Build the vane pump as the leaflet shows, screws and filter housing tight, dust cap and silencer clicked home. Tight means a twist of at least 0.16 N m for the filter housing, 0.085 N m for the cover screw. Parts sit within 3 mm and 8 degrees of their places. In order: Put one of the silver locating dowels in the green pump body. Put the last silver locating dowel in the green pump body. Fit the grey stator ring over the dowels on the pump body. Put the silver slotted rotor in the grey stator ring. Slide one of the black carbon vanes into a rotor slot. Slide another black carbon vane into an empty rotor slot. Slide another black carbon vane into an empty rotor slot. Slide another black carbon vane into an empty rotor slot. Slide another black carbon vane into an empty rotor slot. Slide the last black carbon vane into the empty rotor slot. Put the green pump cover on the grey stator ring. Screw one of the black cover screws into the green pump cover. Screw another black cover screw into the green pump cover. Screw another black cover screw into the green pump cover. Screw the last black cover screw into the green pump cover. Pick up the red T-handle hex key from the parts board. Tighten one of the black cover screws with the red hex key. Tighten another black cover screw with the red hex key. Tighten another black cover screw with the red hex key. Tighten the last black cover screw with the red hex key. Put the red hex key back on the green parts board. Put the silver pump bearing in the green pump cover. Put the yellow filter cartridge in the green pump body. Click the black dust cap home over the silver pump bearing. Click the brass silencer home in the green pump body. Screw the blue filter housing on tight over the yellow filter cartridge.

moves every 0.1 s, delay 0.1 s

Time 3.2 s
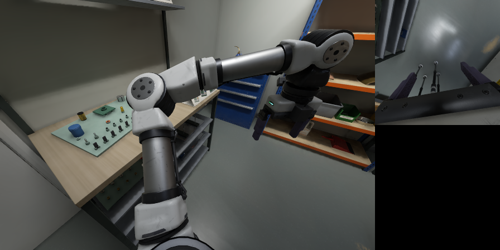C537 R563566323501600500600499508110e475532319

hold
R500498500
R500492500e500492500
R500484500e500483500
R500477500e500477500
R500472500e501476499
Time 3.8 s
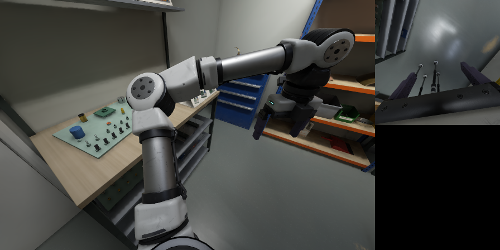C537 R563566323501600500600499508110e475533318

R500474500e501477499
R500477500e501479500
R500480500e500480500
R500481500e500480500
R500482500e500480500
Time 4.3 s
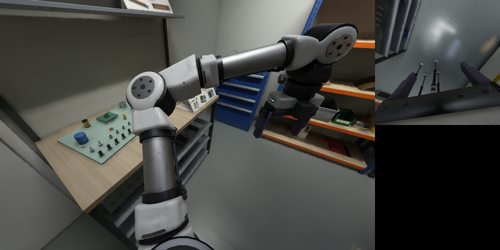C537 R563564323501600500600499508110e476533318

R500481500e500480500
R500481500e500481501
R500486500e499482502
R500493500e499489501
R500499500
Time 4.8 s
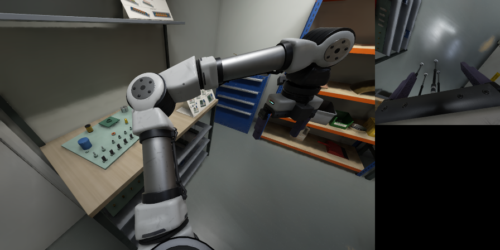C537 R563566323501600500600499508110e475533319

hold
hold
hold
hold
B502498502
B505495505
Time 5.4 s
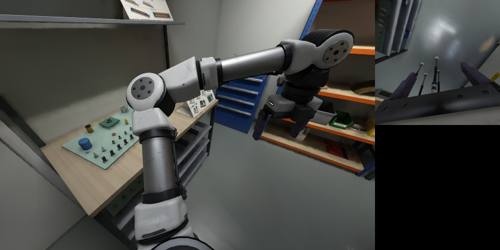C537 R563566323501600500600499508110e475532319

B508492508
B512488512
B516485516
B520481519
B523478522
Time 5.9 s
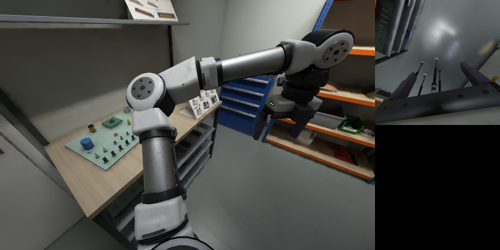C537 R563566323501600500600499508110e475532318

B526475525
B528473528
B531470531
B535467534
B538465536
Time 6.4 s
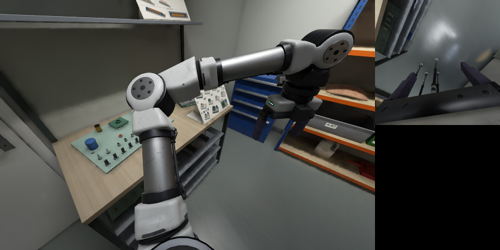C537 R563566323501600500600499508110e475532317

B540463538
B541462540
B543460543
B545459544
B546457545
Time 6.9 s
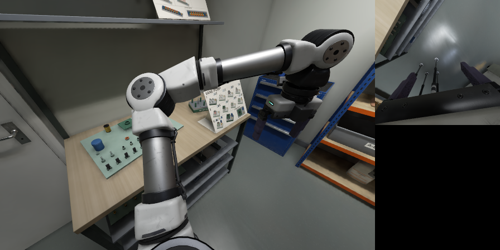C537 R563566323501600500600499508110e475532317

B547456545
B548456546
B549456547
B549456547
B548455547
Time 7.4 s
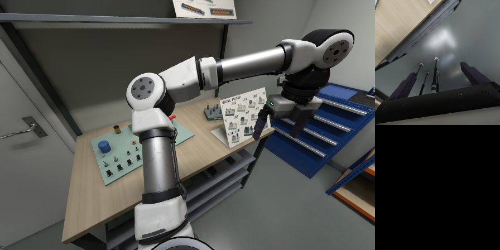C537 R563566323501600500600499508110e475532316

B547456546
B547457545
B546458544
B545458544
B543460542
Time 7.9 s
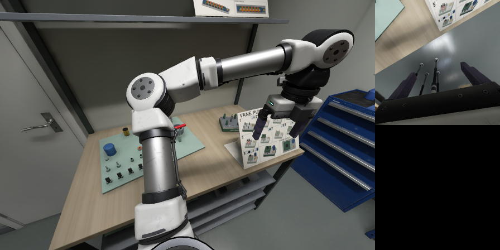C537 R563566323501600500600499508110e475532316

B541462540
B539464538
B537466536
B534468533
B531470530
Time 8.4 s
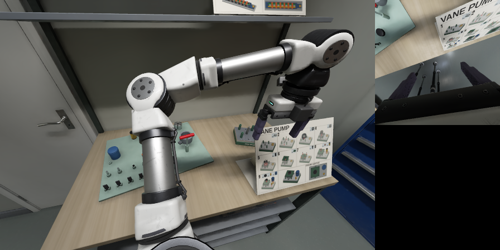C537 R563566323501600500600499508110e475532317

B528473528
B525476525
B521479521
B518482518
B515485515
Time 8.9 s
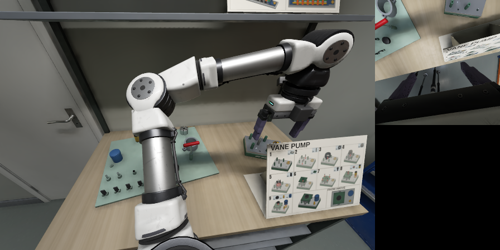C537 R563566323501600500600499508110e475532318

B512489512
B508493508
B504496504
hold
hold
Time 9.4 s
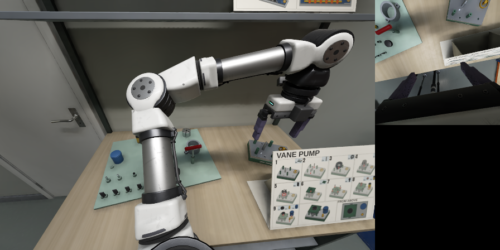C537 R563566323501600500600499508110e475532318

hold
hold
hold
hold
R491500500500498500500e494508504
R480501501500496500500e485516506
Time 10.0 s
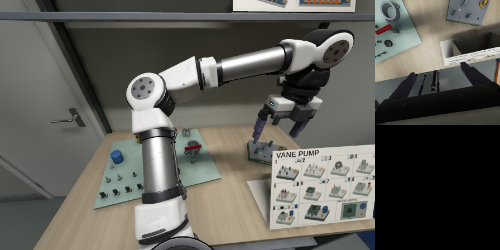C537 R563566323501600500600499508110e475532319

R465503503500493500500e469516500
R452505504500491500486
R441508504500489500500
R435511504499487500463
R433515504499486501500
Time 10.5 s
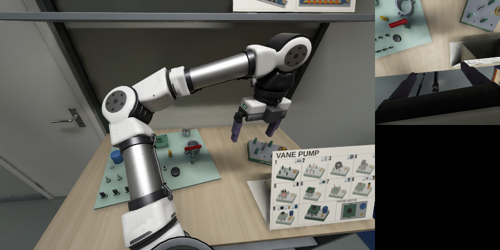C537 R543569325501600501598499521103e457540316

R433517504500486501461e443518465
R434519504500487501500e444508452
R434520503499487500467e449510449
R435521503499486500500e455507445
R436523504500486501490e461509445
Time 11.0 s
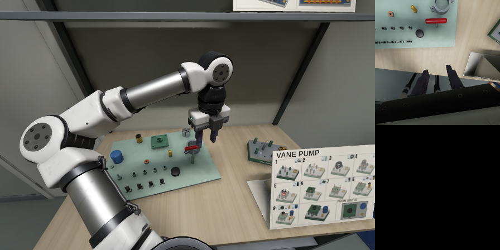C537 R508577327501600500589499545036e427548296

R436525504500486501500e469503441
R436526504500487500500e475507444
R436526504500487500500e480514452
R438527504500487500500e485511455
R438529504499486501500e489506457
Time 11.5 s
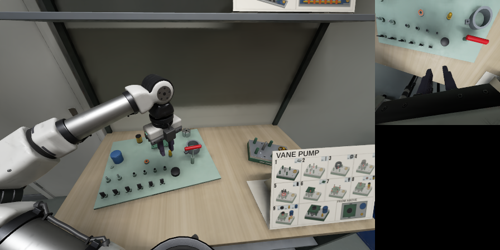C537 R474591329501600500576499565026e411553267

R438529504500486501500e492508463
R439530504500486501500
R440531505500487500500
R440533505500487500500
R440534504500486501500
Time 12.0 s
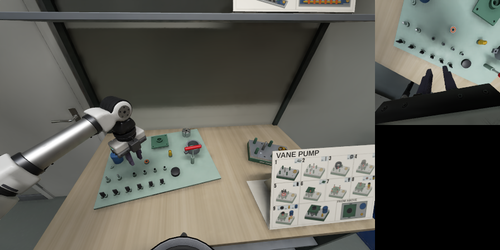C537 R442606331501600499557500582026e406560249

R442535504500486501500
R445535505500487501500
R452534505501488500500
R459532504501490500500
R469528503500492501500
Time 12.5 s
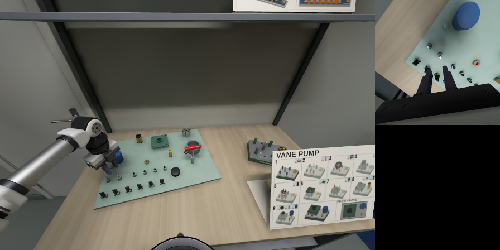C537 R412625333502600500536500593026e404570243

R479524503500494501500
R490517502500496501500
R497512501
hold
R500502501
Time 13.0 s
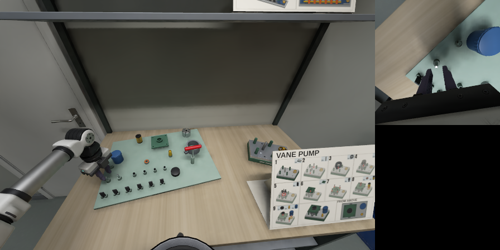C537 R402636334501600500527500596026e404576243

hold
hold
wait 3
R498504500501500500500
R495507499
R496510499501500501500
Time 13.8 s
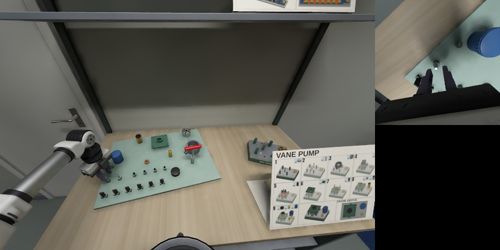C537 R402637334501600500527499596026e404577243

R498510500
R500508500
R500505500
R500503500
hold
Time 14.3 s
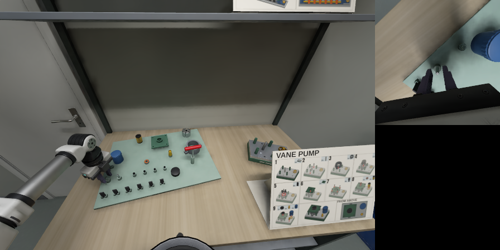C537 R401641334500600501527499596026e404579243

hold
R500500500500500500474
hold
hold
hold
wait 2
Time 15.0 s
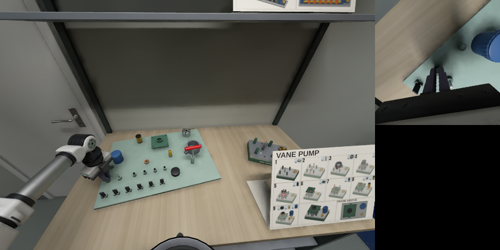C537 R401641334500600501527499596007e404579243

hold
hold
R500487500
R500474500
R500469500
R500472500
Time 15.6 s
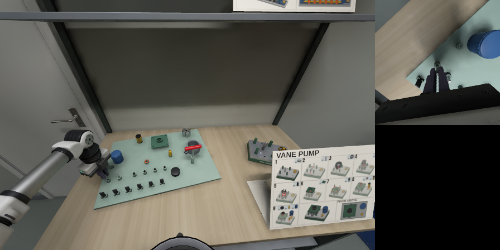C537 R401635334500600501527499596007e404576243

R500480500
R500487500
hold
hold
hold
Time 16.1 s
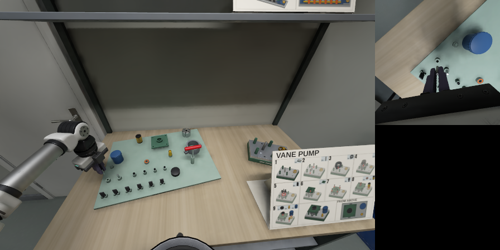C537 R401627334500600501527499596007e404571243

R500500500 B500498500
B500493500
B499484500
B499476500
B499469499
B499465499
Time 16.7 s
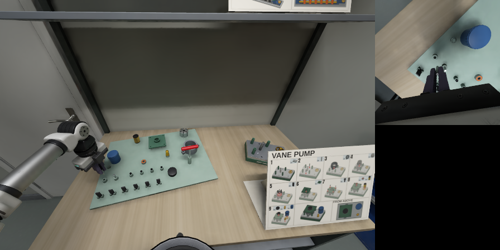C537 R401627334500600501527499596007e404571243

B499462499
B499461500
B499462500
B499466500
B499471499
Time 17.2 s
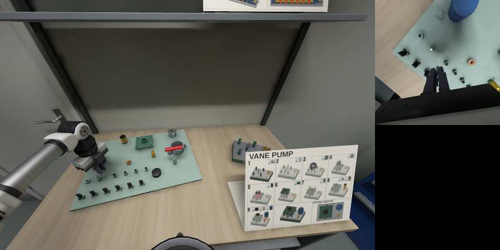C537 R401627334500600501527499596007e404571243

B499478500
B500486500
hold
hold
hold
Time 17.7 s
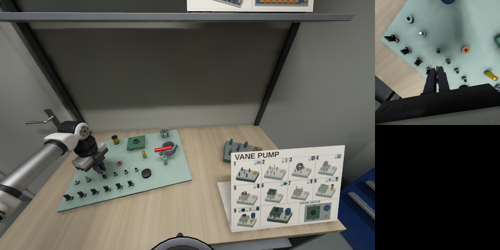C537 R401627334500600501527499596007e404571243

hold
hold
hold
hold
R508497501
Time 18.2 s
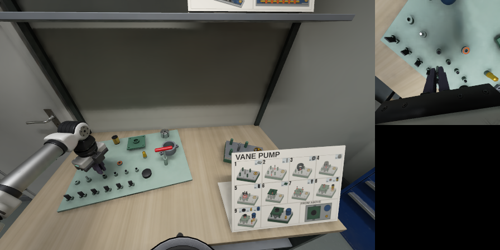C537 R401627334500600501527499596007e404571243

R519494503
R534490506500499500500
R546488508500498500500
R556486510500498500500
R563486511500498499500
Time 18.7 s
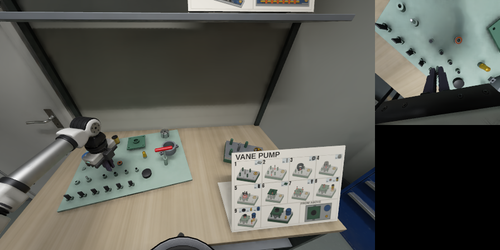C537 R414623336499600501525499597007e404569245

R566487511499498499500
R567488512499498500500
R567489512500498500500
R567490512500498499500
R567492511500498499500
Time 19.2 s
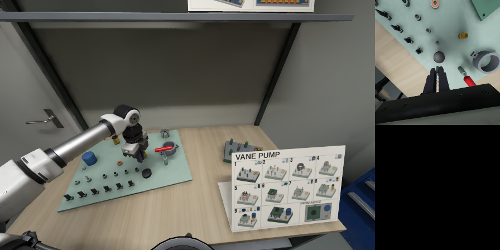C537 R448617342499600501522500598007e407562261

R567493512500498499500
R567494512500498499500
R567495512500498500500
R567496512500498500500
R568497512500498499500
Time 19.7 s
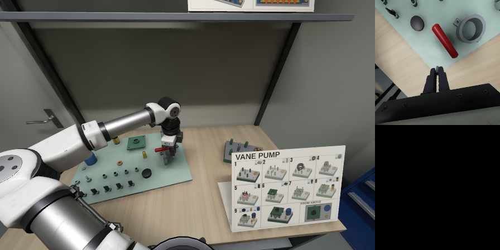C537 R487613349500600500518500598007e421555291

R568498512501498499500
R567500512501498500500
R567501512501498500500
R567502512500498499500
R567504512500498499500
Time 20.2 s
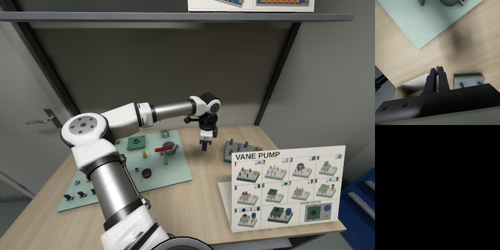C537 R519612354500600500514500599007e439552311

R567506512501498499500
R563509512501498499500
R557513511
R547516509500498500500
R536518507
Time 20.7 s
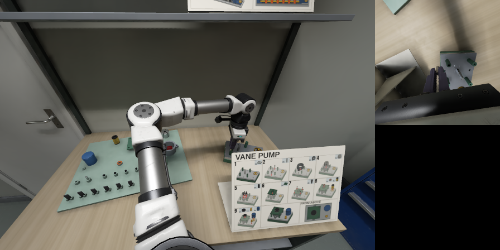C537 R553616360501600500511500599007e468554327

R521518504
R509518502501500499500
R502514501
R501510501
R500506500
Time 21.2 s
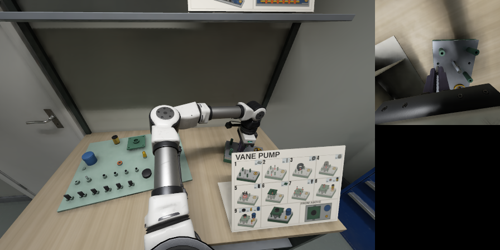C537 R564625362501600500509500600007e478559331

hold
hold
hold
hold
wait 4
R502500500
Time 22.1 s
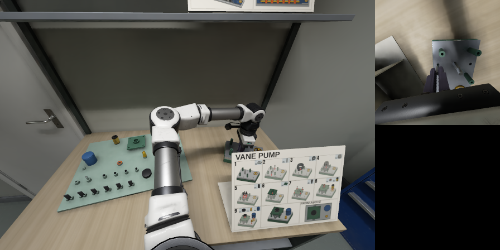C537 R564627362501600500509499600007e478560331

R504501500
R504502500
R502502501
R500503501
R500504500
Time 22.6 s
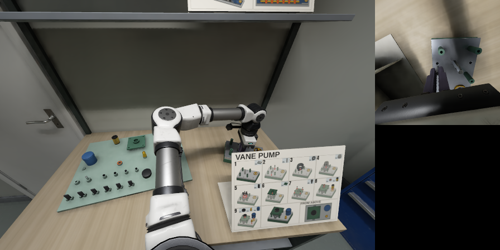C537 R565627362501600500509499600007e479560331

R500505500
R500505500
R500505500
R500505500
R500505500
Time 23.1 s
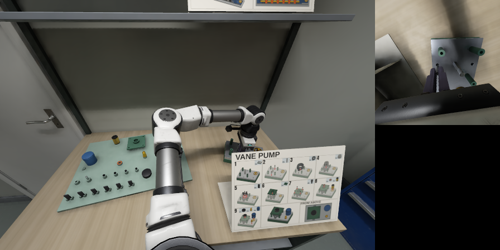C537 R565630362501600500509499600007e479561332

R500505500
R500505500
R500506500
R500506500
R500505500
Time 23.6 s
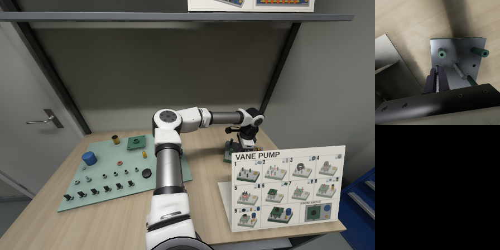C537 R565633362501600500509499600007e479563332

R500505500
R500505500
R500505500
R500505500
R500505500
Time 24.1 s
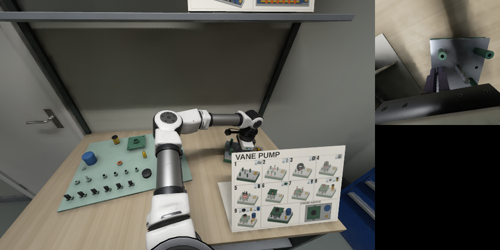C537 R565635362501600500509499600007e479564332

hold
hold
R500500500500500500511
hold
hold
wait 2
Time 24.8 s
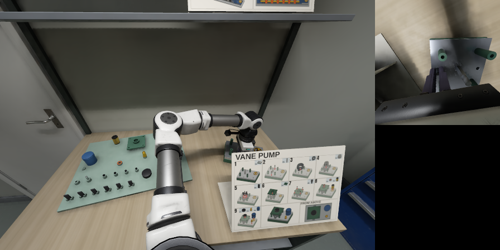C537 R565636362501600500509499600016e479565332

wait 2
R501495500
R500488500
R498480499
R494475498
R481475493500499500500
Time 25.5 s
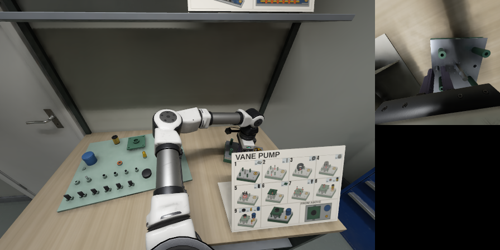C537 R565632362501600501509499600018e479562332

R466478487
R452483483500498501500
R443487481500498501503
R438491480500498500500
R437494480499498500505
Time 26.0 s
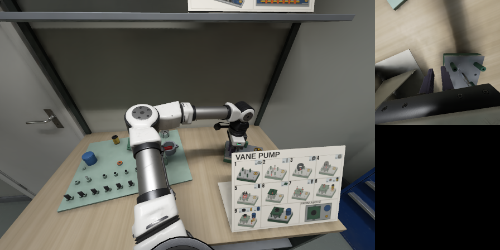C537 R546621355501600501507499600018e460555324

R436496482
R436497483499499500503
R436499484500498500500
R435500485
R435501486499498501500
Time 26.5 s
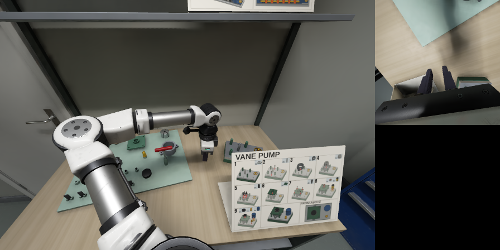C537 R513619346501600502504498600025e431553303

R435502487
R435502488499498500500
R435503489500498500500
R435504490500498500500
R435504490
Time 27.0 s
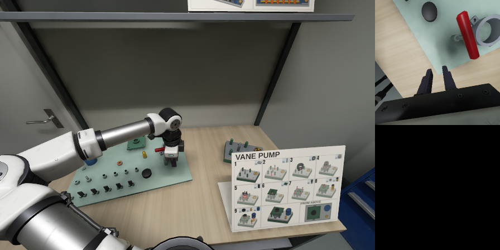C537 R478620339501600501501499600025e413556275

R435505492500498501500
R435505493500498501500
R435506494499498500500
R435506495500498500500
R435507496500498501500
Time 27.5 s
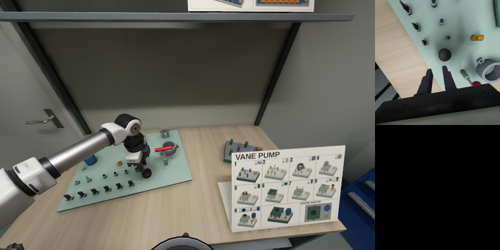C537 R440623335501600501497499600025e406562249

R435507496
R435508498500498501500
R435509499
R437510500500498500500
R439511501
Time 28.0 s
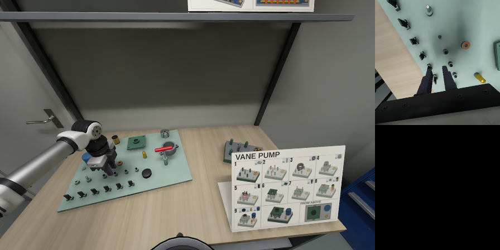C537 R409627334501600501495499600025e405566242

R445512503500498501500
R452512503
R463512504
R473513504
R485512503
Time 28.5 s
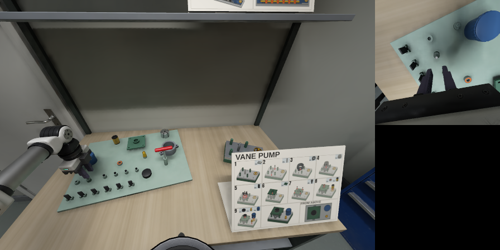C537 R382633334501600501492499600025e404571246

R494510502
R499506501
R500502500500499500500
hold
hold
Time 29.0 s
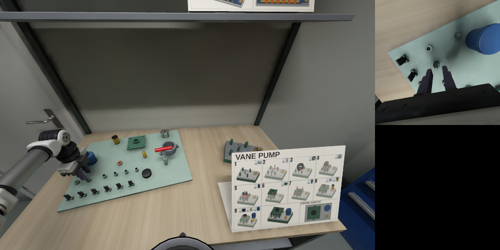C537 R378637335500600501492499600025e404573248

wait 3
R499503499
R498507498
R498509499
R499509500
R500507501
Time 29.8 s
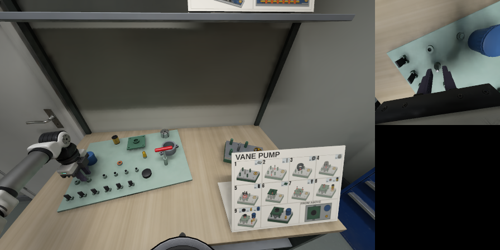C537 R377639334500600501491499600025e404575247

R500505500
hold
hold
R500500500500500500475
hold
hold
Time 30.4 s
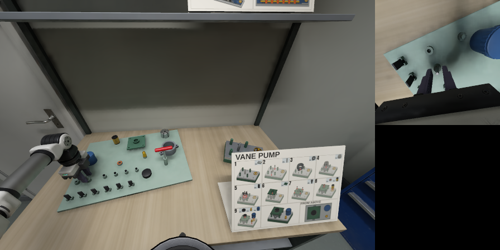C537 R377641334500600501491499600025e404576247

hold
hold
hold
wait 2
R500494500
R500486500
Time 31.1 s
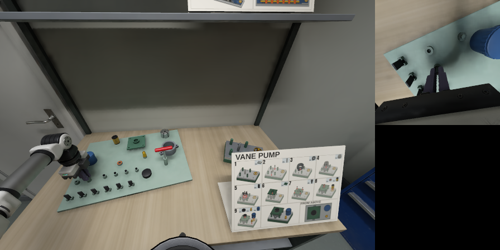C537 R377641334500600501491499600007e404576247

R502477500
R506471500
R520468501500501500500
R536467502500502500500
R549470503
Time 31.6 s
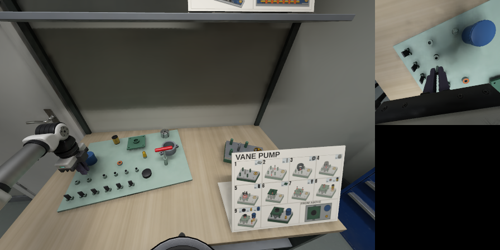C537 R383628335500600501492499600007e404569246

R557475505500501500500
R562480506500502499500
R564483508e502491508
R564486509500501499500
R564489510499501500500
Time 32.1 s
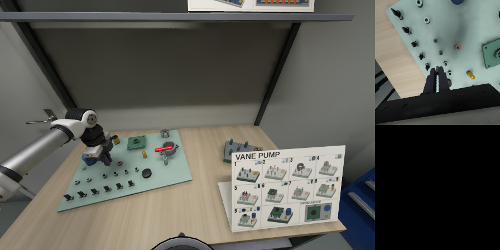C537 R414616338500600502495498600007e406561246

R565490511500502500500
R565491512500502499500
R564492512500502499500
R564493513
R564494514500501500500
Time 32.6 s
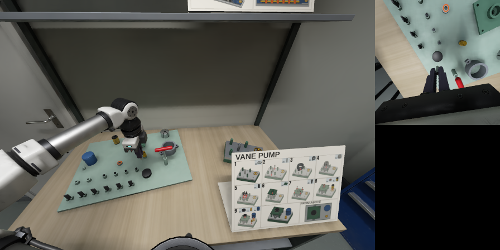C537 R448611344500600501498499600007e408555259

R564495515500502499500
R563497516
R563498517500502499500
R563498517
R563499518500501500500
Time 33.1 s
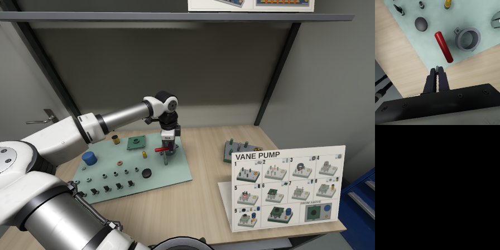C537 R481609352501600501501499600007e418551282

R563500519501501500500e532510551
R563501520501502500500e536515551
R562502521e541506545
R562503521500502500500e547500541
R562503521e550502538
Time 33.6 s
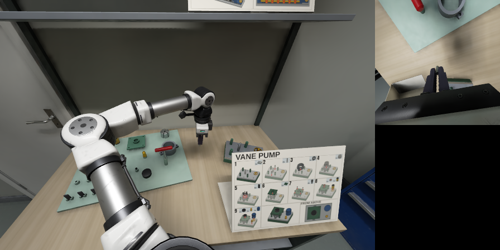C537 R514609362500600500503500600007e437553308

R561505523501502499500
R560508525
R560509525501502500500
R559512525
R557514526501502500500
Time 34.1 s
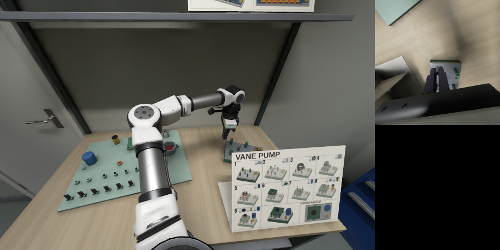C537 R547613374500600500506500600007e465555326

R551517525
R544520522501501499500
R534523518501501499500
R524524514
R512522509
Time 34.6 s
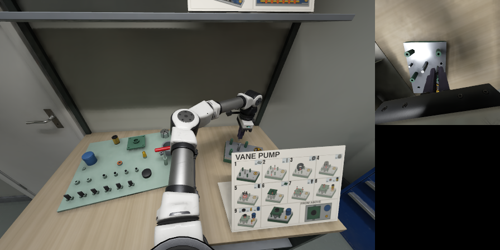C537 R570623384501600500508500600007e493563333

R504519505
R501514502
R500510500500501500500
R500505500
hold
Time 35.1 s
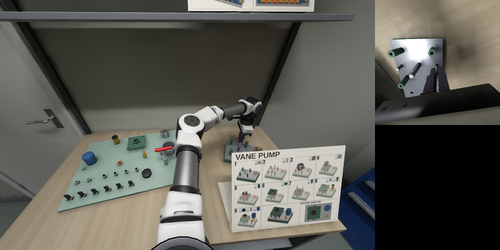C537 R573631386501600501509499600007e498569334

hold
R499500500
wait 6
R500501500
R499503500
R499505500
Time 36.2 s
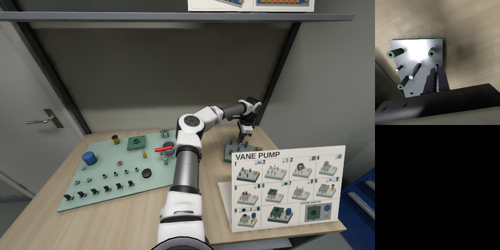C537 R573631386501600501509499600007e497569334

R500505500
R501505500
R500506500
R500506500
R500506500
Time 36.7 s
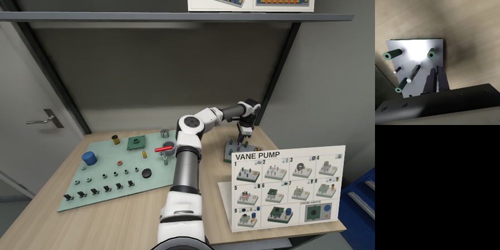C537 R572634386501600501509499600007e497570334

R501505500
R500504500
R500502500501500499500
hold
hold
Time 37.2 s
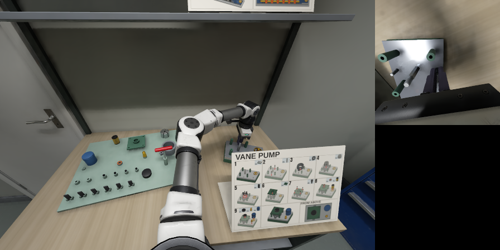C537 R572636386501600501509499600007e497571334

hold
R500500501500500500511
hold
hold
R500500500
R500497500
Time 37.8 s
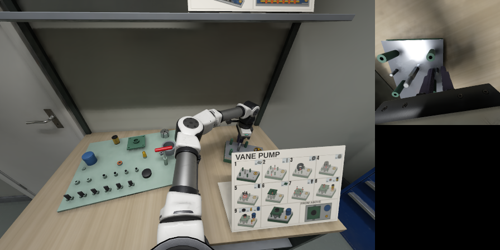C537 R572636386502600501509498600018e497571334

R500490500
R499483500500499500500
R497478499500498500500
R486476499500496500500
R471477499500494501500
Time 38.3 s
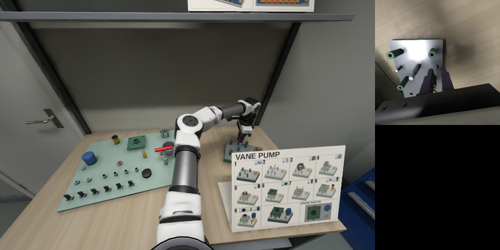C537 R572630386502600502508498600018e496568334

R455482499499491501537
R444486498499489500500
R437491498500488500540
R435494497500488500540
R436498497499488500540
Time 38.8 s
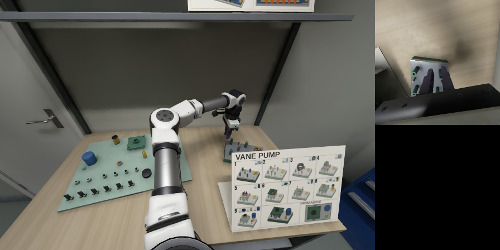C537 R545621385501600502489498599033e469560329

R436500498499489500540
R435501498499489500540
R435502497499488501537
R435504497500488501500
R436506497500488501500
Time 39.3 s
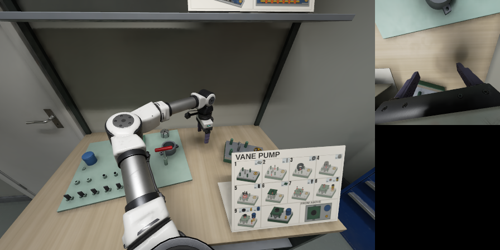C537 R514621384501600501471499596098e449559320

R436508497500488500500
R439510498499489500500
R444511498499490500500
R451512498500491500500
R461513498500492501500
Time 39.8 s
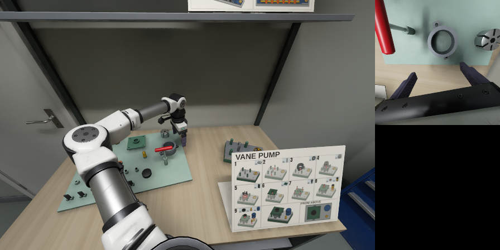C537 R482625383501600501452499587106e432560307

R472515499500494501500
R483515500500496500500
R493512500500498500500
R498507500
R500503500
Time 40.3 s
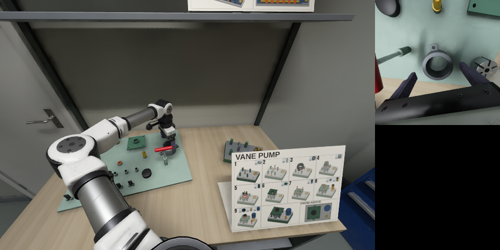C537 R468632383500600501443499582106e426564302

R500501500
hold
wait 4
R500505501
R501511501500501500500
R501515501
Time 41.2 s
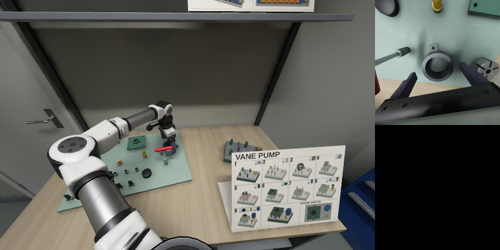C537 R468634383500600501443499582106e426564302

R501514501
R500511500
R500508500
hold
R500502500
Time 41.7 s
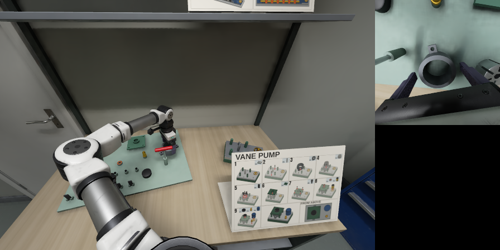C537 R469640383500600501444499583106e426568303

R500500500500500500469
hold
hold
hold
hold
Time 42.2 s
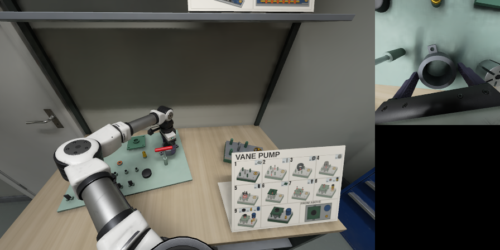C537 R469641383500600501444499583084e426568303

hold
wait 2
R500494500
R500487500
R501478500500499500500
R504473499500498500500
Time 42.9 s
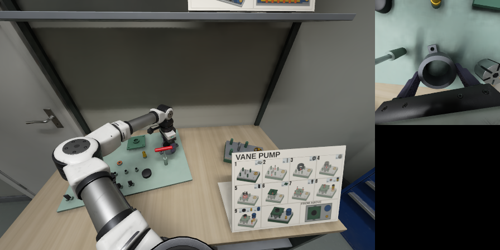C537 R469638383500600501444499583084e427567303

R516470499500496500500
R530472498500494500500
R545475496500491500500
R555477495500489500500
R560478495500489500500
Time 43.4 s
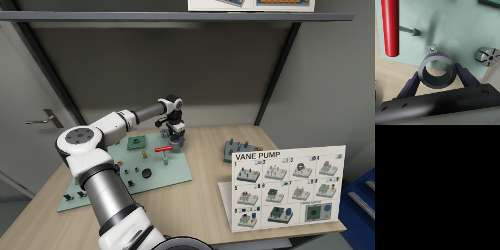C537 R483625382500600501435499576084e431560305

R562480494500489500500
R563482494500488499500
R563483494500488499500
R562484495500488500500
R563486495501489500500
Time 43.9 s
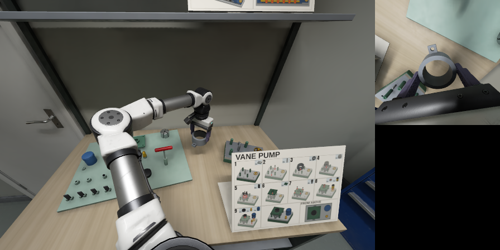C537 R516616379501600500420500560084e447553316

R564488494501489500500
R563488494500488500500
R562490494500488499500
R559493495501489499500
R552496495501491500500
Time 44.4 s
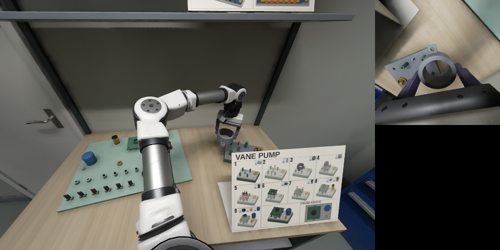C537 R549611376501600500409501541084e470550326

R544499496500492500500
R534503497500494500500
R524509498500495500500
R512516498
R504521499
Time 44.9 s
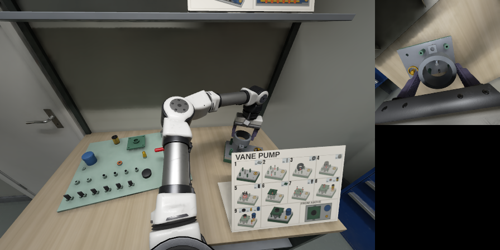C537 R568614374500600501405500530084e488551330

R500520500
R500516500
R500511499
R500506499
R499502499
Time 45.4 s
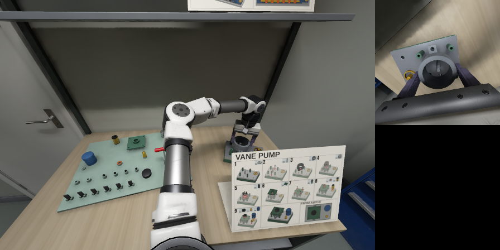C537 R568624374501600501405500530084e488556331

hold
hold
R500497500
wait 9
R500498499501499500500
hold
R500500500
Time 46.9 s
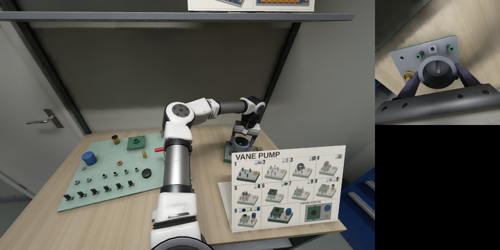C537 R568625374501600501404500529084e488556331

R500502500
R500503500
R500503500
R500502500
R500503499
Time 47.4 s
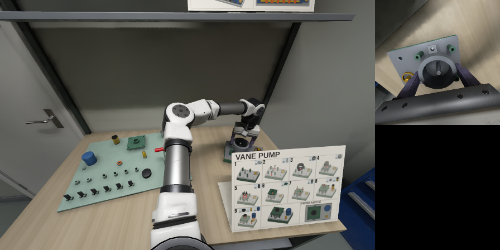C537 R568627374501600501404500529084e488557331

R500503499
R500503500
R500502500
R500502500
R500503499
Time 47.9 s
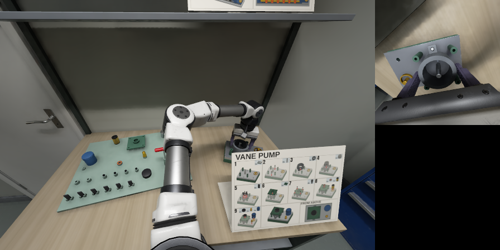C537 R569630374501600501404500529084e488559332

R500503500
R500502500
hold
hold
R499500499500500500510
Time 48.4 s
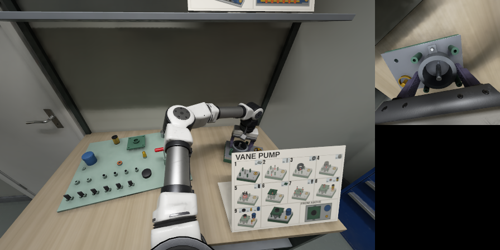C537 R569632374500600501404500529084e488560332

hold
hold
hold
hold
R500500500
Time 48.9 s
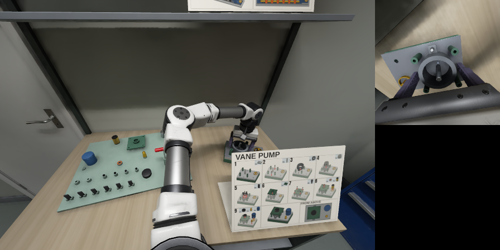C537 R568632374500600501404500529094e488560332

R500499500
R500494500
R500487500
R498480501500501500500
R494476503
R482477507500502500500
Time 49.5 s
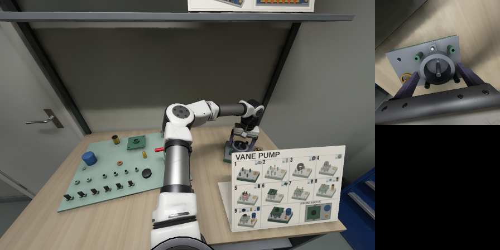C537 R568627374501600501404500530094e488557332

R467482512500503500496
R453487517500505500500
R444490521499506500491
R440495523499506500500
R439498523500505500494
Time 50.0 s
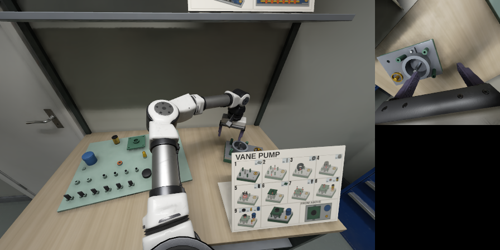C537 R550618381501600501407500536086e475554329

R439500522500505500500
R439501522500506500500
R439503523500506501500
R439504523500506501500
R439506523500505500500
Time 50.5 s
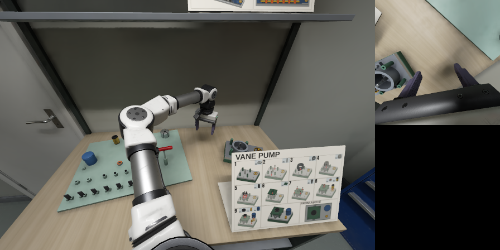C537 R514618394500600501412500547080e456556323

R439507523500505500500
R440508523500506500500
R441509523500506500500
R442511522500505501500
R443512521501505501500
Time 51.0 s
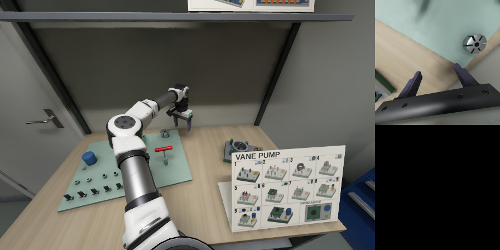C537 R486622405501600501416501555080e450562321

R450513518501505500500
R458514516500504500500
R469515512500503501500
R479515509500503501500
R489513505
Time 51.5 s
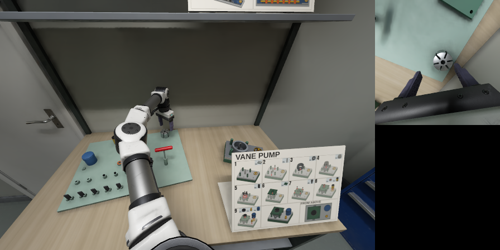C537 R461629414501600500421500561080e452569324

R497510502
hold
R500501500
R500500500
hold
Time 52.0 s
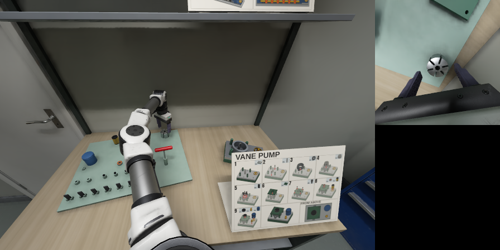C537 R458633415500600500422500562080e453572325

hold
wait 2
R500504500
R500508500
R500511500
R500510500
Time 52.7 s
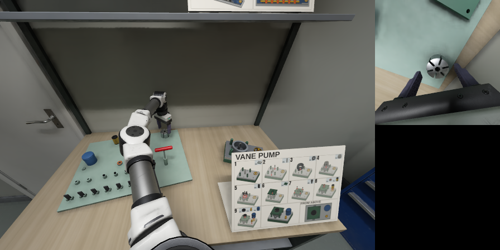C537 R458635415500600501422500562080e453573325

R500508500
R500506500
hold
hold
R500500500500500500469
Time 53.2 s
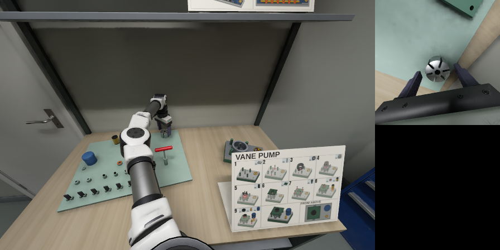C537 R458639415500600501422500562080e453575325

hold
hold
hold
hold
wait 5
R501493500
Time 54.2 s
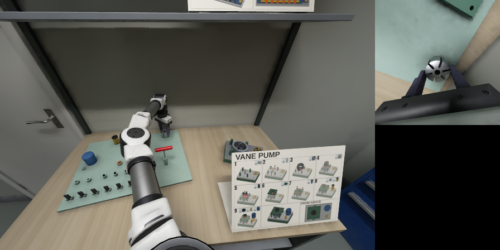C537 R458639415500600500422500562058e453575325

R503486499500499500500
R512478495500498500500
R523474490500497500500
R538473486500496500500
R548474482500495500500
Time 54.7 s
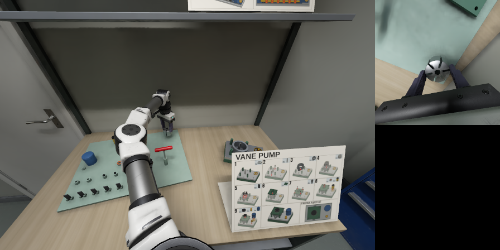C537 R465630413500600500420500560058e451570323

R556476479500495499500
R557477478500495499500
R558480477500494500500
R559481478500494500500
R560482478500494500500
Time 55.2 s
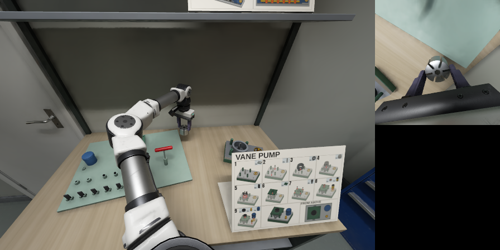C537 R494620401500600501414500551058e451560321

R560482478500495500500
R560483477500495500500
R559485477500494499500
R560486477500494499500
R560487477500495500500
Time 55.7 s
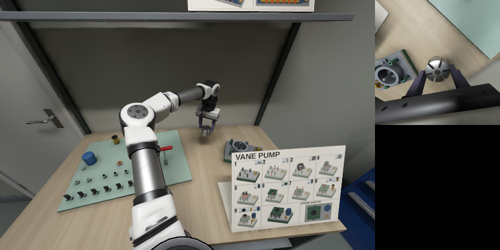C537 R526612390501600501409500542058e461553324

R560488478500495500500
R558489478501495500500
R554492479501495500500
R548495481500495500500e532504508
R540499485500496500500e526509507
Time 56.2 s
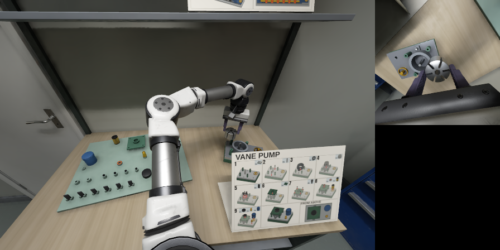C537 R556608378500600502406500533058e478549328

R531503488500497499500
R520506493
R510509496500499500500
R504509498
R501508499
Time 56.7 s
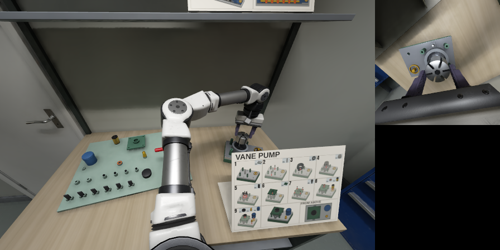C537 R568611374501600501404500530058e487553330

R499503500
hold
hold
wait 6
R500499500
R500499500500500499500
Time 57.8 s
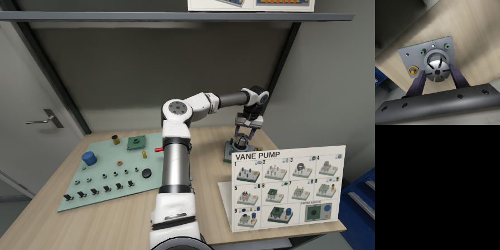C537 R568613374501600501404500530058e487554330

R500501500
R499502500
R500503500
R500503500
R500504499
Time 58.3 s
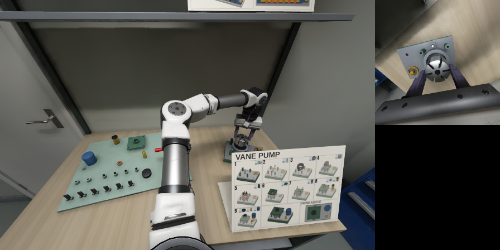C537 R568615374501600501404501530058e487555331

R500504499
R500504499
R500503500
R500503500
R500503500
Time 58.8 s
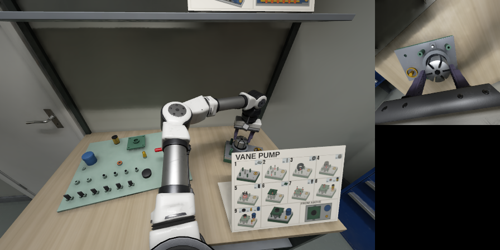C537 R568618374501600501404501530058e486556331

R500504499
R500504499
R500504500
R500503500
R500503500
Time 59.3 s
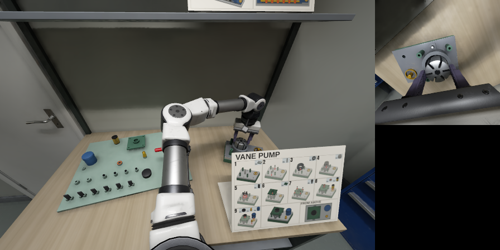C537 R568621374502600501404501530058e486558331

R500503500
R500504500
R500504500
R500504500
R500504500
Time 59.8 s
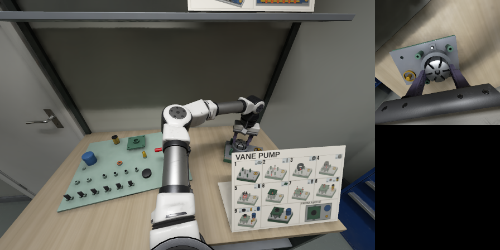C537 R568624374501600501404501530058e486559332

R500504500
R500503500
R500503500
R500503500
R500503500
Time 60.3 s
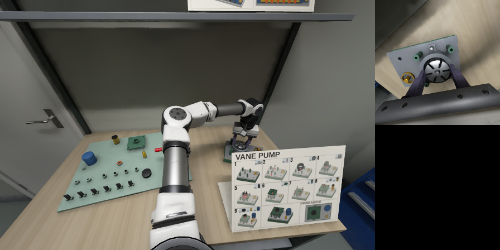C537 R568627374501600501404501530058e486560332

hold
hold
R500500500501500500510
hold
hold
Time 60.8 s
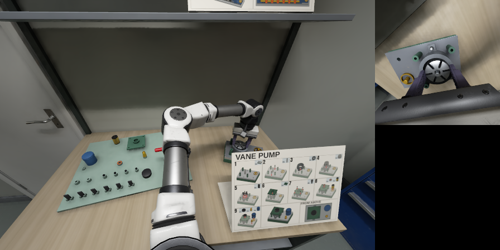C537 R568628374501600502404500530058e487561332

hold
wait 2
R500499499
R499494499
R496488498
R486486493500502500500
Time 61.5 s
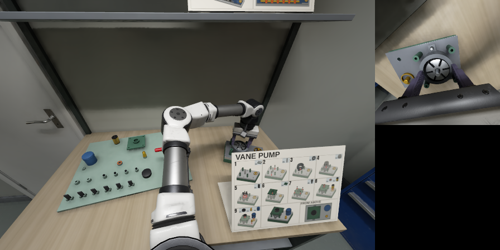C537 R568627374501600502404501530068e486560332

R475488486499505500500
R459490478499507500500
R448492473499508500492
R441494471500509500500
R439496471500510500482
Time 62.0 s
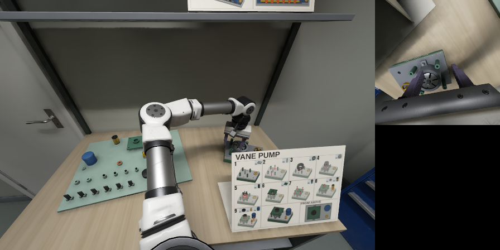C537 R552621366502600502408501538068e468555327

R437497471499510500500
R437498472499509500489
R436499473499509500500
R436500474499510501490
R436500475499510501500
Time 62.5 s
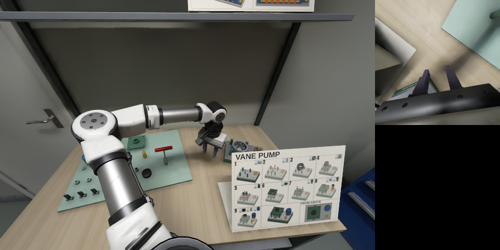C537 R519620351502600502415501553039e437552309

R436501476499510500493
R435501477499510500500
R435502478499510500500e464513441
R435502479499509501500e470513441
R435502479499509501500
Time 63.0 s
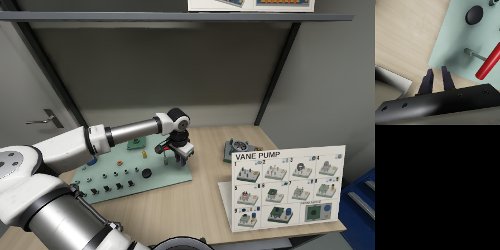C537 R485620339502600501426501568021e415555280

R435502480499510500500
R435503481500510500500
R434503482500509500500
R434503482500509501500
R434504483499510501500
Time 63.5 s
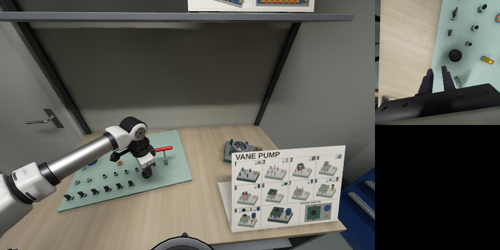C537 R451621328502600501439500579021e406562249

R434505484499510501500
R434505486500510500500
R433505486500510500500
R433506487500510501500
R434507488500509501500
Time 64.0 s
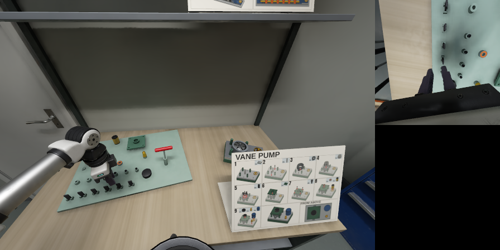C537 R416624320502600500454501589021e406568230

R434508490500509501500
R436508491500509501500
R443509493500508501500
R451510495500507501500
R462511498500506501500
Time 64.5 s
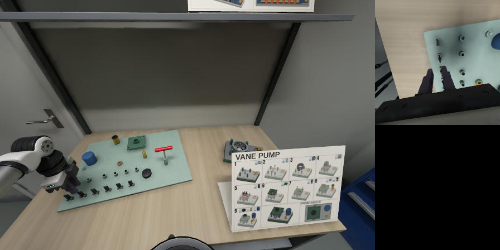C537 R382628314501600500469500595021e406572227

R472511499500505501500
R484510500
R494509501
R500506502
hold
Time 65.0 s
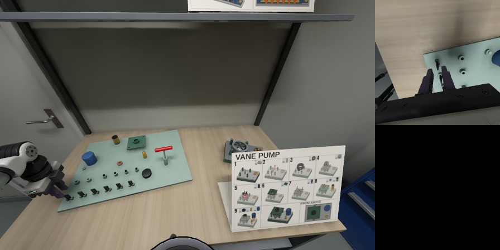C537 R369633313501600500476500597021e405575230

R500500500500501500500
R500500500
hold
hold
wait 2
R500503499501500500500
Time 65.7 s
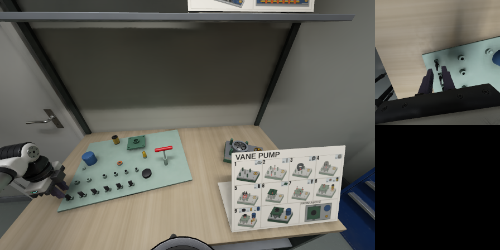C537 R370634314501600500476500597021e405575230

R500507498
R500510498
R500510500
R500508500
R500505500
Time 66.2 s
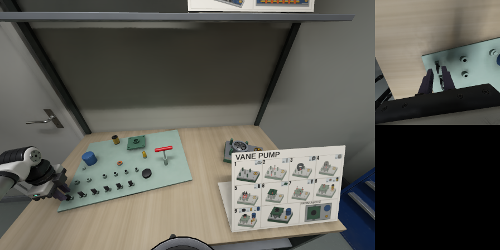C537 R370638313501600501476500597021e405577229

R500503500
hold
hold
R500500500501499501478
hold
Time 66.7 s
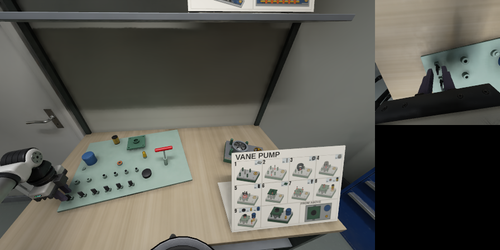C537 R370639313500600501476499597021e405578229

R500500500500500500500
hold
R500500500
hold
hold
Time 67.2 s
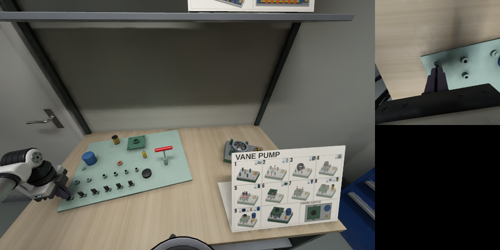C537 R370639313500600501476499597003e405578229

hold
R500493500
R500485500
R503475501
R510469503500499500500
R525467508500497500500
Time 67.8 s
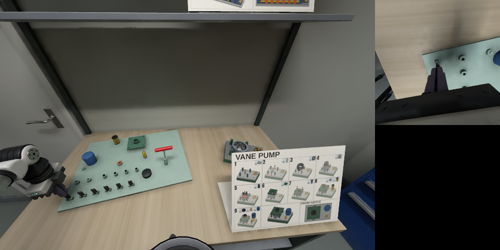C537 R370633313500600501476499597003e405575229

R541468514500496500500e501486502
R554473517499496500500
R560478519500496499500
R563482520500495499500
R564485521500495499500
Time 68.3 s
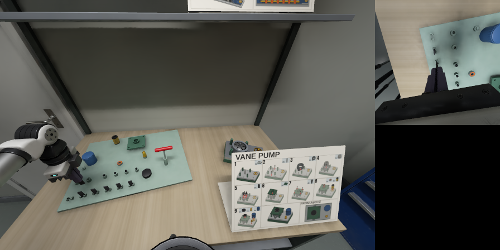C537 R392618320499600501470499595003e406567230

R565487521500496499500
R565489521500496499500
R565491521500495499500
R565492521500495499500
R565493521500496500500
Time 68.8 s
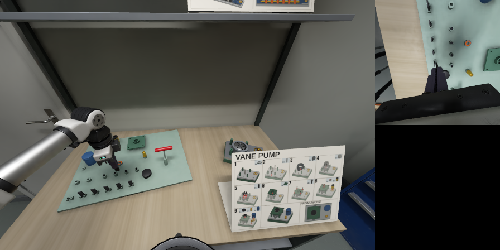C537 R426611331500600501461499592003e406560242

R565493521500496500500
R565494522500495500500
R565495521500495499500
R565496521500496499500
R565496521500496499500
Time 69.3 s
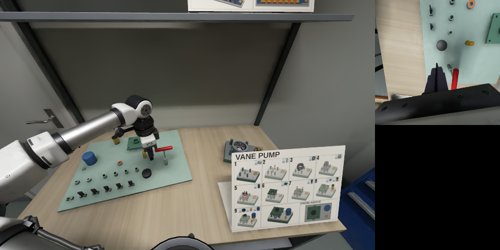C537 R460608342500600501454499589003e411553266

R565497522501495500500e525495554
R565498521501495500500e527506556
R565499521500496500500e532506555
R565499521500496499500
R565499521501496499500
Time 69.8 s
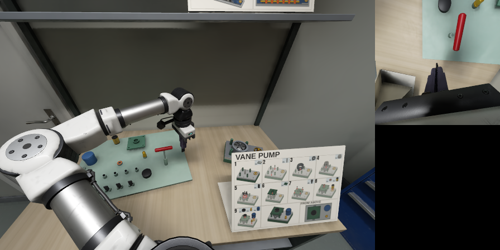C537 R495607353500600501447500585003e425551295

R565499521501495500500
R565500522501495500500
R565501522501496500500
R565503522501496499500
R565503521501496499500
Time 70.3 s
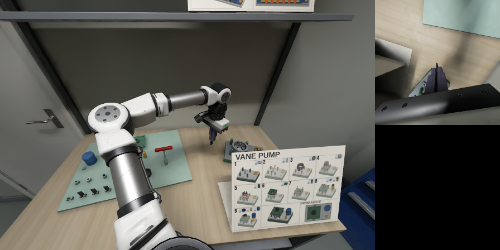C537 R529606364500600501440500580003e451549317

R563504521501496499500
R560506520501496500500
R552507518501496500500
R543508515501497499500
R531510512501498499500
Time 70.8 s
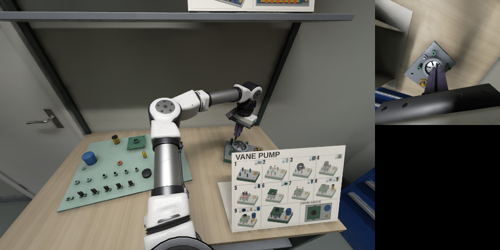C537 R561609374500600501434500575003e482552329

R521513509500498500500
R511515505
R503517502
R499515501
R499510501
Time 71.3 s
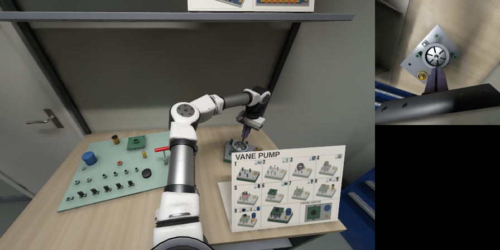C537 R572616377501600501432500573003e492557332

R500505500
hold
hold
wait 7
R501501501501500500500
R501502501
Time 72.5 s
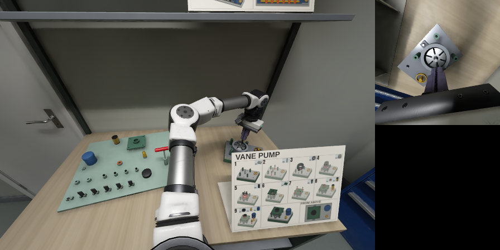C537 R572619377501600501432500573003e492559332

R501502501
R500503500
R500505500
R500506500
R500506500
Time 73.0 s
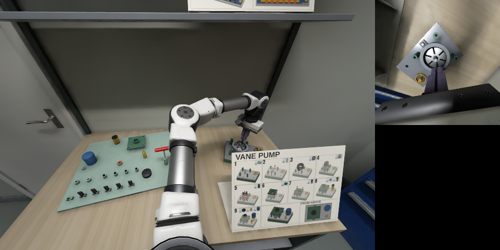C537 R572620378501600502432499573003e492559332

R500506500
R500506500
R500505500
R500505500
R500505500
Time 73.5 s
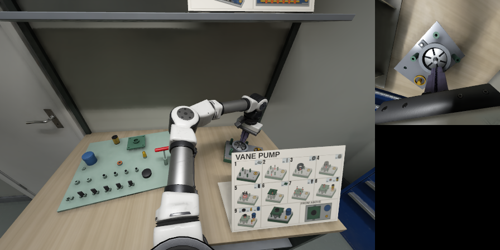C537 R572623378501600502432499573003e492561333

R500506500
R500506501
R500506501
R500505500
R500506500
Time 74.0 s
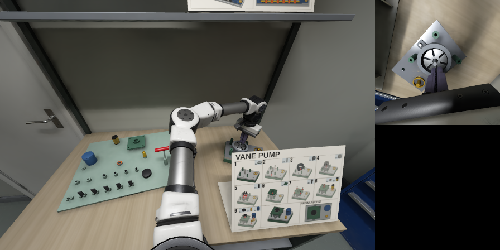C537 R572626378501600502432499573003e492562333

R500505500
hold
hold
hold
R500500500500500499511
hold
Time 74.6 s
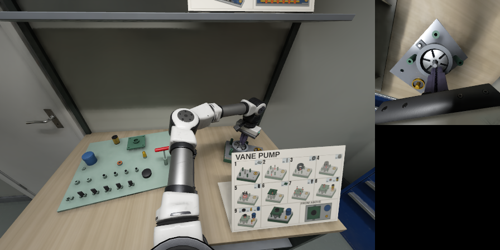C537 R572628378501600502432499573003e492563333

hold
hold
hold
hold
R500496500
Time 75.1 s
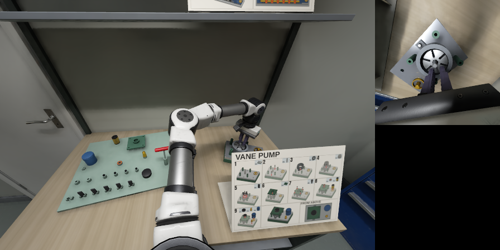C537 R572628378502600502432500573014e492563333

R500489500
R499483500
R498480499
R492482495500501501500
R482486489500502501500
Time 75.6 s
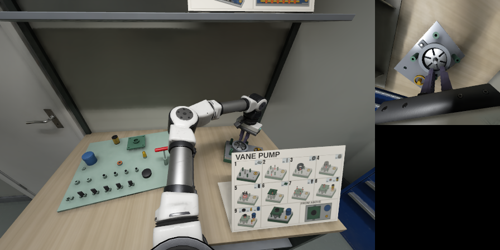C537 R572622378502600502432500573014e491560332

R468490481500503500500
R454492475500504500500
R445495472499504500500
R442497471499505500500
R441499471499505500503
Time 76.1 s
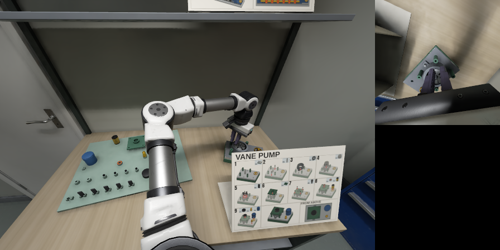C537 R553617368501600502436499577014e471554328

R440499471499505501500
R439500472499505501505
R438501473499505500500
R438502474499504500505
R438502474499504500500
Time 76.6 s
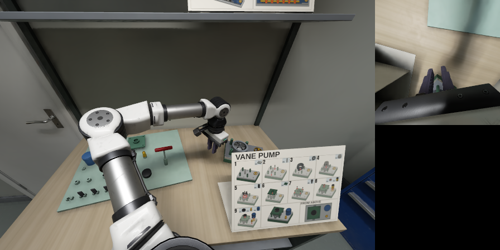C537 R522616353501600502443499582019e440551311

R438502475499505500500
R438503476499505500500
R438504478499505501500
R437504479499505501500e467512443
R437504479500505500500e472515441
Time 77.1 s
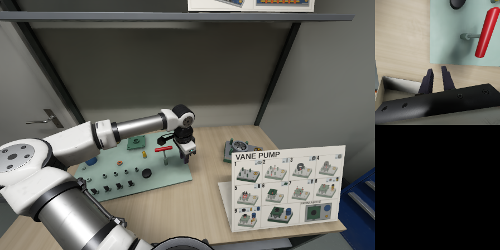C537 R489618341501600502450499587021e417554284

R437504480500504500500
R437504481499504501500
R437505482499505501500
R437506483500505500500
R436506483500504500500
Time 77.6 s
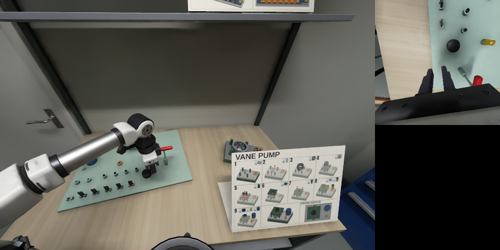C537 R456620331501600501458499591021e406561254

R436506484500504501500
R436506485500505501500
R436507486500505501500
R436508487500505501500
R437509489499505500500
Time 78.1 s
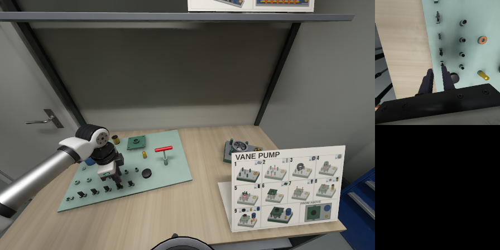C537 R422623322501600502466498594021e405567232

R438510490499504500500
R442510492500504501500
R449510494501504501500
R459511496500503501500
R470512498500502501500
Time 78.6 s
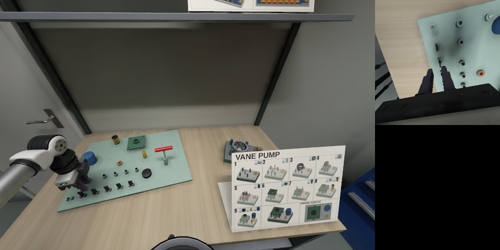C537 R391628317501600501474499596021e406572227

R481512499500502501500
R491510500
R498507501
hold
hold
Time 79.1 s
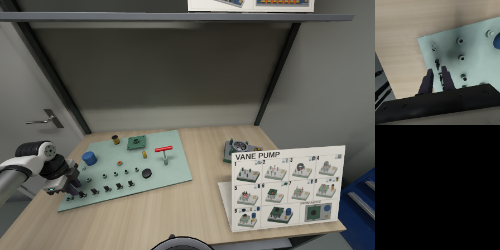C537 R382634316500600501476499597021e405575228

hold
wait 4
R500504500
R499507500
R499510500
R500510500
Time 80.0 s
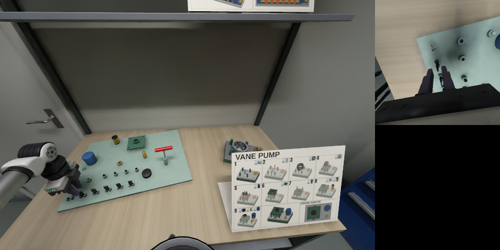C537 R382636316500600501476499597021e405576228

R500508500
R500505500
hold
hold
R500500500500500500479
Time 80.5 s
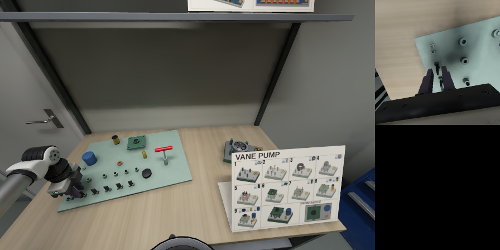C537 R382639316500600501476499597021e405577228

hold
hold
hold
hold
hold
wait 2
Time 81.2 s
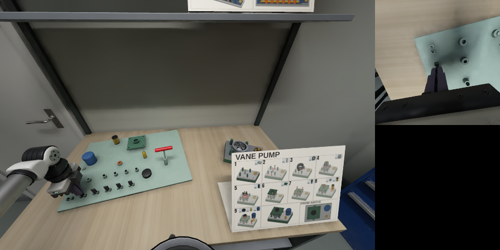C537 R382639316500600501476499597003e405577228

R500493500
R501485500
R503476501
R509471503500502500500
R523468508500503500500
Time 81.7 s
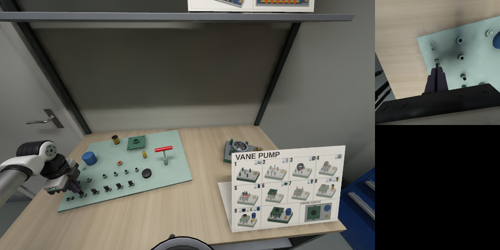C537 R383632317500600501476499597003e405574228

R539468513500504500500
R552472517500505500500e500488510
R558477519500506499500
R560481520500505499500
R561484520500505499500
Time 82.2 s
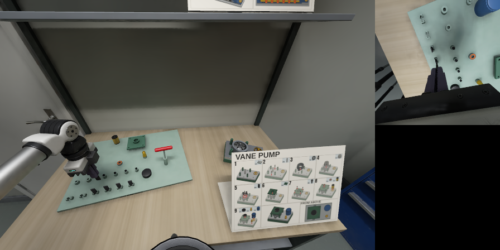C537 R406617324500600502485498599003e406566232

R563487520500505500500
R563489521500506500500
R562490521500506499500
R562491521500505499500
R563493521500505500500
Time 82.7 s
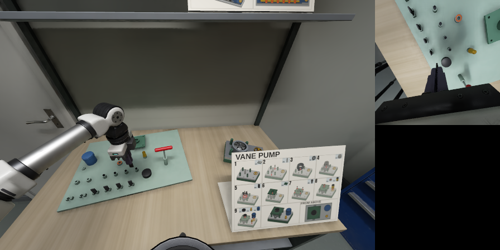C537 R439610335500600501494499600003e406560248

R564494521500505500500
R563494521500505499500
R563495521500505499500
R563496521500506500500
R563497521501506500500
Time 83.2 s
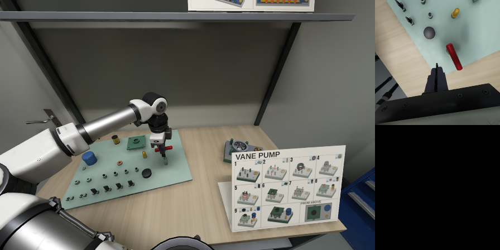C537 R473607346500600501504499600003e413554274

R563498521501505499500
R563498522500505499500
R563498522500505500500
R563499521501505500500
R563500521501505500500
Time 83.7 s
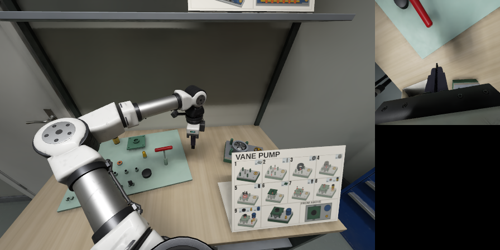C537 R506606357500600501513499599003e430551301

R563501521501506499500
R563502521501506499500
R563503521500505500500
R561504521500505500500
R557506520501505500500
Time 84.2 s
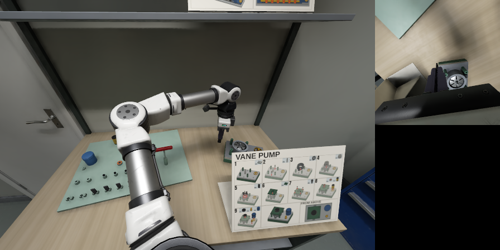C537 R540607368500600500523500597003e457551322

R549507517501504499500
R540508514501503499500
R529511511501503499500
R519513508
R509516504500501500500
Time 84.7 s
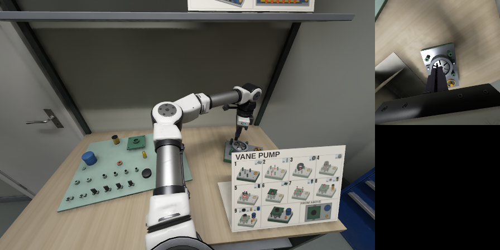C537 R561612375501600501529499596003e480556330

R502517501
R500514500
R500510500
hold
hold
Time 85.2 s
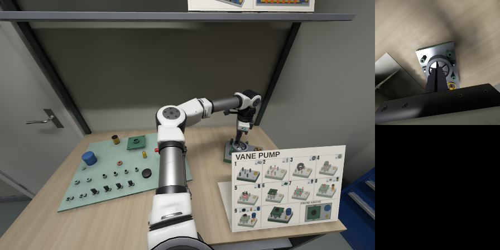C537 R563618375501600501530499595003e483559332

hold
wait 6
R500501500
R500502501
R500503501500500499500
R500504500
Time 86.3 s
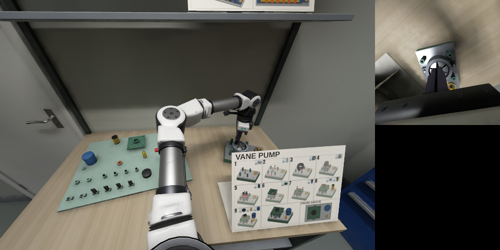C537 R563619376501600501530499596003e483560332

R499505500
R500505500
R500505500
R500506500
R500506500
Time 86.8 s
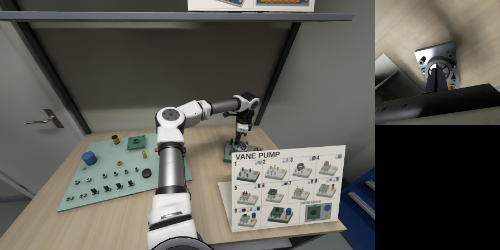C537 R563621376502600501530499596003e482561332

R500506500
R500505500
R500505500
R500505500
R500505500
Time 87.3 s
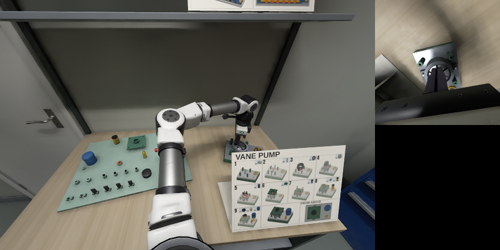C537 R563624376502600501530499596003e482563332

R500505500
R500505500
R500506500
R500506500
R500504500
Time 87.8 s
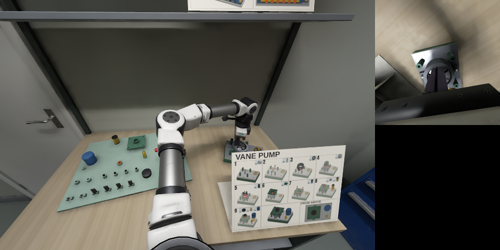C537 R563627376502600501530499596003e482564332

hold
hold
R500500500500500500511
hold
hold
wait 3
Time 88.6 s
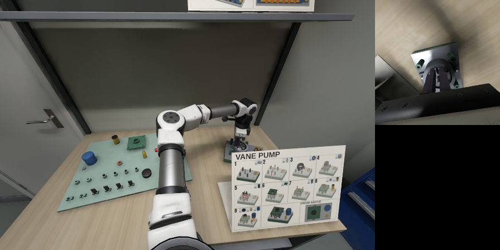C537 R563628376502600501530499596014e482564333

R500499500
R500493500
R500486500
R499481499
R496480497500499500500
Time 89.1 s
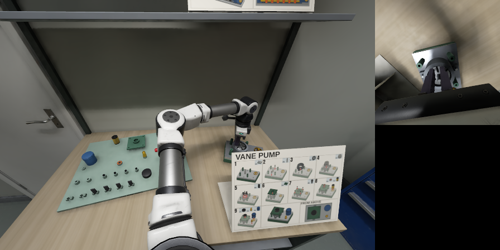C537 R563625376502600501530499596014e482563332

R485483491500498500500
R473488483500497500500
R458491475500496500500
R448493470500495500503
R441496469500494501500
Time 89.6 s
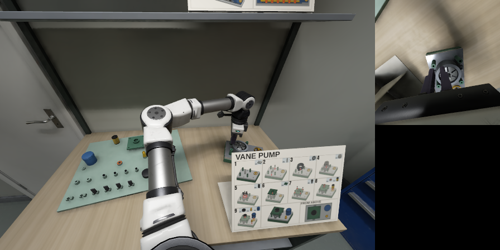C537 R552617369502600501526498597014e469557328

R440498469499494501504
R439500469499494500500
R438501470499494500500
R437502472499494500500
R437502473499495501504
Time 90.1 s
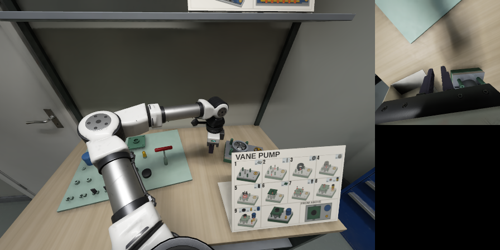C537 R521616353502600502515498599018e439553311

R436503474499495501500
R436503475499494500500
R435504476499494500500
R435504477500494500500
R436504479500494501500
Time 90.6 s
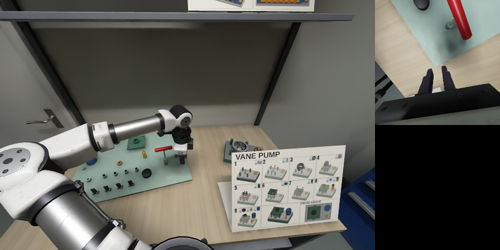C537 R487618340502600502505498600022e416555282

R436505480499494501500
R435506481499494500500
R434506481500494500500
R434506482500494501500
R435507484499494501500
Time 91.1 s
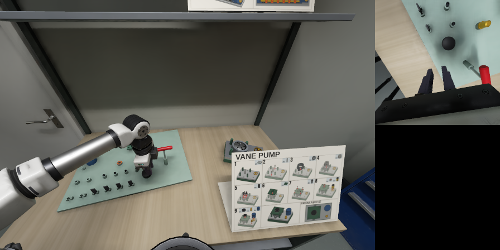C537 R453620330501600502494498600022e406560250

R435508486499494500500
R434509487500494500500
R435510488500495501500
R437510490500495501500
R444511492500495501500
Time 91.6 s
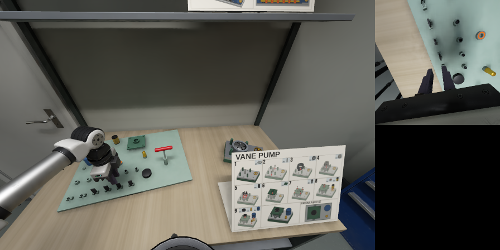C537 R419625322501600502484499599022e406565231

R452512494500495501500
R462512496500496501500
R473513498
R486512500500499501500
R495510501
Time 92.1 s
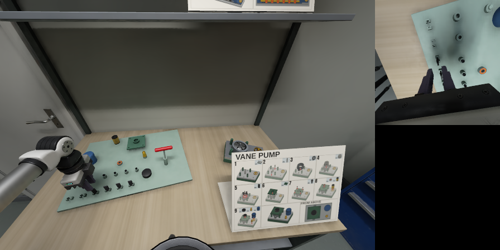C537 R395631319501600501477499597022e406570228

R499505501
hold
hold
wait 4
R500504500
R501508500
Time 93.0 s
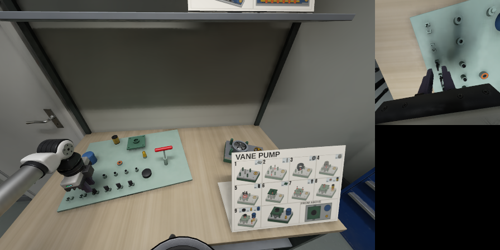C537 R394634319500600501476499597022e406571228

R501510500
R500510500
R500508501
R500505501
R500502500
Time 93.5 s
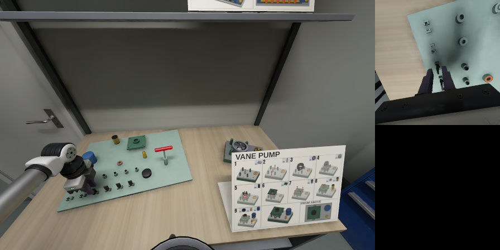C537 R394638319500600501476499597022e405573229

hold
R500500500500500500478
hold
hold
hold
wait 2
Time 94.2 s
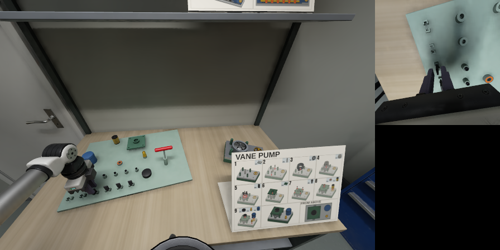C537 R394639319500600501476499597011e405573229

hold
hold
R500494500
R500486500
R503476500
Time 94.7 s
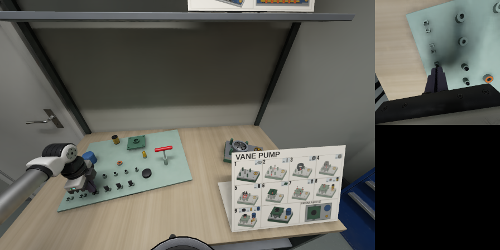C537 R394638319500600501476499597003e405573229

R508470502500501499500
R521467506500503499500
R537468512500505500500
R550471515500505500500
R557476517500505500500
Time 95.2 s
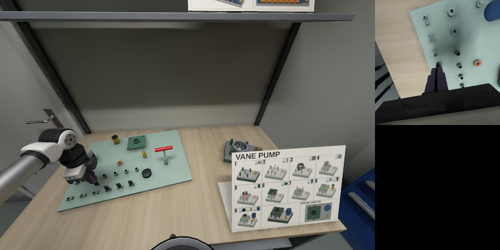C537 R403623322500600502480498598003e406565230

R560481518500505500500
R561485519499505499500
R562487519500505499500
R562489519500506499500
R562490519500506500500
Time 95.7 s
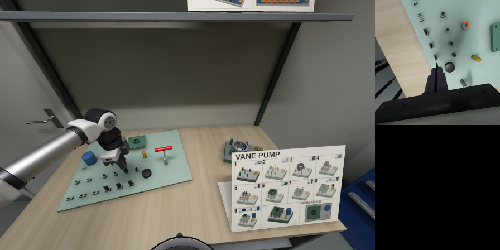C537 R437612332500600502490498599003e407556248

R562491519500505500500
R562493519500505499500
R563494519500505499500
R563494519500506500500
R563495519501506500500
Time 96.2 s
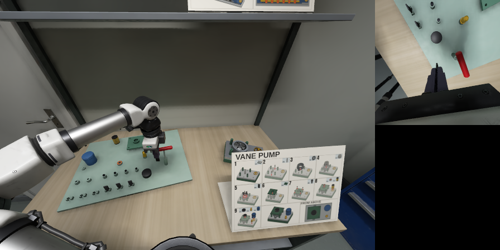C537 R467608341500600501499499600003e412551268

R563496519501505499500e524505555
R562497519500505499500e528510556
R563498520500505499500e534505554
R563498520500505500500
R563498519501505500500
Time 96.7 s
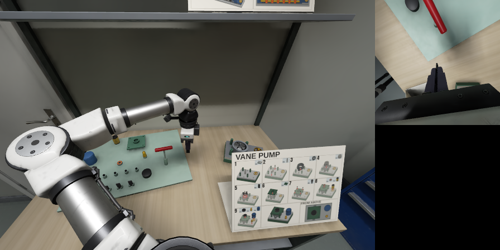C537 R500607351501600501508499600003e427551297

R563500519501506500500
R563501519501506499500
R563501519500505499500
R562502520500505500500
R562503520501505500500
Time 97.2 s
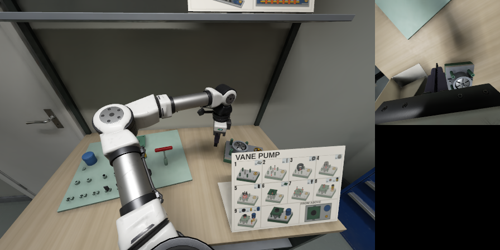C537 R534607361501600500518499598003e452551319

R560505519501505499500
R556506517501505499500
R548507515501504500500
R539508513501503500500
R528511510501503499500
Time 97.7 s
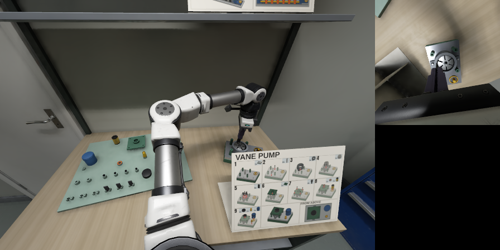C537 R564609370501600500526499596003e482555330

R518513507
R508516504
R503516501500501500500
R500514500
R500510500
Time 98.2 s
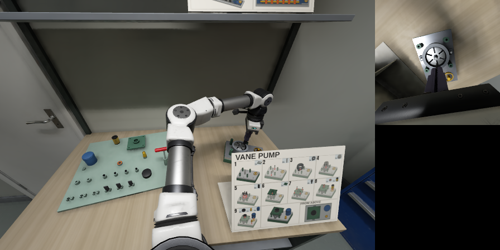C537 R573616373502600501529499596003e490559332

R499505500
hold
hold
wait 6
R500501500
hold
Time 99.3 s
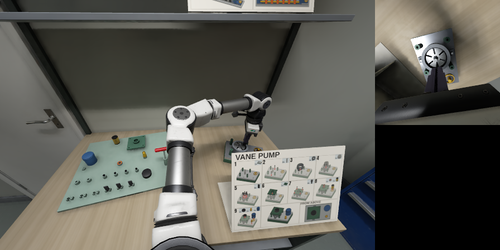C537 R573619372502600501530499595003e490560332

R501503500
R501504500
R500505501
R500505500
R500506500
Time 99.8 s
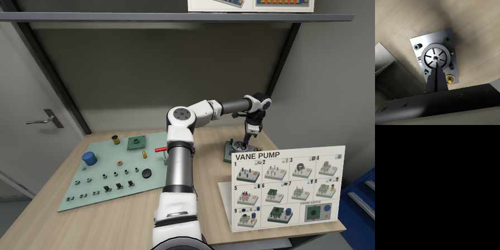C537 R573620373501600501530499595003e490561333

R500506500
R500505500
R500505500
R500505500
R500505500
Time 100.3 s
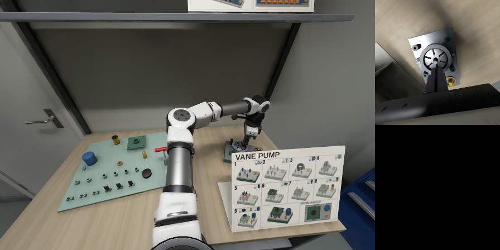C537 R573623373502600501530499595003e490562333

R500505500
R500506500
R500506500
R500505500
R500505500
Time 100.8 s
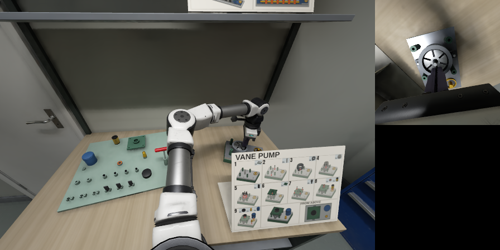C537 R573626373502600501530499595003e490564333

R500505500
R500505500
hold
hold
hold
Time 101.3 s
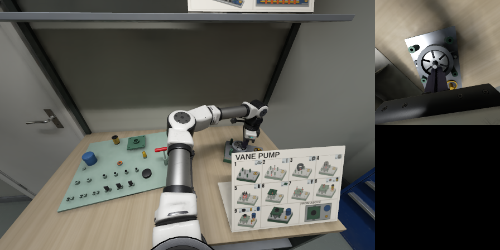C537 R573628373501600501530499595003e490565333

R500499500500500500511
hold
hold
hold
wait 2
R500497500
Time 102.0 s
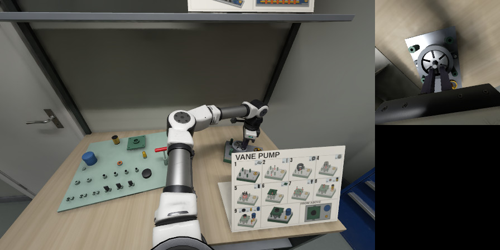C537 R573628373502600501530499595014e490565333

R500490500
R500484500
R499480500
R491481498500499500500
R478484494500497500500
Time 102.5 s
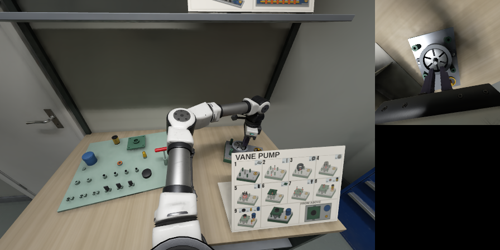C537 R573622373502600501530499595014e490562333

R463489488500496500500
R450493484500495500500
R441496482500495500503
R437497481499494500500
R436498481499494500504
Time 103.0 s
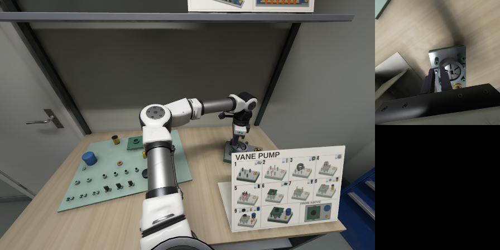C537 R552617366502600502523498597014e469557328

R436500480499494501500
R436502480499494501500
R436502480499494500500
R436502480499494500504
R436503480500494500500
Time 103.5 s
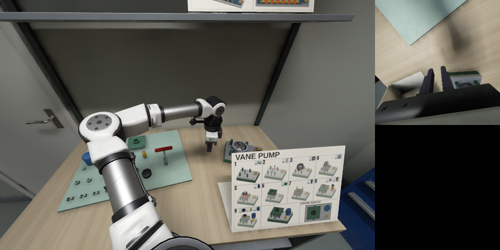C537 R519617356502600502512498599018e439554311

R436504480500494501500
R436504481499494501500
R436504481499495500500
R437505481499494500500
R437505480500494500500
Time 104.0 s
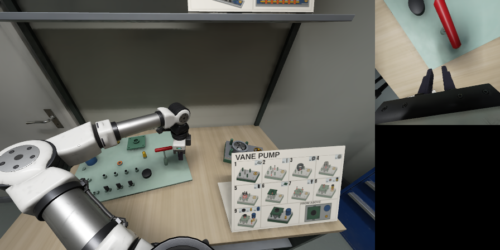C537 R485619346501600502502498600022e417556285

R437506480500494501500
R437506480500494501500
R437507481499494500500
R437508481499494500500
R437509481500494501500
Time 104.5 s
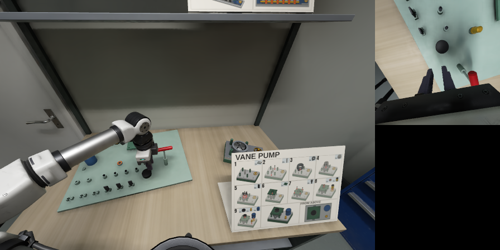C537 R452622336501600502491498600022e407560256

R438509481500494501500
R439510481500495500500
R444511483500495500500
R451511486500495501500
R461512489499496501500
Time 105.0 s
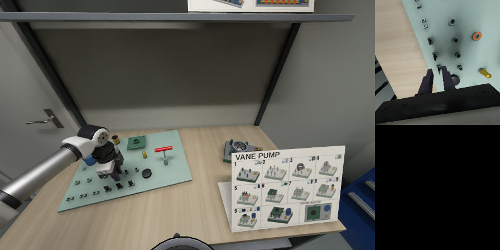C537 R417627326501600502480498598022e405566234

R471513491499497501500
R482512494
R491511497500499500500
R497507500
hold
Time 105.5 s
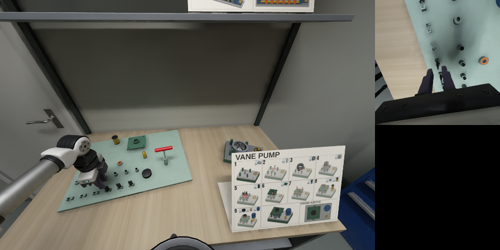C537 R406633322500600501476499597022e405568231

hold
R501500500
hold
hold
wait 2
R500504500
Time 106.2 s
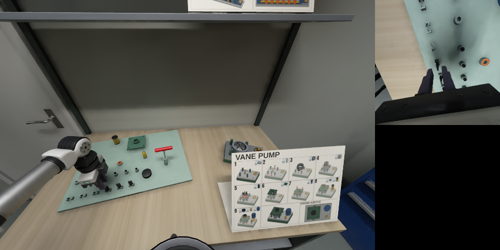C537 R406634322500600501476499597022e405569231

R500508500
R500511500
R500510500
R500508500
R500505500
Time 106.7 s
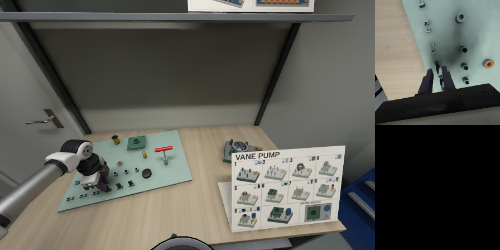C537 R406638322500600501476499597022e405571231

R500503500
hold
hold
R500500500500500500478
hold
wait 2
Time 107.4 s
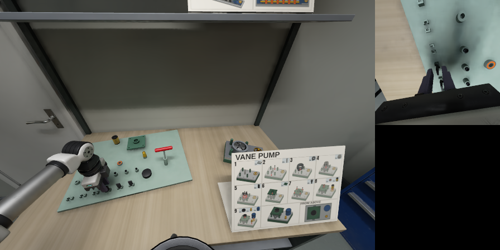C537 R406639322500600501476499597022e405571231

hold
hold
hold
hold
R500493500
R501485500
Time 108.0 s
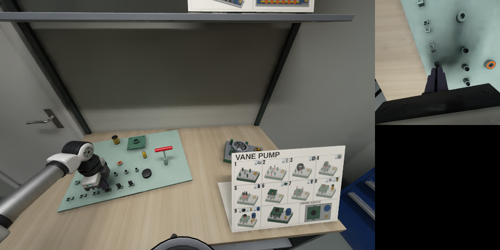C537 R406639322500600501476499597003e405571231

R503475501
R509469503500498500500
R524466508500496500500
R540466512500495500500
R552470516500495500500
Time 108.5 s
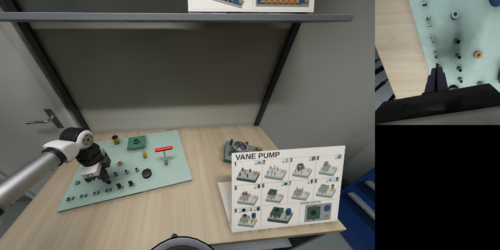C537 R413624325500600501472499596003e406564233

R558475518500495500500
R561481519500495500500
R563484519500494499500
R564487520500494499500
R564489520500494499500
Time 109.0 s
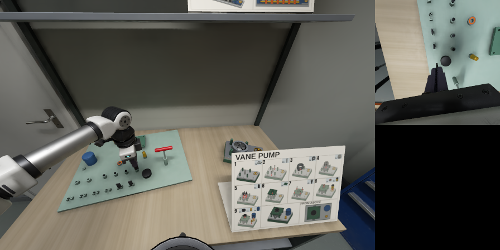C537 R445613334500600501463499593003e408554248

R563491520500495500500e512493551
R564492520500495500500e512504555
R564493520500494499500e517503556
R564494520500494499500
R564495520500495500500e528500556
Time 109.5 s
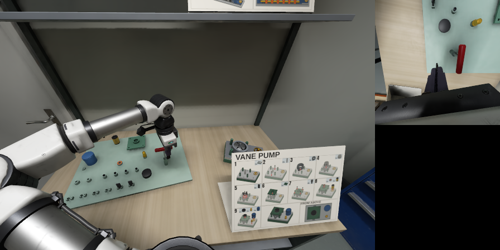C537 R478608344500600501453500588003e414551275

R564496520500495500500e532506557
R564498521501494499500e537503553
R564498520501494499500
R565499520501494500500
R565499520501495500500
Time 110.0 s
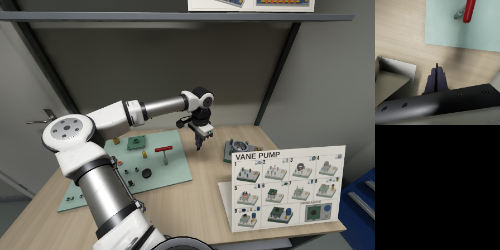C537 R516607356500600501444500583003e438549308

R564501521500495499500
R564502520500494499500
R562504520501494500500
R559506519501495500500
R551507516501496499500
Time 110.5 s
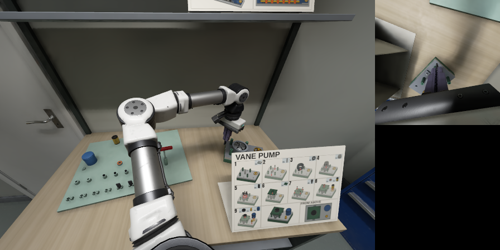C537 R546608365500600500436500577003e462549323

R542509514501497499500
R530511511501497499500
R520513507
R510515504
R503517502500499500500
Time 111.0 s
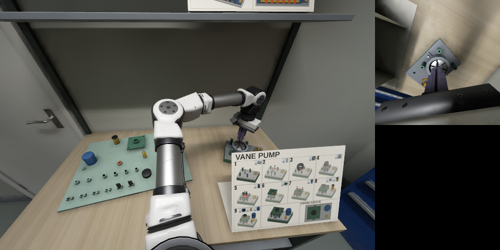C537 R564613370501600501433500574003e481553330

R500515501
R499511500
hold
R499502500
hold
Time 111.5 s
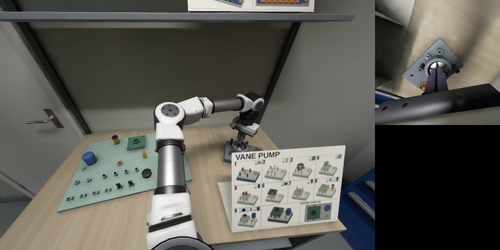C537 R564619371501600501432500573003e482556331

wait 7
R501501500501500500500
R501503500
R500505500
R500506500
R500506500
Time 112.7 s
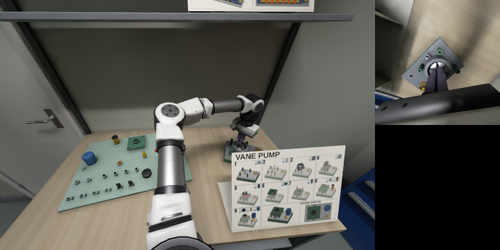C537 R564620371501600502432500573003e482557331

R500506500
R500505500
R500505500
R500506500
R500506500
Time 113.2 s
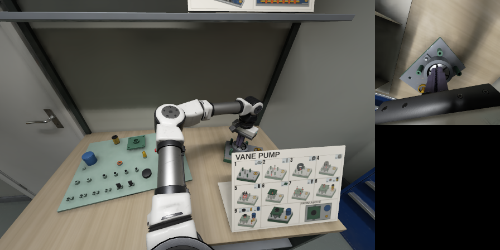C537 R564623371501600502432500573003e482558331

R500506500
R500506500
R500506500
R500506500
R500506500
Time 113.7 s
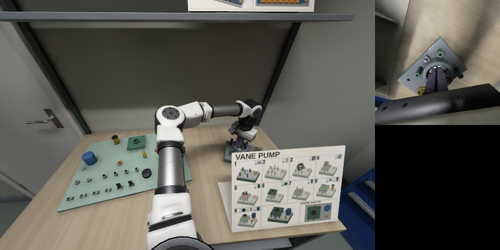C537 R564627371501600502432500573003e481559331

R500504500
R500502500
hold
hold
R500500500500500500511
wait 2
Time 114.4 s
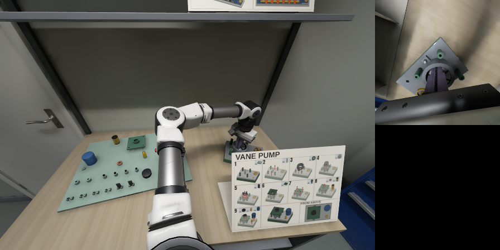C537 R564628371501600502432500573003e481560332

hold
hold
hold
R500499500
R500493500
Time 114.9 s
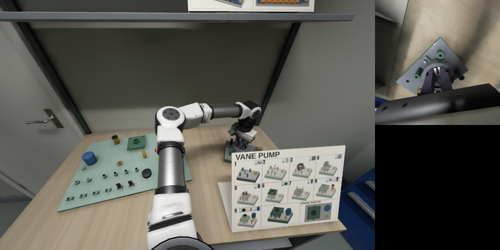C537 R564628371501600502432500573014e481560332

R500487500
R500481500
R498480500500501500500
R489482497500502500500
R477486493500502500500
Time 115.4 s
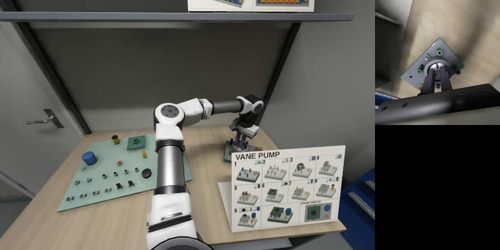C537 R563620370501600502433500574014e481557331

R461490488500504500500
R450493484500505500503
R442496482499505501500
R439498480499506501505
R438500480499506500500
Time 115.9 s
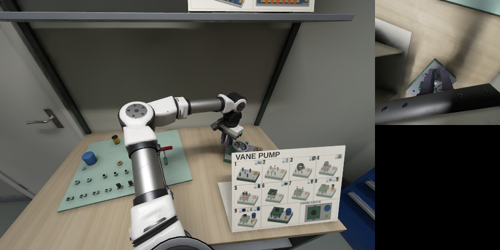C537 R537616362501600502439499579019e455552321

R438501480499506500500
R438503480499506501500
R438503480499506501503
R438504480499506500500
R438504480499506500500
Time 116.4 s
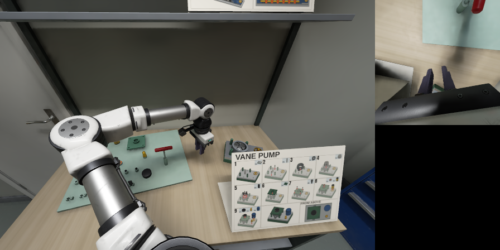C537 R507617353501600502447499585022e433552305

R438505480500506500500
R438505481500506501500
R439506481499506501500e470513449
R439507481499506500500
R439507481500506500500
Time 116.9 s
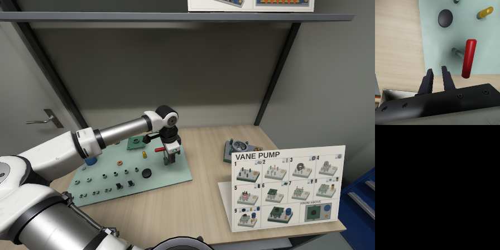C537 R475619343501600502457499590022e414556279

R439507480500506501500
R439508480499506501500
R439510481499506500500
R441511482500506500500
R445511483500506501500
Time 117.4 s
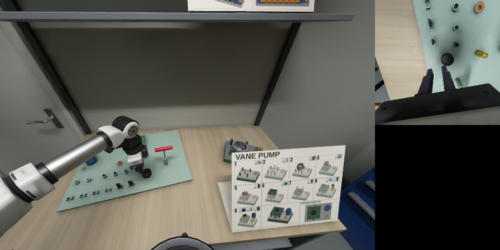C537 R442624333501600501468499595022e406563251

R451511485500505501500
R458513487500504500500
R468514490500503500500
R477513493500502501500
R488512496500502501500
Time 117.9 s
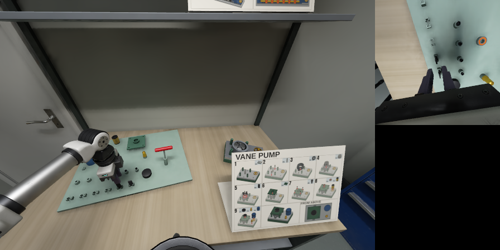C537 R420630326501600502475499597022e405569236

R496509499
R500505500
hold
hold
R500500500
hold
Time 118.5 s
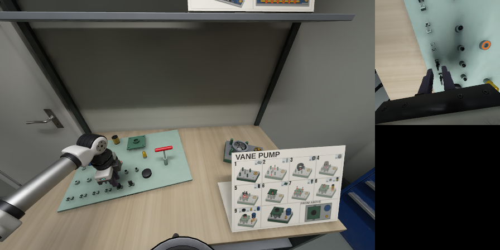C537 R418634325500600502476498597022e405571235

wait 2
R500504500
R499508500
R500510500
R500510501
R500508501
R500505500
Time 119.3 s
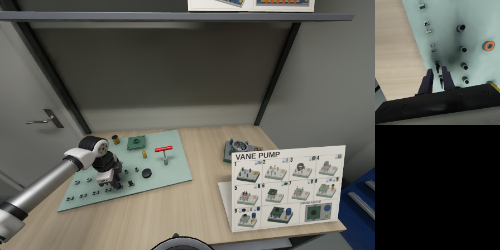C537 R418638326500600501476499597022e404573235

R500502500
R500501500
R500500500500500500478
hold
hold
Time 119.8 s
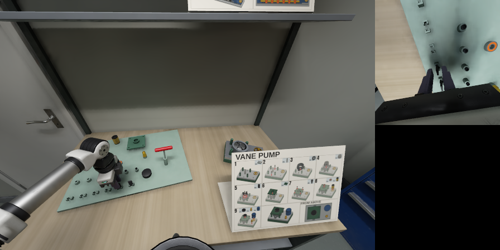C537 R418639326500600502476498597021e404573235

R500500500
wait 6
R500501501
hold
hold
R500494500
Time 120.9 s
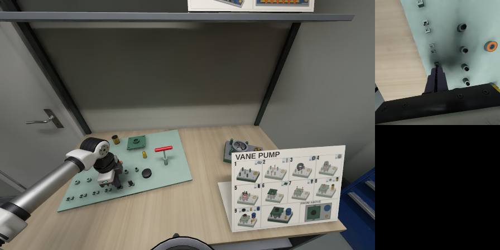C537 R418639326500600501476499597003e404573236

R501487500
R503478501500502500500
R507473503500505500500
R521471508500510500500
R536472513500514500500
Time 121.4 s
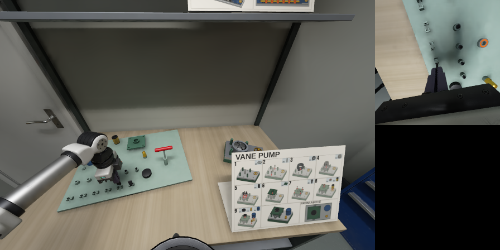C537 R420631326500600502480498598003e405569236

R549474518499516500500
R556478521499517500500
R559482522500518500500
R559485522500518500500
R560487522500518499500
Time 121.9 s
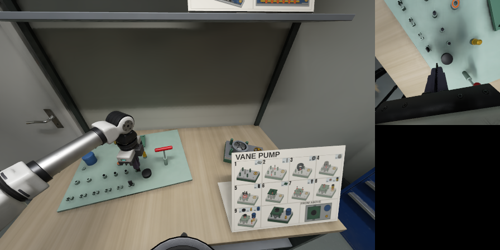C537 R445618335500600501508499600003e406562253

R561489522500518499500
R561491522500518500500
R561491522500518500500
R561492523501518499500
R561493523501518499500
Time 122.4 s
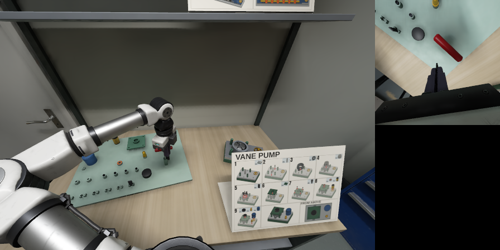C537 R477612347500600501540500592003e415557281

R560494523501518500500
R561495522500518500500
R561496522500518500500
R561496523501518500500
R561496523501518500500
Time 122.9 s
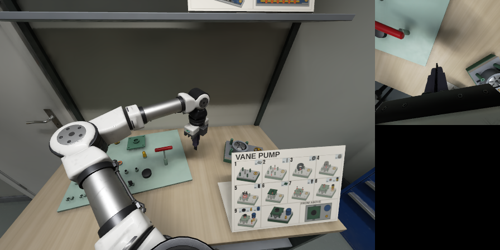C537 R509609358500600500568500574003e434556307

R562498523501518499500
R562499523501518499500
R561500523501518500500
R558502522500517500500
R554504520500516500500
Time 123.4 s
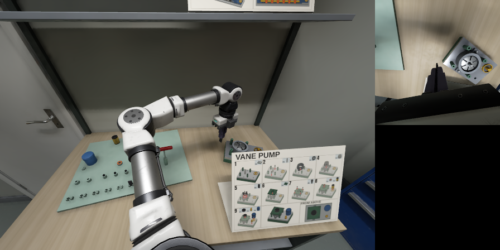C537 R542608370500600501588499547003e462557326

R547505518501514499500
R539507515501512499500
R527510511501509499500
R517513508501506500500
R508516504501503500500
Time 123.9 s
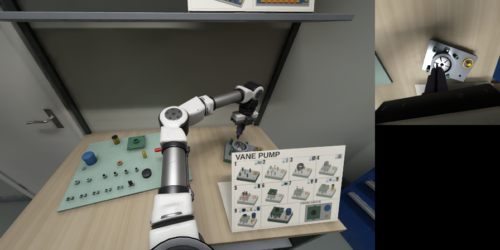C537 R565612379501600501597499524003e488562333

R502516502
R500514500
R499510500
R499506500
hold
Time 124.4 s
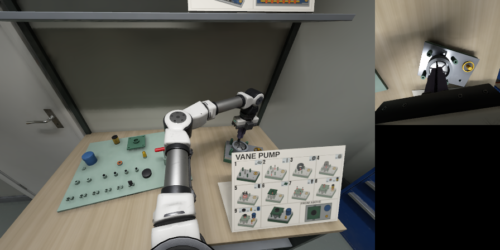C537 R567618379501600501597499522003e488565333

R500500500
hold
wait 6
R500501500499500499500
R500503501
R499505501499500500500
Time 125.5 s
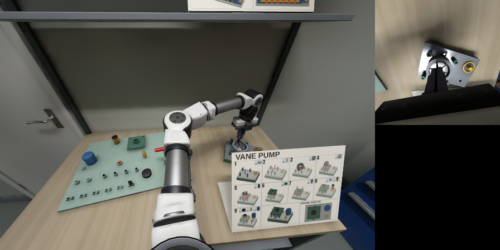C537 R567619379502600501597498523003e488565333

R500506500
R500506499
R500506499
R500506500
R500506501
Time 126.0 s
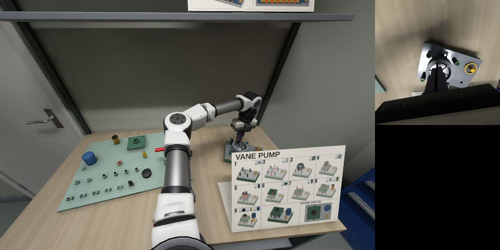C537 R567622379501600500597499523003e488567333

R500506501
R500506500
R500506500
R500506500
R500506500
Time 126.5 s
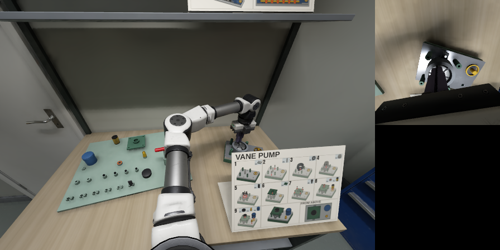C537 R567625379501600500597499523003e488568334

R500506500
R500506500
R500505500
hold
hold
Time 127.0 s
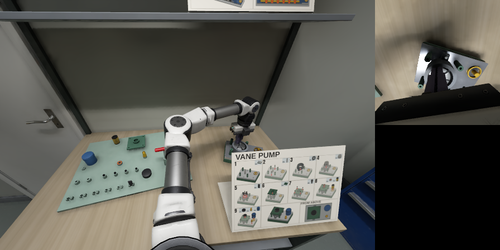C537 R567628380501600500597499523003e487570334

hold
R501500500500500500511
hold
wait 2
R500496500
R499490500
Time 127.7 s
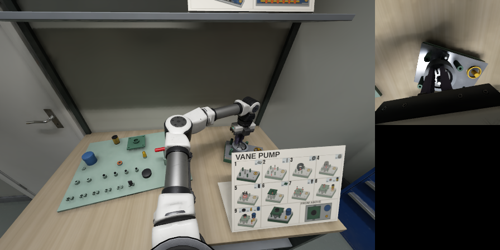C537 R567628379501600500597499523014e488570334

R499483500
R498480499500499500500
R492480496500496500500
R480484492500492500500
R464489487500488500500
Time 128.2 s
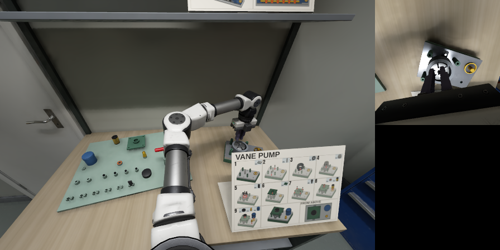C537 R565620379501600500597499525014e486566333

R450493482500484500500
R442496479499482500503
R439498477499480500500
R438500476499480500506
R438501476500480500500
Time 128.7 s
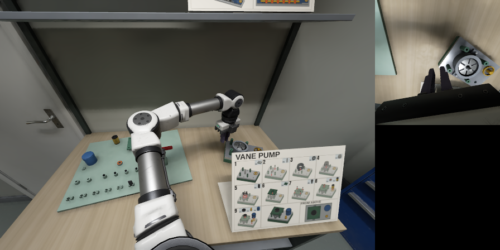C537 R540616370502600501586498551016e460561326

R437502476500479500500
R437503476499479500500
R438504476499480500500
R438504477499480501500
R438505476499479501503
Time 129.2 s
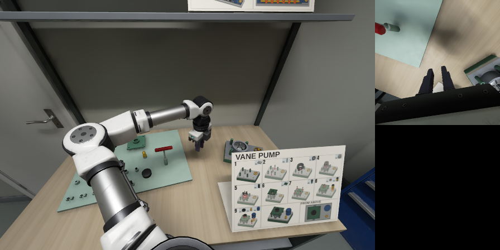C537 R508618357502600502562498579020e431559306

R438506476499479500500
R438507476499480500500
R438507477500480500500
R438508477500480500500
R439509477499480500500
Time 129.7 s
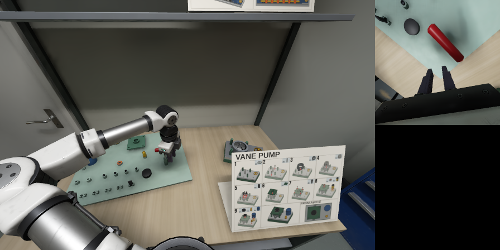C537 R475621345501600502528498596023e412560278

R440510477499480501500
R441511478500480501500
R446512479500482501500
R452512482500484500500
R462513486500487500500
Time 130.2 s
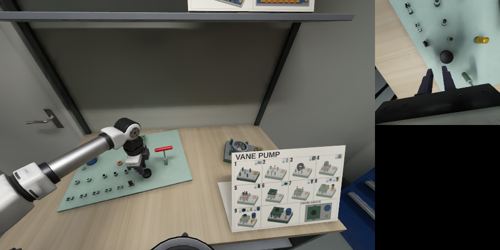C537 R444626333500600502493498600023e405563250

R471514490500489500500
R482514493499493501500
R492511497
R498508499500499500500
hold
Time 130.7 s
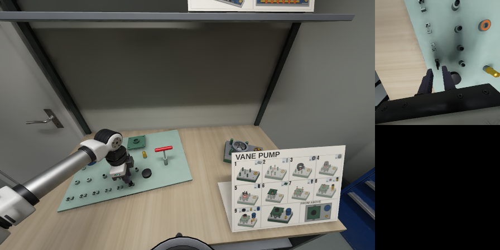C537 R430633328500600501477499597023e405566241

hold
hold
hold
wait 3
R501504501
R501508501
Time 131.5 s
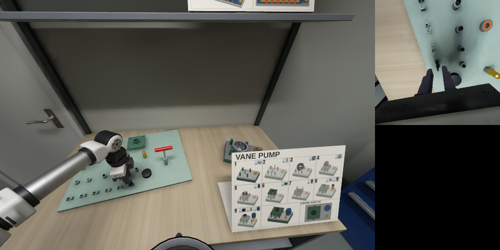C537 R430634328500600502476499597023e405567241

R501510500
R500509500
R500507500
R500505500
R500503500
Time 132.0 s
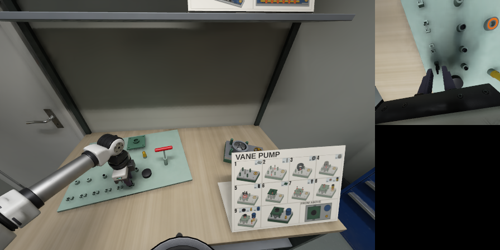C537 R430638329500600502476499597023e404569241

hold
hold
R500500500500500500477
hold
hold
hold
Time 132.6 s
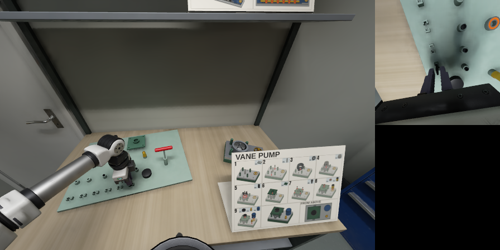C537 R430639329500600502476499597007e404569242

hold
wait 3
R500493500
R501486500500501500500e500498498
R503481501500502500500e501493501
R507480502500504500500e501492503
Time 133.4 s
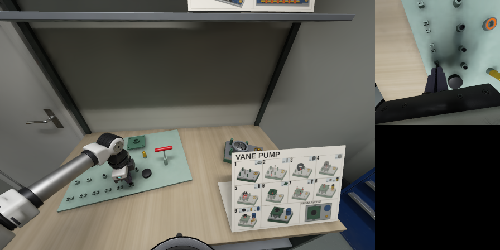C537 R431636329500600502477499597003e404569241

R519480506500508500500
R533481510500512500500
R548482515500516500500
R556483517500518500500
R561484518500520500500
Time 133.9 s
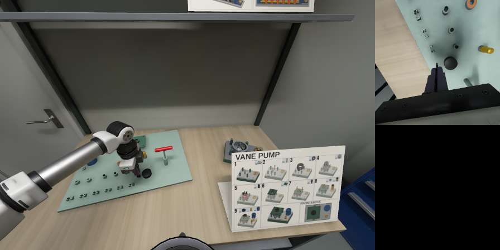C537 R444626333500600502494498600003e405564250

R561485518500520500500
R562487518500520500500
R562488519500520500500
R563489519500520499500
R562489519500520499500
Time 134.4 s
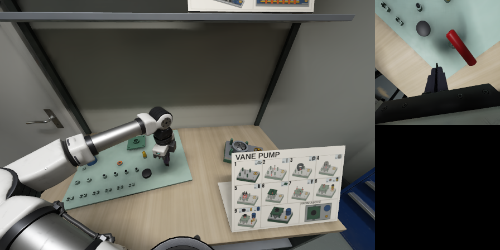C537 R476618342500600501530499595003e412559277

R562490519500520500500
R563491519500520500500
R563492519500520499500
R562492519501520499500
R562493518501520500500
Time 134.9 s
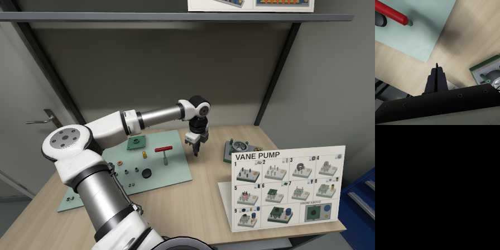C537 R509613352501600500562499578003e431557305

R563494518501520500500
R563494519500520500500
R563495520500520499500
R560497518501520499500
R556499517501518499500
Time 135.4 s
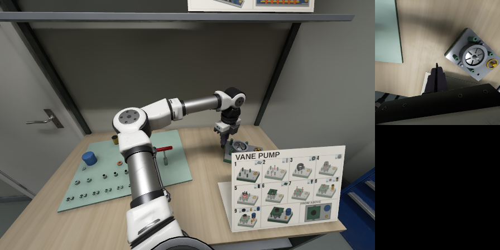C537 R543610361501600500586500551003e460557325

R549502515501516500500
R541504513501513500500
R529508510501510499500
R519512507500507499500
R509515504
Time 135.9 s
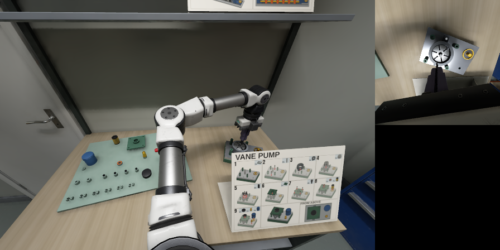C537 R567611368501600500597499526003e483560332

R503517501500501500500
R500514500
R499510500
R499505500
hold
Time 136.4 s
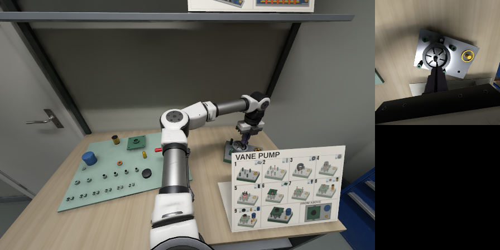C537 R569618369501600500597499523003e485564333

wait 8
R500501500500501500500
R500503500
R500505500
R500505500
R500505500
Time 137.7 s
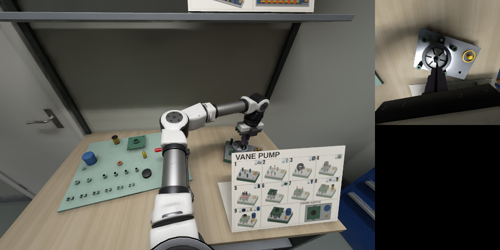C537 R569620369501600500598499522003e485565333

R500505500
R500507500
R500500500
hold
hold
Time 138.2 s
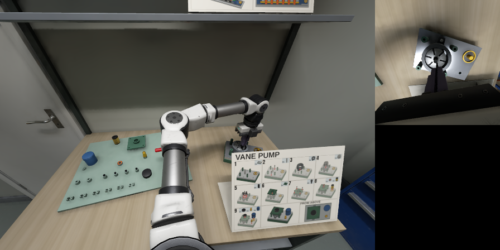C537 R569621369501600501598499522003e485565333

hold
hold
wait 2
R500500499
R500501499
R500501499499500500500
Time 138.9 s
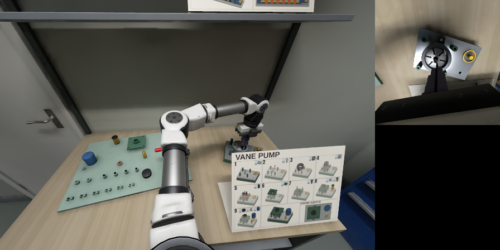C537 R569621369501600500598499522003e485565333

hold
hold
R500502500
R500504500
R500506500
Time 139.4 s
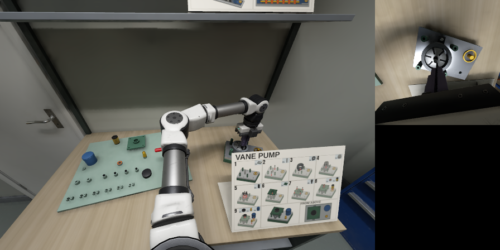C537 R569621369501600499598499522003e485565333

R500506500
R500506500
R500505500
R500506500
R500506500
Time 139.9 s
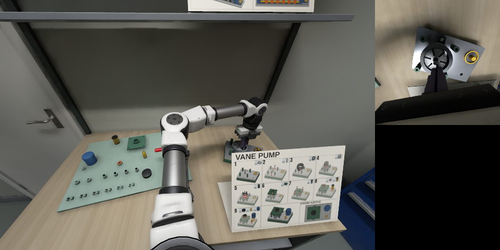C537 R569624369501600499598499522003e485567333

R500506500
R500505500
R500505500
R500506500
R500505500
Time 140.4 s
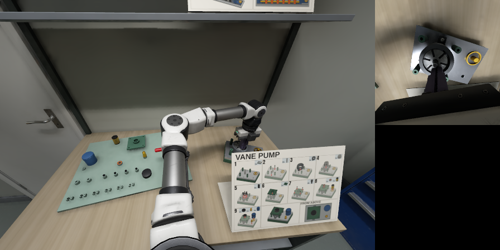C537 R569627369501600499598499522003e485568333

hold
hold
hold
R500500500500500500511
hold
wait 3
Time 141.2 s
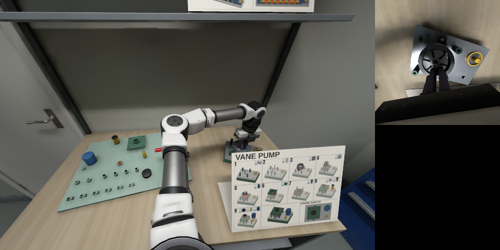C537 R569628369501600499598499522014e485569334

hold
R500497500
R500490500
R500484501
R499480501
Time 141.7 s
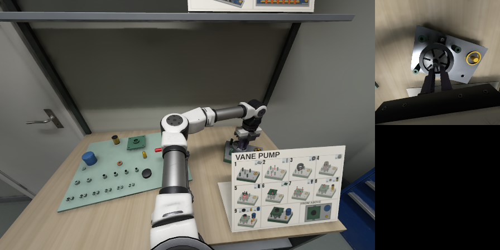C537 R569626369501600499598499522014e485568333

R492481501500497500500
R480484503500493500500
R464489506500490500503
R451493509500487500500
R442496510500485500515
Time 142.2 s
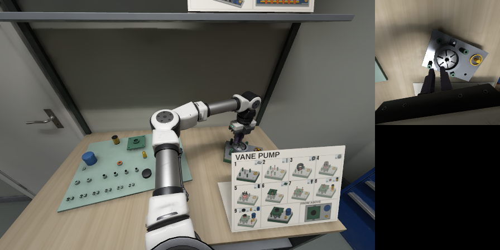C537 R558618371501600500595499532014e478563332

R438498511500484500500
R436500511500483500529
R436502512500483500500
R436502512500483500518
R436503511500483500500
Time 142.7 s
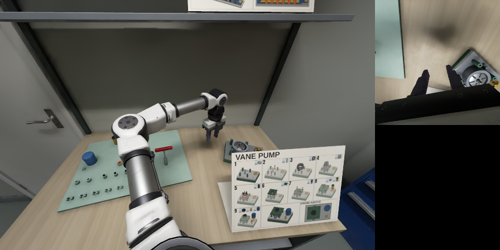C537 R526617377502600501581498559050e454562323

R436504511500483501504
R436505511500483501500
R436505511500483500500
R436505511500483500500
R437506512500484501500
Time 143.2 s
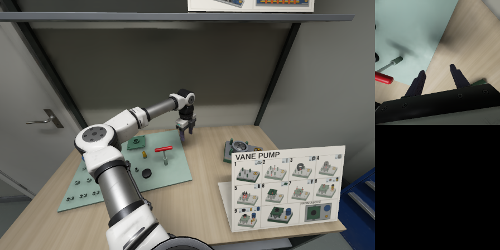C537 R492620383502600501559498581060e436563312

R437507512500484501500
R437508511500483500500
R436508511500483500500
R437508512500483501500
R437509512500483501500
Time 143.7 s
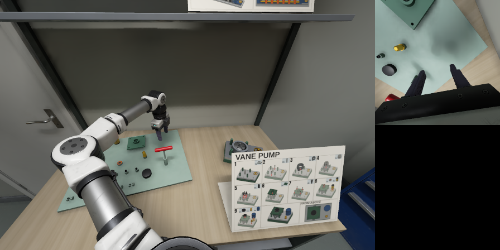C537 R458623389501600501532498595060e427566303

R438511511500483500500
R439512510500484500500
R445512510501486501500
R452512509501487501500
R462513508500489501500
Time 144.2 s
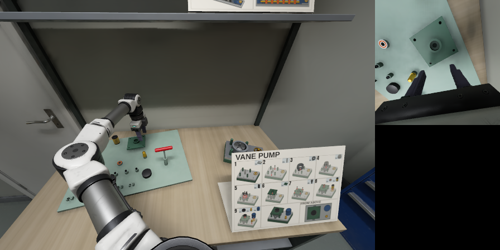C537 R425630395501600501501499600060e426571303

R472513506500491501500
R484513504501495501500
R492511502501497500500
R498507501500499500500
hold
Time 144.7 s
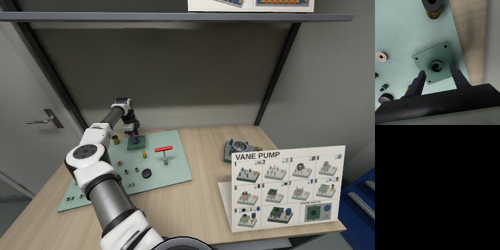C537 R416636396501600502491498600060e428574306

R501501500
hold
hold
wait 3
R500504499
R499509499500501501500
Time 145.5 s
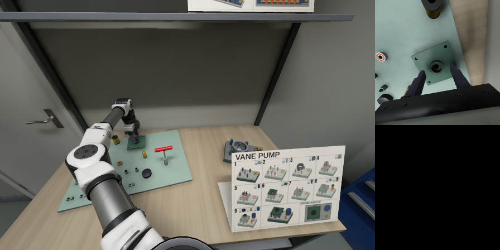C537 R416636396500600502492499600060e428575306

R499512499
R499511499
R500509499
R500506500
hold
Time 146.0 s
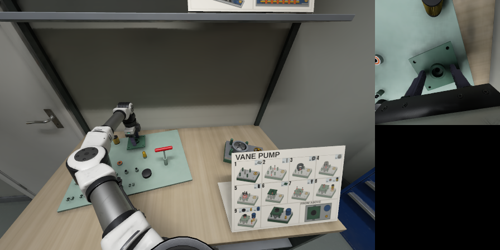C537 R416641396499600501493499600060e427577305

hold
R500500500500500500469
hold
hold
hold
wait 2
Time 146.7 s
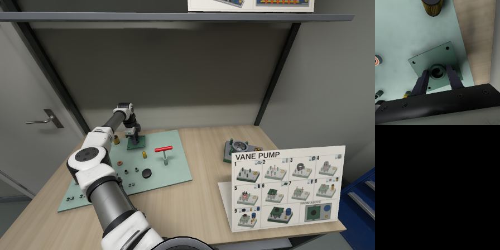C537 R416642396499600501493499600037e427578305

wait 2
R500493500
R502485500
R512478498500502500500
R525475496500503500500
R542474494500505500500
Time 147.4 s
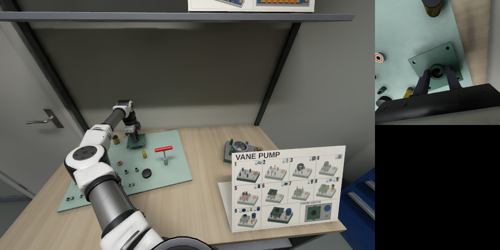C537 R418637396499600501494499600037e427575305

R555476493500506499500
R562480491500507499500
R564482490499506499500
R566484490499506500500
R567485491499507500500
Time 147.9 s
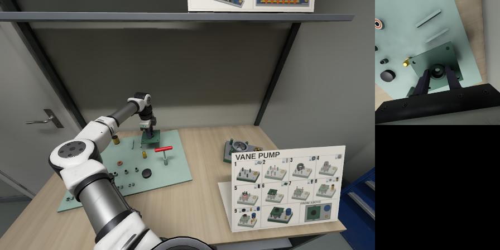C537 R446626392500600502504498600037e426567302

R567486491500507499500
R567487490500507499500
R566489490500507499500
R566490491500507500500
R567490491499506500500
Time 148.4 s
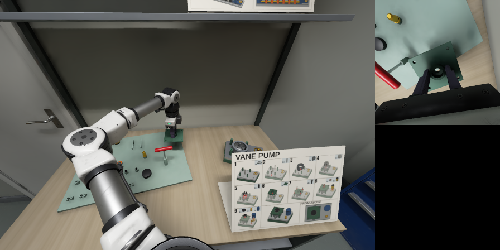C537 R481619387500600501516499599037e433562308

R567491490499506500500
R566492490500507499500
R566493490500507499500
R567493491500507499500
R567494491500507500500
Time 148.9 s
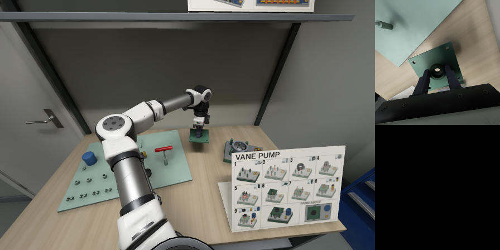C537 R516615381501600501528499596037e449559319

R567495491500506500500
R566496491500506500500
R562498491500506499500
R556501492500506499500
R547504493500505500500
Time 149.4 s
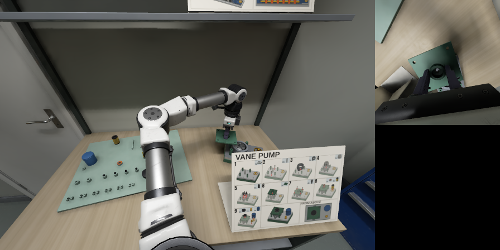C537 R550613377501600500539500592037e472558329

R538505495501504500500
R525508497
R514511498500502499500
R505511499
R501509499
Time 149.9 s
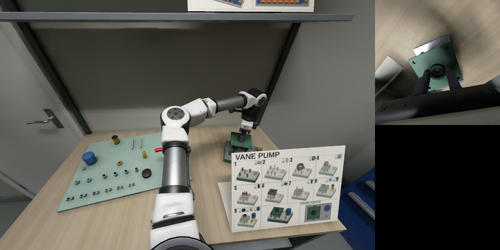C537 R568617374501600500545499589037e486561332

hold
R500501500
hold
R500499500
hold
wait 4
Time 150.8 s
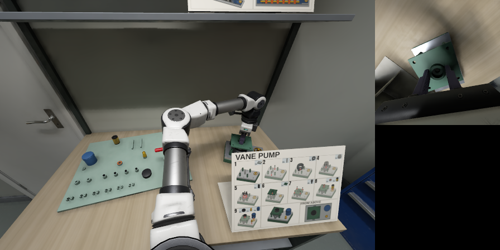C537 R568619374502600500545499589037e486562333

R500500500
R499501501501500501500
R499502501502500501500
R500502500
R500503499
R500504500
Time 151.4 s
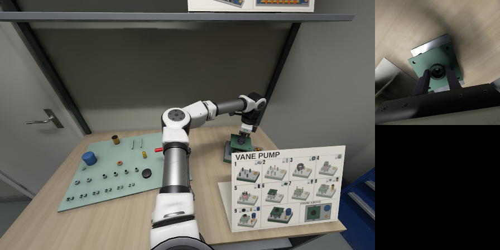C537 R568621374501600502545498589037e486562333

R500505500
R500505500
R500504500
R500504500
R500504500
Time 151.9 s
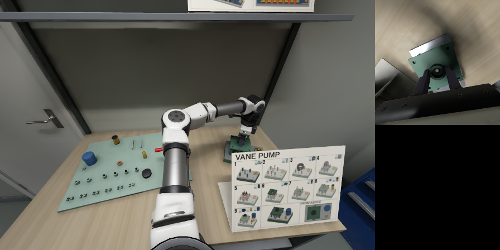C537 R568623374501600502545498589037e486563333

R500505500
R500504500
R500504500
R500503500
hold
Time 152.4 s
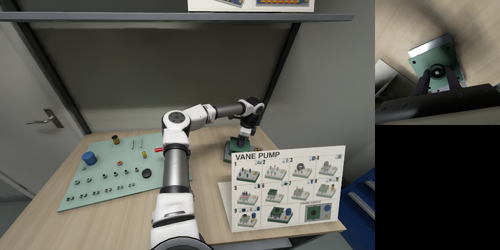C537 R568626374501600502545498589037e486565333

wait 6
R500500499
hold
R500500499
hold
hold
hold
hold
R500501500500500500511
hold
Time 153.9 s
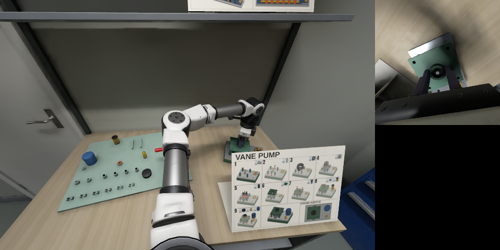C537 R568626374501600501545498589037e486565333

hold
hold
R500497500
R500490500
R498484501500499500500
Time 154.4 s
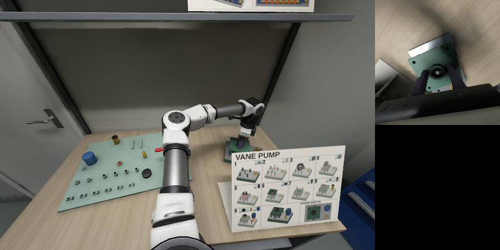C537 R568625374501600501545498589048e486565333

R494482502500498500500
R483485504500494500500
R469488507500490500500
R453492510500485500497
R441496511500482500500
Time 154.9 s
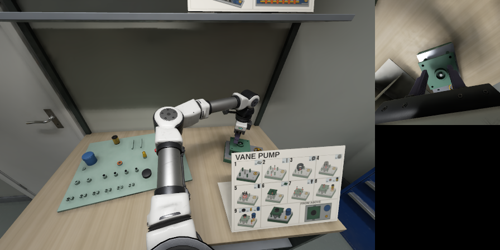C537 R556617377501600502532498595048e476560331

R434498509500480500500
R432500506499480500500
R432501504499480500500
R432502502499479500491
R432503499500479500486
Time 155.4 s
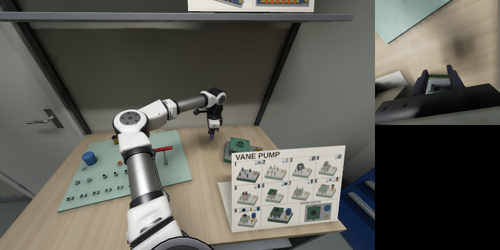C537 R524617380501600502500498600038e456558323

R433504497500480501500
R433504495500480501497
R433504493499479500500
R433505490499479500500
R433506488500480500500
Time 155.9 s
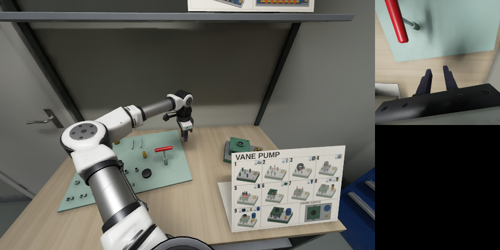C537 R488619378501600501462499593028e434557308

R434506485500480500500
R435506484500480500500
R436507482500480500500
R436508480500480500500
R436508477499479500500
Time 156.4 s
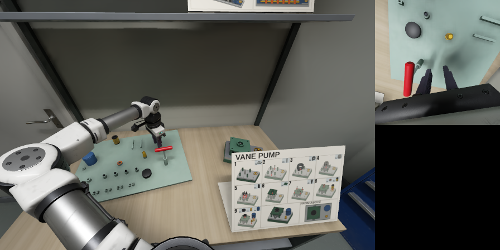C537 R454623370500600502432499573028e418558288

R437508475499479500500
R439509473500480500500
R440510472500480501500
R441511470500480501500
R443512468500480500500
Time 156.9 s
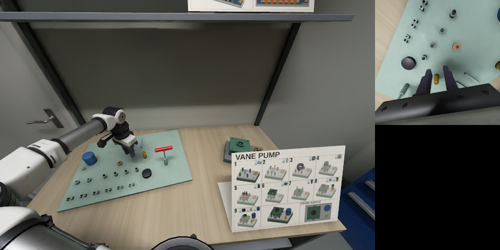C537 R421627356500600501410499543028e409559268

R448512468500481500500
R456512471500483500500
R465513475500486500500
R473513480500489500500
R483512487500493500500
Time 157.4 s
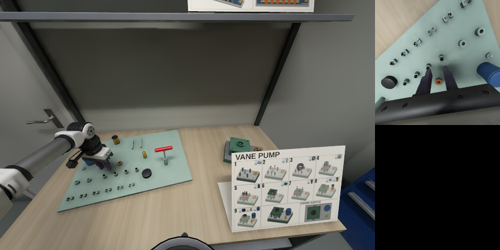C537 R397634341500600502401500514028e406562251

R493511494
R499508498500499501500
R500504500
hold
hold
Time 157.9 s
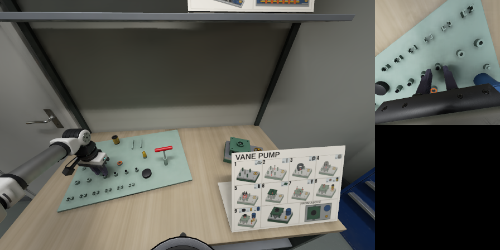C537 R394638338499600502400499509028e405564248

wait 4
R500503501499500500500
R500506501
R500509501
R500509500
R500507500
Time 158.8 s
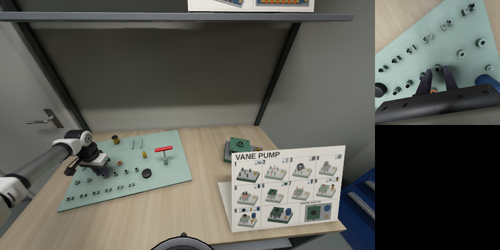C537 R394641339499600501400499509028e405565250

R500505500
hold
hold
R500499500500500500472
hold
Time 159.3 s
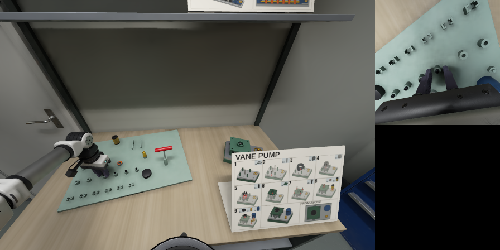C537 R394643339499600501400499509028e405566250

R500500500
hold
hold
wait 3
R500493500
R501486500
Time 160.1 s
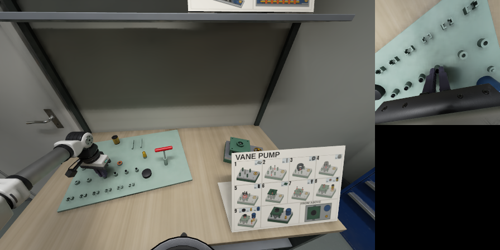C537 R394642339499600501400499509009e405566250

R502481500500499500500
R506481498500498500500
R518482495500494500500
R532483493499491500500e502489491
R547484492499488500500e503486493
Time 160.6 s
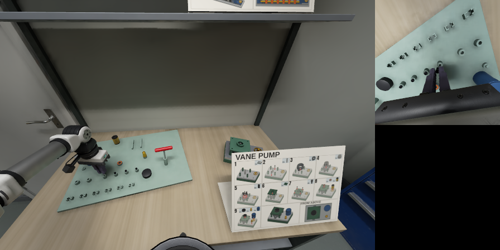C537 R398634338499600501400499505009e406561248

R558485493500485499500e505481496
R564487495500484499500e506479502
R566487498499483499500e505484509
R566489500499483500500e501498515
R566490503499483500500e502499523
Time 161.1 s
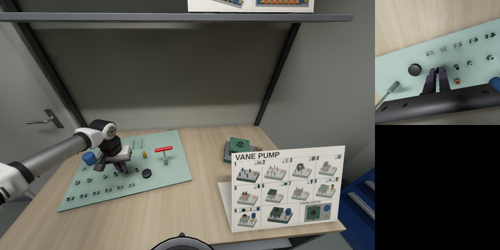C537 R427626335499600500402499478009e408552248

R566490505500484499500e504499530
R566490506500484499500e505502536
R566492507500483500500e508500541
R566493510500483500500e513495547
R566492511500483500500e515502551
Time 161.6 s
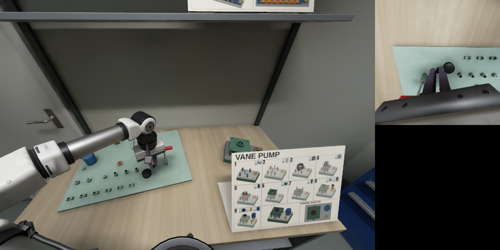C537 R462621337499600500413499450009e411552264

R565492512500483499500e520502553
R565494513500483499500e527496553
R565494514500483500500e530503555
R565494514500483500500e535506554
R565494515500483499500e541500550
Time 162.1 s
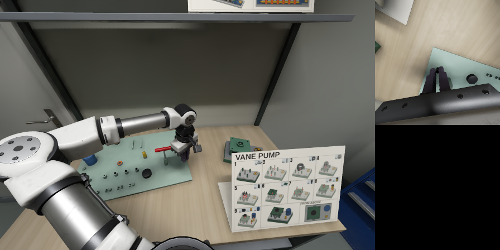C537 R497617343500600499432499426009e423551292

R565495516501484500500
R565495516501484500500e549501544
R565496516501483500500e550510542
R564498517500483499500e552508536
R564499517501483499500e558500530
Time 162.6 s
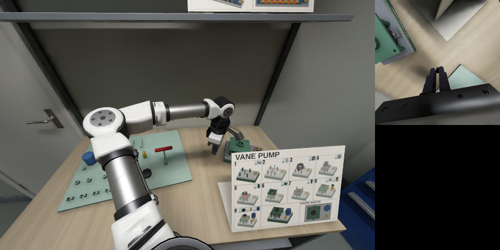C537 R531615351500600499457499410009e447552317

R564498516501484499500e558499524
R560500515501485500500e556500519
R554502513501486500500e552502514
R545504511501488499500
R535506508501491499500
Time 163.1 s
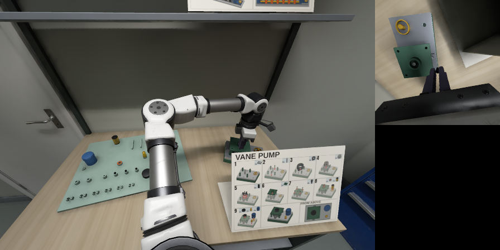C537 R563614359501600499484500401009e477553329

R523509506501494500500
R513512503500496500500
R505511502
R501509501
R499505500
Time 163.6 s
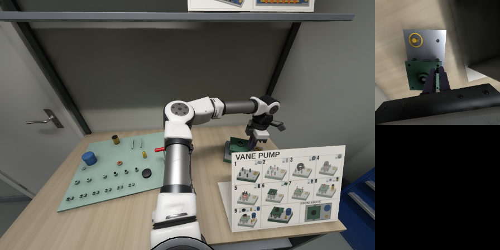C537 R575619361501600500495500400009e489555331

hold
hold
R500500500
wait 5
R500501499501499500500
hold
R501502499501500501500
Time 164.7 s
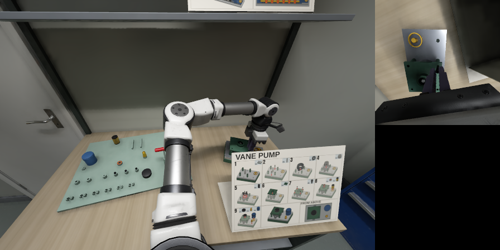C537 R575621361501600500495500400009e488556331

hold
R500503500
R499503500
R500504500
R501505500
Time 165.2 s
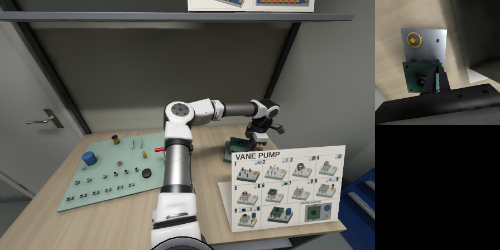C537 R575622361501600501495501400009e489556331

R501505500
R500505500
R500504500
R500504500
R500504500
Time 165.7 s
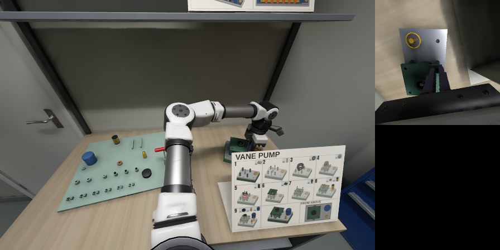C537 R575624361501600501495501400009e489557332

hold
R500500500
hold
hold
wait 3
R500500499500523500500
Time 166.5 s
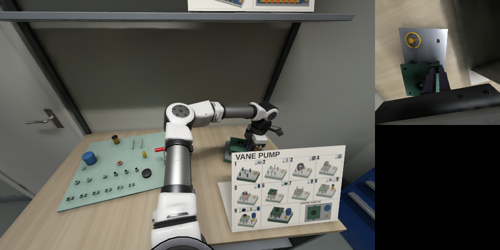C537 R575625361501600501495501400009e489557332

R500500499500546500500
R500500499500556500500
R500500499500557501500
R500500499500557501500
R500500500500557501500
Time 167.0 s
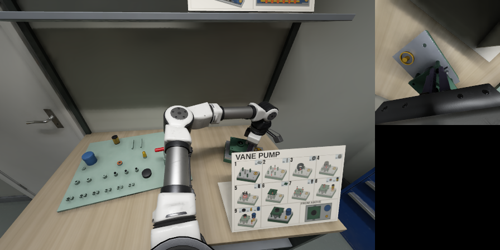C537 R575625361501600501430502429009e488560332

R500500500499557500500
R500500500499557500500
R500500500500556500500
R501500500500556500500
R501500500500557501500
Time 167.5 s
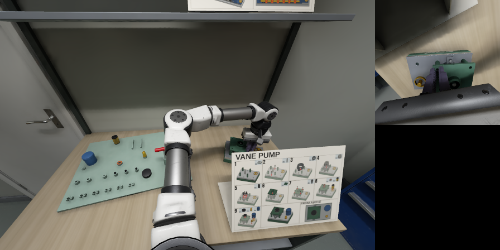C537 R575625361501600501405500533009e488565333

R501500500500557501500
R501499499500557500500
R501499499500557500500
R501499499500557500500
R501499499499557500500
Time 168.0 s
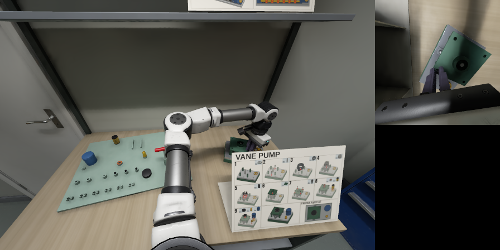C537 R575625361500600501470499595009e488567333

R501499499499557500500
R501499499500557500500
R501499499500557500500
R501499499500557501500
R501499499499557501500
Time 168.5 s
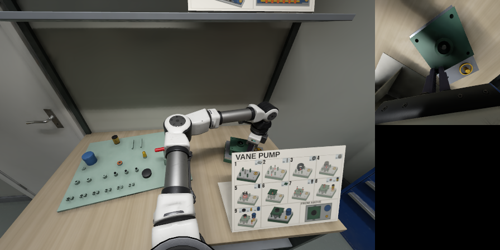C537 R575625361500600502566499575009e488569334

R501499499499557500500
R501499499499557500500
R501499499500558500500
R501499499500557500500
R501499499500557500500
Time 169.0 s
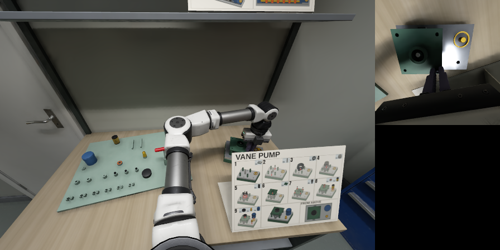C537 R575625361500600501598500481009e488571334

R501499499500557501500
R501499499500553501500
R500499499500534500500
R500499499500514500500
hold
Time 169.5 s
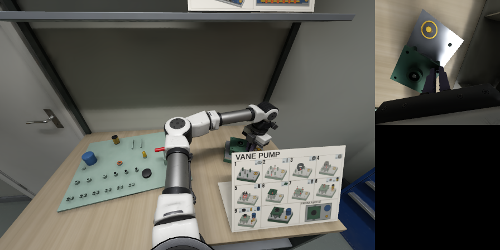C537 R575625361500600501546501411009e488572334

hold
R501499499500497500510
R500499499500492500506
R500499499500474499500e499502500
R500499499500455499500
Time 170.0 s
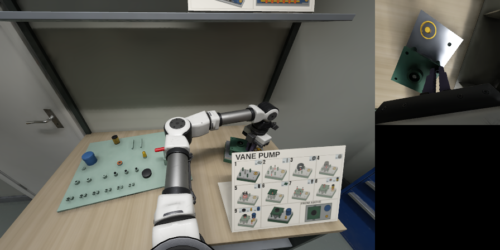C537 R575625361500600502548501412009e488572334

R500499499500445499500
R500500500500444500500
R500501500499444500500
R500501500500443499500
R500500501500443499500
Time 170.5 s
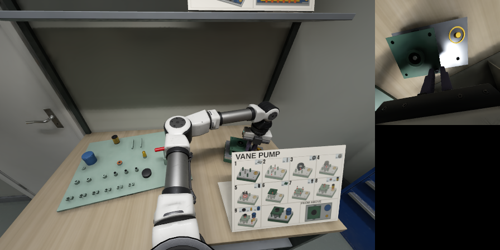C537 R575624361500600501599500485015e488570334

R500500500500444499500e499499500
R500500500500444500500
R500500500500444500500
R500500500500443499500
R500500500500443499500
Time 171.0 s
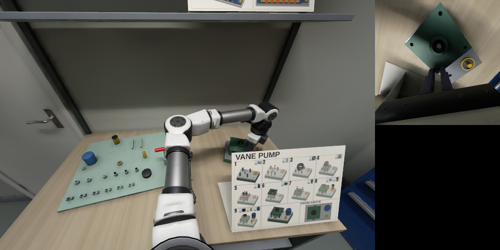C537 R575625361500600501564499576015e488569334

R500500500500444500500
R500500500500444500500e501499500
R500500500501444499500
R500501500501443499500
R500500500500443499500
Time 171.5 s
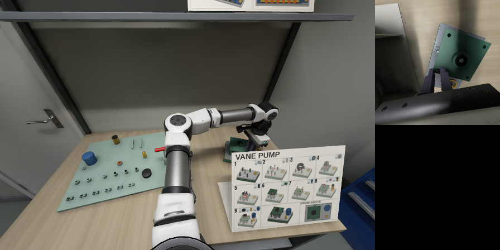C537 R575625361500600501468499595015e488568334

R500500500500444500500
R500500500500444500500
R500500500500444499500
R500500500500444499500
R500500500500443500500
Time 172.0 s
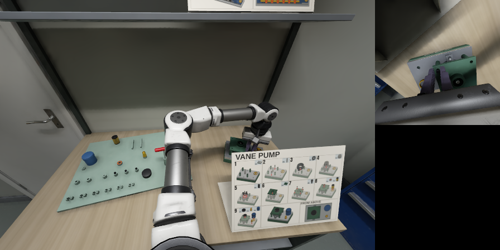C537 R575625361501600501403500522015e488565333

R500500500500443500500
R500500500500444499500
R500500500500444499500
R500500500500444500500e501495499
R500501500500443500500
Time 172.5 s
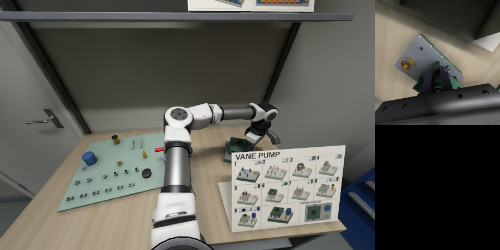C537 R575625361501600501430502428015e488561332

R500501500500447500485
R500500500500464500500
R500500500500487500500
R500500499500519500500
R500500499500544500500
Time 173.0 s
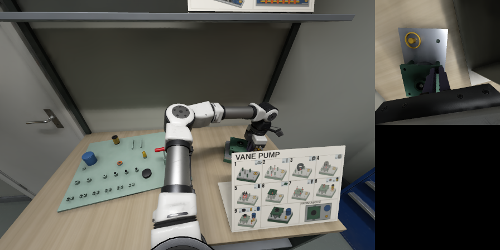C537 R575625361500600501495501400009e489558332

R500500499500555500500
R500500499500558501500
R500500500500558501500
R500500500499557501500
R500500500499557500500
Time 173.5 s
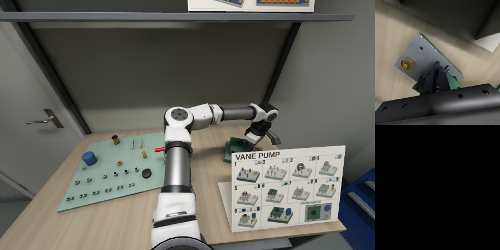C537 R575625361500600502417501444008e488562333

R500500500500558500500
R500500500500558500500
R501500500500557500500
R501500500500557500500
R501500500500557500500
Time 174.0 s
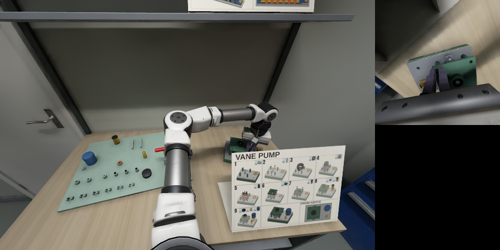C537 R575625361500600501414500551008e488566333

R501500500500558501500
R501500500500558501500
R501500499500557500500
R501500499499557500500
R501500499499558500500
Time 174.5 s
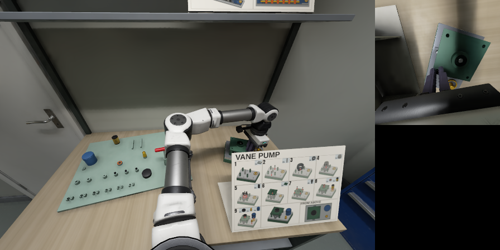C537 R575625361500600502501498600008e488568334

R501500499500558500500
R501500499500557500500
R501500499499557501500e502508501
R501500499499558501500
R501500499500558500500
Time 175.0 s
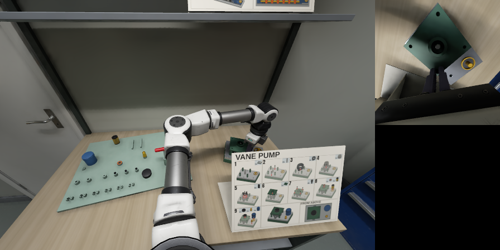C537 R575625361500600502581499559008e488570334

R501500499500557500500
R501500499500557501500
R501500499499558501500
R501500499499558501500
R501500499500558500500
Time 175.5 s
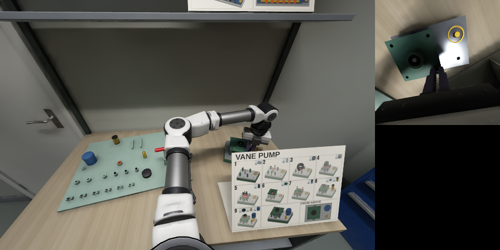C537 R575625361500600502591500459008e488572334

R500500499500554500500
R500500499500534500500
R500500499500513501500
hold
hold
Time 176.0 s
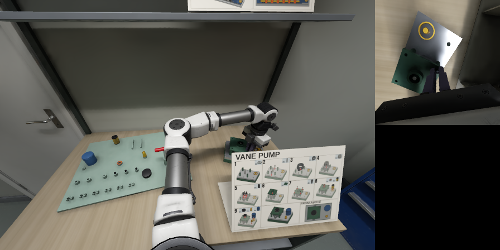C537 R575625361501600502542501409008e488573334

R500500499500498500510
R500500499500492500507
R500500499500474500500
R500500499500455499500
R500500499500445499500
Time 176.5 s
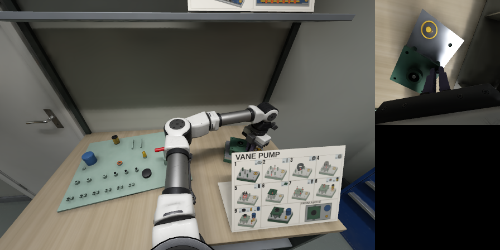C537 R575625361500600502555501417008e488572334

R500500500500442499500
R500500500499443499500e500500500
R500500500499443499500
R500500500500443500500
R500500500500443500500
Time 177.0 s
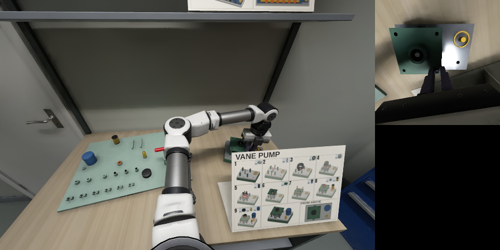C537 R575625361501600501600499503015e488571334

R500500500500444500500
R499500500500444499500
R500500500500443499500e500498500
R500500500500443500500
R500500500500443500500
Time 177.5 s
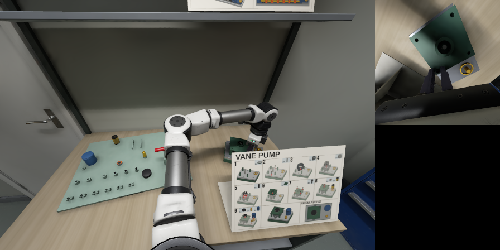C537 R575625361501600501549499587015e488569334

R500500500500443499500
R500500500500443499500
R500500500500444500500e501499500
R500500500500444500500
R500500500500443500500
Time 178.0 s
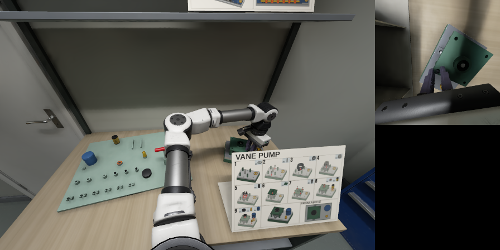C537 R575625361500600501451500587015e488568334

R500500500501443500500
R500500500501443499500
R500500500500444499500
R500500500500444500500
R500500500500443500500
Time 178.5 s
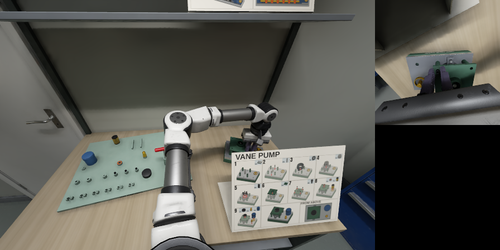C537 R575625361501600501400501493015e488564333

R500500500500443499500
R500500500500443499500
R500499500500443500500
R500500500500444500500
R500500500500447500485e501495499
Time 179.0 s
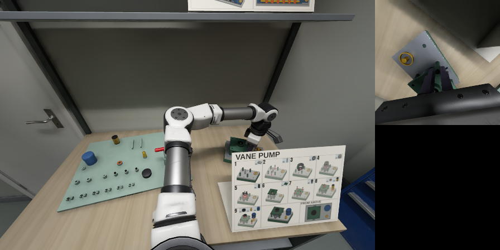C537 R575625361501600501446501416015e488560332

R500500500500464499500
R500500500500487500500
R500500500500518500500
R501500500500543500500
R500500499500556500500
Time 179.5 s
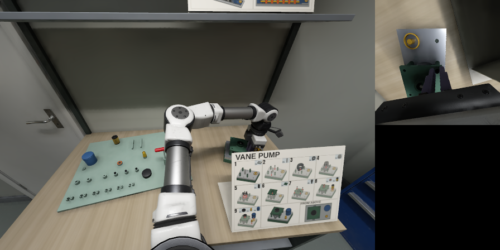C537 R575626361501600501485501401009e488559332

R500500499500558501500
R500500499500558501500
R501500499500558501500
R501500499499557500500
R500500499499557500500
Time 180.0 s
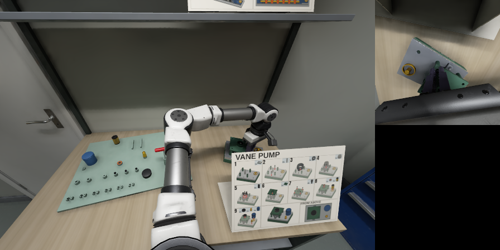C537 R575626361500600502408501462009e488563333

R500500499500558500500
R500500499500558500500
R501500499500557501500
R501500499499557501500
R501500499499558501500
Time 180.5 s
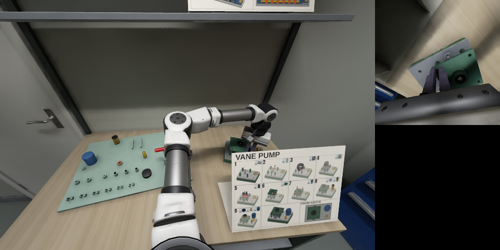C537 R575626361500600502420499560009e488566333

R501500499499558500500
R501500499500557500500
R501500499500557500500
R501500499499558500500
R501500499499558500500
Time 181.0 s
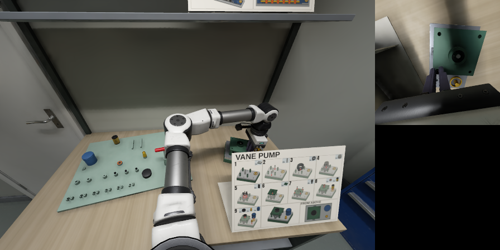C537 R575626361500600502512498599009e488568334

R501500499499557501500
R501500499500557501500
R501500499500558500500
R501500499499558500500e500509501
R501500499499558500500
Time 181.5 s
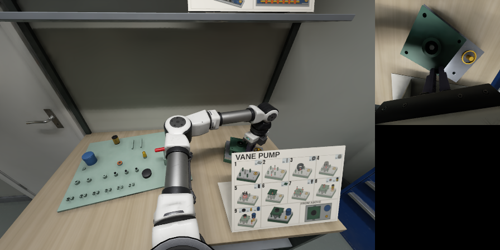C537 R575626361500600502592499540009e488570334

R501500499500557501500
R501500499500557500500
R501500499500558500500
R501500499500558501500
R501500499500554501500
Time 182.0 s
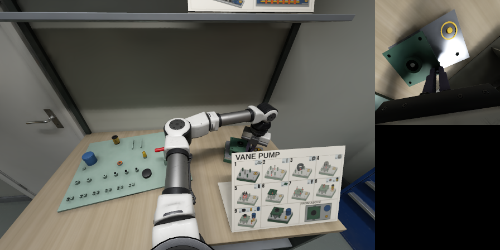C537 R575626361501600502581500441009e488573334

R501500499500534500500
R501500499499513500500
hold
R501500499500500500500
hold
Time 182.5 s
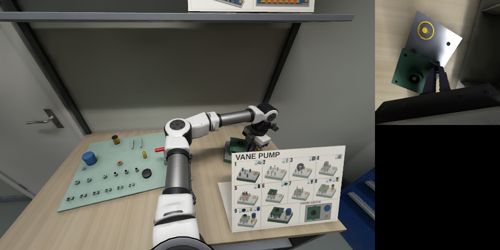C537 R575626361500600501541501409009e488573334

hold
R501500499500498500510
R501500499500492500506
R501500499500474499500
R500500500500455499500
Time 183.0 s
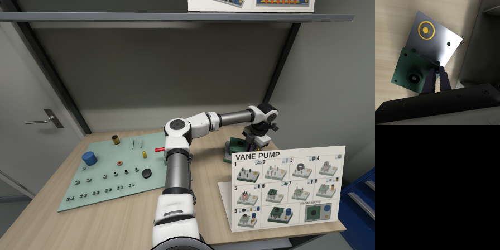C537 R575626361500600502545501411018e488573334

R499500501500445500500
R499500501500443500500
R500500500500443499500
R500500499500443499500e499502500
R500500500500443499500
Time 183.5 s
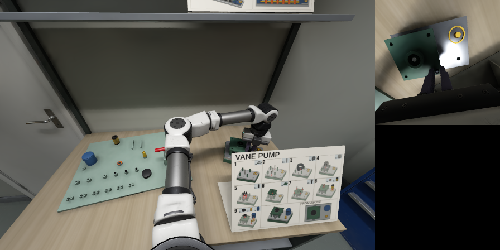C537 R575626361500600502598500482015e488572334

R500500500500443499500
R500500500500443499500
R500500500500444500500
R500500500500444500500
R500500500500443499500
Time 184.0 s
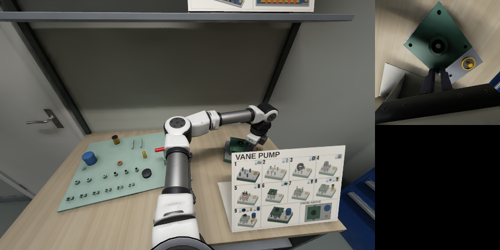C537 R575626361500600501566499575015e488571334

R500500500500443499500
R500500500500443499500
R500500500500443500500
R500500500500444500500
R500500500500444500500
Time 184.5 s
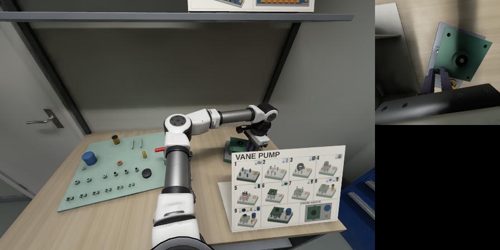C537 R575626361500600501469499595015e488568334

R500500500500443499500
R500499500500443499500e498496499
R500500500500443500500
R500500500500443500500
R500500500501443500500
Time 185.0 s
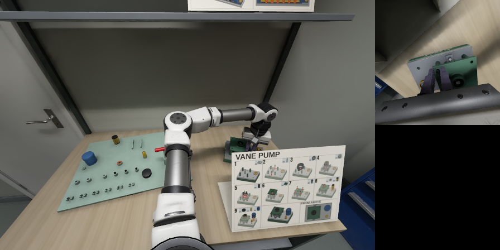C537 R575626361501600501403500523015e488565333

R500500500501444500500
R500500500500444499500e501497500
R500500500500443499500
R500500500500443499500
R500500500500443500500
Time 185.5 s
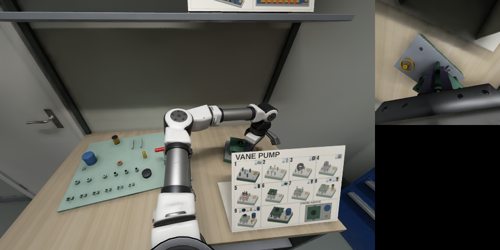C537 R575626361501600501430501429015e488563333

R500500500500447500485
R500500500500464500500
R500499500500487500500
R500500500500519500500
R500500499500544500500
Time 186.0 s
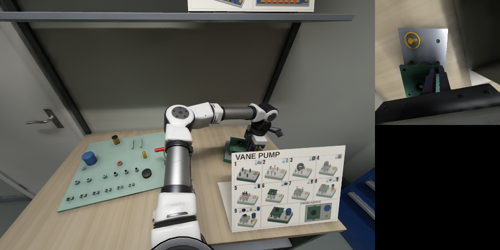C537 R575626361500600501495501400009e489559332

R500500499500555500500
R500500499500557501500
R500500500500558501500
R500500500499558501500
R500500500499557500500
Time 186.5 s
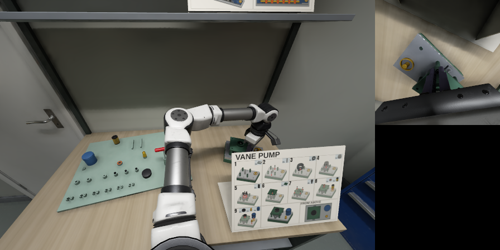C537 R575626361500600502417501444009e488563333

R500500500500557500500
R500500500500557500500
R501500500500558500500
R501500500500558501500
R501500500500557500500
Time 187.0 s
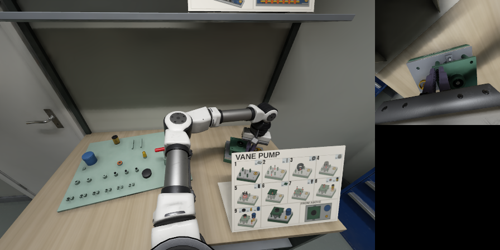C537 R575626361501600501410500543009e488566333

R501500500500557500500e499508501
R501500500500558500500
R501500499500558500500
R501500499500557501500
R501500499499557501500
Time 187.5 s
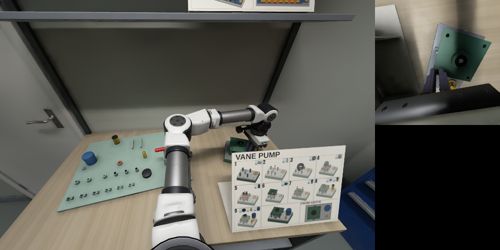C537 R575626361500600501491499600009e488569334

R501500499499558500500
R501500499499558500500
R501500499500557500500
R501500499500557501500
R501500499500558501500
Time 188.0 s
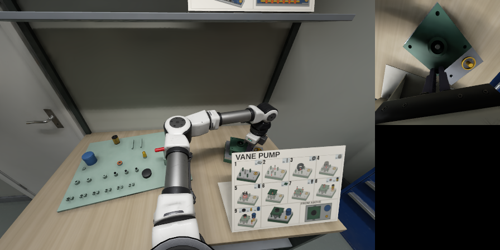C537 R575626361500600502581499558009e488571334

R501500499499558501500
R501500499499558500500
R501500499499557500500
R501500499500557500500
R501500499500557501500
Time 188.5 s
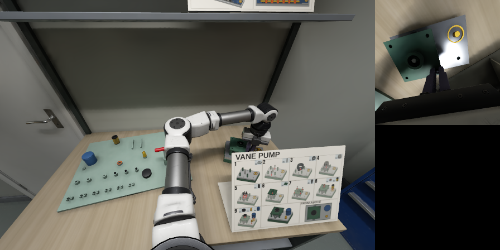C537 R575626361501600501591500459009e488572334

R500500499500554501500
R500500499500535500500
hold
R500500499500502500500
hold
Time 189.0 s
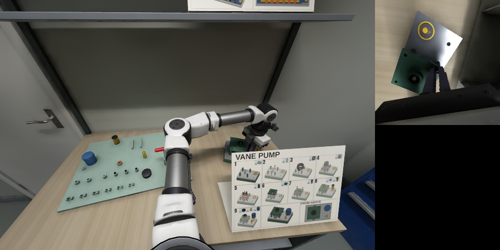C537 R575626361501600502541501409009e487573334

R500500499500500500511
hold
hold
hold
R500499500
R500493500
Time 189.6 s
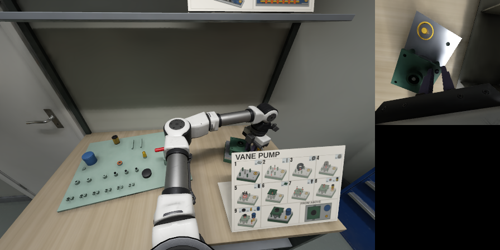C537 R575626361501600502541501409020e487573334

R499487500500499500500
R492484499500494500500e493496499
R482486497499488500500
R466489494499480500500
R452493490500473501503
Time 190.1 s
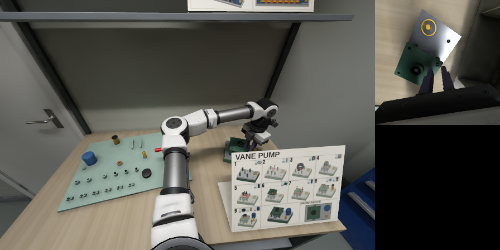C537 R571620360501600501549501413020e484571334

R441495487500467501500
R436498484500464500504
R434500484499463500500
R434501483499463500500
R434502483499463500500
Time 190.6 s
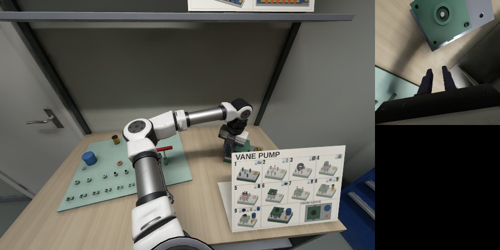C537 R542618354500600502589501454024e456569325

R434503483500462500504
R434504484499462500500
R434504485499463500500
R434505486499463500500e456504449
R434505486499463501500e461504447
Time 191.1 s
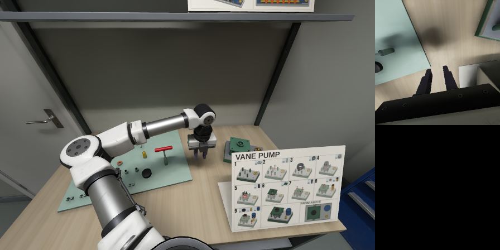C537 R507619346500600501598499519028e427568303

R434506487499463501500e466503445
R434506488500463500500e471503443
R434507490500463500500e476503444
R434507491500463500500e482503447
R434508493500464501500e487505453
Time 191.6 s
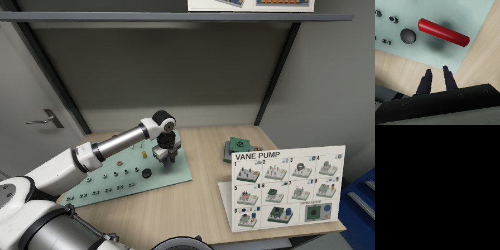C537 R472623339500600501564499577028e409570274

R434508495500464501500e490503456
R434509497500463500500e494504464
R434510500500463500500
R435511503500464500500
R438512505500466501500
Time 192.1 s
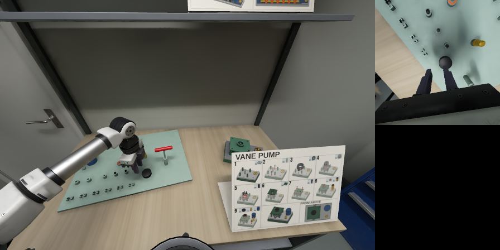C537 R437627337500600501502499600028e404573252

R445512507500469501500
R453513508500473501500
R464513508501478501500
R474514507501484501500
R487512505500491501500
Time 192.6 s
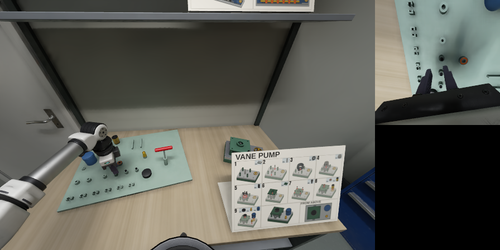C537 R410634340500600500450500587028e404575249

R496509503500496501500
R500505501
R500502500
hold
hold
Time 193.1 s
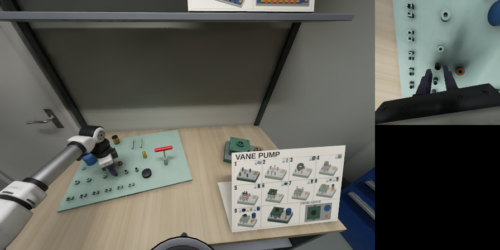C537 R406638342499600501443499582028e404577250

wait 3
R500503501500500499500
R500507501
R500509500
R500509500
R500507500
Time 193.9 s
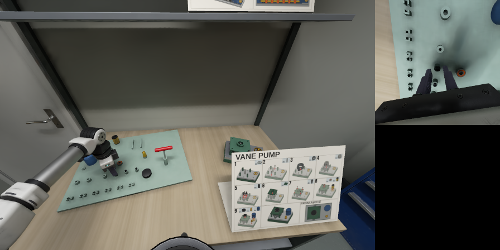C537 R406641342500600501443499582028e404579251

R500505500
hold
hold
R500500500501500500472
hold
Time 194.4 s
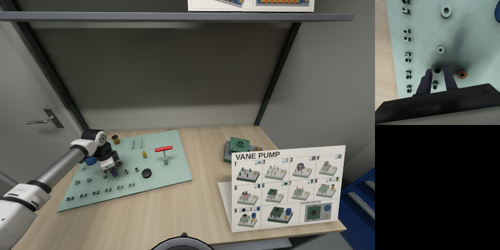C537 R406642342500600501443499582028e404580251

R500500500500500500500
hold
hold
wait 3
R500494500
R500487500
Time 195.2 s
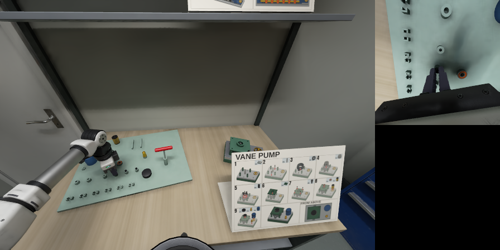C537 R407642342500600501443499582008e404579250

R501481501500498500500
R504480503500496500500
R513481511500490500500
R524483519500484500500
R537484526499477500500
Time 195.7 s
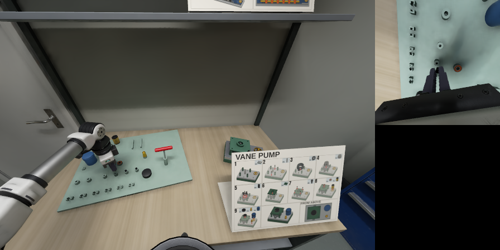C537 R409634344500600501437499578008e404575252

R547484530499473500500e507492537
R554485530500470500500
R556487528500469500500
R558488525500468500500
R560489523500468500500
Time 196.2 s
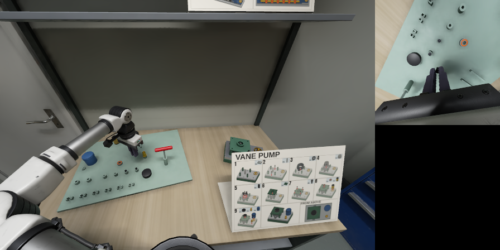C537 R433626358500600500408499539008e408570271

R561490521500468500500
R561490520500469500500
R562491518500469500500
R562492516501468500500
R563492515501468500500
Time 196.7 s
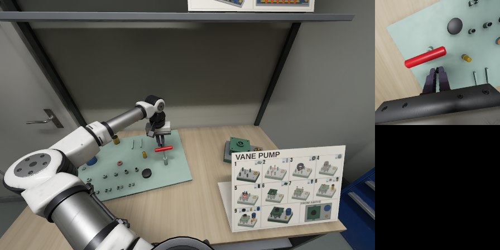C537 R469620370500600499402499478008e422562295

R563492514500468499500e531493536
R563493513500468499500e535493536
R563494512500468500500e537492533
R564494511501469500500e540493532
R564494511501469500500e543493530
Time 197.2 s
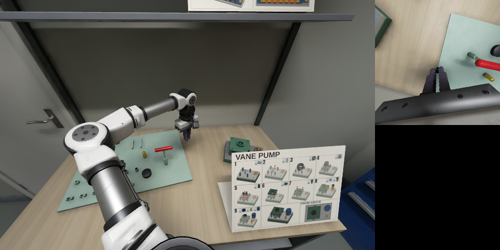C537 R499617376500600499427500432008e436559310

R564496511501468500500
R564497511501468500500
R564497510501469500500
R563498510501469500500
R559500510501471499500
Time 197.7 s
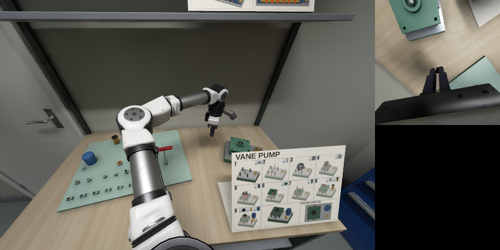C537 R533614382500600500475500403008e461555325

R552502509501474499500
R542504508501479500500
R534506507501483500500
R522509505500488500500
R511512503500493500500
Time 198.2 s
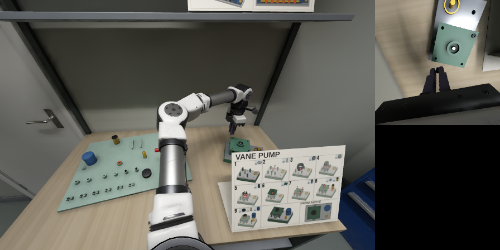C537 R558616386500600501518501402008e485556331

R504511501500497499500
R501509500
R500505500
hold
hold
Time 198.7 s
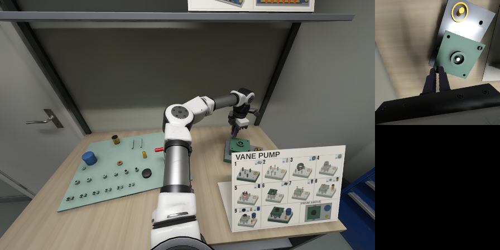C537 R561620387501600501525501403008e488559332

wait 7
R499501500
R499502500500499501500
R499504500
R500505500500500500500
R500505500
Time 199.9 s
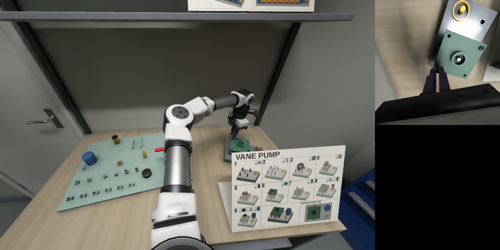C537 R561622387500600501525501403008e488559332

R500504500
R500504500
R500505500
R500505501
R500503501
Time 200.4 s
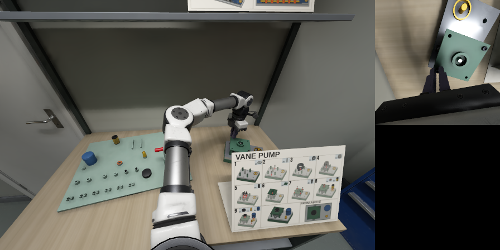C537 R561624387501600501525501403009e488560332

R500501499
hold
hold
R500500500500523500500
R500500500500546500500
R500500500500556500500
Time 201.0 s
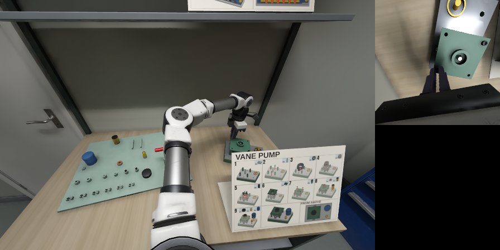C537 R561625387501600501503501400008e488561332

R500500500500556500500
R500500500500557501500
R500500499500557501500
R500500499500557500500
R500500499500557500500
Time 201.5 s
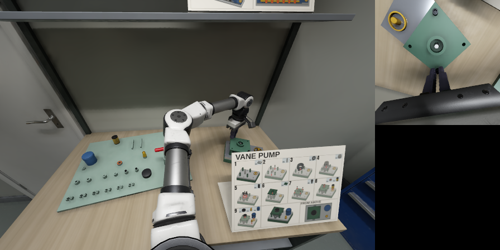C537 R561625387500600501416501445008e487564333

R500500499499557500500
R500500499499556500500
R500500499500556500500
R500500499500557500500
R500500499500557500500
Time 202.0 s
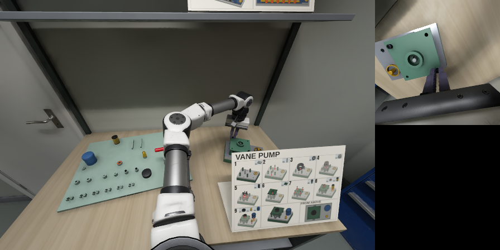C537 R561625387501600501410500543008e487566333

R500500499499557500500
R500500499500557501500
R500500499500557501500
R500500500500557500500
R500500500499557500500
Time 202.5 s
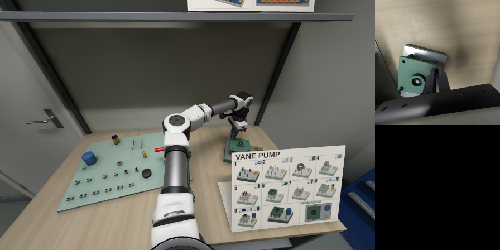C537 R561625387500600501491499600008e487568334

R500500500499557500500
R500500500500556500500
R500500500500556500500
R500500500500557500500
R500500500500557501500
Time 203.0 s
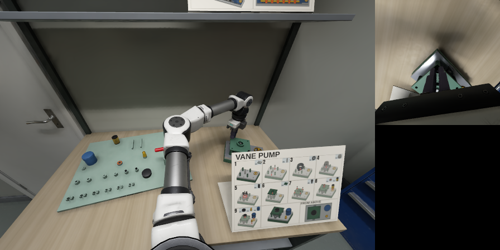C537 R561625387501600500580499559008e487570334

R500500500500557500500
R500500500500557500500
R500500500500556500500
R500500500500556500500
R500500500500553500500
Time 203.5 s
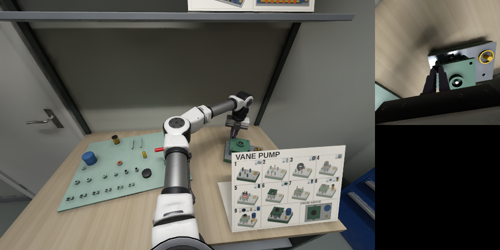C537 R561625387500600500593500462008e487571334

R500500500501534500500
R500500500501513500500
hold
hold
R500500500500499500510
R500500500500493500507
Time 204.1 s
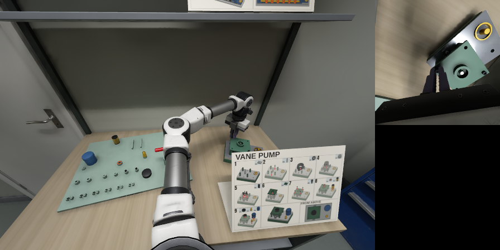C537 R561625387501600501570500429008e487571334

R500500500500474500500
R500500500500455500500
R500500500500446500500
R501500500500444500500
R500500500500444500500
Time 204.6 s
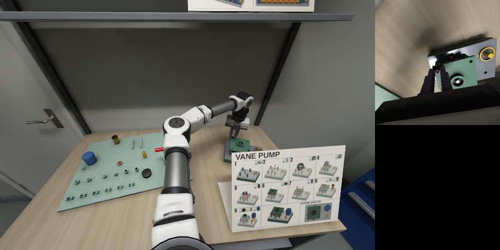C537 R561625387500600501597500475015e487571334

R500500500500444499500
R500500500500443499500
R500500500500443500500e500501500
R500500500500444500500
R500500500500444500500
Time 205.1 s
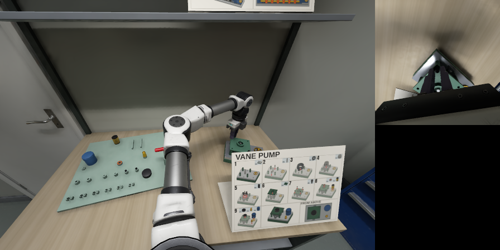C537 R561625387500600501571499570015e487570334

R499500500500443500500
R500500500500443499500
R500500500500444499500
R500500500500444500500
R500500500500444500500
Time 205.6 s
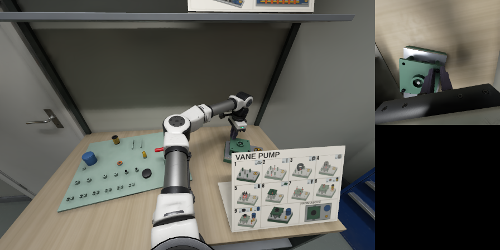C537 R561625387501600501477500597015e487569334

R500500500500444500500
R500500500500443500500
R500500500500443500500
R500500500500444500500
R500500500500444500500
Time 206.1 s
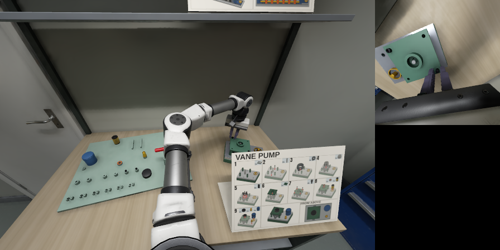C537 R561625387501600501405500531015e487567333

R500500500500443500500
R500500500500443500500
R500500500500444500500
R500500500500444500500
R500500500501444500500
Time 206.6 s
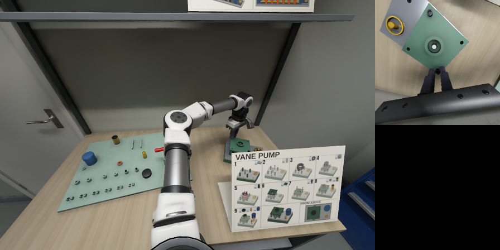C537 R561625387501600501424501435015e487564333

R500500500500444500500
R500500500500443500500e501497499
R500500500500447500485
R500500500500464500500
R500500500500487500500
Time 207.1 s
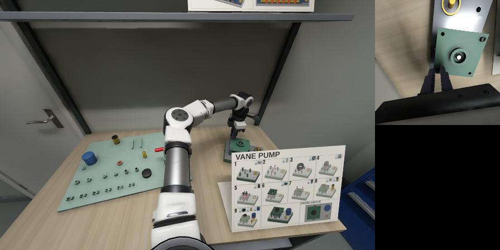C537 R561625387500600501514501401015e488562333

R500500500500518500500
R500500500500543500500
R500500500500556500500
R500500500500558500500
R500500500500557500500
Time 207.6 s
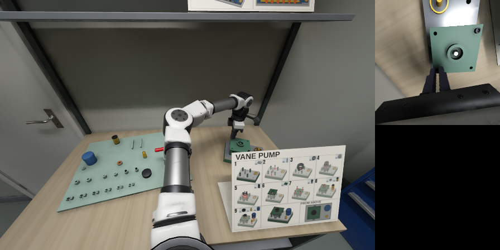C537 R561625387500600501476501403009e488563333

R500500500500557500500
R500500500500558500500
R500500499500558500500
R500500499500557500500
R500500499500557500500
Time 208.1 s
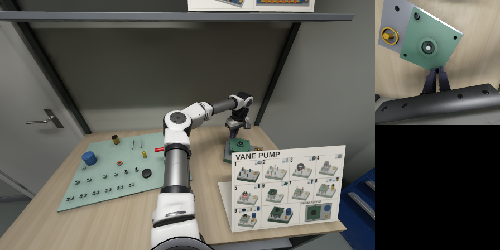C537 R561625387501600501404501472009e487565333

R500500499500557500500
R500500499500558501500
R500500499500558501500
R500500499499557500500
R500500500499557500500
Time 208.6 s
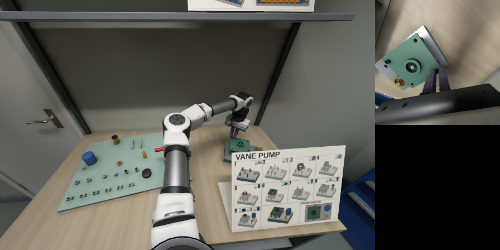C537 R561625387501600501427499568009e487567333

R500500500500558500500
R500500500500558500500
R500500500500557501500
R500500500500557501500
R500500500500557500500
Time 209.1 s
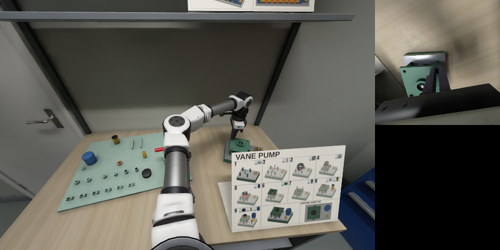C537 R561625387501600501522499598009e487569334

R500500500500558500500
R500500500500558500500
R500500500500557500500
R500500500500557500500
R500500500500557501500
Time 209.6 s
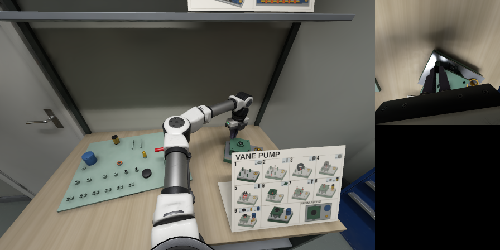C537 R561625387501600501595499530009e487571334

R500500500500558501500
R500500500500558500500
R500500500500554500500
R500500500500534500500
R500500500500513500500
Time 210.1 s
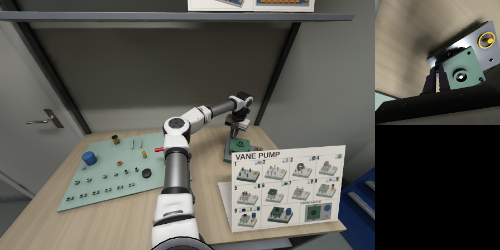C537 R561625387500600501575500434009e487572334

hold
hold
R500500500500498500510
R500500500500492500506
R500500500500474500500
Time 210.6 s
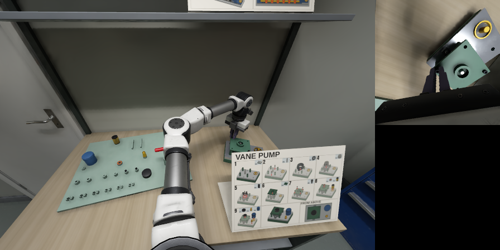C537 R561625387500600501568500427009e487572334

R500500500500455500500
R500500500500446500500
R500500500500444500500
R500500500500443500500
R500500500500443500500
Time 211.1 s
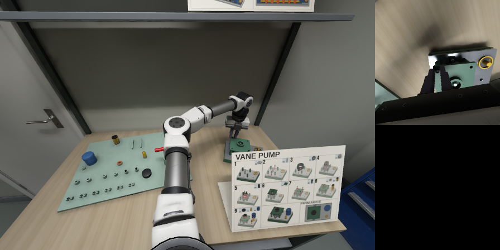C537 R561625387500600501600500493015e487571334

R500500500500443500500e500501500
R500500500500443500500
R500500500500443499500
R500500500501443499500
R500500500500443500500
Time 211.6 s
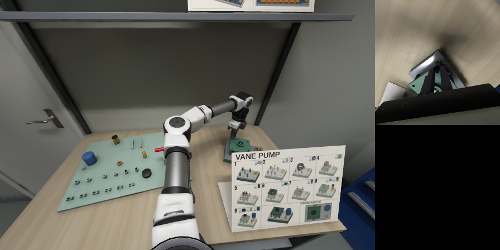C537 R561625387501600500557499582015e487570334

R500500500500443500500
R500500500500444500500
R500500500500444500500
R500500500500443500500
R500500500500443500500
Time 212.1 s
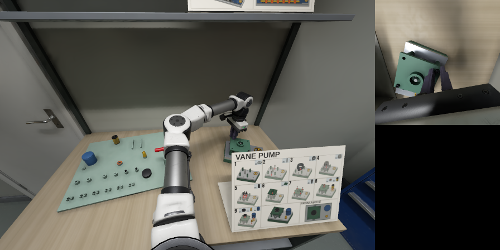C537 R561625387500600501459500591015e487568334

R500500500500443499500
R500499500500443499500
R500500500500443500500
R500500500500443500500
R500500500500443500500
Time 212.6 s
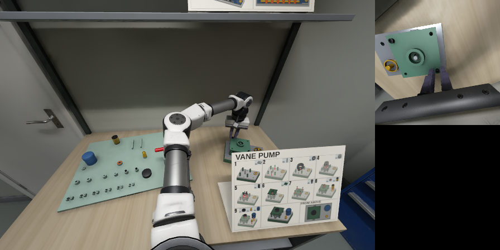C537 R561625387501600501401501512015e487566333

R500500500500443500500e501498500
R500500500500444500500
R500500500500444500500
R500500500500443500500
R500500499500443500500
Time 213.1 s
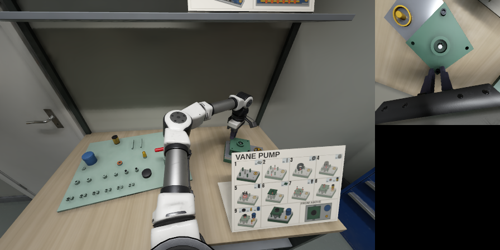C537 R561625387501600501438501421015e487564333

R500500500500443500500
R500500500500447500485
R500500500500464500500
R500500500500487500500
R500500500500518500500
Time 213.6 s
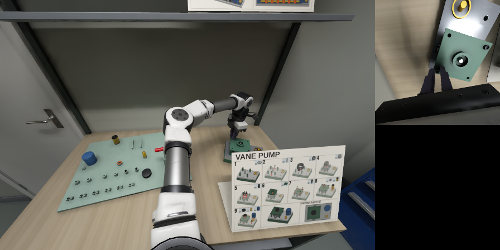C537 R561625387500600501525501403015e488561333

R500500500500543500500
R500500500500555500500
R500500500500558500500
R500500500500558500500
R500500500500558500500
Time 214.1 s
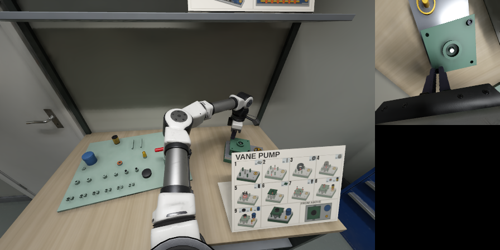C537 R561625387501600501458501409009e487563333

R500500500500557500500
R500500499500557500500
R500500499500557501500
R500500499500558501500
R500500499500558500500
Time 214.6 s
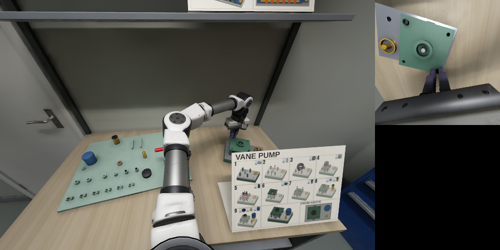C537 R561625387501600501400501491009e487566333

R500500499499557500500
R500500499499557500500
R500500499500558501500
R500500499500558500500
R500500499500557500500
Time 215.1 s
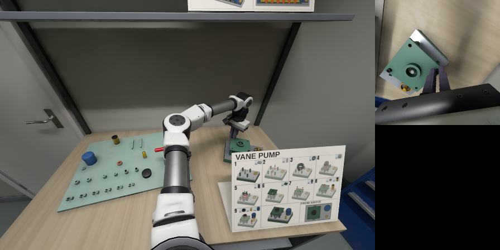C537 R561625387501600501451499587009e487568334

R500500500499557500500
R500500500500558501500
R500500500500558501500
R500500500500557500500
R500500500500557500500
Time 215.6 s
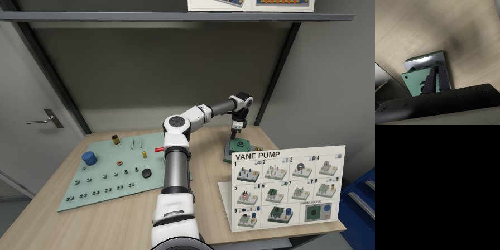C537 R561625387500600501541499591009e487570334

R500500500500557500500
R500500500500557500500
R500500500500558501500
R500500500500558501500
R500500500500557500500
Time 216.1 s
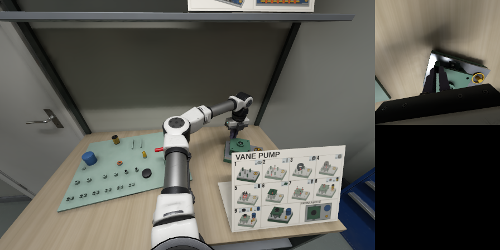C537 R561625387501600501599499511009e487571334

R500500500500557500500
R500500500500554500500
R500500500500535500500
hold
hold
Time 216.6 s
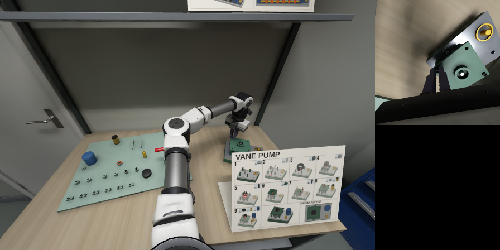C537 R561625387501600501569500428009e487572334

hold
R500500500500498500510
R500500500500493500506
R500500500500474500500
R500500500500455500500
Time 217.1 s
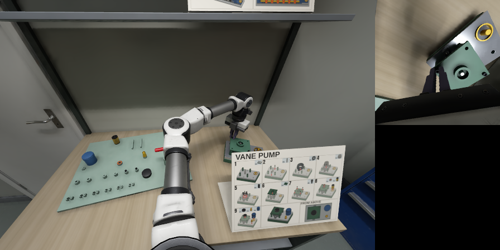C537 R561626387501600501574500433014e487572334

R500500500500446500500
R500499500500444500500
R500499500500443500500e500502500
R500500500500443500500
R500501500500443500500
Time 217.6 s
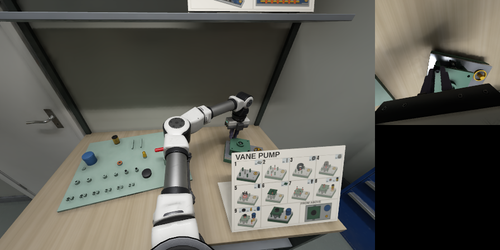C537 R561625387500600501597500525015e487571334

R500500500500443500500
R500500500500443499500
R500500500500444499500
R500500500500444500500
R500500500500443500500
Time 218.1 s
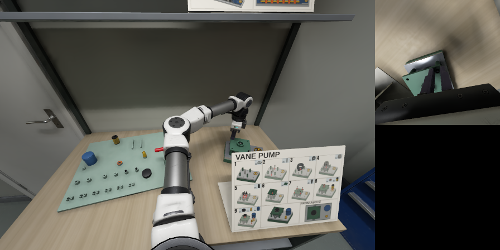C537 R561626387501600500529499596015e487571334

R500500500500443500500
R500500500500443500500
R500500500500444500500
R500500500500444500500
R500500500500443500500
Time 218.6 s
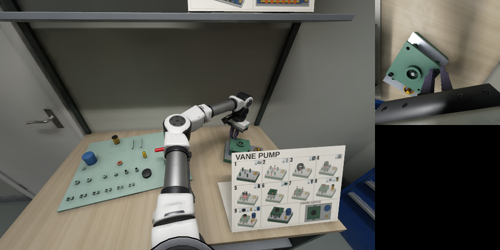C537 R561626387500600500433500575015e487569334

R500500500500443500500
R500499500501443500500
R500500500501443500500
R500500500500443500500
R500500500500444499500
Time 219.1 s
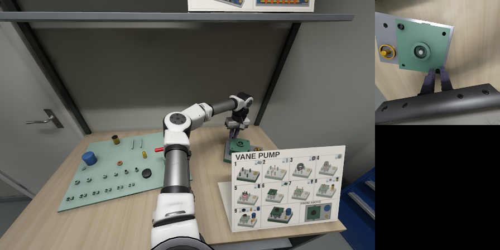C537 R561626387500600501402501481015e487566333

R500500500500444500500
R499500500500443500500
R500500500500443500500
R500500500500443500500
R500500500500444500500
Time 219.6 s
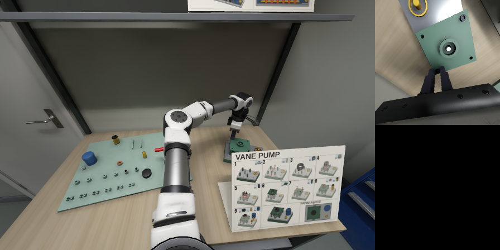C537 R561626387500600501466501406015e487564333

R500500500500447500485e500498499
R500500500500464500500
R500500500500487500500
R500500500500518500500
R500500500500543500500
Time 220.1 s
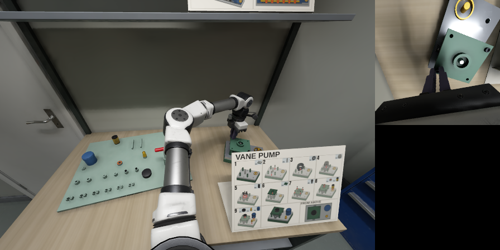C537 R561625387500600501524501403009e488562333

R500500500500556500500
R500500500500558500500
R501500500500558500500
R501500500500557500500
R500500499500557500500
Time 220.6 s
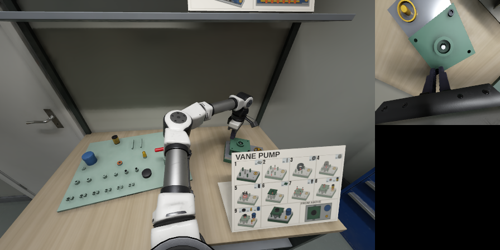C537 R561625387500600501431501427009e487565333

R500500499500557500500
R500500499500558500500
R500500499499558500500
R500500499499557500500
R500500499500557500500
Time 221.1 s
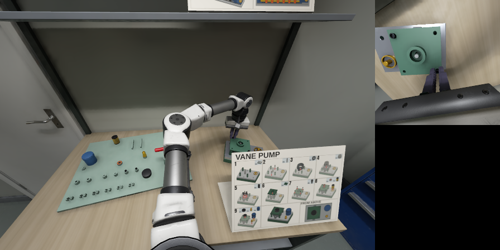C537 R561625387501600501403501522009e487567333

R500500499500558500500
R500500499500558501500
R500500499500557501500
R500500499500557500500
R500500499499557500500
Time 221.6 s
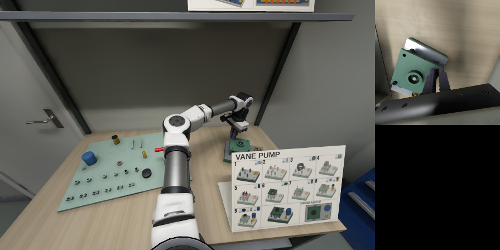C537 R561626387501600501470499595009e487569334

R500500500499558501500
R500500500500558501500
R500500500500557500500
R500500500500557500500
R500500500500557500500
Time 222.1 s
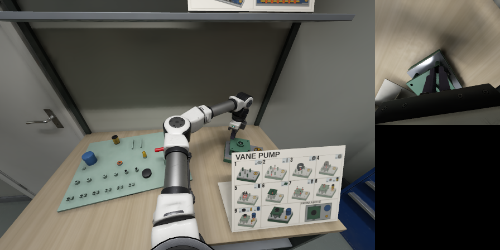C537 R561626387500600501567499574009e487570334

R500500500500558500500
R500500500500558500500
R500500500500557500500
R500500500500557501500
R500500500500557501500
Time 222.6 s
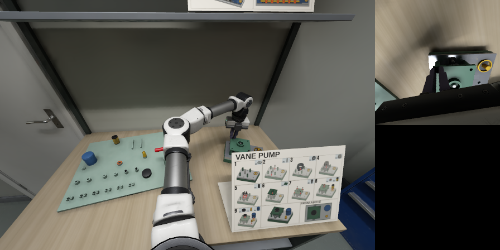C537 R561626387501600501598499480009e487571334

R500500500500554500500
R500500500500535500500
hold
R500500500500502500500
hold
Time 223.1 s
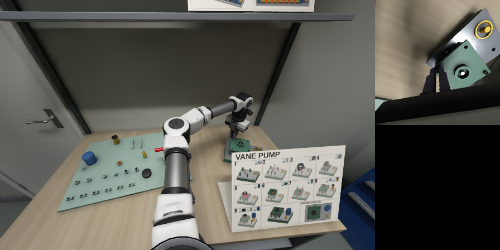C537 R561626387500600501568500426009e487572334

R500500500500500500511
hold
hold
hold
R500499500
R500493500
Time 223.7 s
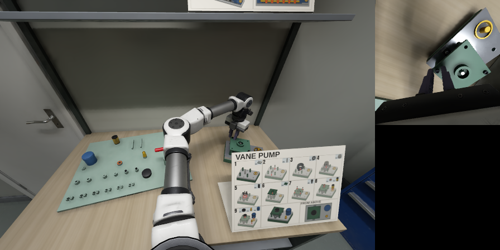C537 R561626387500600501568500427020e487572334

R499487500500499500500
R493484502500494500500
R483486504500488500500
R467489507500479500500
R452492509500472500503
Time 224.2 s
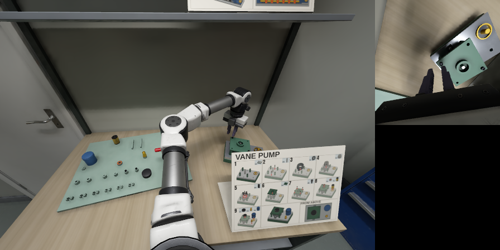C537 R556619388500600501576500435020e484569334

R441495508499466500500
R436498506499463500505
R433500503500462500500
R433502499500462500500e452501482
R433503496499461500500e453504479
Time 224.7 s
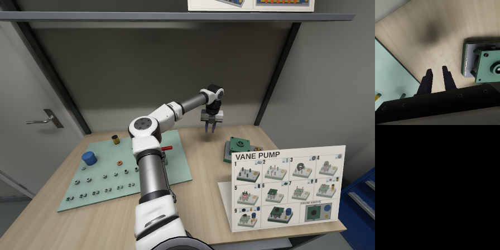C537 R524618391500600501600500494025e462567328

R434504493499461500503
R434504490500462501500
R435505487500462501500
R435506484500462500500
R436507481499461500500
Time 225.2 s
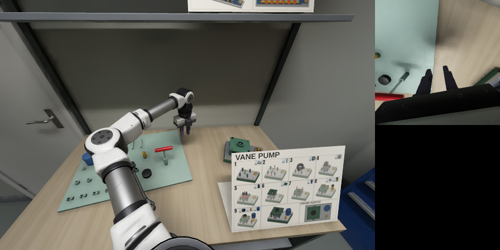C537 R489620386500600501580500560028e438568314

R437508478499461500500
R439508476500462500500
R440508472500462500500
R441509470500462500500
R443510467500462500500
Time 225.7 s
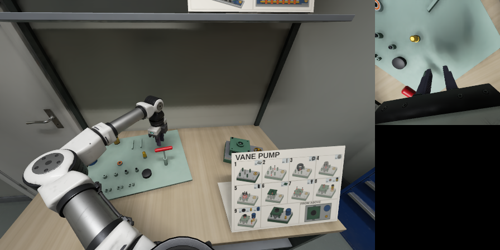C537 R457624374500600501522499597028e419569294

R445511465500462500500
R448512463500462500500
R451512463500463500500
R458512465500467500500
R465513468499472500500
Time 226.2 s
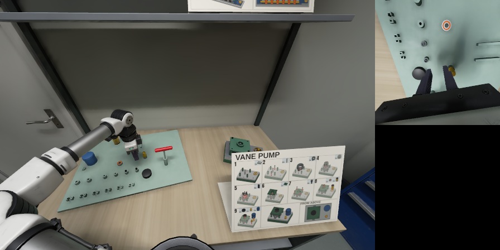C537 R429630355500600502456499590028e408570268

R475514474499478500500
R482514481500483500500
R491512489500490500500e498508489
R496510496500496500500e499508496
R500506500500499500500
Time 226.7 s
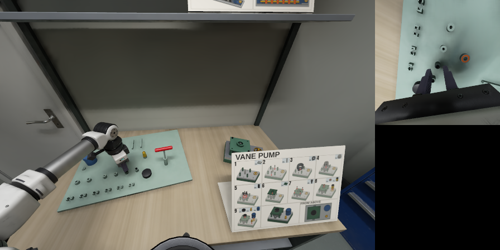C537 R419637345500600501430499571028e405572255

hold
hold
hold
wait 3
R499503500
R499506500
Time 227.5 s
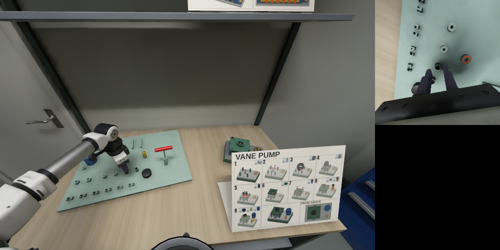C537 R419638345500600501430499571028e404573255

R500508501
R500508501
R500507500
R500505499
hold
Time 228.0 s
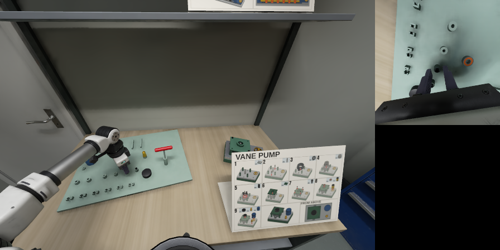C537 R419642345500600501430499571028e404575255

R500501500
R500500500500500500472
hold
R500500500
hold
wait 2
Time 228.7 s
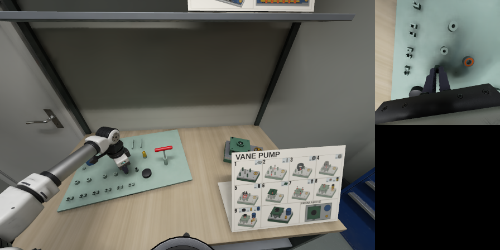C537 R418642345500600501430499571008e404575255

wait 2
R500494500
R501487500
R502481500500498500500
R505480499500496500500
R517481497500491500500
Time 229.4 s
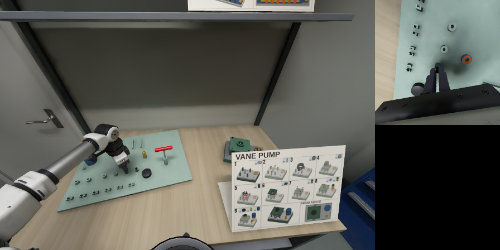C537 R419637345500600501429499570008e405573255

R532483495499485500500
R547483495499479500500
R558484497500475500500
R563486501500472500500
R565487504499471500500
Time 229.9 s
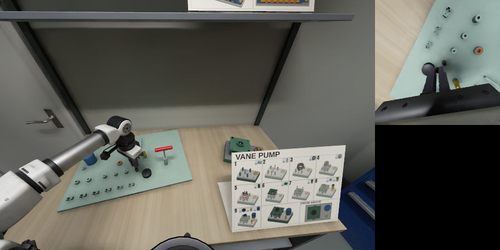C537 R438628343499600501411499546008e406565258

R565488507499471500500e512487539
R565489509500472500500
R565490511500472499500
R564490513500471500500
R564491515500471500500
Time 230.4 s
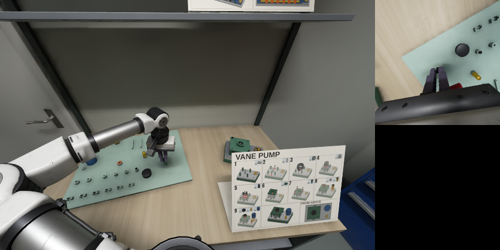C537 R472622347499600500400499497008e413557278

R564491517501471500500
R563492518501471500500
R563493519500471499500e540499547
R563493520500472499500e541509546
R563494521501472500500e545505542
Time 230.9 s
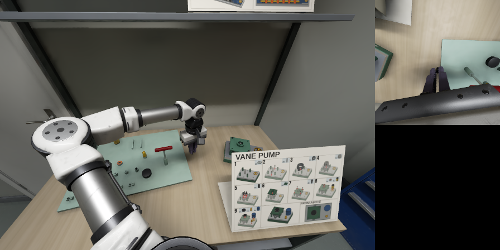C537 R505618355500600500415499447008e432551303

R563494522501471500500
R563494522501471500500
R562495523501471500500
R562496523501472500500
R562498523501472499500
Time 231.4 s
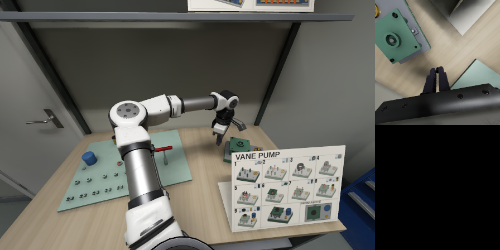C537 R539614366500600499453499412008e460550322

R561499523501472499500
R557500521501474500500
R552501519501476500500
R543504515502480500500
R534507512501484500500
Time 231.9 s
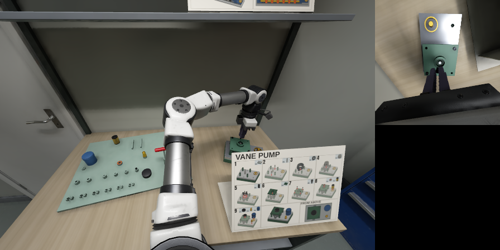C537 R570614377500600500499500400008e492552330

R522510508501489500500
R512512505501493500500
R504511502
R501509501500499499500
R500505500
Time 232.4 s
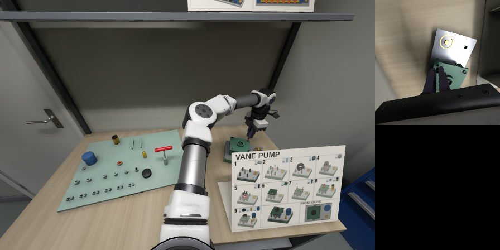C537 R581619381500600501518501402008e504556331

hold
hold
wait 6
R500501500
hold
R500503500500500501500
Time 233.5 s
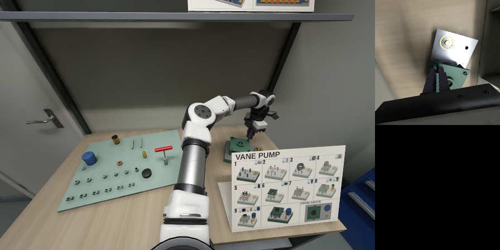C537 R581620381501600501518501402008e504557331

R500504500
R500505500
R500505500
R500505500
R500505500
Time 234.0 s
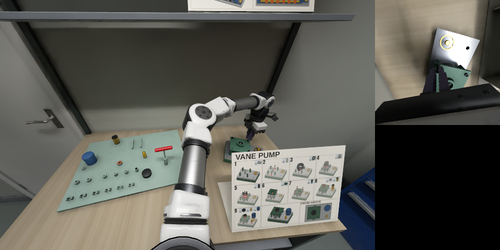C537 R581622381500600501518501402008e504558331

R500505501
R500505501
R500504500
hold
R500500500
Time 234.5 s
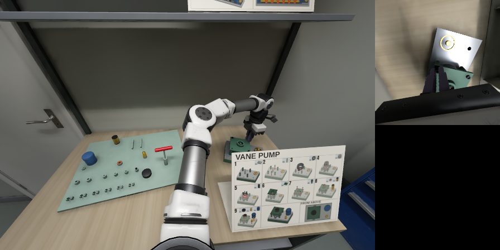C537 R581625381500600501518501402008e504559332

hold
hold
hold
hold
hold
R500500500500522500500
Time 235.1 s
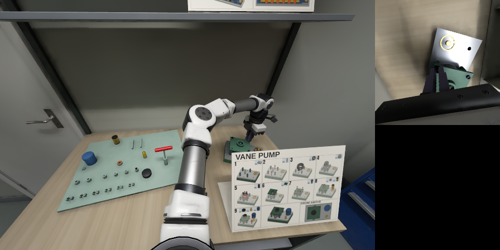C537 R581625381500600501518501402008e504559332

R500500500500545500500
R500500500500556500500
R500500500500556500500
R500500500500556500500
R500500500500557500500
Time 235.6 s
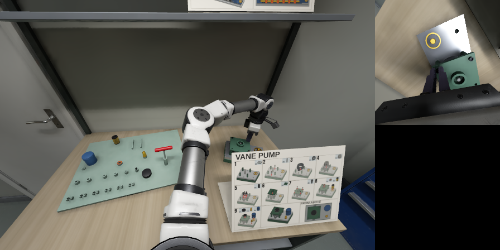C537 R581625381500600501448501414008e504561332

R500500500500557500500
R500500500500556500500
R500500501500556500500
R500500501500557500500
R500500501500557500500
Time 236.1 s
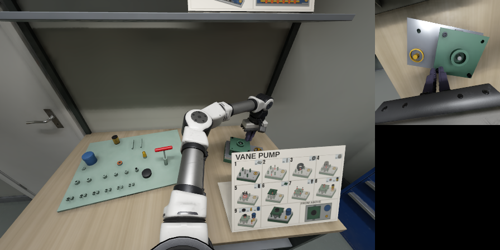C537 R581625381501600501400501499008e503564333

R500500500500557500500
R501500500500557500500
R501500500500557500500
R501499500500556500500
R501499500500556500500
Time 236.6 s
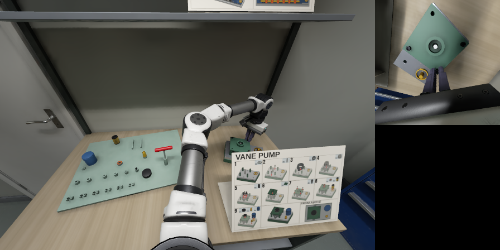C537 R581625381501600500448500586008e503566333

R501499500500557500500
R501499500500557500500
R501499500500557500500
R501499500500557500500
R501499500500557500500
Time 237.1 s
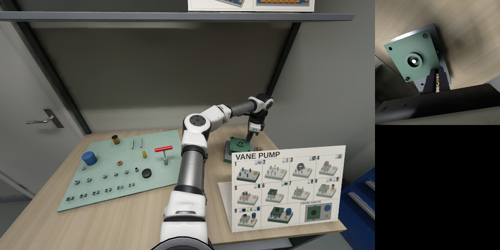C537 R581625381500600500546499589008e503568333

R501499500500556500500
R501499500500556500500
R501499500500557500500
R501499500500557500500
R500499500500557500500
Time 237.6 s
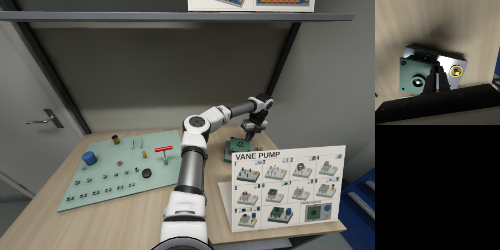C537 R581625381500600501600500506008e503570334

R500499500500557500500
R500499500500553500500
R500499500500534500500
hold
hold
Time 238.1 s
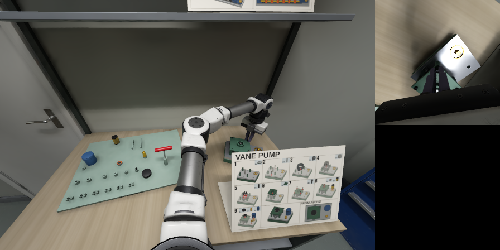C537 R581625381501600501567500425008e503571334

hold
R500499500500498500510
R500499500500493500507
R500499500500475500500
R500499500500456500500
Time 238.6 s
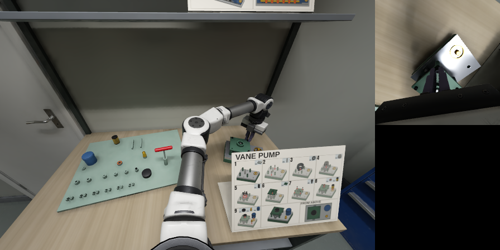C537 R581625381501600501571500430008e503571334

R500499500500446500500
R500500499500444500500
R500501499500443500500
R500501500500443500500
R500500500500444500500
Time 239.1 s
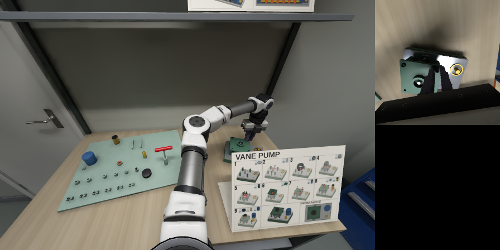C537 R581625381500600501598500520015e503569334

R500500500500444500500
R500500500500444500500
R500500500500444499500
R500500500500443499500
R500500500500443500500
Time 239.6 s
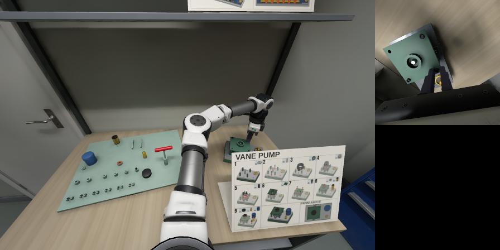C537 R581625381501600500524499597015e503568333

R500500500500444500500
R500500500500444500500
R500500500500444500500
R500500500500444500500
R500500500500443500500
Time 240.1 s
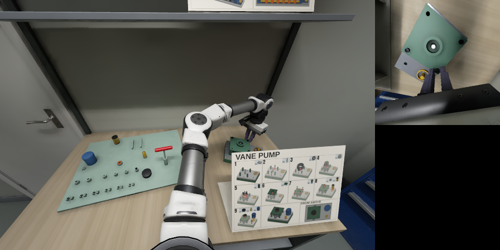C537 R581625381500600500438500578015e503566333

R500500500500443500500
R500500500501444500500
R500501500501444500500
R500501500500444500500
R500500500500444500500
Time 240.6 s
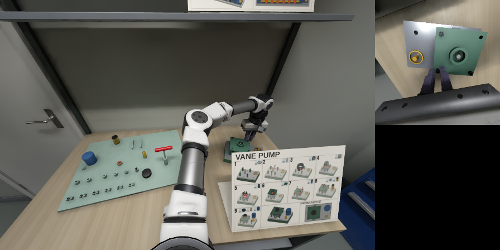C537 R581625381500600501401501488015e503564333

R500500501500444500500
R500500500500443500500
R500500500500443500500
R499500500500444500500
R500500500500444500500
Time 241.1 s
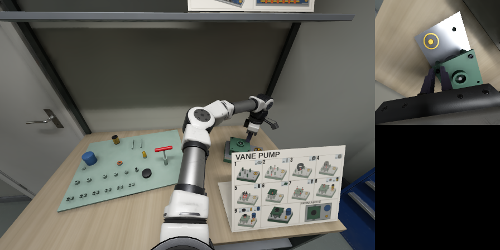C537 R581625381500600501459501409015e504561332

R500500500500447500485
R500500500500464500500
R500500500500487500500
R500500500500519500500
R500500500500543500500
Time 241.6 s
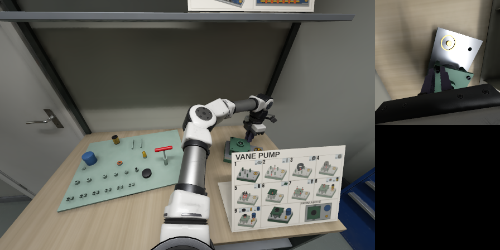C537 R581625381500600500516500401009e505559332

R500500500500555500500
R500500500500557500500
R500500500500558500500
R500500500500558500500
R500500500500557500500
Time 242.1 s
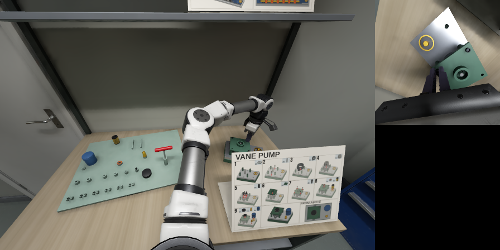C537 R581625381500600501426501433009e504562332

R500500500500557500500
R500500500500557500500
R500500500500558500500
R500500500499558500500
R501500500499557500500
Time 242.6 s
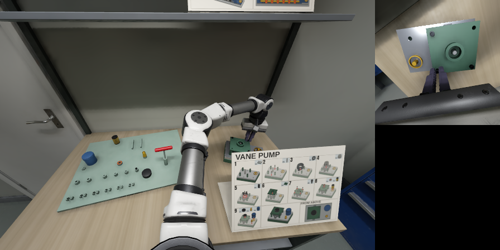C537 R581625381500600501405500530009e503564333

R501500500500557500500
R500500500500558500500
R500500500500558500500
R500500500500557500500
R501500500500557500500
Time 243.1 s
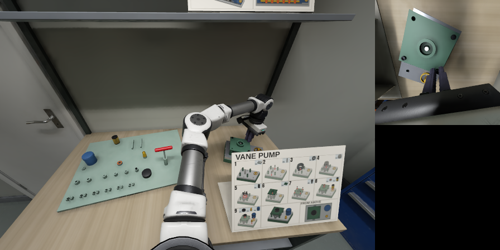C537 R581625381500600501477499597009e503567333

R501500500500557500500
R501500500500558500500
R500500500499558500500
R500500500499557500500
R501500500500557500500
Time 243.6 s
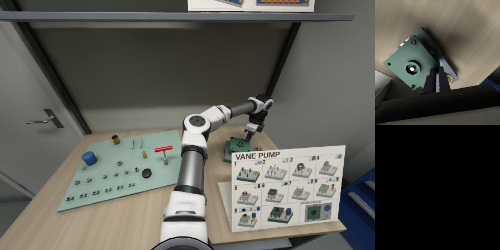C537 R581625381500600500573500569009e503569334

R501500500500558500500
R501500500500558500500
R500500500500557500500
R500500500500557500500
R500500500500557500500
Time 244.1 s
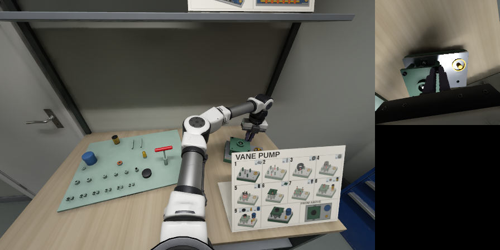C537 R581625381500600500596500472009e503570334

R500500500500554500500
R500500500500535500500
hold
hold
R500500500500500500500
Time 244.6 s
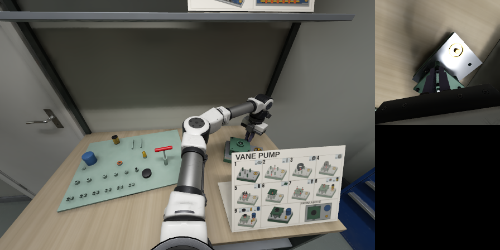C537 R581625381500600500562500422009e503571334

R500500500500500500510
R500500500500498500506
R500500500500493500500
R500500500500474500500
R500500500500455500500
R500500500500445500500
R500499500500444500500
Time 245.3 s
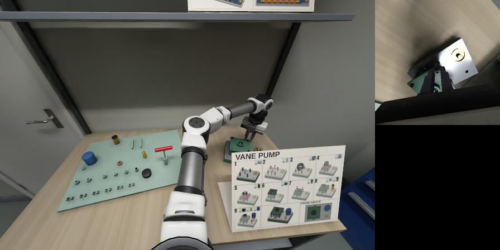C537 R581625381500600500585500448015e503570334

R500499500500443500500
R500500500500443500500
R500501500500443500500
R500501500500444500500
R500500500500444500500
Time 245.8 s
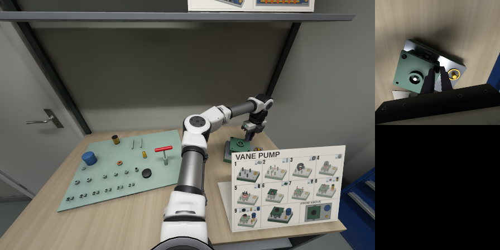C537 R581625381500600500589500546015e503569334

R500499500500443500500
R500499500501443500500
R500500500501443500500
R500500500500443500500
R500500500500443499500
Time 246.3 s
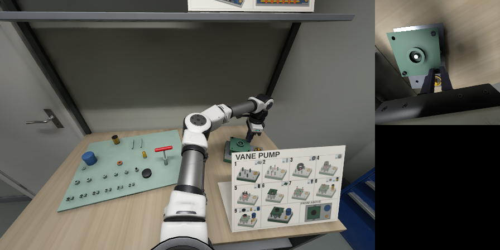C537 R581625381500600501506499600015e503567333

R500500500500444499500
R500500500500444500500
R500500500500443500500
R501500500500443500500
R500500500500443500500
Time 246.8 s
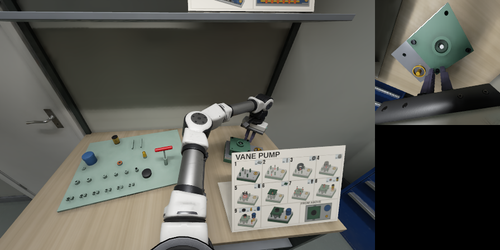C537 R581625381501600500418500557015e503565333

R500500500500443500500
R500500500500443500500
R500500500500444500500e500499500
R499500500500444500500
R499500500500443500500
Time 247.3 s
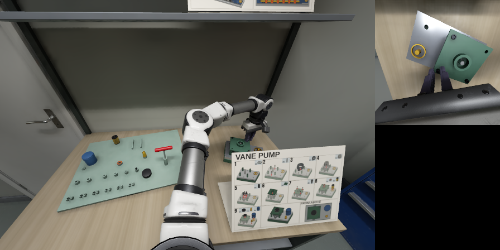C537 R581625381501600500409501459015e503564333

R500500500500443500500
R501500500500443500500
R500500500500443500500
R500500500500447500485
R500500500500464500500
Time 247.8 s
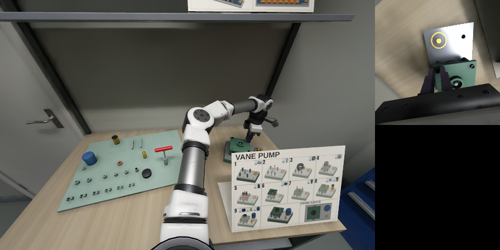C537 R581625381501600501488501401015e504561332

R500500500500487500500
R500500500500518500500
R500500500500544500500
R500500500500556500500
R500500500500557500500
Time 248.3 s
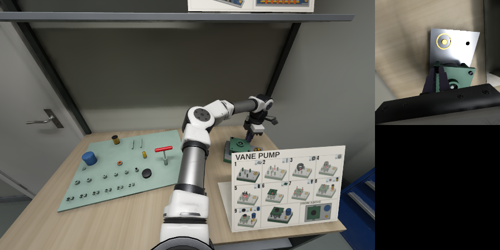C537 R581625381501600501490501400009e504561332

R500500500500557500500
R500500500500558500500
R500500500500558500500
R500500500500557500500
R500500500500557500500
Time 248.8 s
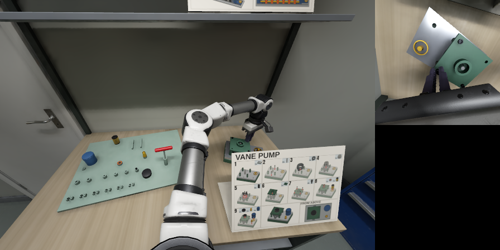C537 R581626381501600501409501458009e503564333

R500500500500557500500
R500500501500558500500
R500500501500558500500
R501500500500557500500
R501500500500557500500
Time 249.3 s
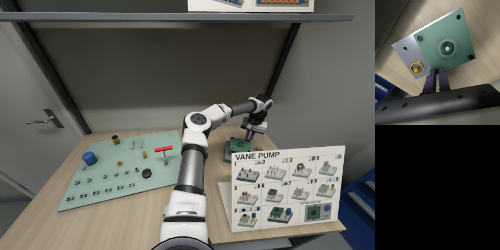C537 R581626381500600500418500558009e503566333

R501500500500557500500
R501500500500558500500
R501500500500558500500
R501500500500557500500
R501500500500557500500
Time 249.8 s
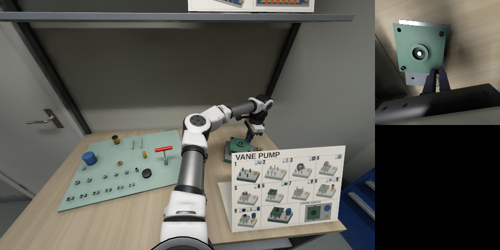C537 R581626381500600501508499600009e503568333

R501500500499558500500
R501500500499558500500
R501500500500557500500
R501500500500557500500
R501500500500558500500
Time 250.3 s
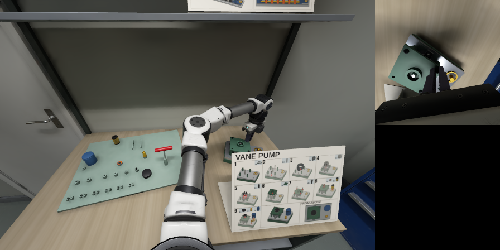C537 R581626381500600501590500544009e503570334

R501500500500558500500
R500500500500557500500
R500500500499557500500
R500500500499554500500
R500500500500535500500
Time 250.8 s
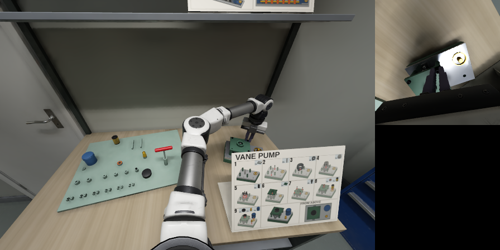C537 R581626381500600500577500436009e503571334

hold
hold
hold
R500500500500498500510
R500500500500493500506
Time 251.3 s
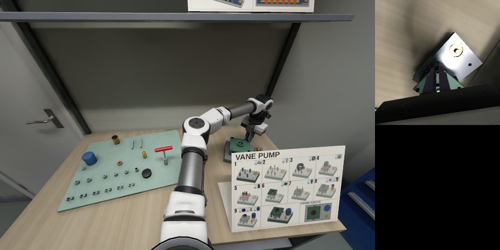C537 R581626381500600500563500422009e503571334

R500500500500474500500
R500500500500455500500
R500500500500446500500
R500500500500444500500
R500499500500443500500
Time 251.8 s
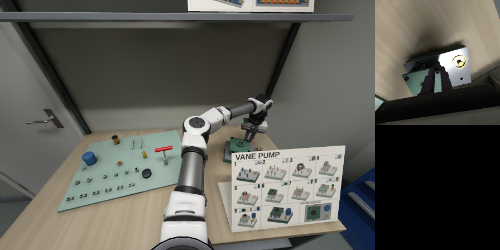C537 R581626381500600500597500476015e503571334

R500499500500443500500
R500500500500443500500
R500501500500443500500
R500500500500443500500
R500500500500444500500
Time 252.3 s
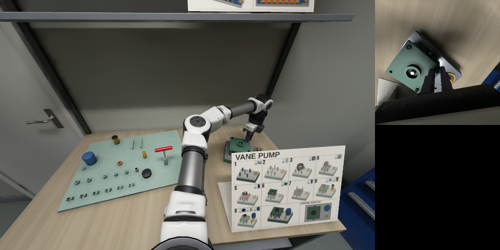C537 R581626381500600500570500571015e503569334

R500500500501444500500
R500500500501443500500
R500500500500443500500
R500500500500443499500
R500500500500443499500
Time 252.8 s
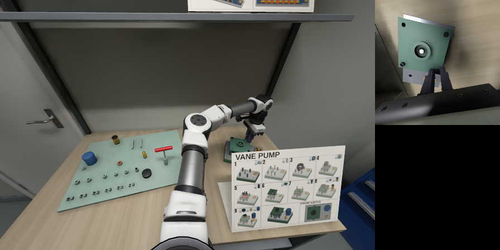C537 R581626381500600500476500597015e503568333

R500500500500443500500
R500500500500444500500
R500500500500444500500
R500500500500443500500
R500500500500443500500
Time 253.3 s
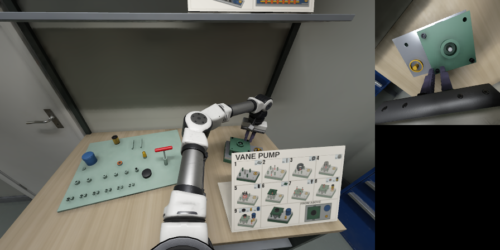C537 R581626381501600500404501529015e503566333

R500500500500443500500
R500500500500443500500
R500500500500443500500
R500500500500444500500
R500499500500444500500e500498499
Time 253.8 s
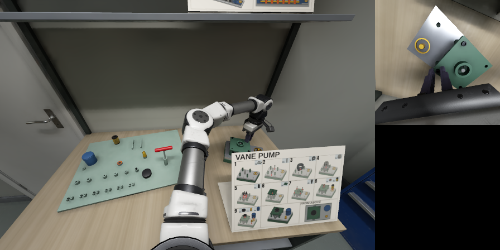C537 R581626381501600501426501433015e503563333

R500500500500443500500
R500500500500443500500
R500500500500447500485
R500500500500464500500
R499500500500487500500
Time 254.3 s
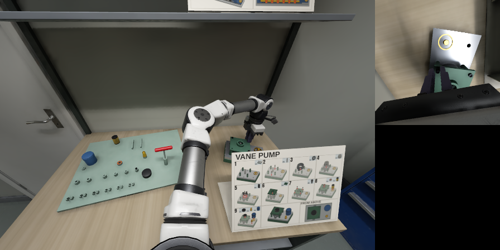C537 R581625381500600501518501402009e504560332

R500500500500518500500
R500500500500543500500
R500500500500556500500
R500500500500558501500
R500500500500557500500
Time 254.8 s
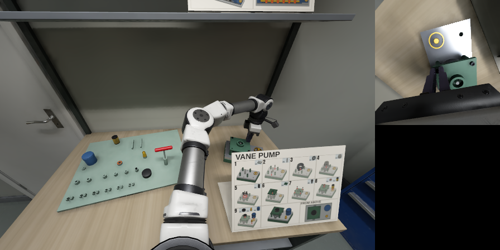C537 R581625381501600501460501408008e503562332

R500500500500557500500
R500500500500557500500
R500500500500558500500
R500500500500558500500
R500500500500557500500
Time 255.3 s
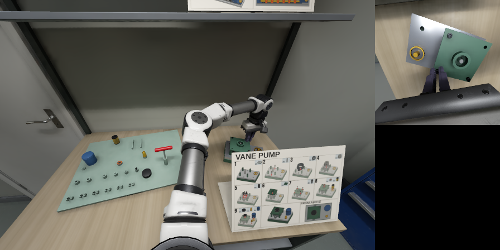C537 R581625381500600501400500499008e503565333

R500500500500557500500
R501500500500558500500
R501500500500558500500
R501500500500557500500
R501500500500557500500
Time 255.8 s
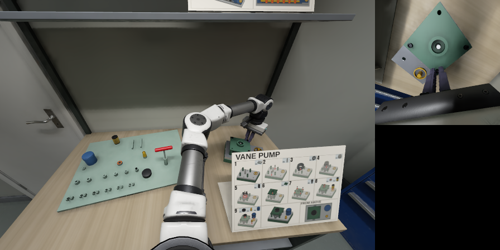C537 R581625381500600501440500580008e503567333

R501500500500558500500
R501500500500558500500
R501500500500557500500
R501500500500557500500
R501500500499558500500
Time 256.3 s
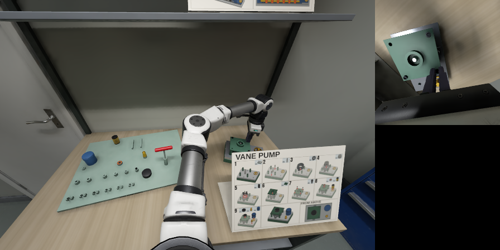C537 R581626381500600501547499588008e503569334

R501500500499558500500
R501500500500557500500
R501500500500557500500
R501500500500557500500
R501500500500558500500
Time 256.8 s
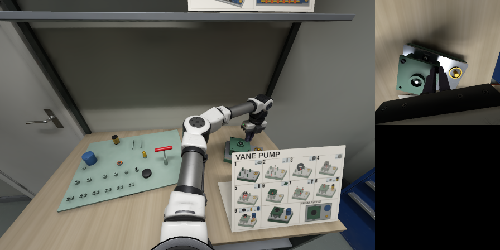C537 R581626381500600500599500514008e503570334

R500500500500558500500
R500500500500557500500
R500500500500553500500
R500500500500535500500
hold
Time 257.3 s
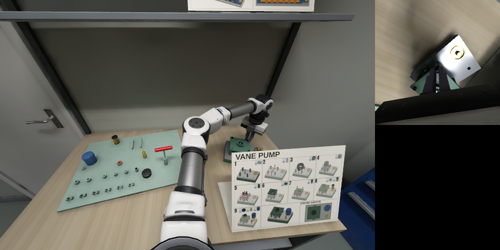C537 R581626381500600501566500425008e503571334

hold
hold
R500500500500500500512
hold
hold
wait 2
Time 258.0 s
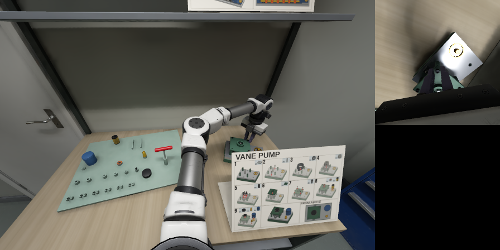C537 R581626381500600501562500422020e503571334

hold
R500496500
R500489500
R496485498500497500500
R488484496500493500500
R474487490500487500500
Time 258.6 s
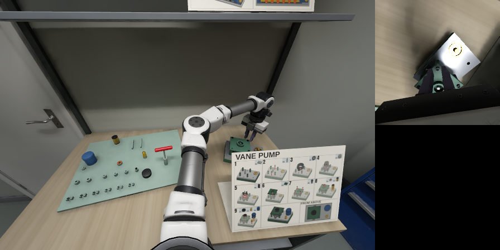C537 R580622381500600501563500423020e502569334

R459491482500480500500
R448495476499474500500
R442497471499471500500
R440500468499469500504
R439501467499469500500
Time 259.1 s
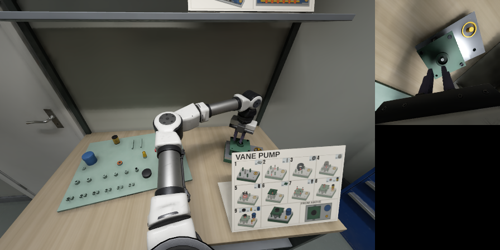C537 R559618371500600501587500451020e477565332

R438503467499469500506
R438503467499469500500
R438504469499469500508
R438505470499469500500
R437506472499469500500
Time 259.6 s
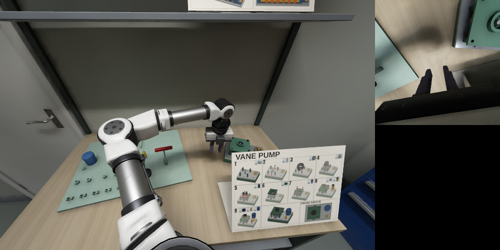C537 R527619354501600501600499505028e443563317

R436507473499469501500
R435507476499469500500
R435507479499469500500
R434508483499469500500e465506442
R433509487499469500500
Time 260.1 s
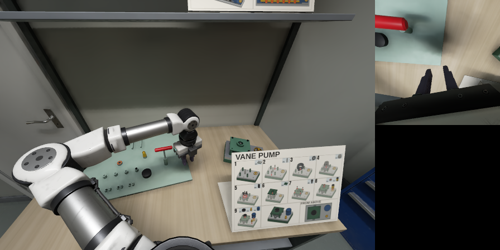C537 R493622341501600501582499557028e418563290

R433510492500469500500
R432511497500469501500
R433512503500470501500
R435512509500470500500
R441513514500472500500
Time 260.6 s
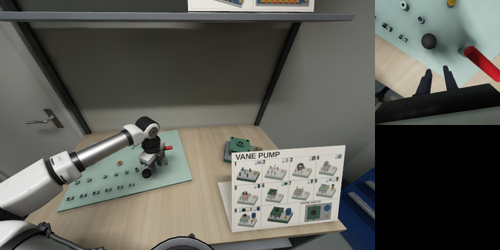C537 R458628338501600501538499592028e407566263

R449513517500475501500
R459513517500479501500
R470513516500484501500
R481512512500489500500
R492511506
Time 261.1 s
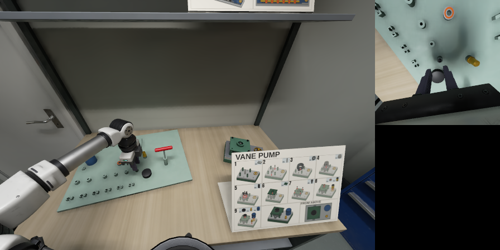C537 R433634346500600501497499600028e406569259

R498507502501498501500
R500503501
hold
hold
hold
hold
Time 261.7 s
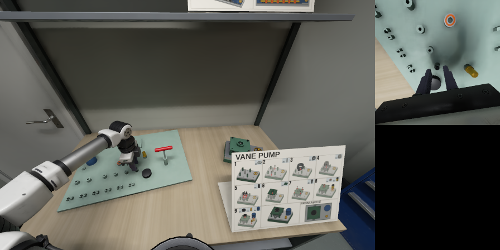C537 R431638348500600501491499600028e406571260

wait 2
R500503500
R500507500500500499500
R500509500
R500509500
R501507500
R501505500
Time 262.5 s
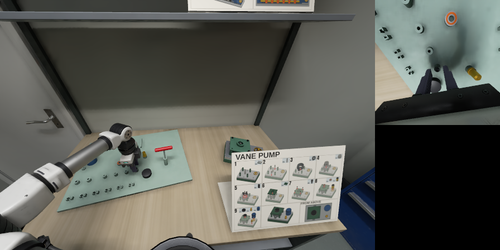C537 R431641348501600501491499600028e405573260

hold
hold
R499500500500500500472
hold
hold
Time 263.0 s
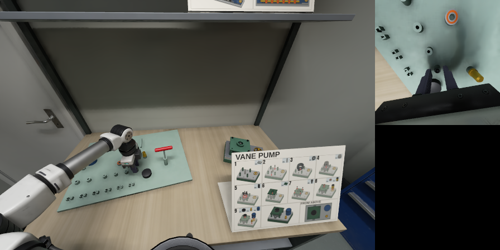C537 R431642348501600501491499600028e405573261

hold
hold
hold
hold
hold
R500493500
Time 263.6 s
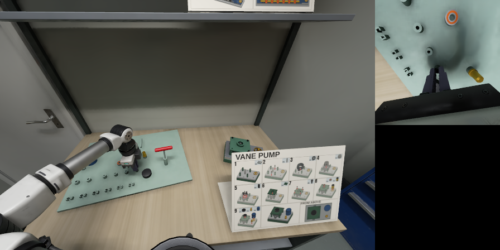C537 R431642348501600501491499600009e405573260

R501486500
R502481499500498500500
R506479498500493500500
R518479494500484500500
R533480490499474500500
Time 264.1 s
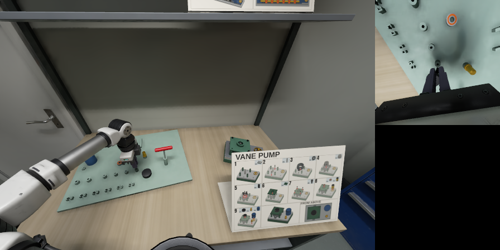C537 R433634347500600502484498599009e406569260

R547481490499465500500
R558482492499459500500e507482518
R564483496500455500500e511481527
R565485501500454500500
R566486505500454500500
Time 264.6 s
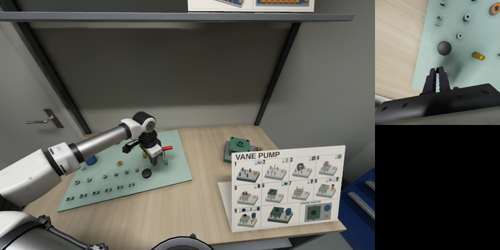C537 R460624343499600501425499566009e409560266

R566487508500454500500
R565488512500454500500e526490549
R564489514500454500500e530497551
R565491516500454499500e535498551
R565491518501454500500e539500550
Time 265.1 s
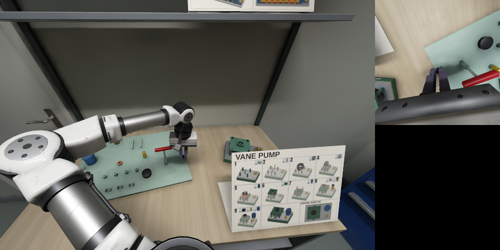C537 R495618349499600500401499489009e422551291

R564492520501454500500e544499547
R564493521501454500500e546505545
R564494522501454500500e550503541
R563496521501454500500e553497534
R559498520501457500500
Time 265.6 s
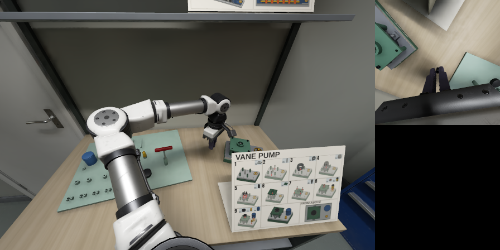C537 R529614359500600500441499419009e446552315

R553500518501461499500
R545503515501467499500
R536506511501473500500
R523509507501481500500
R512512504501489500500
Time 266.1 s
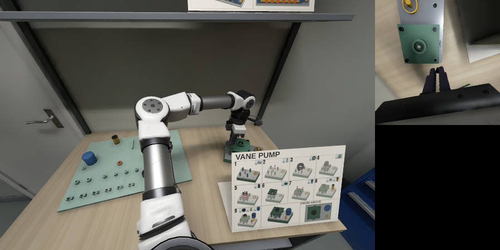C537 R553616367500600500498500400009e471550326

R504512501500495500500
R501510500500498500500
hold
hold
R500500500
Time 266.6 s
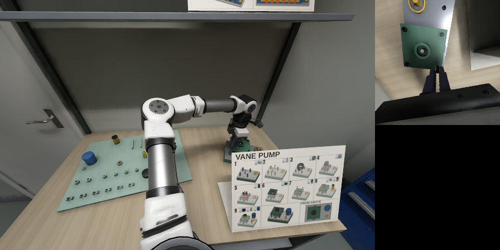C537 R555620367500600501505501400009e474551328

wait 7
R500501500
R500503499
R500504499
R500505500
R500505500
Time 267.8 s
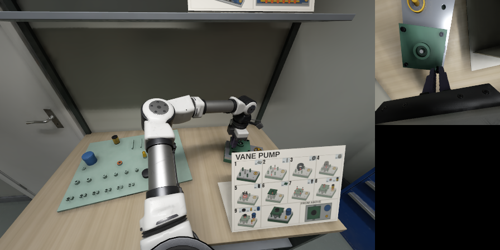C537 R555621367500600501505501400009e474552328

R501505500
R500505500
R500505501
R499505501
R500504500
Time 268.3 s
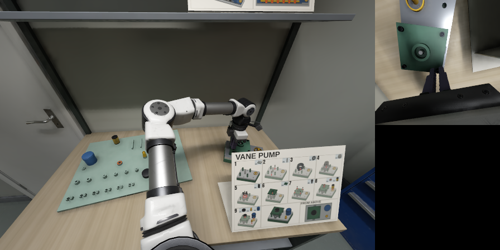C537 R555624367500600500505500400009e474553328

hold
R500500500
hold
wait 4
R500500500500523499500
R500500500500546499500
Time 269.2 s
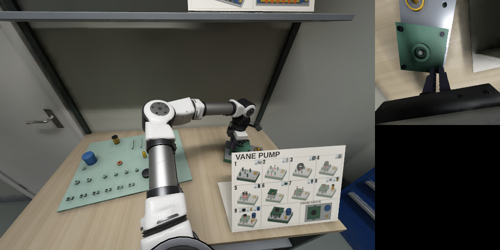C537 R555624367500600501505501400009e474553328

R500500500500556500500
R500500500500556500500
R500500500500557500500
R500500500500557500500
R500500500500557500500
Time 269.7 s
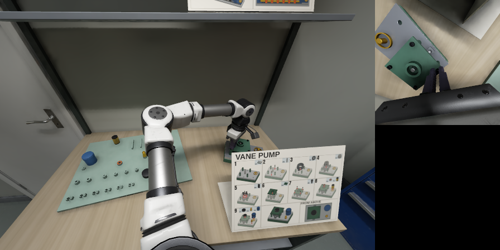C537 R555625367501600500423501437009e473558329

R500500500500556499500
R501500500500556499500
R501500500500557500500
R501500500500557500500
R501500500500557499500
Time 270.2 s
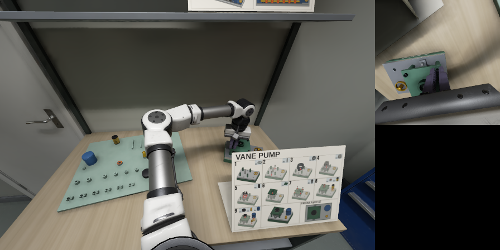C537 R555625367500600500406500533009e472563330

R501500500500557499500
R501500500500557499500
R501499500500556500500
R501499500500556500500
R501499500500557499500
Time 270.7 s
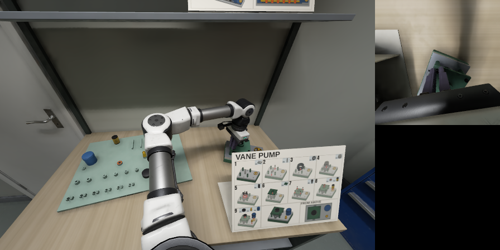C537 R555625367500600500480500598009e472566331

R501499500500557499500
R501499500500557500500
R501499500500557500500
R501500500500557500500
R501500500500557500500
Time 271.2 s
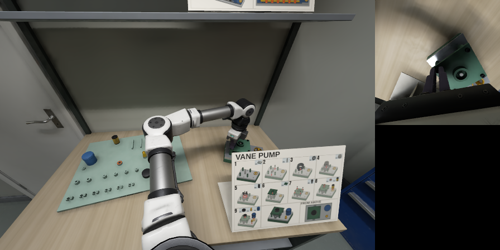C537 R555625367500600500574500568008e472569331

R501500500500557500500
R501500500500556500500
R501500500500556500500
R501500500500557500500
R501500500500557500500
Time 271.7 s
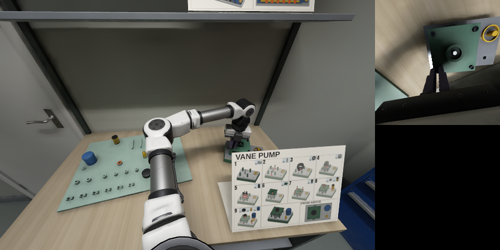C537 R555625367500600501596500472008e472571331

R501499500500553500500
R501499500500534499500
hold
R501499500500502500500
hold
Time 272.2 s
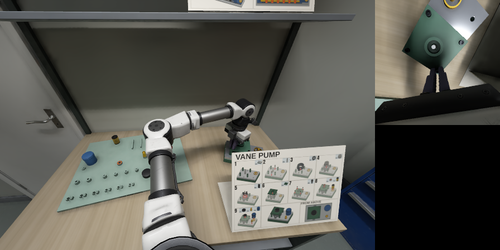C537 R555625367501600500554500416008e471572331

R501499500500500500510
R501499500500498500507
R501499500500492500500
R501499500500474500500e500502500
R500500500500455500500
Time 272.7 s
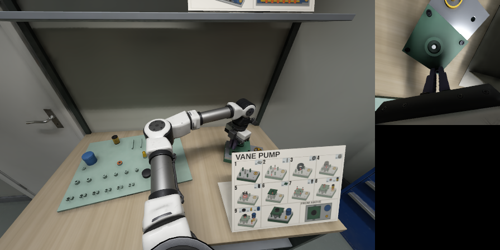C537 R555625367500600500557500418013e472572332

R499501500500445500500
R499500500500444500500
R500500500500444500500
R500501500500444500500
R500501500500444500500
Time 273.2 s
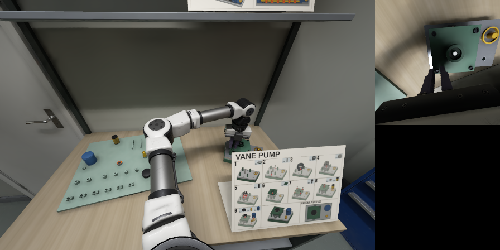C537 R555624367500600500600500496015e472571331

R500500500500443500500
R500500500500443500500
R500500500500444500500e500499500
R500500500500444500500
R500500500500444500500
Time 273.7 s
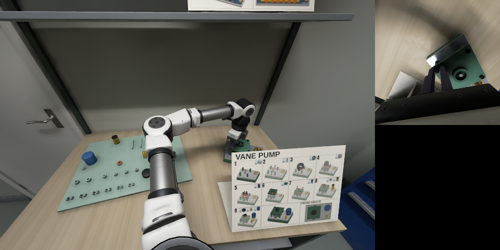C537 R555625367500600500556500583015e472569331

R500500500500444500500
R500500499500444500500
R500500500500443500500
R500500500500443500500
R500500500500444500500
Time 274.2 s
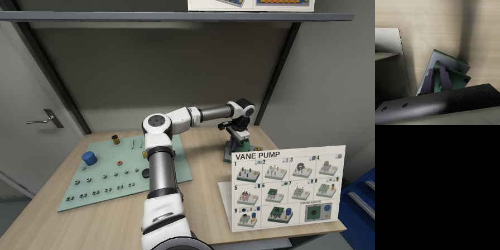C537 R555625367501600500458500591015e472566331

R500500500500444500500
R500500500500444500500
R500501500500444500500e500495499
R500500500500444500500
R500500500500443500500
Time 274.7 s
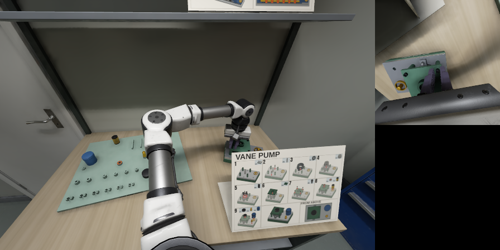C537 R555625367501600500401501512015e472562330

R500500500500443501500
R500500500500444501500
R500500500500444500500
R500500500500444500500
R500500500500444500500
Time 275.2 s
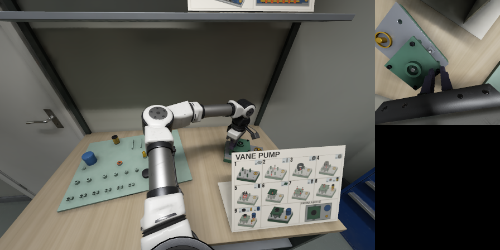C537 R555625367500600501438501421015e473558329

R500500500500447500485e501493498
R500500500500464500500
R500500500500487500500
R500500500500518500500
R500500500500543500500
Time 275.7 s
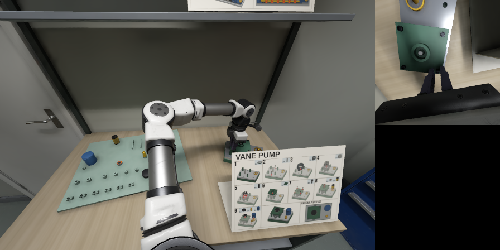C537 R555625367500600501505501400015e474554328

R500500500500555500500
R500500500500558500500
R500500500500558500500
R500500501500557500500
R500500501500557500500
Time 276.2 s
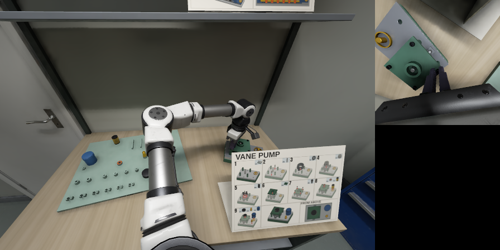C537 R555625367500600500424501435009e473559329

R500500501500558499500
R500500501500558499500
R501500501500557500500
R501500501500557500500
R501500501500557499500
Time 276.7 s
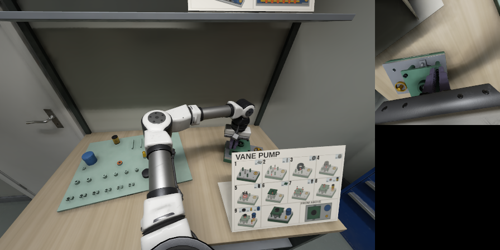C537 R555625367500600500406500533009e472563330

R501500501500558499500
R501500501501558499500
R502500500500557499500
R502500500500557499500
R502500500500558500500
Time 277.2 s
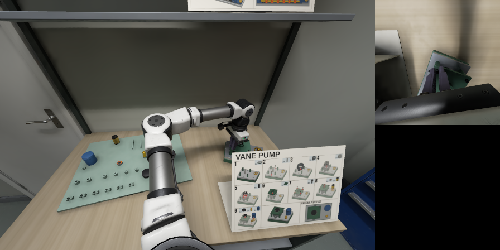C537 R555625367500600500481500598009e472567331

R502500500500558500500
R502500500500557499500
R502500500500557499500
R502500499500558499500
R501500499500558500500
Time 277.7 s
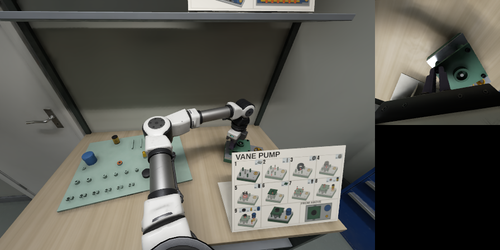C537 R555625367500600500575499567009e472569331

R501500499500558500500
R501500499500558500500
R501500499499557500500
R501500499499557500500
R501500499500558500500
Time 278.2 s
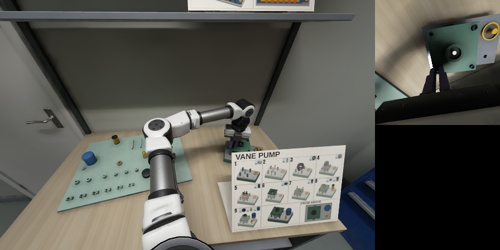C537 R555625367500600501595500469009e471571331

R501500499500554500500
R500500499500534500500
R500500499500513500500
hold
hold
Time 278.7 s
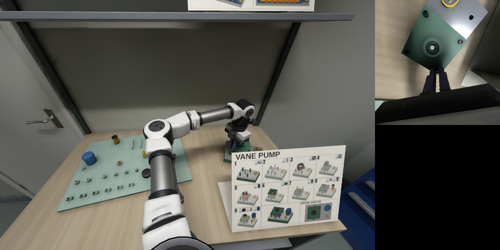C537 R555625367500600501551500414009e472572331

R500500499500498500510
R500500499500493500506
R500500499499474500500e500501500
R500500499499455500500
R500500500500445500500
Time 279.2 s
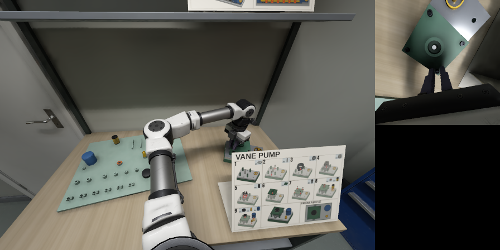C537 R555625367501600500563500423019e472572332

R500500501500443500500
R500500501500443500500
R500500500500443500500e500499500
R500500500500443500500
R500500500500443500500
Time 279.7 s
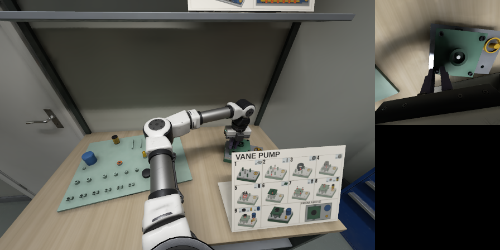C537 R555625367500600500599500513015e472571331

R500500500500443500500
R500500500500444500500
R500500500500444500500
R500500500500443500500
R500500500500443500500
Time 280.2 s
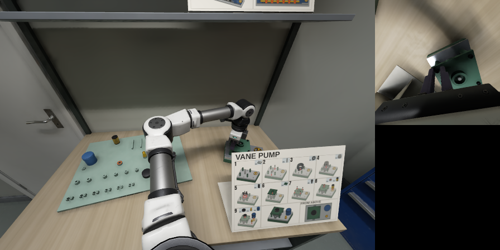C537 R555625367500600500540500592015e472569331

R500500500500443500500
R500500500500443500500e499497499
R500500500500443500500
R500500500500444500500
R500500500500444500500
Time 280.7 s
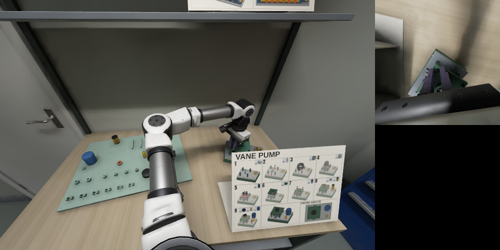C537 R555625367501600500442500581015e472566331

R500500500500443500500
R500500500500443500500
R500500500500443500500
R500499500500443500500
R500500500500444500500e501494499
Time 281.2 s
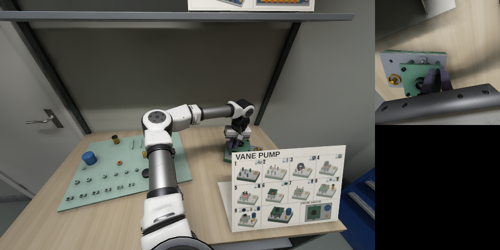C537 R555625367501600500400501492015e472562330

R500500500500444500500
R500500500500443500500
R500499500500443501500
R500500500500443500500
R500500500500447500485
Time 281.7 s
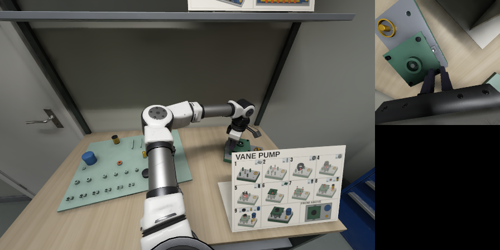C537 R555625367501600501455501411015e473557329

R499501500500464500500
R500500500500487500500
R500500500500518500500
R500500500500543500500
R500500500500556500500e496514503
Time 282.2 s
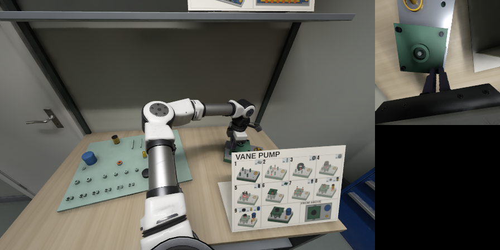C537 R555625367501600501495501400008e473555329

R500500500500558500500
R500500500500557500500
R500500500500557500500
R500500500500558500500
R500500501500558500500
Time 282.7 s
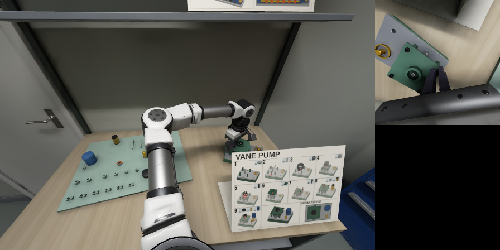C537 R555625367501600501408501462008e472562330

R501500501500557500500
R501500501500557500500
R501500501500557499500
R501500501500558499500
R501500500500558499500
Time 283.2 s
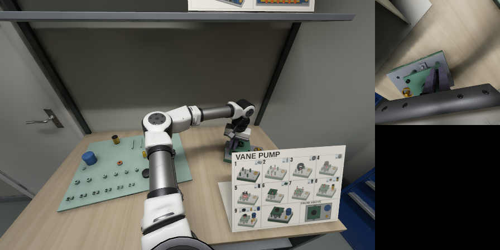C537 R555625367500600500414500552008e472565331

R501500500500557500500
R501500500500557500500
R501500500500558499500
R501500500500558499500
R502500500500557500500
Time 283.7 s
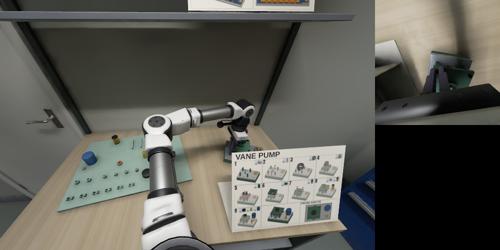C537 R555625367500600500501500600008e471568331

R502500500500557500500
R501500500500558499500
R501500500500558499500
R501500499500557500500
R501500499500557500500
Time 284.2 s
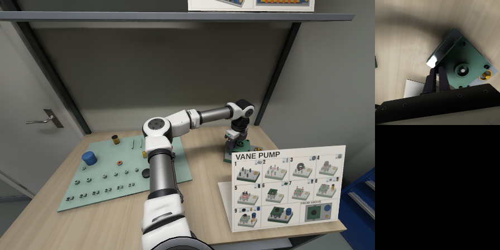C537 R555625367501600501587499549008e471570331

R501500499500558500500
R501500499500558500500
R501500499500558500500
R501500499500557500500
R501500499500553500500
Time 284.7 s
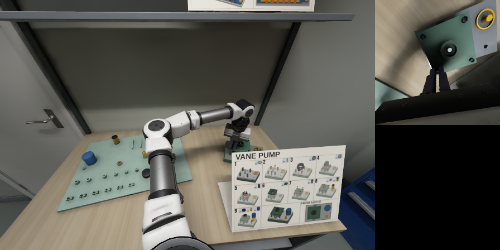C537 R555625367501600501581500441008e471572331

R500500499500534500500
R500500499500514500500
Re502504501
hold
hold
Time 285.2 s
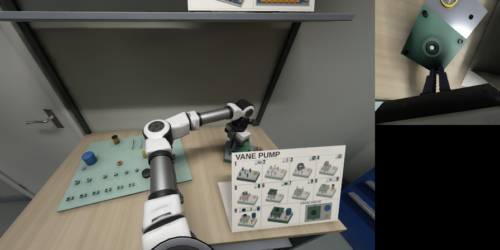C537 R555625367501600501550500414008e471573331

R500500500499498501510
R500500500499492500507
R500500500500474500500
R500500500500455500500
R500500499500445500500
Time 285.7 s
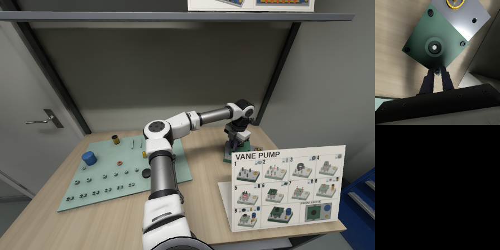C537 R555625367501600500570500429015e472573332

R500500500500443500500e500499500
R500500500500443500500
R500500500500443500500
R500500500500444500500
R500500500500444500500
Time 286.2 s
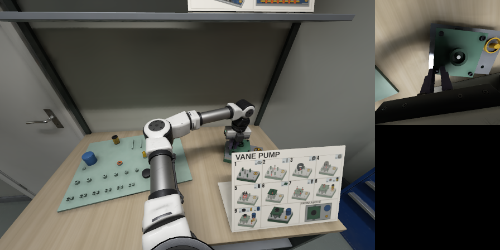C537 R555626367501600500599499513015e471572331

R500500500500443500500
R500500500500443500500
R500500500500443500500
R500500500500443500500
R500500500500443500500e500500500
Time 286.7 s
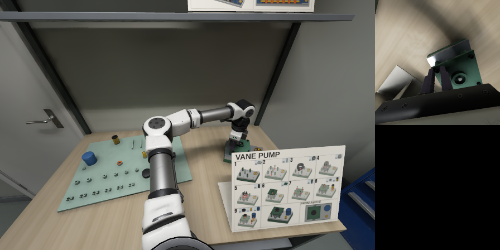C537 R555626367500600500540500592015e472569331

R500500500500443500500
R500500500500444500500
R500499500500444500500
R500499500500443500500
R500500500500443500500
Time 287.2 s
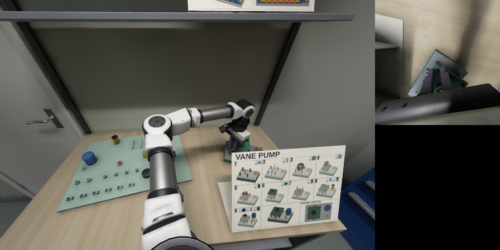C537 R555625367501600500442500582015e472567331

R500501500500443500500
R500500500500443500500
R500500500500443500500
R500500500500444500500
R500500500500444500500
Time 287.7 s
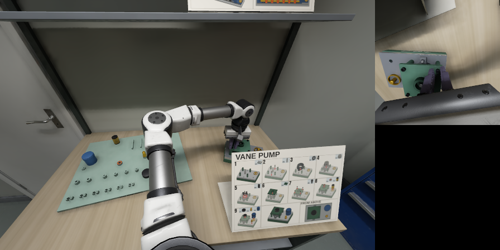C537 R555626367501600500400501492015e472563330

R500500500500443500500
R500500500500443501500
R500499500500443501500
R500500500500443500500e500493498
R500500500500447500485
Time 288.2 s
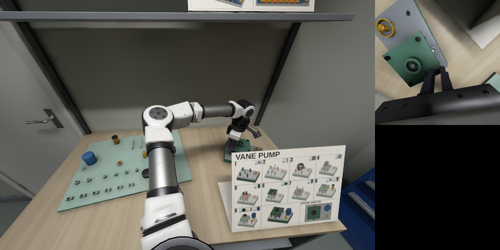C537 R555625367500600501465501406015e473557329

R499500500500464500500
R500500500500487500500
R500500500500518500500
R500500500500543500500
R500500500500556500500
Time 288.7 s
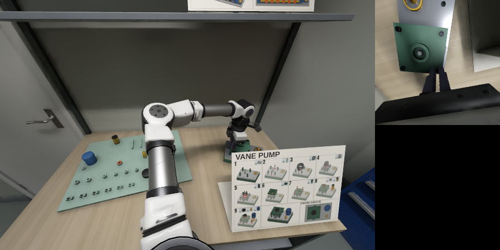C537 R555625367500600500495500400009e473556329

R500500500500558500500
R501500500500557500500
R501500500500557500500
R501500500500558499500
R501500500500558499500
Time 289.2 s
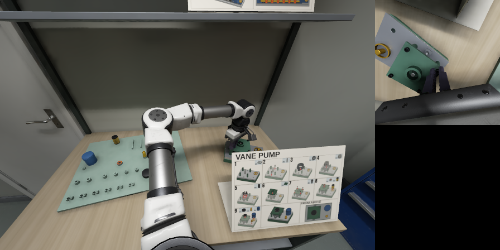C537 R555625367500600501412500452009e472561330

R501500500500557499500
R501500500500557500500
R501500500500558500500
R501500500500558499500
R501500500500557499500
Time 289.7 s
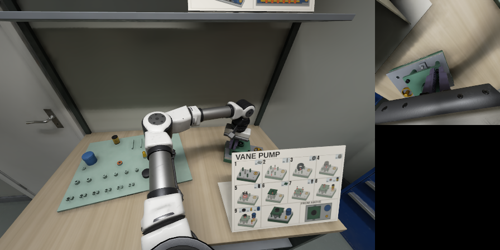C537 R555626367500600500414500552009e472565331

R501500500500557500500
R501500500500558500500
R501500500500558500500
R501500500500557499500
R501500500499557500500
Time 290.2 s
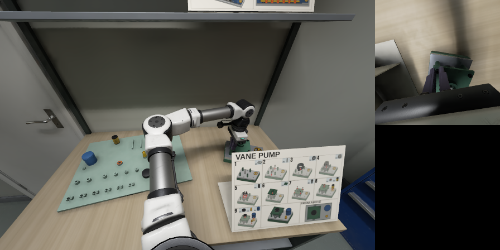C537 R555626367500600501501499600009e472568331

R501500500500557500500
R501500500500558500500
R501500500500558499500
R501500500500557500500e500509501
R501500500500557500500
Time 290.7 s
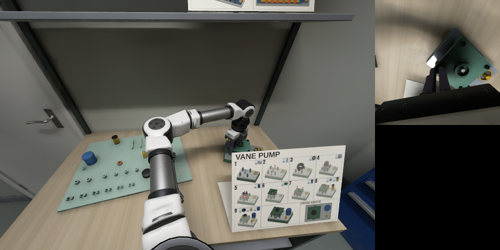C537 R555626367500600500587499549009e471570331

R501500500500558500500
R501500500500558500500
R501500500500557500500
R501500500500557500500
R501500500500554500500
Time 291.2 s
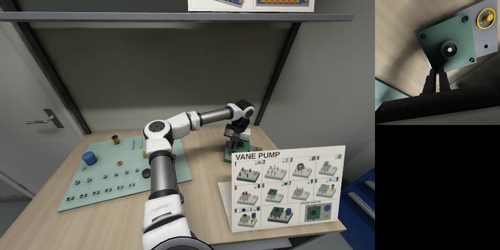C537 R555626367500600501587500450009e472573332

R501500500500535500500
hold
hold
hold
R501500500500500499511
hold
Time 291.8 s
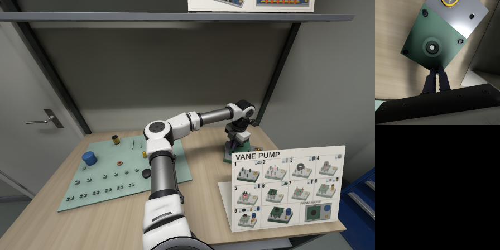C537 R555626367500600501551501414009e472574332

hold
hold
R500497500
R499490500
R501486501500489500504
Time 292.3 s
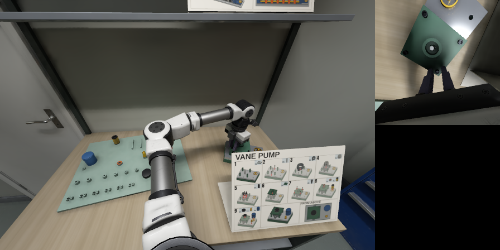C537 R555625367501600501551500414020e471573332

R504487502500470501500
R507490503500456501517
R508492504500450500500
R509494505500448500514
R510495506500447500500
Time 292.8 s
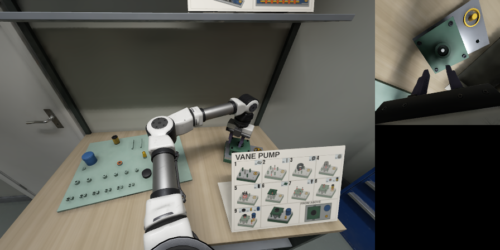C537 R558620368500600501588500453041e475569332

R511496506500448500500
R511496506500448500500
R511496506500448500500
R512498506500448500500e512500501
R512500506501448500500e512500501
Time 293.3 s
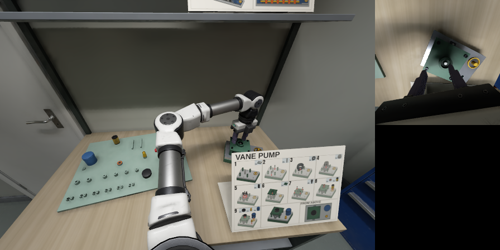C537 R563617371500600500589500545052e482566333

R511503506501448500500
R508505505500457499500
R504507502500475499500
R501507500500490500500
R500503500500497500500
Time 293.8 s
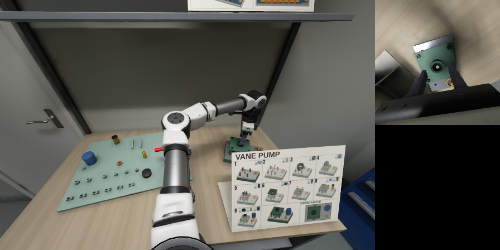C537 R568619374501600500532500595052e487566333

hold
hold
hold
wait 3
R500504500500500500494
R499508500
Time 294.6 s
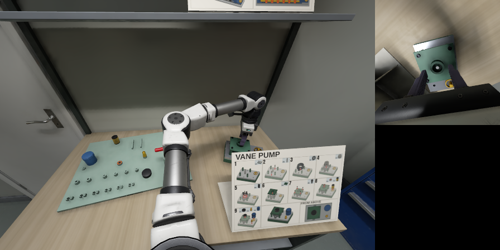C537 R568619374501600500530500595052e486566333

R499510501
R500510501
R501509500
R501508500
R500505501
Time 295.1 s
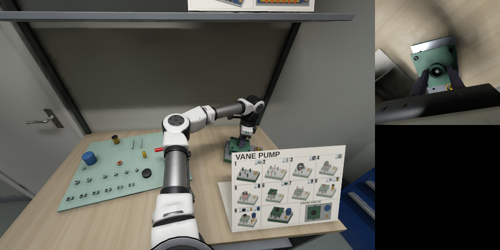C537 R568624374501600500530500595046e486568334

R500503501
hold
R500501501
hold
hold
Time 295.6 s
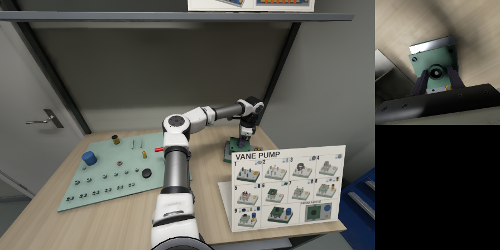C537 R568626375501600500530500595046e486569334

hold
hold
hold
hold
hold
hold
hold
hold
hold
R501500501
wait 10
R500500501
hold
hold
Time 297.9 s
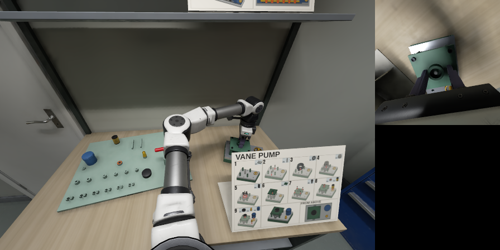C537 R568626375501600500530500595046e487569334

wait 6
R499500499500502500500
R498500498500506500500
R499500497500511500500
R499500497500516500500
R500500498500518500500
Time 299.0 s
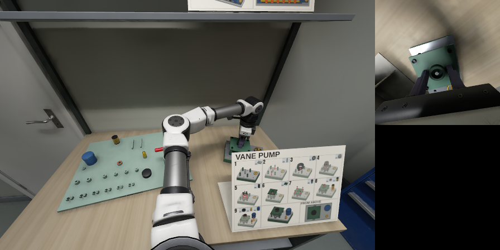C537 R568626374501600500538500593046e486569334

R500500499500518500500
R500500500500517500500
R500500500500515500500
R500500500500511500500
R500500500500506500500
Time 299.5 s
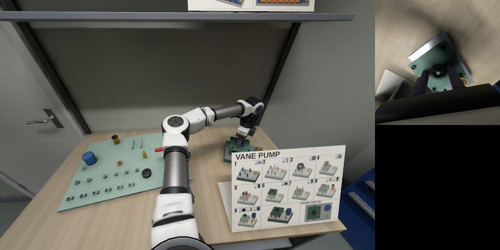C537 R568626374501600500564500577046e486569334

hold
hold
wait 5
R500500500500501500494
hold
hold
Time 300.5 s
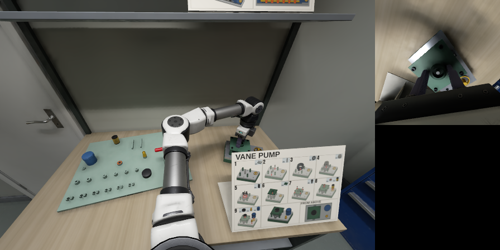C537 R568626374501600500568500573046e486570334

hold
hold
hold
R500500500500500500510
hold
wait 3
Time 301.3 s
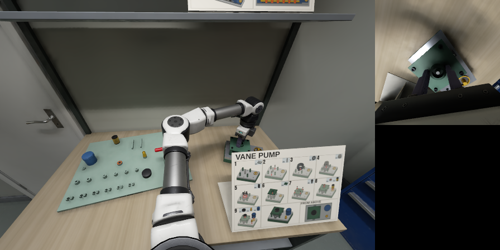C537 R568626374501600500569500573044e486570334

hold
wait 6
R500494500
R499487499500499500500
R496482499500495500500
R491480498500490500500
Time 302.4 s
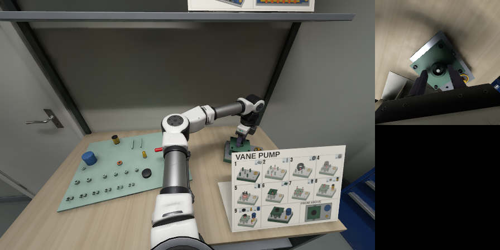C537 R567622374501600500568500573050e486568334

R478480497500480500500
R463481495500471500523
R450483492499463500500
R443484490499459500540
R439487490500457500540
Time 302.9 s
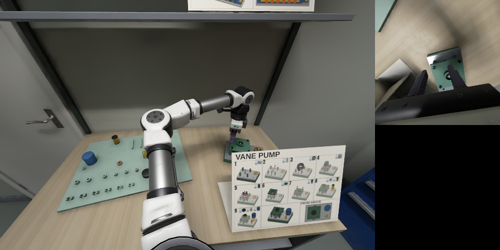C537 R550612371501600500526500597055e472562330

R438488490500456500540
R438490489499455500500
R438492489499455500500
R437493490499456501500
R437494490499456501500
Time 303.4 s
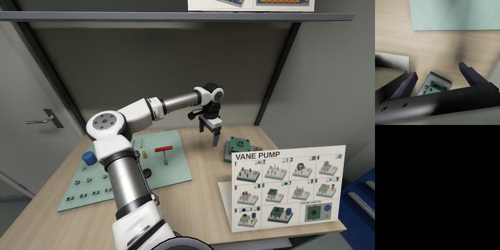C537 R518607366502600501448500586102e445555316

R438495490500456500500
R438497490500456500500e465493459
R440499490500458500500
R443501490499460500500
R449503491499464501500
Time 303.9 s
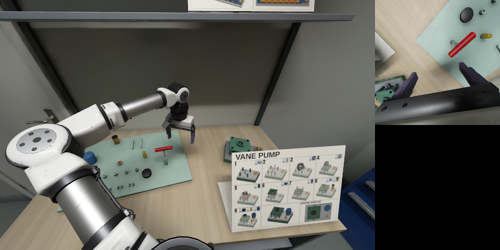C537 R482605360501600501401501517102e423549290

R457506493500470501500
R469509495500476500500
R478512496500482500500
R488511498500490500500
R496509499500496501500
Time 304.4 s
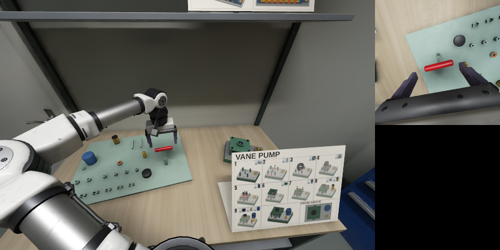C537 R467609358501600502403501478102e418549281

R500505500
R501502501500500500500
hold
R500500500
hold
hold
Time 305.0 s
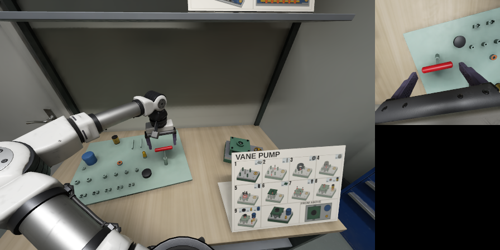C537 R467611358500600501403501476102e417549281

hold
R500506501
R501512502
R501516501
R501516501
R500513500
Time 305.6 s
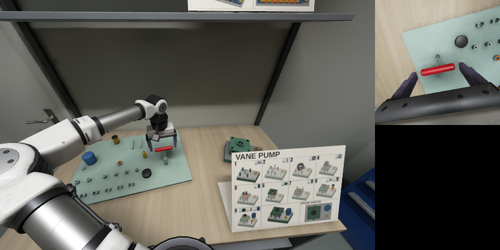C537 R467616358501600501403501476102e417551282

R500509500
R500505500
R500502500
hold
R500500500500500501469
hold
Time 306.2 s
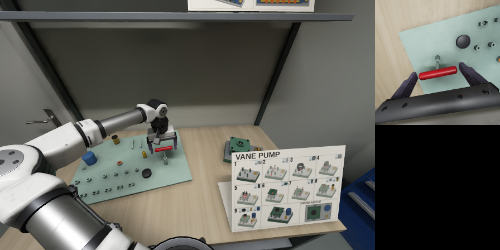C537 R467620358500600501403501476102e417553282

hold
hold
hold
hold
hold
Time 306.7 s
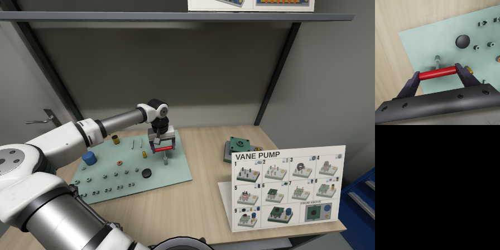C537 R467620358500600501403500476084e417553283

hold
R499493500
R499485500
R500474500
R501468500e501496499
R502468500500499500500e499505502
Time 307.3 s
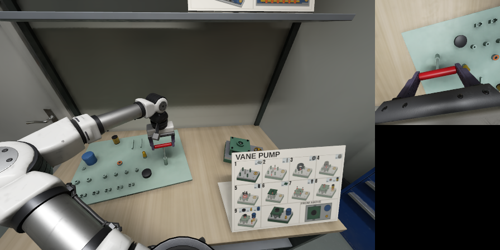C537 R467612358500600502403500476084e417550282

R506473500500497500500
R519476501499493500500
R534479501499489500500e515487517
R549482502500486500500e518497528
R559484502500484500500e523496533
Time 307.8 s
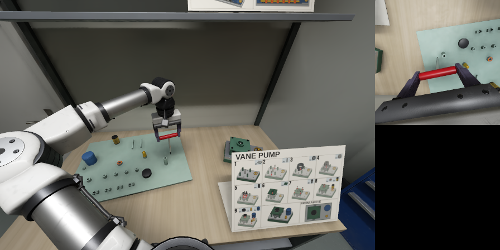C537 R477599358500600501407500464084e420547286

R565486502500483500500e529494537
R567488502500482500500e533497539
R567490502500482499500e537495537
R566491502500482499500e541492534
R567493502500482499500e544500535
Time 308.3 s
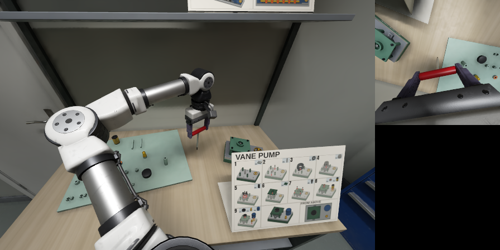C537 R511592359500600501422500437084e436545304

R567494502500482499500e547501533
R567496502500482500500e551495528
R567496502501482500500e554498526
R566498502501482499500e554507525
R563501503501483499500e553507520
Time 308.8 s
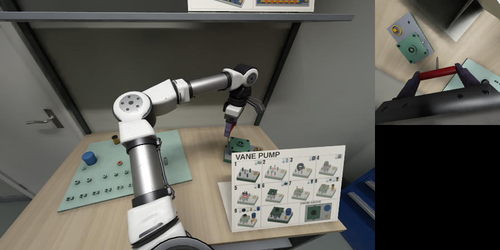C537 R547589360500600500447501415084e462544321

R556504503501485499500
R548506501501487499500
R535509501500489499500
R524511501500492500500
R512512502500496500500
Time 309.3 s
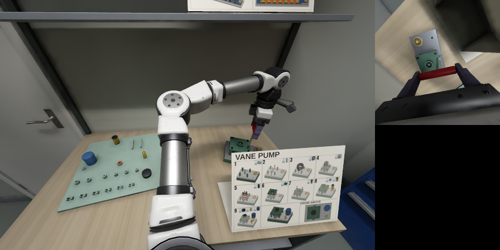C537 R573593361501600501470501405084e488547328

R504510501
R500505500500499499500
hold
hold
hold
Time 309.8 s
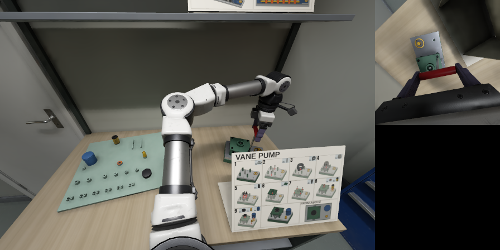C537 R574596361502600501472501404084e489548329

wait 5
R502501500501500501500
R503502500501500502500
R502503500500500502500
R500504500
R499504501
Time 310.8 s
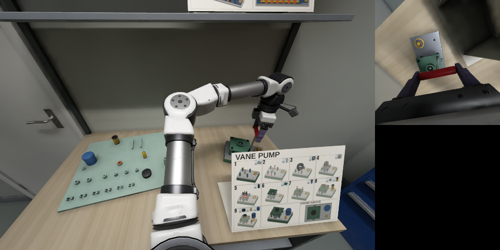C537 R575597361499600501472501404084e490548329

R500503501
R500502500500505500500
R500502500500512500500
R500501500500527500500
R500500500500542500500
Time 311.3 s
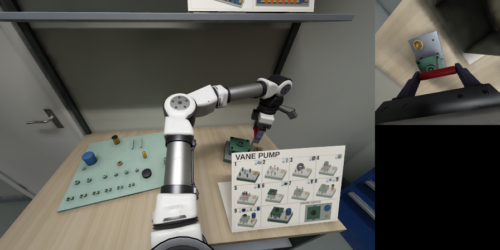C537 R575599361500600501460501408084e490549329

R500500500500550500500
R500500500500552500500
R500500500499552501500
R500500500499552501500
R500500500499552501500
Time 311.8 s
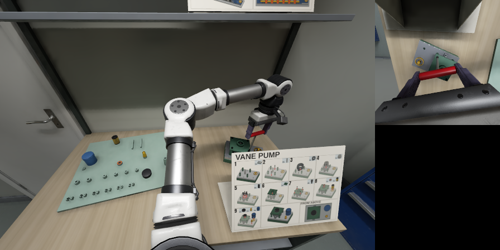C537 R575599361500600501403500475084e490553330

R499500500499551500500
R499500500499551500500
R499500499500552501500
R500500499500552501500
R500500500499552501500e503509502
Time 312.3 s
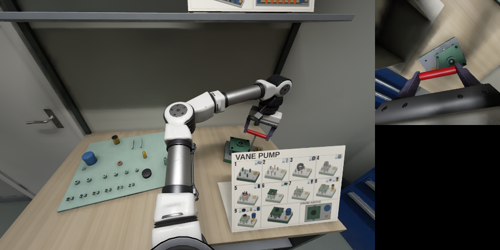C537 R575599361500600502423499563084e490557331

R499500500499552501500
R499500500500552501500e501500500
R500500500500552501500e501494499
R500500500500551501500
R500500500500552501500
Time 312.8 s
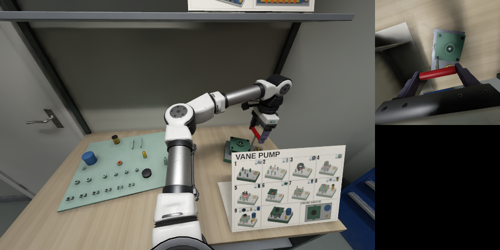C537 R575598361500600501506499600084e490558332

R499500501500550501500
R500500501500543501500
R500500500500533501500
R500500500500519501500
hold
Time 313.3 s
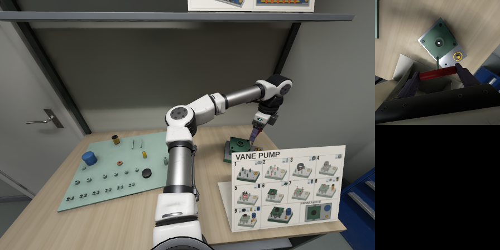C537 R575599361500600501572499570084e491560332

hold
hold
R500500500500497500500
R500499500500494500500
R500493500500494500500
R500487500500493500500
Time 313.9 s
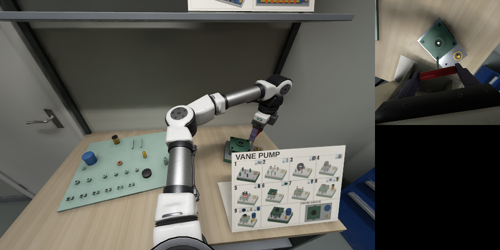C537 R575598361500600501571500571084e491560332

R498484502501479500500
R497487505500461500500
R495490509500451500500
R494492511500449500500
R494493513500449500500
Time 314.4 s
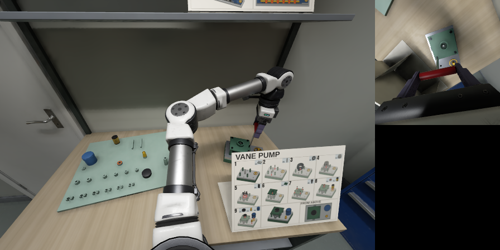C537 R573592363499600500528500596084e492555331

R493495513500449500500
R493497513501449500500
R493497513501450500500
R493497514501450500500
R493498514501449500500
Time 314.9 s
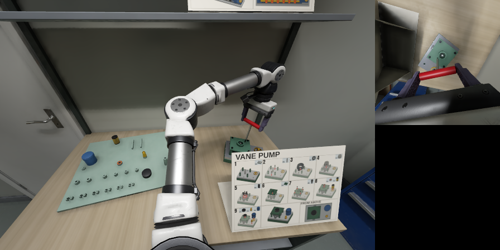C537 R570590370499600500440500580084e491551330

R493499514501449499500
R492500514501449499500
R492501514500449500500
R493501514500449500500
R493502513501449500500
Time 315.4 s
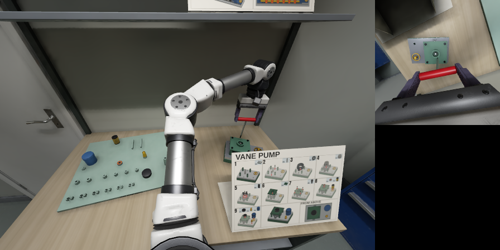C537 R566590377501600500400501500084e491548329

R493502513501449500500
R493504513501449500500
R494505513501450500500
R494508511500450501500
R495510509500452501500
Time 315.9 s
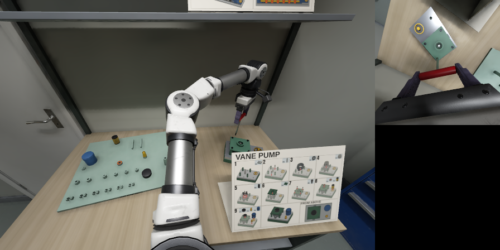C537 R562591384500600501440501420084e492546328

R497510505501467500500
R499508501501484500500
R499505500500495500500
hold
hold
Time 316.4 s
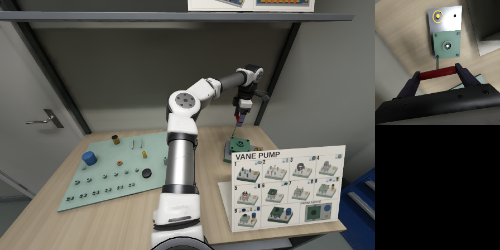C537 R561596387499600501485501401084e492546328

hold
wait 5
R500501500500500499500
R501503500500500498500
R500504499
R500504499
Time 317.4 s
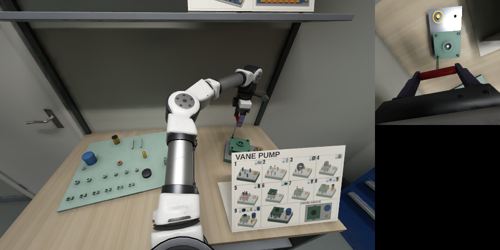C537 R561596387501600501485501401084e492547328

R500503500
R500503501500501500500
R500502501500505500500
R500502500500512500500
R500502500500528500500
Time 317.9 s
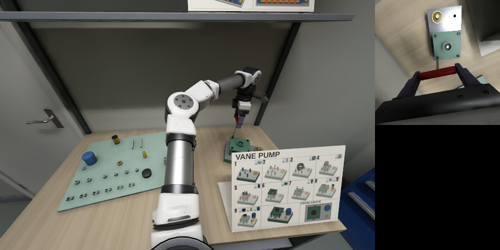C537 R561598387501600501482501402084e491548329

R500502500500542500500
R500502500500550500500
R500501500500551500500
R500500500500551500500
R500500501500551499500
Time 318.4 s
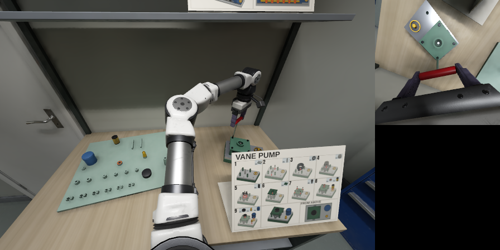C537 R561598386501600501422501438084e491550330

R500500501500552499500
R501500500501552499500
R501500500501551499500
R501500500501551499500
R501500500500552499500
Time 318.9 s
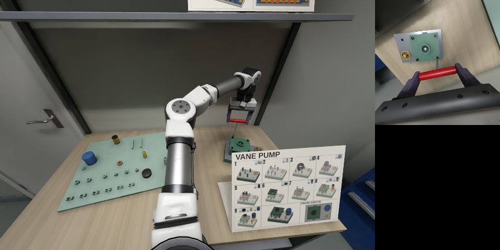C537 R561598387500600501403500526084e491553331

R501500500500552499500
R501500500500551499500
R501500500500551499500
R500500500500552500500
R500500500500551500500
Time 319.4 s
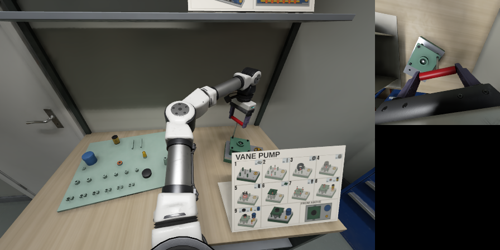C537 R561599387501600501463500593084e490556331

R500500500500543500500
R500500500500532500500
R500500500500519500500
hold
hold
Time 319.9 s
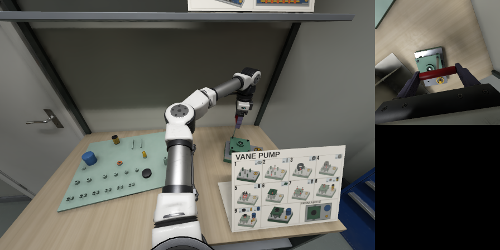C537 R561599387501600500528499596084e490557332

hold
R501500500500503500500
R501500500500507500500
R501500500501516500500
R500500500501522500500
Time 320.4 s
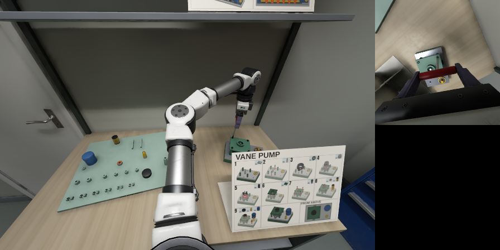C537 R561599387501600500534500594084e491557332

R500500500501517500500
hold
hold
hold
R500500500500498500500
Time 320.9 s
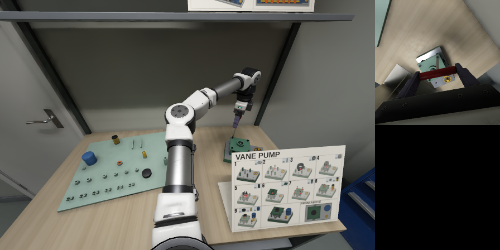C537 R561599387501600501551499586084e490558332

R500499500500495500500
R501494500500495500500
R501488500500494499500
R502484499501482499500
R503487498500468500500
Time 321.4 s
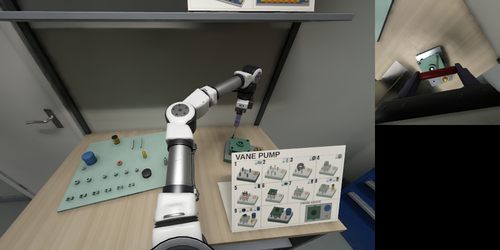C537 R561595387501600501542499591084e491557332

R507491498500457501500
R510494498500452501500
R511495497500451500500
R511496496500451500500
R511497496500450500500
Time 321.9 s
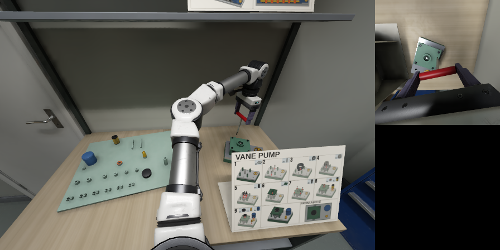C537 R566591385500600501463499593084e495553330

R512498496500450500500
R512499496500450500500
R512499496500450500500
R512499497500451500500
R512501496500451500500
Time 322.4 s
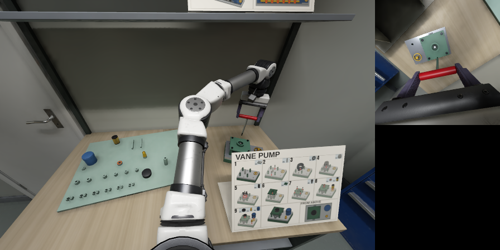C537 R572591383500600500404500528084e501550329

R512502496500450500500
R512502496500450500500
R512502497500450499500
R511503497501450500500
R510506497500450500500
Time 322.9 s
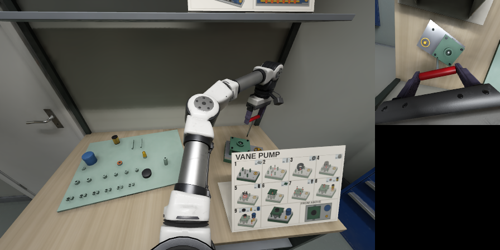C537 R578592381501600500419501442084e505549328

R508508497500454500500e503503500
R504509499500469500500
R501508500500485500500
R500504500
R500501500
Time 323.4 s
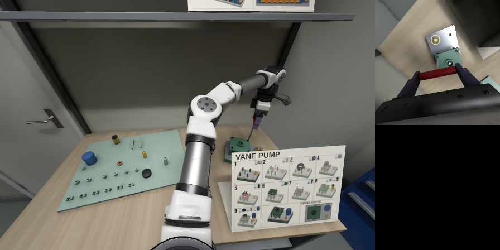C537 R581596381501600500462501407084e507549328

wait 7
R500501500
R499503500501500501500
R499504500
R500503500
R500503500
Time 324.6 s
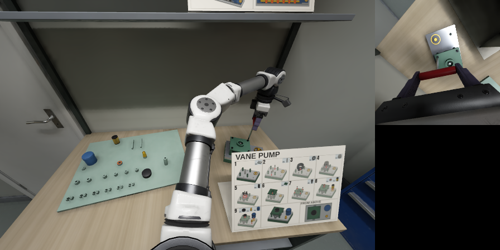C537 R581597381500600501462501407084e507550329

R500503500
R500503500500504500500
R500502500500512500500
R500501500500528500500
R500500500500543500500
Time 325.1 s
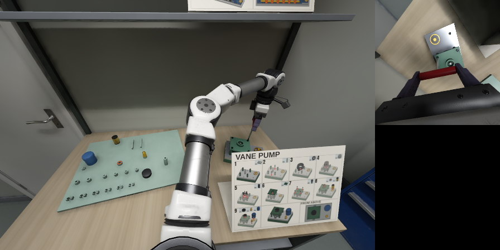C537 R581598381500600501455501410084e507551329

R500500500500550500500
R500500500500552500500
R500500500499552500500
R500500500499552500500
R500500500500552501500
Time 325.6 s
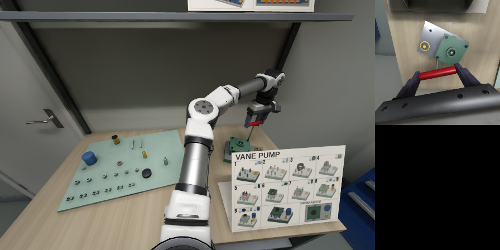C537 R581598381500600501403501476084e506553330

R500500499500552501500
R500500500499552501500
R499500500499552500500
R499500500499552500500
R500500500500553501500
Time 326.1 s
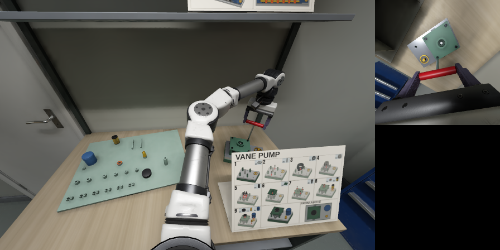C537 R581598381500600501424500565084e506555330

R500500500500553501500
R500500500500552501500
R499500500500552501500
R499500500500552501500
R500500500500552501500
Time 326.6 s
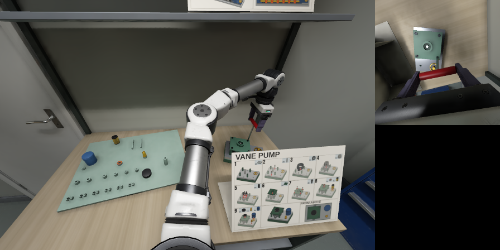C537 R581599381500600501509499600084e506557331

R500500500499551501500
R500500500500543501500
R500500500500533501500
R500500500500519500500
hold
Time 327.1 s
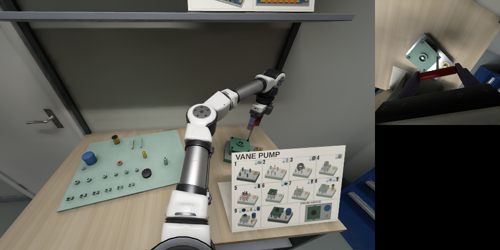C537 R581599381500600501578499563084e507558331

R500500500500502500500
hold
hold
R500500500500497500500
R500499500500494500500
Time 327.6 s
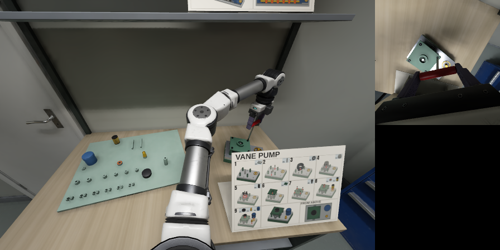C537 R581599381500600501581500558084e507558331

R500494500500495500500
R499487499500495500500
R497483498500482500500
R494485497500466500500
R490488495500456500500
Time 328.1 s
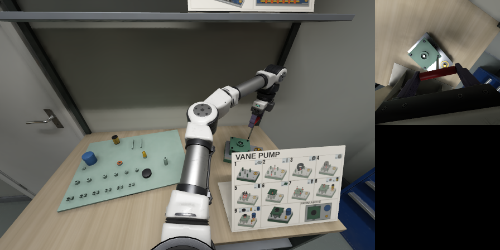C537 R580594380500600501566500575084e507556331

R487491493500453500500
R486493492500452500500
R485495492500451500500
R485497492500451500500
R484498492500452500500
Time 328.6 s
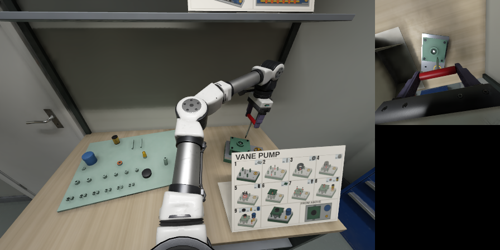C537 R573590376500600500486499599084e499551330

R484498491500452500500
R484499491500451500500
R485500492500451499500
R485501492500451499500
R484502492500451500500
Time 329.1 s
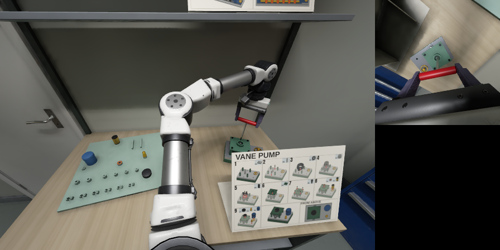C537 R565589372501600500415500552084e488547328

R485503492500452500500
R485504492500452500500e481501497
R485506493500451500500e482504498
R487509494500451500500e484505499
R490511495500455500500e488507501
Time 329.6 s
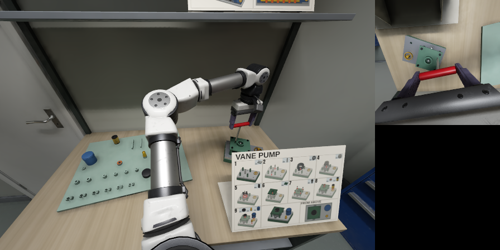C537 R557591368501600501406501467084e478545326

R495510497500471500500e492508502
R498508499500487501500e497505501
R500505499
R501502500500499500500
hold
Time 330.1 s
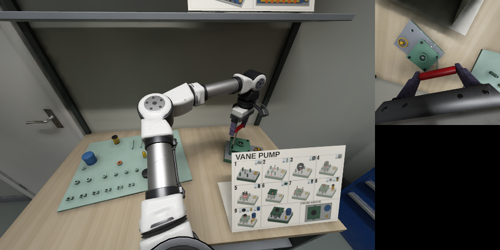C537 R555596367500600501423501436084e474547326

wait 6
R500501499
R500503499
R500504500
R500503500
R500503500
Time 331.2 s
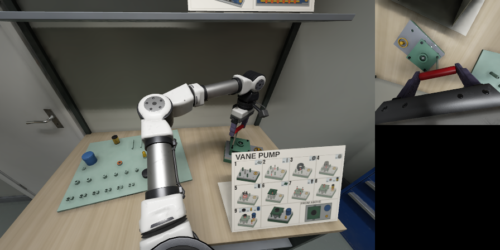C537 R555597367500600501424501436084e474548326

R500503500500501500500
R500503500500505500500
R500502500500512500500
R500501500500528500500
R500501500500543500500
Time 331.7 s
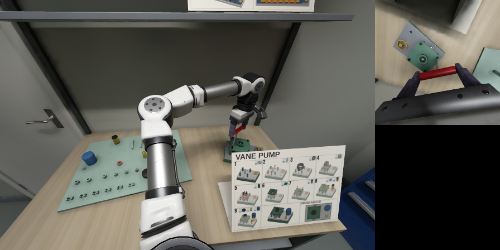C537 R555598367501600501416501446084e474550327

R500501500500550500500
R500501500500551500500
R500501500500551500500
R501501500500552500500
R501501500499552500500
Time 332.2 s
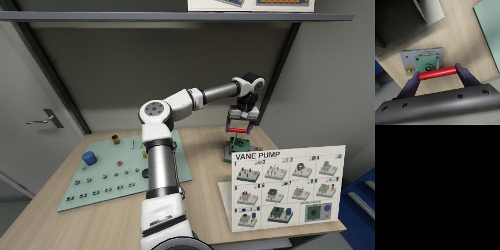C537 R555598367501600501403500524084e474554328

R500501500499552500500
R500501500500551499500
R500500500500551499500
R501501500499552500500
R501501500499552500500e501498500
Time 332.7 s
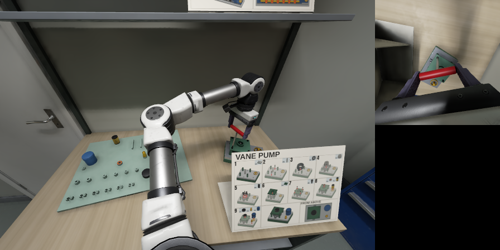C537 R555598367501600501462499592084e474558330

R500501500499552500500
R500500499500551500500
R500500500500551500500
R500500500499552500500e501503501
R500501500499552500500e500493498
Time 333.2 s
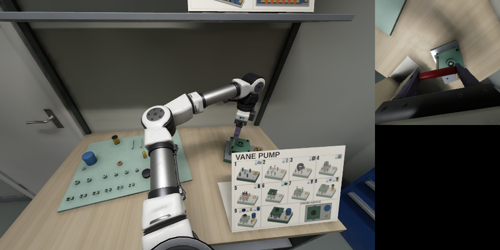C537 R555599367500600501552499586084e474559330

R500501499500550500500
R500501500500543500500
R500501500500533500500
R500501500500519500500
R500501500500508500500
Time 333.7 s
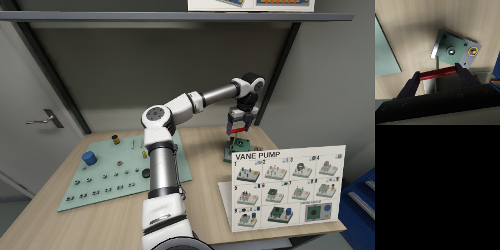C537 R555598367501600501598499519084e474559330

hold
hold
R500501500500497500500
R500499500500493500500
R500494500
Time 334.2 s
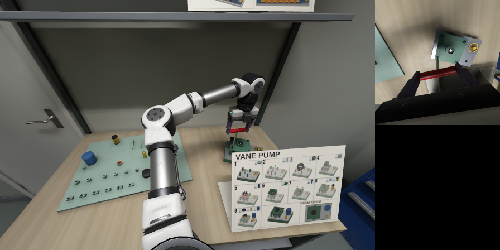C537 R555598367501600501598499519084e474559330

R499487499500496500500
R493482499500489500500
R484482498500479500500
R470486497500467500500
R458490495500457500500
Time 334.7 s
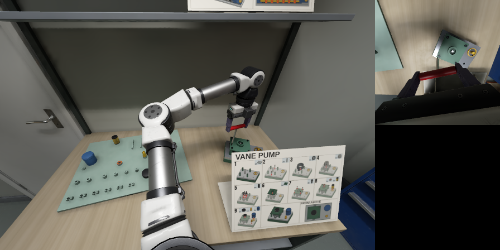C537 R552592367500600501593499537084e472555328

R451495494500452500500
R449498494499451500500
R449500495499450500500
R449501494499450500500
R449503494500450501500
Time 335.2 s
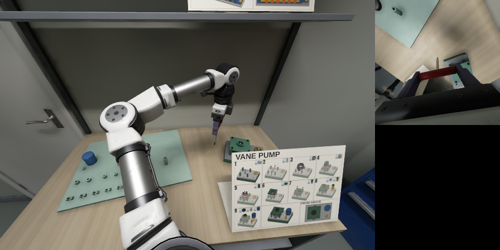C537 R527590364501600500534499594084e451550318

R449504494500450501500
R450505495499450500500
R450506495500451500500
R450507494500451500500e471501469
R450508494500450500500e471509471
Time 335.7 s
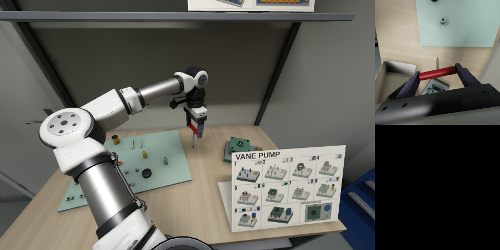C537 R501592361500600500446500584084e433545301

R450510495500450500500
R451512495500451500500
R456513495500455500500
R463514496500460501500e484511480
R474516497500468501500e487517489
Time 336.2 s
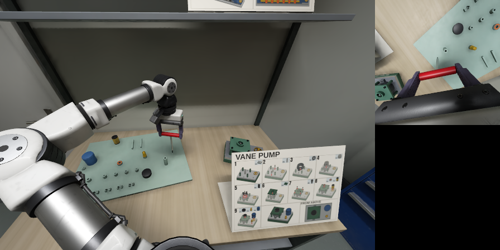C537 R475598359501600501401501512084e421547285

R484517498500477500500
R492513499500488500500
R497509500
R500505500
hold
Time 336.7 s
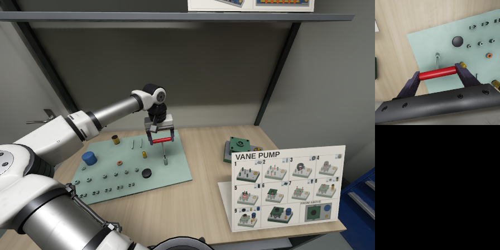C537 R467605358501600501403501477084e417552282

hold
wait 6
R500500501501499500500
R500501501
R500502501
R501504500
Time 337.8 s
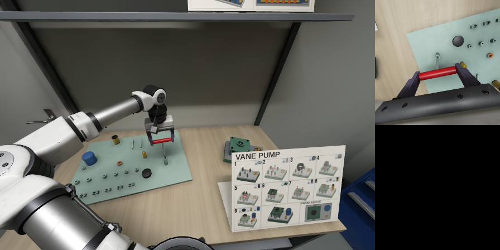C537 R467606358501600502403501476084e417552281

R501506500
R500506500
R499506500
R500506500
R500506500
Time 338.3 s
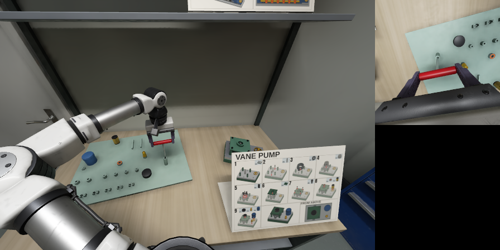C537 R467609358501600502403501476084e416553282

R500505500
R500505500
R500506500
R500506500
R500506500
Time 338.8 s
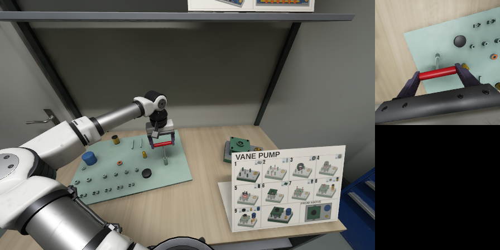C537 R467612358501600502403501476084e416555282

R500505500
R500505500
R500505500
R500506500
R500506500
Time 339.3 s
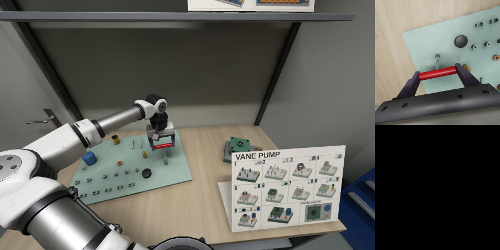C537 R467615358501600502403501476084e416556282

R500506500
R500506500
R500506500
R500505500
R500505500
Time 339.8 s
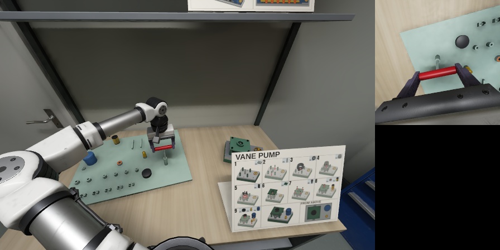C537 R467618358501600502403501476084e415557282

R500504500
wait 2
R500500500
hold
R500500500500500501514
hold
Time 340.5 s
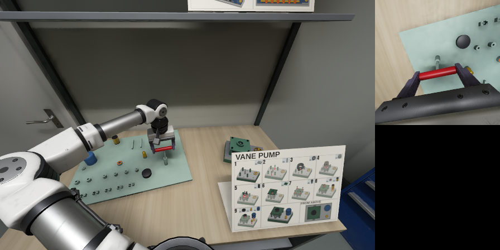C537 R467620358501600502403501476084e415558283

hold
hold
hold
hold
R500497500
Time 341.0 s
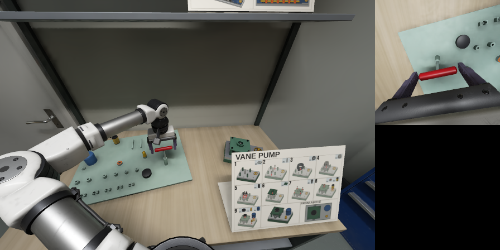C537 R467620358500600502403500476098e415558283

R500491500
R500483500
R499478500500501500500
R492478500500504500500
R481483500500509500500
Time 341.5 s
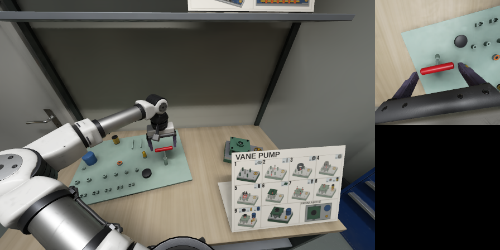C537 R467614358500600502403500477098e416555282

R467491501500514500475
R453499501500519500500
R443507501500523500460
R438513500499525500460
R438519500499525500460
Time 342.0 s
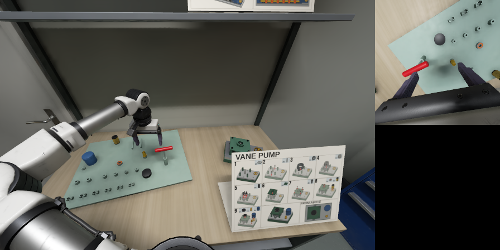C537 R448610358500600502400500505090e412558274

R439523500500525500472
R442528500501525501500
R446531501501525501500
R454534501500523501500
R464535500500520501500
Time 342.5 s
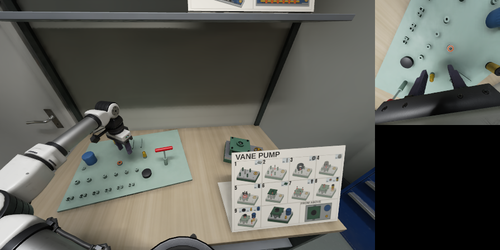C537 R417623359501600502412500548047e407568267

R476533500500516501500
R486529500500513501500
R494522501500509500500
R498515501501505500500
R500508500
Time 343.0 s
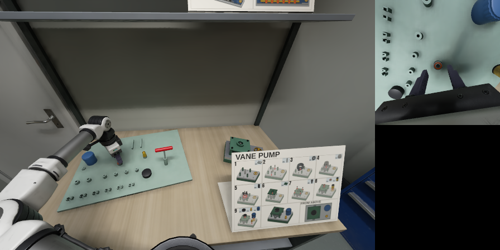C537 R405639359500600501429499570047e407577267

hold
hold
hold
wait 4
R499504500499500500500
R499508500
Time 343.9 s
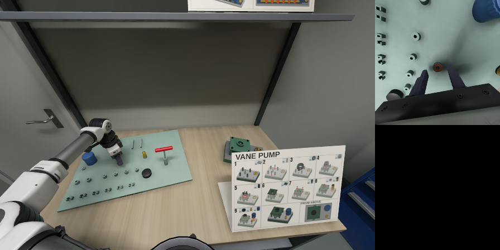C537 R405641359500600502430499571047e406578267

R500510500
R500509500
R500507500
R500505500
hold
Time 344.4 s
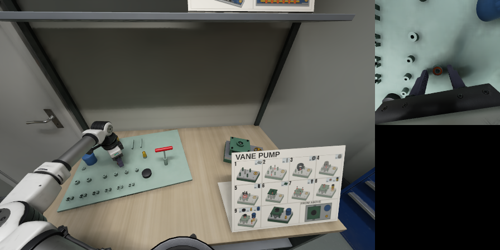C537 R404645359500600501430499571047e407580268

R500501500
R500500500500500500470
hold
hold
hold
hold
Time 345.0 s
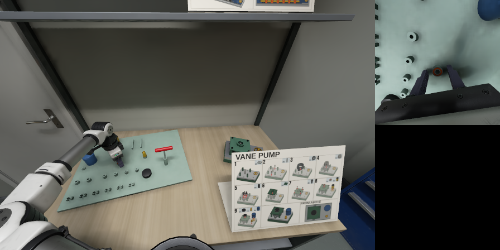C537 R404646359500600501430499571039e407580268

hold
hold
hold
R500493500500500500491
R502485501
R510476504500501500500
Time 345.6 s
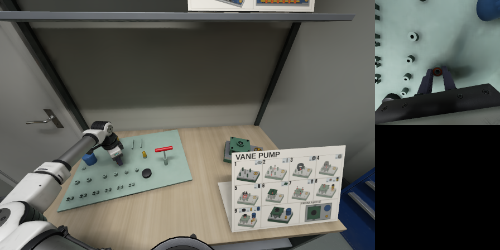C537 R404644359500600501430499571023e407580267

R522472508500502500500
R538471514500503500500e505488515
R551473517500504500500e507490520
R560477518500504500500
R562480517500504500500
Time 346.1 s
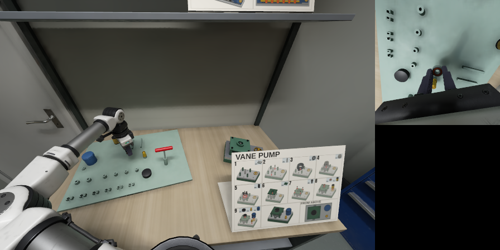C537 R422630365500600501433499575023e409574273

R563483516500504500500
R564486515500504500500
R565487513500504500500
R565488512500504499500
R565489511500504499500
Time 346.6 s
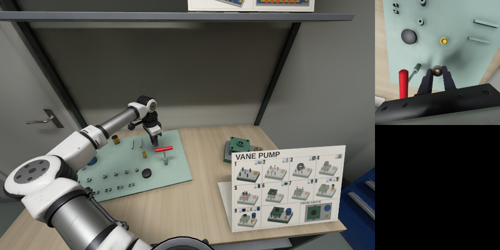C537 R456622372499600501439499579023e416568288

R566490510500504500500
R567491508500504500500
R567491507500504500500
R566492506500504500500
R566493505500504500500
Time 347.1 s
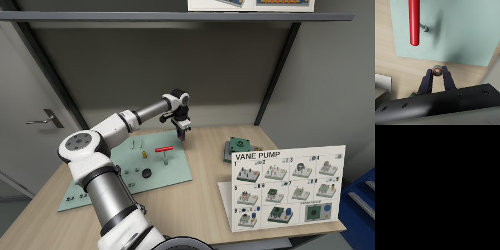C537 R491616377500600501445499583023e430564306

R567494504500504499500
R567495502500504499500
R567496500500504500500
R567497499501504500500
R567497498501504500500
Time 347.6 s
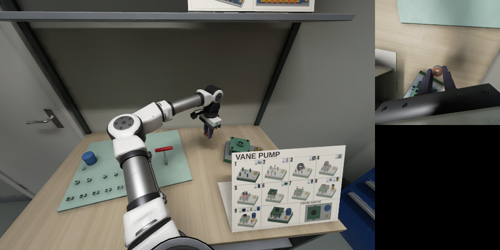C537 R526614378500600500451500587023e452561322

R566499497500504499500e549503519
R563500496500503499500e549504516
R557503495500503500500e546505512
R547504494501503500500
R537507495
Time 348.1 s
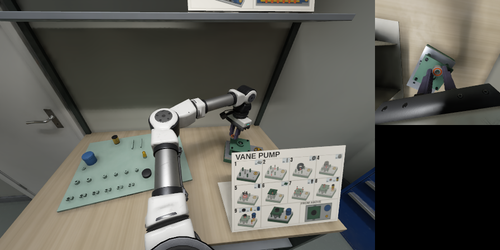C537 R559614376500600500456500590023e478562331

R524510497500502499500
R513512498
R505512499
R501509499
R500505500
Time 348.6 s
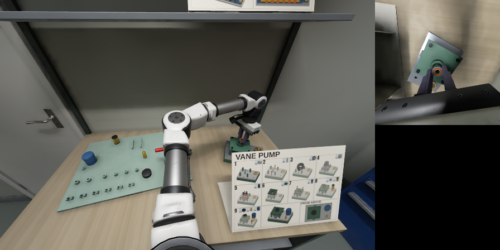C537 R568619374501600500459500591023e487565333

hold
hold
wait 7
R499501500501500500500
R499502499
R499503500
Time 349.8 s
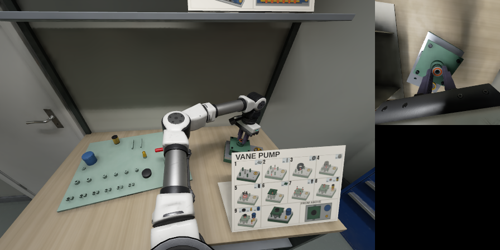C537 R568621374501600501458499591023e486566333

R500503500
R500503500
R500503500
R500503500
R500503500
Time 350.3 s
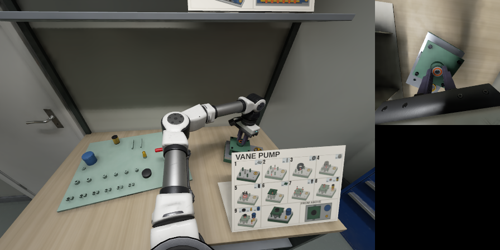C537 R568622374501600501459499591023e486566333

R500500500
hold
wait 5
R501500500500500499500
hold
R501501499
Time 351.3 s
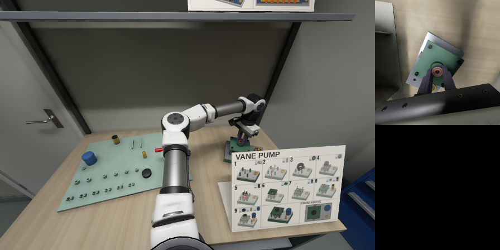C537 R568622374501600501459499591023e486566333

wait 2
R500501500
hold
R500502500
R500503500
hold
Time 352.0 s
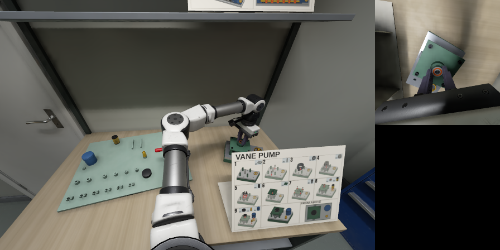C537 R568623374501600501459500591023e486567333

hold
R500501500500500500513
hold
hold
hold
R500500500
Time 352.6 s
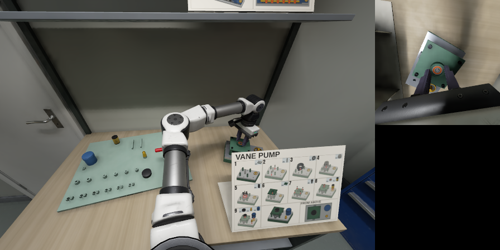C537 R568623374501600501459500591036e486567333

R500495500
R500488500
R500487500
R500491500
hold
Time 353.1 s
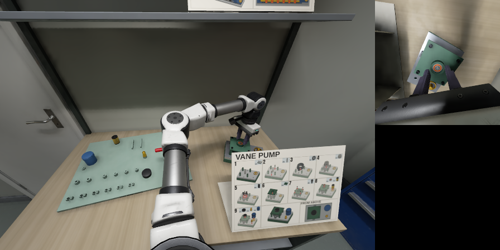C537 R568619374502600501459500591036e486565333

hold
hold
B500501500
B500505500
B500512500
B500520500
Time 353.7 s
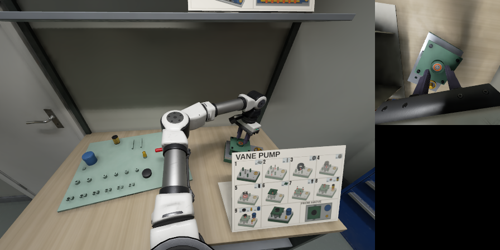C537 R568619374501600501459500591036e485565333

R499499500 B500526500
B500531499
B500535499
B500539499
B500541500
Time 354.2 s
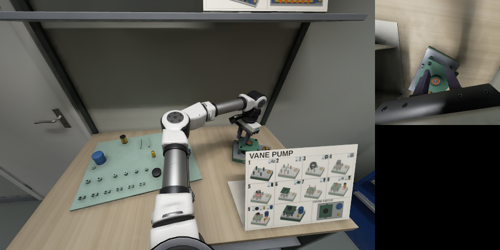C537 R568619374501600501459500591036e486565333

B500542500
B500541500
B500540499
B500537499
B500533500
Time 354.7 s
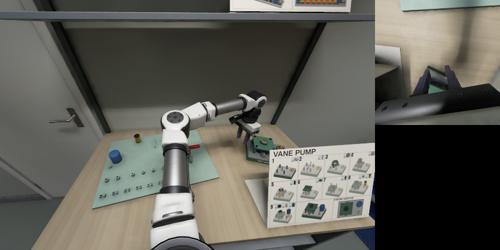C537 R568618374502600501459500591036e486565333

B500528500
B500523500
B500517500
B500510500
hold
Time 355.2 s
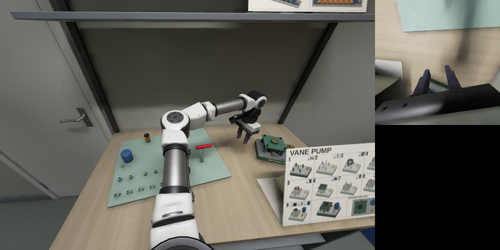C537 R568618374502600501459500591036e486565333

hold
hold
hold
hold
R492500502
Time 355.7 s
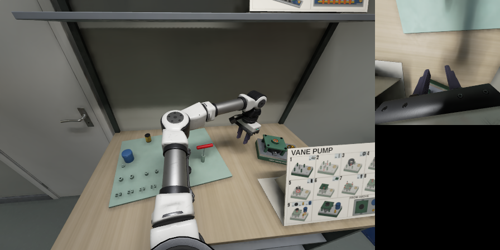C537 R568618374501600501459500591036e486565333

R482500504500501500500
R468500506
R456500509500501500505
R445500511500502500500
R439500513500502500512
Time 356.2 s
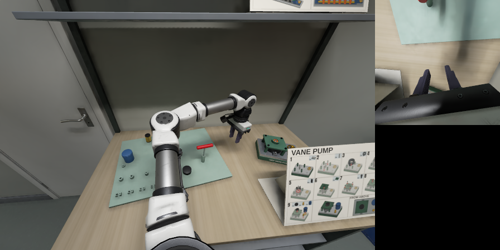C537 R556619377502600501460499591036e476564331

R436500513499502500500
R435500513499502501518
R435501513500503501500
R436501513
R436501513500502500500
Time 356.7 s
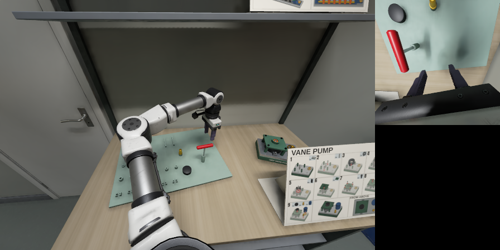C537 R523619383501600501464499593054e453565324

R436501514500502500500
R435502514500502501500
R435502514500502501500
R436503513500502501500
R436503513500502500500
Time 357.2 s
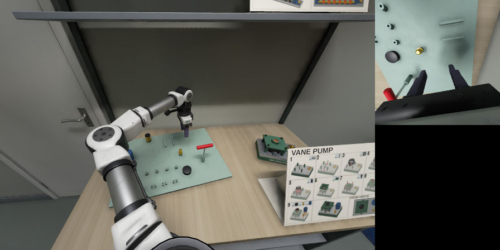C537 R489619391501600501467499594054e438566314

R436504513500502500500
R436505513500502501500
R438506513500502501500
R441507513500502500500
R447509512500502500500
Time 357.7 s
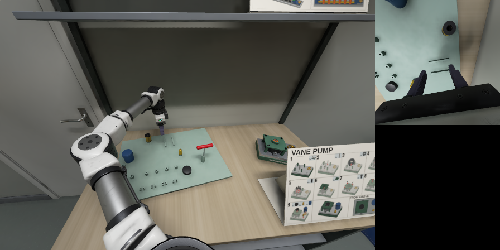C537 R452622398501600501471499596054e432569309

R455512510501502501500
R466514508
R477515505500501501500
R488513503
R496510501
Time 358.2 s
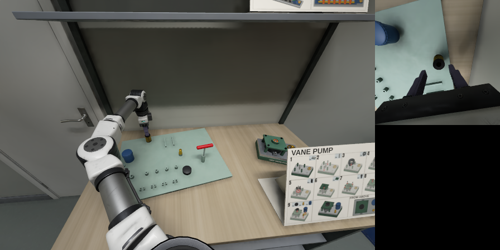C537 R433628402500600501474499597054e433573311

R500505500
hold
hold
hold
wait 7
R502505501
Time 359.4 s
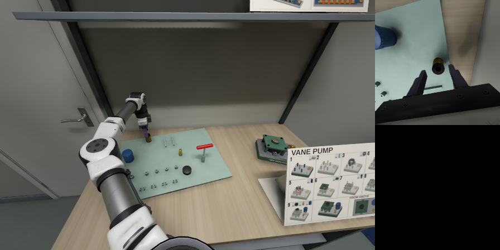C537 R432631402500600501474499597054e434574311

R503511502499500499500
R502515502
R501515501
R500512500
R500508500
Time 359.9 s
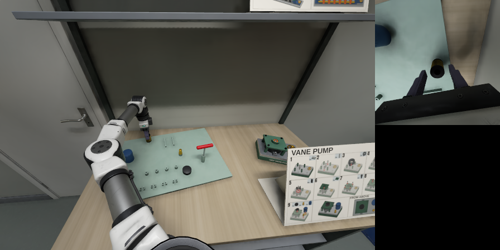C537 R433637403501600500474500597054e435577312

R500505500
hold
hold
R500499500500500500471
hold
R500500500
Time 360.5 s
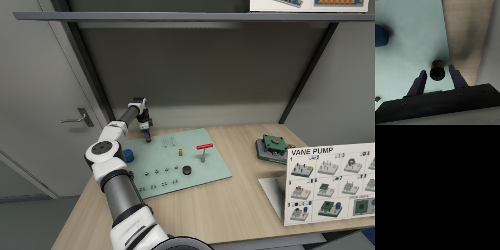C537 R433638403501600500474500597054e435578312

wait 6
R500500500500500500490
hold
hold
hold
hold
hold
R500491500
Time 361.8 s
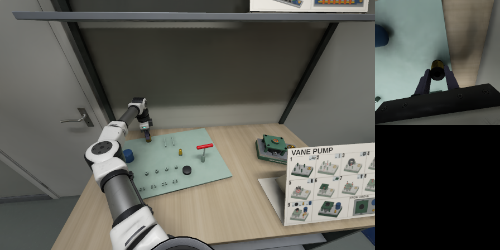C537 R433638403501600500474500597032e434578312

R500482500
R500479500
R500482500
R500488500
R500492500
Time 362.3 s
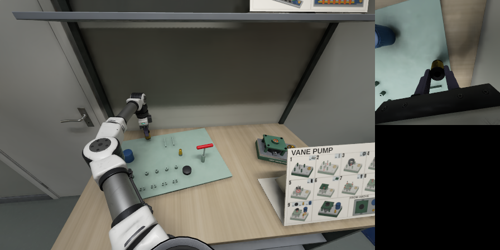C537 R433631403501600500474500597032e435574312

R500496500
hold
hold
B500499500
B500496500
B500490500
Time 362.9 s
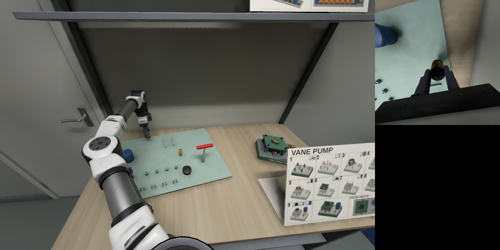C537 R433629403501600500474500597032e435573312

B500483500
B501477499
B501471499
B501466500
B501462500
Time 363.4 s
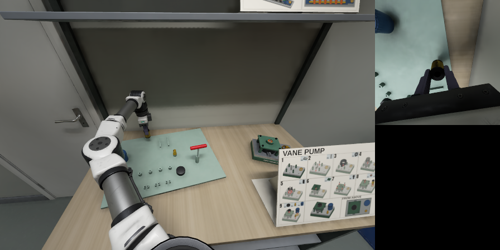C537 R433629403501600500474500597032e435573312

B501460499
B501458499
B501458500
B501460500
B501462499
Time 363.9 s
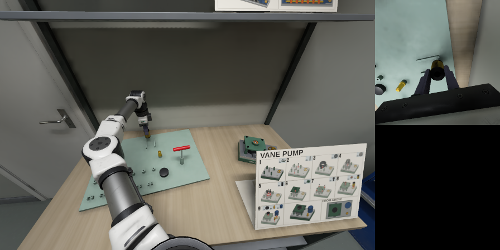C537 R433629403501600500474500597032e435573312

B501466499
B501470500
B500476500
B500482500
B500489500
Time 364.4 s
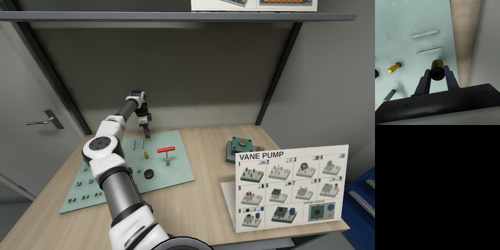C537 R433629403501600500474500597032e435573312

hold
hold
hold
hold
hold
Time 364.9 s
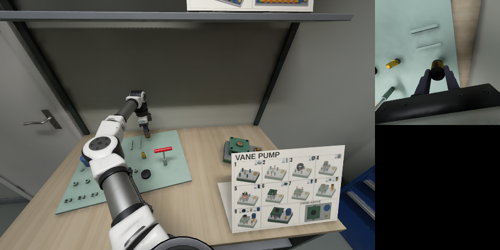C537 R433629403501600500474500597032e435573312

R509498498
R519496496
R533493494
R546491492
R557489489
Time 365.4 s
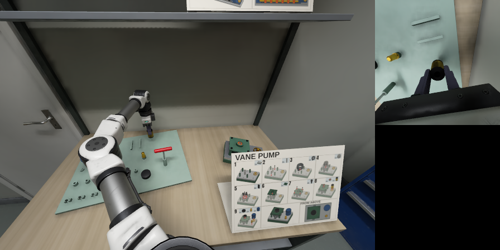C537 R441627402500600500474500597032e434572311

R563488488
R566488488
R567488488
R567488488
R567488488
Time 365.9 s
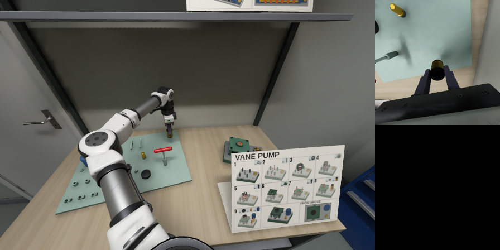C537 R473621396500600500474500597032e436568313

R567489488
R567490488
R567490487
R567490487501500500500
R566491488
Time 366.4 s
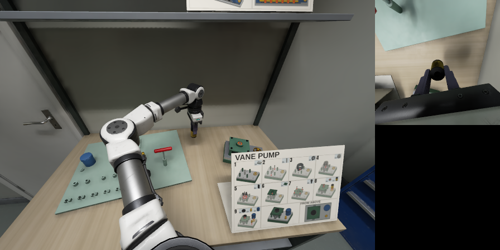C537 R509615389501600500474500597032e449563321

R567492488
R567493488
R567494488
R567495488
R567496488
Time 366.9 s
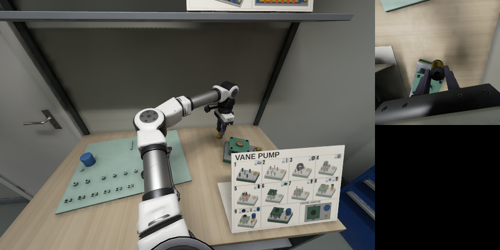C537 R544611382501600501474499596032e470560329

R567499488
R566502488
R563506488501499499500
R557510490
R546515492
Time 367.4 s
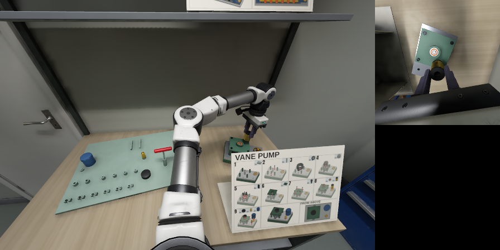C537 R579611376501600501473500596032e498561332

R534519494
R519521497
R508520499
R502515500
R500510500
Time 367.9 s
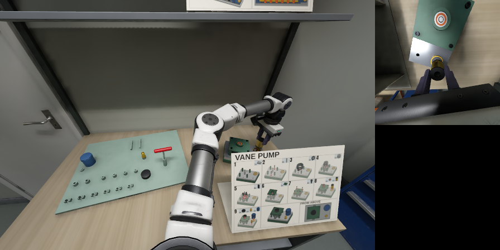C537 R594621373501600501473499596032e512566332

hold
R499502500
hold
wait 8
R499500500
hold
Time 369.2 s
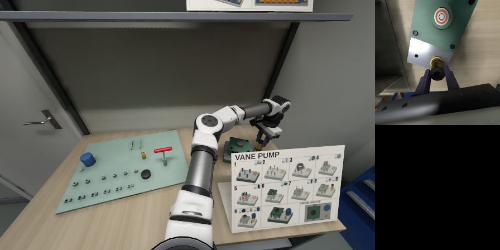C537 R594624373501600501473499596032e512567332

hold
hold
R501500499
R501501499500501500500
R501502499
R501502500
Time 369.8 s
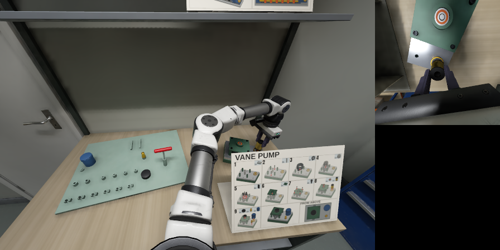C537 R594624373501600501473499596032e512567332

R501503500
R500504500
R500505500
R500505500
R500505500
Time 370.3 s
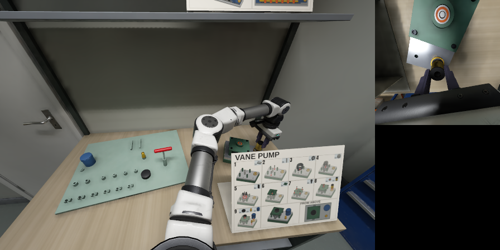C537 R594626373502600501474499596032e512568332

R500505500
R500504500
R500504500
R500505500
R500505500
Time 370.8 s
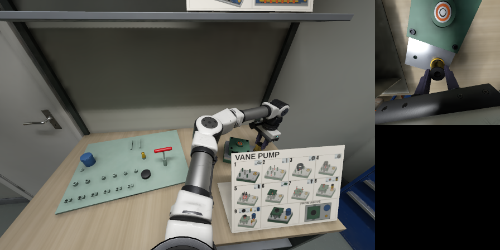C537 R594628373501600501474499596032e512569332

R500504500
hold
hold
hold
R500500500499500500512
hold
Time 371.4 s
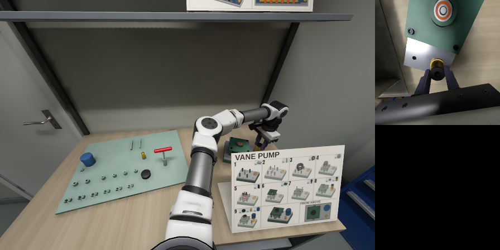C537 R594630373501600501474499596032e512570332

hold
hold
hold
hold
R500497500
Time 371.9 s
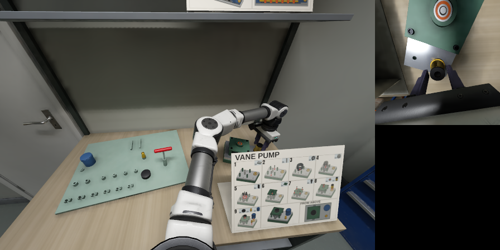C537 R594630373501600500474500596044e512570332

R500490500
R499484500
R497481499
R489482496
R477485491
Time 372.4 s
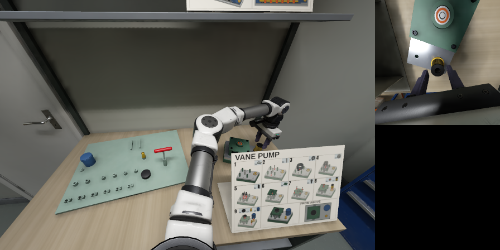C537 R594624372502600500474500596044e512567332

R462488487
R448490484
R439494483500500501509e435495498
R436498484
R436501485499500500515
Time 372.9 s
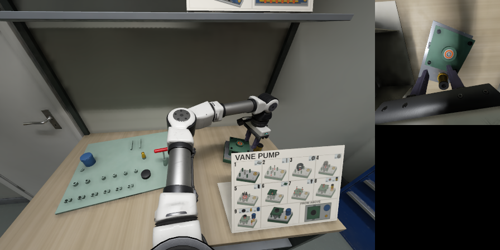C537 R573618366501600501474499596044e487562333

R435503485
R435505485499500501521
R435506485499500501500
R436507483
R436508481
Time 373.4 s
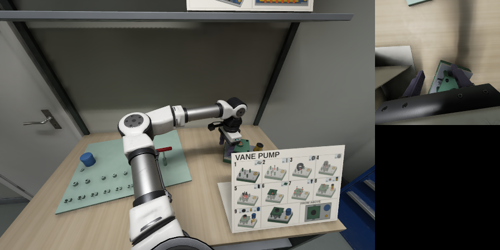C537 R539619358501600501474499596066e454562323

R437507480
R438506478
R439506476499500500503
R439505475
R438505475e459510445
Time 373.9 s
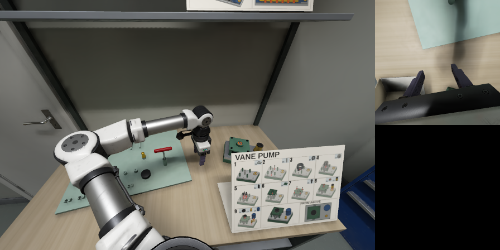C537 R506623347501600501474499596066e427564302

R438504475
R439505477
R438506481
R438509489
R438512498
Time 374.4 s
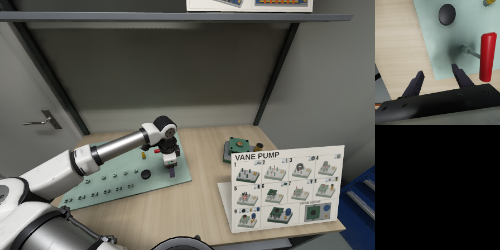C537 R474626336501600501474499596069e409569271

R444515506
R454518513
R466519516
R476518516
R486515512
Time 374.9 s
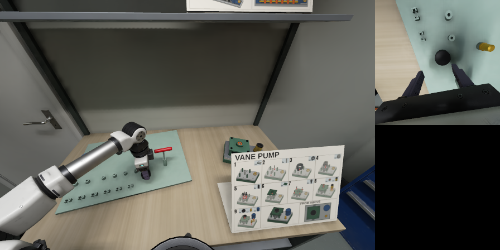C537 R447634339501600500474500596069e405574258

R494511507
R499507502
R500503500
hold
R500500500
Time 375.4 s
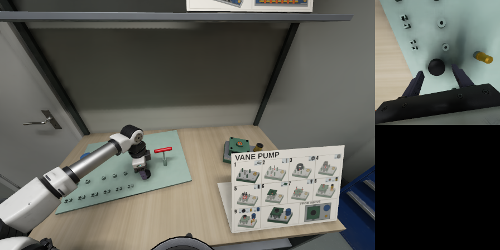C537 R444639342501600500474500596069e405577260

hold
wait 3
R501505499
R502510498501501500500
R502513499
R501512500
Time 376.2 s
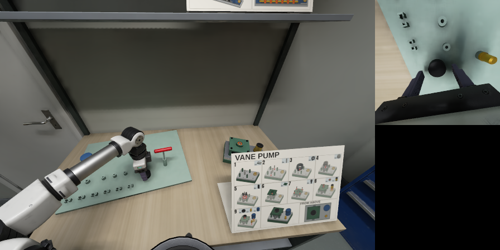C537 R444642342501600501474499597069e405578259

R500510500
R500507500
R500504500
hold
hold
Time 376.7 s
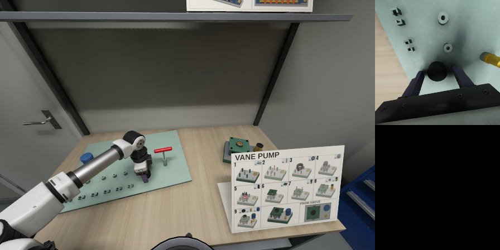C537 R444646342501600501475499597069e405580259

R500500500500499500463
hold
hold
hold
hold
hold
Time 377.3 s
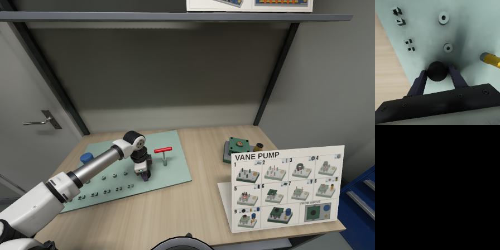C537 R444646342501600501474499596046e405580259

hold
hold
R500492500
R501484499
R506473495e500490498
R514466490500499500500
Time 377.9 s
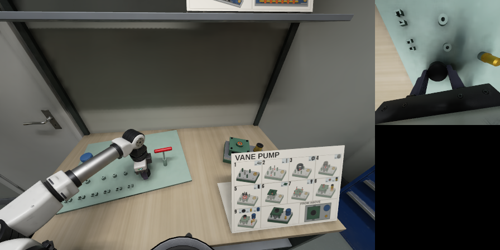C537 R444643342501600501474499596045e405578259

R529462484500498500500
R542462480
R553465482499498500500
R559470486499498500500
R563476493499497500500
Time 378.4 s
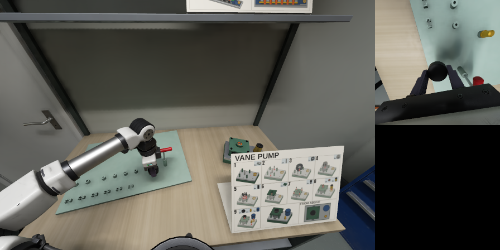C537 R461624334500600502471498596045e406569261

R564480500
R565484508500498499500
R565486514500498499500
R565489520500497499500
R564492525
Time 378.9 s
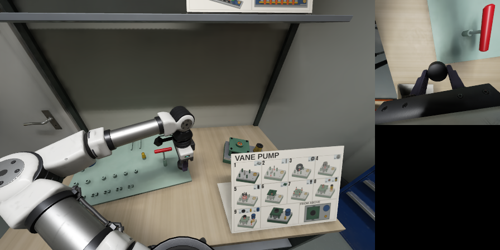C537 R495614335500600501467499594045e417558287

R562494529501498500500
R560496532501498500500
R559498535501497500500
R558499537501497499500
R557501539501498499500
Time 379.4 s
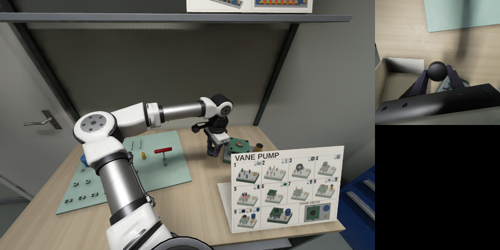C537 R527611350500600500463500593045e444553314

R556504539501498499500
R553506536501498500500
R549508532501498500500
R541510526
R533512521501499500500
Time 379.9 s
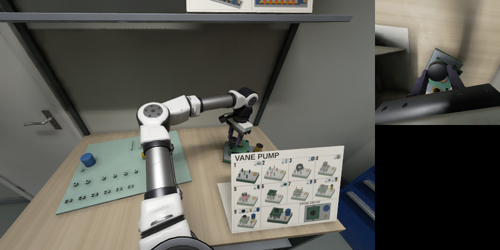C537 R556613368500600500459500591045e474556329

R521514513
R511516507501499500500
R503514503
R500510502
R499506501
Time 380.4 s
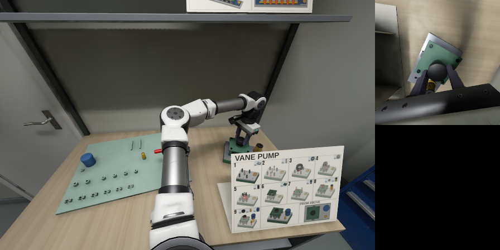C537 R567620374500600501458499591045e486560332

hold
hold
R500500500
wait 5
R500500500500500499500
R501501499
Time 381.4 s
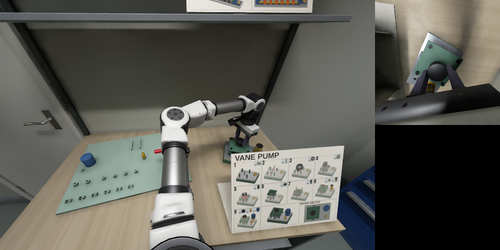C537 R567621374500600501458499591045e485561332

R501503499
R501505500
R500505500
R500505500
R500505500
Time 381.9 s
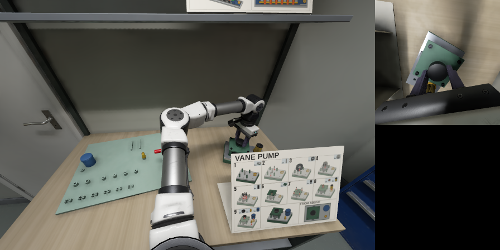C537 R567623374501600501458499591045e485562332

R500506500
R500506500
R500505500
R500505500
R500506500
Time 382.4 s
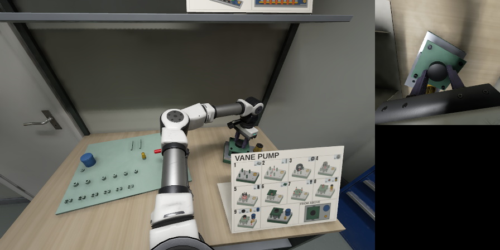C537 R567625374501600501458499591045e485563333

R500508500
R500510500499500500500
R500512500
R500514500
R500501501
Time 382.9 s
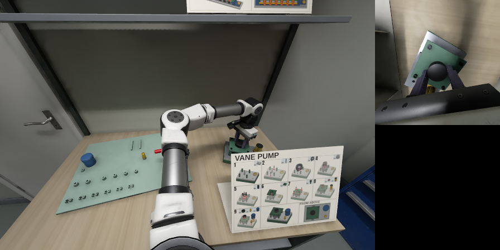C537 R567626374502600502458499591045e485564333

hold
hold
hold
hold
hold
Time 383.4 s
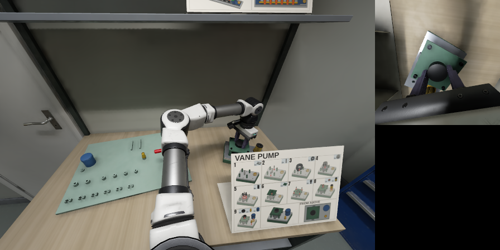C537 R567626374501600501458500591045e485564333

R499499500
hold
R499498500
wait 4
R499499500
R499499500500500499511
hold
hold
hold
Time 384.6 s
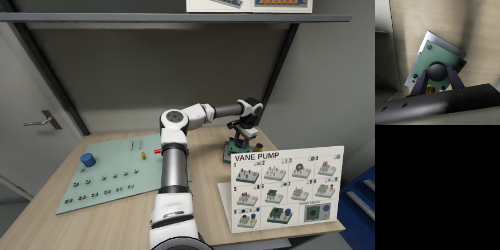C537 R567626374502600501458500591052e485564333

R500499500
R501494500
R500487500
R497483500
R491482502
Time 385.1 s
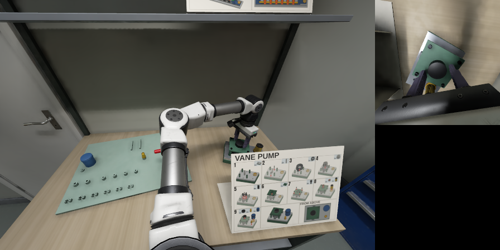C537 R567622374502600501458500591056e484562332

R479485506500501501500
R464489509500501501495
R449493511500502500500
R440495511500502500488
R436498510499502500500
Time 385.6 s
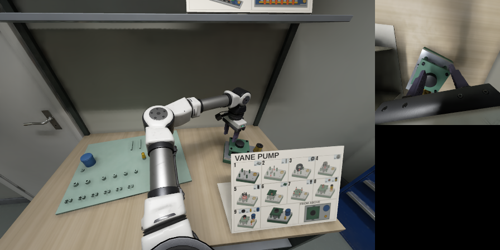C537 R549616378502600502460499592052e474559330

R435500508499502500492
R434502505500503500500
R434503503500503501500
R434504501500502501500
R435504500500502501500
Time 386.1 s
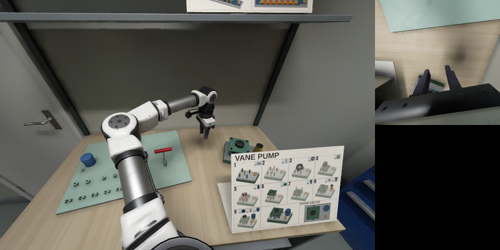C537 R515616381501600501464499593037e449559320

R435505498500502500500
R435506496499502500497
R435507494499502500497
R435507492500503501500
R435508490500503501500
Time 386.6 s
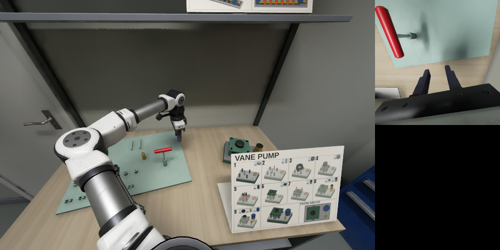C537 R480619379501600501468499595034e430561305

R436509488
R438511487500502500500
R441512486500502500500
R448513486500502500500
R457513486500502501500
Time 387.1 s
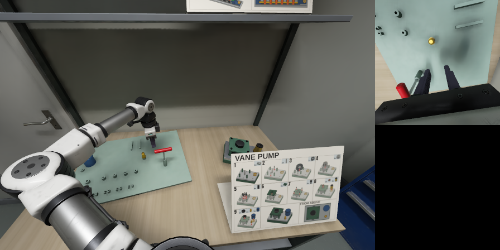C537 R448625373501600501472499596034e417565288

R467514489
R477515491
R488513495500501500500
R496510498
hold
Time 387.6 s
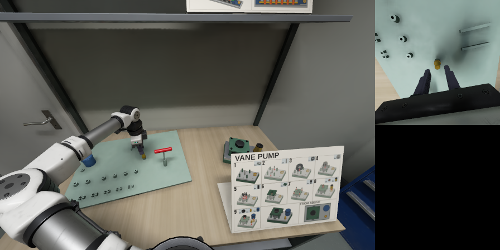C537 R435632368500600502474499597034e412569280

hold
R500500501
hold
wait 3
R500506500
R500512500
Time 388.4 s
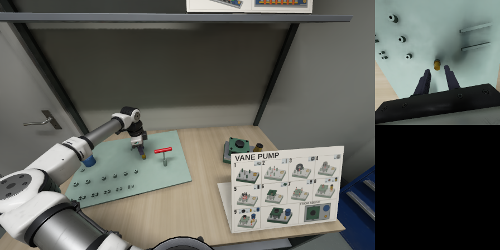C537 R435633368500600502474499597034e412569280

R500516500
R500516500
R500513500
R500509500
R500505500
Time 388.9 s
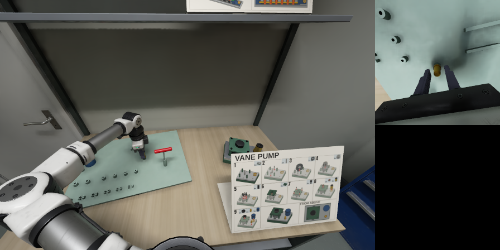C537 R435640368500600501474499597034e411573280

hold
hold
R500500500500499500473
hold
hold
hold
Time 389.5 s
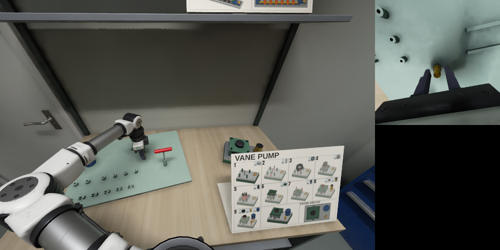C537 R435641368500600502473499596034e411573280

hold
hold
hold
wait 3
R500493500
R501485500
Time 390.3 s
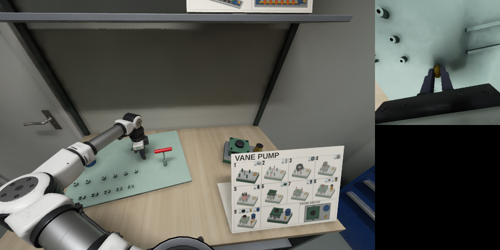C537 R435641368500600501473499596016e411573280

R505478502
R512475505
R528474509
R543474512
R556475512
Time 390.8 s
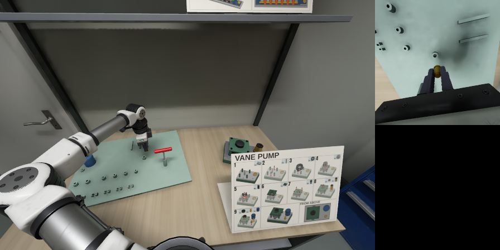C537 R443629371500600502473498596016e413568283

R562478510
R565480507
R566482503
R566484500
R567485498
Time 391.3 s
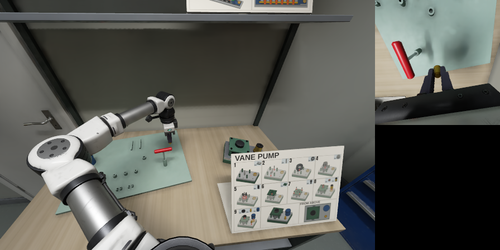C537 R476618375500600501473499596016e424560297

R567487496
R567488494
R567490492
R567491490
R567493489
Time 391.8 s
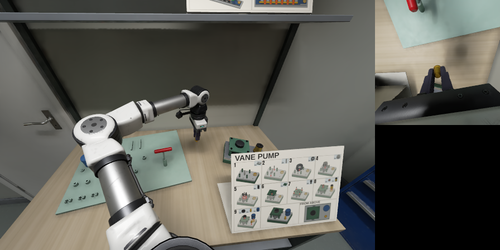C537 R511612371500600501473499596016e439555312

R567494489
R567496488
R567498487
R567501486
R566503486
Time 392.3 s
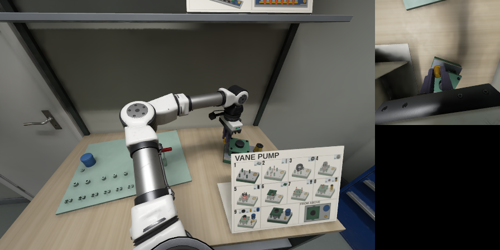C537 R547610365500600501473499596016e462552324

R566507486
R565512486
R560519488
R551524490
R537529494
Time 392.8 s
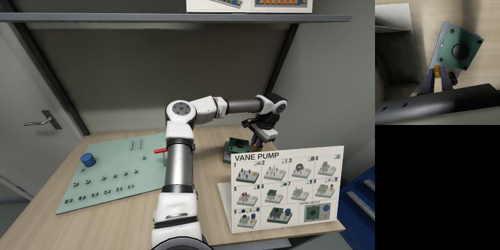C537 R580616358500600501473499596016e490555331

R524531497
R512527499
R505521499
R501515500
R500510500
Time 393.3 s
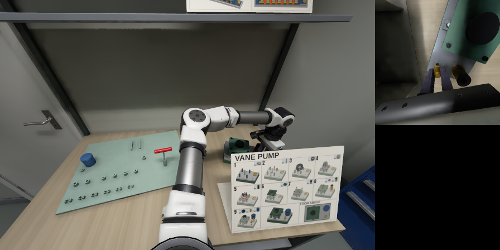C537 R589630356501600501473499596016e501562333

R500505500
hold
R499500500
hold
hold
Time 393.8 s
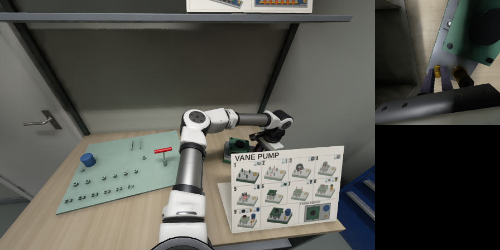C537 R589632356501600501473499596016e501564333

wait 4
R501500500
R501501500501500500500
R501502501
R501502501
R500503500
R500505499
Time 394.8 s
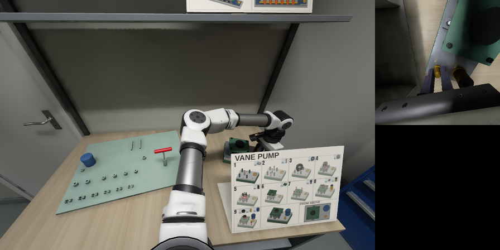C537 R590632357501600502473498596016e502564333

R500506500
R500506500
R500505500
R500505500
R500506500
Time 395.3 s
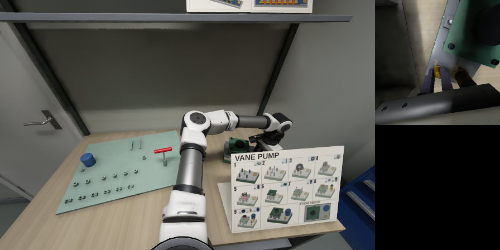C537 R590635356501600502473498596016e502565333

R500506500
R500508500
R500511500
R500513501
R500501501500500500500
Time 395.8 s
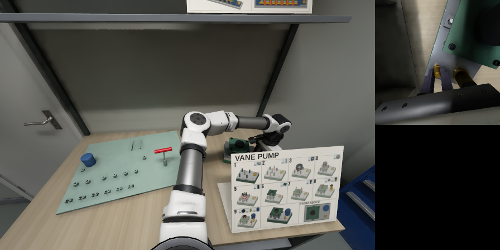C537 R590636357501600502473498596016e502566334

hold
hold
hold
hold
hold
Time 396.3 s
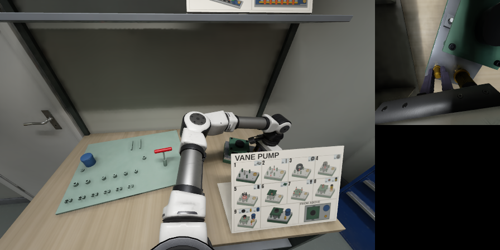C537 R590636356501600502473498596016e502566333

R500498500
hold
R500497500500500501500
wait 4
R500498500
R500498500500500500511
hold
hold
hold
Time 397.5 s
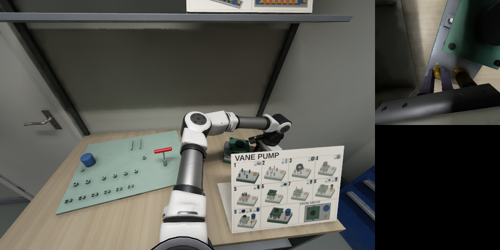C537 R590636356500600502473498596016e502566333

R500499500
hold
R500500500
R500494500
R500486500
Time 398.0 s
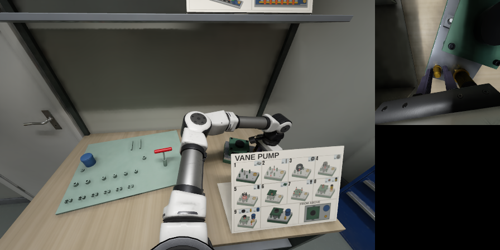C537 R590636356500600502473498596027e502566333

R499478500
R496472500500498500500
R484469500500496500500
R470469500500494500500
R454473501500492500500
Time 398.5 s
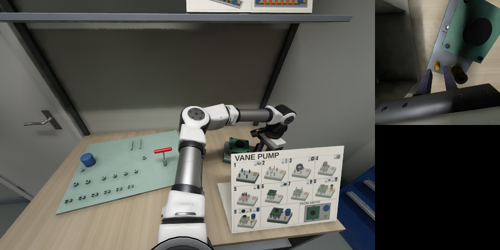C537 R585622357500600502470498595027e495557332

R443478501500491500508
R437483501499490500500
R435486501499490500517
R434489500499490500500
R434491500499490500516e444498479
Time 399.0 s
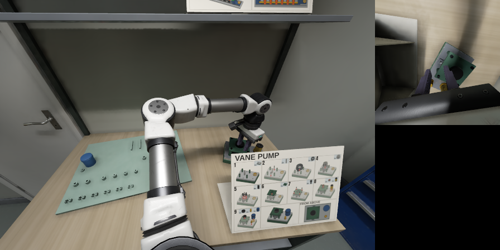C537 R555612357501600502454498589044e466550325

R434493500499490501500e446503477
R434495501499490501509
R434496501500490500500
R434497501500490500509
R434497500499490500500
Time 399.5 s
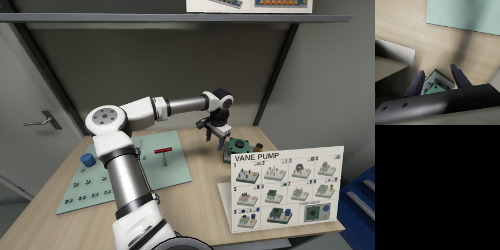C537 R524609357501600502440499580063e443550313

R434498501499491500503
R434499501500491500500
R434500501500490501500
R434500500499490501500
R434501501499490500500
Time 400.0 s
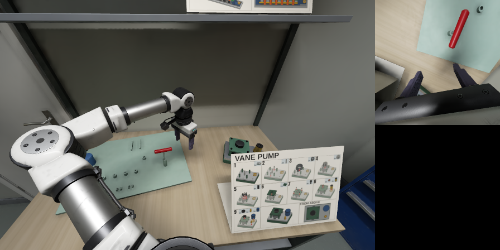C537 R489608358501600502427499568075e424552293

R434502501500490500500
R434502501500490500500
R435502500500490500500
R435503501500490500500
R434504501500490501500
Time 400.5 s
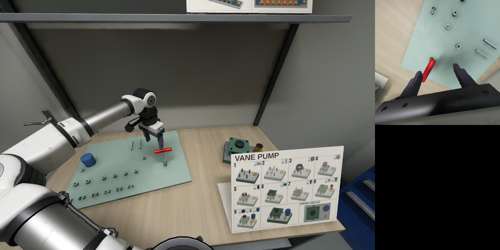C537 R454609358501600502416500554075e413555276

R434505501500490501500
R435506501500490500500
R435506501500491500500
R435507501500491500500
R434508501500490501500
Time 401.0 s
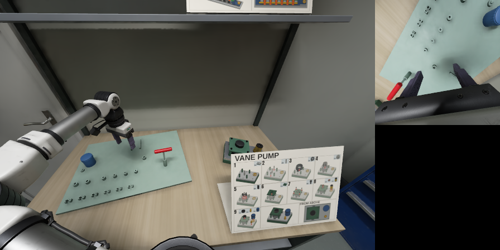C537 R419612359501600501408500538075e410558268

R434510501500490501500
R436511501500490500500
R438513502500490500500
R440515502500491501500
R447517502500492501500
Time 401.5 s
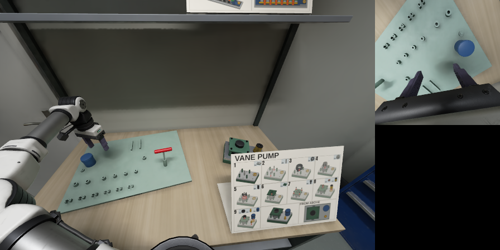C537 R385617359502600501402501521075e409564272

R456518502501493501500
R469519502501494501500
R479519501500496501500
R490515502500498501500
R497511502
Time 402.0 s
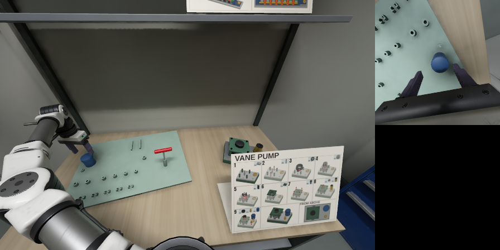C537 R365627359501600501400501509075e413571282

hold
R500502500
hold
hold
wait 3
R500506501499500501500
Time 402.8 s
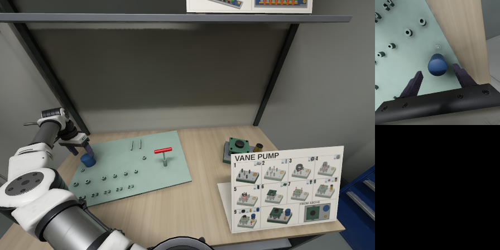C537 R364630360500600501400500508075e413573283

R501511502498500501500
R501515502
R500515501
R499512500
R499508500
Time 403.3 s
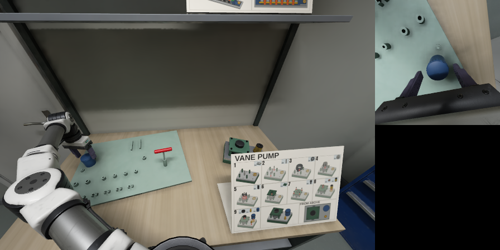C537 R364636360500600499400500508075e413575284

R500504500
hold
hold
R500500499500500500469
hold
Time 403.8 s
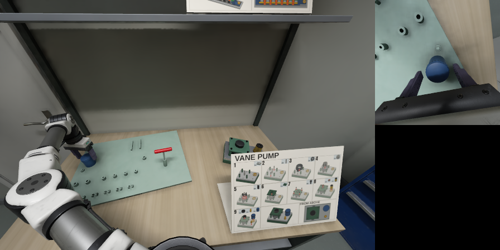C537 R364637360500600500400500509075e413576284

hold
hold
hold
hold
hold
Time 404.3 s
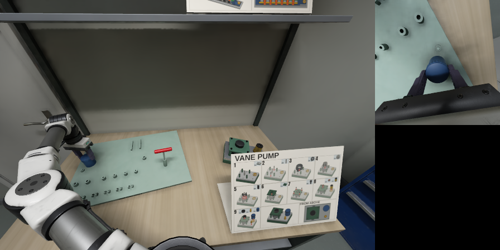C537 R364637360500600500400500508052e413576284

hold
R501493501500499500500
R505486502500498500500
R518481505500495500500
R533480508500491500500
R549480511500488500500
R559482512499487500500
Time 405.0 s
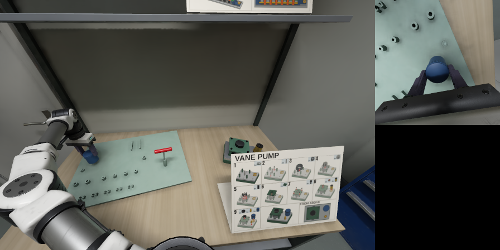C537 R371631362499600500400499501052e412572281

R565484513499486499500
R567486513500485499500
R568488512500485499500
R567489511500485500500
R568490510500485499500e506492510
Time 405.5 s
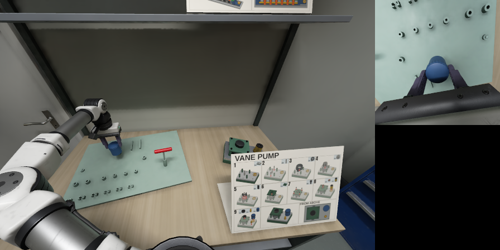C537 R404622368499600499403499476052e412564278

R568490509500486499500e508492514
R568490509500486500500e510491516
R568491508500485500500
R568492508500485499500
R568492507500485499500
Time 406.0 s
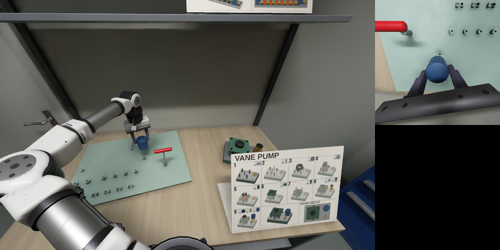C537 R440617373500600500413500451052e417559286

R568492506500485500500
R568492505500486500500
R568493505500486500500
R568494505500485500500
R568494504500485500500
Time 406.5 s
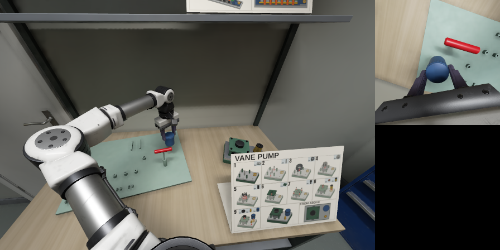C537 R476613376500600500429500430052e428553299

R568494503500485499500
R568494502501485499500
R569495501501485500500e536507530
R569495501500486500500e539511530
R568496501500486500500e544504527
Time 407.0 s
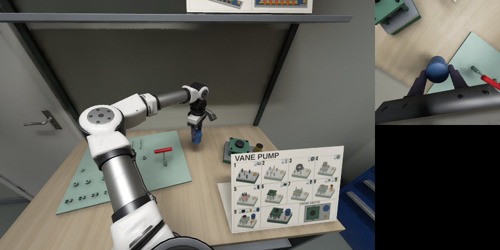C537 R512610377501600500451501413052e446550315

R568496500501485500500e548497523
R569496498501485500500
R568497498501485500500
R568498498501486500500
R569499496500486499500
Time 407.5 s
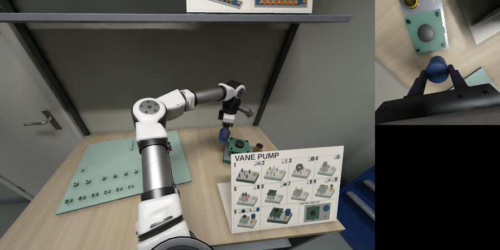C537 R548609377500600500475501403052e472551327

R568499495500486499500
R564500495501486500500
R558502495501487500500
R549504495501490500500
R539506495501492499500
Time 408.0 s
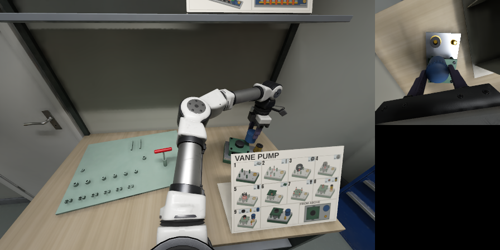C537 R582609374500600501500501400052e503552330

R525508497501494499500
R514511498500496500500
R506511500
R502509500
R500505501
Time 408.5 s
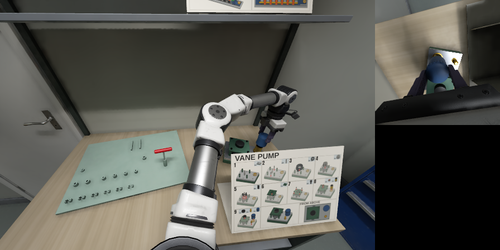C537 R595613373500600501510501401052e515556329

hold
hold
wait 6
R499500499
R499501499501500501500
R499501499
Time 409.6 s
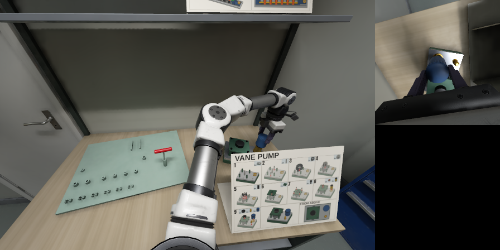C537 R595615373500600501510501400052e514556329

R500502499500500501500
R500503500
R500504500
R500505500
R500505500
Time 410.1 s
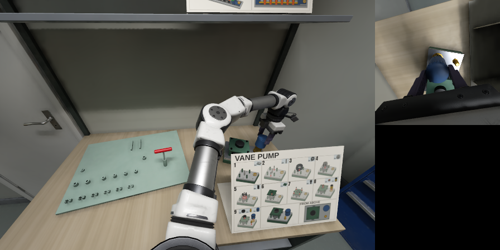C537 R594616373499600502510502401052e515557329

R500505500
R500505500
R500506500
R500506500
R500505500
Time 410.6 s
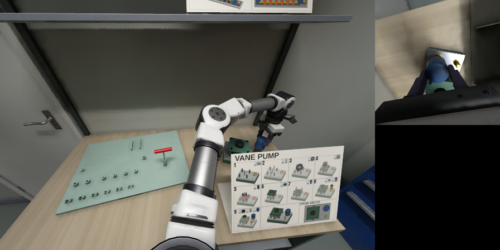C537 R594619373499600502510502401052e515558330

R500504500
R500505500
R500505500
R500505500
R500505500
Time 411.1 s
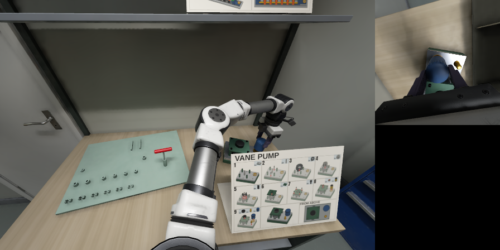C537 R595622372499600502510502401052e514559330

R500506500
R500506500
R500505500
R500505500
R500505500
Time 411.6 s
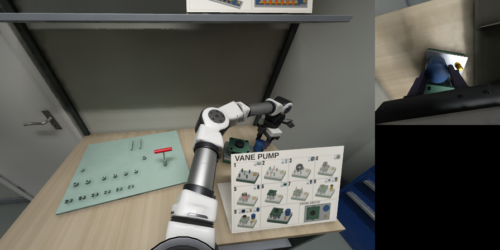C537 R595625372499600502510502401052e514561330

R500505500
R500505500
R500505500
R500504500
hold
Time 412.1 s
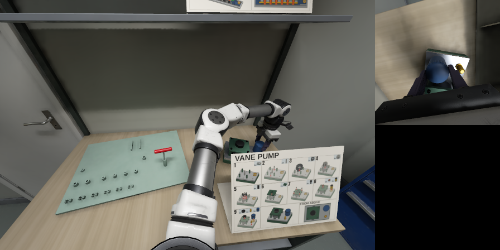C537 R594627373499600502510502401053e514562331

hold
R501502500500523500500
R501502500500546500500
R501502499499556501500
R501502499499557501500
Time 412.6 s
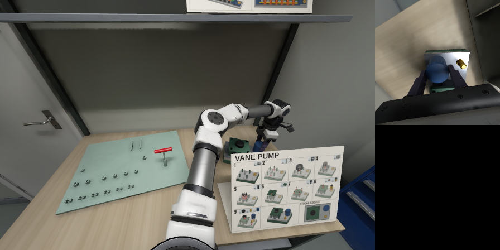C537 R594628373500600502469502405052e514563331

R501502499499558501500
R501502499499558501500
R501502499498558501500
R500501499498558501500
R500501499499558501500
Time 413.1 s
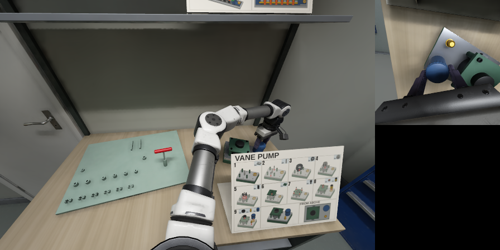C537 R595628373500600502405501467052e514565331

R500501499499557502500
R500501499499557502500
R500501499499557502500
R500501499499557502500
R500501499499557502500
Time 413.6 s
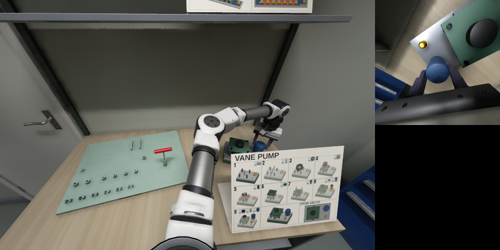C537 R595628373500600502424499565052e513568332

R500501499500557501500
R500501499500557501500
R500501499499557501500
R500501499499557501500
R500501499499557501500
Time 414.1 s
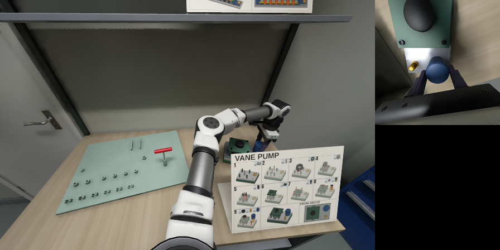C537 R595628373500600502516499599052e513569332

R500501499499557501500
R500501499499557501500
R500501499499557501500
R500501499499557502490
R500501500499557502500
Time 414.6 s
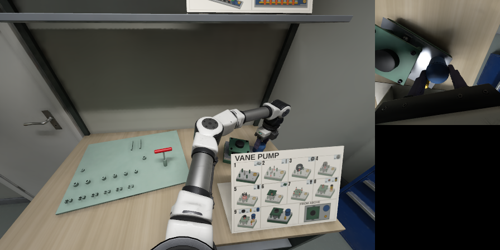C537 R595628373500600502593499536052e513571332

R500501500499557502500
R500501500499557502500
R500501500499557502500
R500500500499553502500
R501500500500534501500
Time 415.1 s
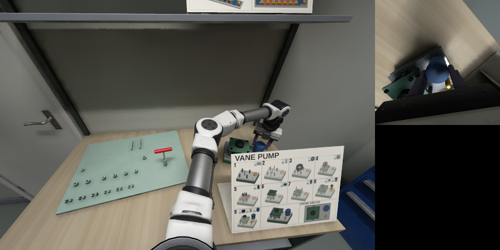C537 R594628373500600502579501439052e513572332

hold
R501500500
hold
R501500500500500501510
R501500500500500501506
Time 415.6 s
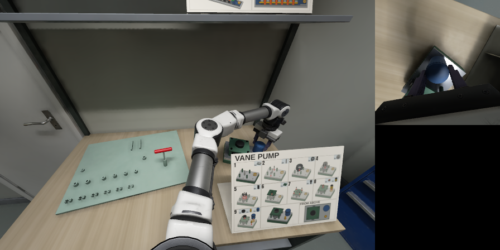C537 R594628373500600501557501418052e513572332

hold
hold
R500500500501496500500
R499500500501477500500
R499500501501456500500
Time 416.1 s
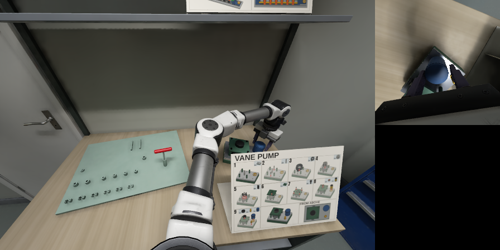C537 R595628372499600502561502421058e513572332

R500500501501445499500
R501500500501443499500
R500500500501443499500
R500500500501443499500
R500500500500443499500
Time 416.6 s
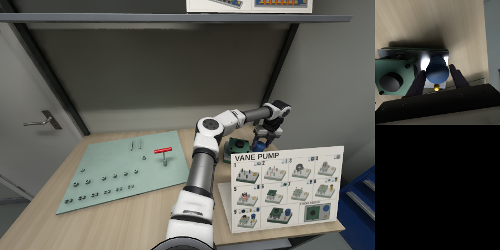C537 R595629373499600502600501508058e513571332

R500500500500443499500
R500500500501443499500
R500500500501442499500
R500500500501442499500
R500500500501443499500
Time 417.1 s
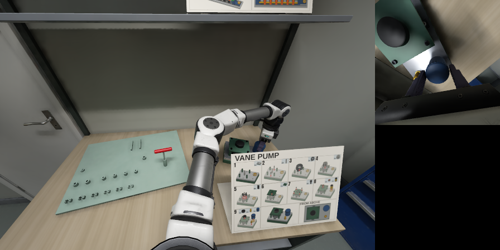C537 R595628373499600502544499590058e513570332

R500500499500443499500
R500500500500443499500
R500500500501443500500
R500500500501443500500
R500500500501443499500
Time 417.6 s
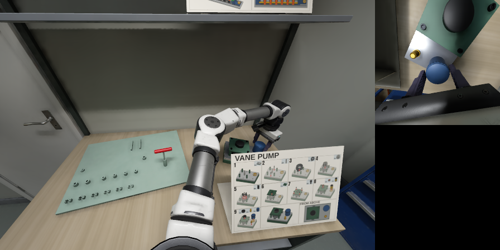C537 R595629372499600502445498583058e514568332

R500500500501443499500
R500500500501443499500
R500500500501443499500
R500500500500443499500
R500500500500443499500
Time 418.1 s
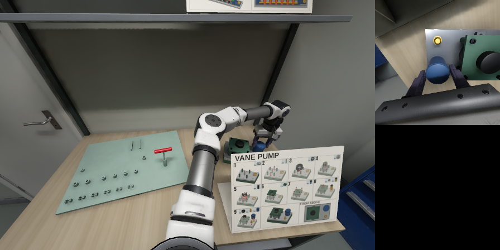C537 R595629373500600502400500495058e513566332

R500500500501443500500
R500500500501443500500
R500500500501443499500e500499500
R500500500501443499500
R500500500500443499500
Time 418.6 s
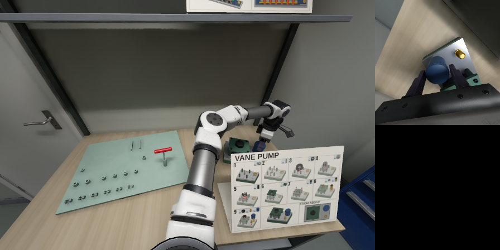C537 R595628373500600502453501412058e514564331

R500499500500447499500
R500499500500466500500
R500500500500487500500
R500501500500498500500
R499501500500500500486
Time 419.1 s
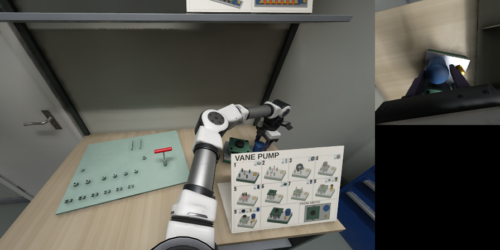C537 R595628373500600502513502401058e514563331

hold
R500500500
hold
hold
hold
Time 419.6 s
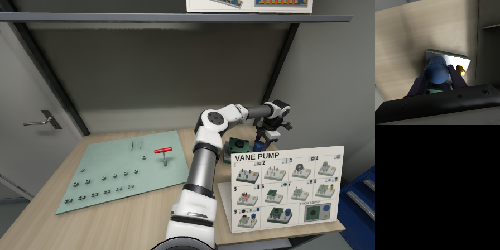C537 R594628373500600502513502401052e514563331

R500500500500504500500
R500500500500523501500
R500500499500544501500
R500500499499555501500
R501500499499557501500
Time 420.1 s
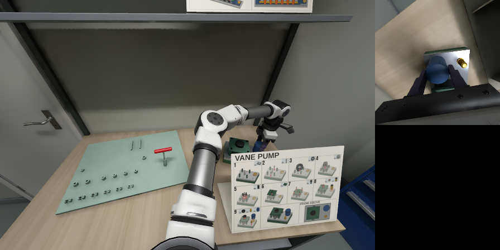C537 R594628373499600502471502404052e514564331

R501500499499558501500
R500500499498558501500
R500500499498557501500
R500500499498557501500
R500500499499558501500
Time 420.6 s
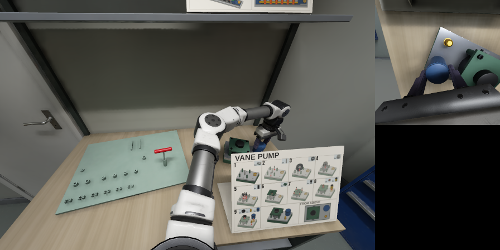C537 R595628373500600502403500476052e513566331

R500500499499558501500
R500500499499557502500
R500500499499557502500
R500500499499557502500
R500499499499558502500
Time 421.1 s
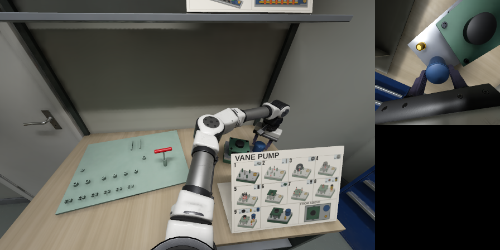C537 R595629373500600501431499572052e513568332

R500499499500558502500
R500500499500558501500
R500500499500557501500
R500499499500557501500
R501499499499558501500
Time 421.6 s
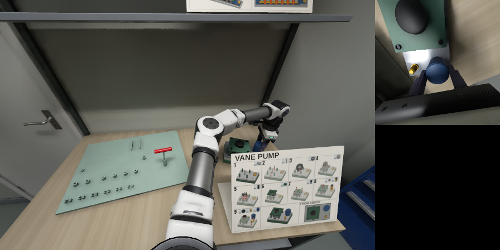C537 R594629373500600502527499596052e513570332

R501499499499558501500
R500499499499557501500
R500499499499557501500
R500499499499558502500
R500499499499558502500
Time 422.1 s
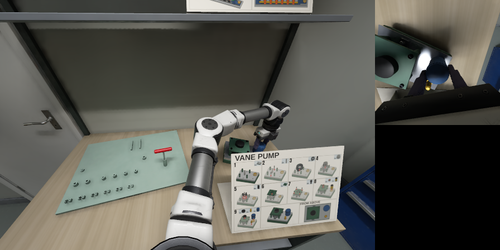C537 R595629373500600502597499525052e513571332

R500499499499557502500
R500499499499557502500
R500499499499558502500
R500499500499554502500
R500499500500534502500
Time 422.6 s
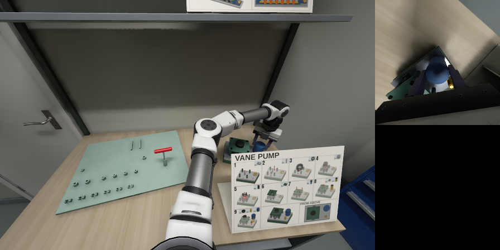C537 R594629373501600501564501423052e512572332

R500499499500513502500
hold
R500499499501500501490
hold
hold
R500499500501500501510
R500499500501500501506
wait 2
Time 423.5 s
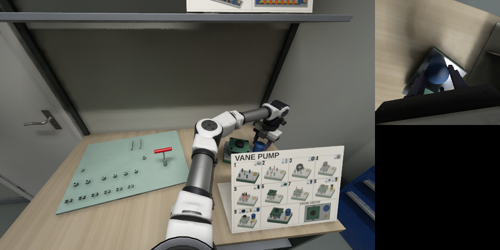C537 R594629373500600501555501416052e513572332

hold
R500500500
R500501500500497500500
R500500500500481500500
R500500500500463500500
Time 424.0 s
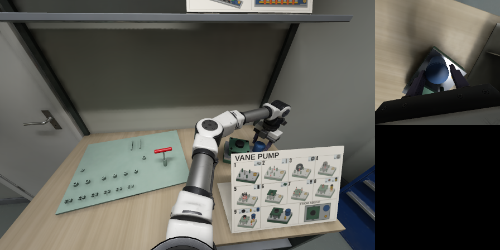C537 R595629373499600502556502417058e513572332

R500500500501454500500
R500500500501453499500
R500500500501453499500
R500500500500452499500
R500500500500452499500
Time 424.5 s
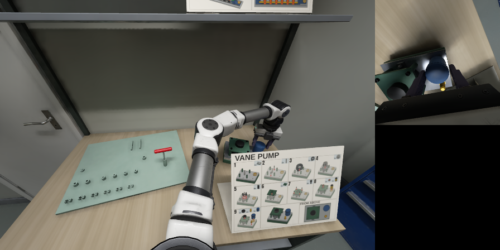C537 R595629373499600502598501479058e513571332

R500500500501456500500
R500500500501472500500
R500500500500489500500
hold
R500500500500500500486
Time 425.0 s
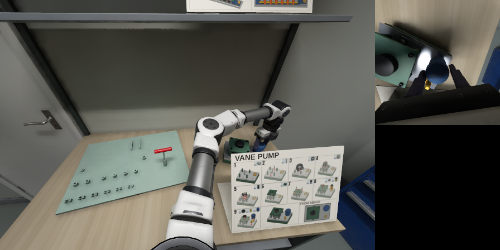C537 R594629373499600502592500538058e513571332

hold
hold
hold
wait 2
R500500500500503500500
R500500500499519500500
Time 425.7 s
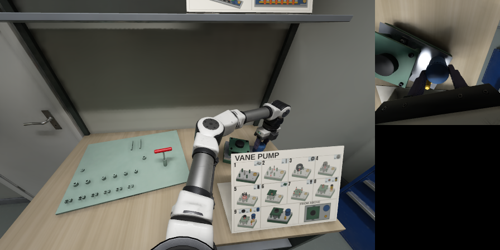C537 R595629373499600502592500538053e513571332

R500500500499535500500
R500500500499544501500
R500500500500544501500
R500500500500538501500
R500500500500529501500
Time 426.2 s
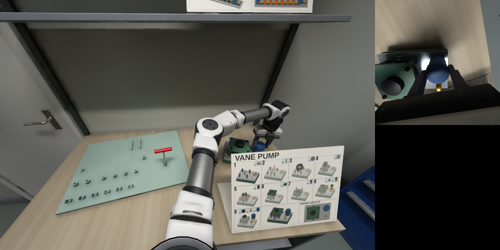C537 R595629373500600502598501481053e513571332

R500500500500517501500
hold
hold
hold
R500500500500504501500
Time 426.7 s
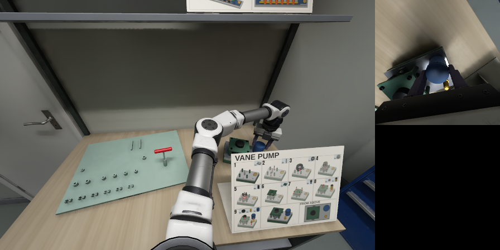C537 R594629373500600502590501456053e513572332

R500500500500508501500
hold
R501500500500503501500
hold
hold
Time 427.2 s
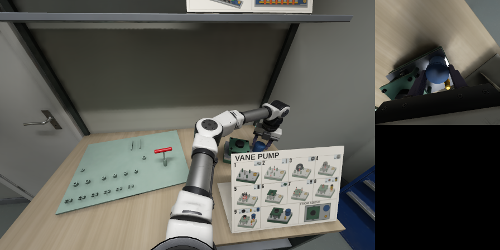C537 R594629373500600501586501450053e513572332

R500500500500501501510
hold
hold
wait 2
R500500500
R500499500
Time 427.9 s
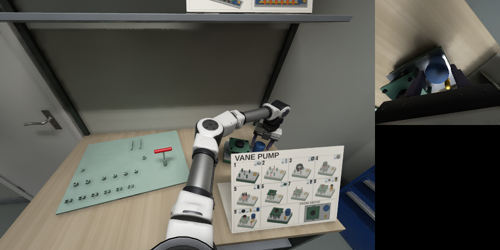C537 R594629373499600501586501449063e513572332

R500493500
R500486500
R500480499
R498476498500500500540
R495468493500500500540
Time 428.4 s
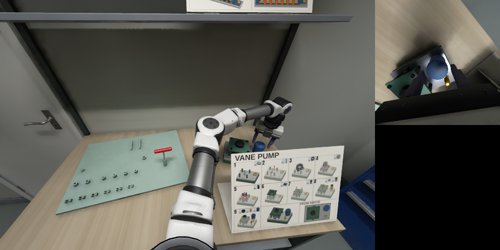C537 R594623372499600501586502449063e513568332

R491461489500500500540
R488458485500500500540
R487459485500500500530
R489466487
R492474488
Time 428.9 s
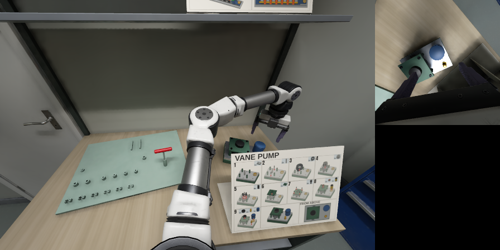C537 R590604367499600502586502449108e507559331

R494484492
R496491495
R497497498
R499500499
hold
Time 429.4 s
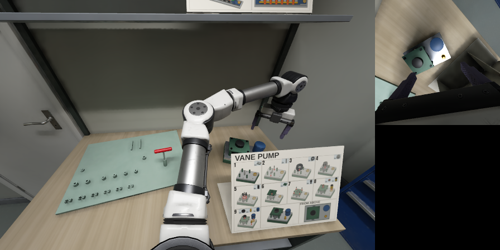C537 R587596363499600502586502449110e504555330

hold
hold
hold
hold
hold
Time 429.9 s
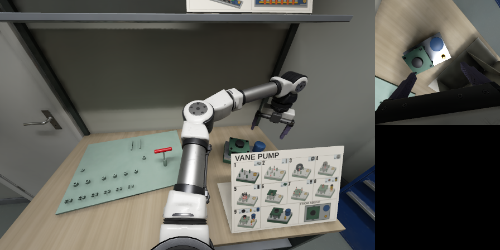C537 R587596363499600502586502449110e504555331

hold
hold
hold
hold
hold
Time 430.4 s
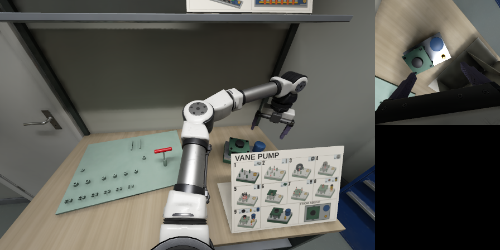C537 R587596363499600502586502449110e504555331

done
